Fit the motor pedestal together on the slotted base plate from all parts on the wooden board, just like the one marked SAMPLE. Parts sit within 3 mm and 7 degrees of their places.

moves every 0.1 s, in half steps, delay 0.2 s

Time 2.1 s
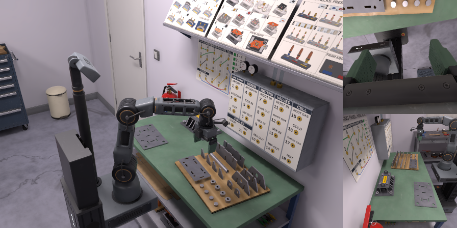C530 R538705529499600500553500415094e454659530

hold
R500496500
R500484500e500484500
R500470500e500468500
R500456500e500458500
R500448500e500458500
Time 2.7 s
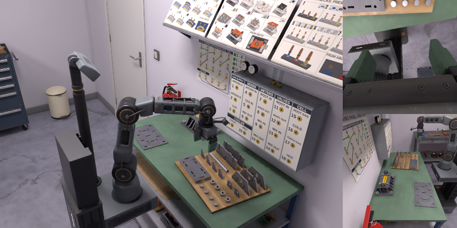C530 R538701529499600500553500415094e454656530

R500448500e500458500
R500456500e500458500
R500462500e500458500
R500460500e500458500
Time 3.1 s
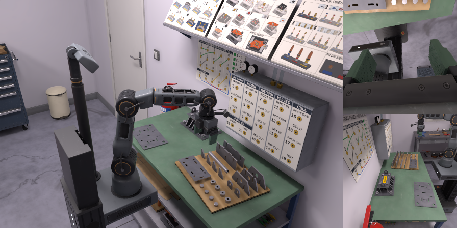C530 R538690529499600500553500415094e455647530

R500458500e500458500
R500458500e500458500
R500460500e500458500
R500466500e500458500
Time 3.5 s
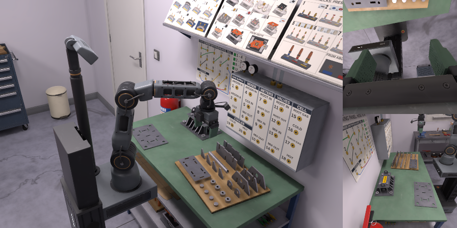C530 R538681529499600500553500415094e455638530

R500476500e500464500
hold
hold
hold
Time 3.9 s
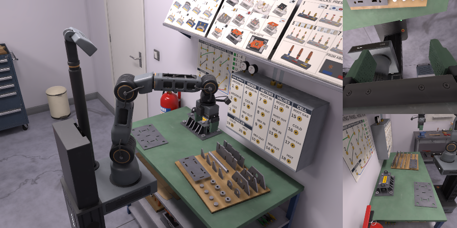C530 R538676529499600500553500415094e454630530

hold
hold
B501500500
B507500500
B513500500
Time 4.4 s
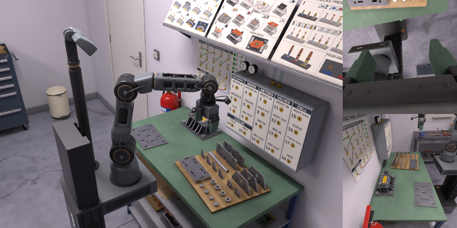C530 R538676529499600500553500415094e455631530

B513500500
hold
hold
hold
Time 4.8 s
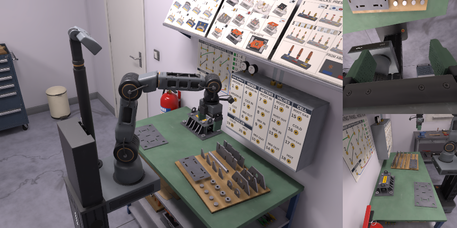C530 R543676532499600499553500415094e458631532

hold
R512512504500492500460
R522524504500484500460
R537538507500476500460
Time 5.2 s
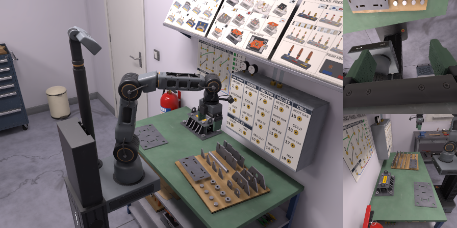C530 R543677532499600500555500416094e459631532

R549548508500468500500
R552554510500464500500
R553556509500464500460
R553556509501464498460
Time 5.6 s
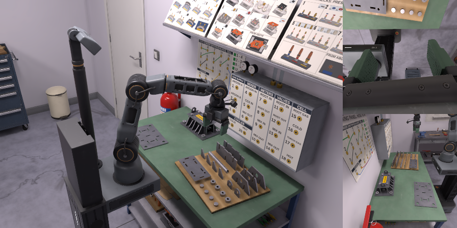C530 R552687533499600500572501431079e469633533

R552556510501464498460
R552554510500464497461
R552554510498464499500
R552554510500464500500
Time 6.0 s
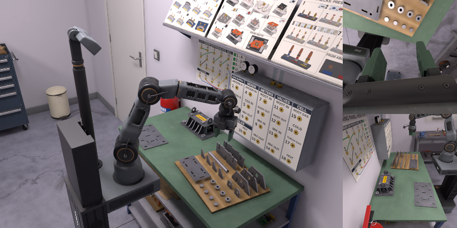C530 R564699535499600500588500453054e481637533

R553554509501464498500
R553554509501464498500
R552556510500464500500
R553556511498464499500
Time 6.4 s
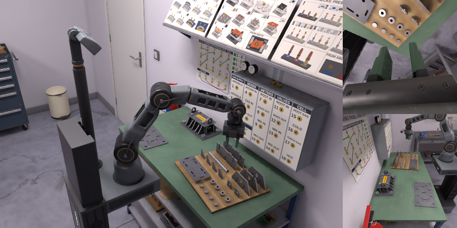C530 R575711538499600500598501478024e493644534

R553554509500464497500
R553554509501464498500
R552556510501464498500
R553558511500464500500
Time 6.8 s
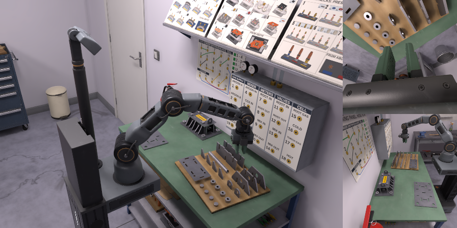C530 R588724540499600500600501509022e505654535

R552560510500466500500
R549574508501468498500
R541586508500472497500
R528580506500480497500
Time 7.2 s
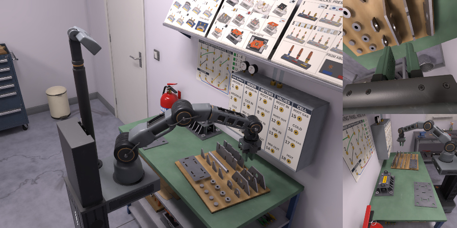C530 R599739542499600500594501534022e516668537

R515566503500490500500
R506546499500496500500
R503532500
R500518500
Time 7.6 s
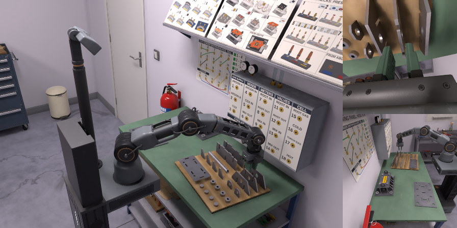C530 R602752542499600500591501541022e521679537

R500510500
hold
hold
hold
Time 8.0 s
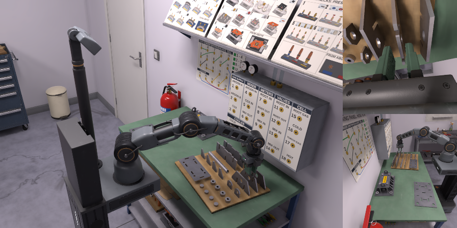C530 R602754543500600500591500541022e521680537

R500510500
R502522501
R500534503
R499536502
R500530500
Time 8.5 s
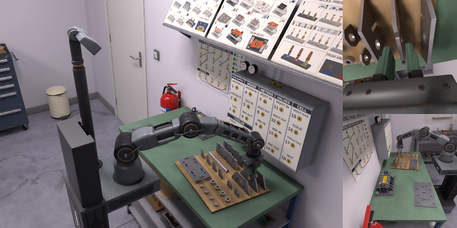C530 R602758543500600500591501541022e522682537

R501520498500500500478
R500510500
R500506500
hold
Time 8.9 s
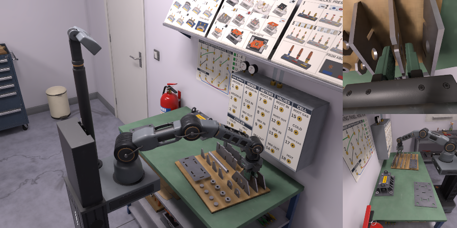C530 R602763543500600500591501541022e523684537

hold
hold
hold
hold
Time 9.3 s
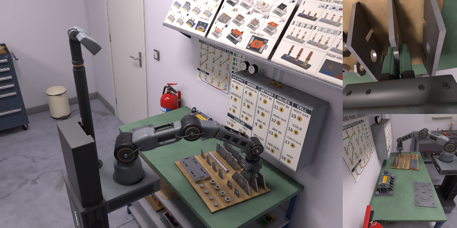C530 R602764543500600500591500541006e523685537

R500488500
R499474502
R496446502501502498500
R490420507501504498500
R475408521500508500500
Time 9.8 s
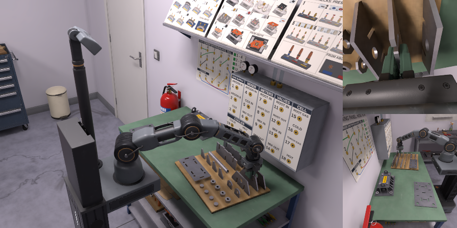C530 R602758543500600500592500540006e522681537

R457414538500514500500
R439438554500520500500
R424464564499524502500
R417486571500524503500
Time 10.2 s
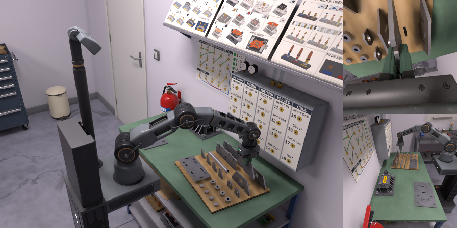C530 R593742550501600500595499531006e513665540

R416500572502526501500
R416506572500526500500
R417506571500526500500
R417506571502526501500
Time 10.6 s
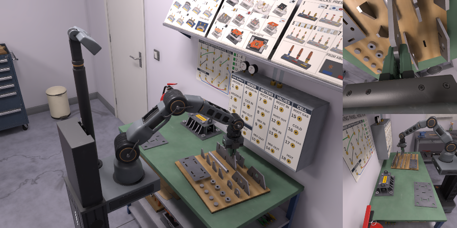C530 R575741566500600500599500512006e502653547

R415506569500526503500
R417506571499526502500
R417506571500526500500
R417504571502526501500
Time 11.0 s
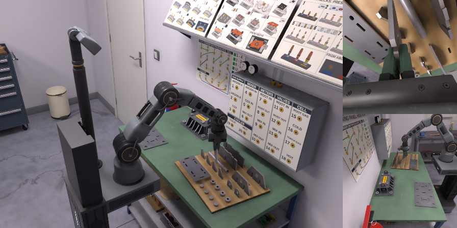C530 R557743581500600499600500492006e493647552

R417504571502526501500
R417506571502526501500
R417506571500526500500
R417506571500526500500
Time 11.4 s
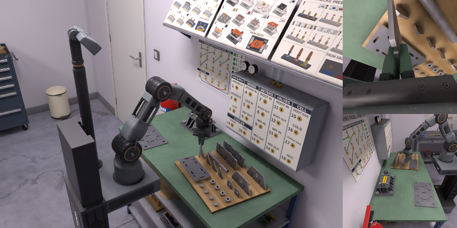C530 R539745596500600500596500472006e484643558

R416506572502526501500
R417508571500526503500
R417506571500526503500
R417506571502526501500
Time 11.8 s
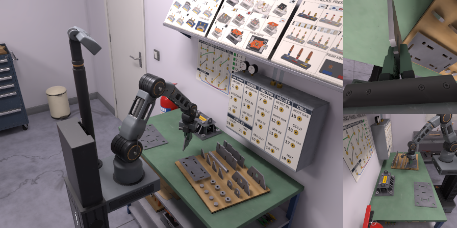C530 R521747611500600500589500454006e477643564

R416506572500526500500
R416508572500526500500
R418508572502526501500
R418506572502526501500
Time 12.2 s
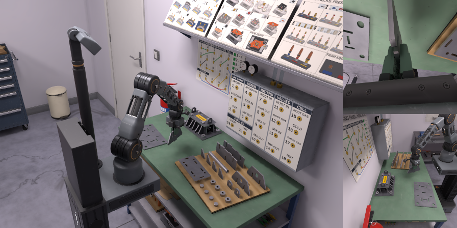C530 R501749628500600500576499435006e471644571

R417506571502524501500
R416506572500524500500
R416506572500526500500
R416506572500526503500
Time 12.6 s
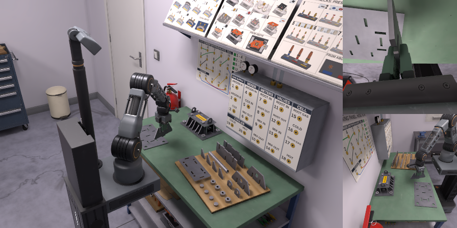C530 R483750644501600499563499422006e464648579

R420508570500526503500
R432510560502522501500
R446516547500516500500
R468520527500510500500
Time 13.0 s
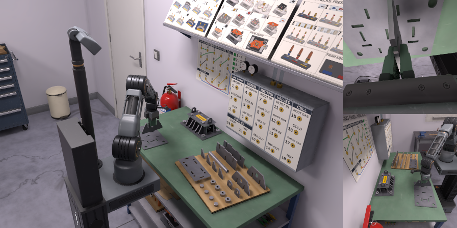C530 R468752656500600500549500413006e458654588

R489522512
R499516504
R500510500
hold
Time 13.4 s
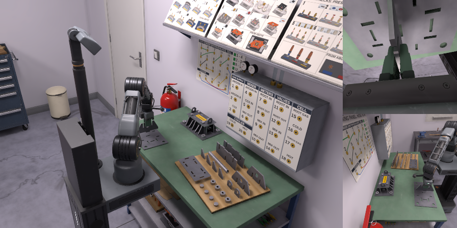C530 R464757660500600500545500411006e456658592

R501498498
hold
hold
R504518498495500496500
R505536496489502495500
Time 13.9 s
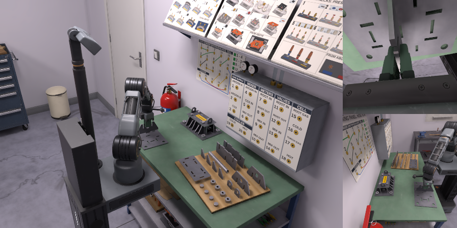C530 R464758660500600500545500411006e456658592

R502532497491502496500
R500512500
R499500502
R498502503
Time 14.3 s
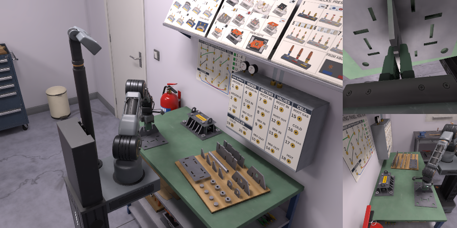C530 R465763659503600494544493410006e456662595

R496502505
R496502505
R499504502503500502500
R502504497508500503500
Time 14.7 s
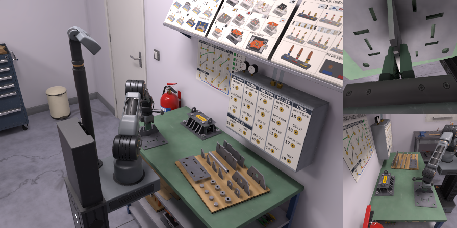C530 R464764660503600494544493411006e456663596

R504504495509500504500
R504504495508500503500
hold
hold
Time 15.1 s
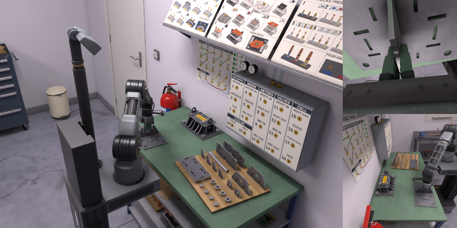C530 R464765659500600499544499410006e456662595

hold
R500504500500500500511
hold
hold
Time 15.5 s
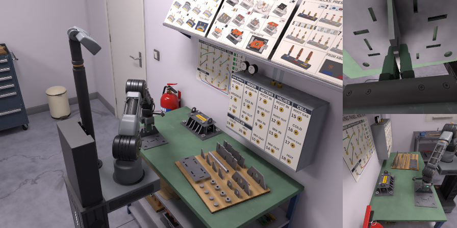C530 R465765659500600500544500410006e456662595

hold
hold
R501498498
R500492500
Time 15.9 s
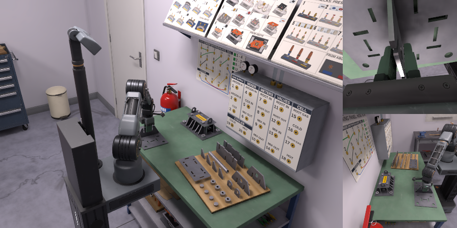C530 R465766659500600500544500410017e457662595

R500482500
R500460500
R501436498
R512422487500506500500
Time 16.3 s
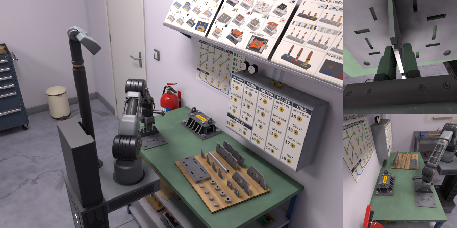C530 R465760659500600500544500410017e456660593

R529422464500514500500
R546442440499522502523
R561476423500530503500
R568502416500534503500
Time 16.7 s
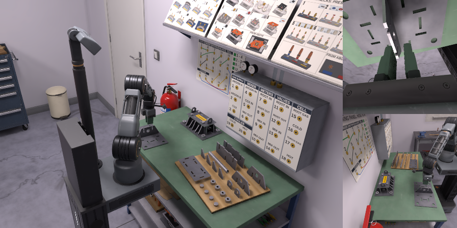C530 R472745650499600500533500406017e458649583

R569512414499536502500
R568512413499536502500
R568512413500534500500
R568512413500534500500
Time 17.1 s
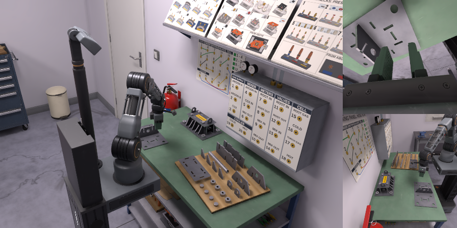C530 R485748634498600501510501401039e464643573

R568514413499534502500
R569514414500534503500
R569514414500534503500
R569514414500536500500
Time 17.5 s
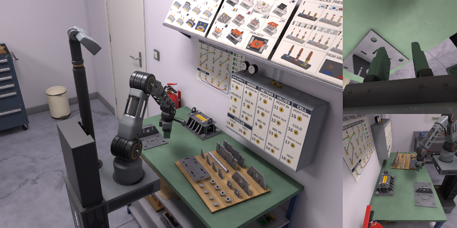C530 R501751613496600503481502402040e469640564

R569514414500536500500
R568512413499534502500
R569512414499534502500
R569514414500534500500
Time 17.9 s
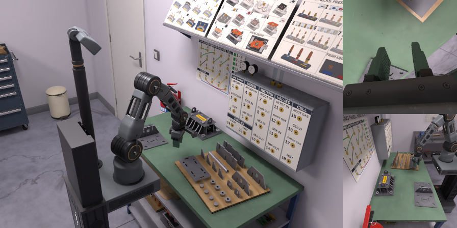C530 R514753596496600504459502409040e476639557

R569514414500534500500
R568514413499534502500
R569514414499534502500
R571514416499534502500
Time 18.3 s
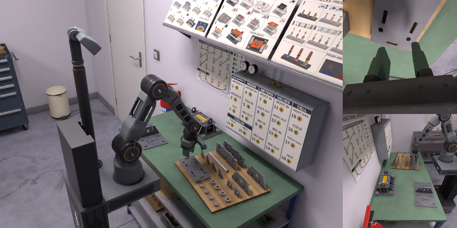C530 R528756578495600505437501422040e484641551

R571514413499536502500
R571514413500536500500
R571514413500534500500
R565516421499530502500
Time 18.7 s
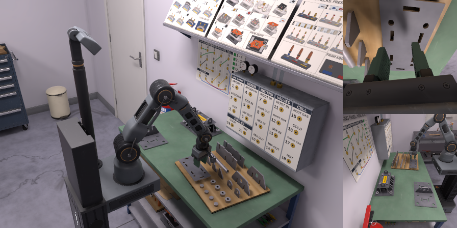C530 R543759559496600507419501441040e493645543

R555518434499526502500
R538522454500520500500
R519524477
R507524493
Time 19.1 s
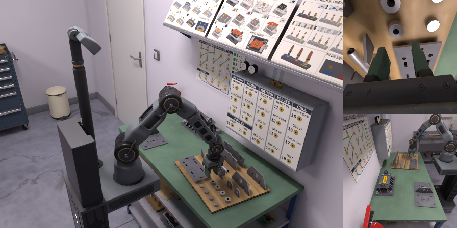C530 R555763545496600508409500459040e501650536

R503516500498500499500
R500510500
hold
hold
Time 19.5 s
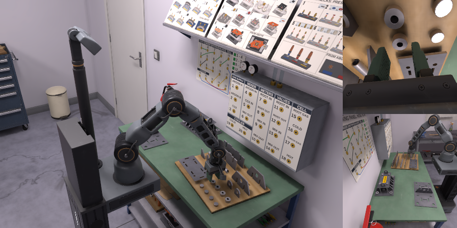C530 R555766544496600508409500460040e503652536

hold
R500512500
R501526498
R501530498
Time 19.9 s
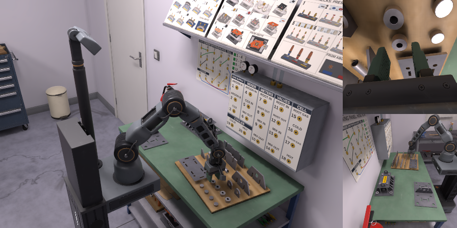C530 R555767544496600508409500459040e504653536

R500524500500500503460
R500516500
R500510500500500500500
hold
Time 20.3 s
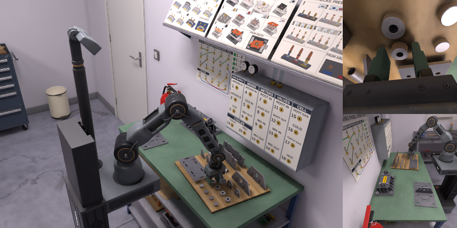C530 R555773544495600508409498459040e507656536

hold
hold
hold
hold
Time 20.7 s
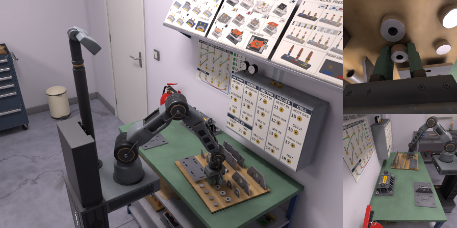C530 R555773544495600508409499459028e507656536

R500488500
R499474502
R493450513
R484436528
R467446555
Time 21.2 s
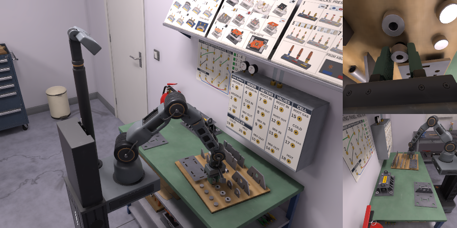C530 R555768545496600508409499459028e504653537

R451468581
R445484593
R441490595
R441492595502498501500
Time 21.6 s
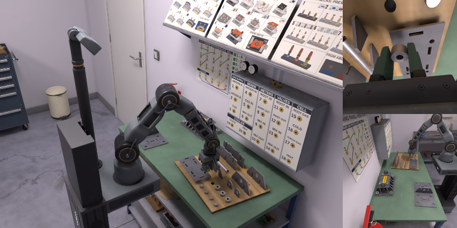C530 R544759563496600507409499459028e494646544

R442492597
R442494597
R441494595
R441492595
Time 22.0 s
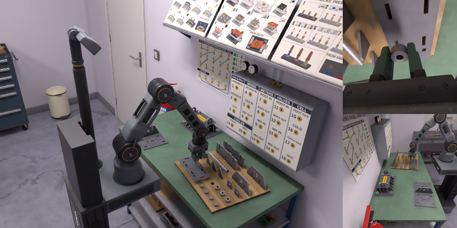C530 R531758583496600507409499459028e487643552

R442492597503498500500
R442494597
R442494597
R442494597
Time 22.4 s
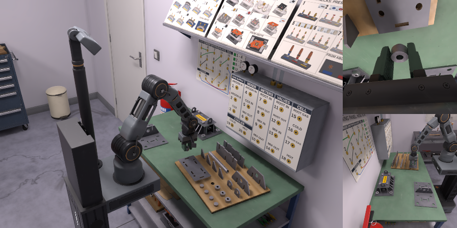C530 R521756601496600508409500458028e481643561

R442492597
R442492597500498500500
R442494597
R442494597
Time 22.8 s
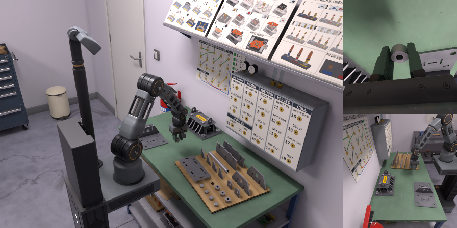C530 R508755622496600507410500457028e475645570

R442494597
R442494597502498501500
R442494597
R442494597
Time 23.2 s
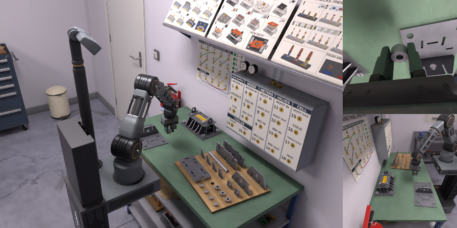C530 R494753645496600507410500456028e470650580

R442492597
R442492597
R441494595502498501500
R441496595
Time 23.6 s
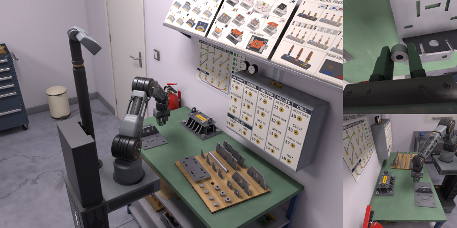C530 R483752663496600507410500456028e465658590

R444502595
R448524588
R454548578
R470566552
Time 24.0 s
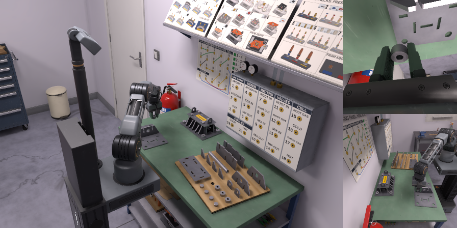C530 R470754685496600507410499456028e460673602

R484570528
R495556511
R498536503
R500520500
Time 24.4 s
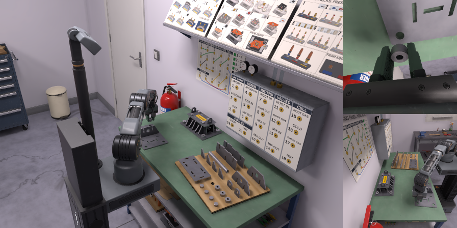C530 R466767691496600507410500456028e458689608

R503512500
R503506500
hold
hold
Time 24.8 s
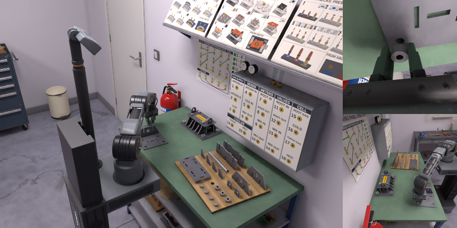C530 R466770691496600508410500456028e458691608

hold
R497510500501498506500
R494518501505498511500
R497516500504500508500
R500508500
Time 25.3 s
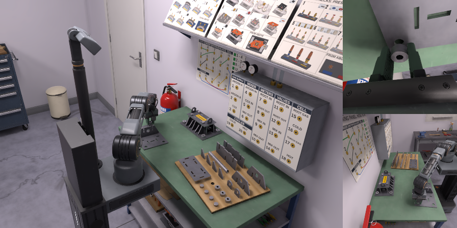C530 R466772691492599509411497455028e459692608

R502504497
R505502496
R507500497
R506502499
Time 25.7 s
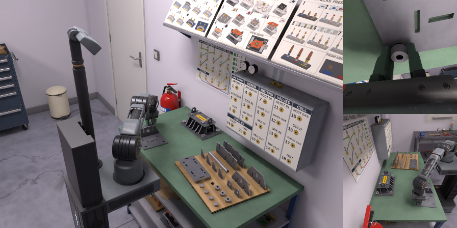C530 R466773691491599510411496455028e459692608

R503504500498500496500
R500506500497500493500
R500510500497500493500
R497508500497500493500
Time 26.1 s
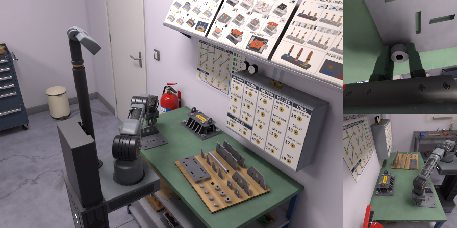C530 R466774691493599509411498455028e459693609

hold
R498500499500500497500
R500500500
hold
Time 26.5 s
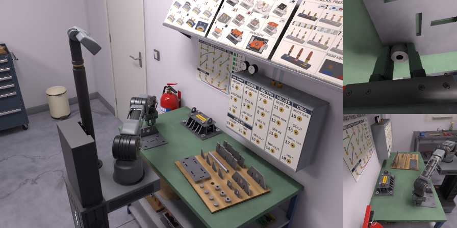C530 R466775691496600508411500455028e458694609

hold
R500500500500500500510
hold
hold
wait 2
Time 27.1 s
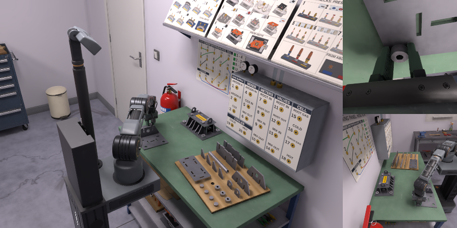C530 R466775691496600508411500455028e458694609

hold
R501498498
R501490498
R500474500
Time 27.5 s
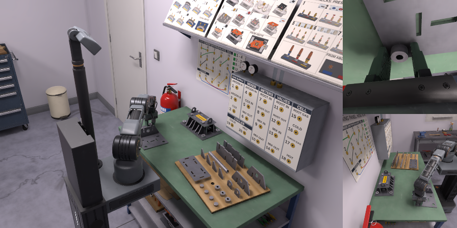C530 R466775691496600508411500455038e458694609

R500446500
R504424495
R517418473
R532426449500500500503
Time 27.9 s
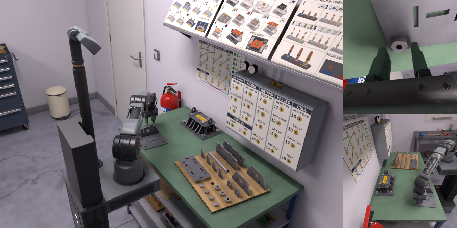C530 R466764691496600508411500455038e458687607

R544452426497500500500
R553482410
R556500405
R559504405498502499500
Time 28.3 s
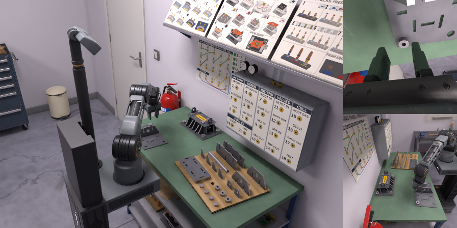C530 R475754676496600507411500455041e462667598

R559506405
R558506403
R558504403496502499500
R556504405
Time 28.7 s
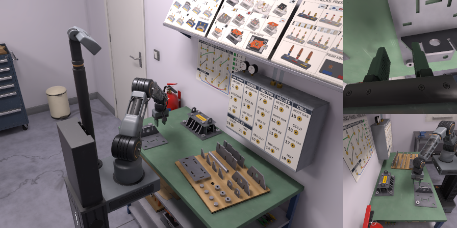C530 R489755653497600507410500456041e467655587

R558506406
R559506405498500499500
R559506405
R556506405497500498500
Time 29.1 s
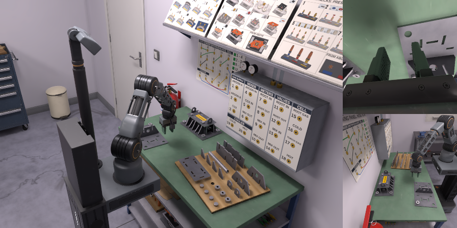C530 R500756635497600506410500457041e472649577

R556506405
R558506406
R559504405497502500500
R559504405
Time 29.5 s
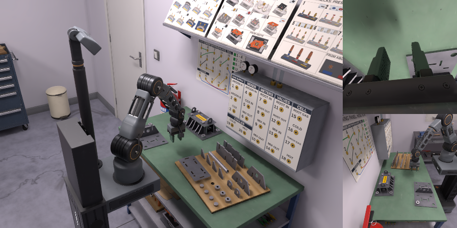C530 R513757612498600505410500457041e477645568

R558506406497502498500
R556506405
R559506405
R559506405497500498500
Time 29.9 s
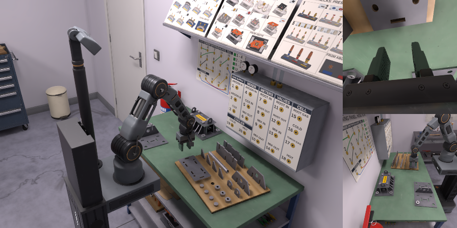C530 R524758594498600503409500458041e483643559

R559506405
R558504406
R559506405497502500500
R559506405
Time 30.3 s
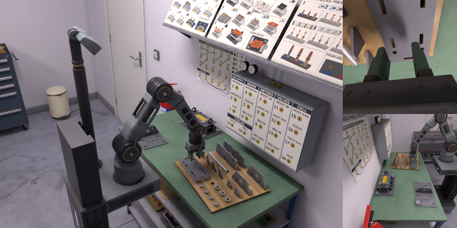C530 R536760573499600503409500458041e489644550

R559506405497500498500
R559506405497500498500
R559506405
R560506407497502500500
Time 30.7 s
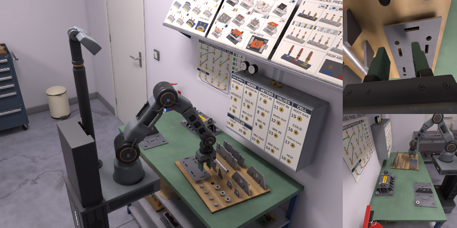C530 R550761550499600501409499459041e496646541

R551510419
R540514435497500498500
R525520462
R511524485
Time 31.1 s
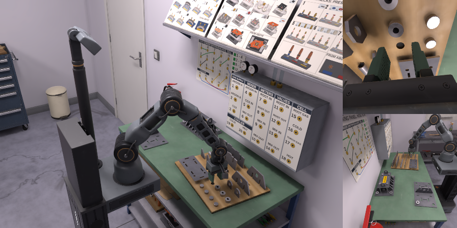C530 R560763534499600500409499459041e502651534

R504522498
R503512500
hold
R500502500
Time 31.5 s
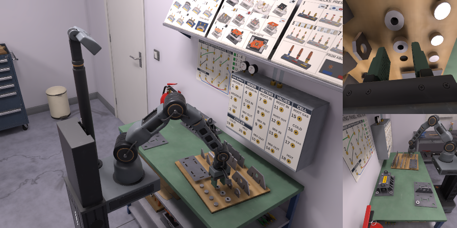C530 R560767533499600500409499459041e505654533

hold
hold
R499512502500502500500
R497524500502502501500
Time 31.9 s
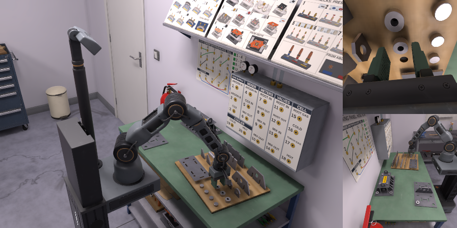C530 R560767533500600500409499459041e505654533

R497526500
R498522499500500500460
R500516500
R502510501
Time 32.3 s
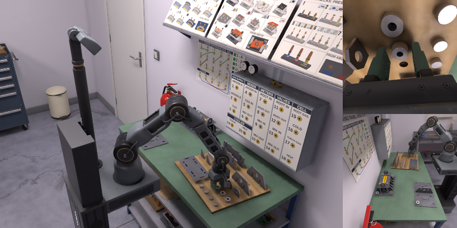C530 R560772533499600500408499460041e507657533

R500504500
hold
hold
hold
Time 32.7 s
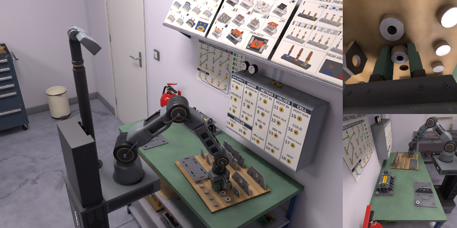C530 R560774533499600500408499460028e508657533

hold
R500488500
R498474503
R485458517
R471448536
R451460558
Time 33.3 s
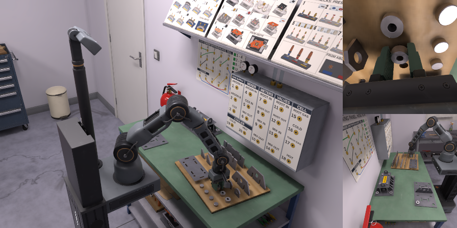C530 R560770534499600500408499460028e505654533

R435480576
R428490586
R427490588502498501500
R428492586
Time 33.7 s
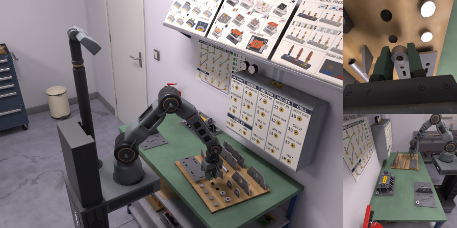C530 R546763550500600499408499460028e495646541

R428492586
R428492586
R428490586
R428490586502498501500
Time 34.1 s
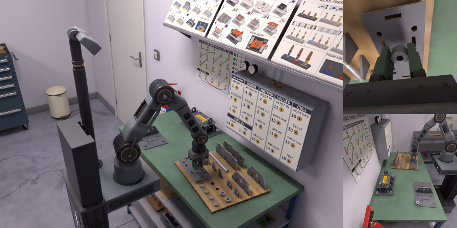C530 R532761566499600500409499459028e486642549

R427492588
R427492588
R427490588
R427490588
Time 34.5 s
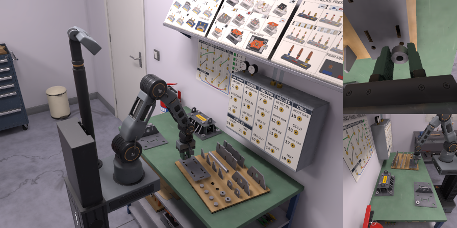C530 R517759584500600500409499458028e478640556

R427492588500498500500
R429492587
R429490587
R427490588
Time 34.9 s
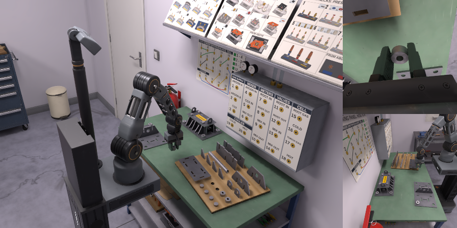C530 R499757605500600499410500457028e470640563

R427492588
R427492588502498501500
R427492588
R428492589
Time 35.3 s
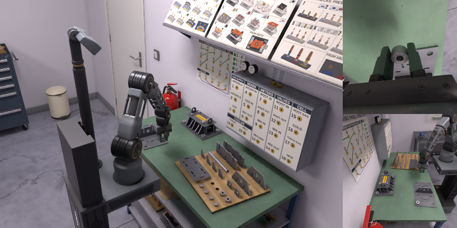C530 R485755621500600499410500457028e463642571

R428492589
R427492588
R427492588502498501500
R427492588
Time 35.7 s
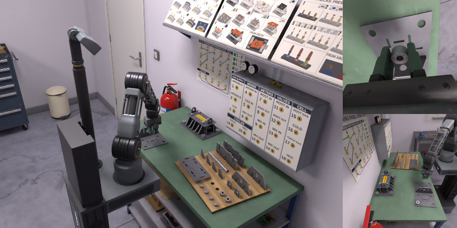C530 R470753640500600499410500457028e457647580

R427492588
R427492588
R428498586
R434522581
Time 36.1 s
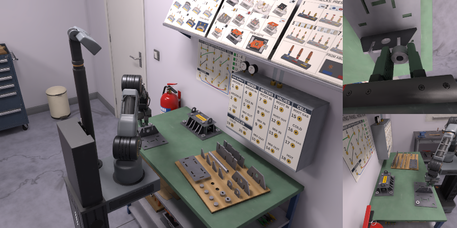C530 R454752658500600499410500456028e450655590

R441546571502498501500
R459564550
R478568526
R493556510
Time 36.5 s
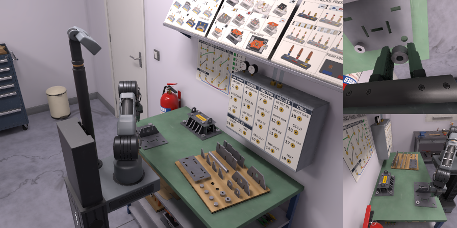C530 R440758674500600499411500455028e444670601

R500538503
R502520501
R500512500
R500506500
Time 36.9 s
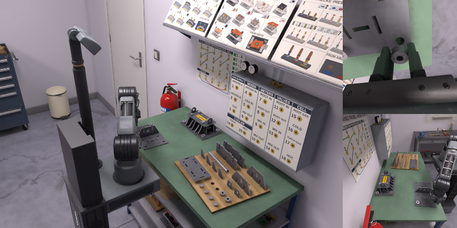C530 R439769677500600500411500455028e444676604

hold
hold
R500510500501500506500
R497520500503500510500
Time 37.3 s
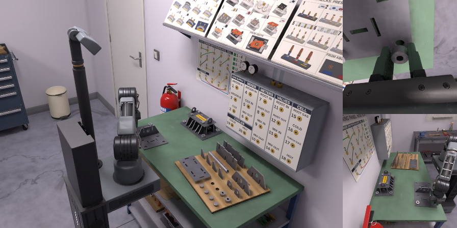C530 R438770677500600500411500455028e444677604

R498520499503500510500
R501510498502500504500
R504504498
R505502496
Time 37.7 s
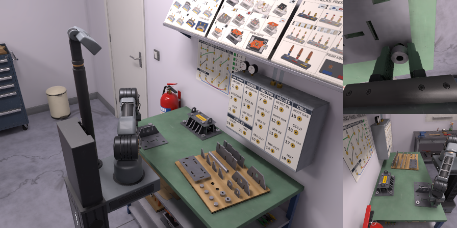C530 R438773677494600502411496455028e445678605

R507502497
R507500497
R506502499498500496500
R503506500496500492500
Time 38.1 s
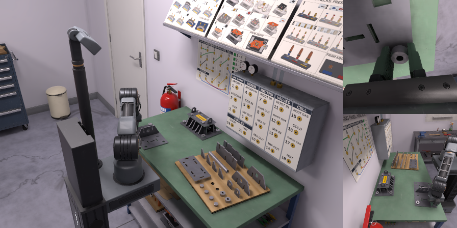C530 R439773676494600502411495455028e445678605

R500510500497500490500
R500510500499500492500
R500504500499500494500
hold
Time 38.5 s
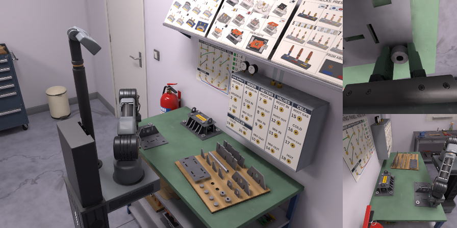C530 R439775677499600500411499455028e444680605

hold
R501502498500500500510
hold
hold
hold
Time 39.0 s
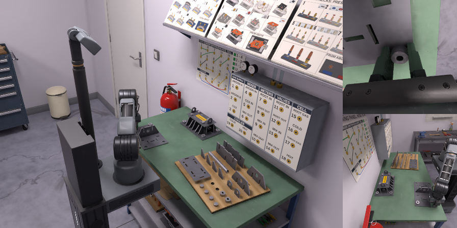C530 R439775677500600500411500455028e444680605

R500498500
R500488500
R500472500
R500446500
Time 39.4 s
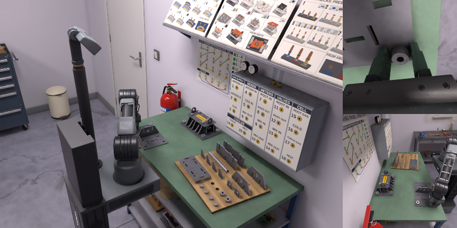C530 R439775676500600500411500455038e444679605

R504422495
R520416475
R541426450500500500503
R556454432
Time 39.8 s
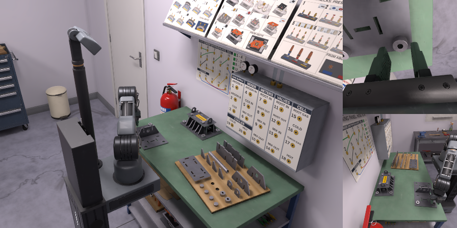C530 R439762675500600500411500455038e445669600

R567482420497502500500
R572500414497502500500
R573504412
R572506411
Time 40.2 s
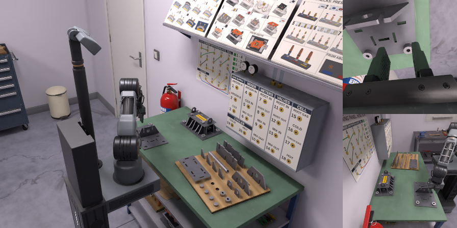C530 R452754660500600500410500456041e451655590

R571506413
R571504413500502500500
R573504412
R573504412
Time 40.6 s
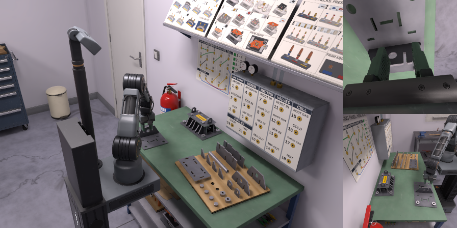C530 R467755641500600500410500456041e458647580

R572506414
R572506414
R572504414
R572504414498502499500
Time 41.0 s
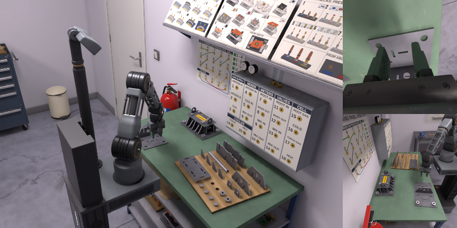C530 R483756623499600500410500457041e464642570

R573506412
R573506412
R573504412
R572504414
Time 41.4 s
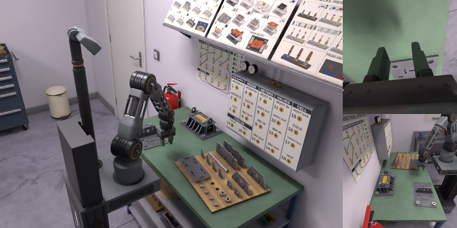C530 R498757604499600500410499457041e471639562

R572506414
R573506412
R573506412498502499500
R575506414
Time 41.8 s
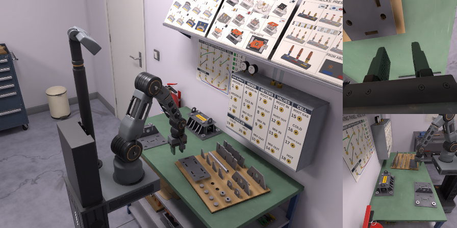C530 R515759583499600500410499457041e478639554

R575506414
R573504412
R573504412
R575506414
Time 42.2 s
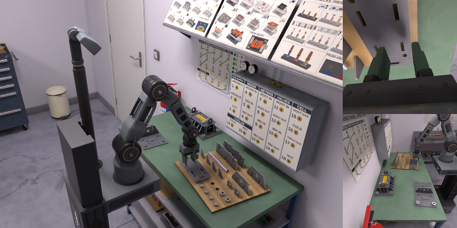C530 R531760564499600501409499458041e486641546

R573506412498502499500
R574506411
R576506412
R575506414
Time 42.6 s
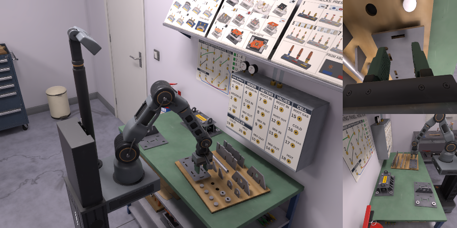C530 R546761545499600501409500459041e494645538

R572506414
R563508423
R552514439
R532520466
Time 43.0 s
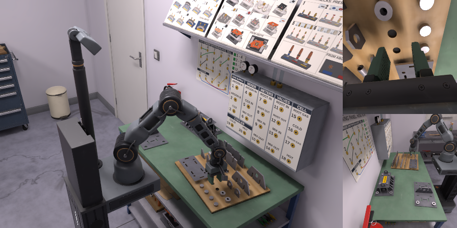C530 R561762527499600501409499459041e502652530

R515524486
R505520496
R501514498
R500506500
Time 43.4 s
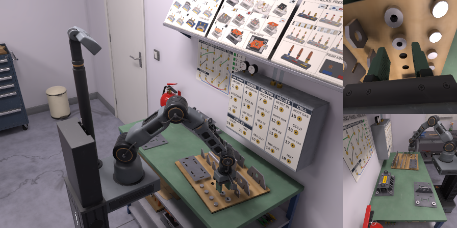C530 R565766523499600500409499459041e507656527

hold
hold
hold
R500512500500502500500
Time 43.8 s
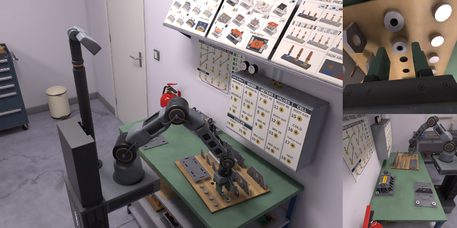C530 R565767522500600500409500459041e507656527

R500524500
R500528500
R500524500500500500460
R500516500
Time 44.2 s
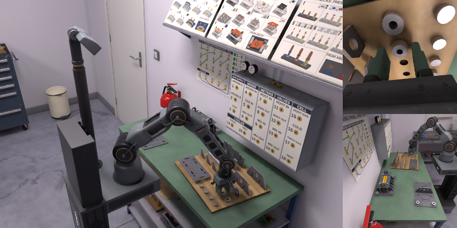C530 R565771522499600500408499460041e509659527

R500510500
hold
hold
hold
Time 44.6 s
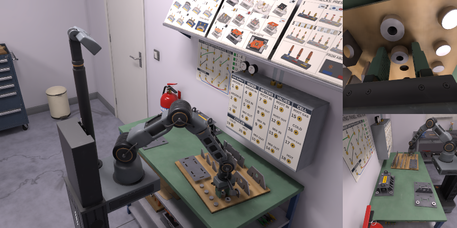C530 R565774522499600500408499460035e510660527

hold
hold
hold
R500488500
R498476503
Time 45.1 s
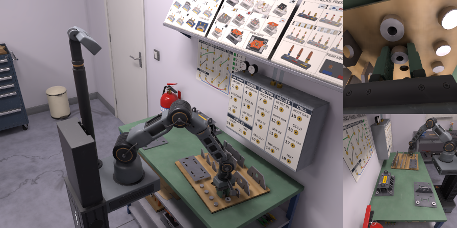C530 R565774522499600500408499460027e510660527

R491460516
R480452535
R463464562
R449486581
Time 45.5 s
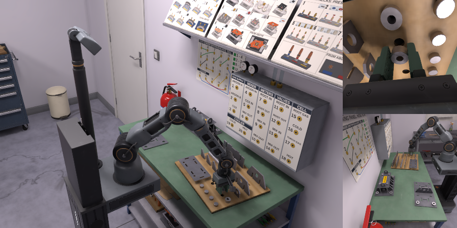C530 R563766526500600500408500460027e505655529

R443498592500498500500
R443500592
R443500592
R443500592
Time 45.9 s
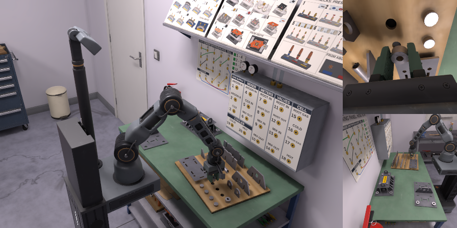C530 R551764545500600499409500459027e499649539

R443500592502498501500
R442500591
R443500592
R443498592
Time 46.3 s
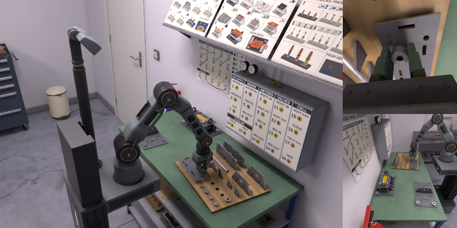C530 R537764567500600499409500458027e493646548

R442500594502498501500
R442500594
R443500592
R443500592
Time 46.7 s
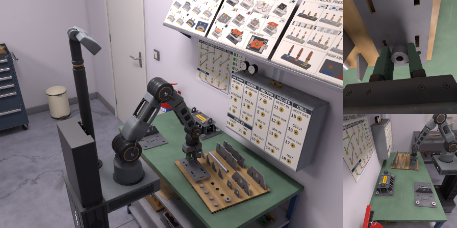C530 R525764587500600500410500457027e487645558

R443500592
R442500594500498500500
R442500594
R445500593502498501500
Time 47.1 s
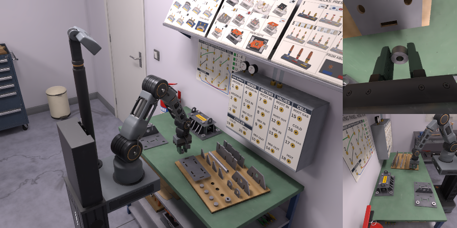C530 R514764604500600499410500457027e481646568

R445500593
R445500593
R442500594
R444500591502498501500
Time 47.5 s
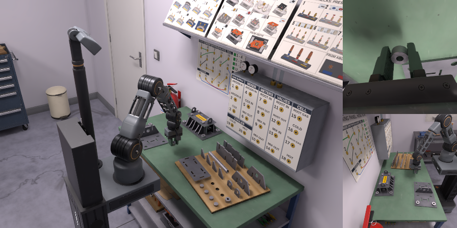C530 R502764624500600499410500456027e475650577

R454504578
R464510560
R479518536
R492522514
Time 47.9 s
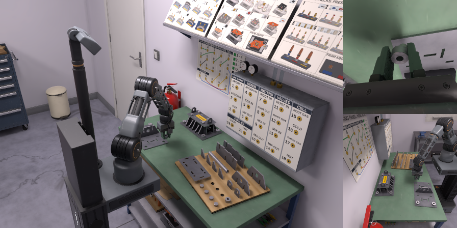C530 R492765640500600500410500455027e470655586

R499520502
R500512500
hold
hold
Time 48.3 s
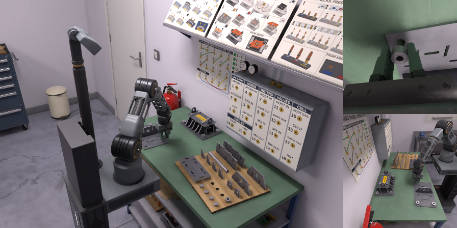C530 R490769642500600500410500455027e470658588

hold
R497514500502500504500
R496526499505500511500
R498522499503500510500
R501510498
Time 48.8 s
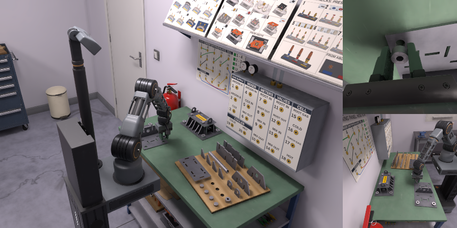C530 R490771642497600501411498455027e471659589

R503504500
R504502498
R507502497
R507500497
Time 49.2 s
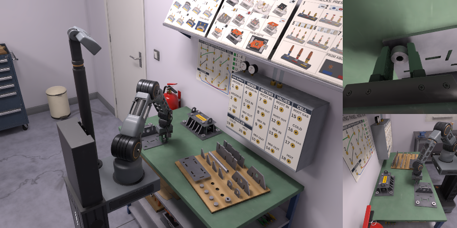C530 R490774642494600502411496455027e472660590

R504504498498500496500
R503506500497500493500
R500508500497500490500
R500508500499500492500
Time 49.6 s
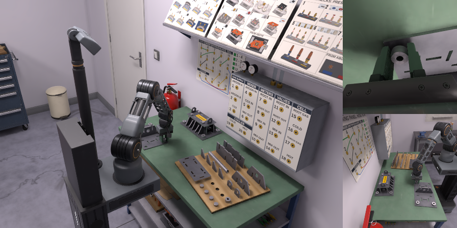C530 R490774642495600501411496455027e472661590

R500506500
hold
hold
R500502500498500499510
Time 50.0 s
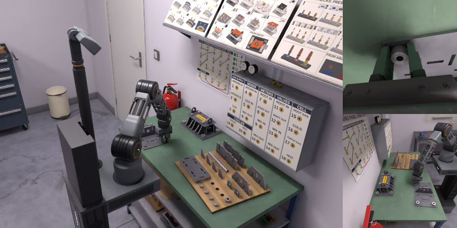C530 R490775642500600501411500455027e471661591

hold
hold
hold
hold
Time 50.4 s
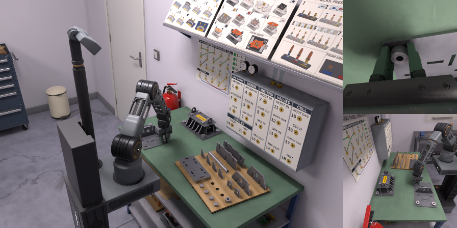C530 R490775642500600500411500455027e471661591

hold
R500494500
R501484498
R505462494
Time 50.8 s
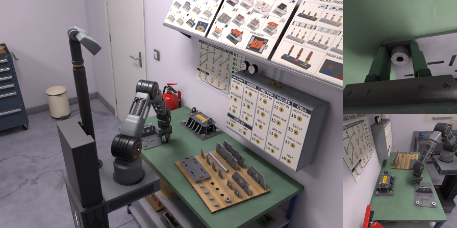C530 R490775642500600500411500455037e471661591

R508440486
R521434468
R537446438
R550468418500500500503
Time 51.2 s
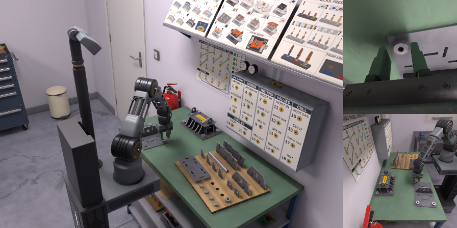C530 R493764639500600500411500455037e470654584

R556488409500502500500
R557498408
R558502406
R559502405
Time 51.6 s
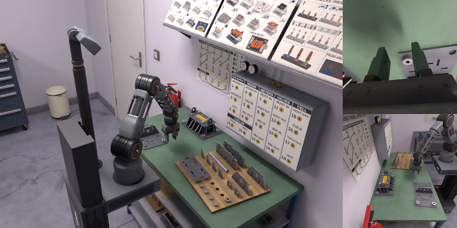C530 R504760620500600501410500456040e474646573

R558502406
R558502406498502499500
R558502406
R559502405
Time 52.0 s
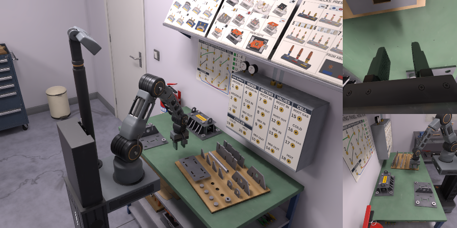C530 R516760600500600501410500457040e480643563

R559502405
R559502405
R558502406498502499500
R558504406
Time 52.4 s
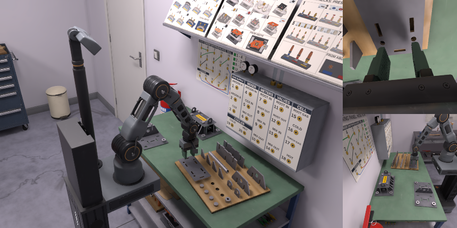C530 R529761579500600501410500457040e485643554

R559504405
R559502405
R559502405
R560502407497502500500
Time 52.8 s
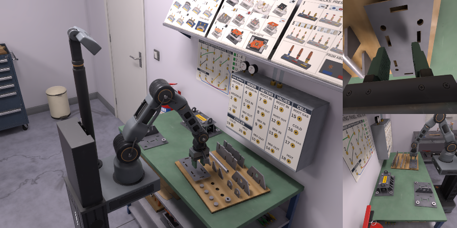C530 R541761559500600501409500458040e492644545

R561502406
R559502405
R559502405
R558504406
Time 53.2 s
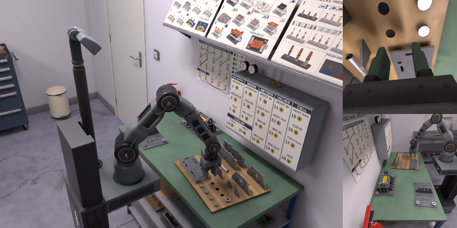C530 R555761536499600500409499459040e498648535

R558504406500502500500
R555504414
R546508427
R532516449498500499500
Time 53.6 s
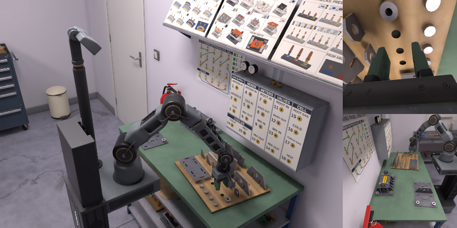C530 R565762519499600501409499459040e505654526

R516524475
R505524494
R503516500
R502508501
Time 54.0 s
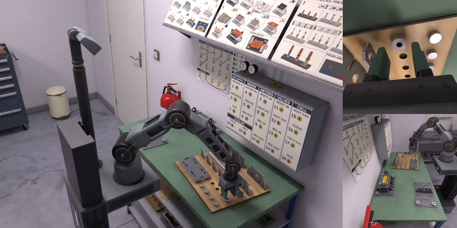C530 R570766512499600500409499459040e509659522

hold
hold
hold
hold
R498512499
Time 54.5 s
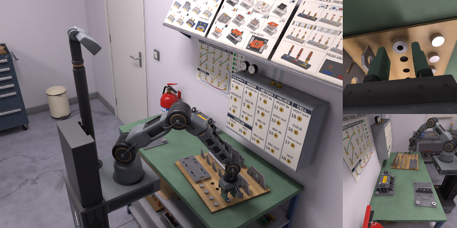C530 R570767512499600500409500459040e509660522

R498526499
R498530499
R500524500500500500460
R500514500
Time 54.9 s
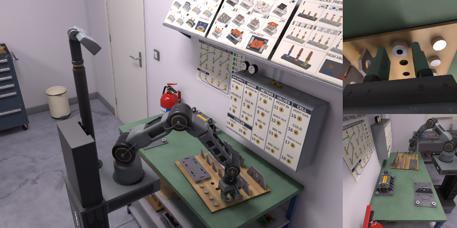C530 R570771512499600500409499459040e511662522

R500508500
R500504500
R500502500
hold
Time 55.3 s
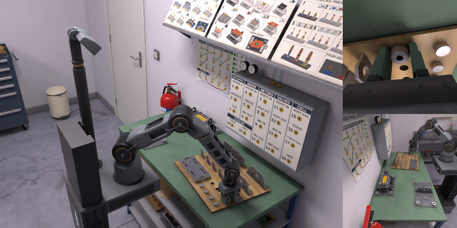C530 R570774512499600500409500459028e512663522

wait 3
R500490500
R498476503
R485458517
R468450534
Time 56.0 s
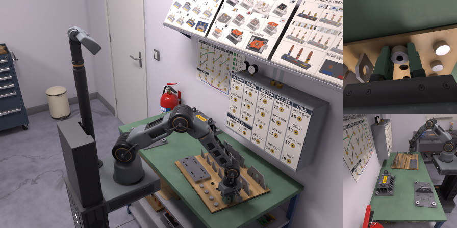C530 R569771512499600500409500459027e511662522

R449464557
R432484574
R426496582
R425496584500498500500
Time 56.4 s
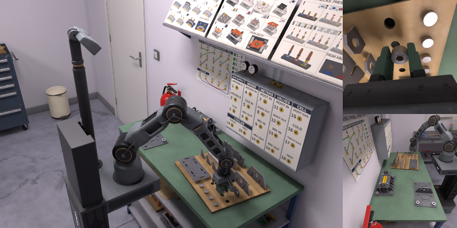C530 R559764523500600500409500459027e503652528

R425498584
R423498583
R424498581
R426496582
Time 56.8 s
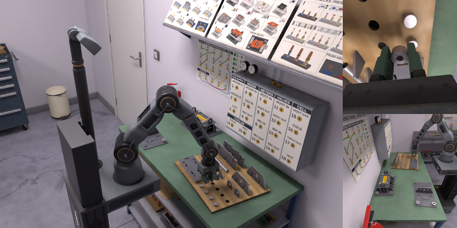C530 R543764541500600499409500458027e494645537

R425498584502498501500
R425498584
R425498584
R425496584
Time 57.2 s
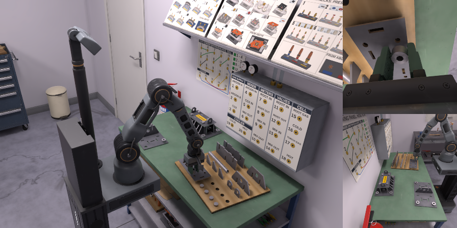C530 R524763561500600499409500458027e486641545

R425498584502498501500
R425498584
R425498584
R425498584
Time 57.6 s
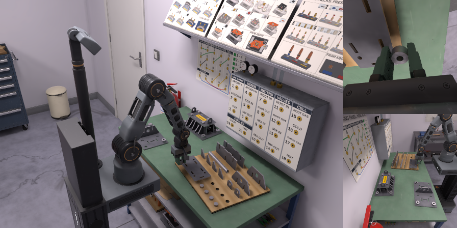C530 R508763579500600499410500457027e477639553

R425496584
R423496585502498501500
R423498585
R425498584
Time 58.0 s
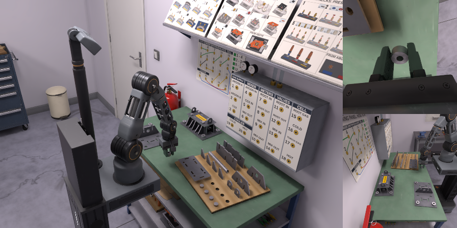C530 R491762597501600499410500456027e469639561

R425498584
R425498586
R425498586500498503500
R426500582
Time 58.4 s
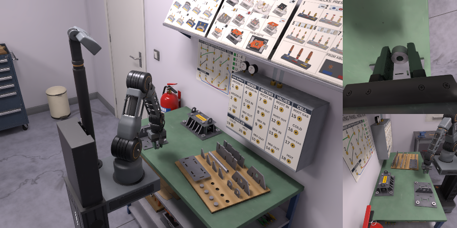C530 R477762612501600499410500456027e462641570

R438514569
R454528553502500501500
R475532531
R491528513
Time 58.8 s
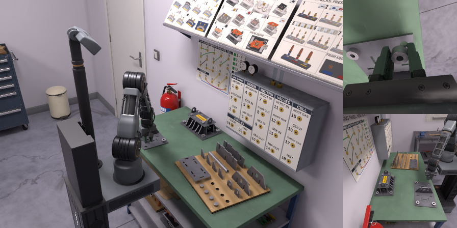C530 R464765627500600499411500455027e456646579

R498520503
R502512501
R502506501
hold
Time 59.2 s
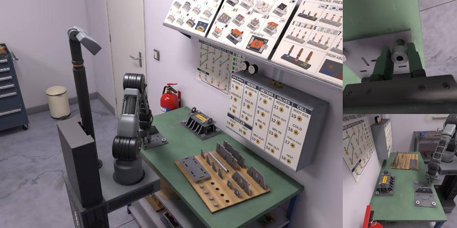C530 R463769628499600500411500455027e456649583

R500500500
hold
R498502499
R498512499504500505500
R497522498505500511500
R498518499
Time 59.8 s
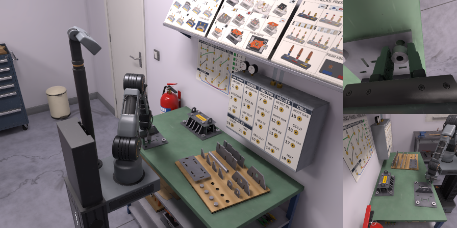C530 R462770628499600500411499455027e457649583

R500510500
R503504500502500501500
R505502496
R507502497
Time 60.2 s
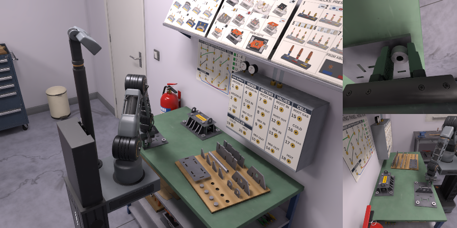C530 R462773628495600502411496455027e458651585

R507502497498500499500
R504504498498500496500
R501506498497500493500
R498508499497500490500
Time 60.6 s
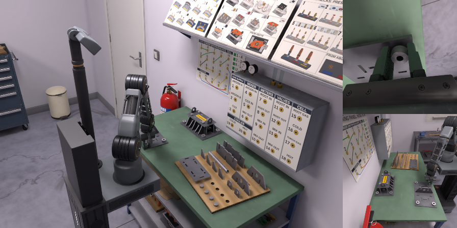C530 R463774628494600502411496455027e458651585

R498508499496500492500
R498506499498500496500
hold
hold
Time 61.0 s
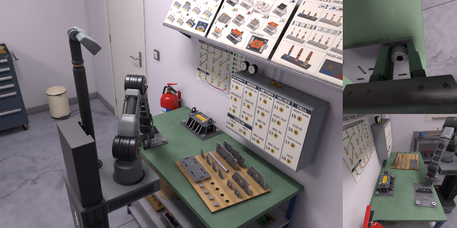C530 R463775628500600500411500455027e457652586

R500502500500500500510
hold
hold
hold
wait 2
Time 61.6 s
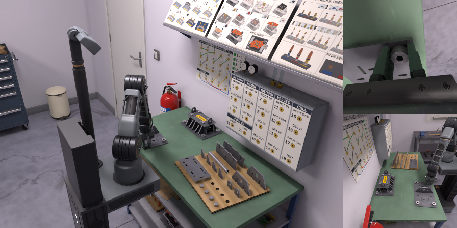C530 R463775628500600500411500455035e457652586

R501494498
R501484498
R507464497
R519442494
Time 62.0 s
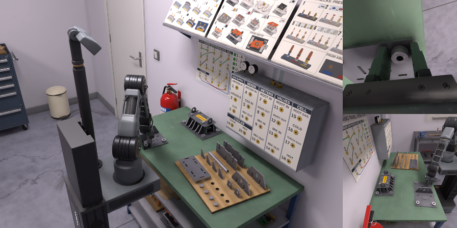C530 R463774628500600501411500455037e456651585

R543440484500500500485
R574456472
R595474468
R602482465
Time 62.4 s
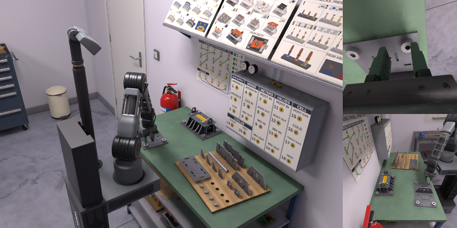C530 R472763625500600501411500455036e460645576

R603486463498502499500
R603486463
R603486466
R605486465
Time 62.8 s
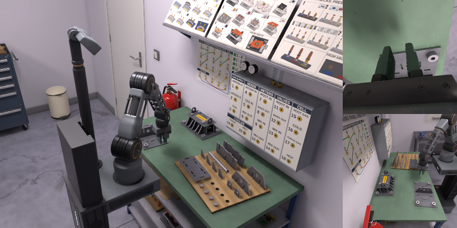C530 R494759617499600500410500456022e469643571

R603488463500502500500
R603488463
R605488465
R605488465
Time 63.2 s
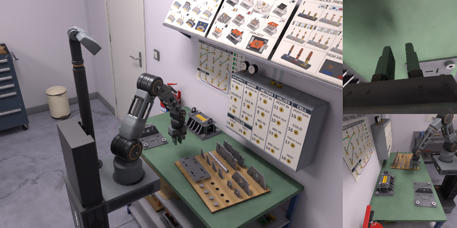C530 R516756609499600501410499457022e478644566

R603488463498502499500
R603488463
R605486465
R605486465
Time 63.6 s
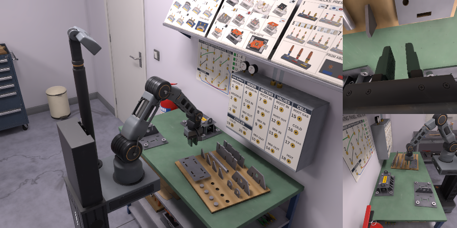C530 R541753600499600500409499458022e488648563

R602488465
R602488465500502497500
R603488463
R601488462500502500500
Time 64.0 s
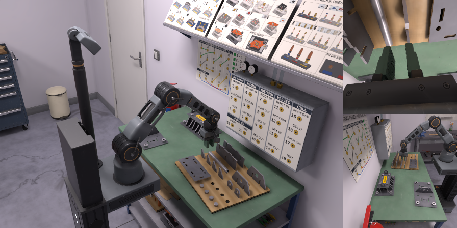C530 R560750594499600500409499458022e499655560

R593490466
R579496473
R555508483
R526520492
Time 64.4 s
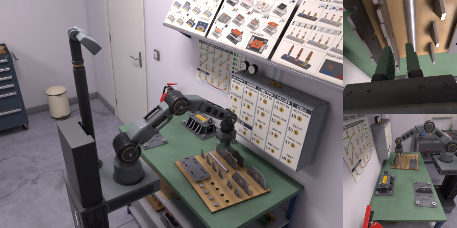C530 R580748586499600500409499459022e509665557

R508522499
R502514501
R500508500
hold
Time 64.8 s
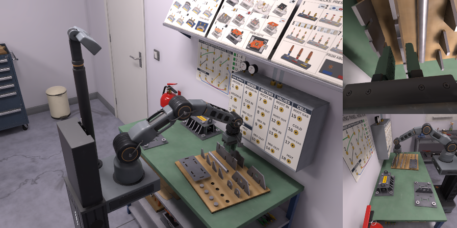C530 R584752585499600500409499459022e512669557

hold
hold
R498512499
R497526498498502499500
R497538498
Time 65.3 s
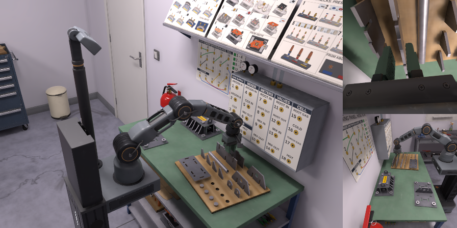C530 R584753585499600500409499459022e512670557

R498542499
R500536500
R500524500500500500478
R500512500
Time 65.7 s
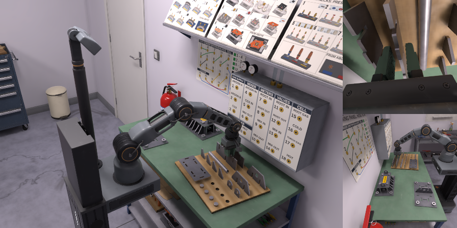C530 R583761585499600499408499460022e514673558

R500508500
hold
hold
hold
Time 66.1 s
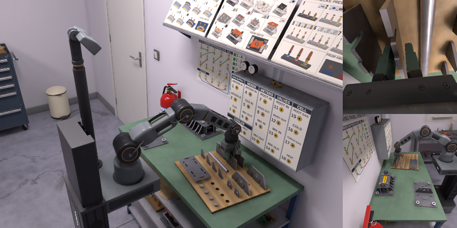C530 R583764585500600499408499460012e514674558

hold
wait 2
R500488500
R497472500
R491442506
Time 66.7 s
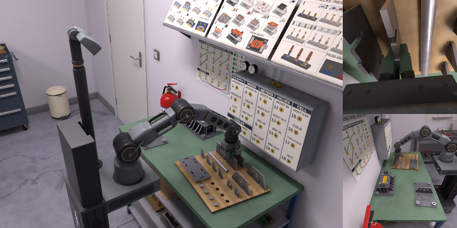C530 R583763585500600499408499460006e514674558

R481422513
R456422530
R432440547
R415462557500498500500
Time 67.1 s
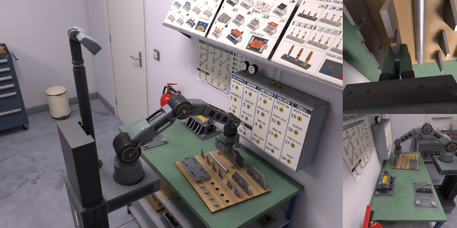C530 R579750588500600499408499460006e508665558

R408480559
R407490561502498501500
R405490562
R405490562502498501500
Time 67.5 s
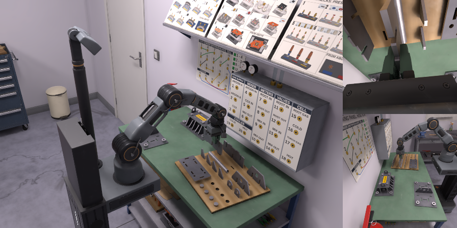C530 R559746601500600499409500459006e497654562

R407490561
R407490561
R405488562503498502500
R405488562
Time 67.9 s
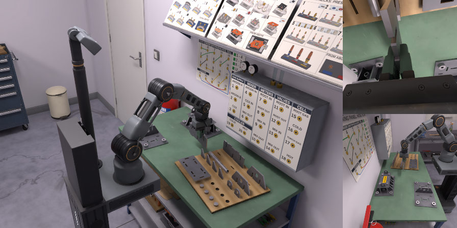C530 R539744614500600499409500458006e486649567

R407490561502498501500
R408490562
R407490564
R407490561502498501500
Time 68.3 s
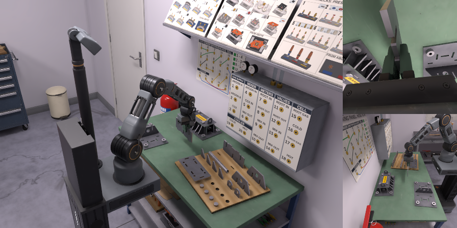C530 R519743627500600499410500457006e477646571

R407490561
R405488562
R405490562
R407490561502498501500
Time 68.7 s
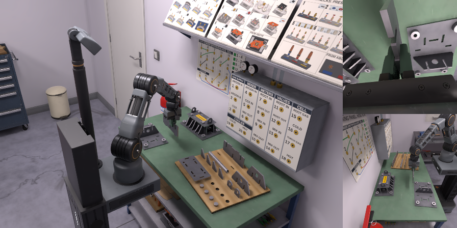C530 R499742641501600499410500456006e469647576

R409490560
R420494553
R435502542503498502500
R462512525
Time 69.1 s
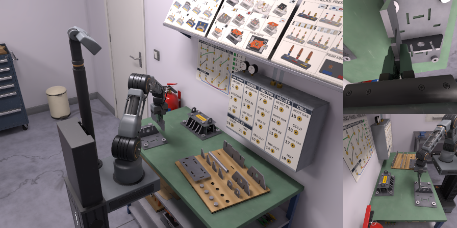C530 R479741653501600499410500456006e461649582

R485518511
R498516503
R500508500
R501502498
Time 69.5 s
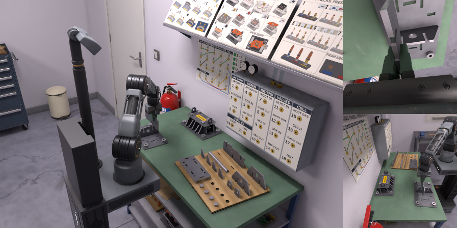C530 R474745657500600500411500455006e460652585

hold
hold
hold
R501504498
R500512497500502500500
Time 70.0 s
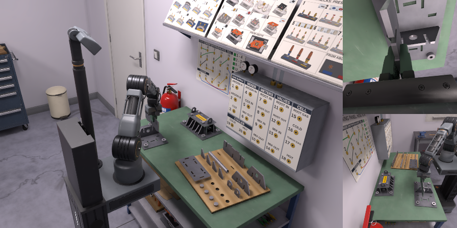C530 R474745657500600500411500455006e460652586

R500516497
R500518497
R501528498
R500536500
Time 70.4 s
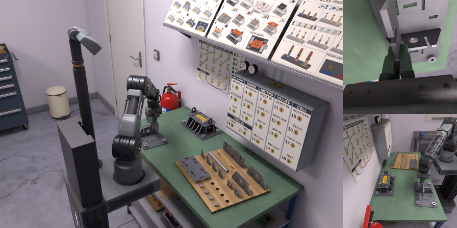C530 R474750656500600499410500456006e460654587

R500532500
R498526499
R500526500
R501528498
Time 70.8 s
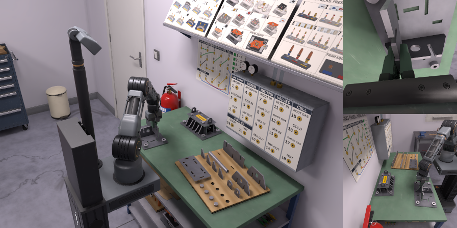C530 R474758656500600499410500456006e461657590

R500520497503502502500
R498510496
R500504497504502501500
R501504498
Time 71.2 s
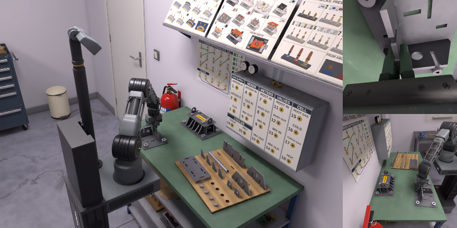C530 R474763656499600500410499456006e461659592

R501500498502498501500
R503500500502496501500
R503500500502494501500
R503500500502494501500
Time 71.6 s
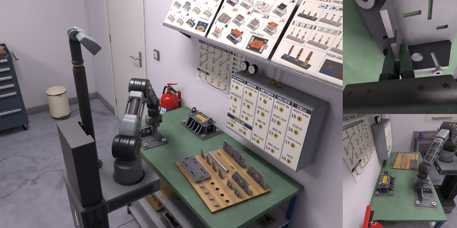C530 R474763656499600501411500455006e461659592

R502500501
R500502500501500498500
R500502500501502498500
R501502498503504500500
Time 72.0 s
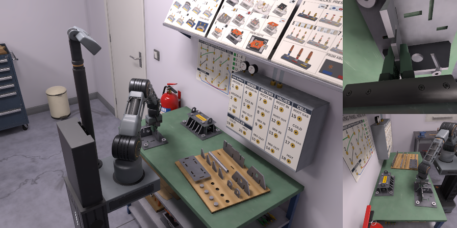C530 R474764656499600500411499454006e461660592

R503500500498506499500
hold
R503500500
R501500498500500500500
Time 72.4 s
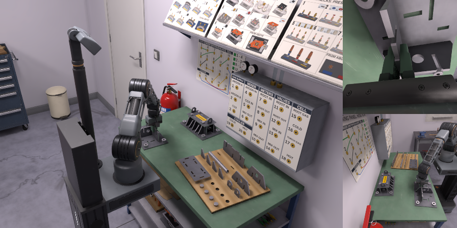C530 R474765656499600500410499456006e461660593

R500500500498500499500
R500500500
hold
hold
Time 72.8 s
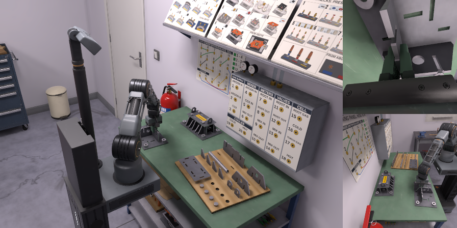C530 R474765656499600499410499456006e461661593

R501502498500500500511
hold
hold
hold
hold
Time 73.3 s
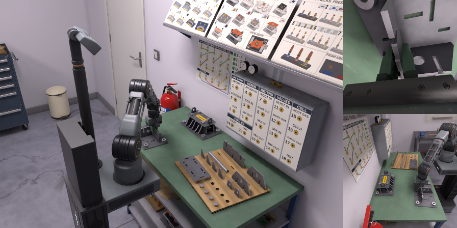C530 R475766656499600499410499456017e461661593

hold
R500494500
R500482500
R501462498
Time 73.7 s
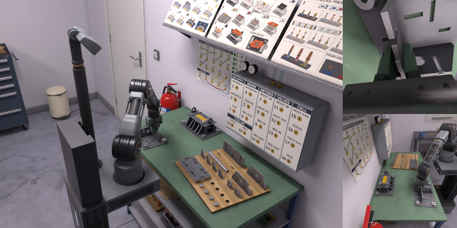C530 R474765656499600499410499456017e461661593

R501436498
R518426488501500498500
R549432474
R574454460501500498511
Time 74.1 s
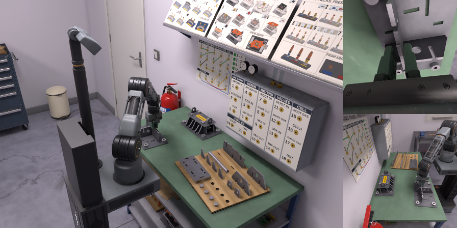C530 R476753655500600500410500456017e461654588

R588478453
R595496448503500500500
R596500446
R596498446501502498500
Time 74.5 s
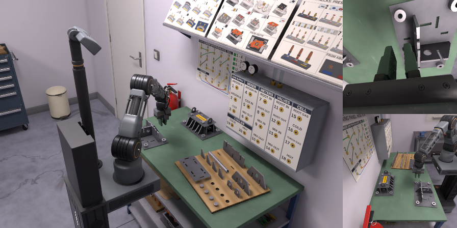C530 R494747645500600502410501456017e468649580

R596498446501502498500
R596500446
R596500446504500498500
R596500446
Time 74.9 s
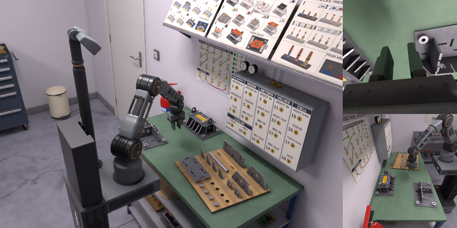C530 R514747634501600503410502457028e476648574

R596500446501502498500
R596500449501502498500
R596500449502502497500
R596500446
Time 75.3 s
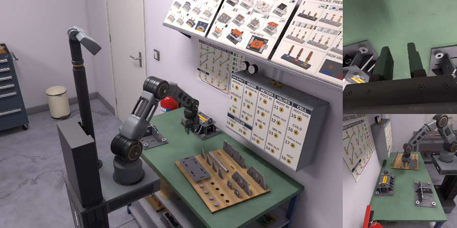C530 R535747622501600505410504457028e485650570

R596498446503500500500
R596500446503500500500
R596500446502502497500
R595500448502502497500
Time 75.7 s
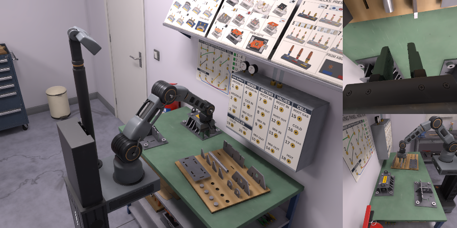C530 R556747610502600507409505458028e495655565

R595498448
R596500446503502500500
R596500446
R588502450502500497500
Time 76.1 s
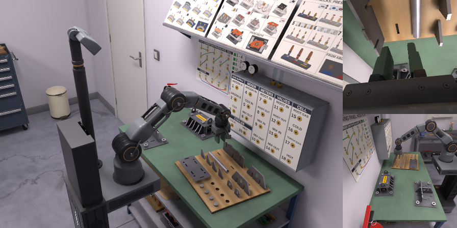C530 R579747597503599510409506459028e506663560

R572508458502500497500
R550514472
R525522486
R508522496
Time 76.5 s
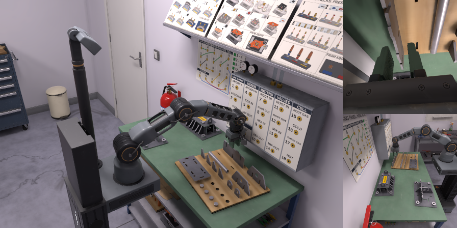C530 R592748590503599511409508459028e515674557

R502516501
R500508500
hold
R500500500
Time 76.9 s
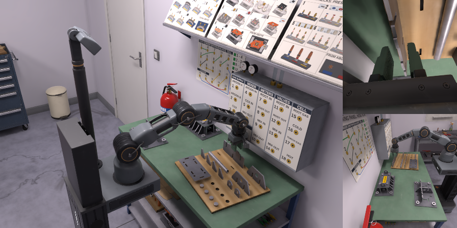C530 R594752589504599511409508459028e516676557

hold
hold
R499512502
R499526502
R500540500502500501500
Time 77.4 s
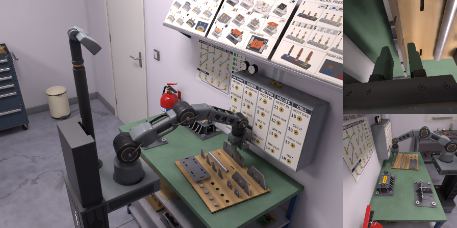C530 R594752589504599511409508459028e516677557

R503546500
R503538500
R502526501500502500472
R500514500
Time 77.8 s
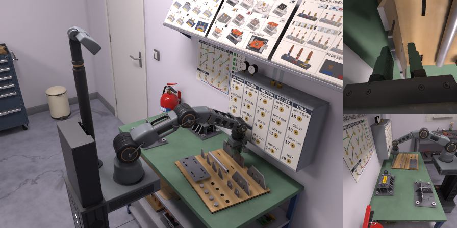C530 R594762590503599511409508459028e518681557

R500508500
hold
hold
hold
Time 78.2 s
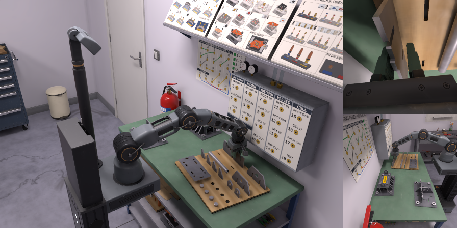C530 R594764590504599512409508460016e518683557

hold
R500500500500500500500
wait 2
R500490500
R497476500
R489448505
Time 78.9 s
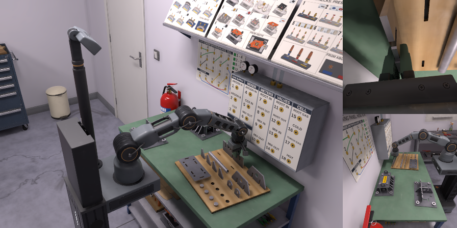C530 R594764590503599511409508460006e518683557

R477430511
R451436524
R423452535500498503500
R407468544
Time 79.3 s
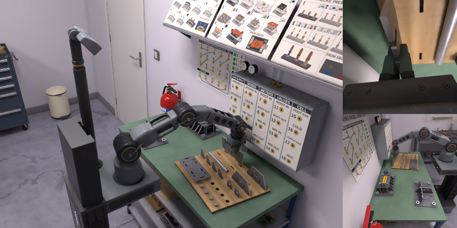C530 R590754591504599511409508460006e513672558

R404478544
R402484543500500503500
R401484544
R401484544500498503500
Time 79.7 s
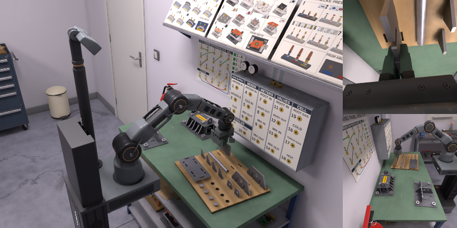C530 R571749600503599510409507459006e501658561

R404484544
R404486544500498503500
R403486546
R401484544500498503500
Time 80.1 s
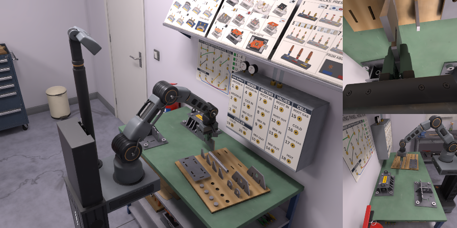C530 R550746610502600510409506458006e490650564

R402484543
R404486544502500504500
R404486544502500504500
R403484546500498503500
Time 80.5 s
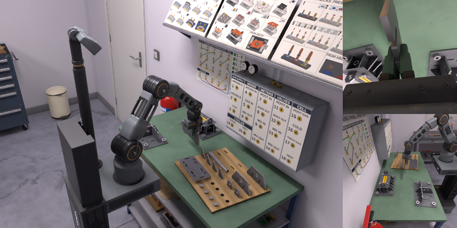C530 R528744619501600509410504457006e479644566

R403484546500498503500
R403486546
R404486544500498503500
R404484544500498503500
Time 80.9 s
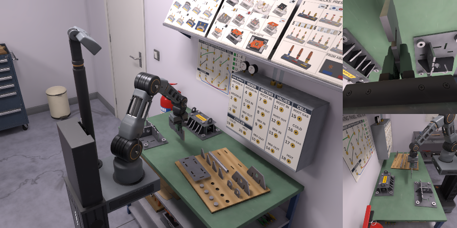C530 R507742629499600509410503457006e470642567

R403484546
R403486546502500504500
R403486546501498506500
R403486546
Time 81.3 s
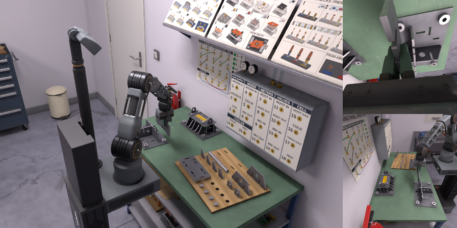C530 R486739638498600508410502456006e462641570

R407488544
R423504535
R448522524500500503500
R475528514
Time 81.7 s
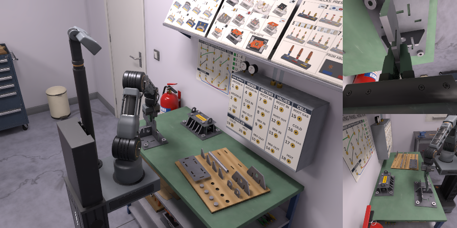C530 R466738647497600508410501455006e455643574

R491522506
R497514500
R500506500
hold
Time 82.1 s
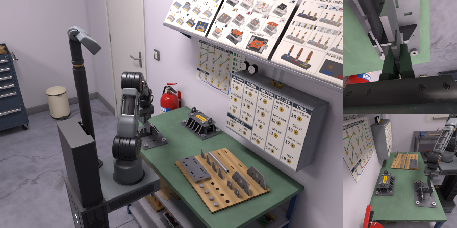C530 R461744650496600507410499456006e454645578

hold
R501496498
hold
R500498500
R498506499
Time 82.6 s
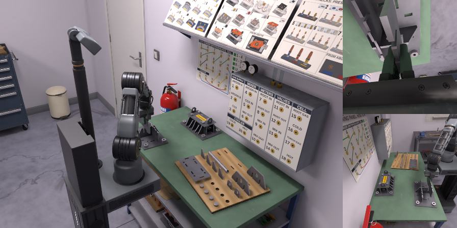C530 R461745650496600507410499456006e455645578

R498514496503498500500
R498516496
R500516497
R501526498
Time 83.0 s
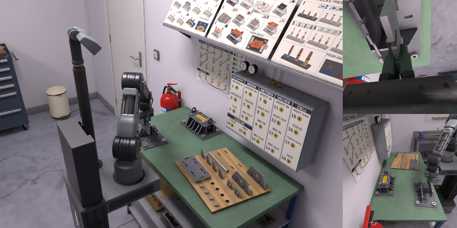C530 R461749649496600508411500455006e454646580

R500536500
R500534500
R500528500
R501528498
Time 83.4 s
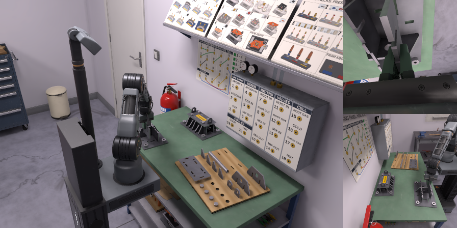C530 R461757649496600508411500455006e455649583

R501530498502502501500
R500522497503502502500
R498510496505504504500
R500502497
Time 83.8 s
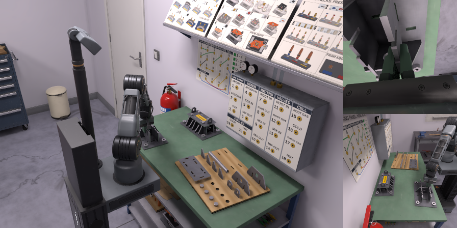C530 R461762649496600509410500456006e456652586

R501500498
R501500498503496500500
R503500500503494500500
R503500500502494501500
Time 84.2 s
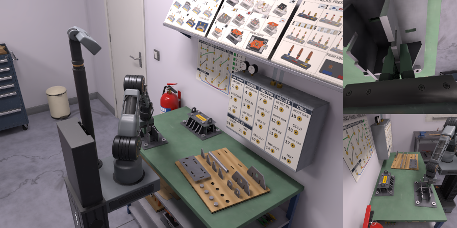C530 R461763649495599510410500456006e456652587

R503500500502494501500
R501502498501498498500
R500502500
R501502498501502498500
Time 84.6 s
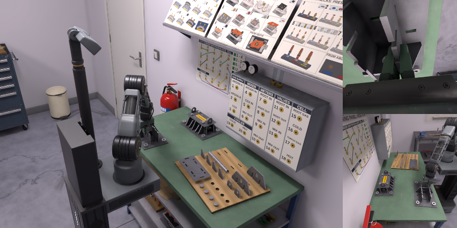C530 R461763649494599510411499454006e456653587

R501502498502504501500
R501502498502504501500
R501502498500504500500
R501498498498502499500
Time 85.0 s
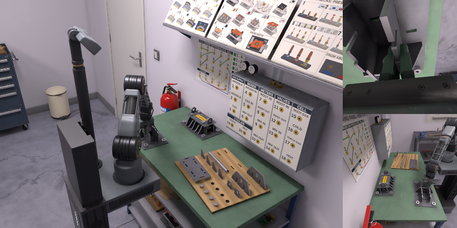C530 R461764649495599510410500456006e456653587

R501500498498500499500
R501502498
R501502498500498500500
hold
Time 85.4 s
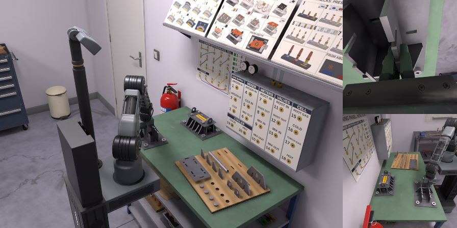C530 R461765650495600509410500456006e456654588

hold
R501502498500500500511
hold
hold
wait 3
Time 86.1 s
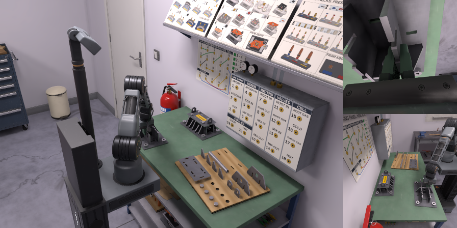C530 R461765650495600508411500455010e456654588

R498498499
R498488499
R500474500
R501448498
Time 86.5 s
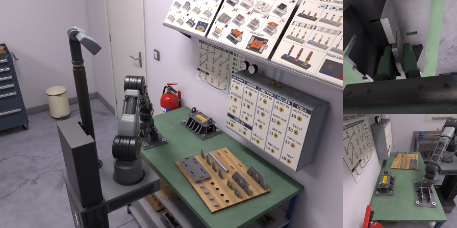C530 R461764649495600508411500455017e456653588

R509428494
R535428479498500499500
R565444465497500498505
R586470453
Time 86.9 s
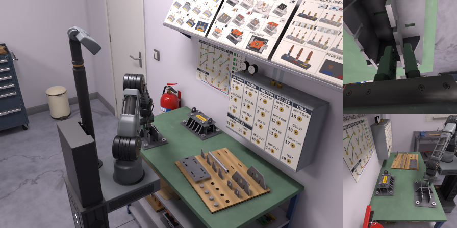C530 R462753648496600509411500455017e456647580

R594494445497502498500
R597502444
R599504446497502498500
R599504446496502499500
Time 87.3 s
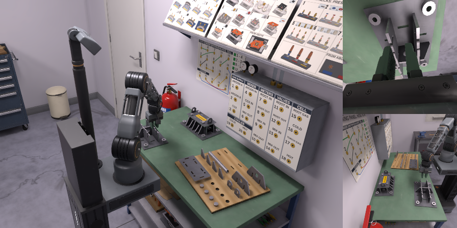C530 R481748638497600507410500456022e463643573

R597504444496502499500
R597504444497502498500
R598504443
R599502446497502498500
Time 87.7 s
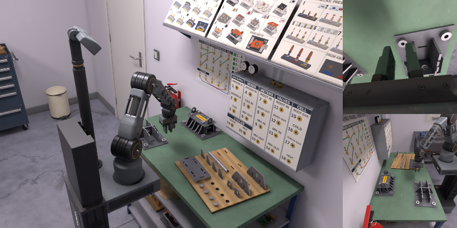C530 R504748624497600504410499457022e472643569

R599502446
R599504446497502498500
R600504444495502496500
R599504446
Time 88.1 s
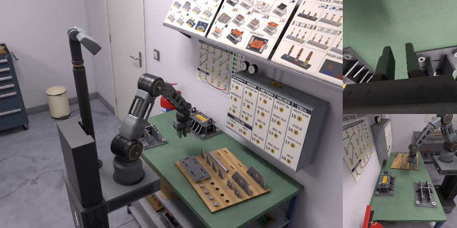C530 R525749612498600503409499459022e481645565

R593506446497500498500
R577518455
R559532466498502499500
R533536482
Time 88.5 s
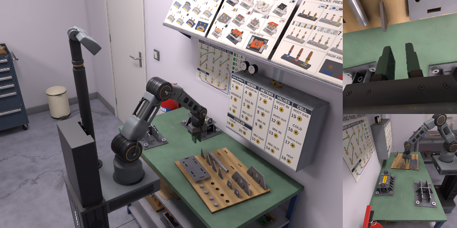C530 R543750602499600501409499459022e491649562

R512530494
R502520501
R500512500
R500506500
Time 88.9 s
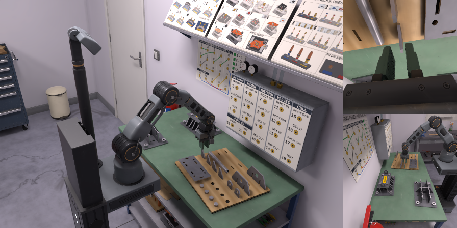C530 R549757599499600500408499460022e495653563

hold
hold
R498512499498500499500
R498526499
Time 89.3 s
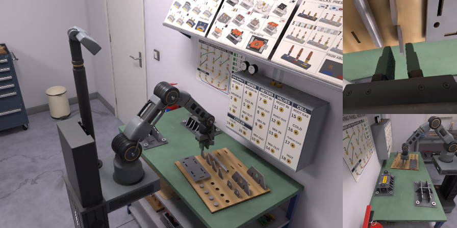C530 R549758599499600500408499460022e495654563

R498538499
R500542500
R498536499
R500522500500500500478
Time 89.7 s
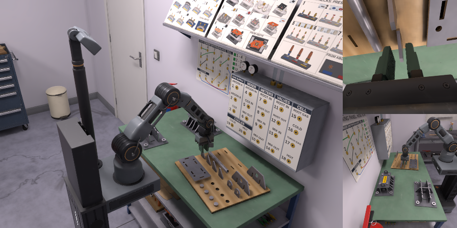C530 R549765599500600499409499460022e498657565

R500512500
R500506500
R500504500
hold
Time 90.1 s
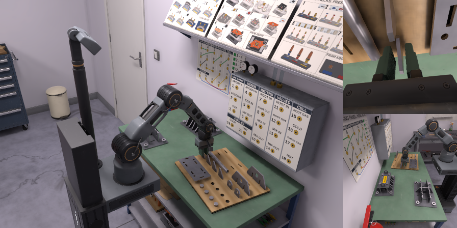C530 R549769599500600499409499460012e499659566

hold
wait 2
R500490500
R497476500500498500500
R488456513500490500500
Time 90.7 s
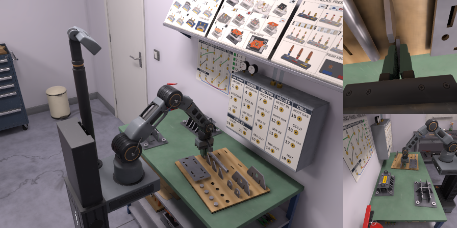C530 R549769599500600499408499460006e499659566

R473448530500482500500
R459460550500472500500
R448480558500466500500
R444490563500462500500
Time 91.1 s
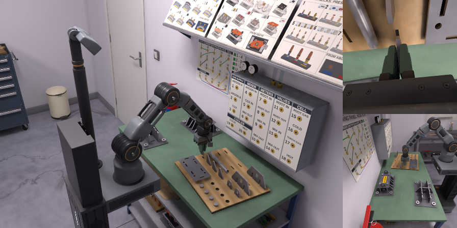C530 R543759605500600499415500448006e493654566

R443492565500462500500
R443490565500462500500
R443492565502462501500
R443492565502462501500
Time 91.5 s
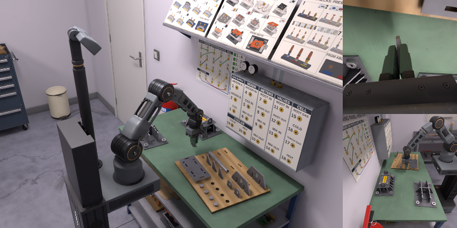C530 R533757617501600499430500429006e486653572

R443492565500462500500
R443492565500462500500
R444492563500462500500
R444492563502462501500
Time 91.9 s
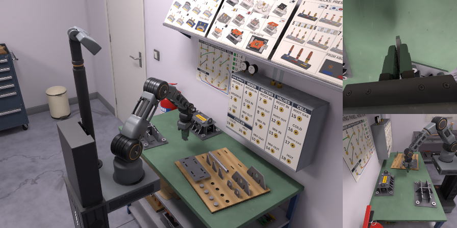C530 R520756631501600499453500412006e480654578

R443492565502462501500
R441492564500462500500
R441492564499462502500
R443490565500462503500
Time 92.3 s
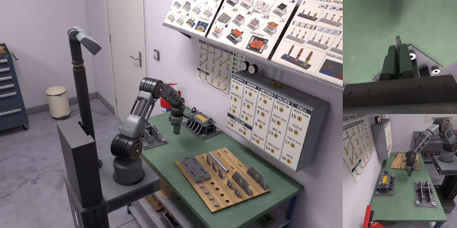C530 R508754645501600500480500402006e475656585

R444492563502462501500
R444492563500462500500
R443492565500462500500
R443492565502460501500
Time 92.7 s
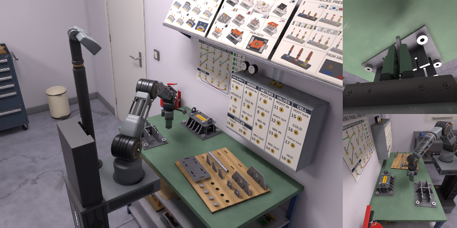C530 R494752660500600499513499401006e469661591

R443494562502462501500
R445502549500468500500
R447512533500476500500
R461516513502486501500
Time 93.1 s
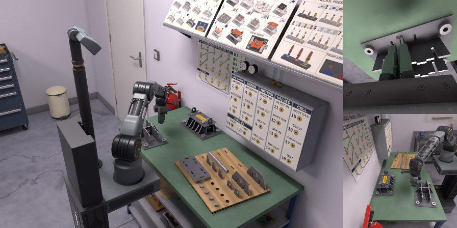C530 R483751672500600499537499407006e464668598

R475516497
R486514492
R492508494
R497504498
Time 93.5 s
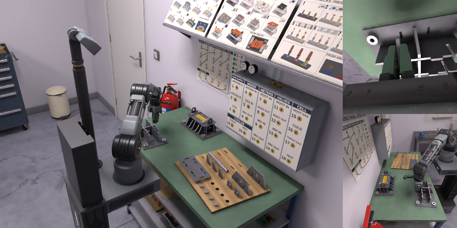C530 R476754675500600500545500411006e461669599

hold
hold
R500514500498500499500
R500530497497500498500
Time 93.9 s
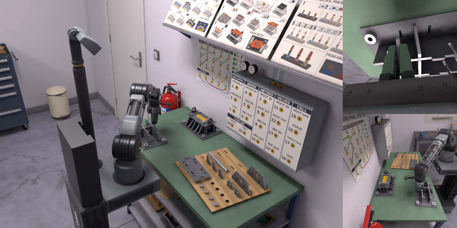C530 R475755674499600500545500411006e461669599

R498546499497500498500
R497552498497500498500
R496542495495500496500
R495528494494500495500
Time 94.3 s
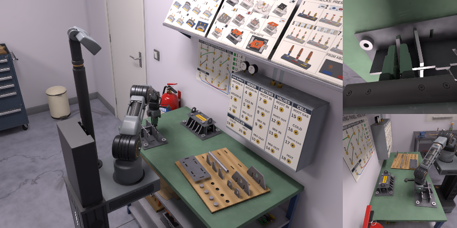C530 R474764674501600497545497411006e461674602

R494516495
R496508499
R498504503
R498504503
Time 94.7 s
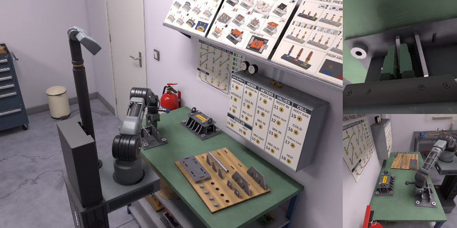C530 R473768673503600494545493411006e460677603

R496504505
R496504505
R499506502503500502500
R502508497508500503500
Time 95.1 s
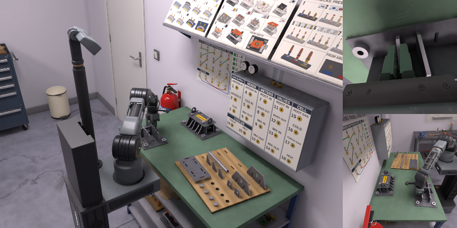C530 R473769674503600494545493411006e460678604

R504508498508500503500
R504506498508500503500
hold
hold
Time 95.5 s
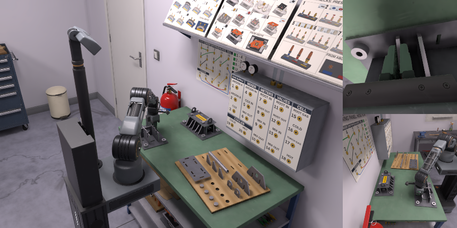C530 R473770673500600500545500411006e461676603

hold
R503504500500500500510
hold
hold
hold
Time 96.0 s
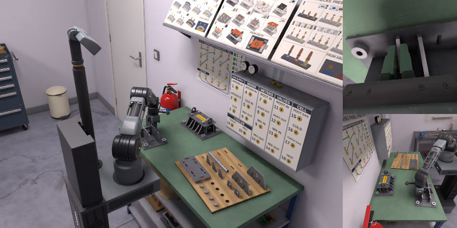C530 R473770673500600500545500411006e461676603

R501500498
hold
R500494500
R502484501
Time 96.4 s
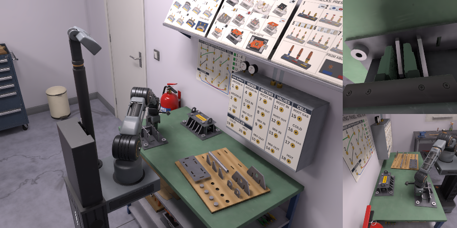C530 R473771673500600500545500411016e461676603

R505464504
R509440504
R518422498500498500500
R529412487500492500500
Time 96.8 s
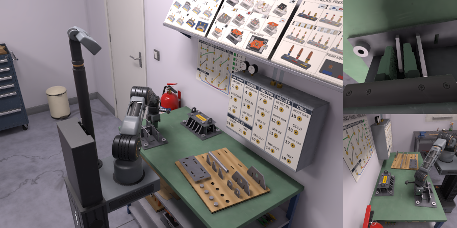C530 R474765674500600500545500411016e461672601

R545420468500482500506
R558444448498472499500
R566472432498466499500
R568492426500464500500
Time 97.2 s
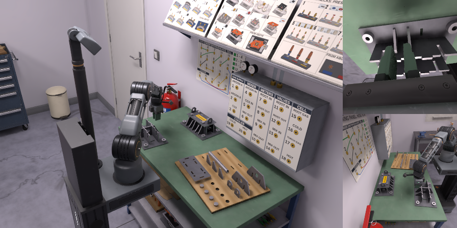C530 R482748669500600500553500415016e464661593

R568502423500464500500
R565506424498464499500
R565508424498464499500
R565508424498464499500
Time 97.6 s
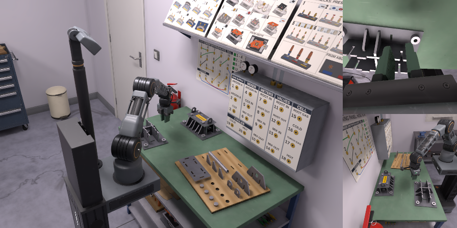C530 R498747651500600500576500435022e470653584

R566506422500464500500
R565506424500462500500
R567506425498462499500
R567506425498464499500
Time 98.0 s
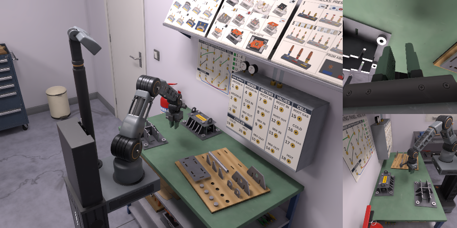C530 R510748636500600501589500455022e476649576

R566506422498464499500
R566508422498464499500
R565508424498462499500
R567506425500462500500
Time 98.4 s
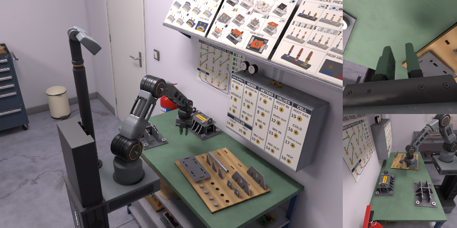C530 R526750618500600500599500485022e482648569

R565506424500464500500
R565508424498464499500
R565508424498464499500
R565506424498464499500
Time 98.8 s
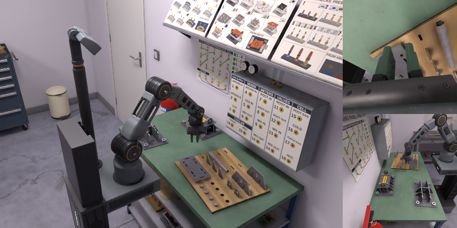C530 R541751601500600500599500513022e488648562

R560510430498466499500
R551514443498472499500
R534518460500480500500
R516522482500490500500
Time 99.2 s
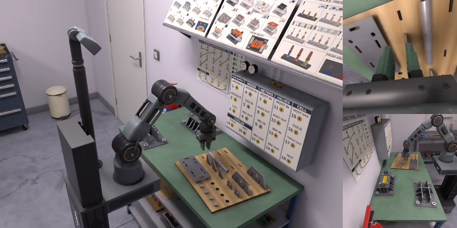C530 R553753586500600500593500537022e495650557

R504522495
R500516500
R500508500
hold
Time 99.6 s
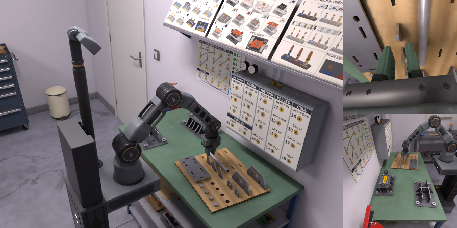C530 R555758584500600500591500541022e498653556

hold
hold
R500512500
R497526500
R497538500
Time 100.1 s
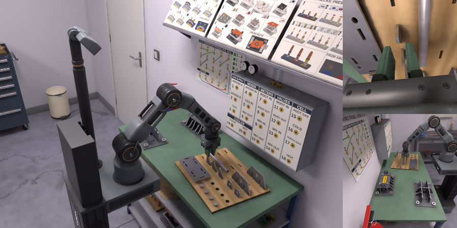C530 R555758584500600500591500541022e499653557

R498542499
R500534500
R500522500500500500478
R500512500
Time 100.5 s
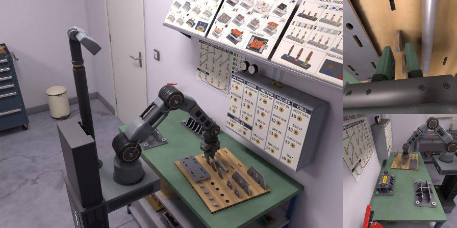C530 R555767584500600500591501541022e502657558

R500508500
hold
hold
hold
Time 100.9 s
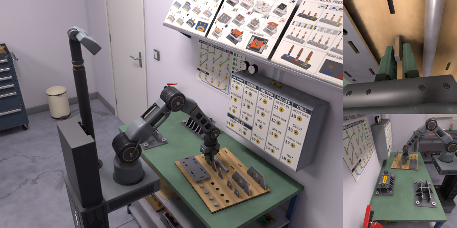C530 R555769584500600500591500541006e503658559

hold
hold
R500488500
R499474502
R487458515500492500500
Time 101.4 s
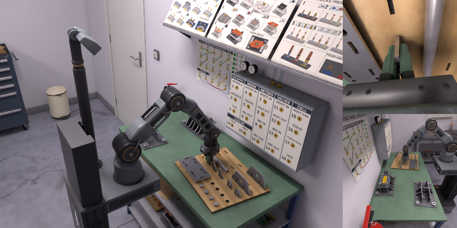C530 R555768584500600500591500541006e502658559

R473452530500482500500
R459466547500472500500
R449486557500464500500
R444498563499462502500
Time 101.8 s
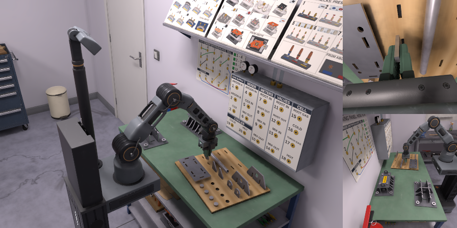C530 R550760590500600500586500551006e496652560

R445500566500462500500
R444500563500462500500
R444500563502462501500
R444500563502462501500
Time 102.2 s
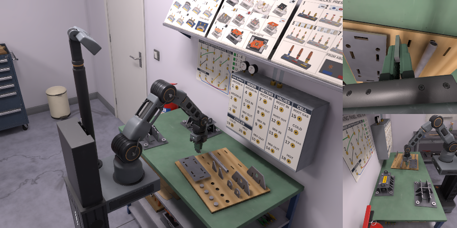C530 R538760604500600499567501574006e490651566

R444500563500462500500
R444498563500460500500
R444498563500460500500
R444500563502462501500
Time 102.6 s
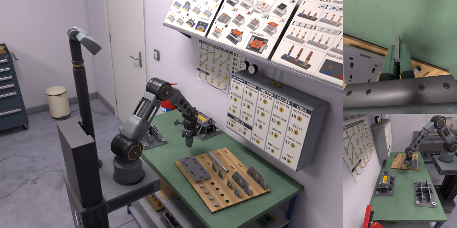C530 R524759619500600499540501592006e485652573

R444500563502462501500
R444500563500462500500
R444498563500462500500
R444498563502462501500
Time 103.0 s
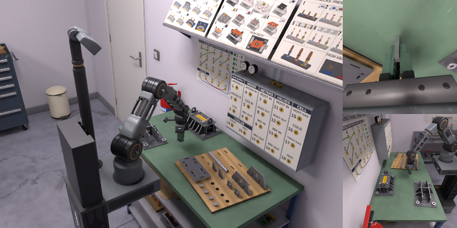C530 R512760633501600499512501599006e479653579

R444500563502462501500
R444500563500462500500
R444500563500462500500
R444500563500462500500
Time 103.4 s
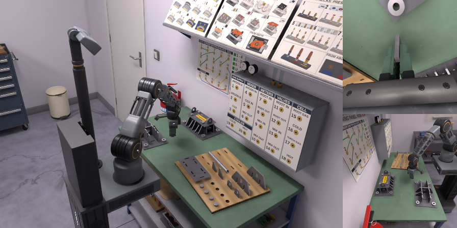C530 R501759645500600499487501599006e473657586

R444500561502464501500
R446508547502468501500
R449516532500476500500
R462520512500486500500
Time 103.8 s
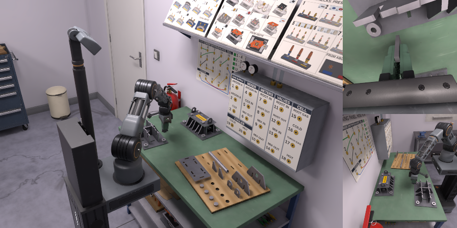C530 R488761659500600499458501591006e468662592

R477518498
R486514492
R492508494
R497504498
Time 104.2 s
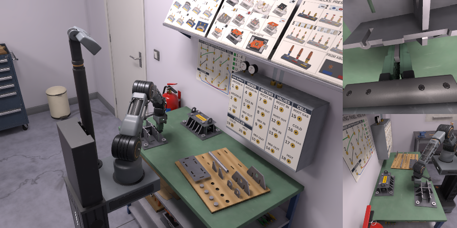C530 R483764659500600500455501589006e465663594

hold
hold
hold
R494512495494500498500
R487524493489500495500
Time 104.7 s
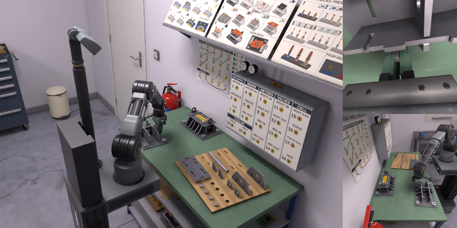C530 R483765659500600500455501589006e465663594

R489522495491500496500
R494510498
R499502502
R498502503
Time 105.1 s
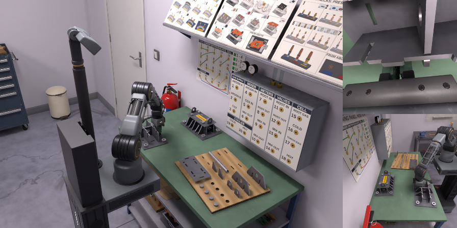C530 R481769658503600494455507589006e464666597

R496502505
R496502505
R500502503503500502500
R501504498508500503500
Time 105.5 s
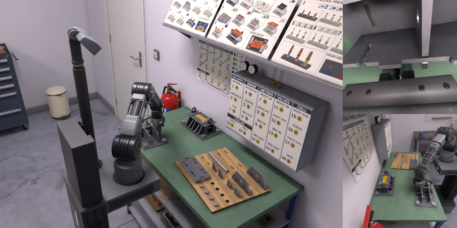C530 R481769658503600493455507589006e464667597

R501508498509500504500
R502506497508500503500
hold
R501502498502500501500
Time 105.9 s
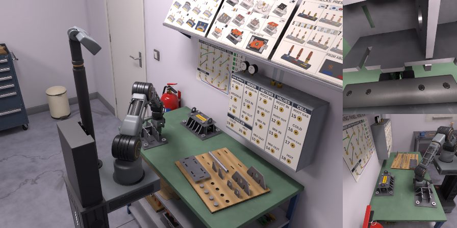C530 R481770658500600499455501589006e465666596

hold
hold
R500502500500500500510
hold
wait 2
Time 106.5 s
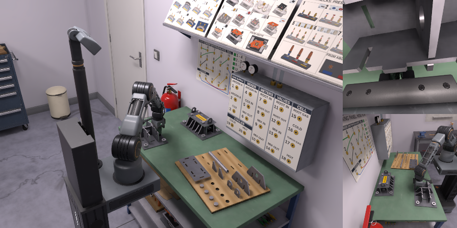C530 R481770658500600500455500589006e465666596

hold
hold
R500496500
R502488501
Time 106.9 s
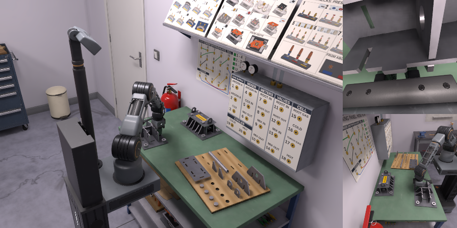C530 R481771658500600500455500589016e465666596

R506476502
R512452504
R519432501500502500500
R535428483500512500500
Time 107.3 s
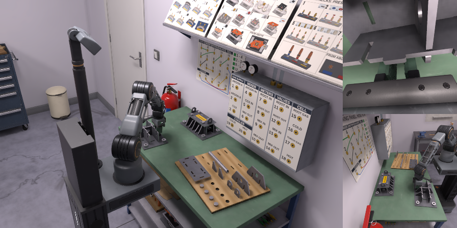C530 R483763658500600500455500590016e465663594

R553440462500524500506
R561464443498532499500
R564486433498536499500
R562500429499536502500
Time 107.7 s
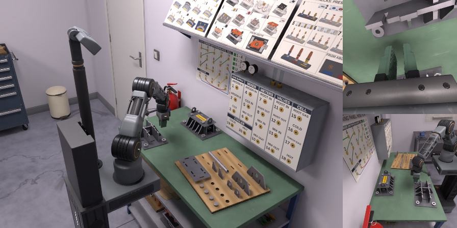C530 R492753651500600500470500595016e468655586

R563502427499536502500
R563500427500538500500
R562500429498538499500
R562500429498538499500
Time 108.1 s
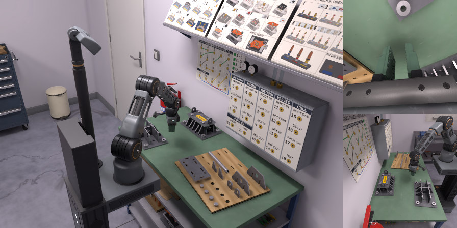C530 R506753635499600500497500600022e474650578

R562500429498536499500
R563500427500536500500
R563500427500536500500
R563500427498538499500
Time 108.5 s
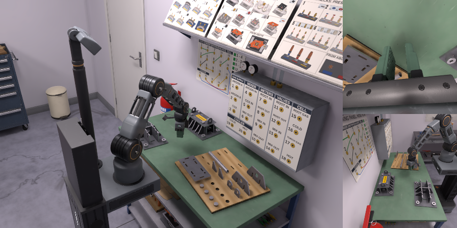C530 R521753618499600500528500596022e479647570

R562500429498538499500
R562500429500536500500
R562500429500536500500
R562500429498536499500
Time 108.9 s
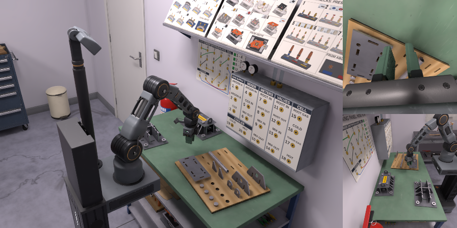C530 R532753604499600500551501586022e485646563

R563502427498538499500
R563502427498538499500
R563500427498536499500
R562500429500536500500
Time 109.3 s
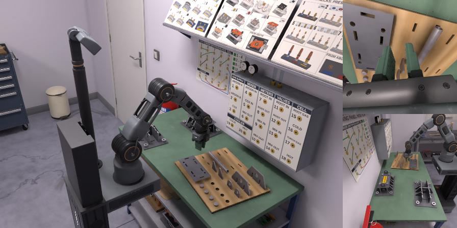C530 R547753586499600499575501566022e491647557

R560502430500536500500
R555506438498532499500
R544510450498526499500
R524518470500516500500
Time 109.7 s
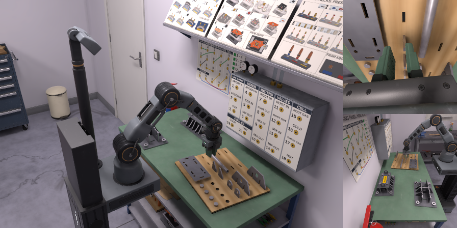C530 R560754572499600499589501545022e498650551

R511522488
R504520498
R500512500500500497500
hold
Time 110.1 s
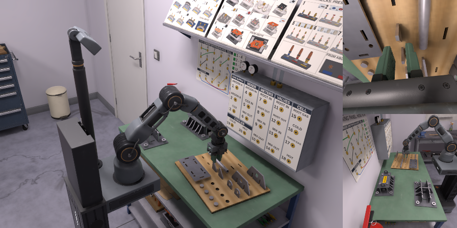C530 R562758569499600500591501541022e501653550

hold
hold
R500512500
R498526499500500503500
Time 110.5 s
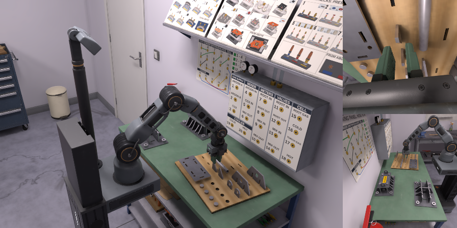C530 R562758569500600500591500541022e501653550

R498538499
R500542500
R499534502
R499522502500500500478
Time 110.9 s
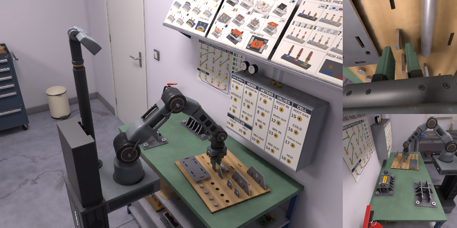C530 R562766569499600500591501541022e505657551

R500512500
R501506498
hold
hold
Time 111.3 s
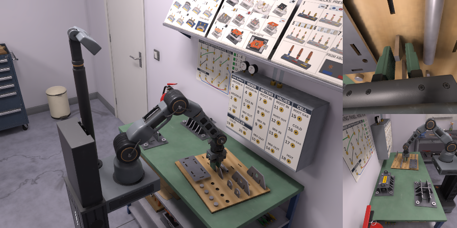C530 R562769569499600500591501541022e506659551

hold
hold
hold
hold
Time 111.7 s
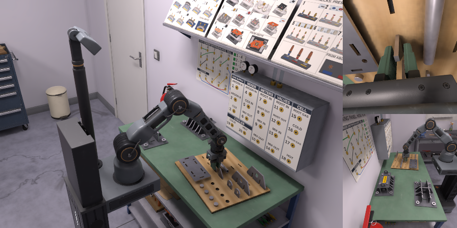C530 R562769569499600500591501541008e506659551

hold
R500490500
R496476502500502500500
R485458511500506500500
R469446522500510500500
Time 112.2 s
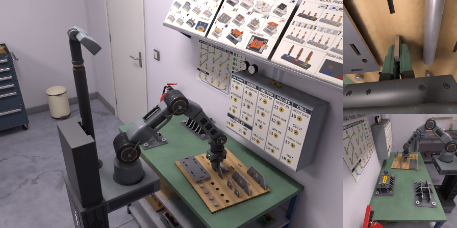C530 R562767569499600500591501541006e505657551

R445456539500520500500
R424474554500528500500
R414484561500530500500
R413486563500530500500
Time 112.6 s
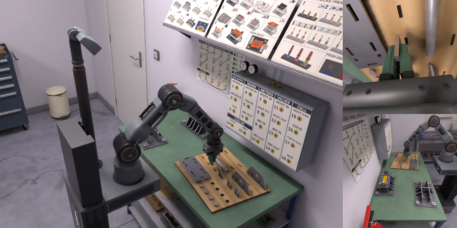C530 R550758577499600500596501527006e495649553

R414486561500530500500
R414486561502530501500
R413486563502532501500
R413488563502532501500
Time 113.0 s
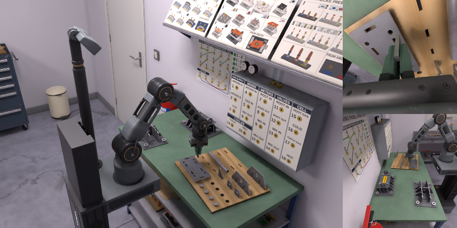C530 R532755591500600499600500505006e484643558

R413488563502530501500
R413486563500530503500
R411486562499532502500
R413486563500532500500
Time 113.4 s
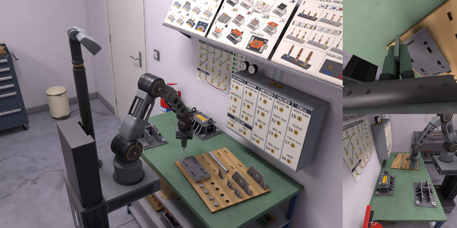C530 R515753602500600500599500485006e475640561

R413486563502530501500
R411486562502530501500
R413486563502532501500
R413486563502532501500
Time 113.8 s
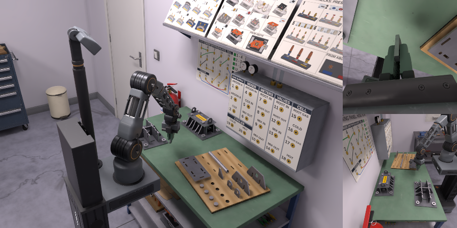C530 R496749615500600499593500462006e466639565

R413488563500530503500
R413488563499530502500
R413486563500530500500
R413486563502532501500
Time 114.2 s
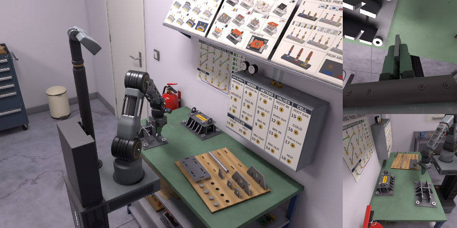C530 R478747628500600499581500442006e459640570

R413486563502532501500
R411490564499530502500
R415500567500530500500
R422516567502530501500
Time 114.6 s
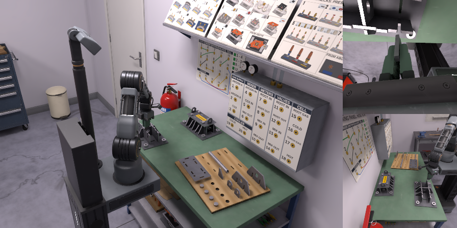C530 R459744642501600499566499424006e452644576

R443546562502526501500
R469572554502522501500
R492578539502514501500
R508568523
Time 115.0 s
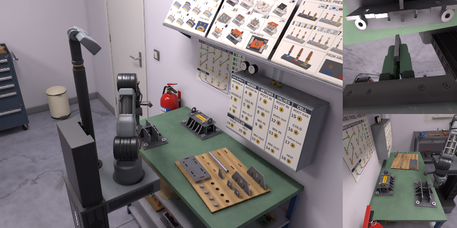C530 R444752656500600499547499412006e446653588

R513548512
R511532505500500500500
R508518503
R506510502
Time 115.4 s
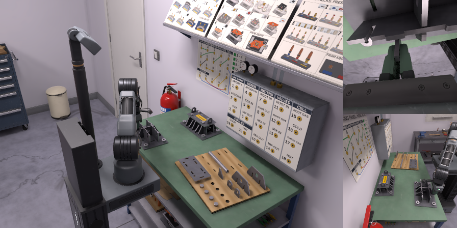C530 R445763660500600499545499411006e447661594

hold
R500502500
hold
hold
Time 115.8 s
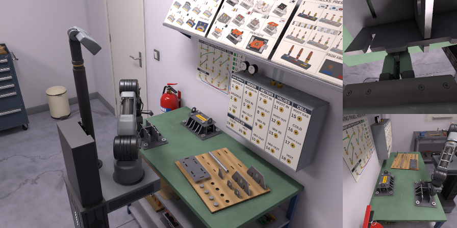C530 R446765660500600499545499411006e447661595

R506512502506500502500
R510522503512500504500
R509520501509500504500
R504510501
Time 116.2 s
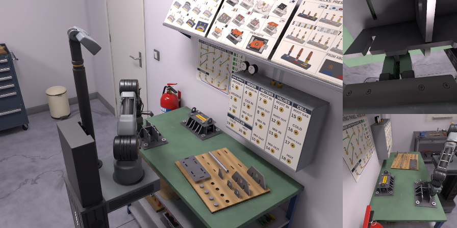C530 R447767661499600503545504411006e448662595

R503502500
R504502495
R505502494
R502502494
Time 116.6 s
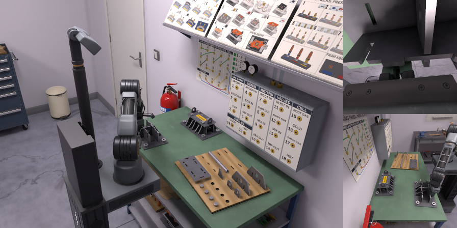C530 R448769660498600505545506411006e449662595

R500504497497500498500
R498506499492500497500
R500508500491500496500
R499508502492500497500
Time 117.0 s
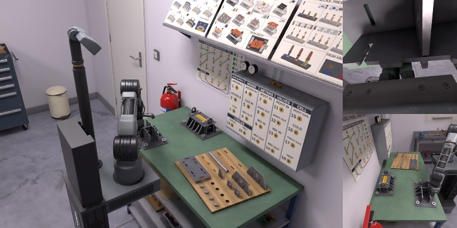C530 R448769660498600504545504411006e449663596

R500506500
R500502500498500499500
hold
hold
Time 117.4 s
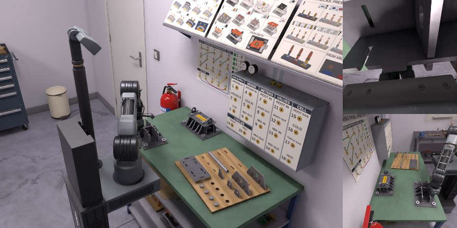C530 R448770661500600500545500411006e448664597

R500502500500500500510
hold
hold
hold
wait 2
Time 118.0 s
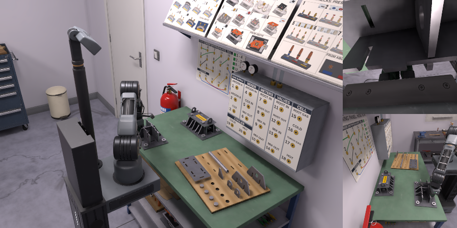C530 R448771661500600500545500411015e448665597

R500498500
R498488499
R497472498
R494446495
R493422490500498500500
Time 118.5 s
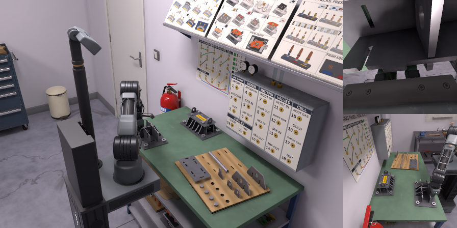C530 R448769660500600500545500411016e448663596

R506408477500492500500
R525410462500486500506
R551436446500480500500
R571466433497474500500
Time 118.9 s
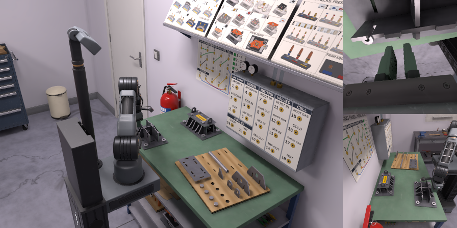C530 R449750656500600500550500413016e449651586

R584490428497470500500
R587502427500468500500
R588506426500468500500
R588506426498470499500
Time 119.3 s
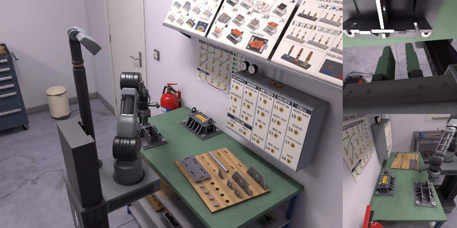C530 R463746643500600500565500424022e455643575

R590506427498470499500
R589508428498470499500
R589508428500470497500
R588506426500468497500
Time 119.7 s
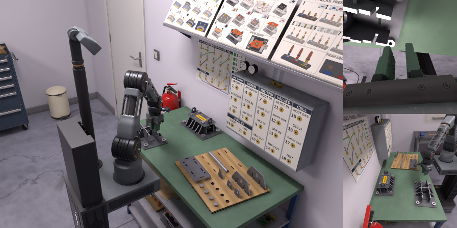C530 R484747625499600500582501443022e462640567

R590506427498468499500
R590506427498470499500
R589508428500470500500
R587506427500468500500
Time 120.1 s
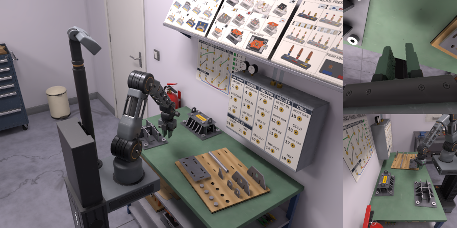C530 R503748609499600500593500463022e469638561

R590506427498468499500
R590506427500470497500
R590508427500470497500
R591508425498470499500
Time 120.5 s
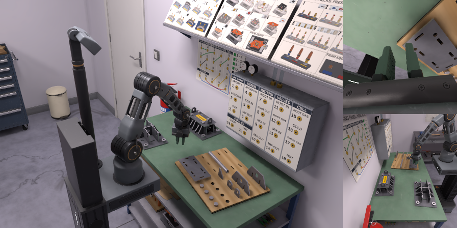C530 R522749594499600500599501485022e477639556

R590508427498468499500
R588508426498468499500
R588506426498470499500
R590506427498470499500
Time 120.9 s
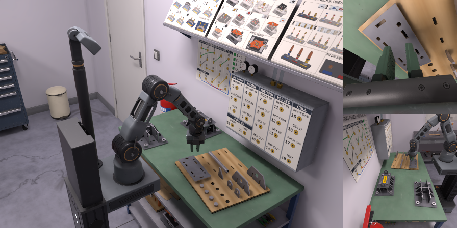C530 R538751580499600500600501505022e487642551

R590508427498468499500
R589508428500470497500
R579512436500474497500
R563516447498478499500
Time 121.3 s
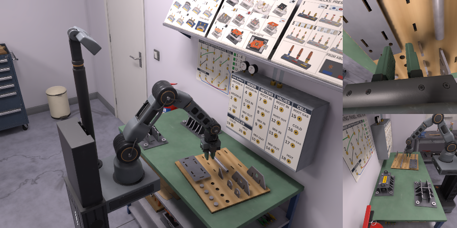C530 R557752564499600500596501528022e497648546

R538522468500486500500
R518524486
R505520496
R503514500498500499500
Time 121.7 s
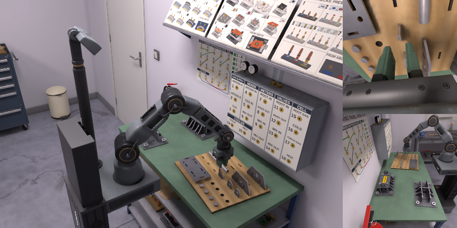C530 R568756555499600500591501540022e504654543

R500508500
hold
hold
hold
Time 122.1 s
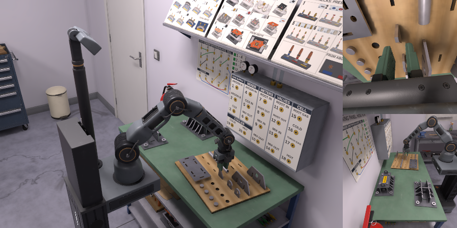C530 R568758555500600499591501540022e505655543

R500512500
R499524502
R499536502
R497540500
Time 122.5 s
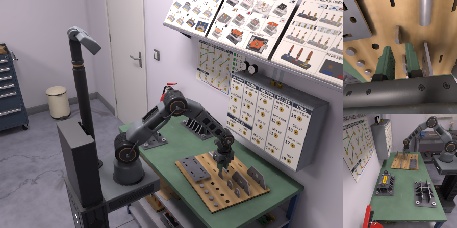C530 R568761555500600499591500540022e506656543

R498534499
R500522500500498500478
R500512500
R500508500
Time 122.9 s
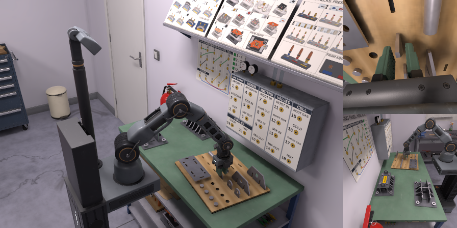C530 R568768555500600499591501541022e509659544

hold
hold
hold
hold
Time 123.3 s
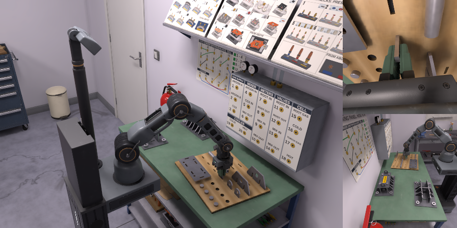C530 R568769555500600499591501541006e509660544

hold
R500488500
R496474502500502500500
R482456512500508500500
R464448526500514500500
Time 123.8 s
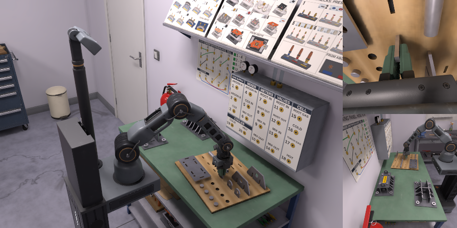C530 R567765555500600499592501540006e508658544

R440460543500522500500
R419480557502528501500
R411490564502532501500
R409490565502532501500
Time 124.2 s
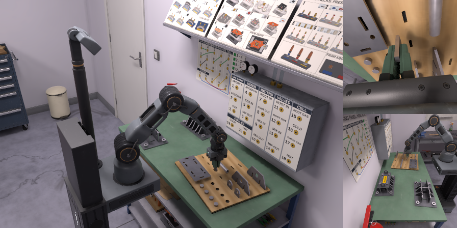C530 R553758565500600500597500523006e498649547

R409490565500532500500
R409492565499532502500
R409492565500534503500
R409492565502534501500
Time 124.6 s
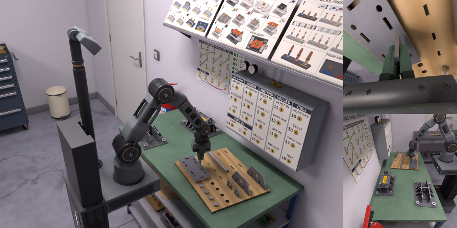C530 R534756579500600499600500499006e487643552

R409490565502532501500
R409490565502532501500
R409492565502532501500
R409492565502532501500
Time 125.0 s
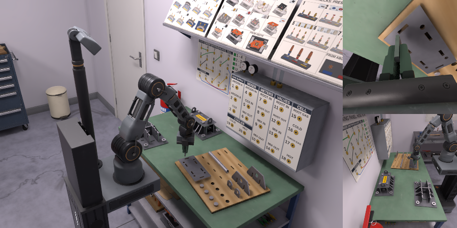C530 R516754591500600499597500477006e476639556

R409492565500534503500
R408490566500534503500
R408492566502532501500
R409492565502532501500
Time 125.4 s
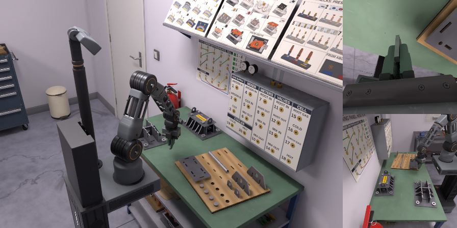C530 R497753605500600499589500454006e467638560

R409490565500534503500
R409490568499534502500
R409492568500532500500
R408492566502532501500
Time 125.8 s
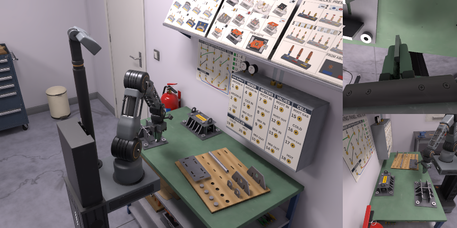C530 R475750621500600499573499432006e459638565

R408492566502532501500
R410496566500532503500
R424514568500532503500
R443534565502528501500
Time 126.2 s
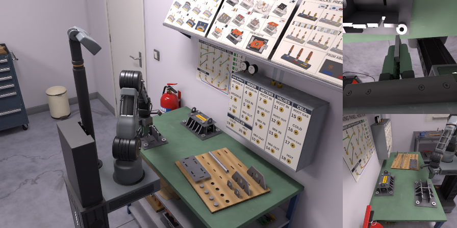C530 R455749634500600499555499416006e452641572

R479554549500518500500
R511562530
R523552516
R519534508
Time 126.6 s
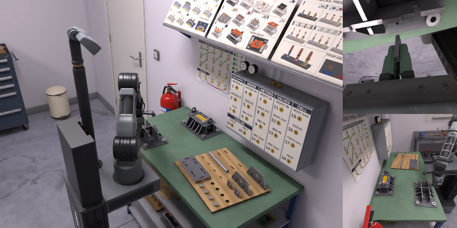C530 R452759643500600499545499411006e450650584

R509518504
R505510504
R503504502
hold
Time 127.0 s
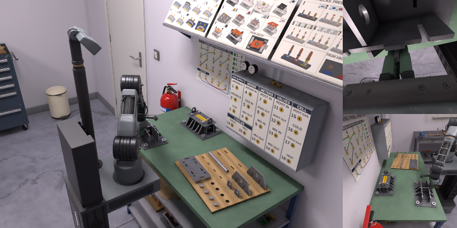C530 R454765644500600499545499411006e451653587

hold
R506512502508500503500
R509524504513500507500
R508522503
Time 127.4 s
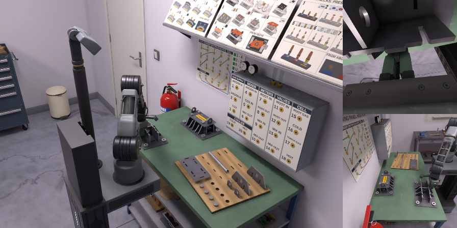C530 R455767645498600503545503411006e452653588

R504512501
R501504498
R504502495
R503502492
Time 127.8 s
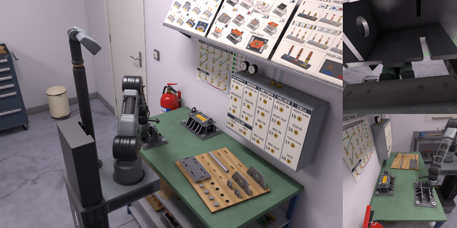C530 R456769645497600505545506411006e453654589

R502502494
R502504497497500498500
R500506500494500495500
R500508500491500496500
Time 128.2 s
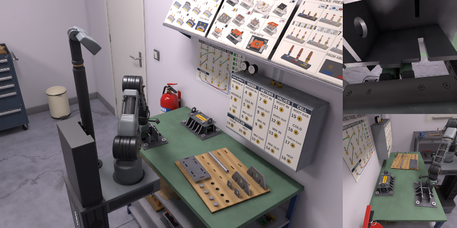C530 R456769645497600505545506411006e453654589

R499508502491500496500
hold
hold
hold
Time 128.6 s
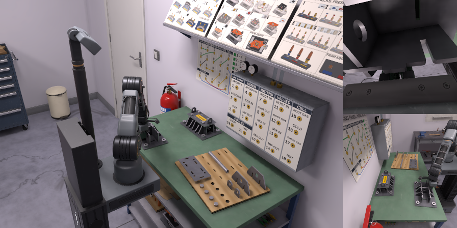C530 R456770645500600500545500411006e452656591

R498502499500500500510
hold
hold
hold
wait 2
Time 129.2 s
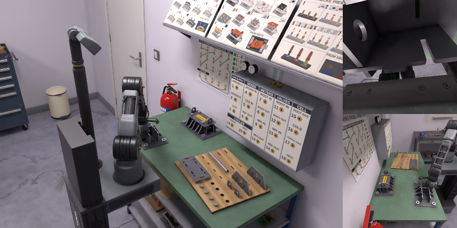C530 R456771645500600500545500411015e452656591

R500494500
R498482499
R494462495
R489436492
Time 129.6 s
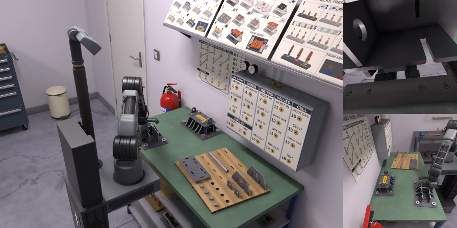C530 R456769645500600500545500411016e452655590

R502426480500494500500
R529432459500486500500
R558452443500480500506
R579476436500474500500
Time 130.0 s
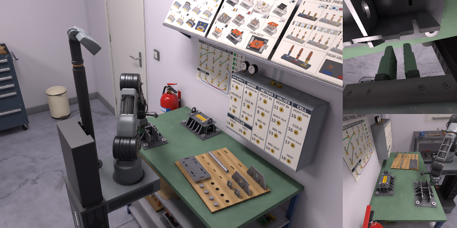C530 R457755640500600500549500413016e452646580

R588492433500472500500
R590498434498472499500
R590498434498472499500
R591498432498472499500
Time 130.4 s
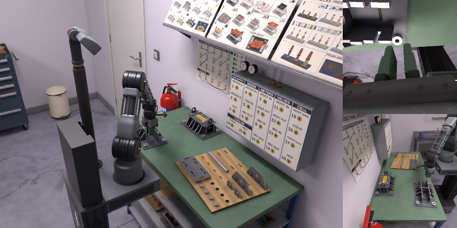C530 R477752624499600500567500426022e459640570

R591500432498472499500
R591498432498472499500
R591498432498472499500
R591498432498472499500
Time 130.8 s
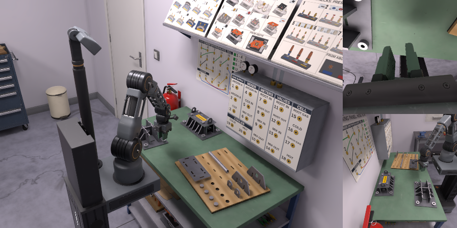C530 R496751610499600500581501442022e466638563

R591498432500472497500
R591498432501472498500
R591498432498472499500
R591500432498472499500
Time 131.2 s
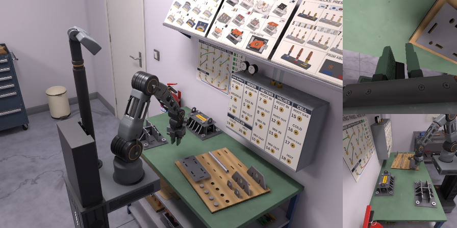C530 R513750597499600500591501458022e473638557

R591500432498472499500
R589498431498472499500
R591498432498472499500
R592500434498472499500
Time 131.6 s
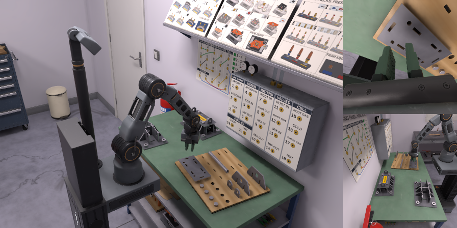C530 R532750582499600500597501477022e481640552

R591500432498472499500
R592498431500472497500
R591498432501472498500
R591500432500472500500
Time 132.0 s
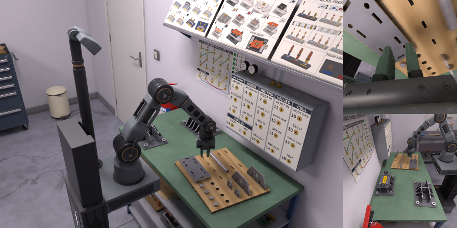C530 R551749568499600500600501498022e491644547

R591500432498472499500
R591498432498472499500
R591498432498472499500
R591500432498472499500
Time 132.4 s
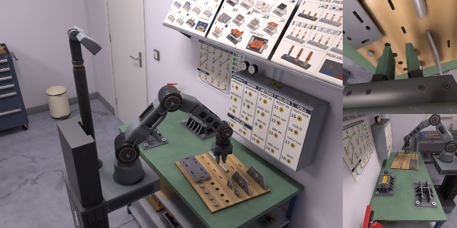C530 R570749553499600500598501519022e502652542

R583502437500474497500
R570506447501478498500
R549514464500484500500
R526524482
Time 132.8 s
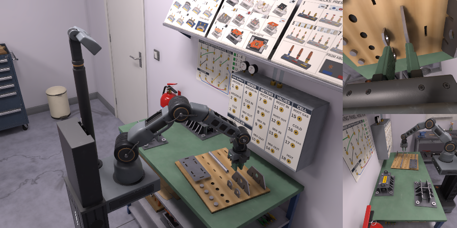C530 R589749539499600500592501539022e512663536

R509522494
R503516500
R500510500
hold
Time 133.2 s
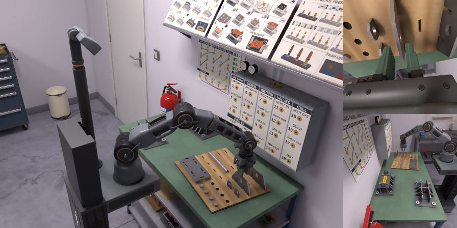C530 R591754538499600500592501540022e515667535

hold
hold
hold
R499512502
R497524500500498500500
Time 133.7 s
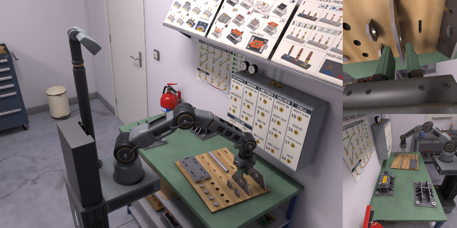C530 R591754538499600500592501540022e515667535

R497534500
R498536499
R498532499
R500522500501500498478
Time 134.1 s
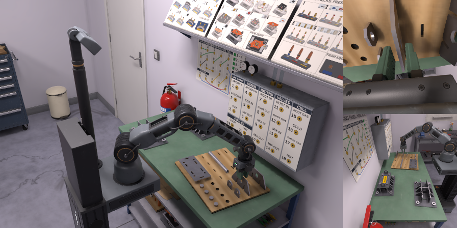C530 R591760538499600500591501541022e517670535

R500512500
R500506500
hold
hold
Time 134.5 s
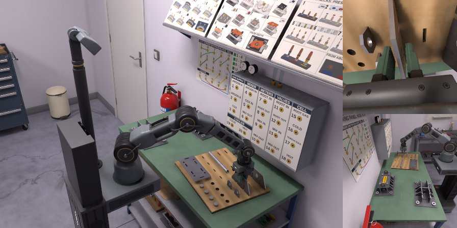C530 R591764538500600500591500541013e518671535

R500500500
hold
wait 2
R500488500
R499474502
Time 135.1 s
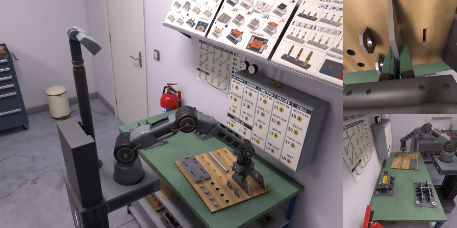C530 R591764538500600500591500541006e518671535

R491448509500504500500
R478430524500508500500
R454440546500514500500
R435464566500520500500
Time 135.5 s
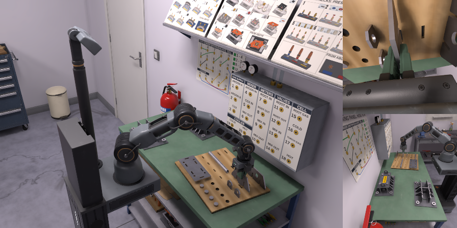C530 R589754540500600500592500538006e514665536

R425482576500524500500
R423488580499526502500
R423490580500526503500
R421492581502526501500
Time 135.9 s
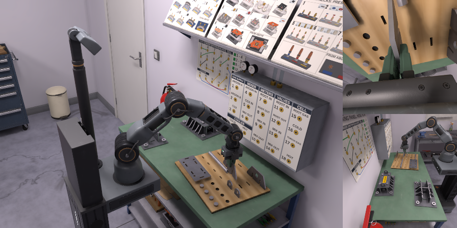C530 R571749558500600499598500520006e504654543

R421492581500524500500
R423490580500524500500
R423490580502526501500
R423492580502526501500
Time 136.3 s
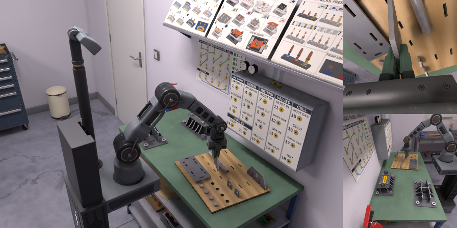C530 R556748573500600499600500503006e494647549

R423492580500524500500
R423492580500524500500
R423490580502526501500
R424490581502526501500
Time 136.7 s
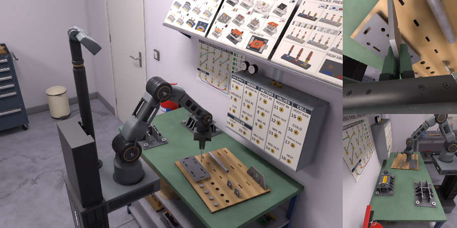C530 R540747590501600499599499484006e485643555

R424492581502524501500
R423492583502524501500
R421492581500526500500
R423492580500526500500
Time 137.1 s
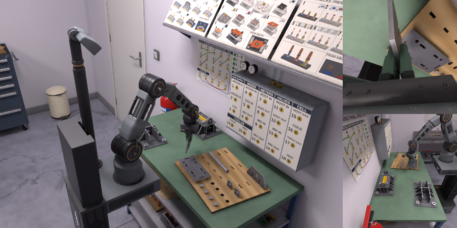C530 R521745609500600500593500464006e477641561

R423492580502524501500
R424490581502524501500
R421490581500526503500
R423492583502526501500
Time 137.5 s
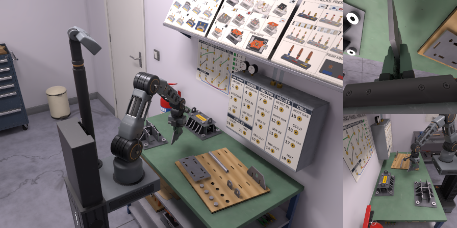C530 R506744624500600499586499449006e471642568

R421494581500524500500
R421492581500524500500
R423492580502526501500
R424492581502526501500
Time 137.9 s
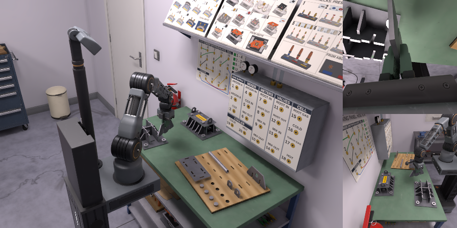C530 R489743641500600499575499433006e465646576

R424490581502524501500
R421492581500524500500
R423492580500526500500
R424492578502524501500
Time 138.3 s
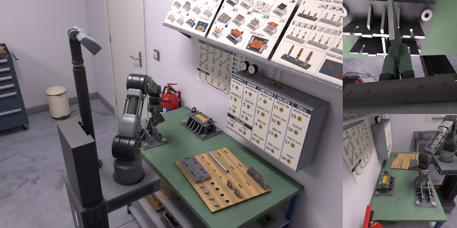C530 R473741659500600499560499420006e459652586

R434496568502520501500
R447504556502516501500
R469514532502510501500
R489520512500504500500
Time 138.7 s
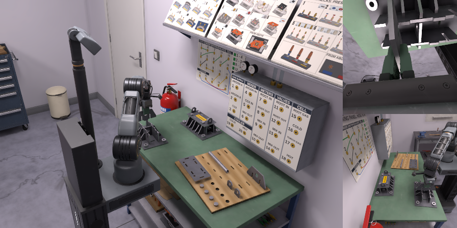C530 R458741673500600499547499412006e453661595

R499516502500502500500
R502510501
hold
hold
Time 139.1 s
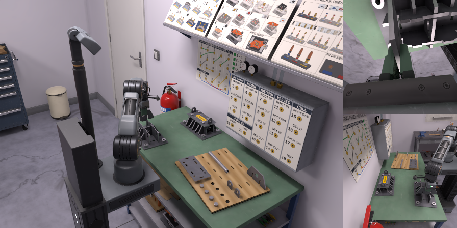C530 R457745675500600499545499411006e452664597

R501498498
hold
hold
hold
R498504499
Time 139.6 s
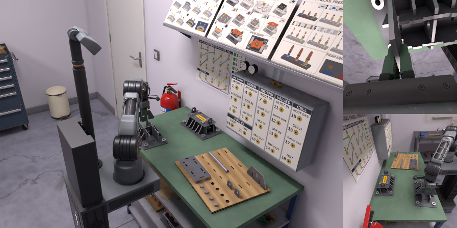C530 R457745675500600499545499411006e452664597

R500514497
R500520497
R501520498
R501528498
R500538500
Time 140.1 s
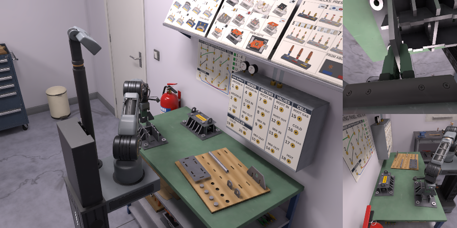C530 R457749675500600499545499411006e452666598

R500536500
R498528499
R500526497
R501530498
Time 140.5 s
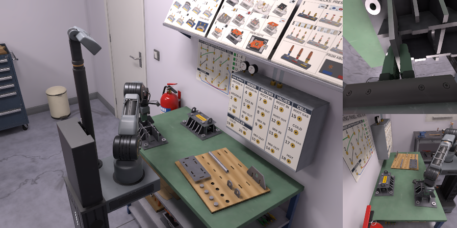C530 R457757675500600499545499411006e453669600

R501526498498500499500
R501514498497500498500
R500506497497500498500
R501504498
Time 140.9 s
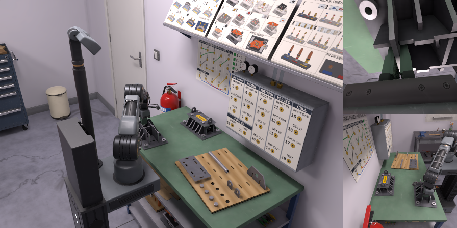C530 R457763675501600498545498411006e452672602

R501500498502500501500
R501500498506500502500
R500500500508500503500
R500502500506500505500
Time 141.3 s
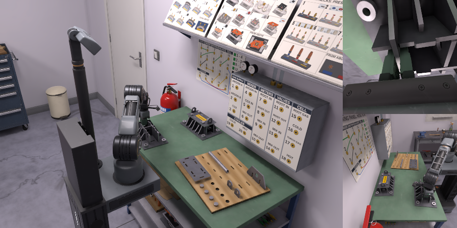C530 R457763675500600500545500411006e453672602

R500502500502500501500
R501504498498500499500
R501506498
R501504498497500500500
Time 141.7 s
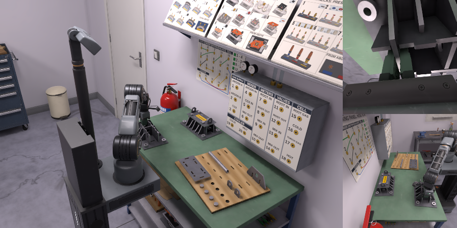C530 R457764675500600501545501410006e453672602

hold
hold
R500502500500500500511
hold
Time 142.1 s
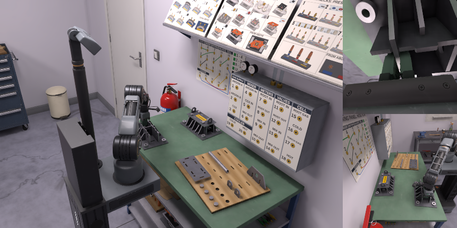C530 R457765675500600500545500410006e453672602

hold
hold
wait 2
R501498498
R501488498
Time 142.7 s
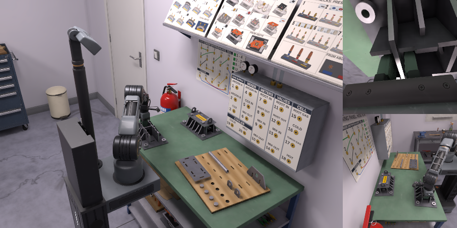C530 R457765675500600500545500410017e453673602

R500474500
R500448500
R502426497500498500500
R517412487500494500500
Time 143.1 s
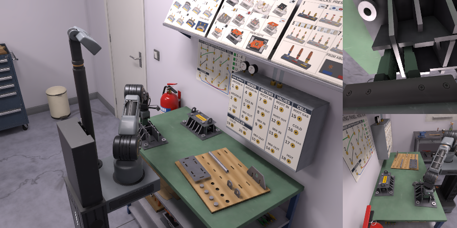C530 R457757675500600500545500411017e453670600

R534412473498492499510
R554432455498486499500
R572458441498480499500
R582484434498476499500
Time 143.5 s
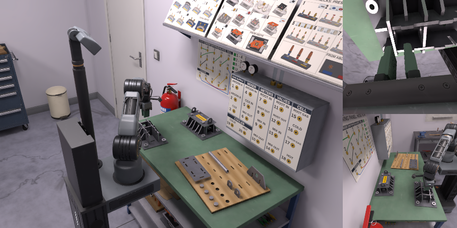C530 R466741667500600500552500415019e455658592

R585500431498476499500
R585506431498476499500
R586504432500476497500
R586504432500478497500
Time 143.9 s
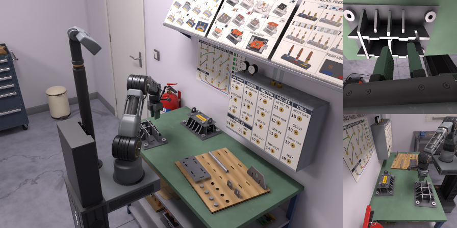C530 R484741653501600500567499426027e462650583

R585504431498478499500
R585506431498476499500
R585504431500476497500
R585504431500476497500
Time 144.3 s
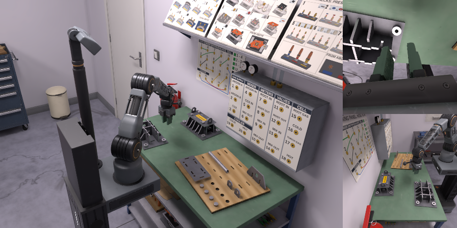C530 R502742638502600500579499439027e469646575

R584504432498476499500
R585506433498478499500
R586506432500478497500
R585504431500476497500
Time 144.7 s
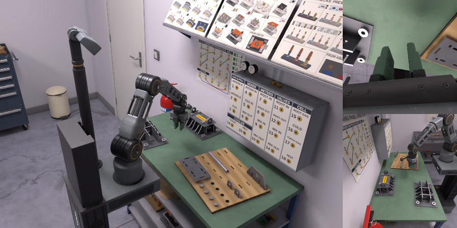C530 R521743623502600500588498453027e476645569

R585504431500476497500
R585504431497476498500
R585506431497476498500
R585506433500476497500
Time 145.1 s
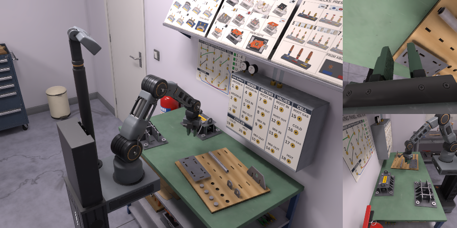C530 R539744608503600500595497470027e483646563

R585504433500478497500
R585504431498478499500
R585506431498476499500
R585506431500476497500
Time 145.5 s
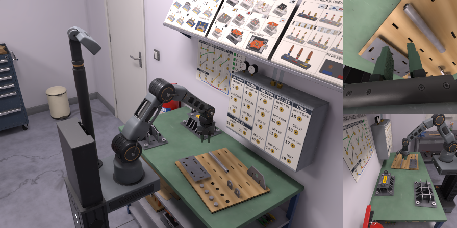C530 R555745595504600500599496485027e492649558

R584504432500476497500
R585504433500476497500
R586506432498476499500
R585506431498478499500
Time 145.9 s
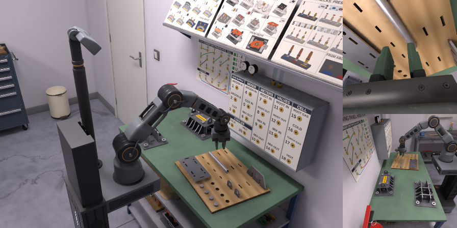C530 R576746578505600501600495506027e502655553

R584506432500478497500
R584506432500476497500
R584506432500476497500
R586506432500476497500
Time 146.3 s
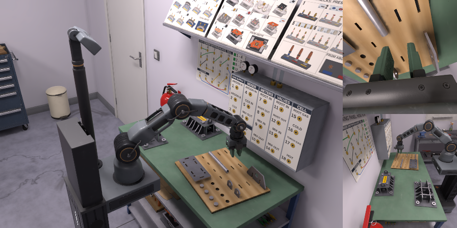C530 R594747563505600502597495523027e513666547

R584506435500478497500
R570510444498482499500
R553514457498486499500
R530520475500490497500
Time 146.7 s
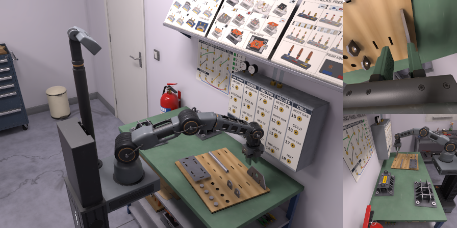C530 R610749550505600502592494538027e523685541

R513524489
R503518500
R502514501
hold
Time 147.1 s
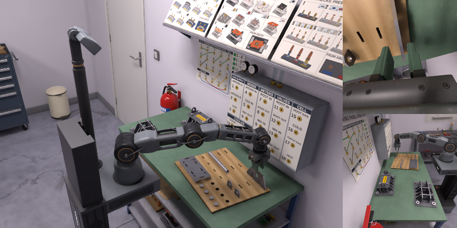C530 R613753547506600503591493541027e526696539

hold
hold
R499512502
R499524502
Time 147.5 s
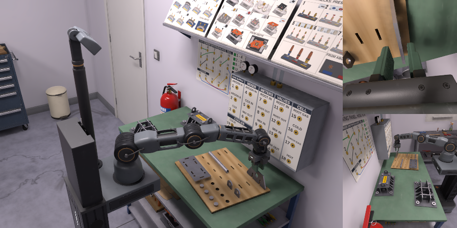C530 R613754547506600503591493540027e526697539

R499534502
R500536500
R500530500
R500520500500500500473
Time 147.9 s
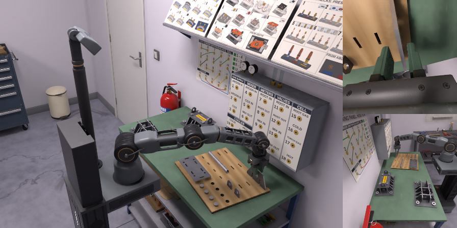C530 R613761548506600503591493540027e526699539

R500512500
R500508500
hold
hold
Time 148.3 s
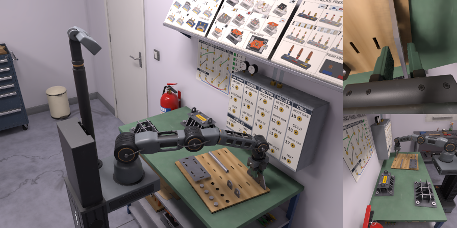C530 R613763548506600503591493540024e526701539

hold
hold
hold
hold
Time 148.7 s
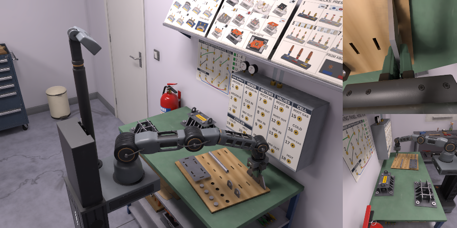C530 R613764548506600503591493540006e526701539

R500488500
R499474502500500500500
R485452511500506500500
R464440526500512500500
R440452543500518500500
R420476553500524503500
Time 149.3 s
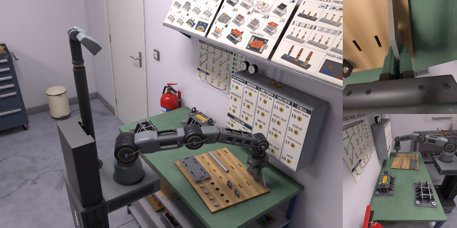C530 R611757549506600502592493537006e524688540

R411488559500528503500
R408486562500528503500
R407486564500528503500
R408488562500528503500
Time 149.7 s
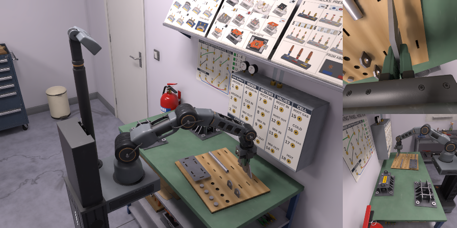C530 R594752561506600501598494520006e513666546

R408488562500528503500
R408488562500528503500
R408488562500528503500
R408488562500528503500
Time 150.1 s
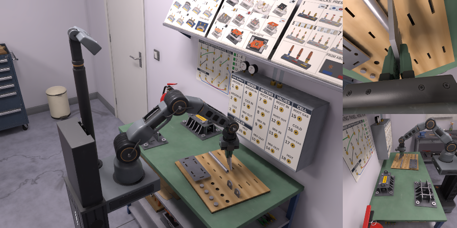C530 R574750574505600500600495499006e502654552

R409488565500528503500
R409488565502528501500
R409488565502528501500
R408488562502530504500
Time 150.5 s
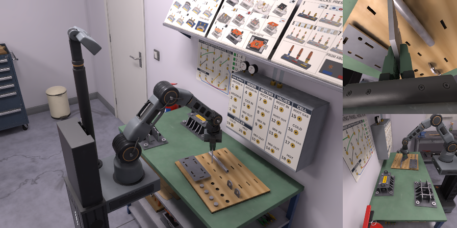C530 R554748588505600499597495478006e491647556

R410488563502530504500
R409488565500528503500
R409488565500528503500
R409488565500528503500
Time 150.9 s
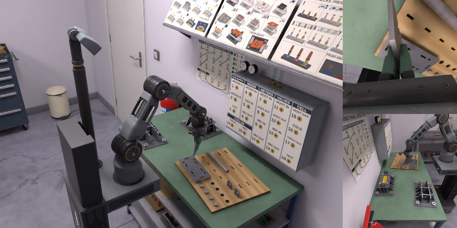C530 R534746601503600500590497457006e480643560

R409490565500528503500
R409490565500528503500
R409488565500528503500
R409488565500528503500
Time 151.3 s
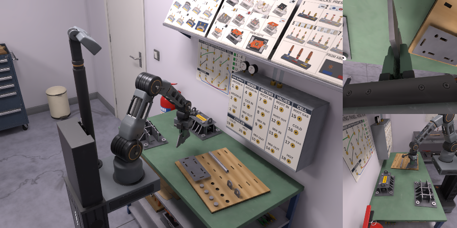C530 R512744617502600499578498437006e472641564

R409488565500528503500
R409488565500528503500
R409488565500530503500
R409488565502528501500
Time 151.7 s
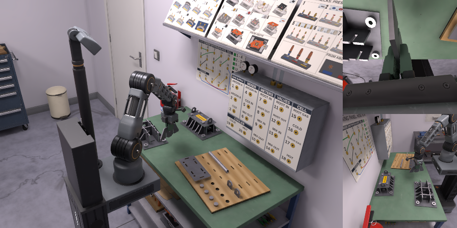C530 R492741630501600499563498422006e465641569

R419494557502524501500
R434500546500520503500
R461510531500514503500
R484520515
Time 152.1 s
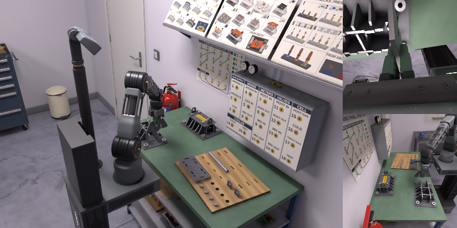C530 R476740641501600499549499413006e459643574

R496518505
R500512500
R500504500
hold
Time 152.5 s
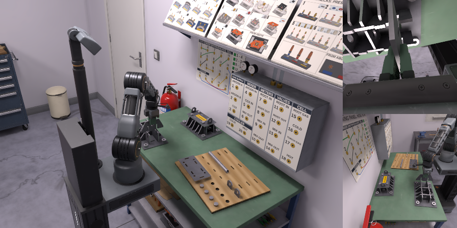C530 R473744644500600499545499411006e458645577

hold
hold
R500508500
R500518497
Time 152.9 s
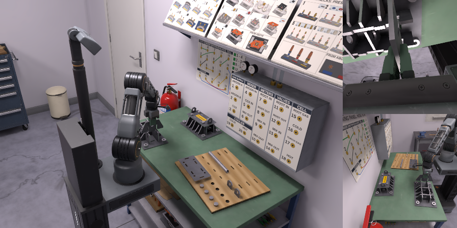C530 R473745644500600499545499411006e458645577

R500522497501502498500
R500520500
R500528500
R500538500
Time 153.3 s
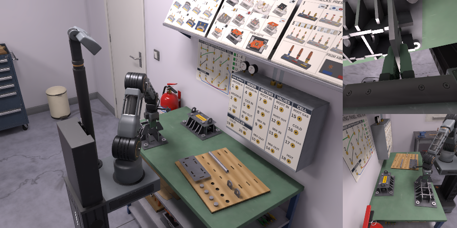C530 R473750644500600500544500410006e459647579

R501536498
R500530497
R498530499
R501532498
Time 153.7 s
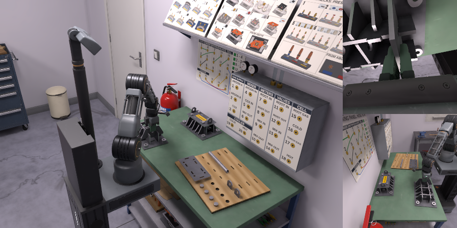C530 R472758643500600500544500410006e460650583

R501524498498500499500
R501514498496500499500
R501508498496500499500
R501504498
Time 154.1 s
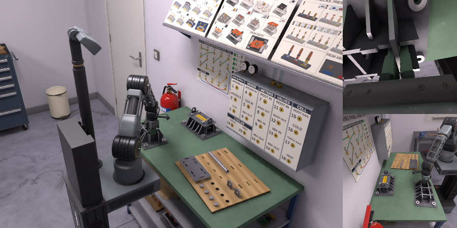C530 R473763644501600498544498410006e460653586

R501502498503500500500
R500502500506500502500
R500502500508500503500
R500502500508500503500
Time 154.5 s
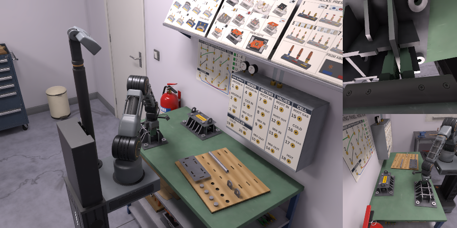C530 R473763644500600500545500410006e460653586

R500504500502500501500
R501506498498500499500
R501506498498500499500
R501504498
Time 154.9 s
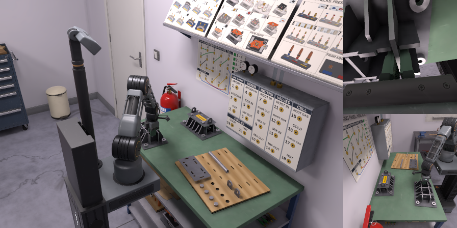C530 R472765644499600501545501410006e461653587

R501502498498500499500
hold
hold
R501504498500500500511
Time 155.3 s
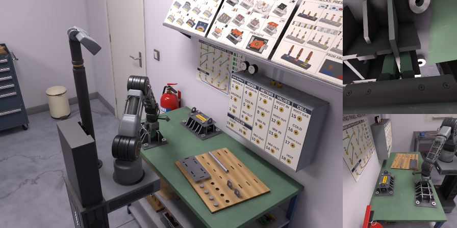C530 R473765644500600500545500410006e460654587

hold
hold
hold
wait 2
R499496502
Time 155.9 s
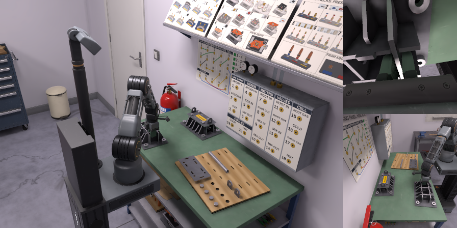C530 R473766643500600500545500410017e461654587

R499488502
R500472500
R501448498
R506426495500498500500
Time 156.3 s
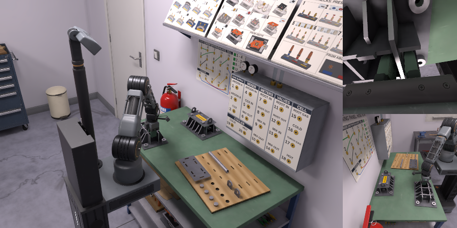C530 R473764644500600500545500410017e460653586

R527420483500488500500
R552430469500476500519
R573462457498468499500
R582494451498464499500
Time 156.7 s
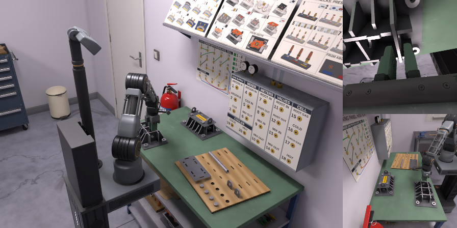C530 R476749641500600500550500413017e461645576

R585512448500462500500
R586514449500462500500
R588516447498462499500
R585516448498460499500
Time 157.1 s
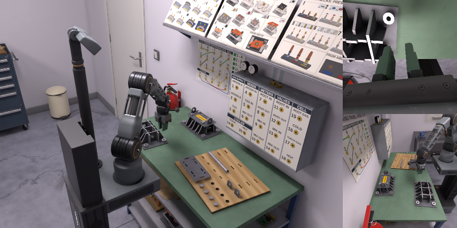C530 R494747630500600500571501430030e468643571

R585516448498460499500
R586516446498462499500
R588516447500462500500
R586514449501462498500
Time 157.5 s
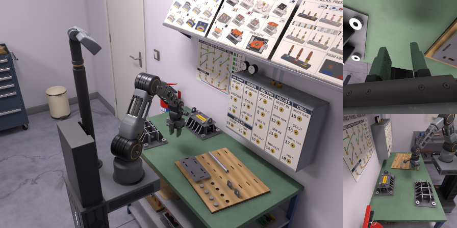C530 R515751618499600499590500457036e477645568

R586514449500462497500
R586514449498462499500
R586516449498462499500
R586516449501462498500
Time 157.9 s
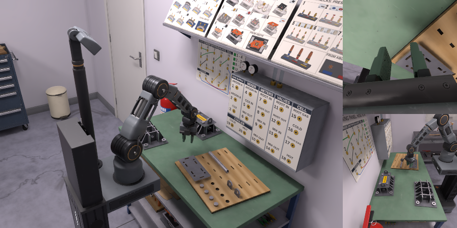C530 R533754606499600500599501484036e486648565

R585514448501460498500
R585514448498460499500
R585516448498462499500
R584516449500464500500
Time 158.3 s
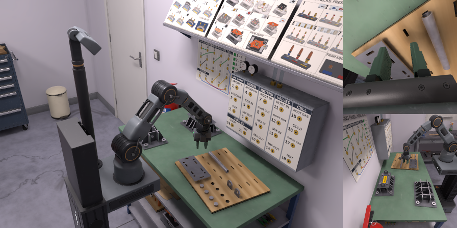C530 R552757595499600500599501514036e497654561

R574518455500466500500
R561520463500472497500
R538524478500484497500
R516526492
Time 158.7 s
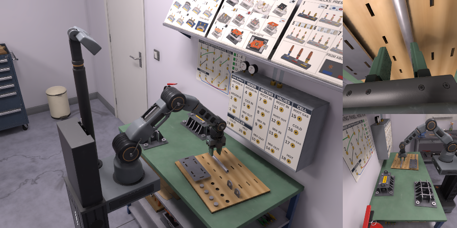C530 R567761586499600500593501536036e506661558

R503520500500498500500
R500512500
R500506500
hold
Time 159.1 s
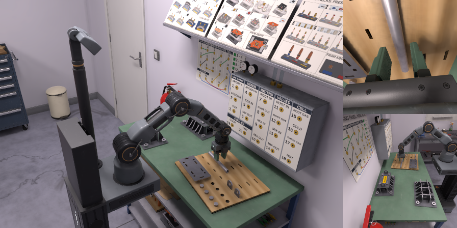C530 R570765584499600500591501540036e508665558

hold
hold
R497516500
R496530499
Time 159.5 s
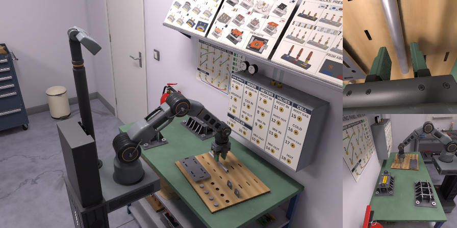C530 R570766584500600500591500540036e509665558

R498534499
R500528500500500497464
R498522499
R500512500500500500500
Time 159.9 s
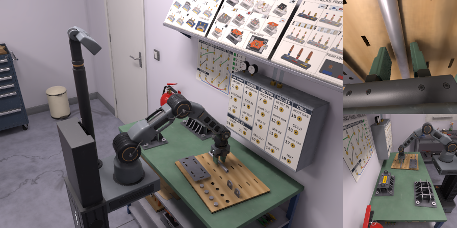C530 R570772584500600500591500540036e510668559

R500504500
hold
hold
hold
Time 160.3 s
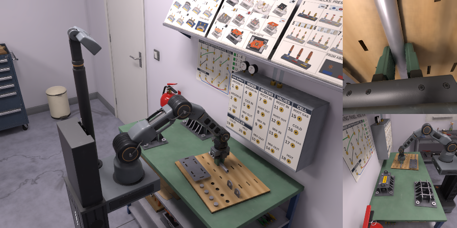C530 R570774584500600500592500540021e511669559

hold
R500488500
R497476500
R484454505
R465442514
R437450526500498500500
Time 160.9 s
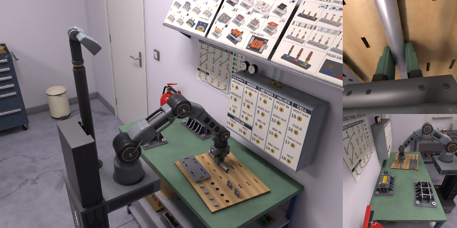C530 R568769584500600500591500540021e509665559

R413470535
R400480539
R400480539500498500500
R400480539
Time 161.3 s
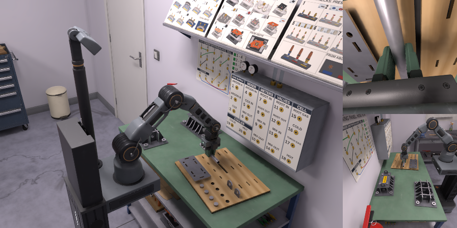C530 R551761591501600499591500541021e497654561

R400480539500498503500
R400480539
R400480539500498500500
R399480541500498500500
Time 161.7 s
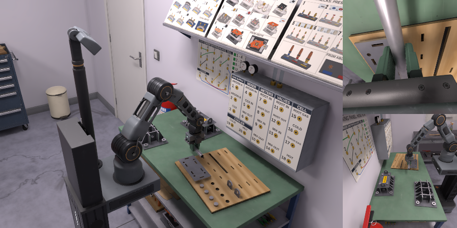C530 R527757601500600499591500542021e485646563

R400480539
R402482540500498503500
R401482542
R399484541
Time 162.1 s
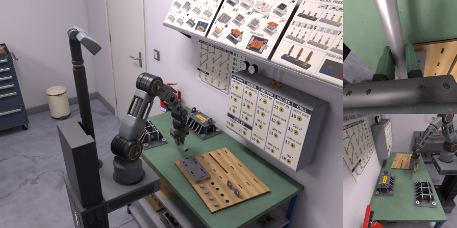C530 R505753609500600499590500544021e473641564

R404492537500498500500
R427516529
R453540520
R477542511
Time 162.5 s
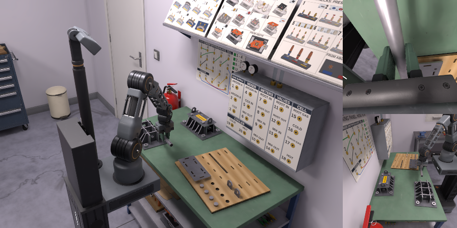C530 R489753616501600499590499545021e465640566

R493532503
R498518499
R500510500
R500504500
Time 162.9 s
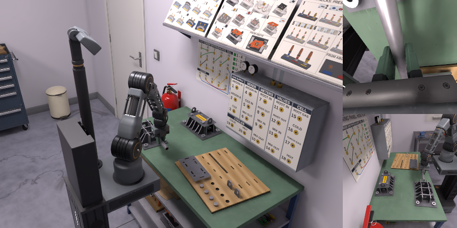C530 R486760617501600499590500544021e466643571

hold
hold
R497504500498502499500
R494512501496506499500
R492518501492508497500
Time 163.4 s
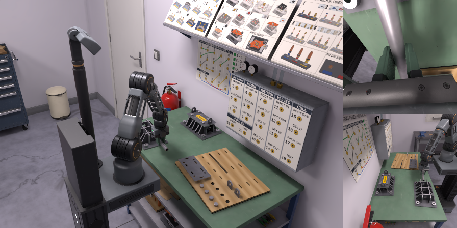C530 R486762617501600499590500544021e466643572

R490520503492510497500
R489514505492508497500
R493508507
R494502508498502499500
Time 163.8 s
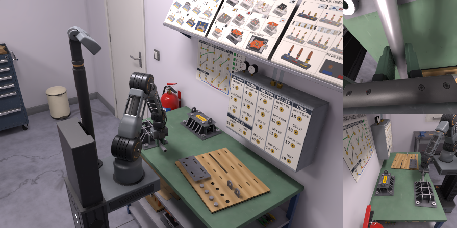C530 R484765617502600494592500539021e465646577

R494498505
R493494503
R494494501
R496494499
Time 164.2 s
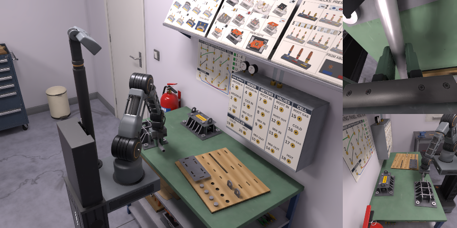C530 R482766619503600492593500537021e465647578

R497494498
R502498501505494504500
R506506505511490505500
R510510507511488505500
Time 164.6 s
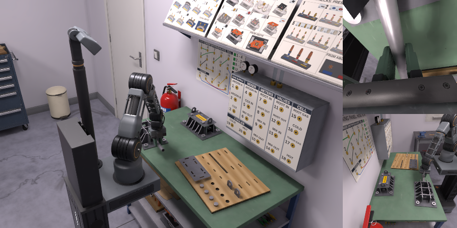C530 R482765619503600491593500537021e465646577

R510508507509490504500
R506504505
hold
hold
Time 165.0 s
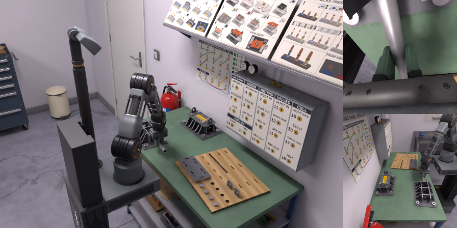C530 R484767620500600499590501544021e467647578

R492500514
R487502528
R478502544500498500500
R474500553498498499500
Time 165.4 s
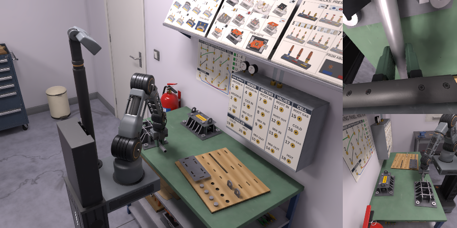C530 R483768622500600499590501544021e466648579

R475500551495500496500
R481500540495500496500
R488502523496500499500
R493502513
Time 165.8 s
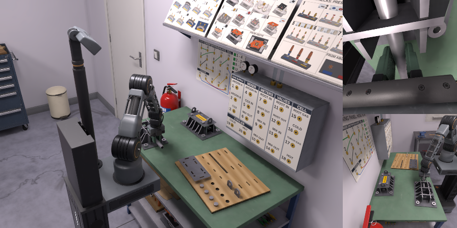C530 R477767634502600497589500545021e463651584

R498502506
R498504503500500500500
R498504503504500501500
R499506502509500504500
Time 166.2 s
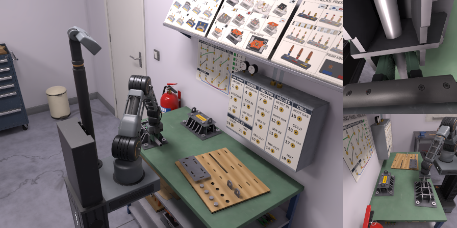C530 R476767635501600496589501545021e462652585

R499506502513500507500
R500506503511500505500
R499502504502500501500
R498498506495500496500
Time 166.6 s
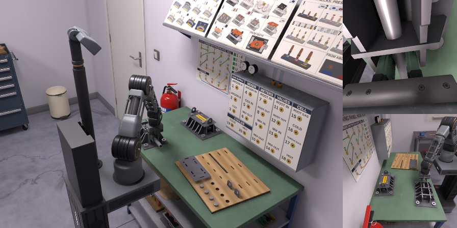C530 R476768636498600503589500545021e463652584

hold
R500500500498500499500
R501500498
hold
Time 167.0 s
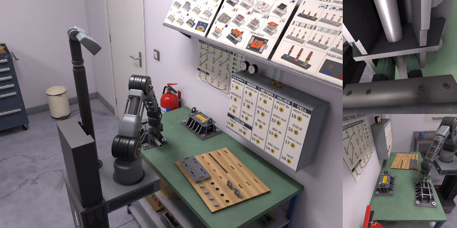C530 R476768637499600501589500545021e463652585

hold
hold
R498500503
R497500508502500501500
R496500509
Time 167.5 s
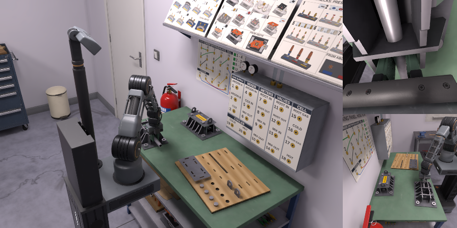C530 R476768637499600501589500545021e463652585

R497502508502500501510
R496502505502500501504
R499502502
hold
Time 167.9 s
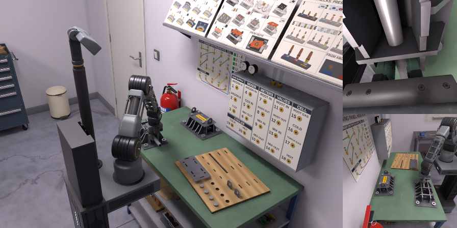C530 R475768638498600502589501545023e462653586

R501500498
R507500487
R516500472
R526502450498500499500
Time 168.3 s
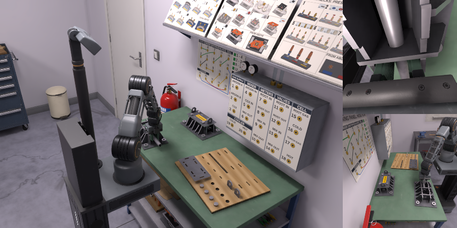C530 R475768638498600502589501545025e463652585

R535504431497500498500
R535504431497500498500
R529504442497500498475
R520502462498500499500
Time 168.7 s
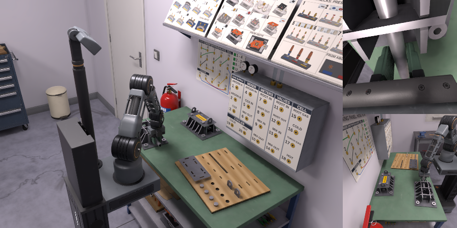C530 R481769626499600501589500545025e466649580

R511502478
hold
hold
hold
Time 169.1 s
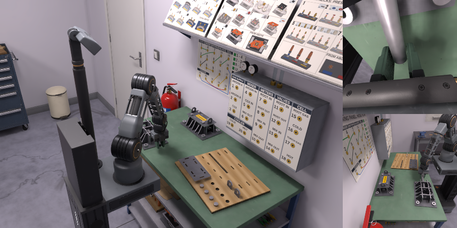C530 R485769619500600500589500545021e468648578

hold
hold
R496498509498500499500
R489496522497500498500
R480496538494500498500
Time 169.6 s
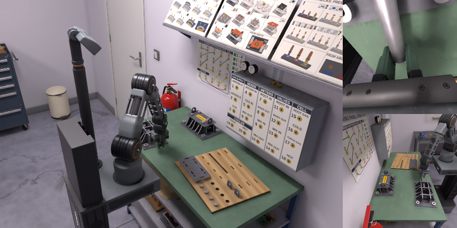C530 R484769620500600500589500545021e467648578

R476496547494500498500
R477498545494500498500
R481500536495500496500
R489500522
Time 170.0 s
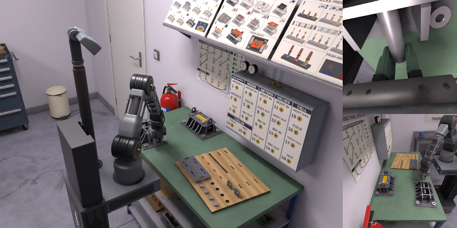C530 R480768629502600495589500545021e464651583

R495500511
R496500505
R498500503502500501500
R499502504503500502500
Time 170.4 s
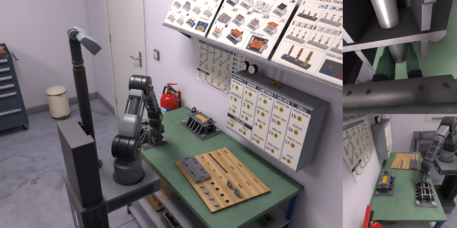C530 R478768632503600494589500545021e463652585

R500504503505500504500
R500506503508500503500
R500506503508500503500
R498500503
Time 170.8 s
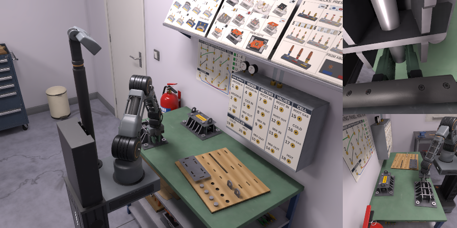C530 R478769632501600499589500545021e464652585

R496496505498502499500
R498496506497502498500
hold
R499498504
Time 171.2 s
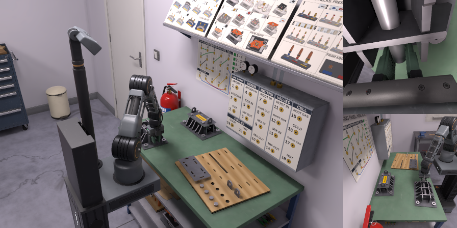C530 R478769632501600497589500545021e463652584

hold
hold
R502496497498500499500
R505496489497500498500
R504498488
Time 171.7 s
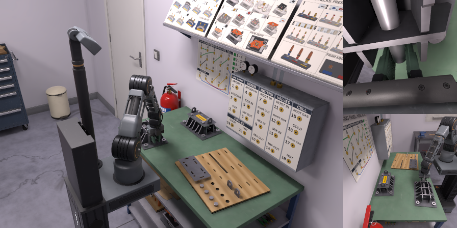C530 R478768632502600496589500545021e463652584

hold
hold
R500500500498500499500
hold
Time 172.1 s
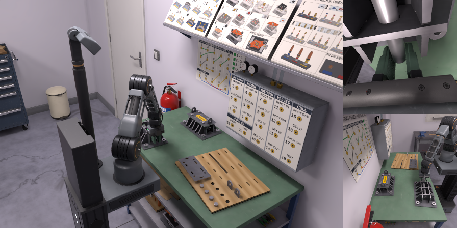C530 R479768631502600496589500545021e463651584

hold
R500500503497498500500
R498500506
R498500506
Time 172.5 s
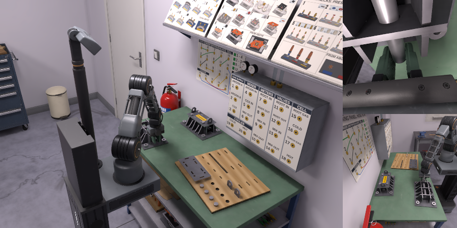C530 R479768631502600495589500545021e463651584

R496500505
R498502503502500501500
R499506502506500502500
R500506500508500503500
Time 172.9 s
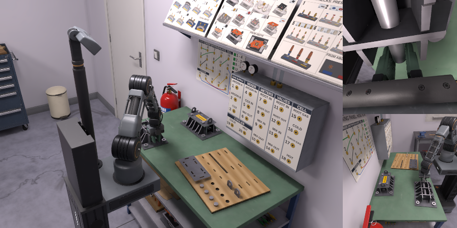C530 R478769632502600496589500546021e463652585

R502504501506500502500
R500498503502500501500
R499494504497500498500
hold
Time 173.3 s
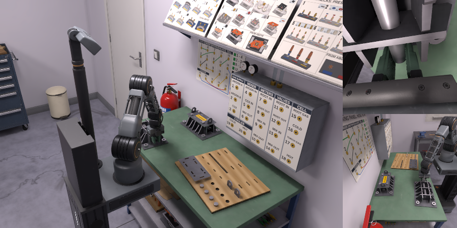C530 R478769632500600499589500546021e464652584

hold
R500498500
hold
R499498502
R493500510
R489500519
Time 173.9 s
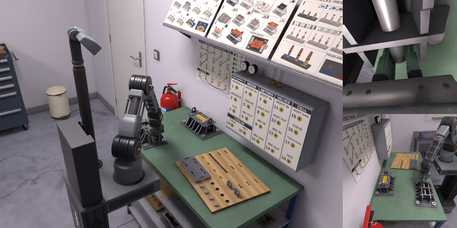C530 R478768633502600497589500546021e463652584

R486498522
R488498521
R492498514500500500500
hold
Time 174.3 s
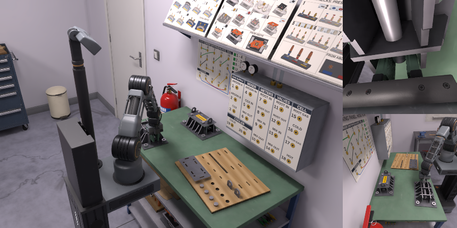C530 R476768637502600497589500545021e462653586

hold
hold
R500498500500500500510
R500498500500500500504
hold
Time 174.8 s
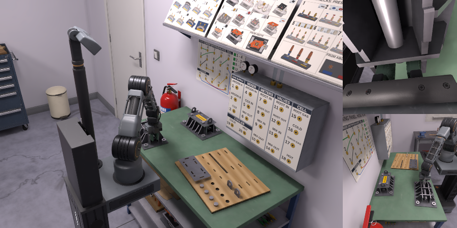C530 R475768638502600497589500545021e462654587

hold
R500494500
R500484500
R501464498
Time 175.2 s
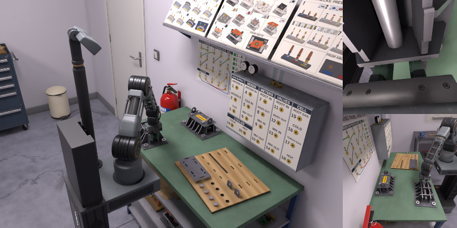C530 R475768638502600497589500545025e462653587

R501440498
R500434500
R500446500
R500468500
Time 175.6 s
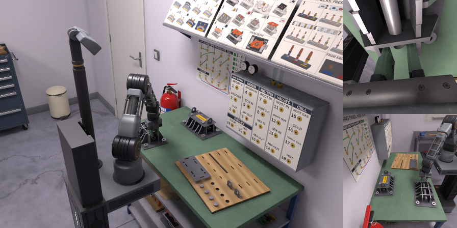C530 R475755638502600497589500545025e460648581

R500486500
hold
hold
hold
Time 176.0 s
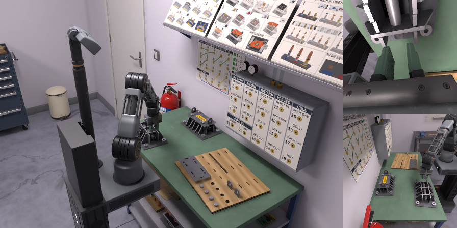C530 R475752638502600497589500545025e460646578

B496500500
B483500500
B468500500
B456500500
B451500501
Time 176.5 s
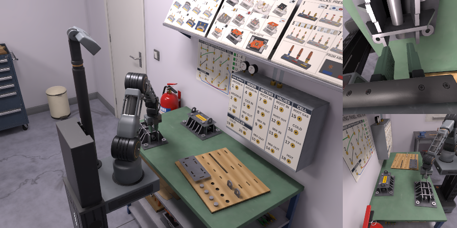C530 R472753636501600497589500545025e454646575

B453500501
B464500501
B480500500
hold
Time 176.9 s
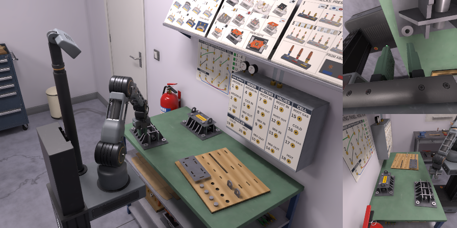C530 R454752625502600497589500545025e438646565

hold
hold
hold
R500498500506506499515
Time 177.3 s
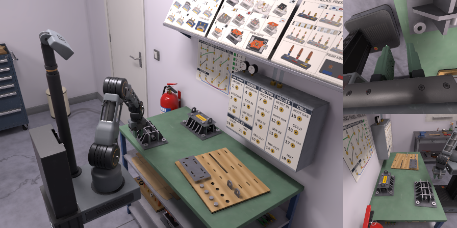C530 R452753623502600497589500545025e436646564

R502496501511514498500
R502496501516524499500
R502496504520528500500
R505496504521530498500
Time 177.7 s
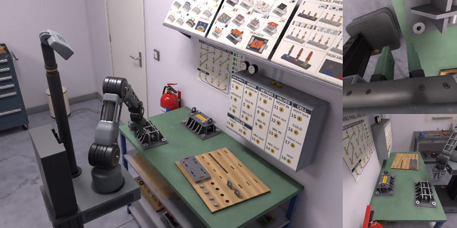C530 R452752623503600502592497538026e436644562

R506496502523530499500
R508496503522530501500
R509496504522530501500
R509494504523530502500
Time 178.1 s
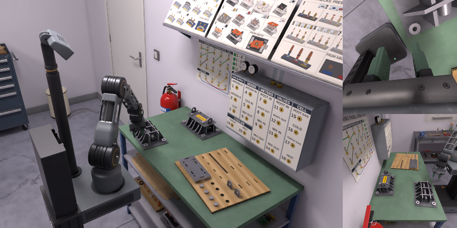C530 R453751624505598518598492516040e436642558

R510494503525530503500
R515496503524530505500
R518496503524530505500
R520496502524530505500
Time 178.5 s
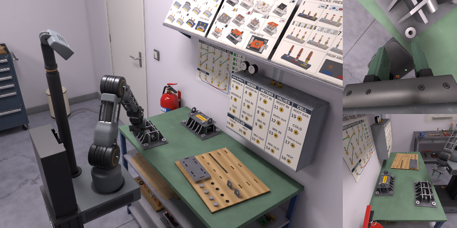C530 R456750625510593535599494489040e436640555

R523496502524528505500
R528496503524528505500
R530496502524528505500
R532496501524528505500
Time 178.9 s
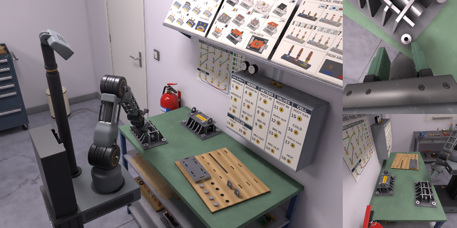C530 R461750626516586548594502467040e437639553

R533496499524528508500
R537496497524528508500
R540496497525528506500
R541496495525528506500
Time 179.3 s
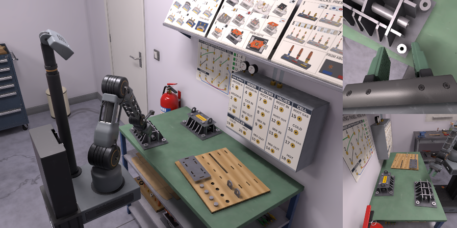C530 R467749626522579558586512451040e439640553

R540496492525526506500
R540498489525526506500
R541498488525528506500
R542496486525528506500
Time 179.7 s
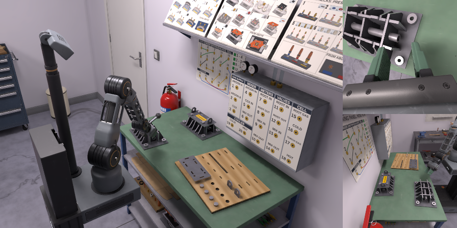C530 R476748624532567567572529437040e443641554

R545498483527526507500
R544498480527526507500
R544498477527526507500
R542498473524526508500
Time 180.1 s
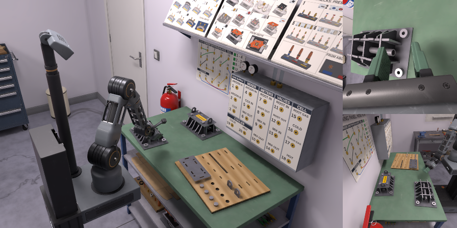C530 R485748621542557571558543431040e447643555

R541500470524526508500
R541502468527528507500
R537504465527526507500
R537504463526526509500
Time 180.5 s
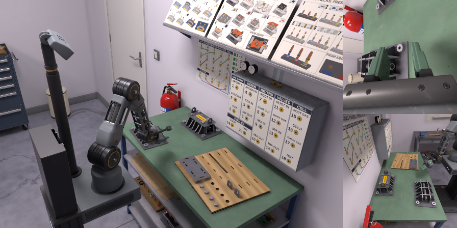C530 R494747616553546571542559431040e452646556

R537504460526526509500
R533508457526526509500
R532510456526526512500
R530510452526526512500
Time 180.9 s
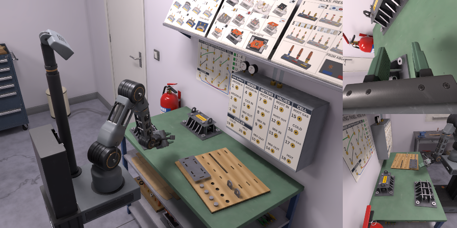C530 R502748607564536568524575438040e458649557

R528510451526526509500
R525512449526526509500
R523514448527524510500
R520514445527524510500
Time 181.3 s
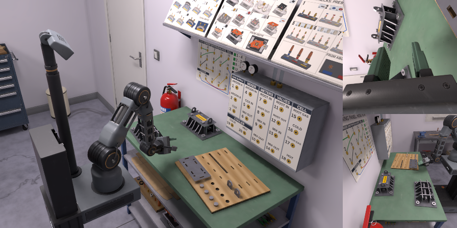C530 R509751596575528560505588453040e464653558

R518514444526526509500
R517514443526526509500
R515514442527524507500
R511516441528524506500
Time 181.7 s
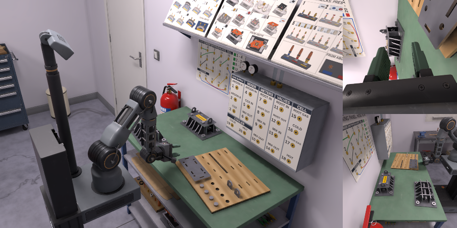C530 R513754584584523550491596472040e470658558

R507520446524522505500
R504524464515514503500
R503524482509506501500
R502520494504504501500
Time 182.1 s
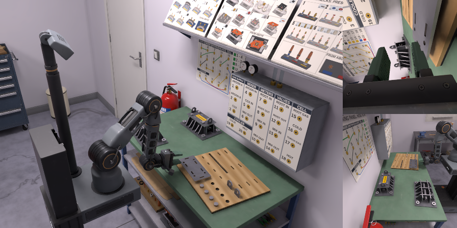C530 R514758573590518541484598491040e477665558

R501512498
R500506500
hold
R500500500
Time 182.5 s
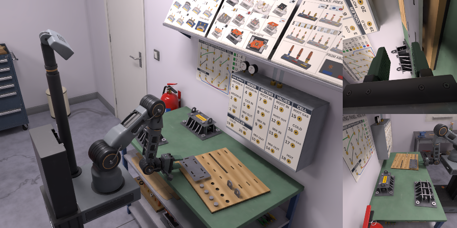C530 R515761572590518539484598493040e479669559

hold
R500502500
R503514502500498500500
R506526505
R511528505
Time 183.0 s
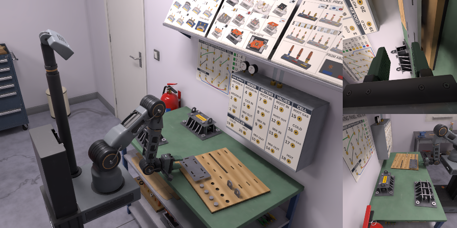C530 R515762572590518540484598493040e480670560

R511520505
R511512505
R514508505
R515504506
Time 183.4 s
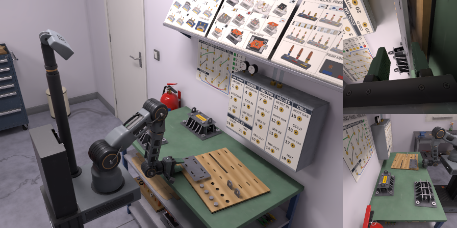C530 R517767573590517540484598493040e482675560

R517500507
R519500508
R517500507499500502460
R514498505
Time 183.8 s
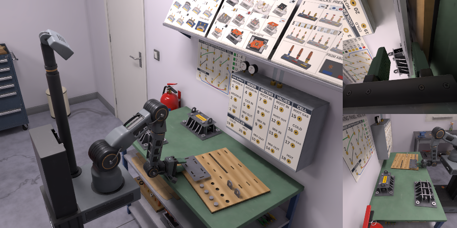C530 R521768575590518540484598493040e483675560

R514498505
R509498504
hold
hold
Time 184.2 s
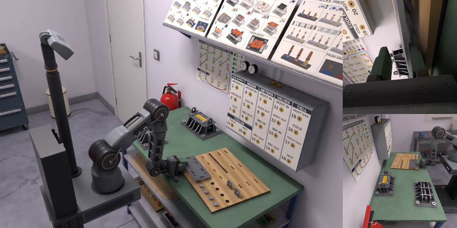C530 R523768576590519540483598492024e482674559

R502498501
hold
hold
hold
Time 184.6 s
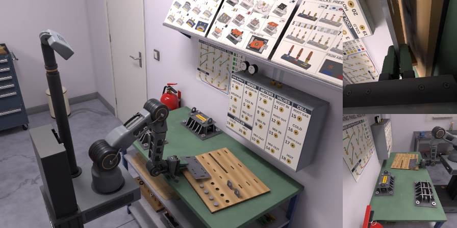C530 R523768576590519540482598493007e482674559

hold
R506496502498500499500
R514494505496500505500
R519494508494500508500
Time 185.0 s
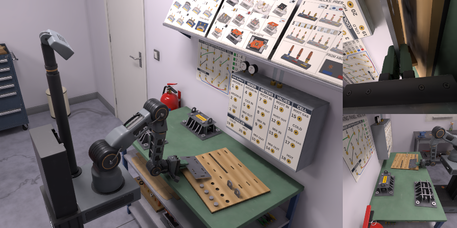C530 R524768576589521540480598492007e482673558

R520492510494500508500
R523490509496500509500
R524488508494500508500
R520488507495500504500
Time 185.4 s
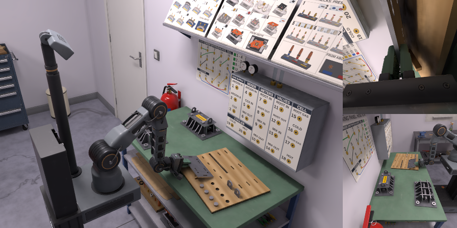C530 R528767578587530539472595489007e480668556

R513492507497500500534
R506494505
hold
hold
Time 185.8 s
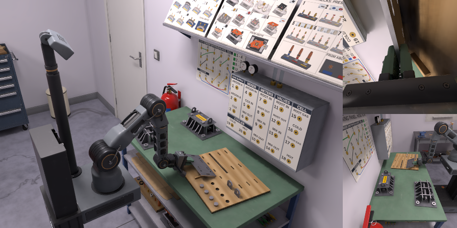C530 R531766579585534539468594487007e480665554

hold
hold
hold
hold
R498500499498500499500
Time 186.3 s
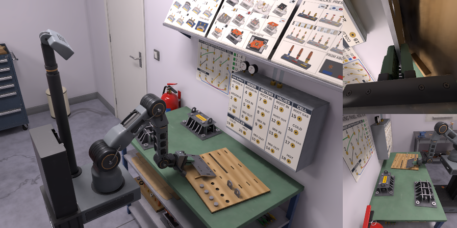C530 R531765580586534539469594487020e479665554

hold
hold
hold
R504504501499502502500
R509508504498504503500
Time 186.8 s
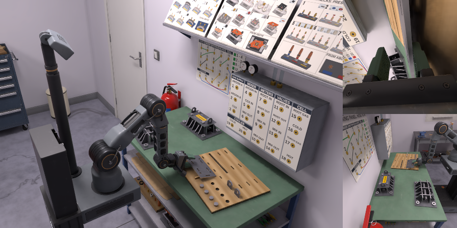C530 R531765580586533539470594486042e480665554

R513508507498504503500
R513508507499502504500
hold
hold
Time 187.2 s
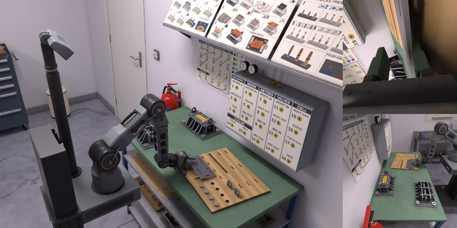C530 R533767580586535536467594486041e480666555

hold
R501500498500500500460
hold
R500500500
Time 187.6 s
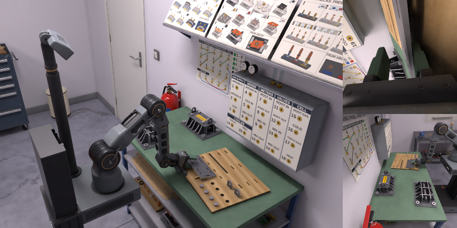C530 R533767581586536536467593486041e480666555

hold
hold
hold
hold
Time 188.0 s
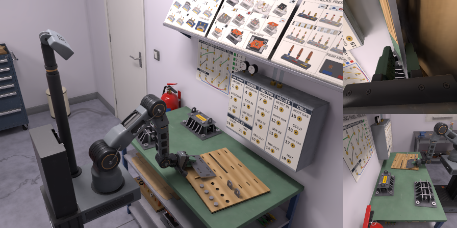C530 R533768580586536536466593486013e480666555

hold
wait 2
R502488501
R502478501
R500468500
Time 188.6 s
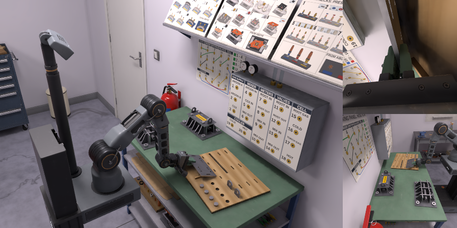C530 R533767581586537536466593486006e479665555

R498466499
R498474499
R500486500
hold
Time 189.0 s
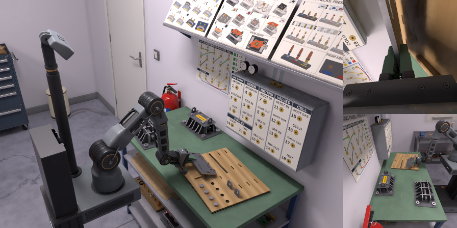C530 R533762581585538536465593486006e477660553

R500494500499500494500
hold
R498496499
R499494502
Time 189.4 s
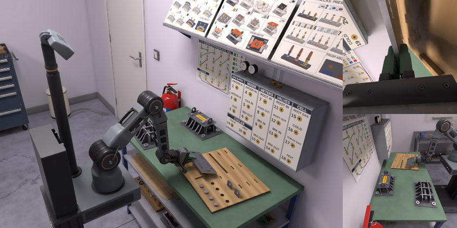C530 R533761581586537536466593486006e476660553

R496480512499500494500
R493464530500500493500
R485452558501498491500
R480450582503498490500
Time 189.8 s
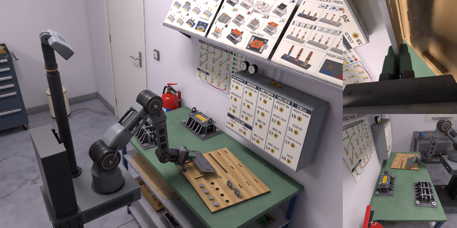C530 R533758584586536536467593486006e474658554

R474452594503498490500
R468456595503498490500
R460460592503496490500
R454464590504496488500
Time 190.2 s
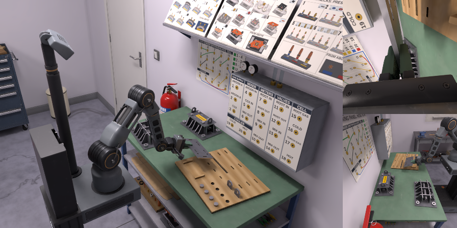C530 R528749603587531537472595488006e463655561

R450470590504496488500
R444476588503496490500
R437480583503496490500
R431482578503496490500
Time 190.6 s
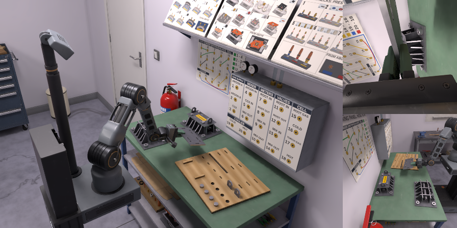C530 R517743622588525540477597490006e454656568

R426486575503498490500
R423492573504498491500
R419496567504496491500
R415500562501496491500
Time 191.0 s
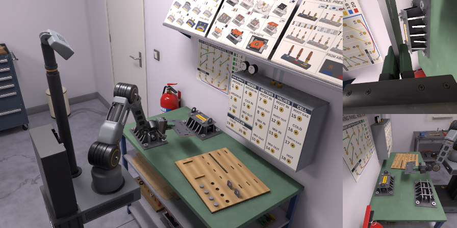C530 R499741641589518542483598493006e444659576

R412502557501498491500
R410506553503498490500
R407510546503496490500
R406512541501496491500
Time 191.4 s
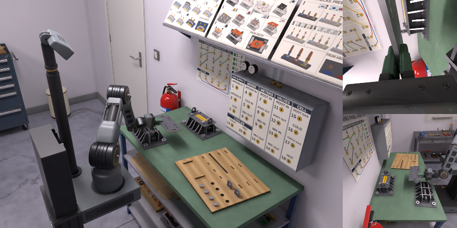C530 R480743653589513543488599494006e432666583

R404514537501496491500
R407516534503498492500
R421520527503498492500
R442522519
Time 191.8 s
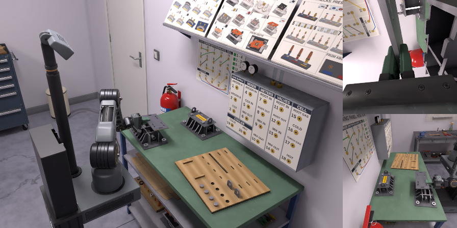C530 R459747661589509544492600496006e421674588

R469524509
R489520502501498496500
R500514500
R501506498
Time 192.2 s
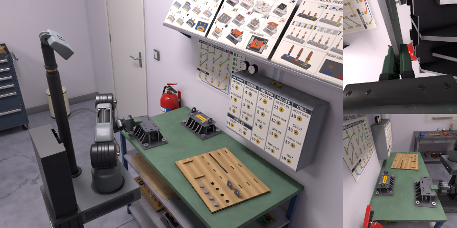C530 R453752663589508545493600497006e416680590

R501502498
hold
hold
hold
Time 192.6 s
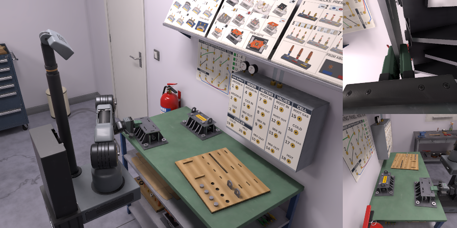C530 R453754663589508545493600497006e416682591

hold
hold
R498494499499502494500
hold
R498494499500500497500
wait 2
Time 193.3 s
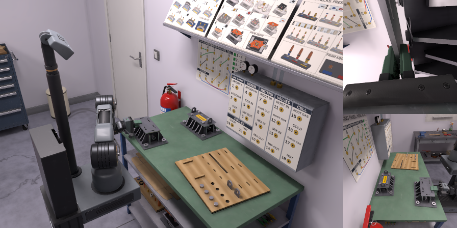C530 R453753663589507544494600497006e415682591

hold
R496500499500498493500
R493506500503496490500
R494510501503498490500
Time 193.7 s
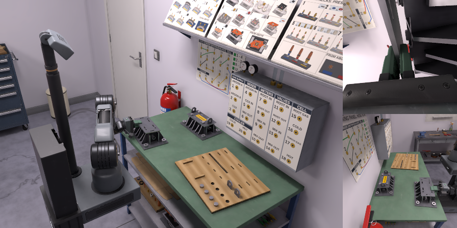C530 R453753663589507545493600497006e415682591

R497508500503500490500
R500504500503500490500
R500502497
R501498498501500496500
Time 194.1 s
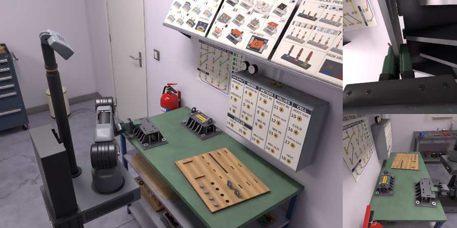C530 R452756663589501546499600499006e415687592

R500500500500500500510
R500500500500500500509
hold
hold
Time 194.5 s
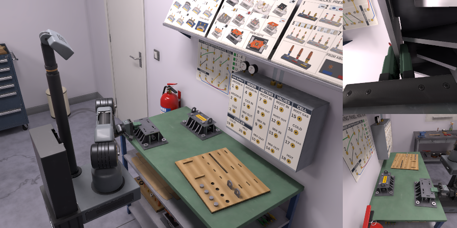C530 R452757663589501546499600500006e415687593

R500500497
hold
hold
R494500495
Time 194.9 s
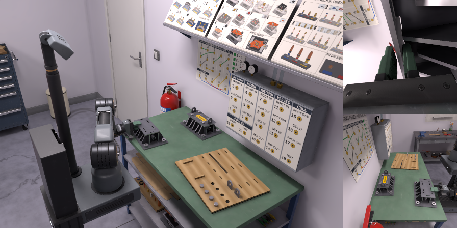C530 R452756663589500546500600500015e415687592

R486500492
R487500493
hold
hold
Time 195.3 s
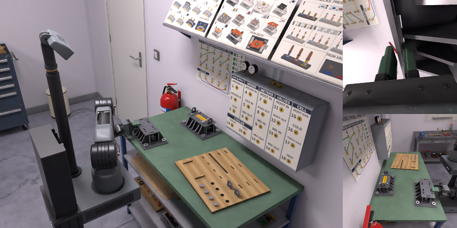C530 R450756662589500546500600499015e413687592

R501498498500500500485
R500498500
R500500500
hold
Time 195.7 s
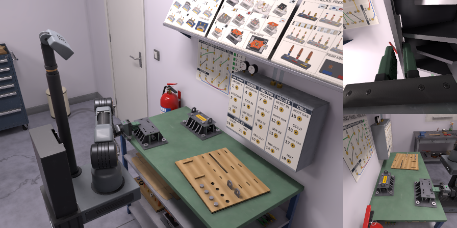C530 R450756662589500546500600499015e413686592

hold
hold
hold
hold
R503492500496500505500
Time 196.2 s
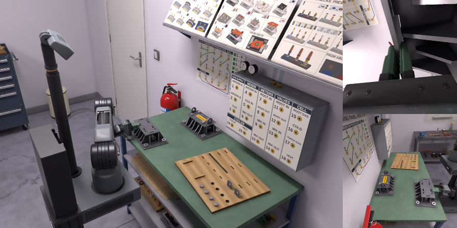C530 R450757662589501546499600500006e413687592

R506486502492500511500
R508486503489498515500
R510488503492498514500
R510490503492498511500
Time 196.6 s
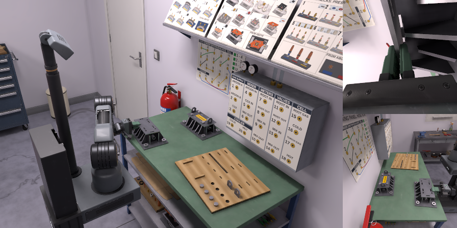C530 R451755662588510547491600496006e414681591

R509492504494500508500
R508498503496500505500
R503502502
R498502499498500499500
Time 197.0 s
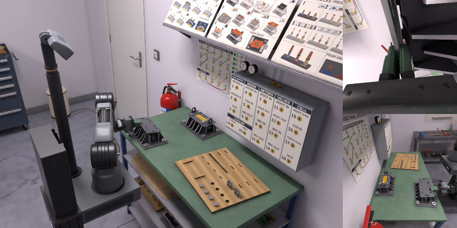C530 R453754663586519547483598492006e416677589

R497502498500502500500
R496502499
R496502499499504502500
R496502499500504500500
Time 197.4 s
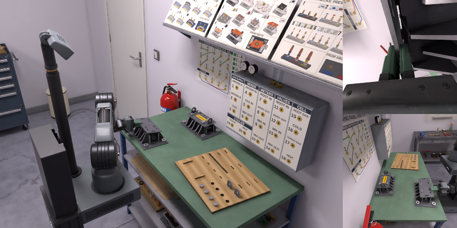C530 R453754663587518546484598491006e416678590

R497502498502502497500
R497504498501498491500
R500506497504496488500
R501508498505496486500
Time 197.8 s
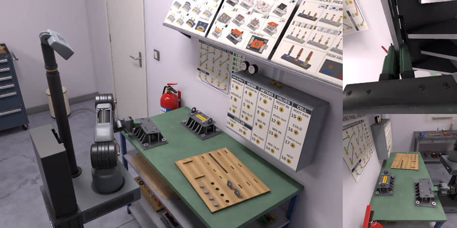C530 R452755663588514545487599494006e415680590

R501506498505498486500
R498502499
R498502499499502494500
R496502499
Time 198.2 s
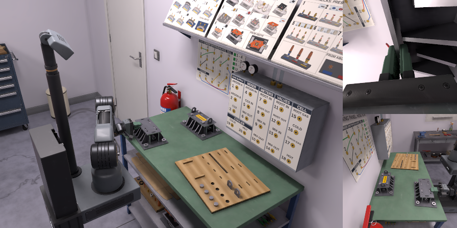C530 R452757663588506547494600498006e415684592

R494504498499504494500
R497508500500502493500
R502506501504498491500
R503502500
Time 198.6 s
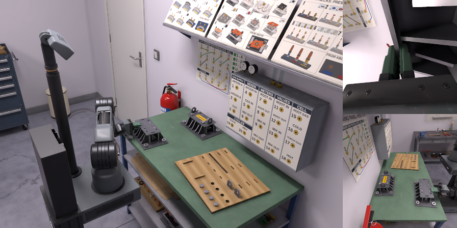C530 R452758663589502545498600500006e414687593

hold
hold
R500500500498500499510
R500500500498500499508
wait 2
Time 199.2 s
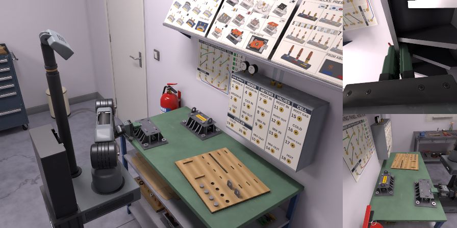C530 R452758663589500546499600500006e415688593

hold
hold
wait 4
R494498495
R481498489
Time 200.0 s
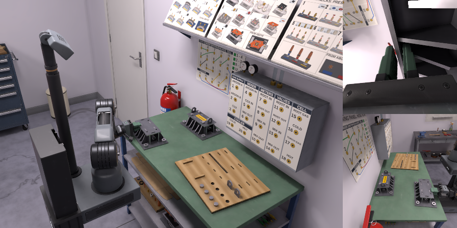C530 R452758663589500546500600500014e415688593

R468492472499498502500
R461484452496496505500
R470474432493494513520
R494468416489492519500
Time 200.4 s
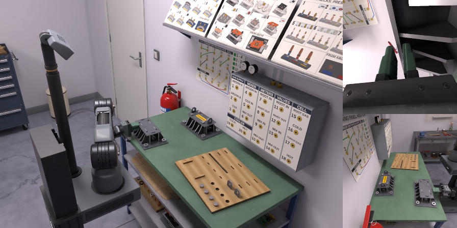C530 R446756657588502548498600499014e411683591

R517470409486492522500
R532476407485496524500
R546482410484498525500
R556490412483500527500
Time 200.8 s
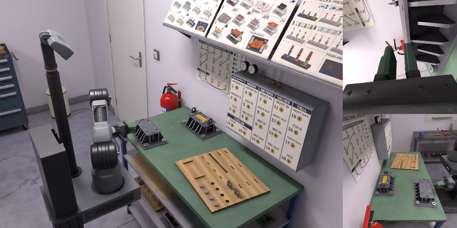C530 R447751641584517552486598490026e413663580

R564498418483504527500
R571502423483506527500
R574506428482506529500
R579508431481506530500
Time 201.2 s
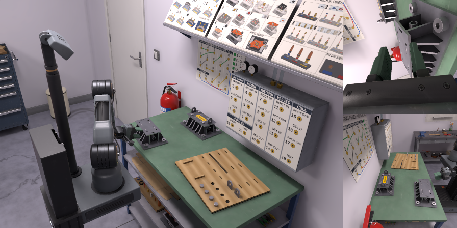C530 R459749623578540548467592479034e423649569

R580510434483506530500
R580508434486504529500
R577506435486504529500
R577504435487504528500
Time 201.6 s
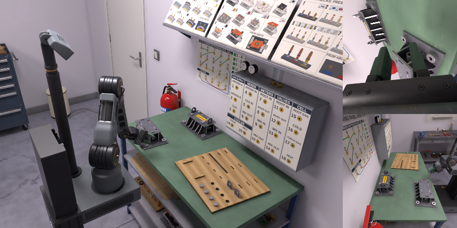C530 R476751608569562539447579469034e436641557

R575504431488502526500
R572500428490500525500
R570498427490500525500
R567496425491500523500
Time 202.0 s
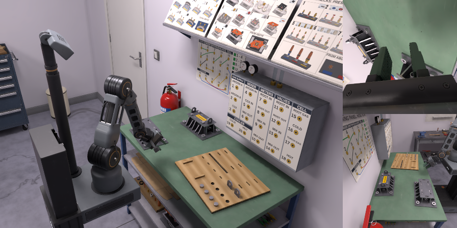C530 R492752593555578531431563463034e445637545

R563496423494500523500
R560496417494500523500
R558496416494500523500
R557498415494498523500
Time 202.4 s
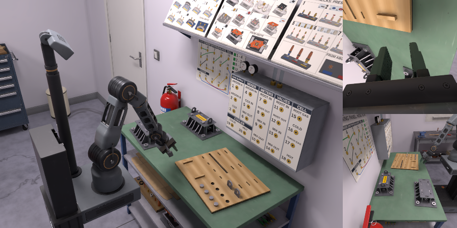C530 R508751575538589526421546459034e450636535

R557502415494500523500
R557504415495500524500
R560512420496500526500
R566520426494502528500
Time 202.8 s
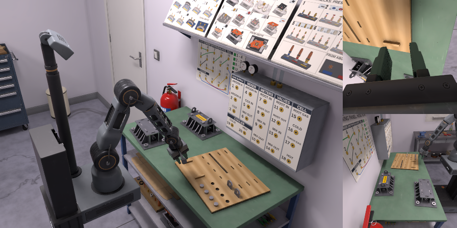C530 R518750558524594523415532457034e458638528

R569530436492504529500
R569540446492504529500
R558548458494504525500
R543550472495504516500
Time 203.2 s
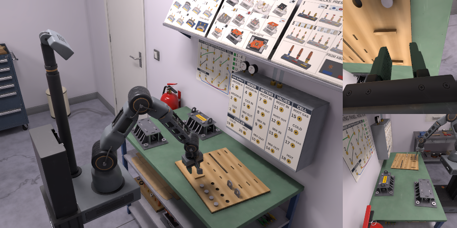C530 R533755543503598519410511458034e475648524

R523542485496502509500
R508532496
R502522501
R500514500
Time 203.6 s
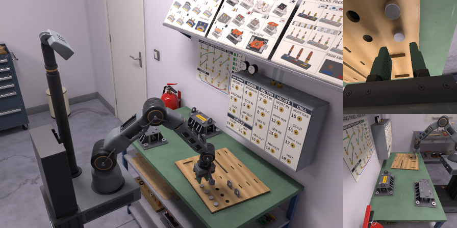C530 R540765538492598516409499459034e484657524

R500508500
hold
hold
hold
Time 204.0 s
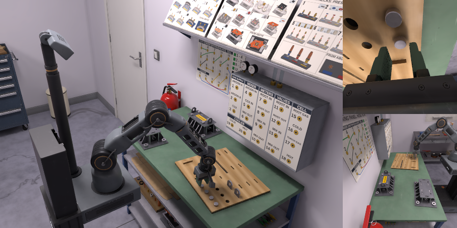C530 R541768538492598516409499459034e485658524

hold
hold
R502500501
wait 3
R496510502
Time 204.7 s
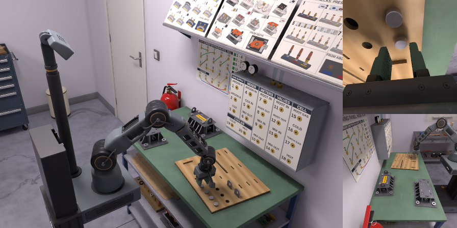C530 R541768538492598516409499459034e485659524

R493520503
R494524501
R497520500501500498466
R500514500
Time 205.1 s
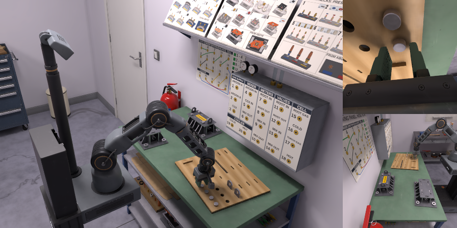C530 R540772538492598516409499459034e487660524

R500508500
R500504500
hold
hold
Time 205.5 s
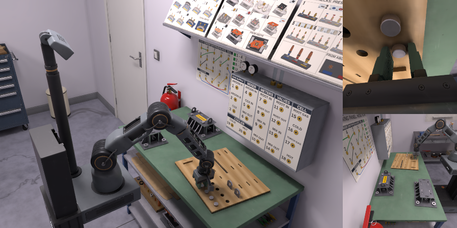C530 R540773538493598516409500459022e487661524

hold
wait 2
R500488500
R498474503
R489456519
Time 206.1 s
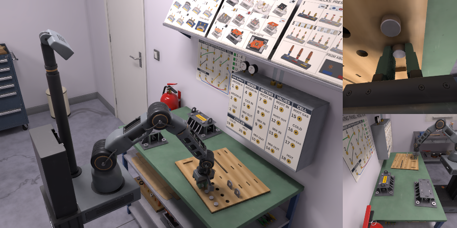C530 R540772538493598516409500459021e487661524

R479446539
R464458567
R451476588
R448486598
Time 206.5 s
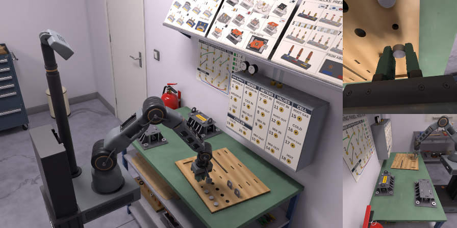C530 R534763549493598516409500459021e480654528

R447486600500498500500
R446486599
R446486599502498501500
R446486599
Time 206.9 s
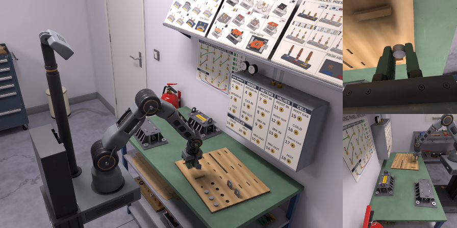C530 R524760568493599515409500458021e473650538

R447486600
R448486598
R447488597502498501500
R446488599
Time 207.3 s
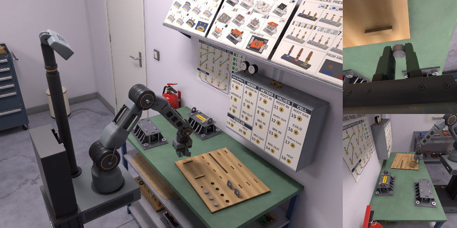C530 R511757592493599515409500458021e467648547

R447486600
R447486600
R447486597502498501500
R446488599
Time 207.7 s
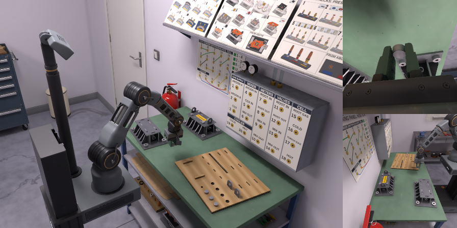C530 R500754610493599515410500457021e461650556

R447488600
R447486600500498500500
R447486597
R447486597
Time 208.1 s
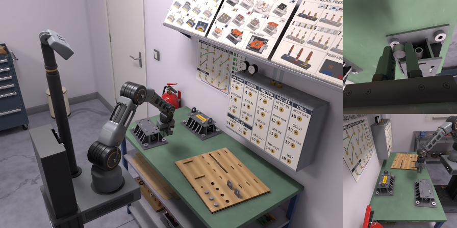C530 R489751632492599515410500456021e456654566

R447488597
R446488599502498501500
R446488599
R447486597
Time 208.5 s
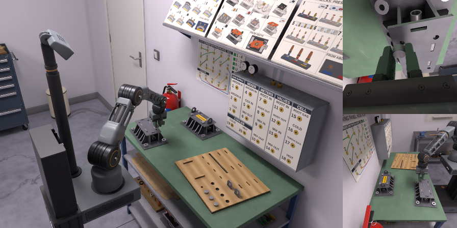C530 R475748656492599515411499455021e451663576

R448488596
R454492588503498500500
R463500572
R478512541
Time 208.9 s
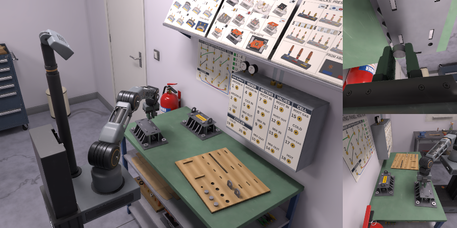C530 R466746674492599515411500454021e446678587

R490522517
R499518504
R502512501
hold
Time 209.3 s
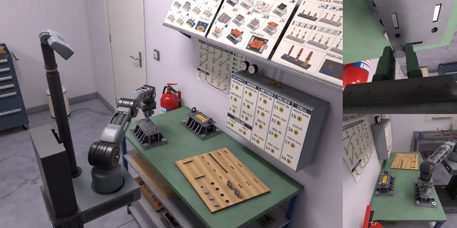C530 R463749679492598516411500454021e445687591

hold
hold
R501510496501500506500
R500520493502502511500
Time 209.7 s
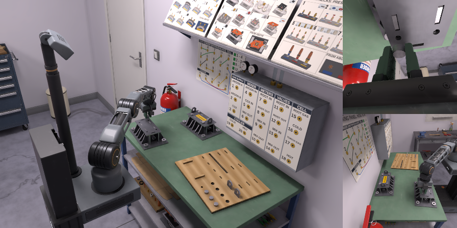C530 R463750679492598516411500454021e445687591

R501520496
R501510498500500503500
R504504498
R507502497
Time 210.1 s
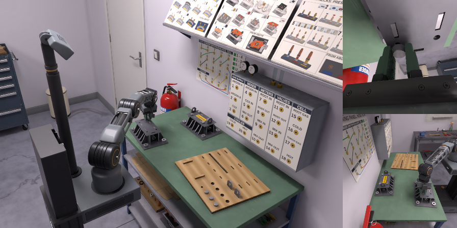C530 R463754678487598517411496455021e446688591

R507500497
R504500498
R501500498500500497500
R497504500497500493500
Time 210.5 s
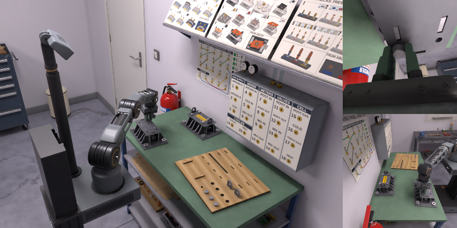C530 R464754678487598517411496455021e447688590

R497506500497500490500
R497508500497500493500
R499504502498500496500
hold
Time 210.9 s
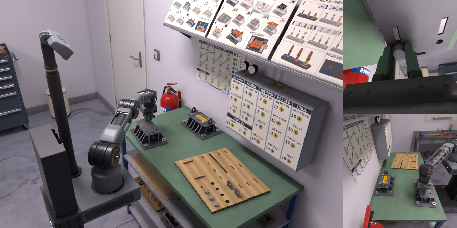C530 R464755678492599515411500455021e446688591

hold
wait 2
R500500500502500501510
hold
R500500500500500500500
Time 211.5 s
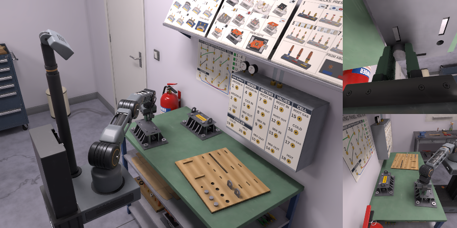C530 R464756678493599515411500455021e445689591

hold
hold
hold
R501498498
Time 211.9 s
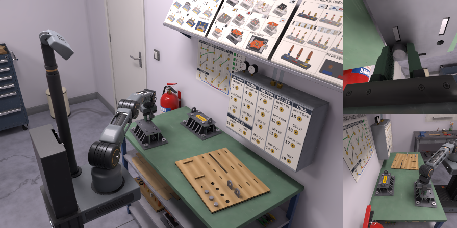C530 R463756678492599515411500455031e445689591

R501488498
R501474496
R508454481
R520442462498500499503
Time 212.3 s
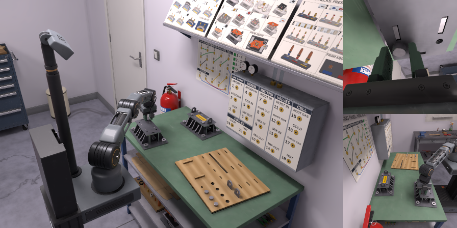C530 R464752678492599515411500455031e445687591

R537460435
R548490414498500499500
R553506403496502499500
R553510400
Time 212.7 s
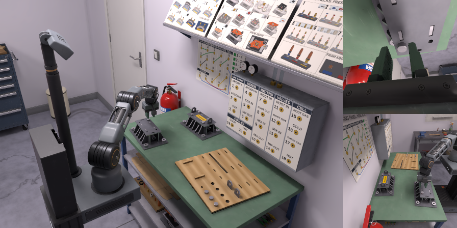C530 R471746665493599515411501455031e448670582

R553512400497500498500
R555512399495500496500
R555512399
R553512400496502499500
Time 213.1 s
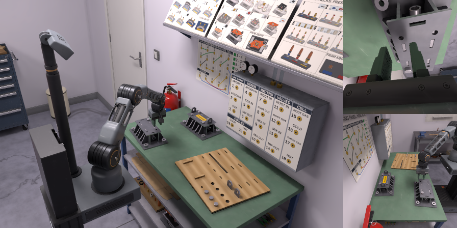C530 R482748644495599512410501455034e452658571

R553512400496502499500
R554512401496502499500
R554512401496500499500
R554512401496500499500
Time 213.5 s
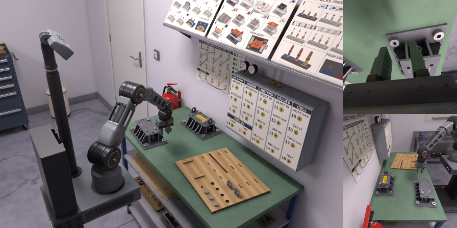C530 R495751619495599510410500457034e456651561

R554512401497502498500
R554514401495502496500
R554512401
R553512403496500499500
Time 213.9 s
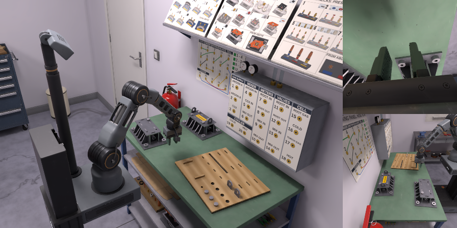C530 R505753600496600508410500457034e461648552

R554512401496502499500
R553512400497502498500
R554512401497500498500
R554512401494500498500
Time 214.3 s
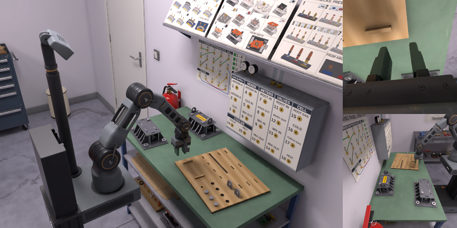C530 R517756579497600506409500458034e467647544

R554512401
R554512401497502498500
R553514400497502498500
R554514401
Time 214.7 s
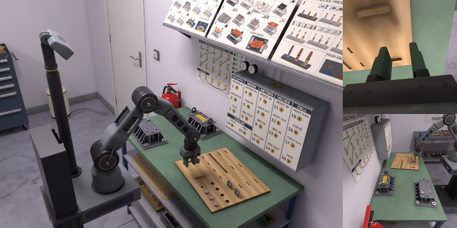C530 R528759557498600504409500458034e473649535

R554512401497500498500
R553512403494500498500
R547514415
R539518432497502498500
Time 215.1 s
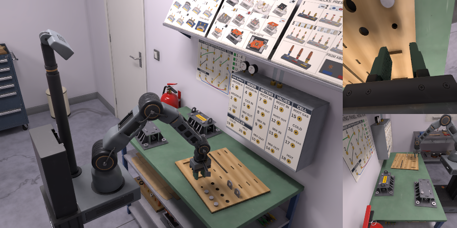C530 R539761536499600502409500459034e480653526

R525524459
R510526483
R502520497
R500514500
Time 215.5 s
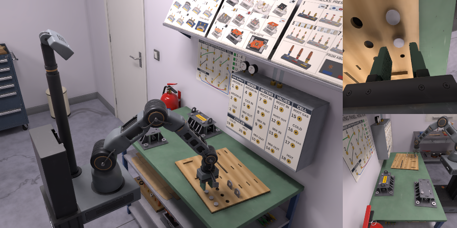C530 R545766526500600500409500459034e485657522

hold
hold
hold
R499512502
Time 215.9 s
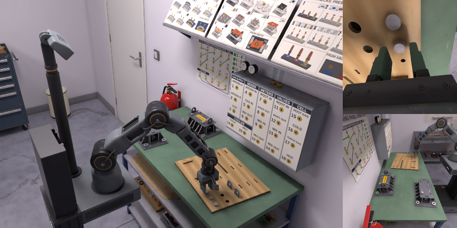C530 R545768526500600500409500459034e486658522

R500524503
R500526503
R500520500500500500466
R500514500
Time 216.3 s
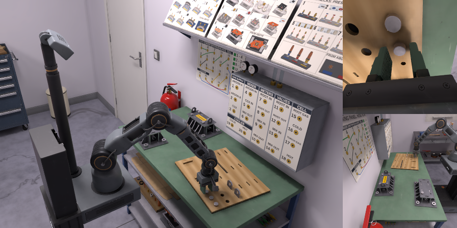C530 R545772526500600500409500459034e487661522

R500510500
hold
hold
hold
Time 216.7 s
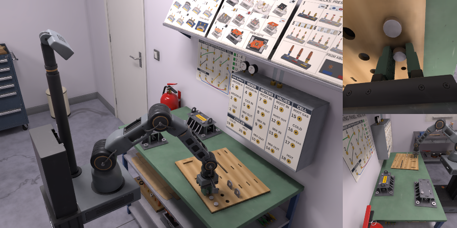C530 R545774526500600500409500459021e488662522

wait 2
R500488500
R498474503
R489456519
R475448538
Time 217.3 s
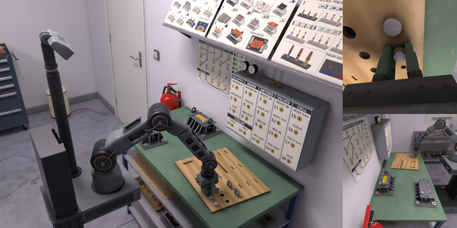C530 R545770527500600500409500459021e487660522

R459458564
R445476583499498502500
R439486591
R438488593
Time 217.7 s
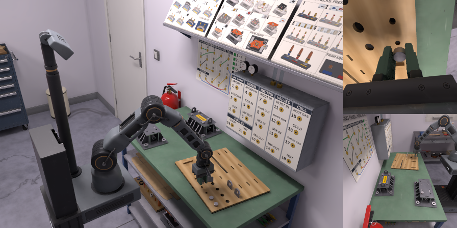C530 R537763539500600499409500459021e479652528

R438488593
R436488595
R438488596502498501500
R439488594
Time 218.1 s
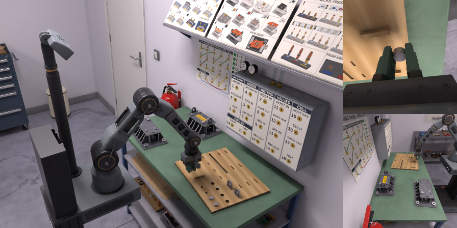C530 R523760559500600499409499459021e471648537

R438488593
R438488593
R438488596
R438488596503498500500
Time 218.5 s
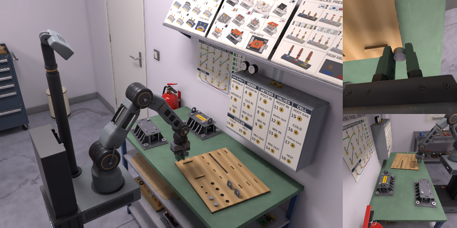C530 R508757582500600499409499458021e463646546

R439488594
R438488593
R438488596
R438488596500498500500
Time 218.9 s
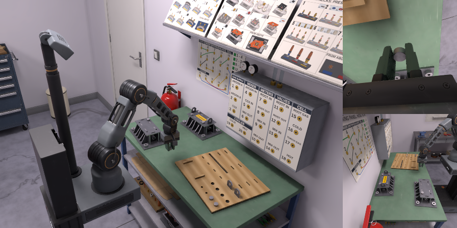C530 R495755602500600500410500457021e457646554

R439488594
R438488593
R438488593
R438488593
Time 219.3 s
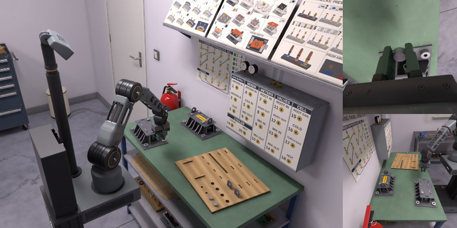C530 R483752620501600499410500456021e450649563

R439488594
R439488594502498501500
R438488593
R438488593
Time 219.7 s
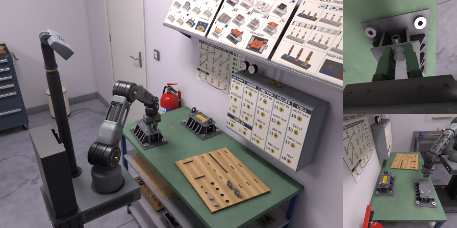C530 R468749643501600499410500456021e445656573

R438488593500498500500
R440490590
R447494580
R458500566
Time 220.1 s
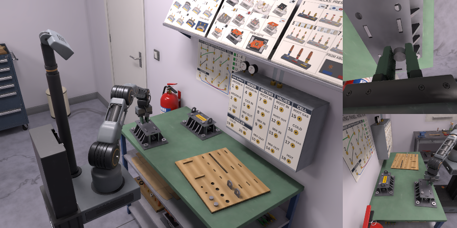C530 R455747662501600499411500455021e439668583

R473514540
R488522516
R498520503
R502512501
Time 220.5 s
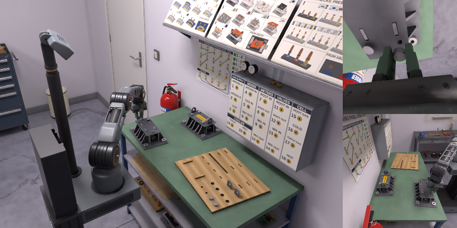C530 R450749670501600499411500455021e437678589

R503506500
hold
hold
hold
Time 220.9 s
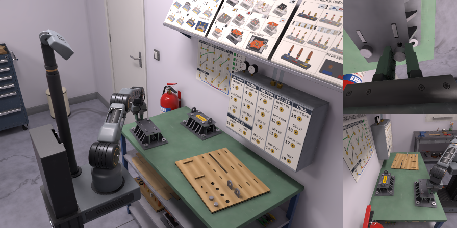C530 R450751670501600500411500455021e437679590

R497512500503500507500
R494522501505500514500
R497522500
R501510498
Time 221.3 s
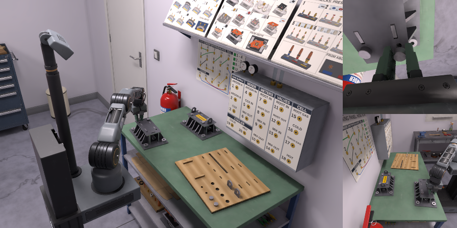C530 R449754670495600502411496455021e438679590

R504504498
R507502497
R507502497
R506500499
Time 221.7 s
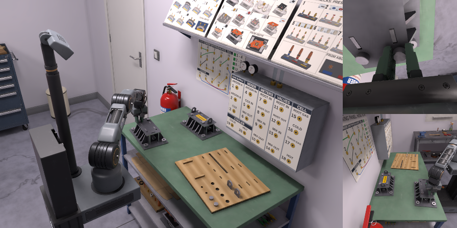C530 R450755670495600502411496455021e438680590

R503502500498500499500
R500504500496500495500
R497508500497500490500
R496510499499500492500
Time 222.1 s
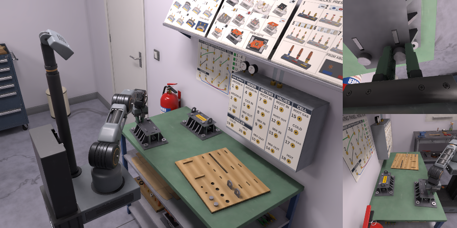C530 R450755670497600501411498455021e438680590

hold
hold
R500502500498500499510
hold
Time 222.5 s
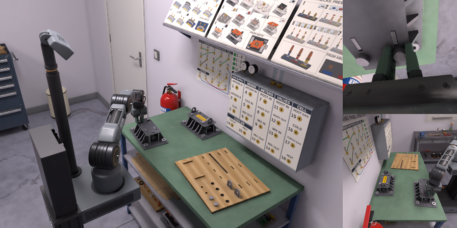C530 R450756670500600500411500455021e437680590

hold
hold
hold
hold
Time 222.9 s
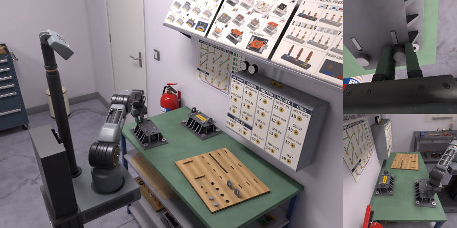C530 R450757670500600499411500455031e437681590

R500496500
R500486500
R501474498
R504452491
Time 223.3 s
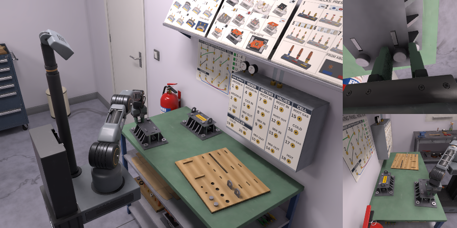C530 R450755670501600500411500455031e437681590

R514438478
R531444453
R547464428500500500503
R557488415
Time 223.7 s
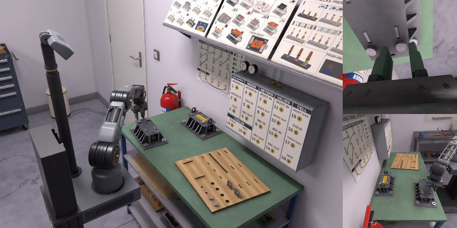C530 R453745665501600500411500455031e438670585

R557504411499502502500
R558512409
R560512410
R560512410
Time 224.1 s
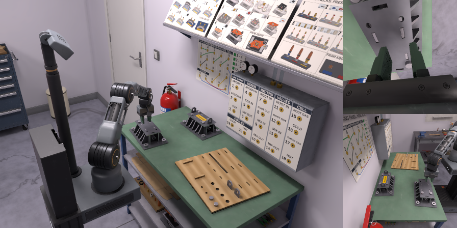C530 R467745643500600500410500456034e443656574

R558512409
R558512409
R558512409498502499500
R559512412
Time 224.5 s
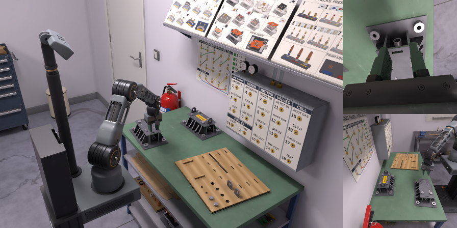C530 R478747626499600500410499456034e448649564

R559512412
R558512409
R558512409500502500500
R558512409
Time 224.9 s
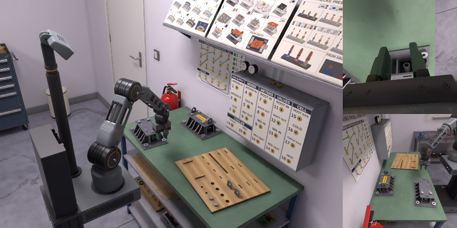C530 R492750604500600500410499456034e453645555

R560512410
R560512410
R560514410
R558512409
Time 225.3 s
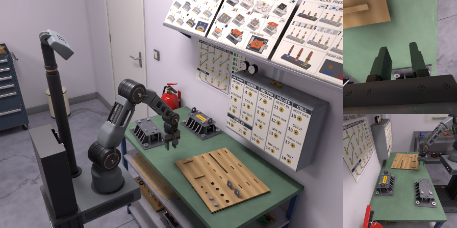C530 R504752587499600500410499457034e458644547

R558512409498502499500
R559514412
R560514410
R560512410
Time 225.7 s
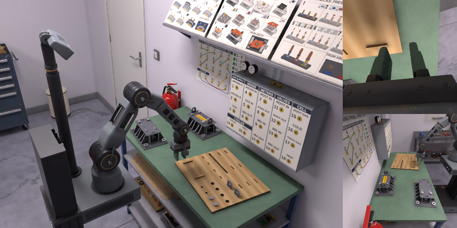C530 R516755567499600500409500458034e465644539

R558512409
R560514410
R560514410498502499500
R560512410
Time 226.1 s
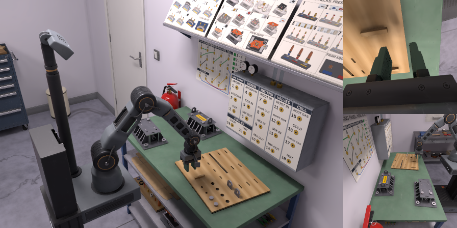C530 R529758548499600500409500458034e473647531

R560512410
R560512410
R558514413
R550516425500502500500
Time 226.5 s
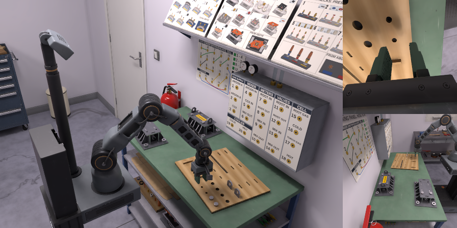C530 R543761526499600500409500459034e480653523

R538520444
R523524468
R509524487
R501518498
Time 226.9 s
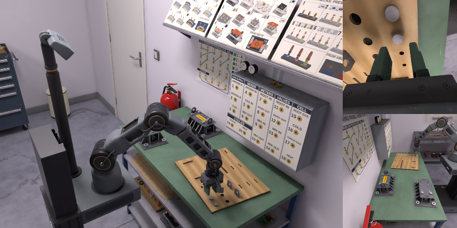C530 R550765516499600501409499459034e487659517

R500512500
hold
hold
hold
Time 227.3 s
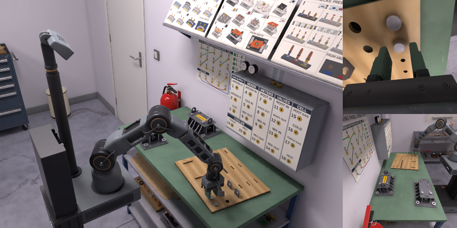C530 R550768515499600500409499459034e488661516

R500512503
R502522504498500499500
R500526503
R500520500500500500466
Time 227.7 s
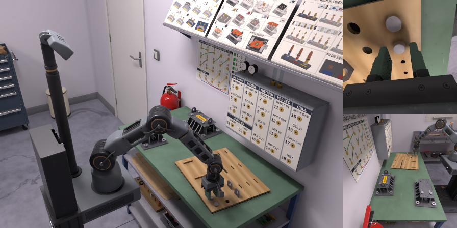C530 R550770516500600500409499460034e489662517

R500514500
R502508501
hold
hold
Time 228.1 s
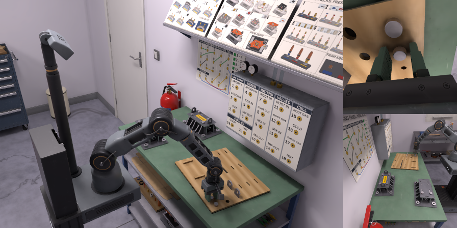C530 R550774516499600500409499460026e490664517

hold
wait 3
R500490500
R499476502
R491458516
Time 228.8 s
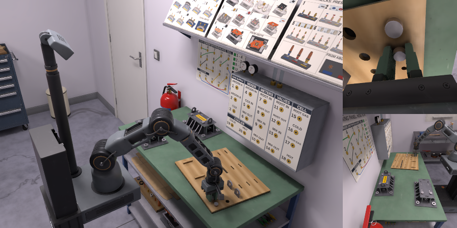C530 R550773516500600500409499460021e490664517

R481446533
R468456561
R456474582
R449486594500498500500
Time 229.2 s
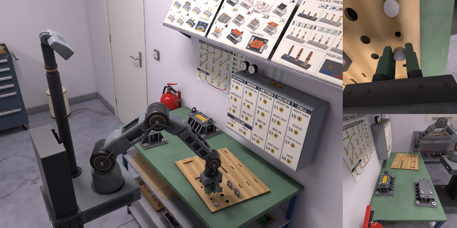C530 R546764523500600500409500460021e484657520

R449486594
R449486594
R451486595
R449488594
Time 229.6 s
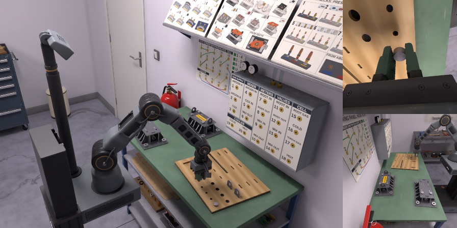C530 R535760543500600499409500459021e477651530

R449488594502498501500
R449486594
R449486594
R451486595
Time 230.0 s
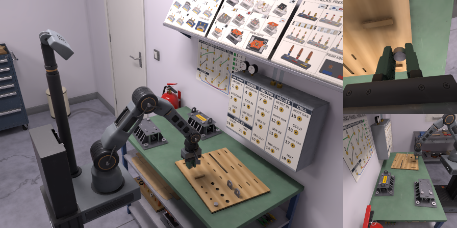C530 R523757566500600499409500458021e470648539

R451486595500498500500
R449486594
R449486594
R449488594
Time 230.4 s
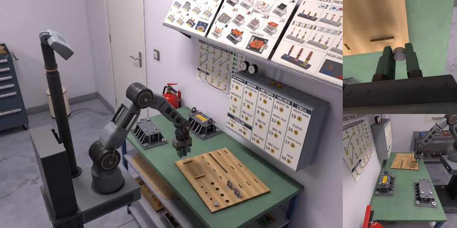C530 R513755584500600499410500457021e464647547

R449488594502498501500
R451486595
R449486594
R449488594
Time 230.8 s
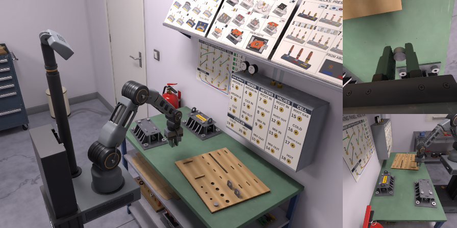C530 R501751607500600499410500457021e459649556

R449486594
R449486594502498501500
R449486594
R450488592
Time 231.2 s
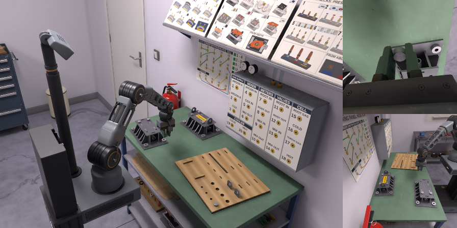C530 R491749625500600499410500456021e454653565

R452488591500498500500
R458494578
R467502563
R481514536
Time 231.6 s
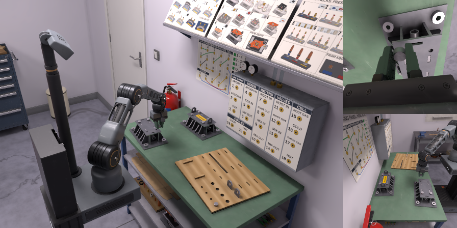C530 R480747646500600499411500455021e450661575

R493522513
R499518502
R500510500
R500506500
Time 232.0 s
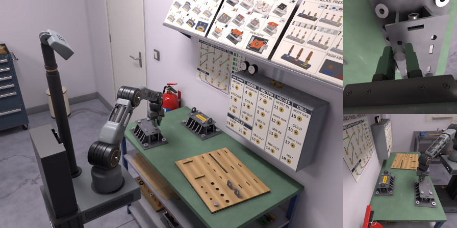C530 R478750649500600499411500455021e450665578

hold
R501500498
hold
hold
hold
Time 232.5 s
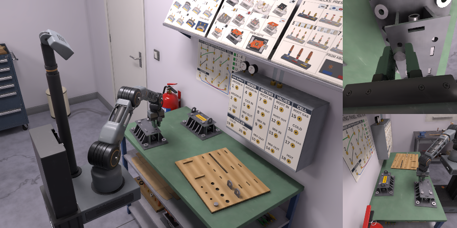C530 R478751649500600499411500455021e450665578

R497512500503500507500
R496524502503500512500
R499522502503500510500
R500510500
R502504497
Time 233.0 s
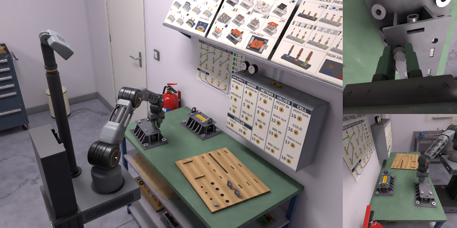C530 R478754649495600501411496455021e451667579

R507502497
R508502499
R507500497
R501502498500500497500
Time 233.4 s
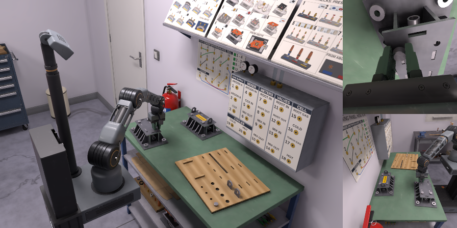C530 R479755649494600501411495455021e452667579

R500504500497500493500
R497508500497500490500
R494510501499500492500
R497508500498500496500
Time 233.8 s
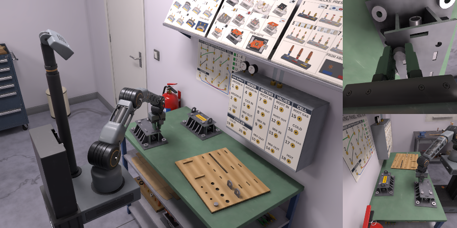C530 R479755649497600501411498455021e451667579

hold
hold
hold
hold
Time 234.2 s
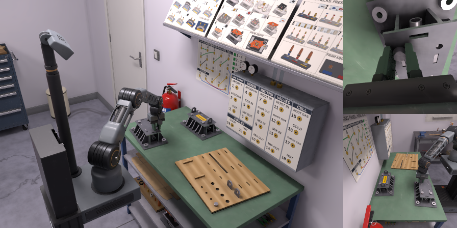C530 R478756649500600500411500455021e450667580

R498502499
R497502500
hold
hold
hold
R498502499500500500510
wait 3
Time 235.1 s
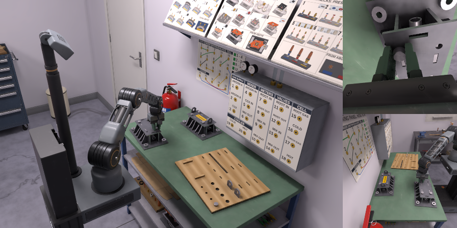C530 R478756649500600500411500455021e450667580

hold
hold
R503494500
R503482500
R504462495
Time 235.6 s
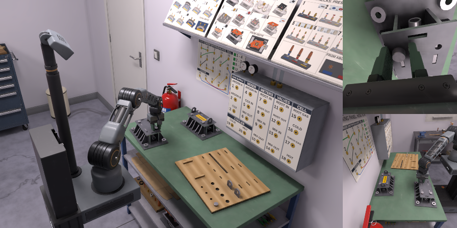C530 R478756649500600499411500455031e450667580

R506440485
R520438462500500500503
R535456434
R548480414
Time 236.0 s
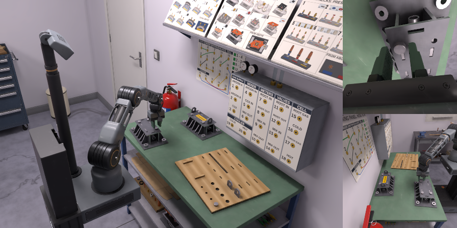C530 R479747647500600500411500455031e450660575

R551500406500502500500
R552512404
R552514404
R550514403
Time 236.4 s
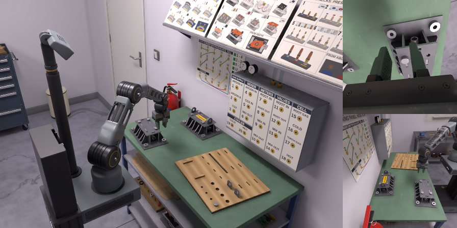C530 R489744628500600500410500456034e453651563

R550514403498502499500
R552514404
R551514406
R549514405
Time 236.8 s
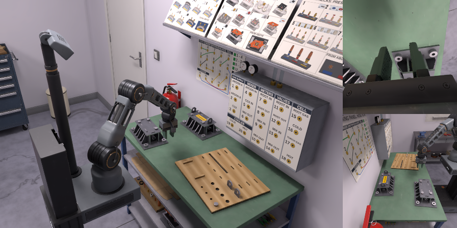C530 R500747607500600500410500456034e457647554

R552514404
R552514404500502500500
R550516403
R550514403
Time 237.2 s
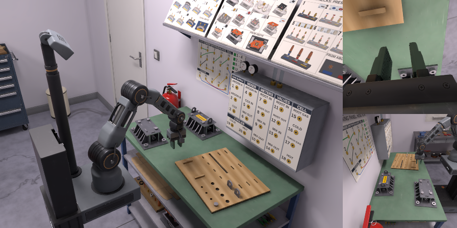C530 R511750586500600500410500457034e462645545

R552514404498502499500
R551514406
R549516405
R552516404
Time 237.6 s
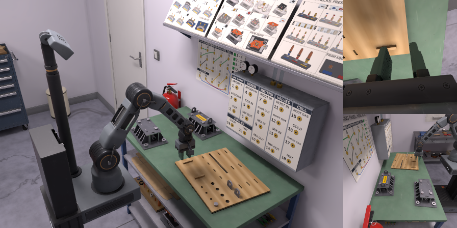C530 R522753566500600500409500458034e468646537

R552514404
R552514404498502499500
R552514404
R552514404
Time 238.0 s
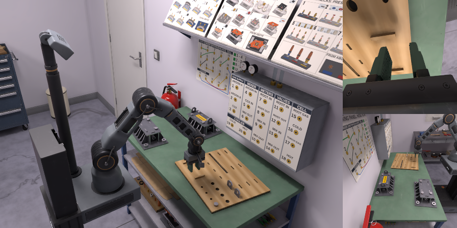C530 R533757545500600500409500458034e475649529

R552514404
R552516404
R551516406499502502500
R546516412
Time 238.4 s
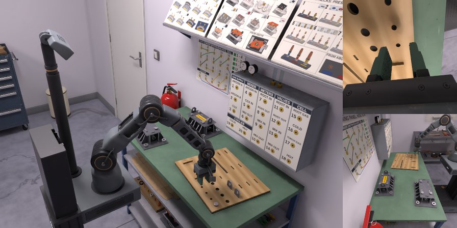C530 R545760522500600500409500459034e482654519

R538518427
R526522450
R514524478
R505522494
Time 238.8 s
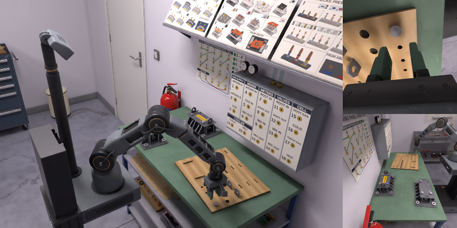C530 R553763507499600500409499459034e488662512

R500516500
R499510502
hold
hold
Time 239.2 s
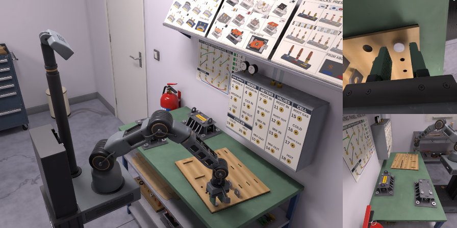C530 R554768505499600500409499460034e490664511

hold
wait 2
R503498500
hold
hold
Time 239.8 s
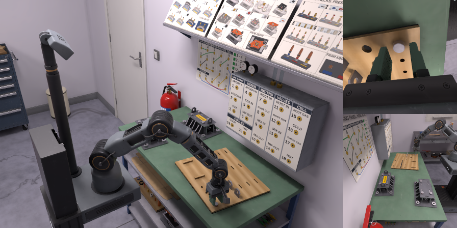C530 R554768505499600500409499459034e490664511

hold
R499512502
R499524504500500497500
R500526503
R499522502500500500466
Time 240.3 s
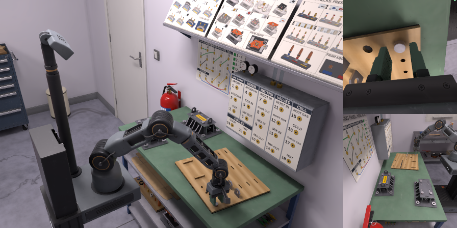C530 R554770505500600500409500459034e491665512

R500514500
R500510500
hold
hold
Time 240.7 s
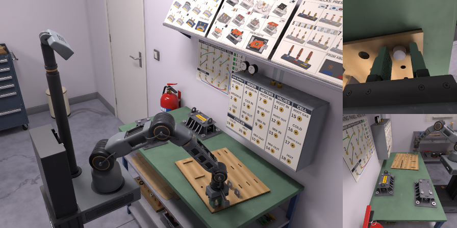C530 R554774506500600500409500459031e492667512

hold
hold
hold
R500488500
R499474502
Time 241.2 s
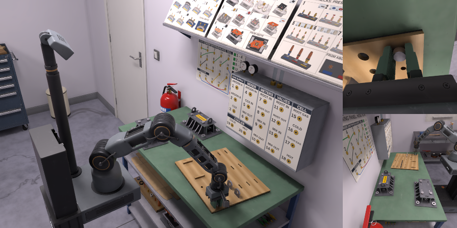C530 R554774506500600500409500459021e492667512

R489458515
R479448532
R462458559
R447476580500498500500
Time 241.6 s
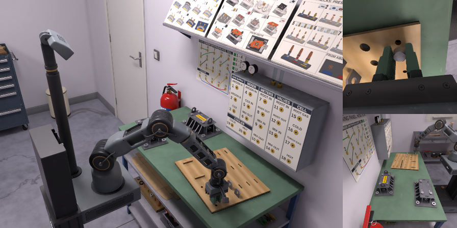C530 R552766509500600500409500460021e488661513

R441486588
R441486588
R440486590
R442488591
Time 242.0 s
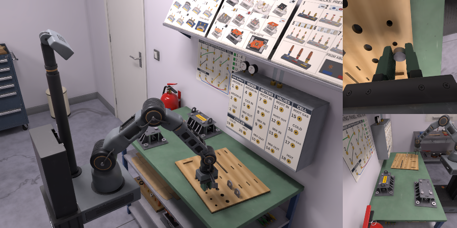C530 R538761529501600499409500459021e480652522

R442488591502498501500
R440488590
R440488590
R442488591
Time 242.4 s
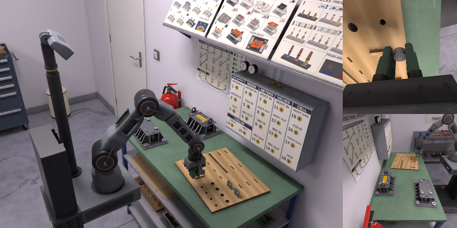C530 R525759549501600500409500458021e472647531

R442488591
R442488591502498501500
R440488590
R442488591
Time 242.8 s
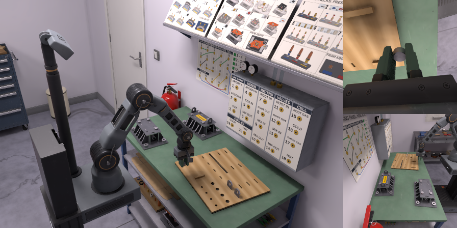C530 R514756566501600500409500458021e464644539

R442488591
R442488591
R442486591502498501500
R442486591
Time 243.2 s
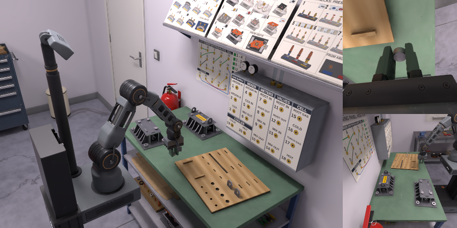C530 R501754585501600500410500457021e458643546

R440488593
R440488593500498500500
R442488591
R442488591
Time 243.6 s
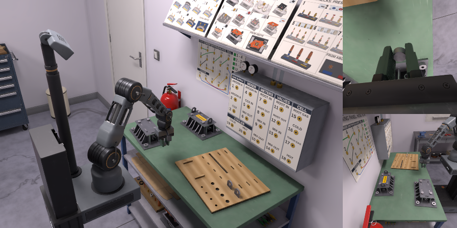C530 R489751604501600499410500456021e452644554

R442488591
R440490590
R440488590500498503500
R443488589
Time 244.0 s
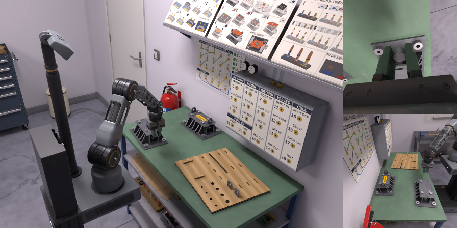C530 R476749624501600499410500456021e447648563

R450496575
R461504558
R478512534
R492520514
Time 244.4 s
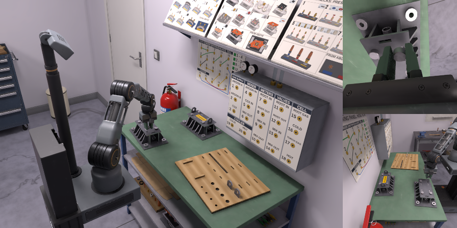C530 R465747640500600499411500455021e443654571

R500520503
R500512500
hold
hold
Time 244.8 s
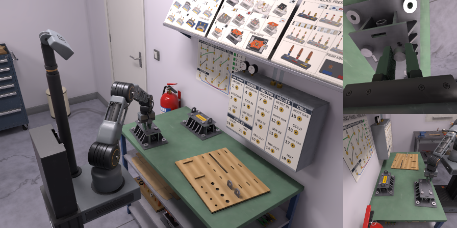C530 R464751642500600499411500455021e443656574

R501500498
hold
R500500500
hold
R499506502500500503500
R497518500503500510500
R499524502505500511500
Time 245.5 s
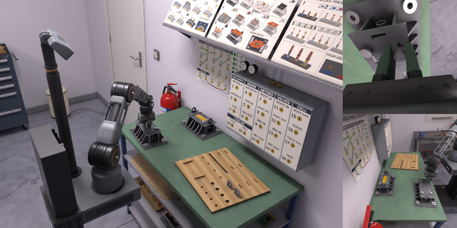C530 R464752642499600500411499455021e443657574

R500518500
R501506498
R504502498
R507502497
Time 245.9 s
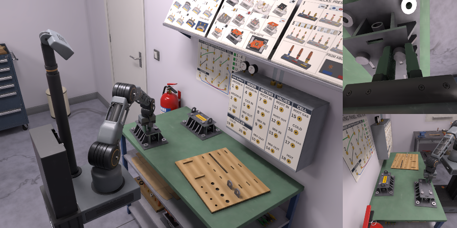C530 R464755642494600502411496455021e444658575

R507500497
R504500498500498497500
R501502498499500494500
R498504499497500493500
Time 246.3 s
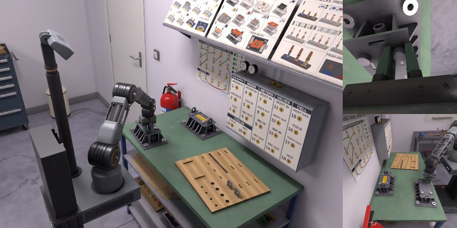C530 R465756642495600502411497454021e445658575

R497506500496500492500
R497506500497500493500
hold
hold
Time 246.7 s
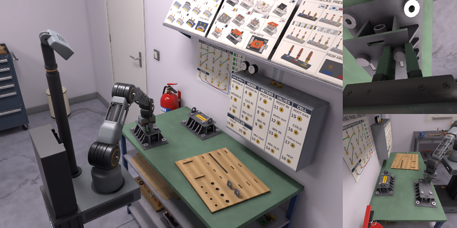C530 R464756642500600500411500455021e443659576

R500502500500500500510
hold
hold
R497502500
R497498500
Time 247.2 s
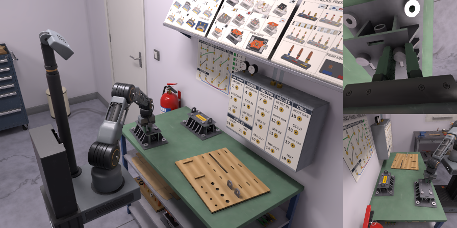C530 R464757642501600500411500455031e443659576

R500488500
R503474500
R507448493
R516426485
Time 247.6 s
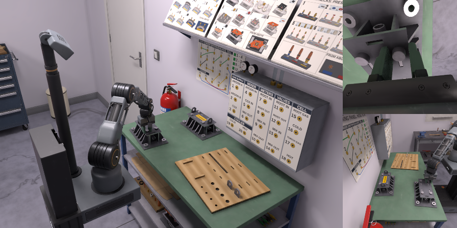C530 R464755642500600500411500455031e443658575

R539428464497500500500
R560444445496500499491
R574472432496502499500
R580494424497502498500
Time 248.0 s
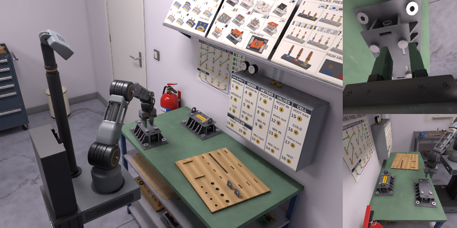C530 R470741636500600499411500455031e444650566

R583508422497500498500
R582512424497500498500
R581514423496502499500
R581512423497502498500
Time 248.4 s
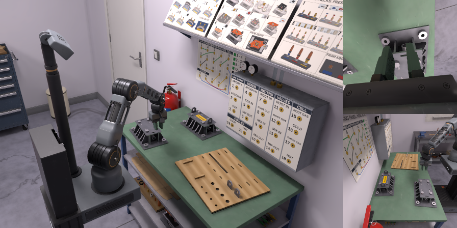C530 R487740620501600497410500455022e451646559

R582512424495500496500
R582512424495500496500
R582512424497502498500
R581512423497502498500
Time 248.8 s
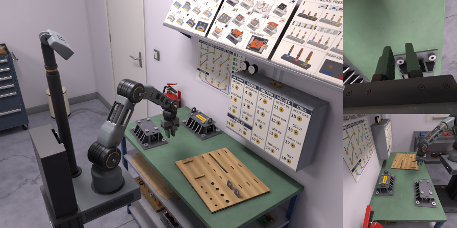C530 R507743601503600494410500456022e458646553

R581512423
R582512424496500499500
R582512424494502498500
R581514423495502496500
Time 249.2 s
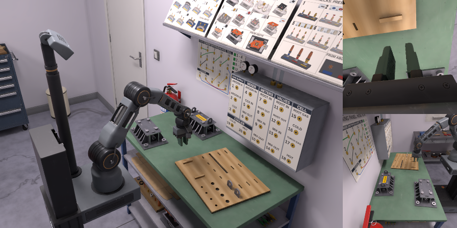C530 R522745587503600493410500457022e466649548

R581512423
R582512424497500498500
R582512424495500496500
R582512424495500496500
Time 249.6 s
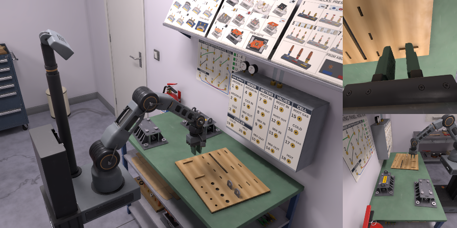C530 R540748570504599490409500458022e476654542

R582512424497502498500
R582512424497502498500
R580512424495500496500
R578512426495500496500
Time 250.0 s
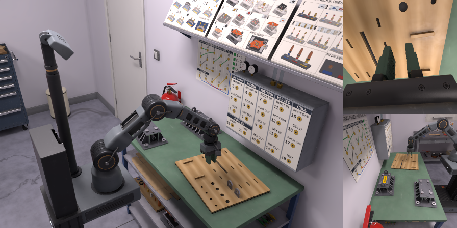C530 R557751553505599487409500459022e486662536

R570516434
R558518448498502499500
R534522470
R514526488498500499500
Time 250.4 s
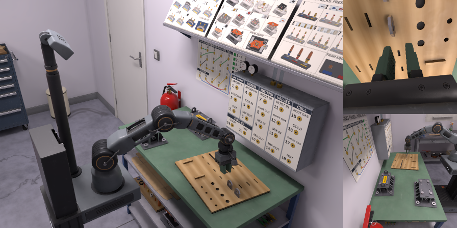C530 R573754538506599485409499459022e494673530

R503520500
R502512501
hold
R499502502
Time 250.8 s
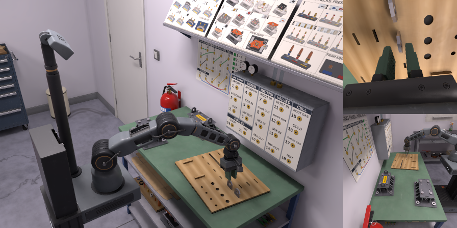C530 R576759535507598484409500459022e496677530

hold
hold
R501512498
R503524500
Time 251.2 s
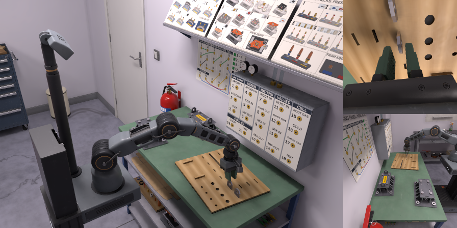C530 R576759536507598484409500459022e496677530

R503534500
R500538500
R500532500
R500522500500500500478
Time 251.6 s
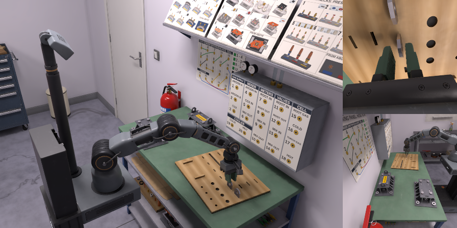C530 R577764536507598484409500459022e498681530

R500510500
R498506499
R500504500
hold
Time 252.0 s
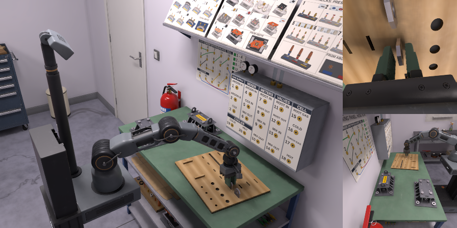C530 R577769535507598484409500459008e498683530

hold
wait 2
R500490500
R498476503
R488456513500496500500
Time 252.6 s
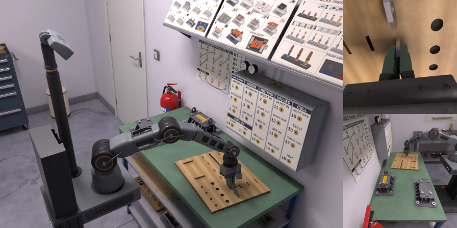C530 R577769535507598484409499459006e498682530

R475446531500490500500
R455456556500482500500
R437476573500476500500
R430486583500474500500
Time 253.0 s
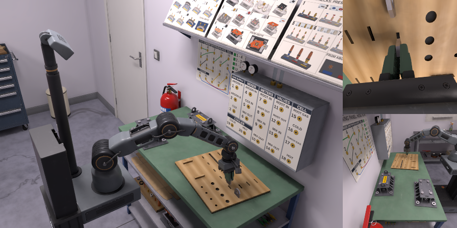C530 R571759542508598485412500453006e493672533

R430486583500474500500
R430486583499474502500
R430488583500472503500
R430488583502472501500
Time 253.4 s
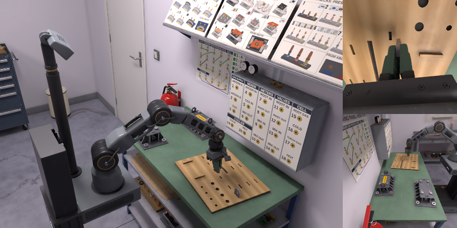C530 R556756560511598486423500436006e484662541

R430486583500474500500
R429486584500474500500
R429488584502474501500
R430488583502474501500
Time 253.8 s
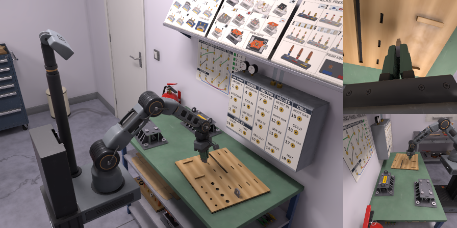C530 R543753576514598488436500424006e475656548

R430486583499472502500
R430486583499472502500
R430488583502474501500
R430488583502474501500
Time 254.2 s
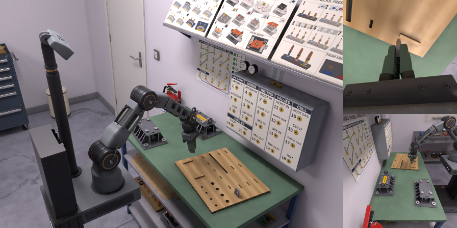C530 R527751594515598491453499412006e466653554

R430488583500474500500
R430488583500472500500
R429488582502472501500
R429486582502474501500
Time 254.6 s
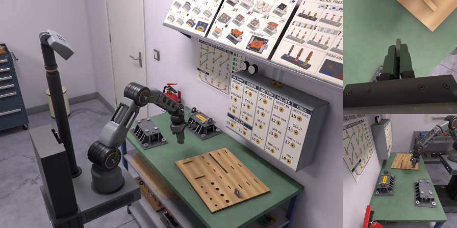C530 R512748612517598494471499404006e459652561

R430486583500474500500
R430488583500472500500
R430488583500472500500
R430488583502474501500
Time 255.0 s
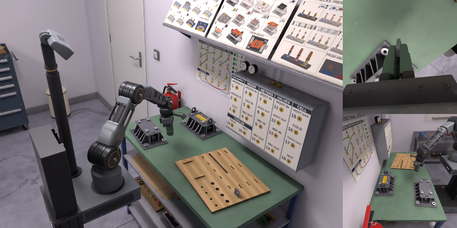C530 R497745630518598498491499400006e452654568

R430488583502474501500
R429488584500474500500
R427488583500474500500
R429488582502472501500
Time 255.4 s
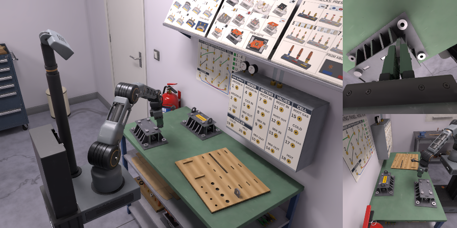C530 R482743648517598501511499401006e446660576

R430486583502472501500
R430486583500474500500
R433492580500474500500
R443508565502478501500
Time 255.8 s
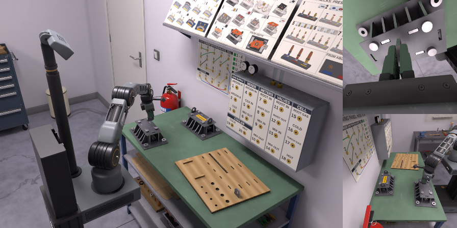C530 R464739668516599505533499406006e439671585

R459524547502484501500
R478530526
R493526510
R502518501
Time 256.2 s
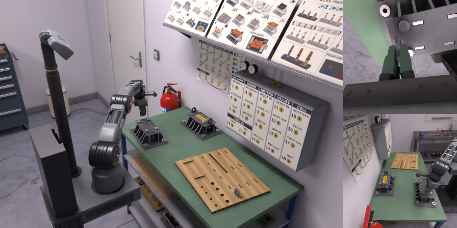C530 R455743678515599507545499410006e436685592

R501510498501498498500
R500506500
R500500500500500500500
hold
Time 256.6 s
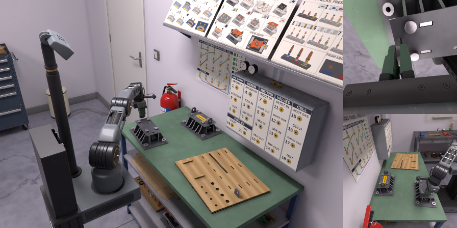C530 R455746679516598507545499411006e436686592

hold
R500510503505500504500
R500520503511500505500
R501518498509500504500
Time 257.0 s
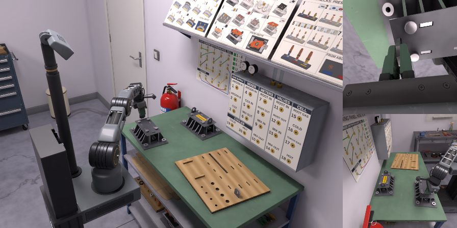C530 R455747679515599508545500411006e436686592

R501508498
R501502498
R504502495
R503502492
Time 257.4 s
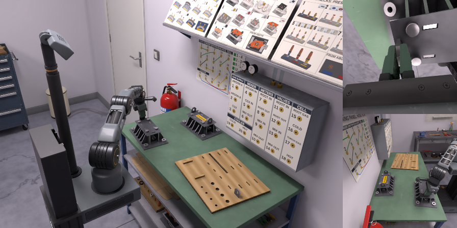C530 R455750679513598513545506411006e436683591

R502502494
R501502498496500499500
R500504500492500497500
R499506502491500496500
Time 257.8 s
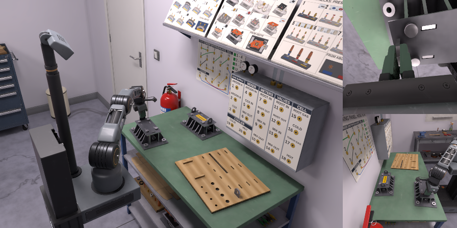C530 R455750679513598513545506411006e437683591

R499506502494500495500
R499504502497500498500
hold
hold
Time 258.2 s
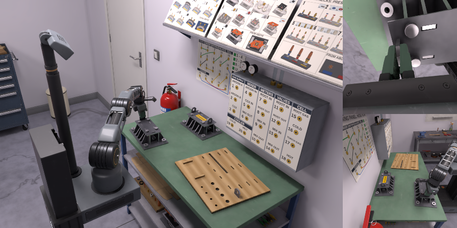C530 R455751679515599507545500411006e436688593

R500502500500500500511
hold
hold
hold
hold
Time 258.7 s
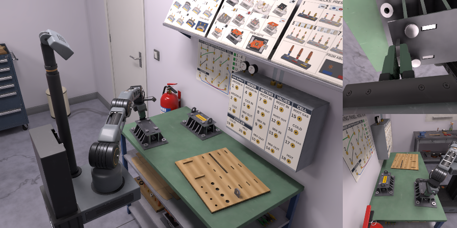C530 R455751679516599507545499411011e436688593

hold
R500496500
R500488500
R500474500
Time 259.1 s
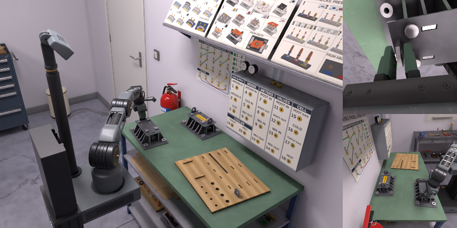C530 R455751679515599507545499411017e436688593

R501450498
R506430495500498500500
R526430472500492500500
R544448446497484500505
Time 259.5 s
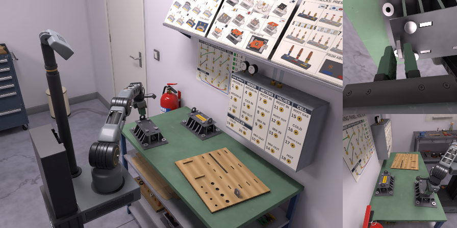C530 R456739678515599508546500411017e436684592

R558474426497480500500
R566498419497478500500
R568510416496478502500
R568512416496478502500
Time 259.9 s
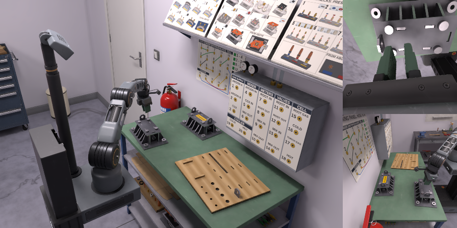C530 R469735662514599508559498420022e441665581

R568512416497478500500
R568510416497478500500
R568510416494478501500
R567512418494478501500
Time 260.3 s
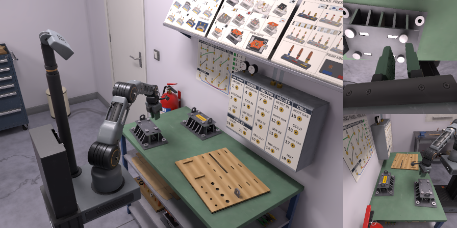C530 R482738646511599508571498429022e447654570

R567512418497476500500
R568510416497476500500
R568510416497478500500
R567512418497478500500
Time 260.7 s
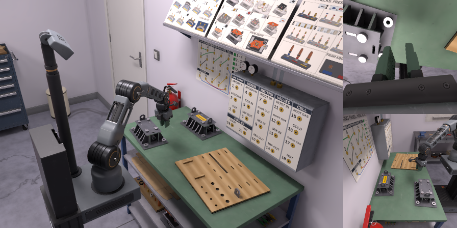C530 R496740628509599508582497443022e453650562

R567512418497478500500
R567512415496478499500
R568510416496478499500
R568510416497476500500
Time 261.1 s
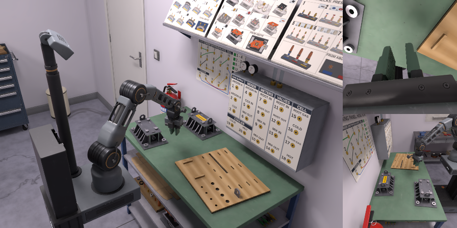C530 R511743610507599507590497458022e459648554

R568512416497476500500
R568512416494478501500
R567512418494478501500
R567512418497478500500
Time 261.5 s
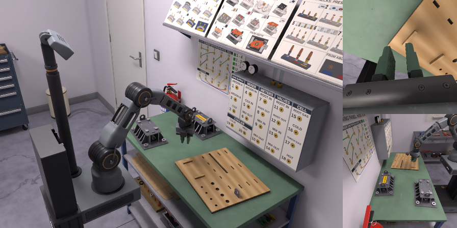C530 R526745592505600506597497474022e466649548

R568512416497478500500
R568510416496476499500
R568512416496476499500
R567512415497478500500
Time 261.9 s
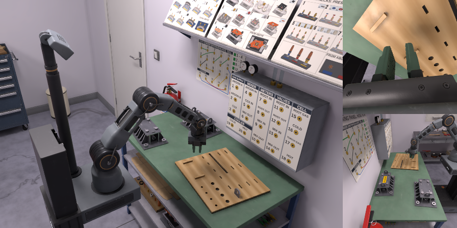C530 R542748572503600505600497494022e475652541

R567512415497478500500
R568512416497478500500
R567512418497476500500
R567512418496476499500
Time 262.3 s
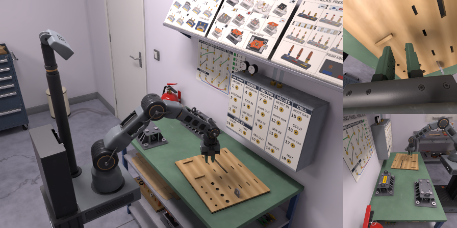C530 R555750556502600504600498508022e484658534

R568512416496478499500
R568512416497478500500
R568512416497478500500
R566512419497478500500
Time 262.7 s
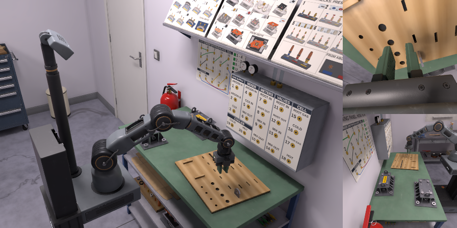C530 R570753537500600502597499526022e493669527

R555516431497482500500
R540520448497486500500
R524522470498492499500
R510524490
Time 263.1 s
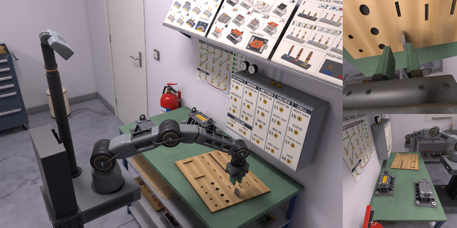C530 R581756522499600500592501539022e500685520

R503518500
R502512501
hold
hold
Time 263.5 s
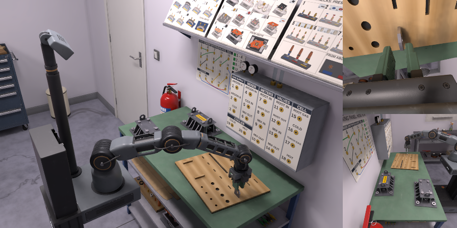C530 R583760521499600500592500540022e501689519

hold
R499510502500498500500
R500522503
R500534503
R502536501
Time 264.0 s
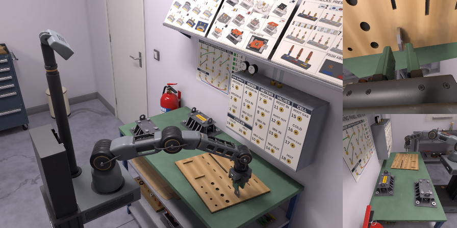C530 R583762521500600500591500541022e502690519

R500530500498500499500
R500520500498500499478
R500510500
R500506500
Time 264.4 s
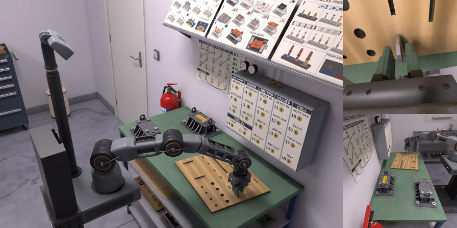C530 R583768521500600499591500541022e502693520

hold
hold
hold
hold
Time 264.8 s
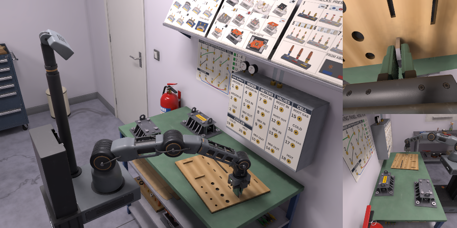C530 R583770521500600499591500541006e502694520

hold
R500488500
R498474503
R485454517500506500500
R468446534500512500500
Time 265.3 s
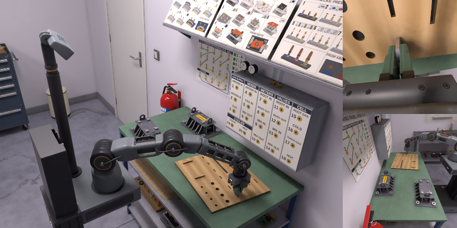C530 R582766522500600499592500540006e502692520

R449456557500520500500
R433474572502528501500
R426484582500530503500
R423486583499530502500
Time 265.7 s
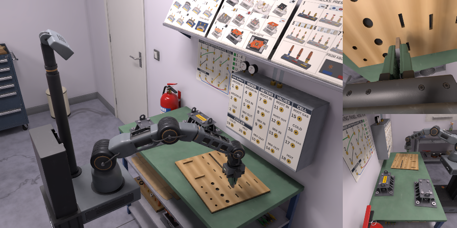C530 R573758533500600499596500527006e496674525

R423486583500530500500
R423486583502530501500
R425486584502530501500
R426486582500530500500
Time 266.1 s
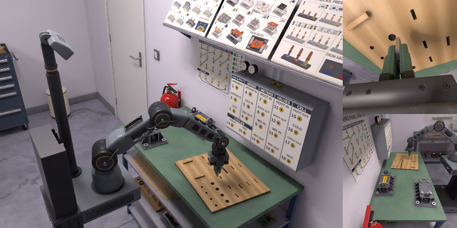C530 R556756551500600499600500505006e486661533

R426486582500530500500
R425486584502530501500
R425486584500530503500
R426486582500532503500
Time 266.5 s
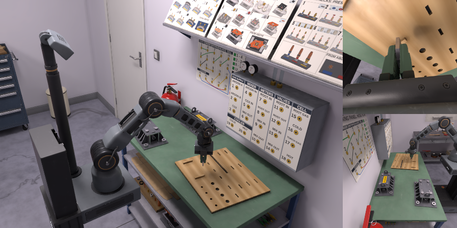C530 R540753569501600499598499482006e477654541

R426486582502530501500
R425486584500530500500
R425486584500530500500
R423488583502530501500
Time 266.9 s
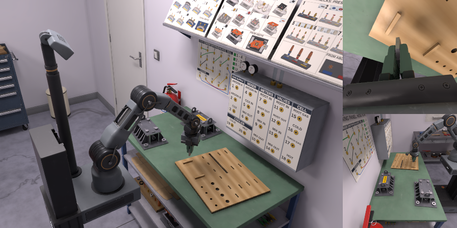C530 R523750586500600499592499460006e468650548

R426486582502530501500
R426486582500530500500
R425486584500530500500
R425486584502530501500
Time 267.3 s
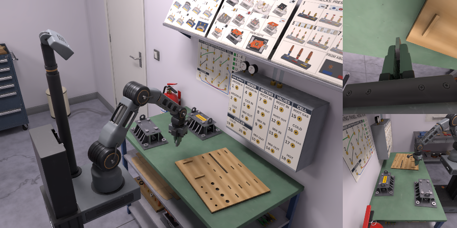C530 R505747606500600499578499438006e460648554

R426486582502530501500
R426488582500530503500
R425488584502532501500
R426488582500530500500
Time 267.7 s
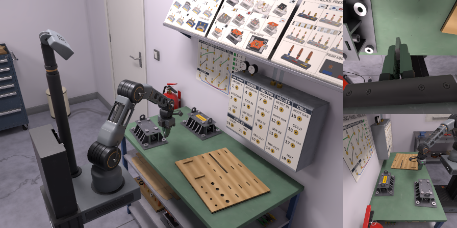C530 R491744622500600499564499424006e453650562

R433492572500526500500
R446498557502522501500
R468510534502514501500
R487520515
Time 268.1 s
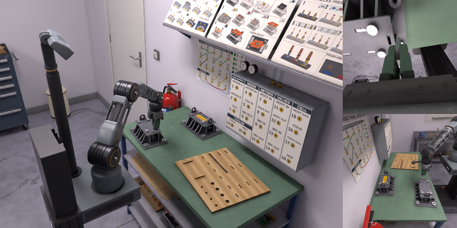C530 R475743639500600499547499412006e447653569

R498520503
R500514500500500500500
hold
hold
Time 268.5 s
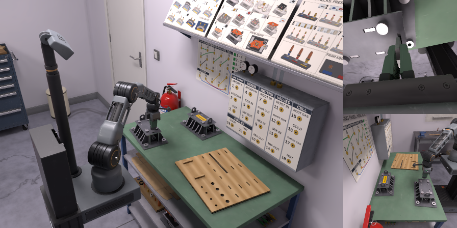C530 R474746640500600499546499411006e447656571

hold
R501514498495500496500
R501528498489500495500
R502524501
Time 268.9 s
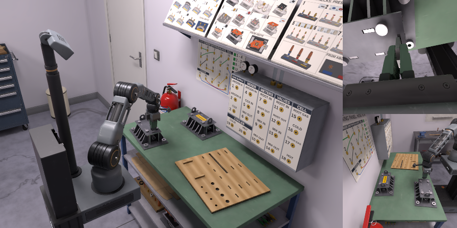C530 R475748639501600498546498411006e447656572

R502512501497500498500
R500502500
R498502503
R496504505
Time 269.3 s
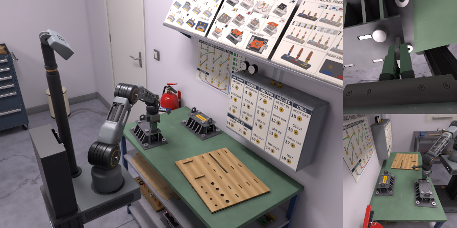C530 R475751640503600494546493411006e447659575

R496504505502500501500
R499504502503500502500
R501502498508500503500
R501504498508500503500
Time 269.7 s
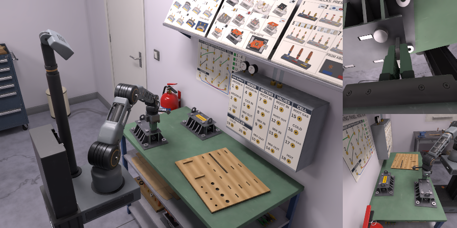C530 R474752640502600494546494411006e447659575

R502504497508500503500
hold
hold
R501502498
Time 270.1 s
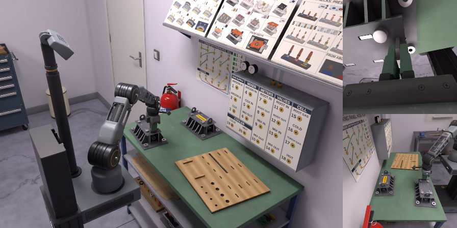C530 R474752640500600500546500411006e448658573

hold
R501504498500500500511
hold
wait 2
R500500500
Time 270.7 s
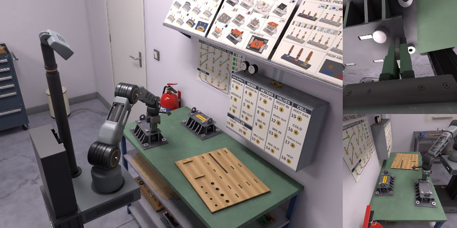C530 R475753640500600500546500411017e448658573

hold
R500496500
R500488500
R500474500
R500448500
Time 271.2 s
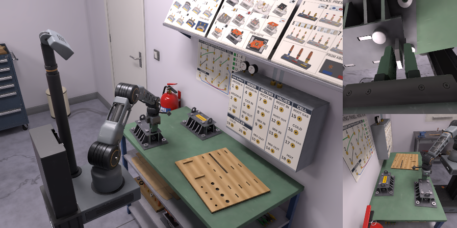C530 R475752640500600499546500411017e448658573

R498426496500500500540
R491412479500500500540
R481408462500500500540
R474416444500500500540
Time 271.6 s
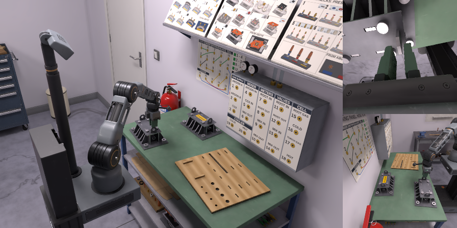C530 R474737638500600500546500411017e445651567

R470430436499500502540
R474450447499500502540
R483468465497500500540
R492486484497500500540
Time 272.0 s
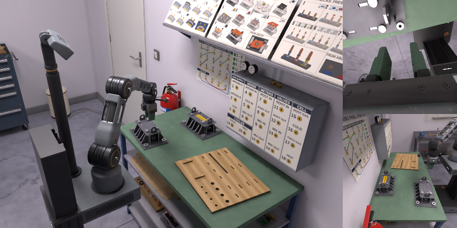C530 R469723627500600500546500411045e439640553

R498496496500500500536
hold
hold
hold
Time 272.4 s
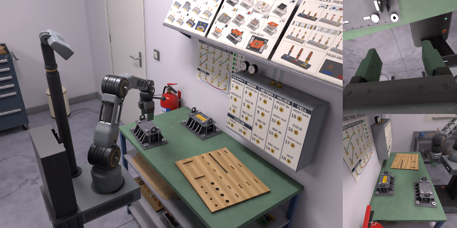C530 R467720624500600500546500411081e438639551

hold
hold
hold
hold
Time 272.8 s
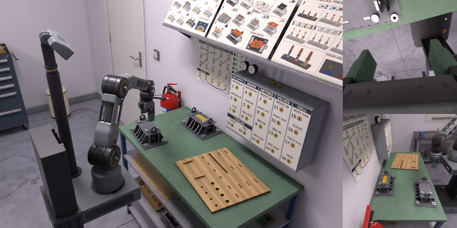C530 R467720624500600500546500411094e438639551

hold
hold
hold
hold
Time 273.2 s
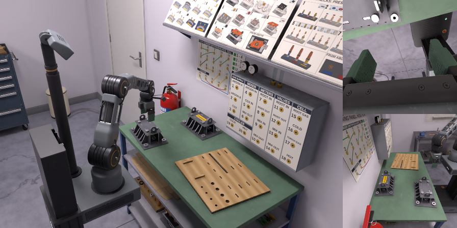C530 R467720624500600500546500411094e438639551

hold
hold
hold
hold
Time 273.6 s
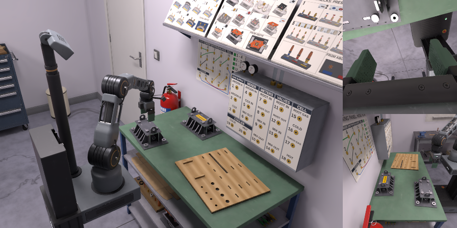C530 R467720624500600500546500411094e438639551

done
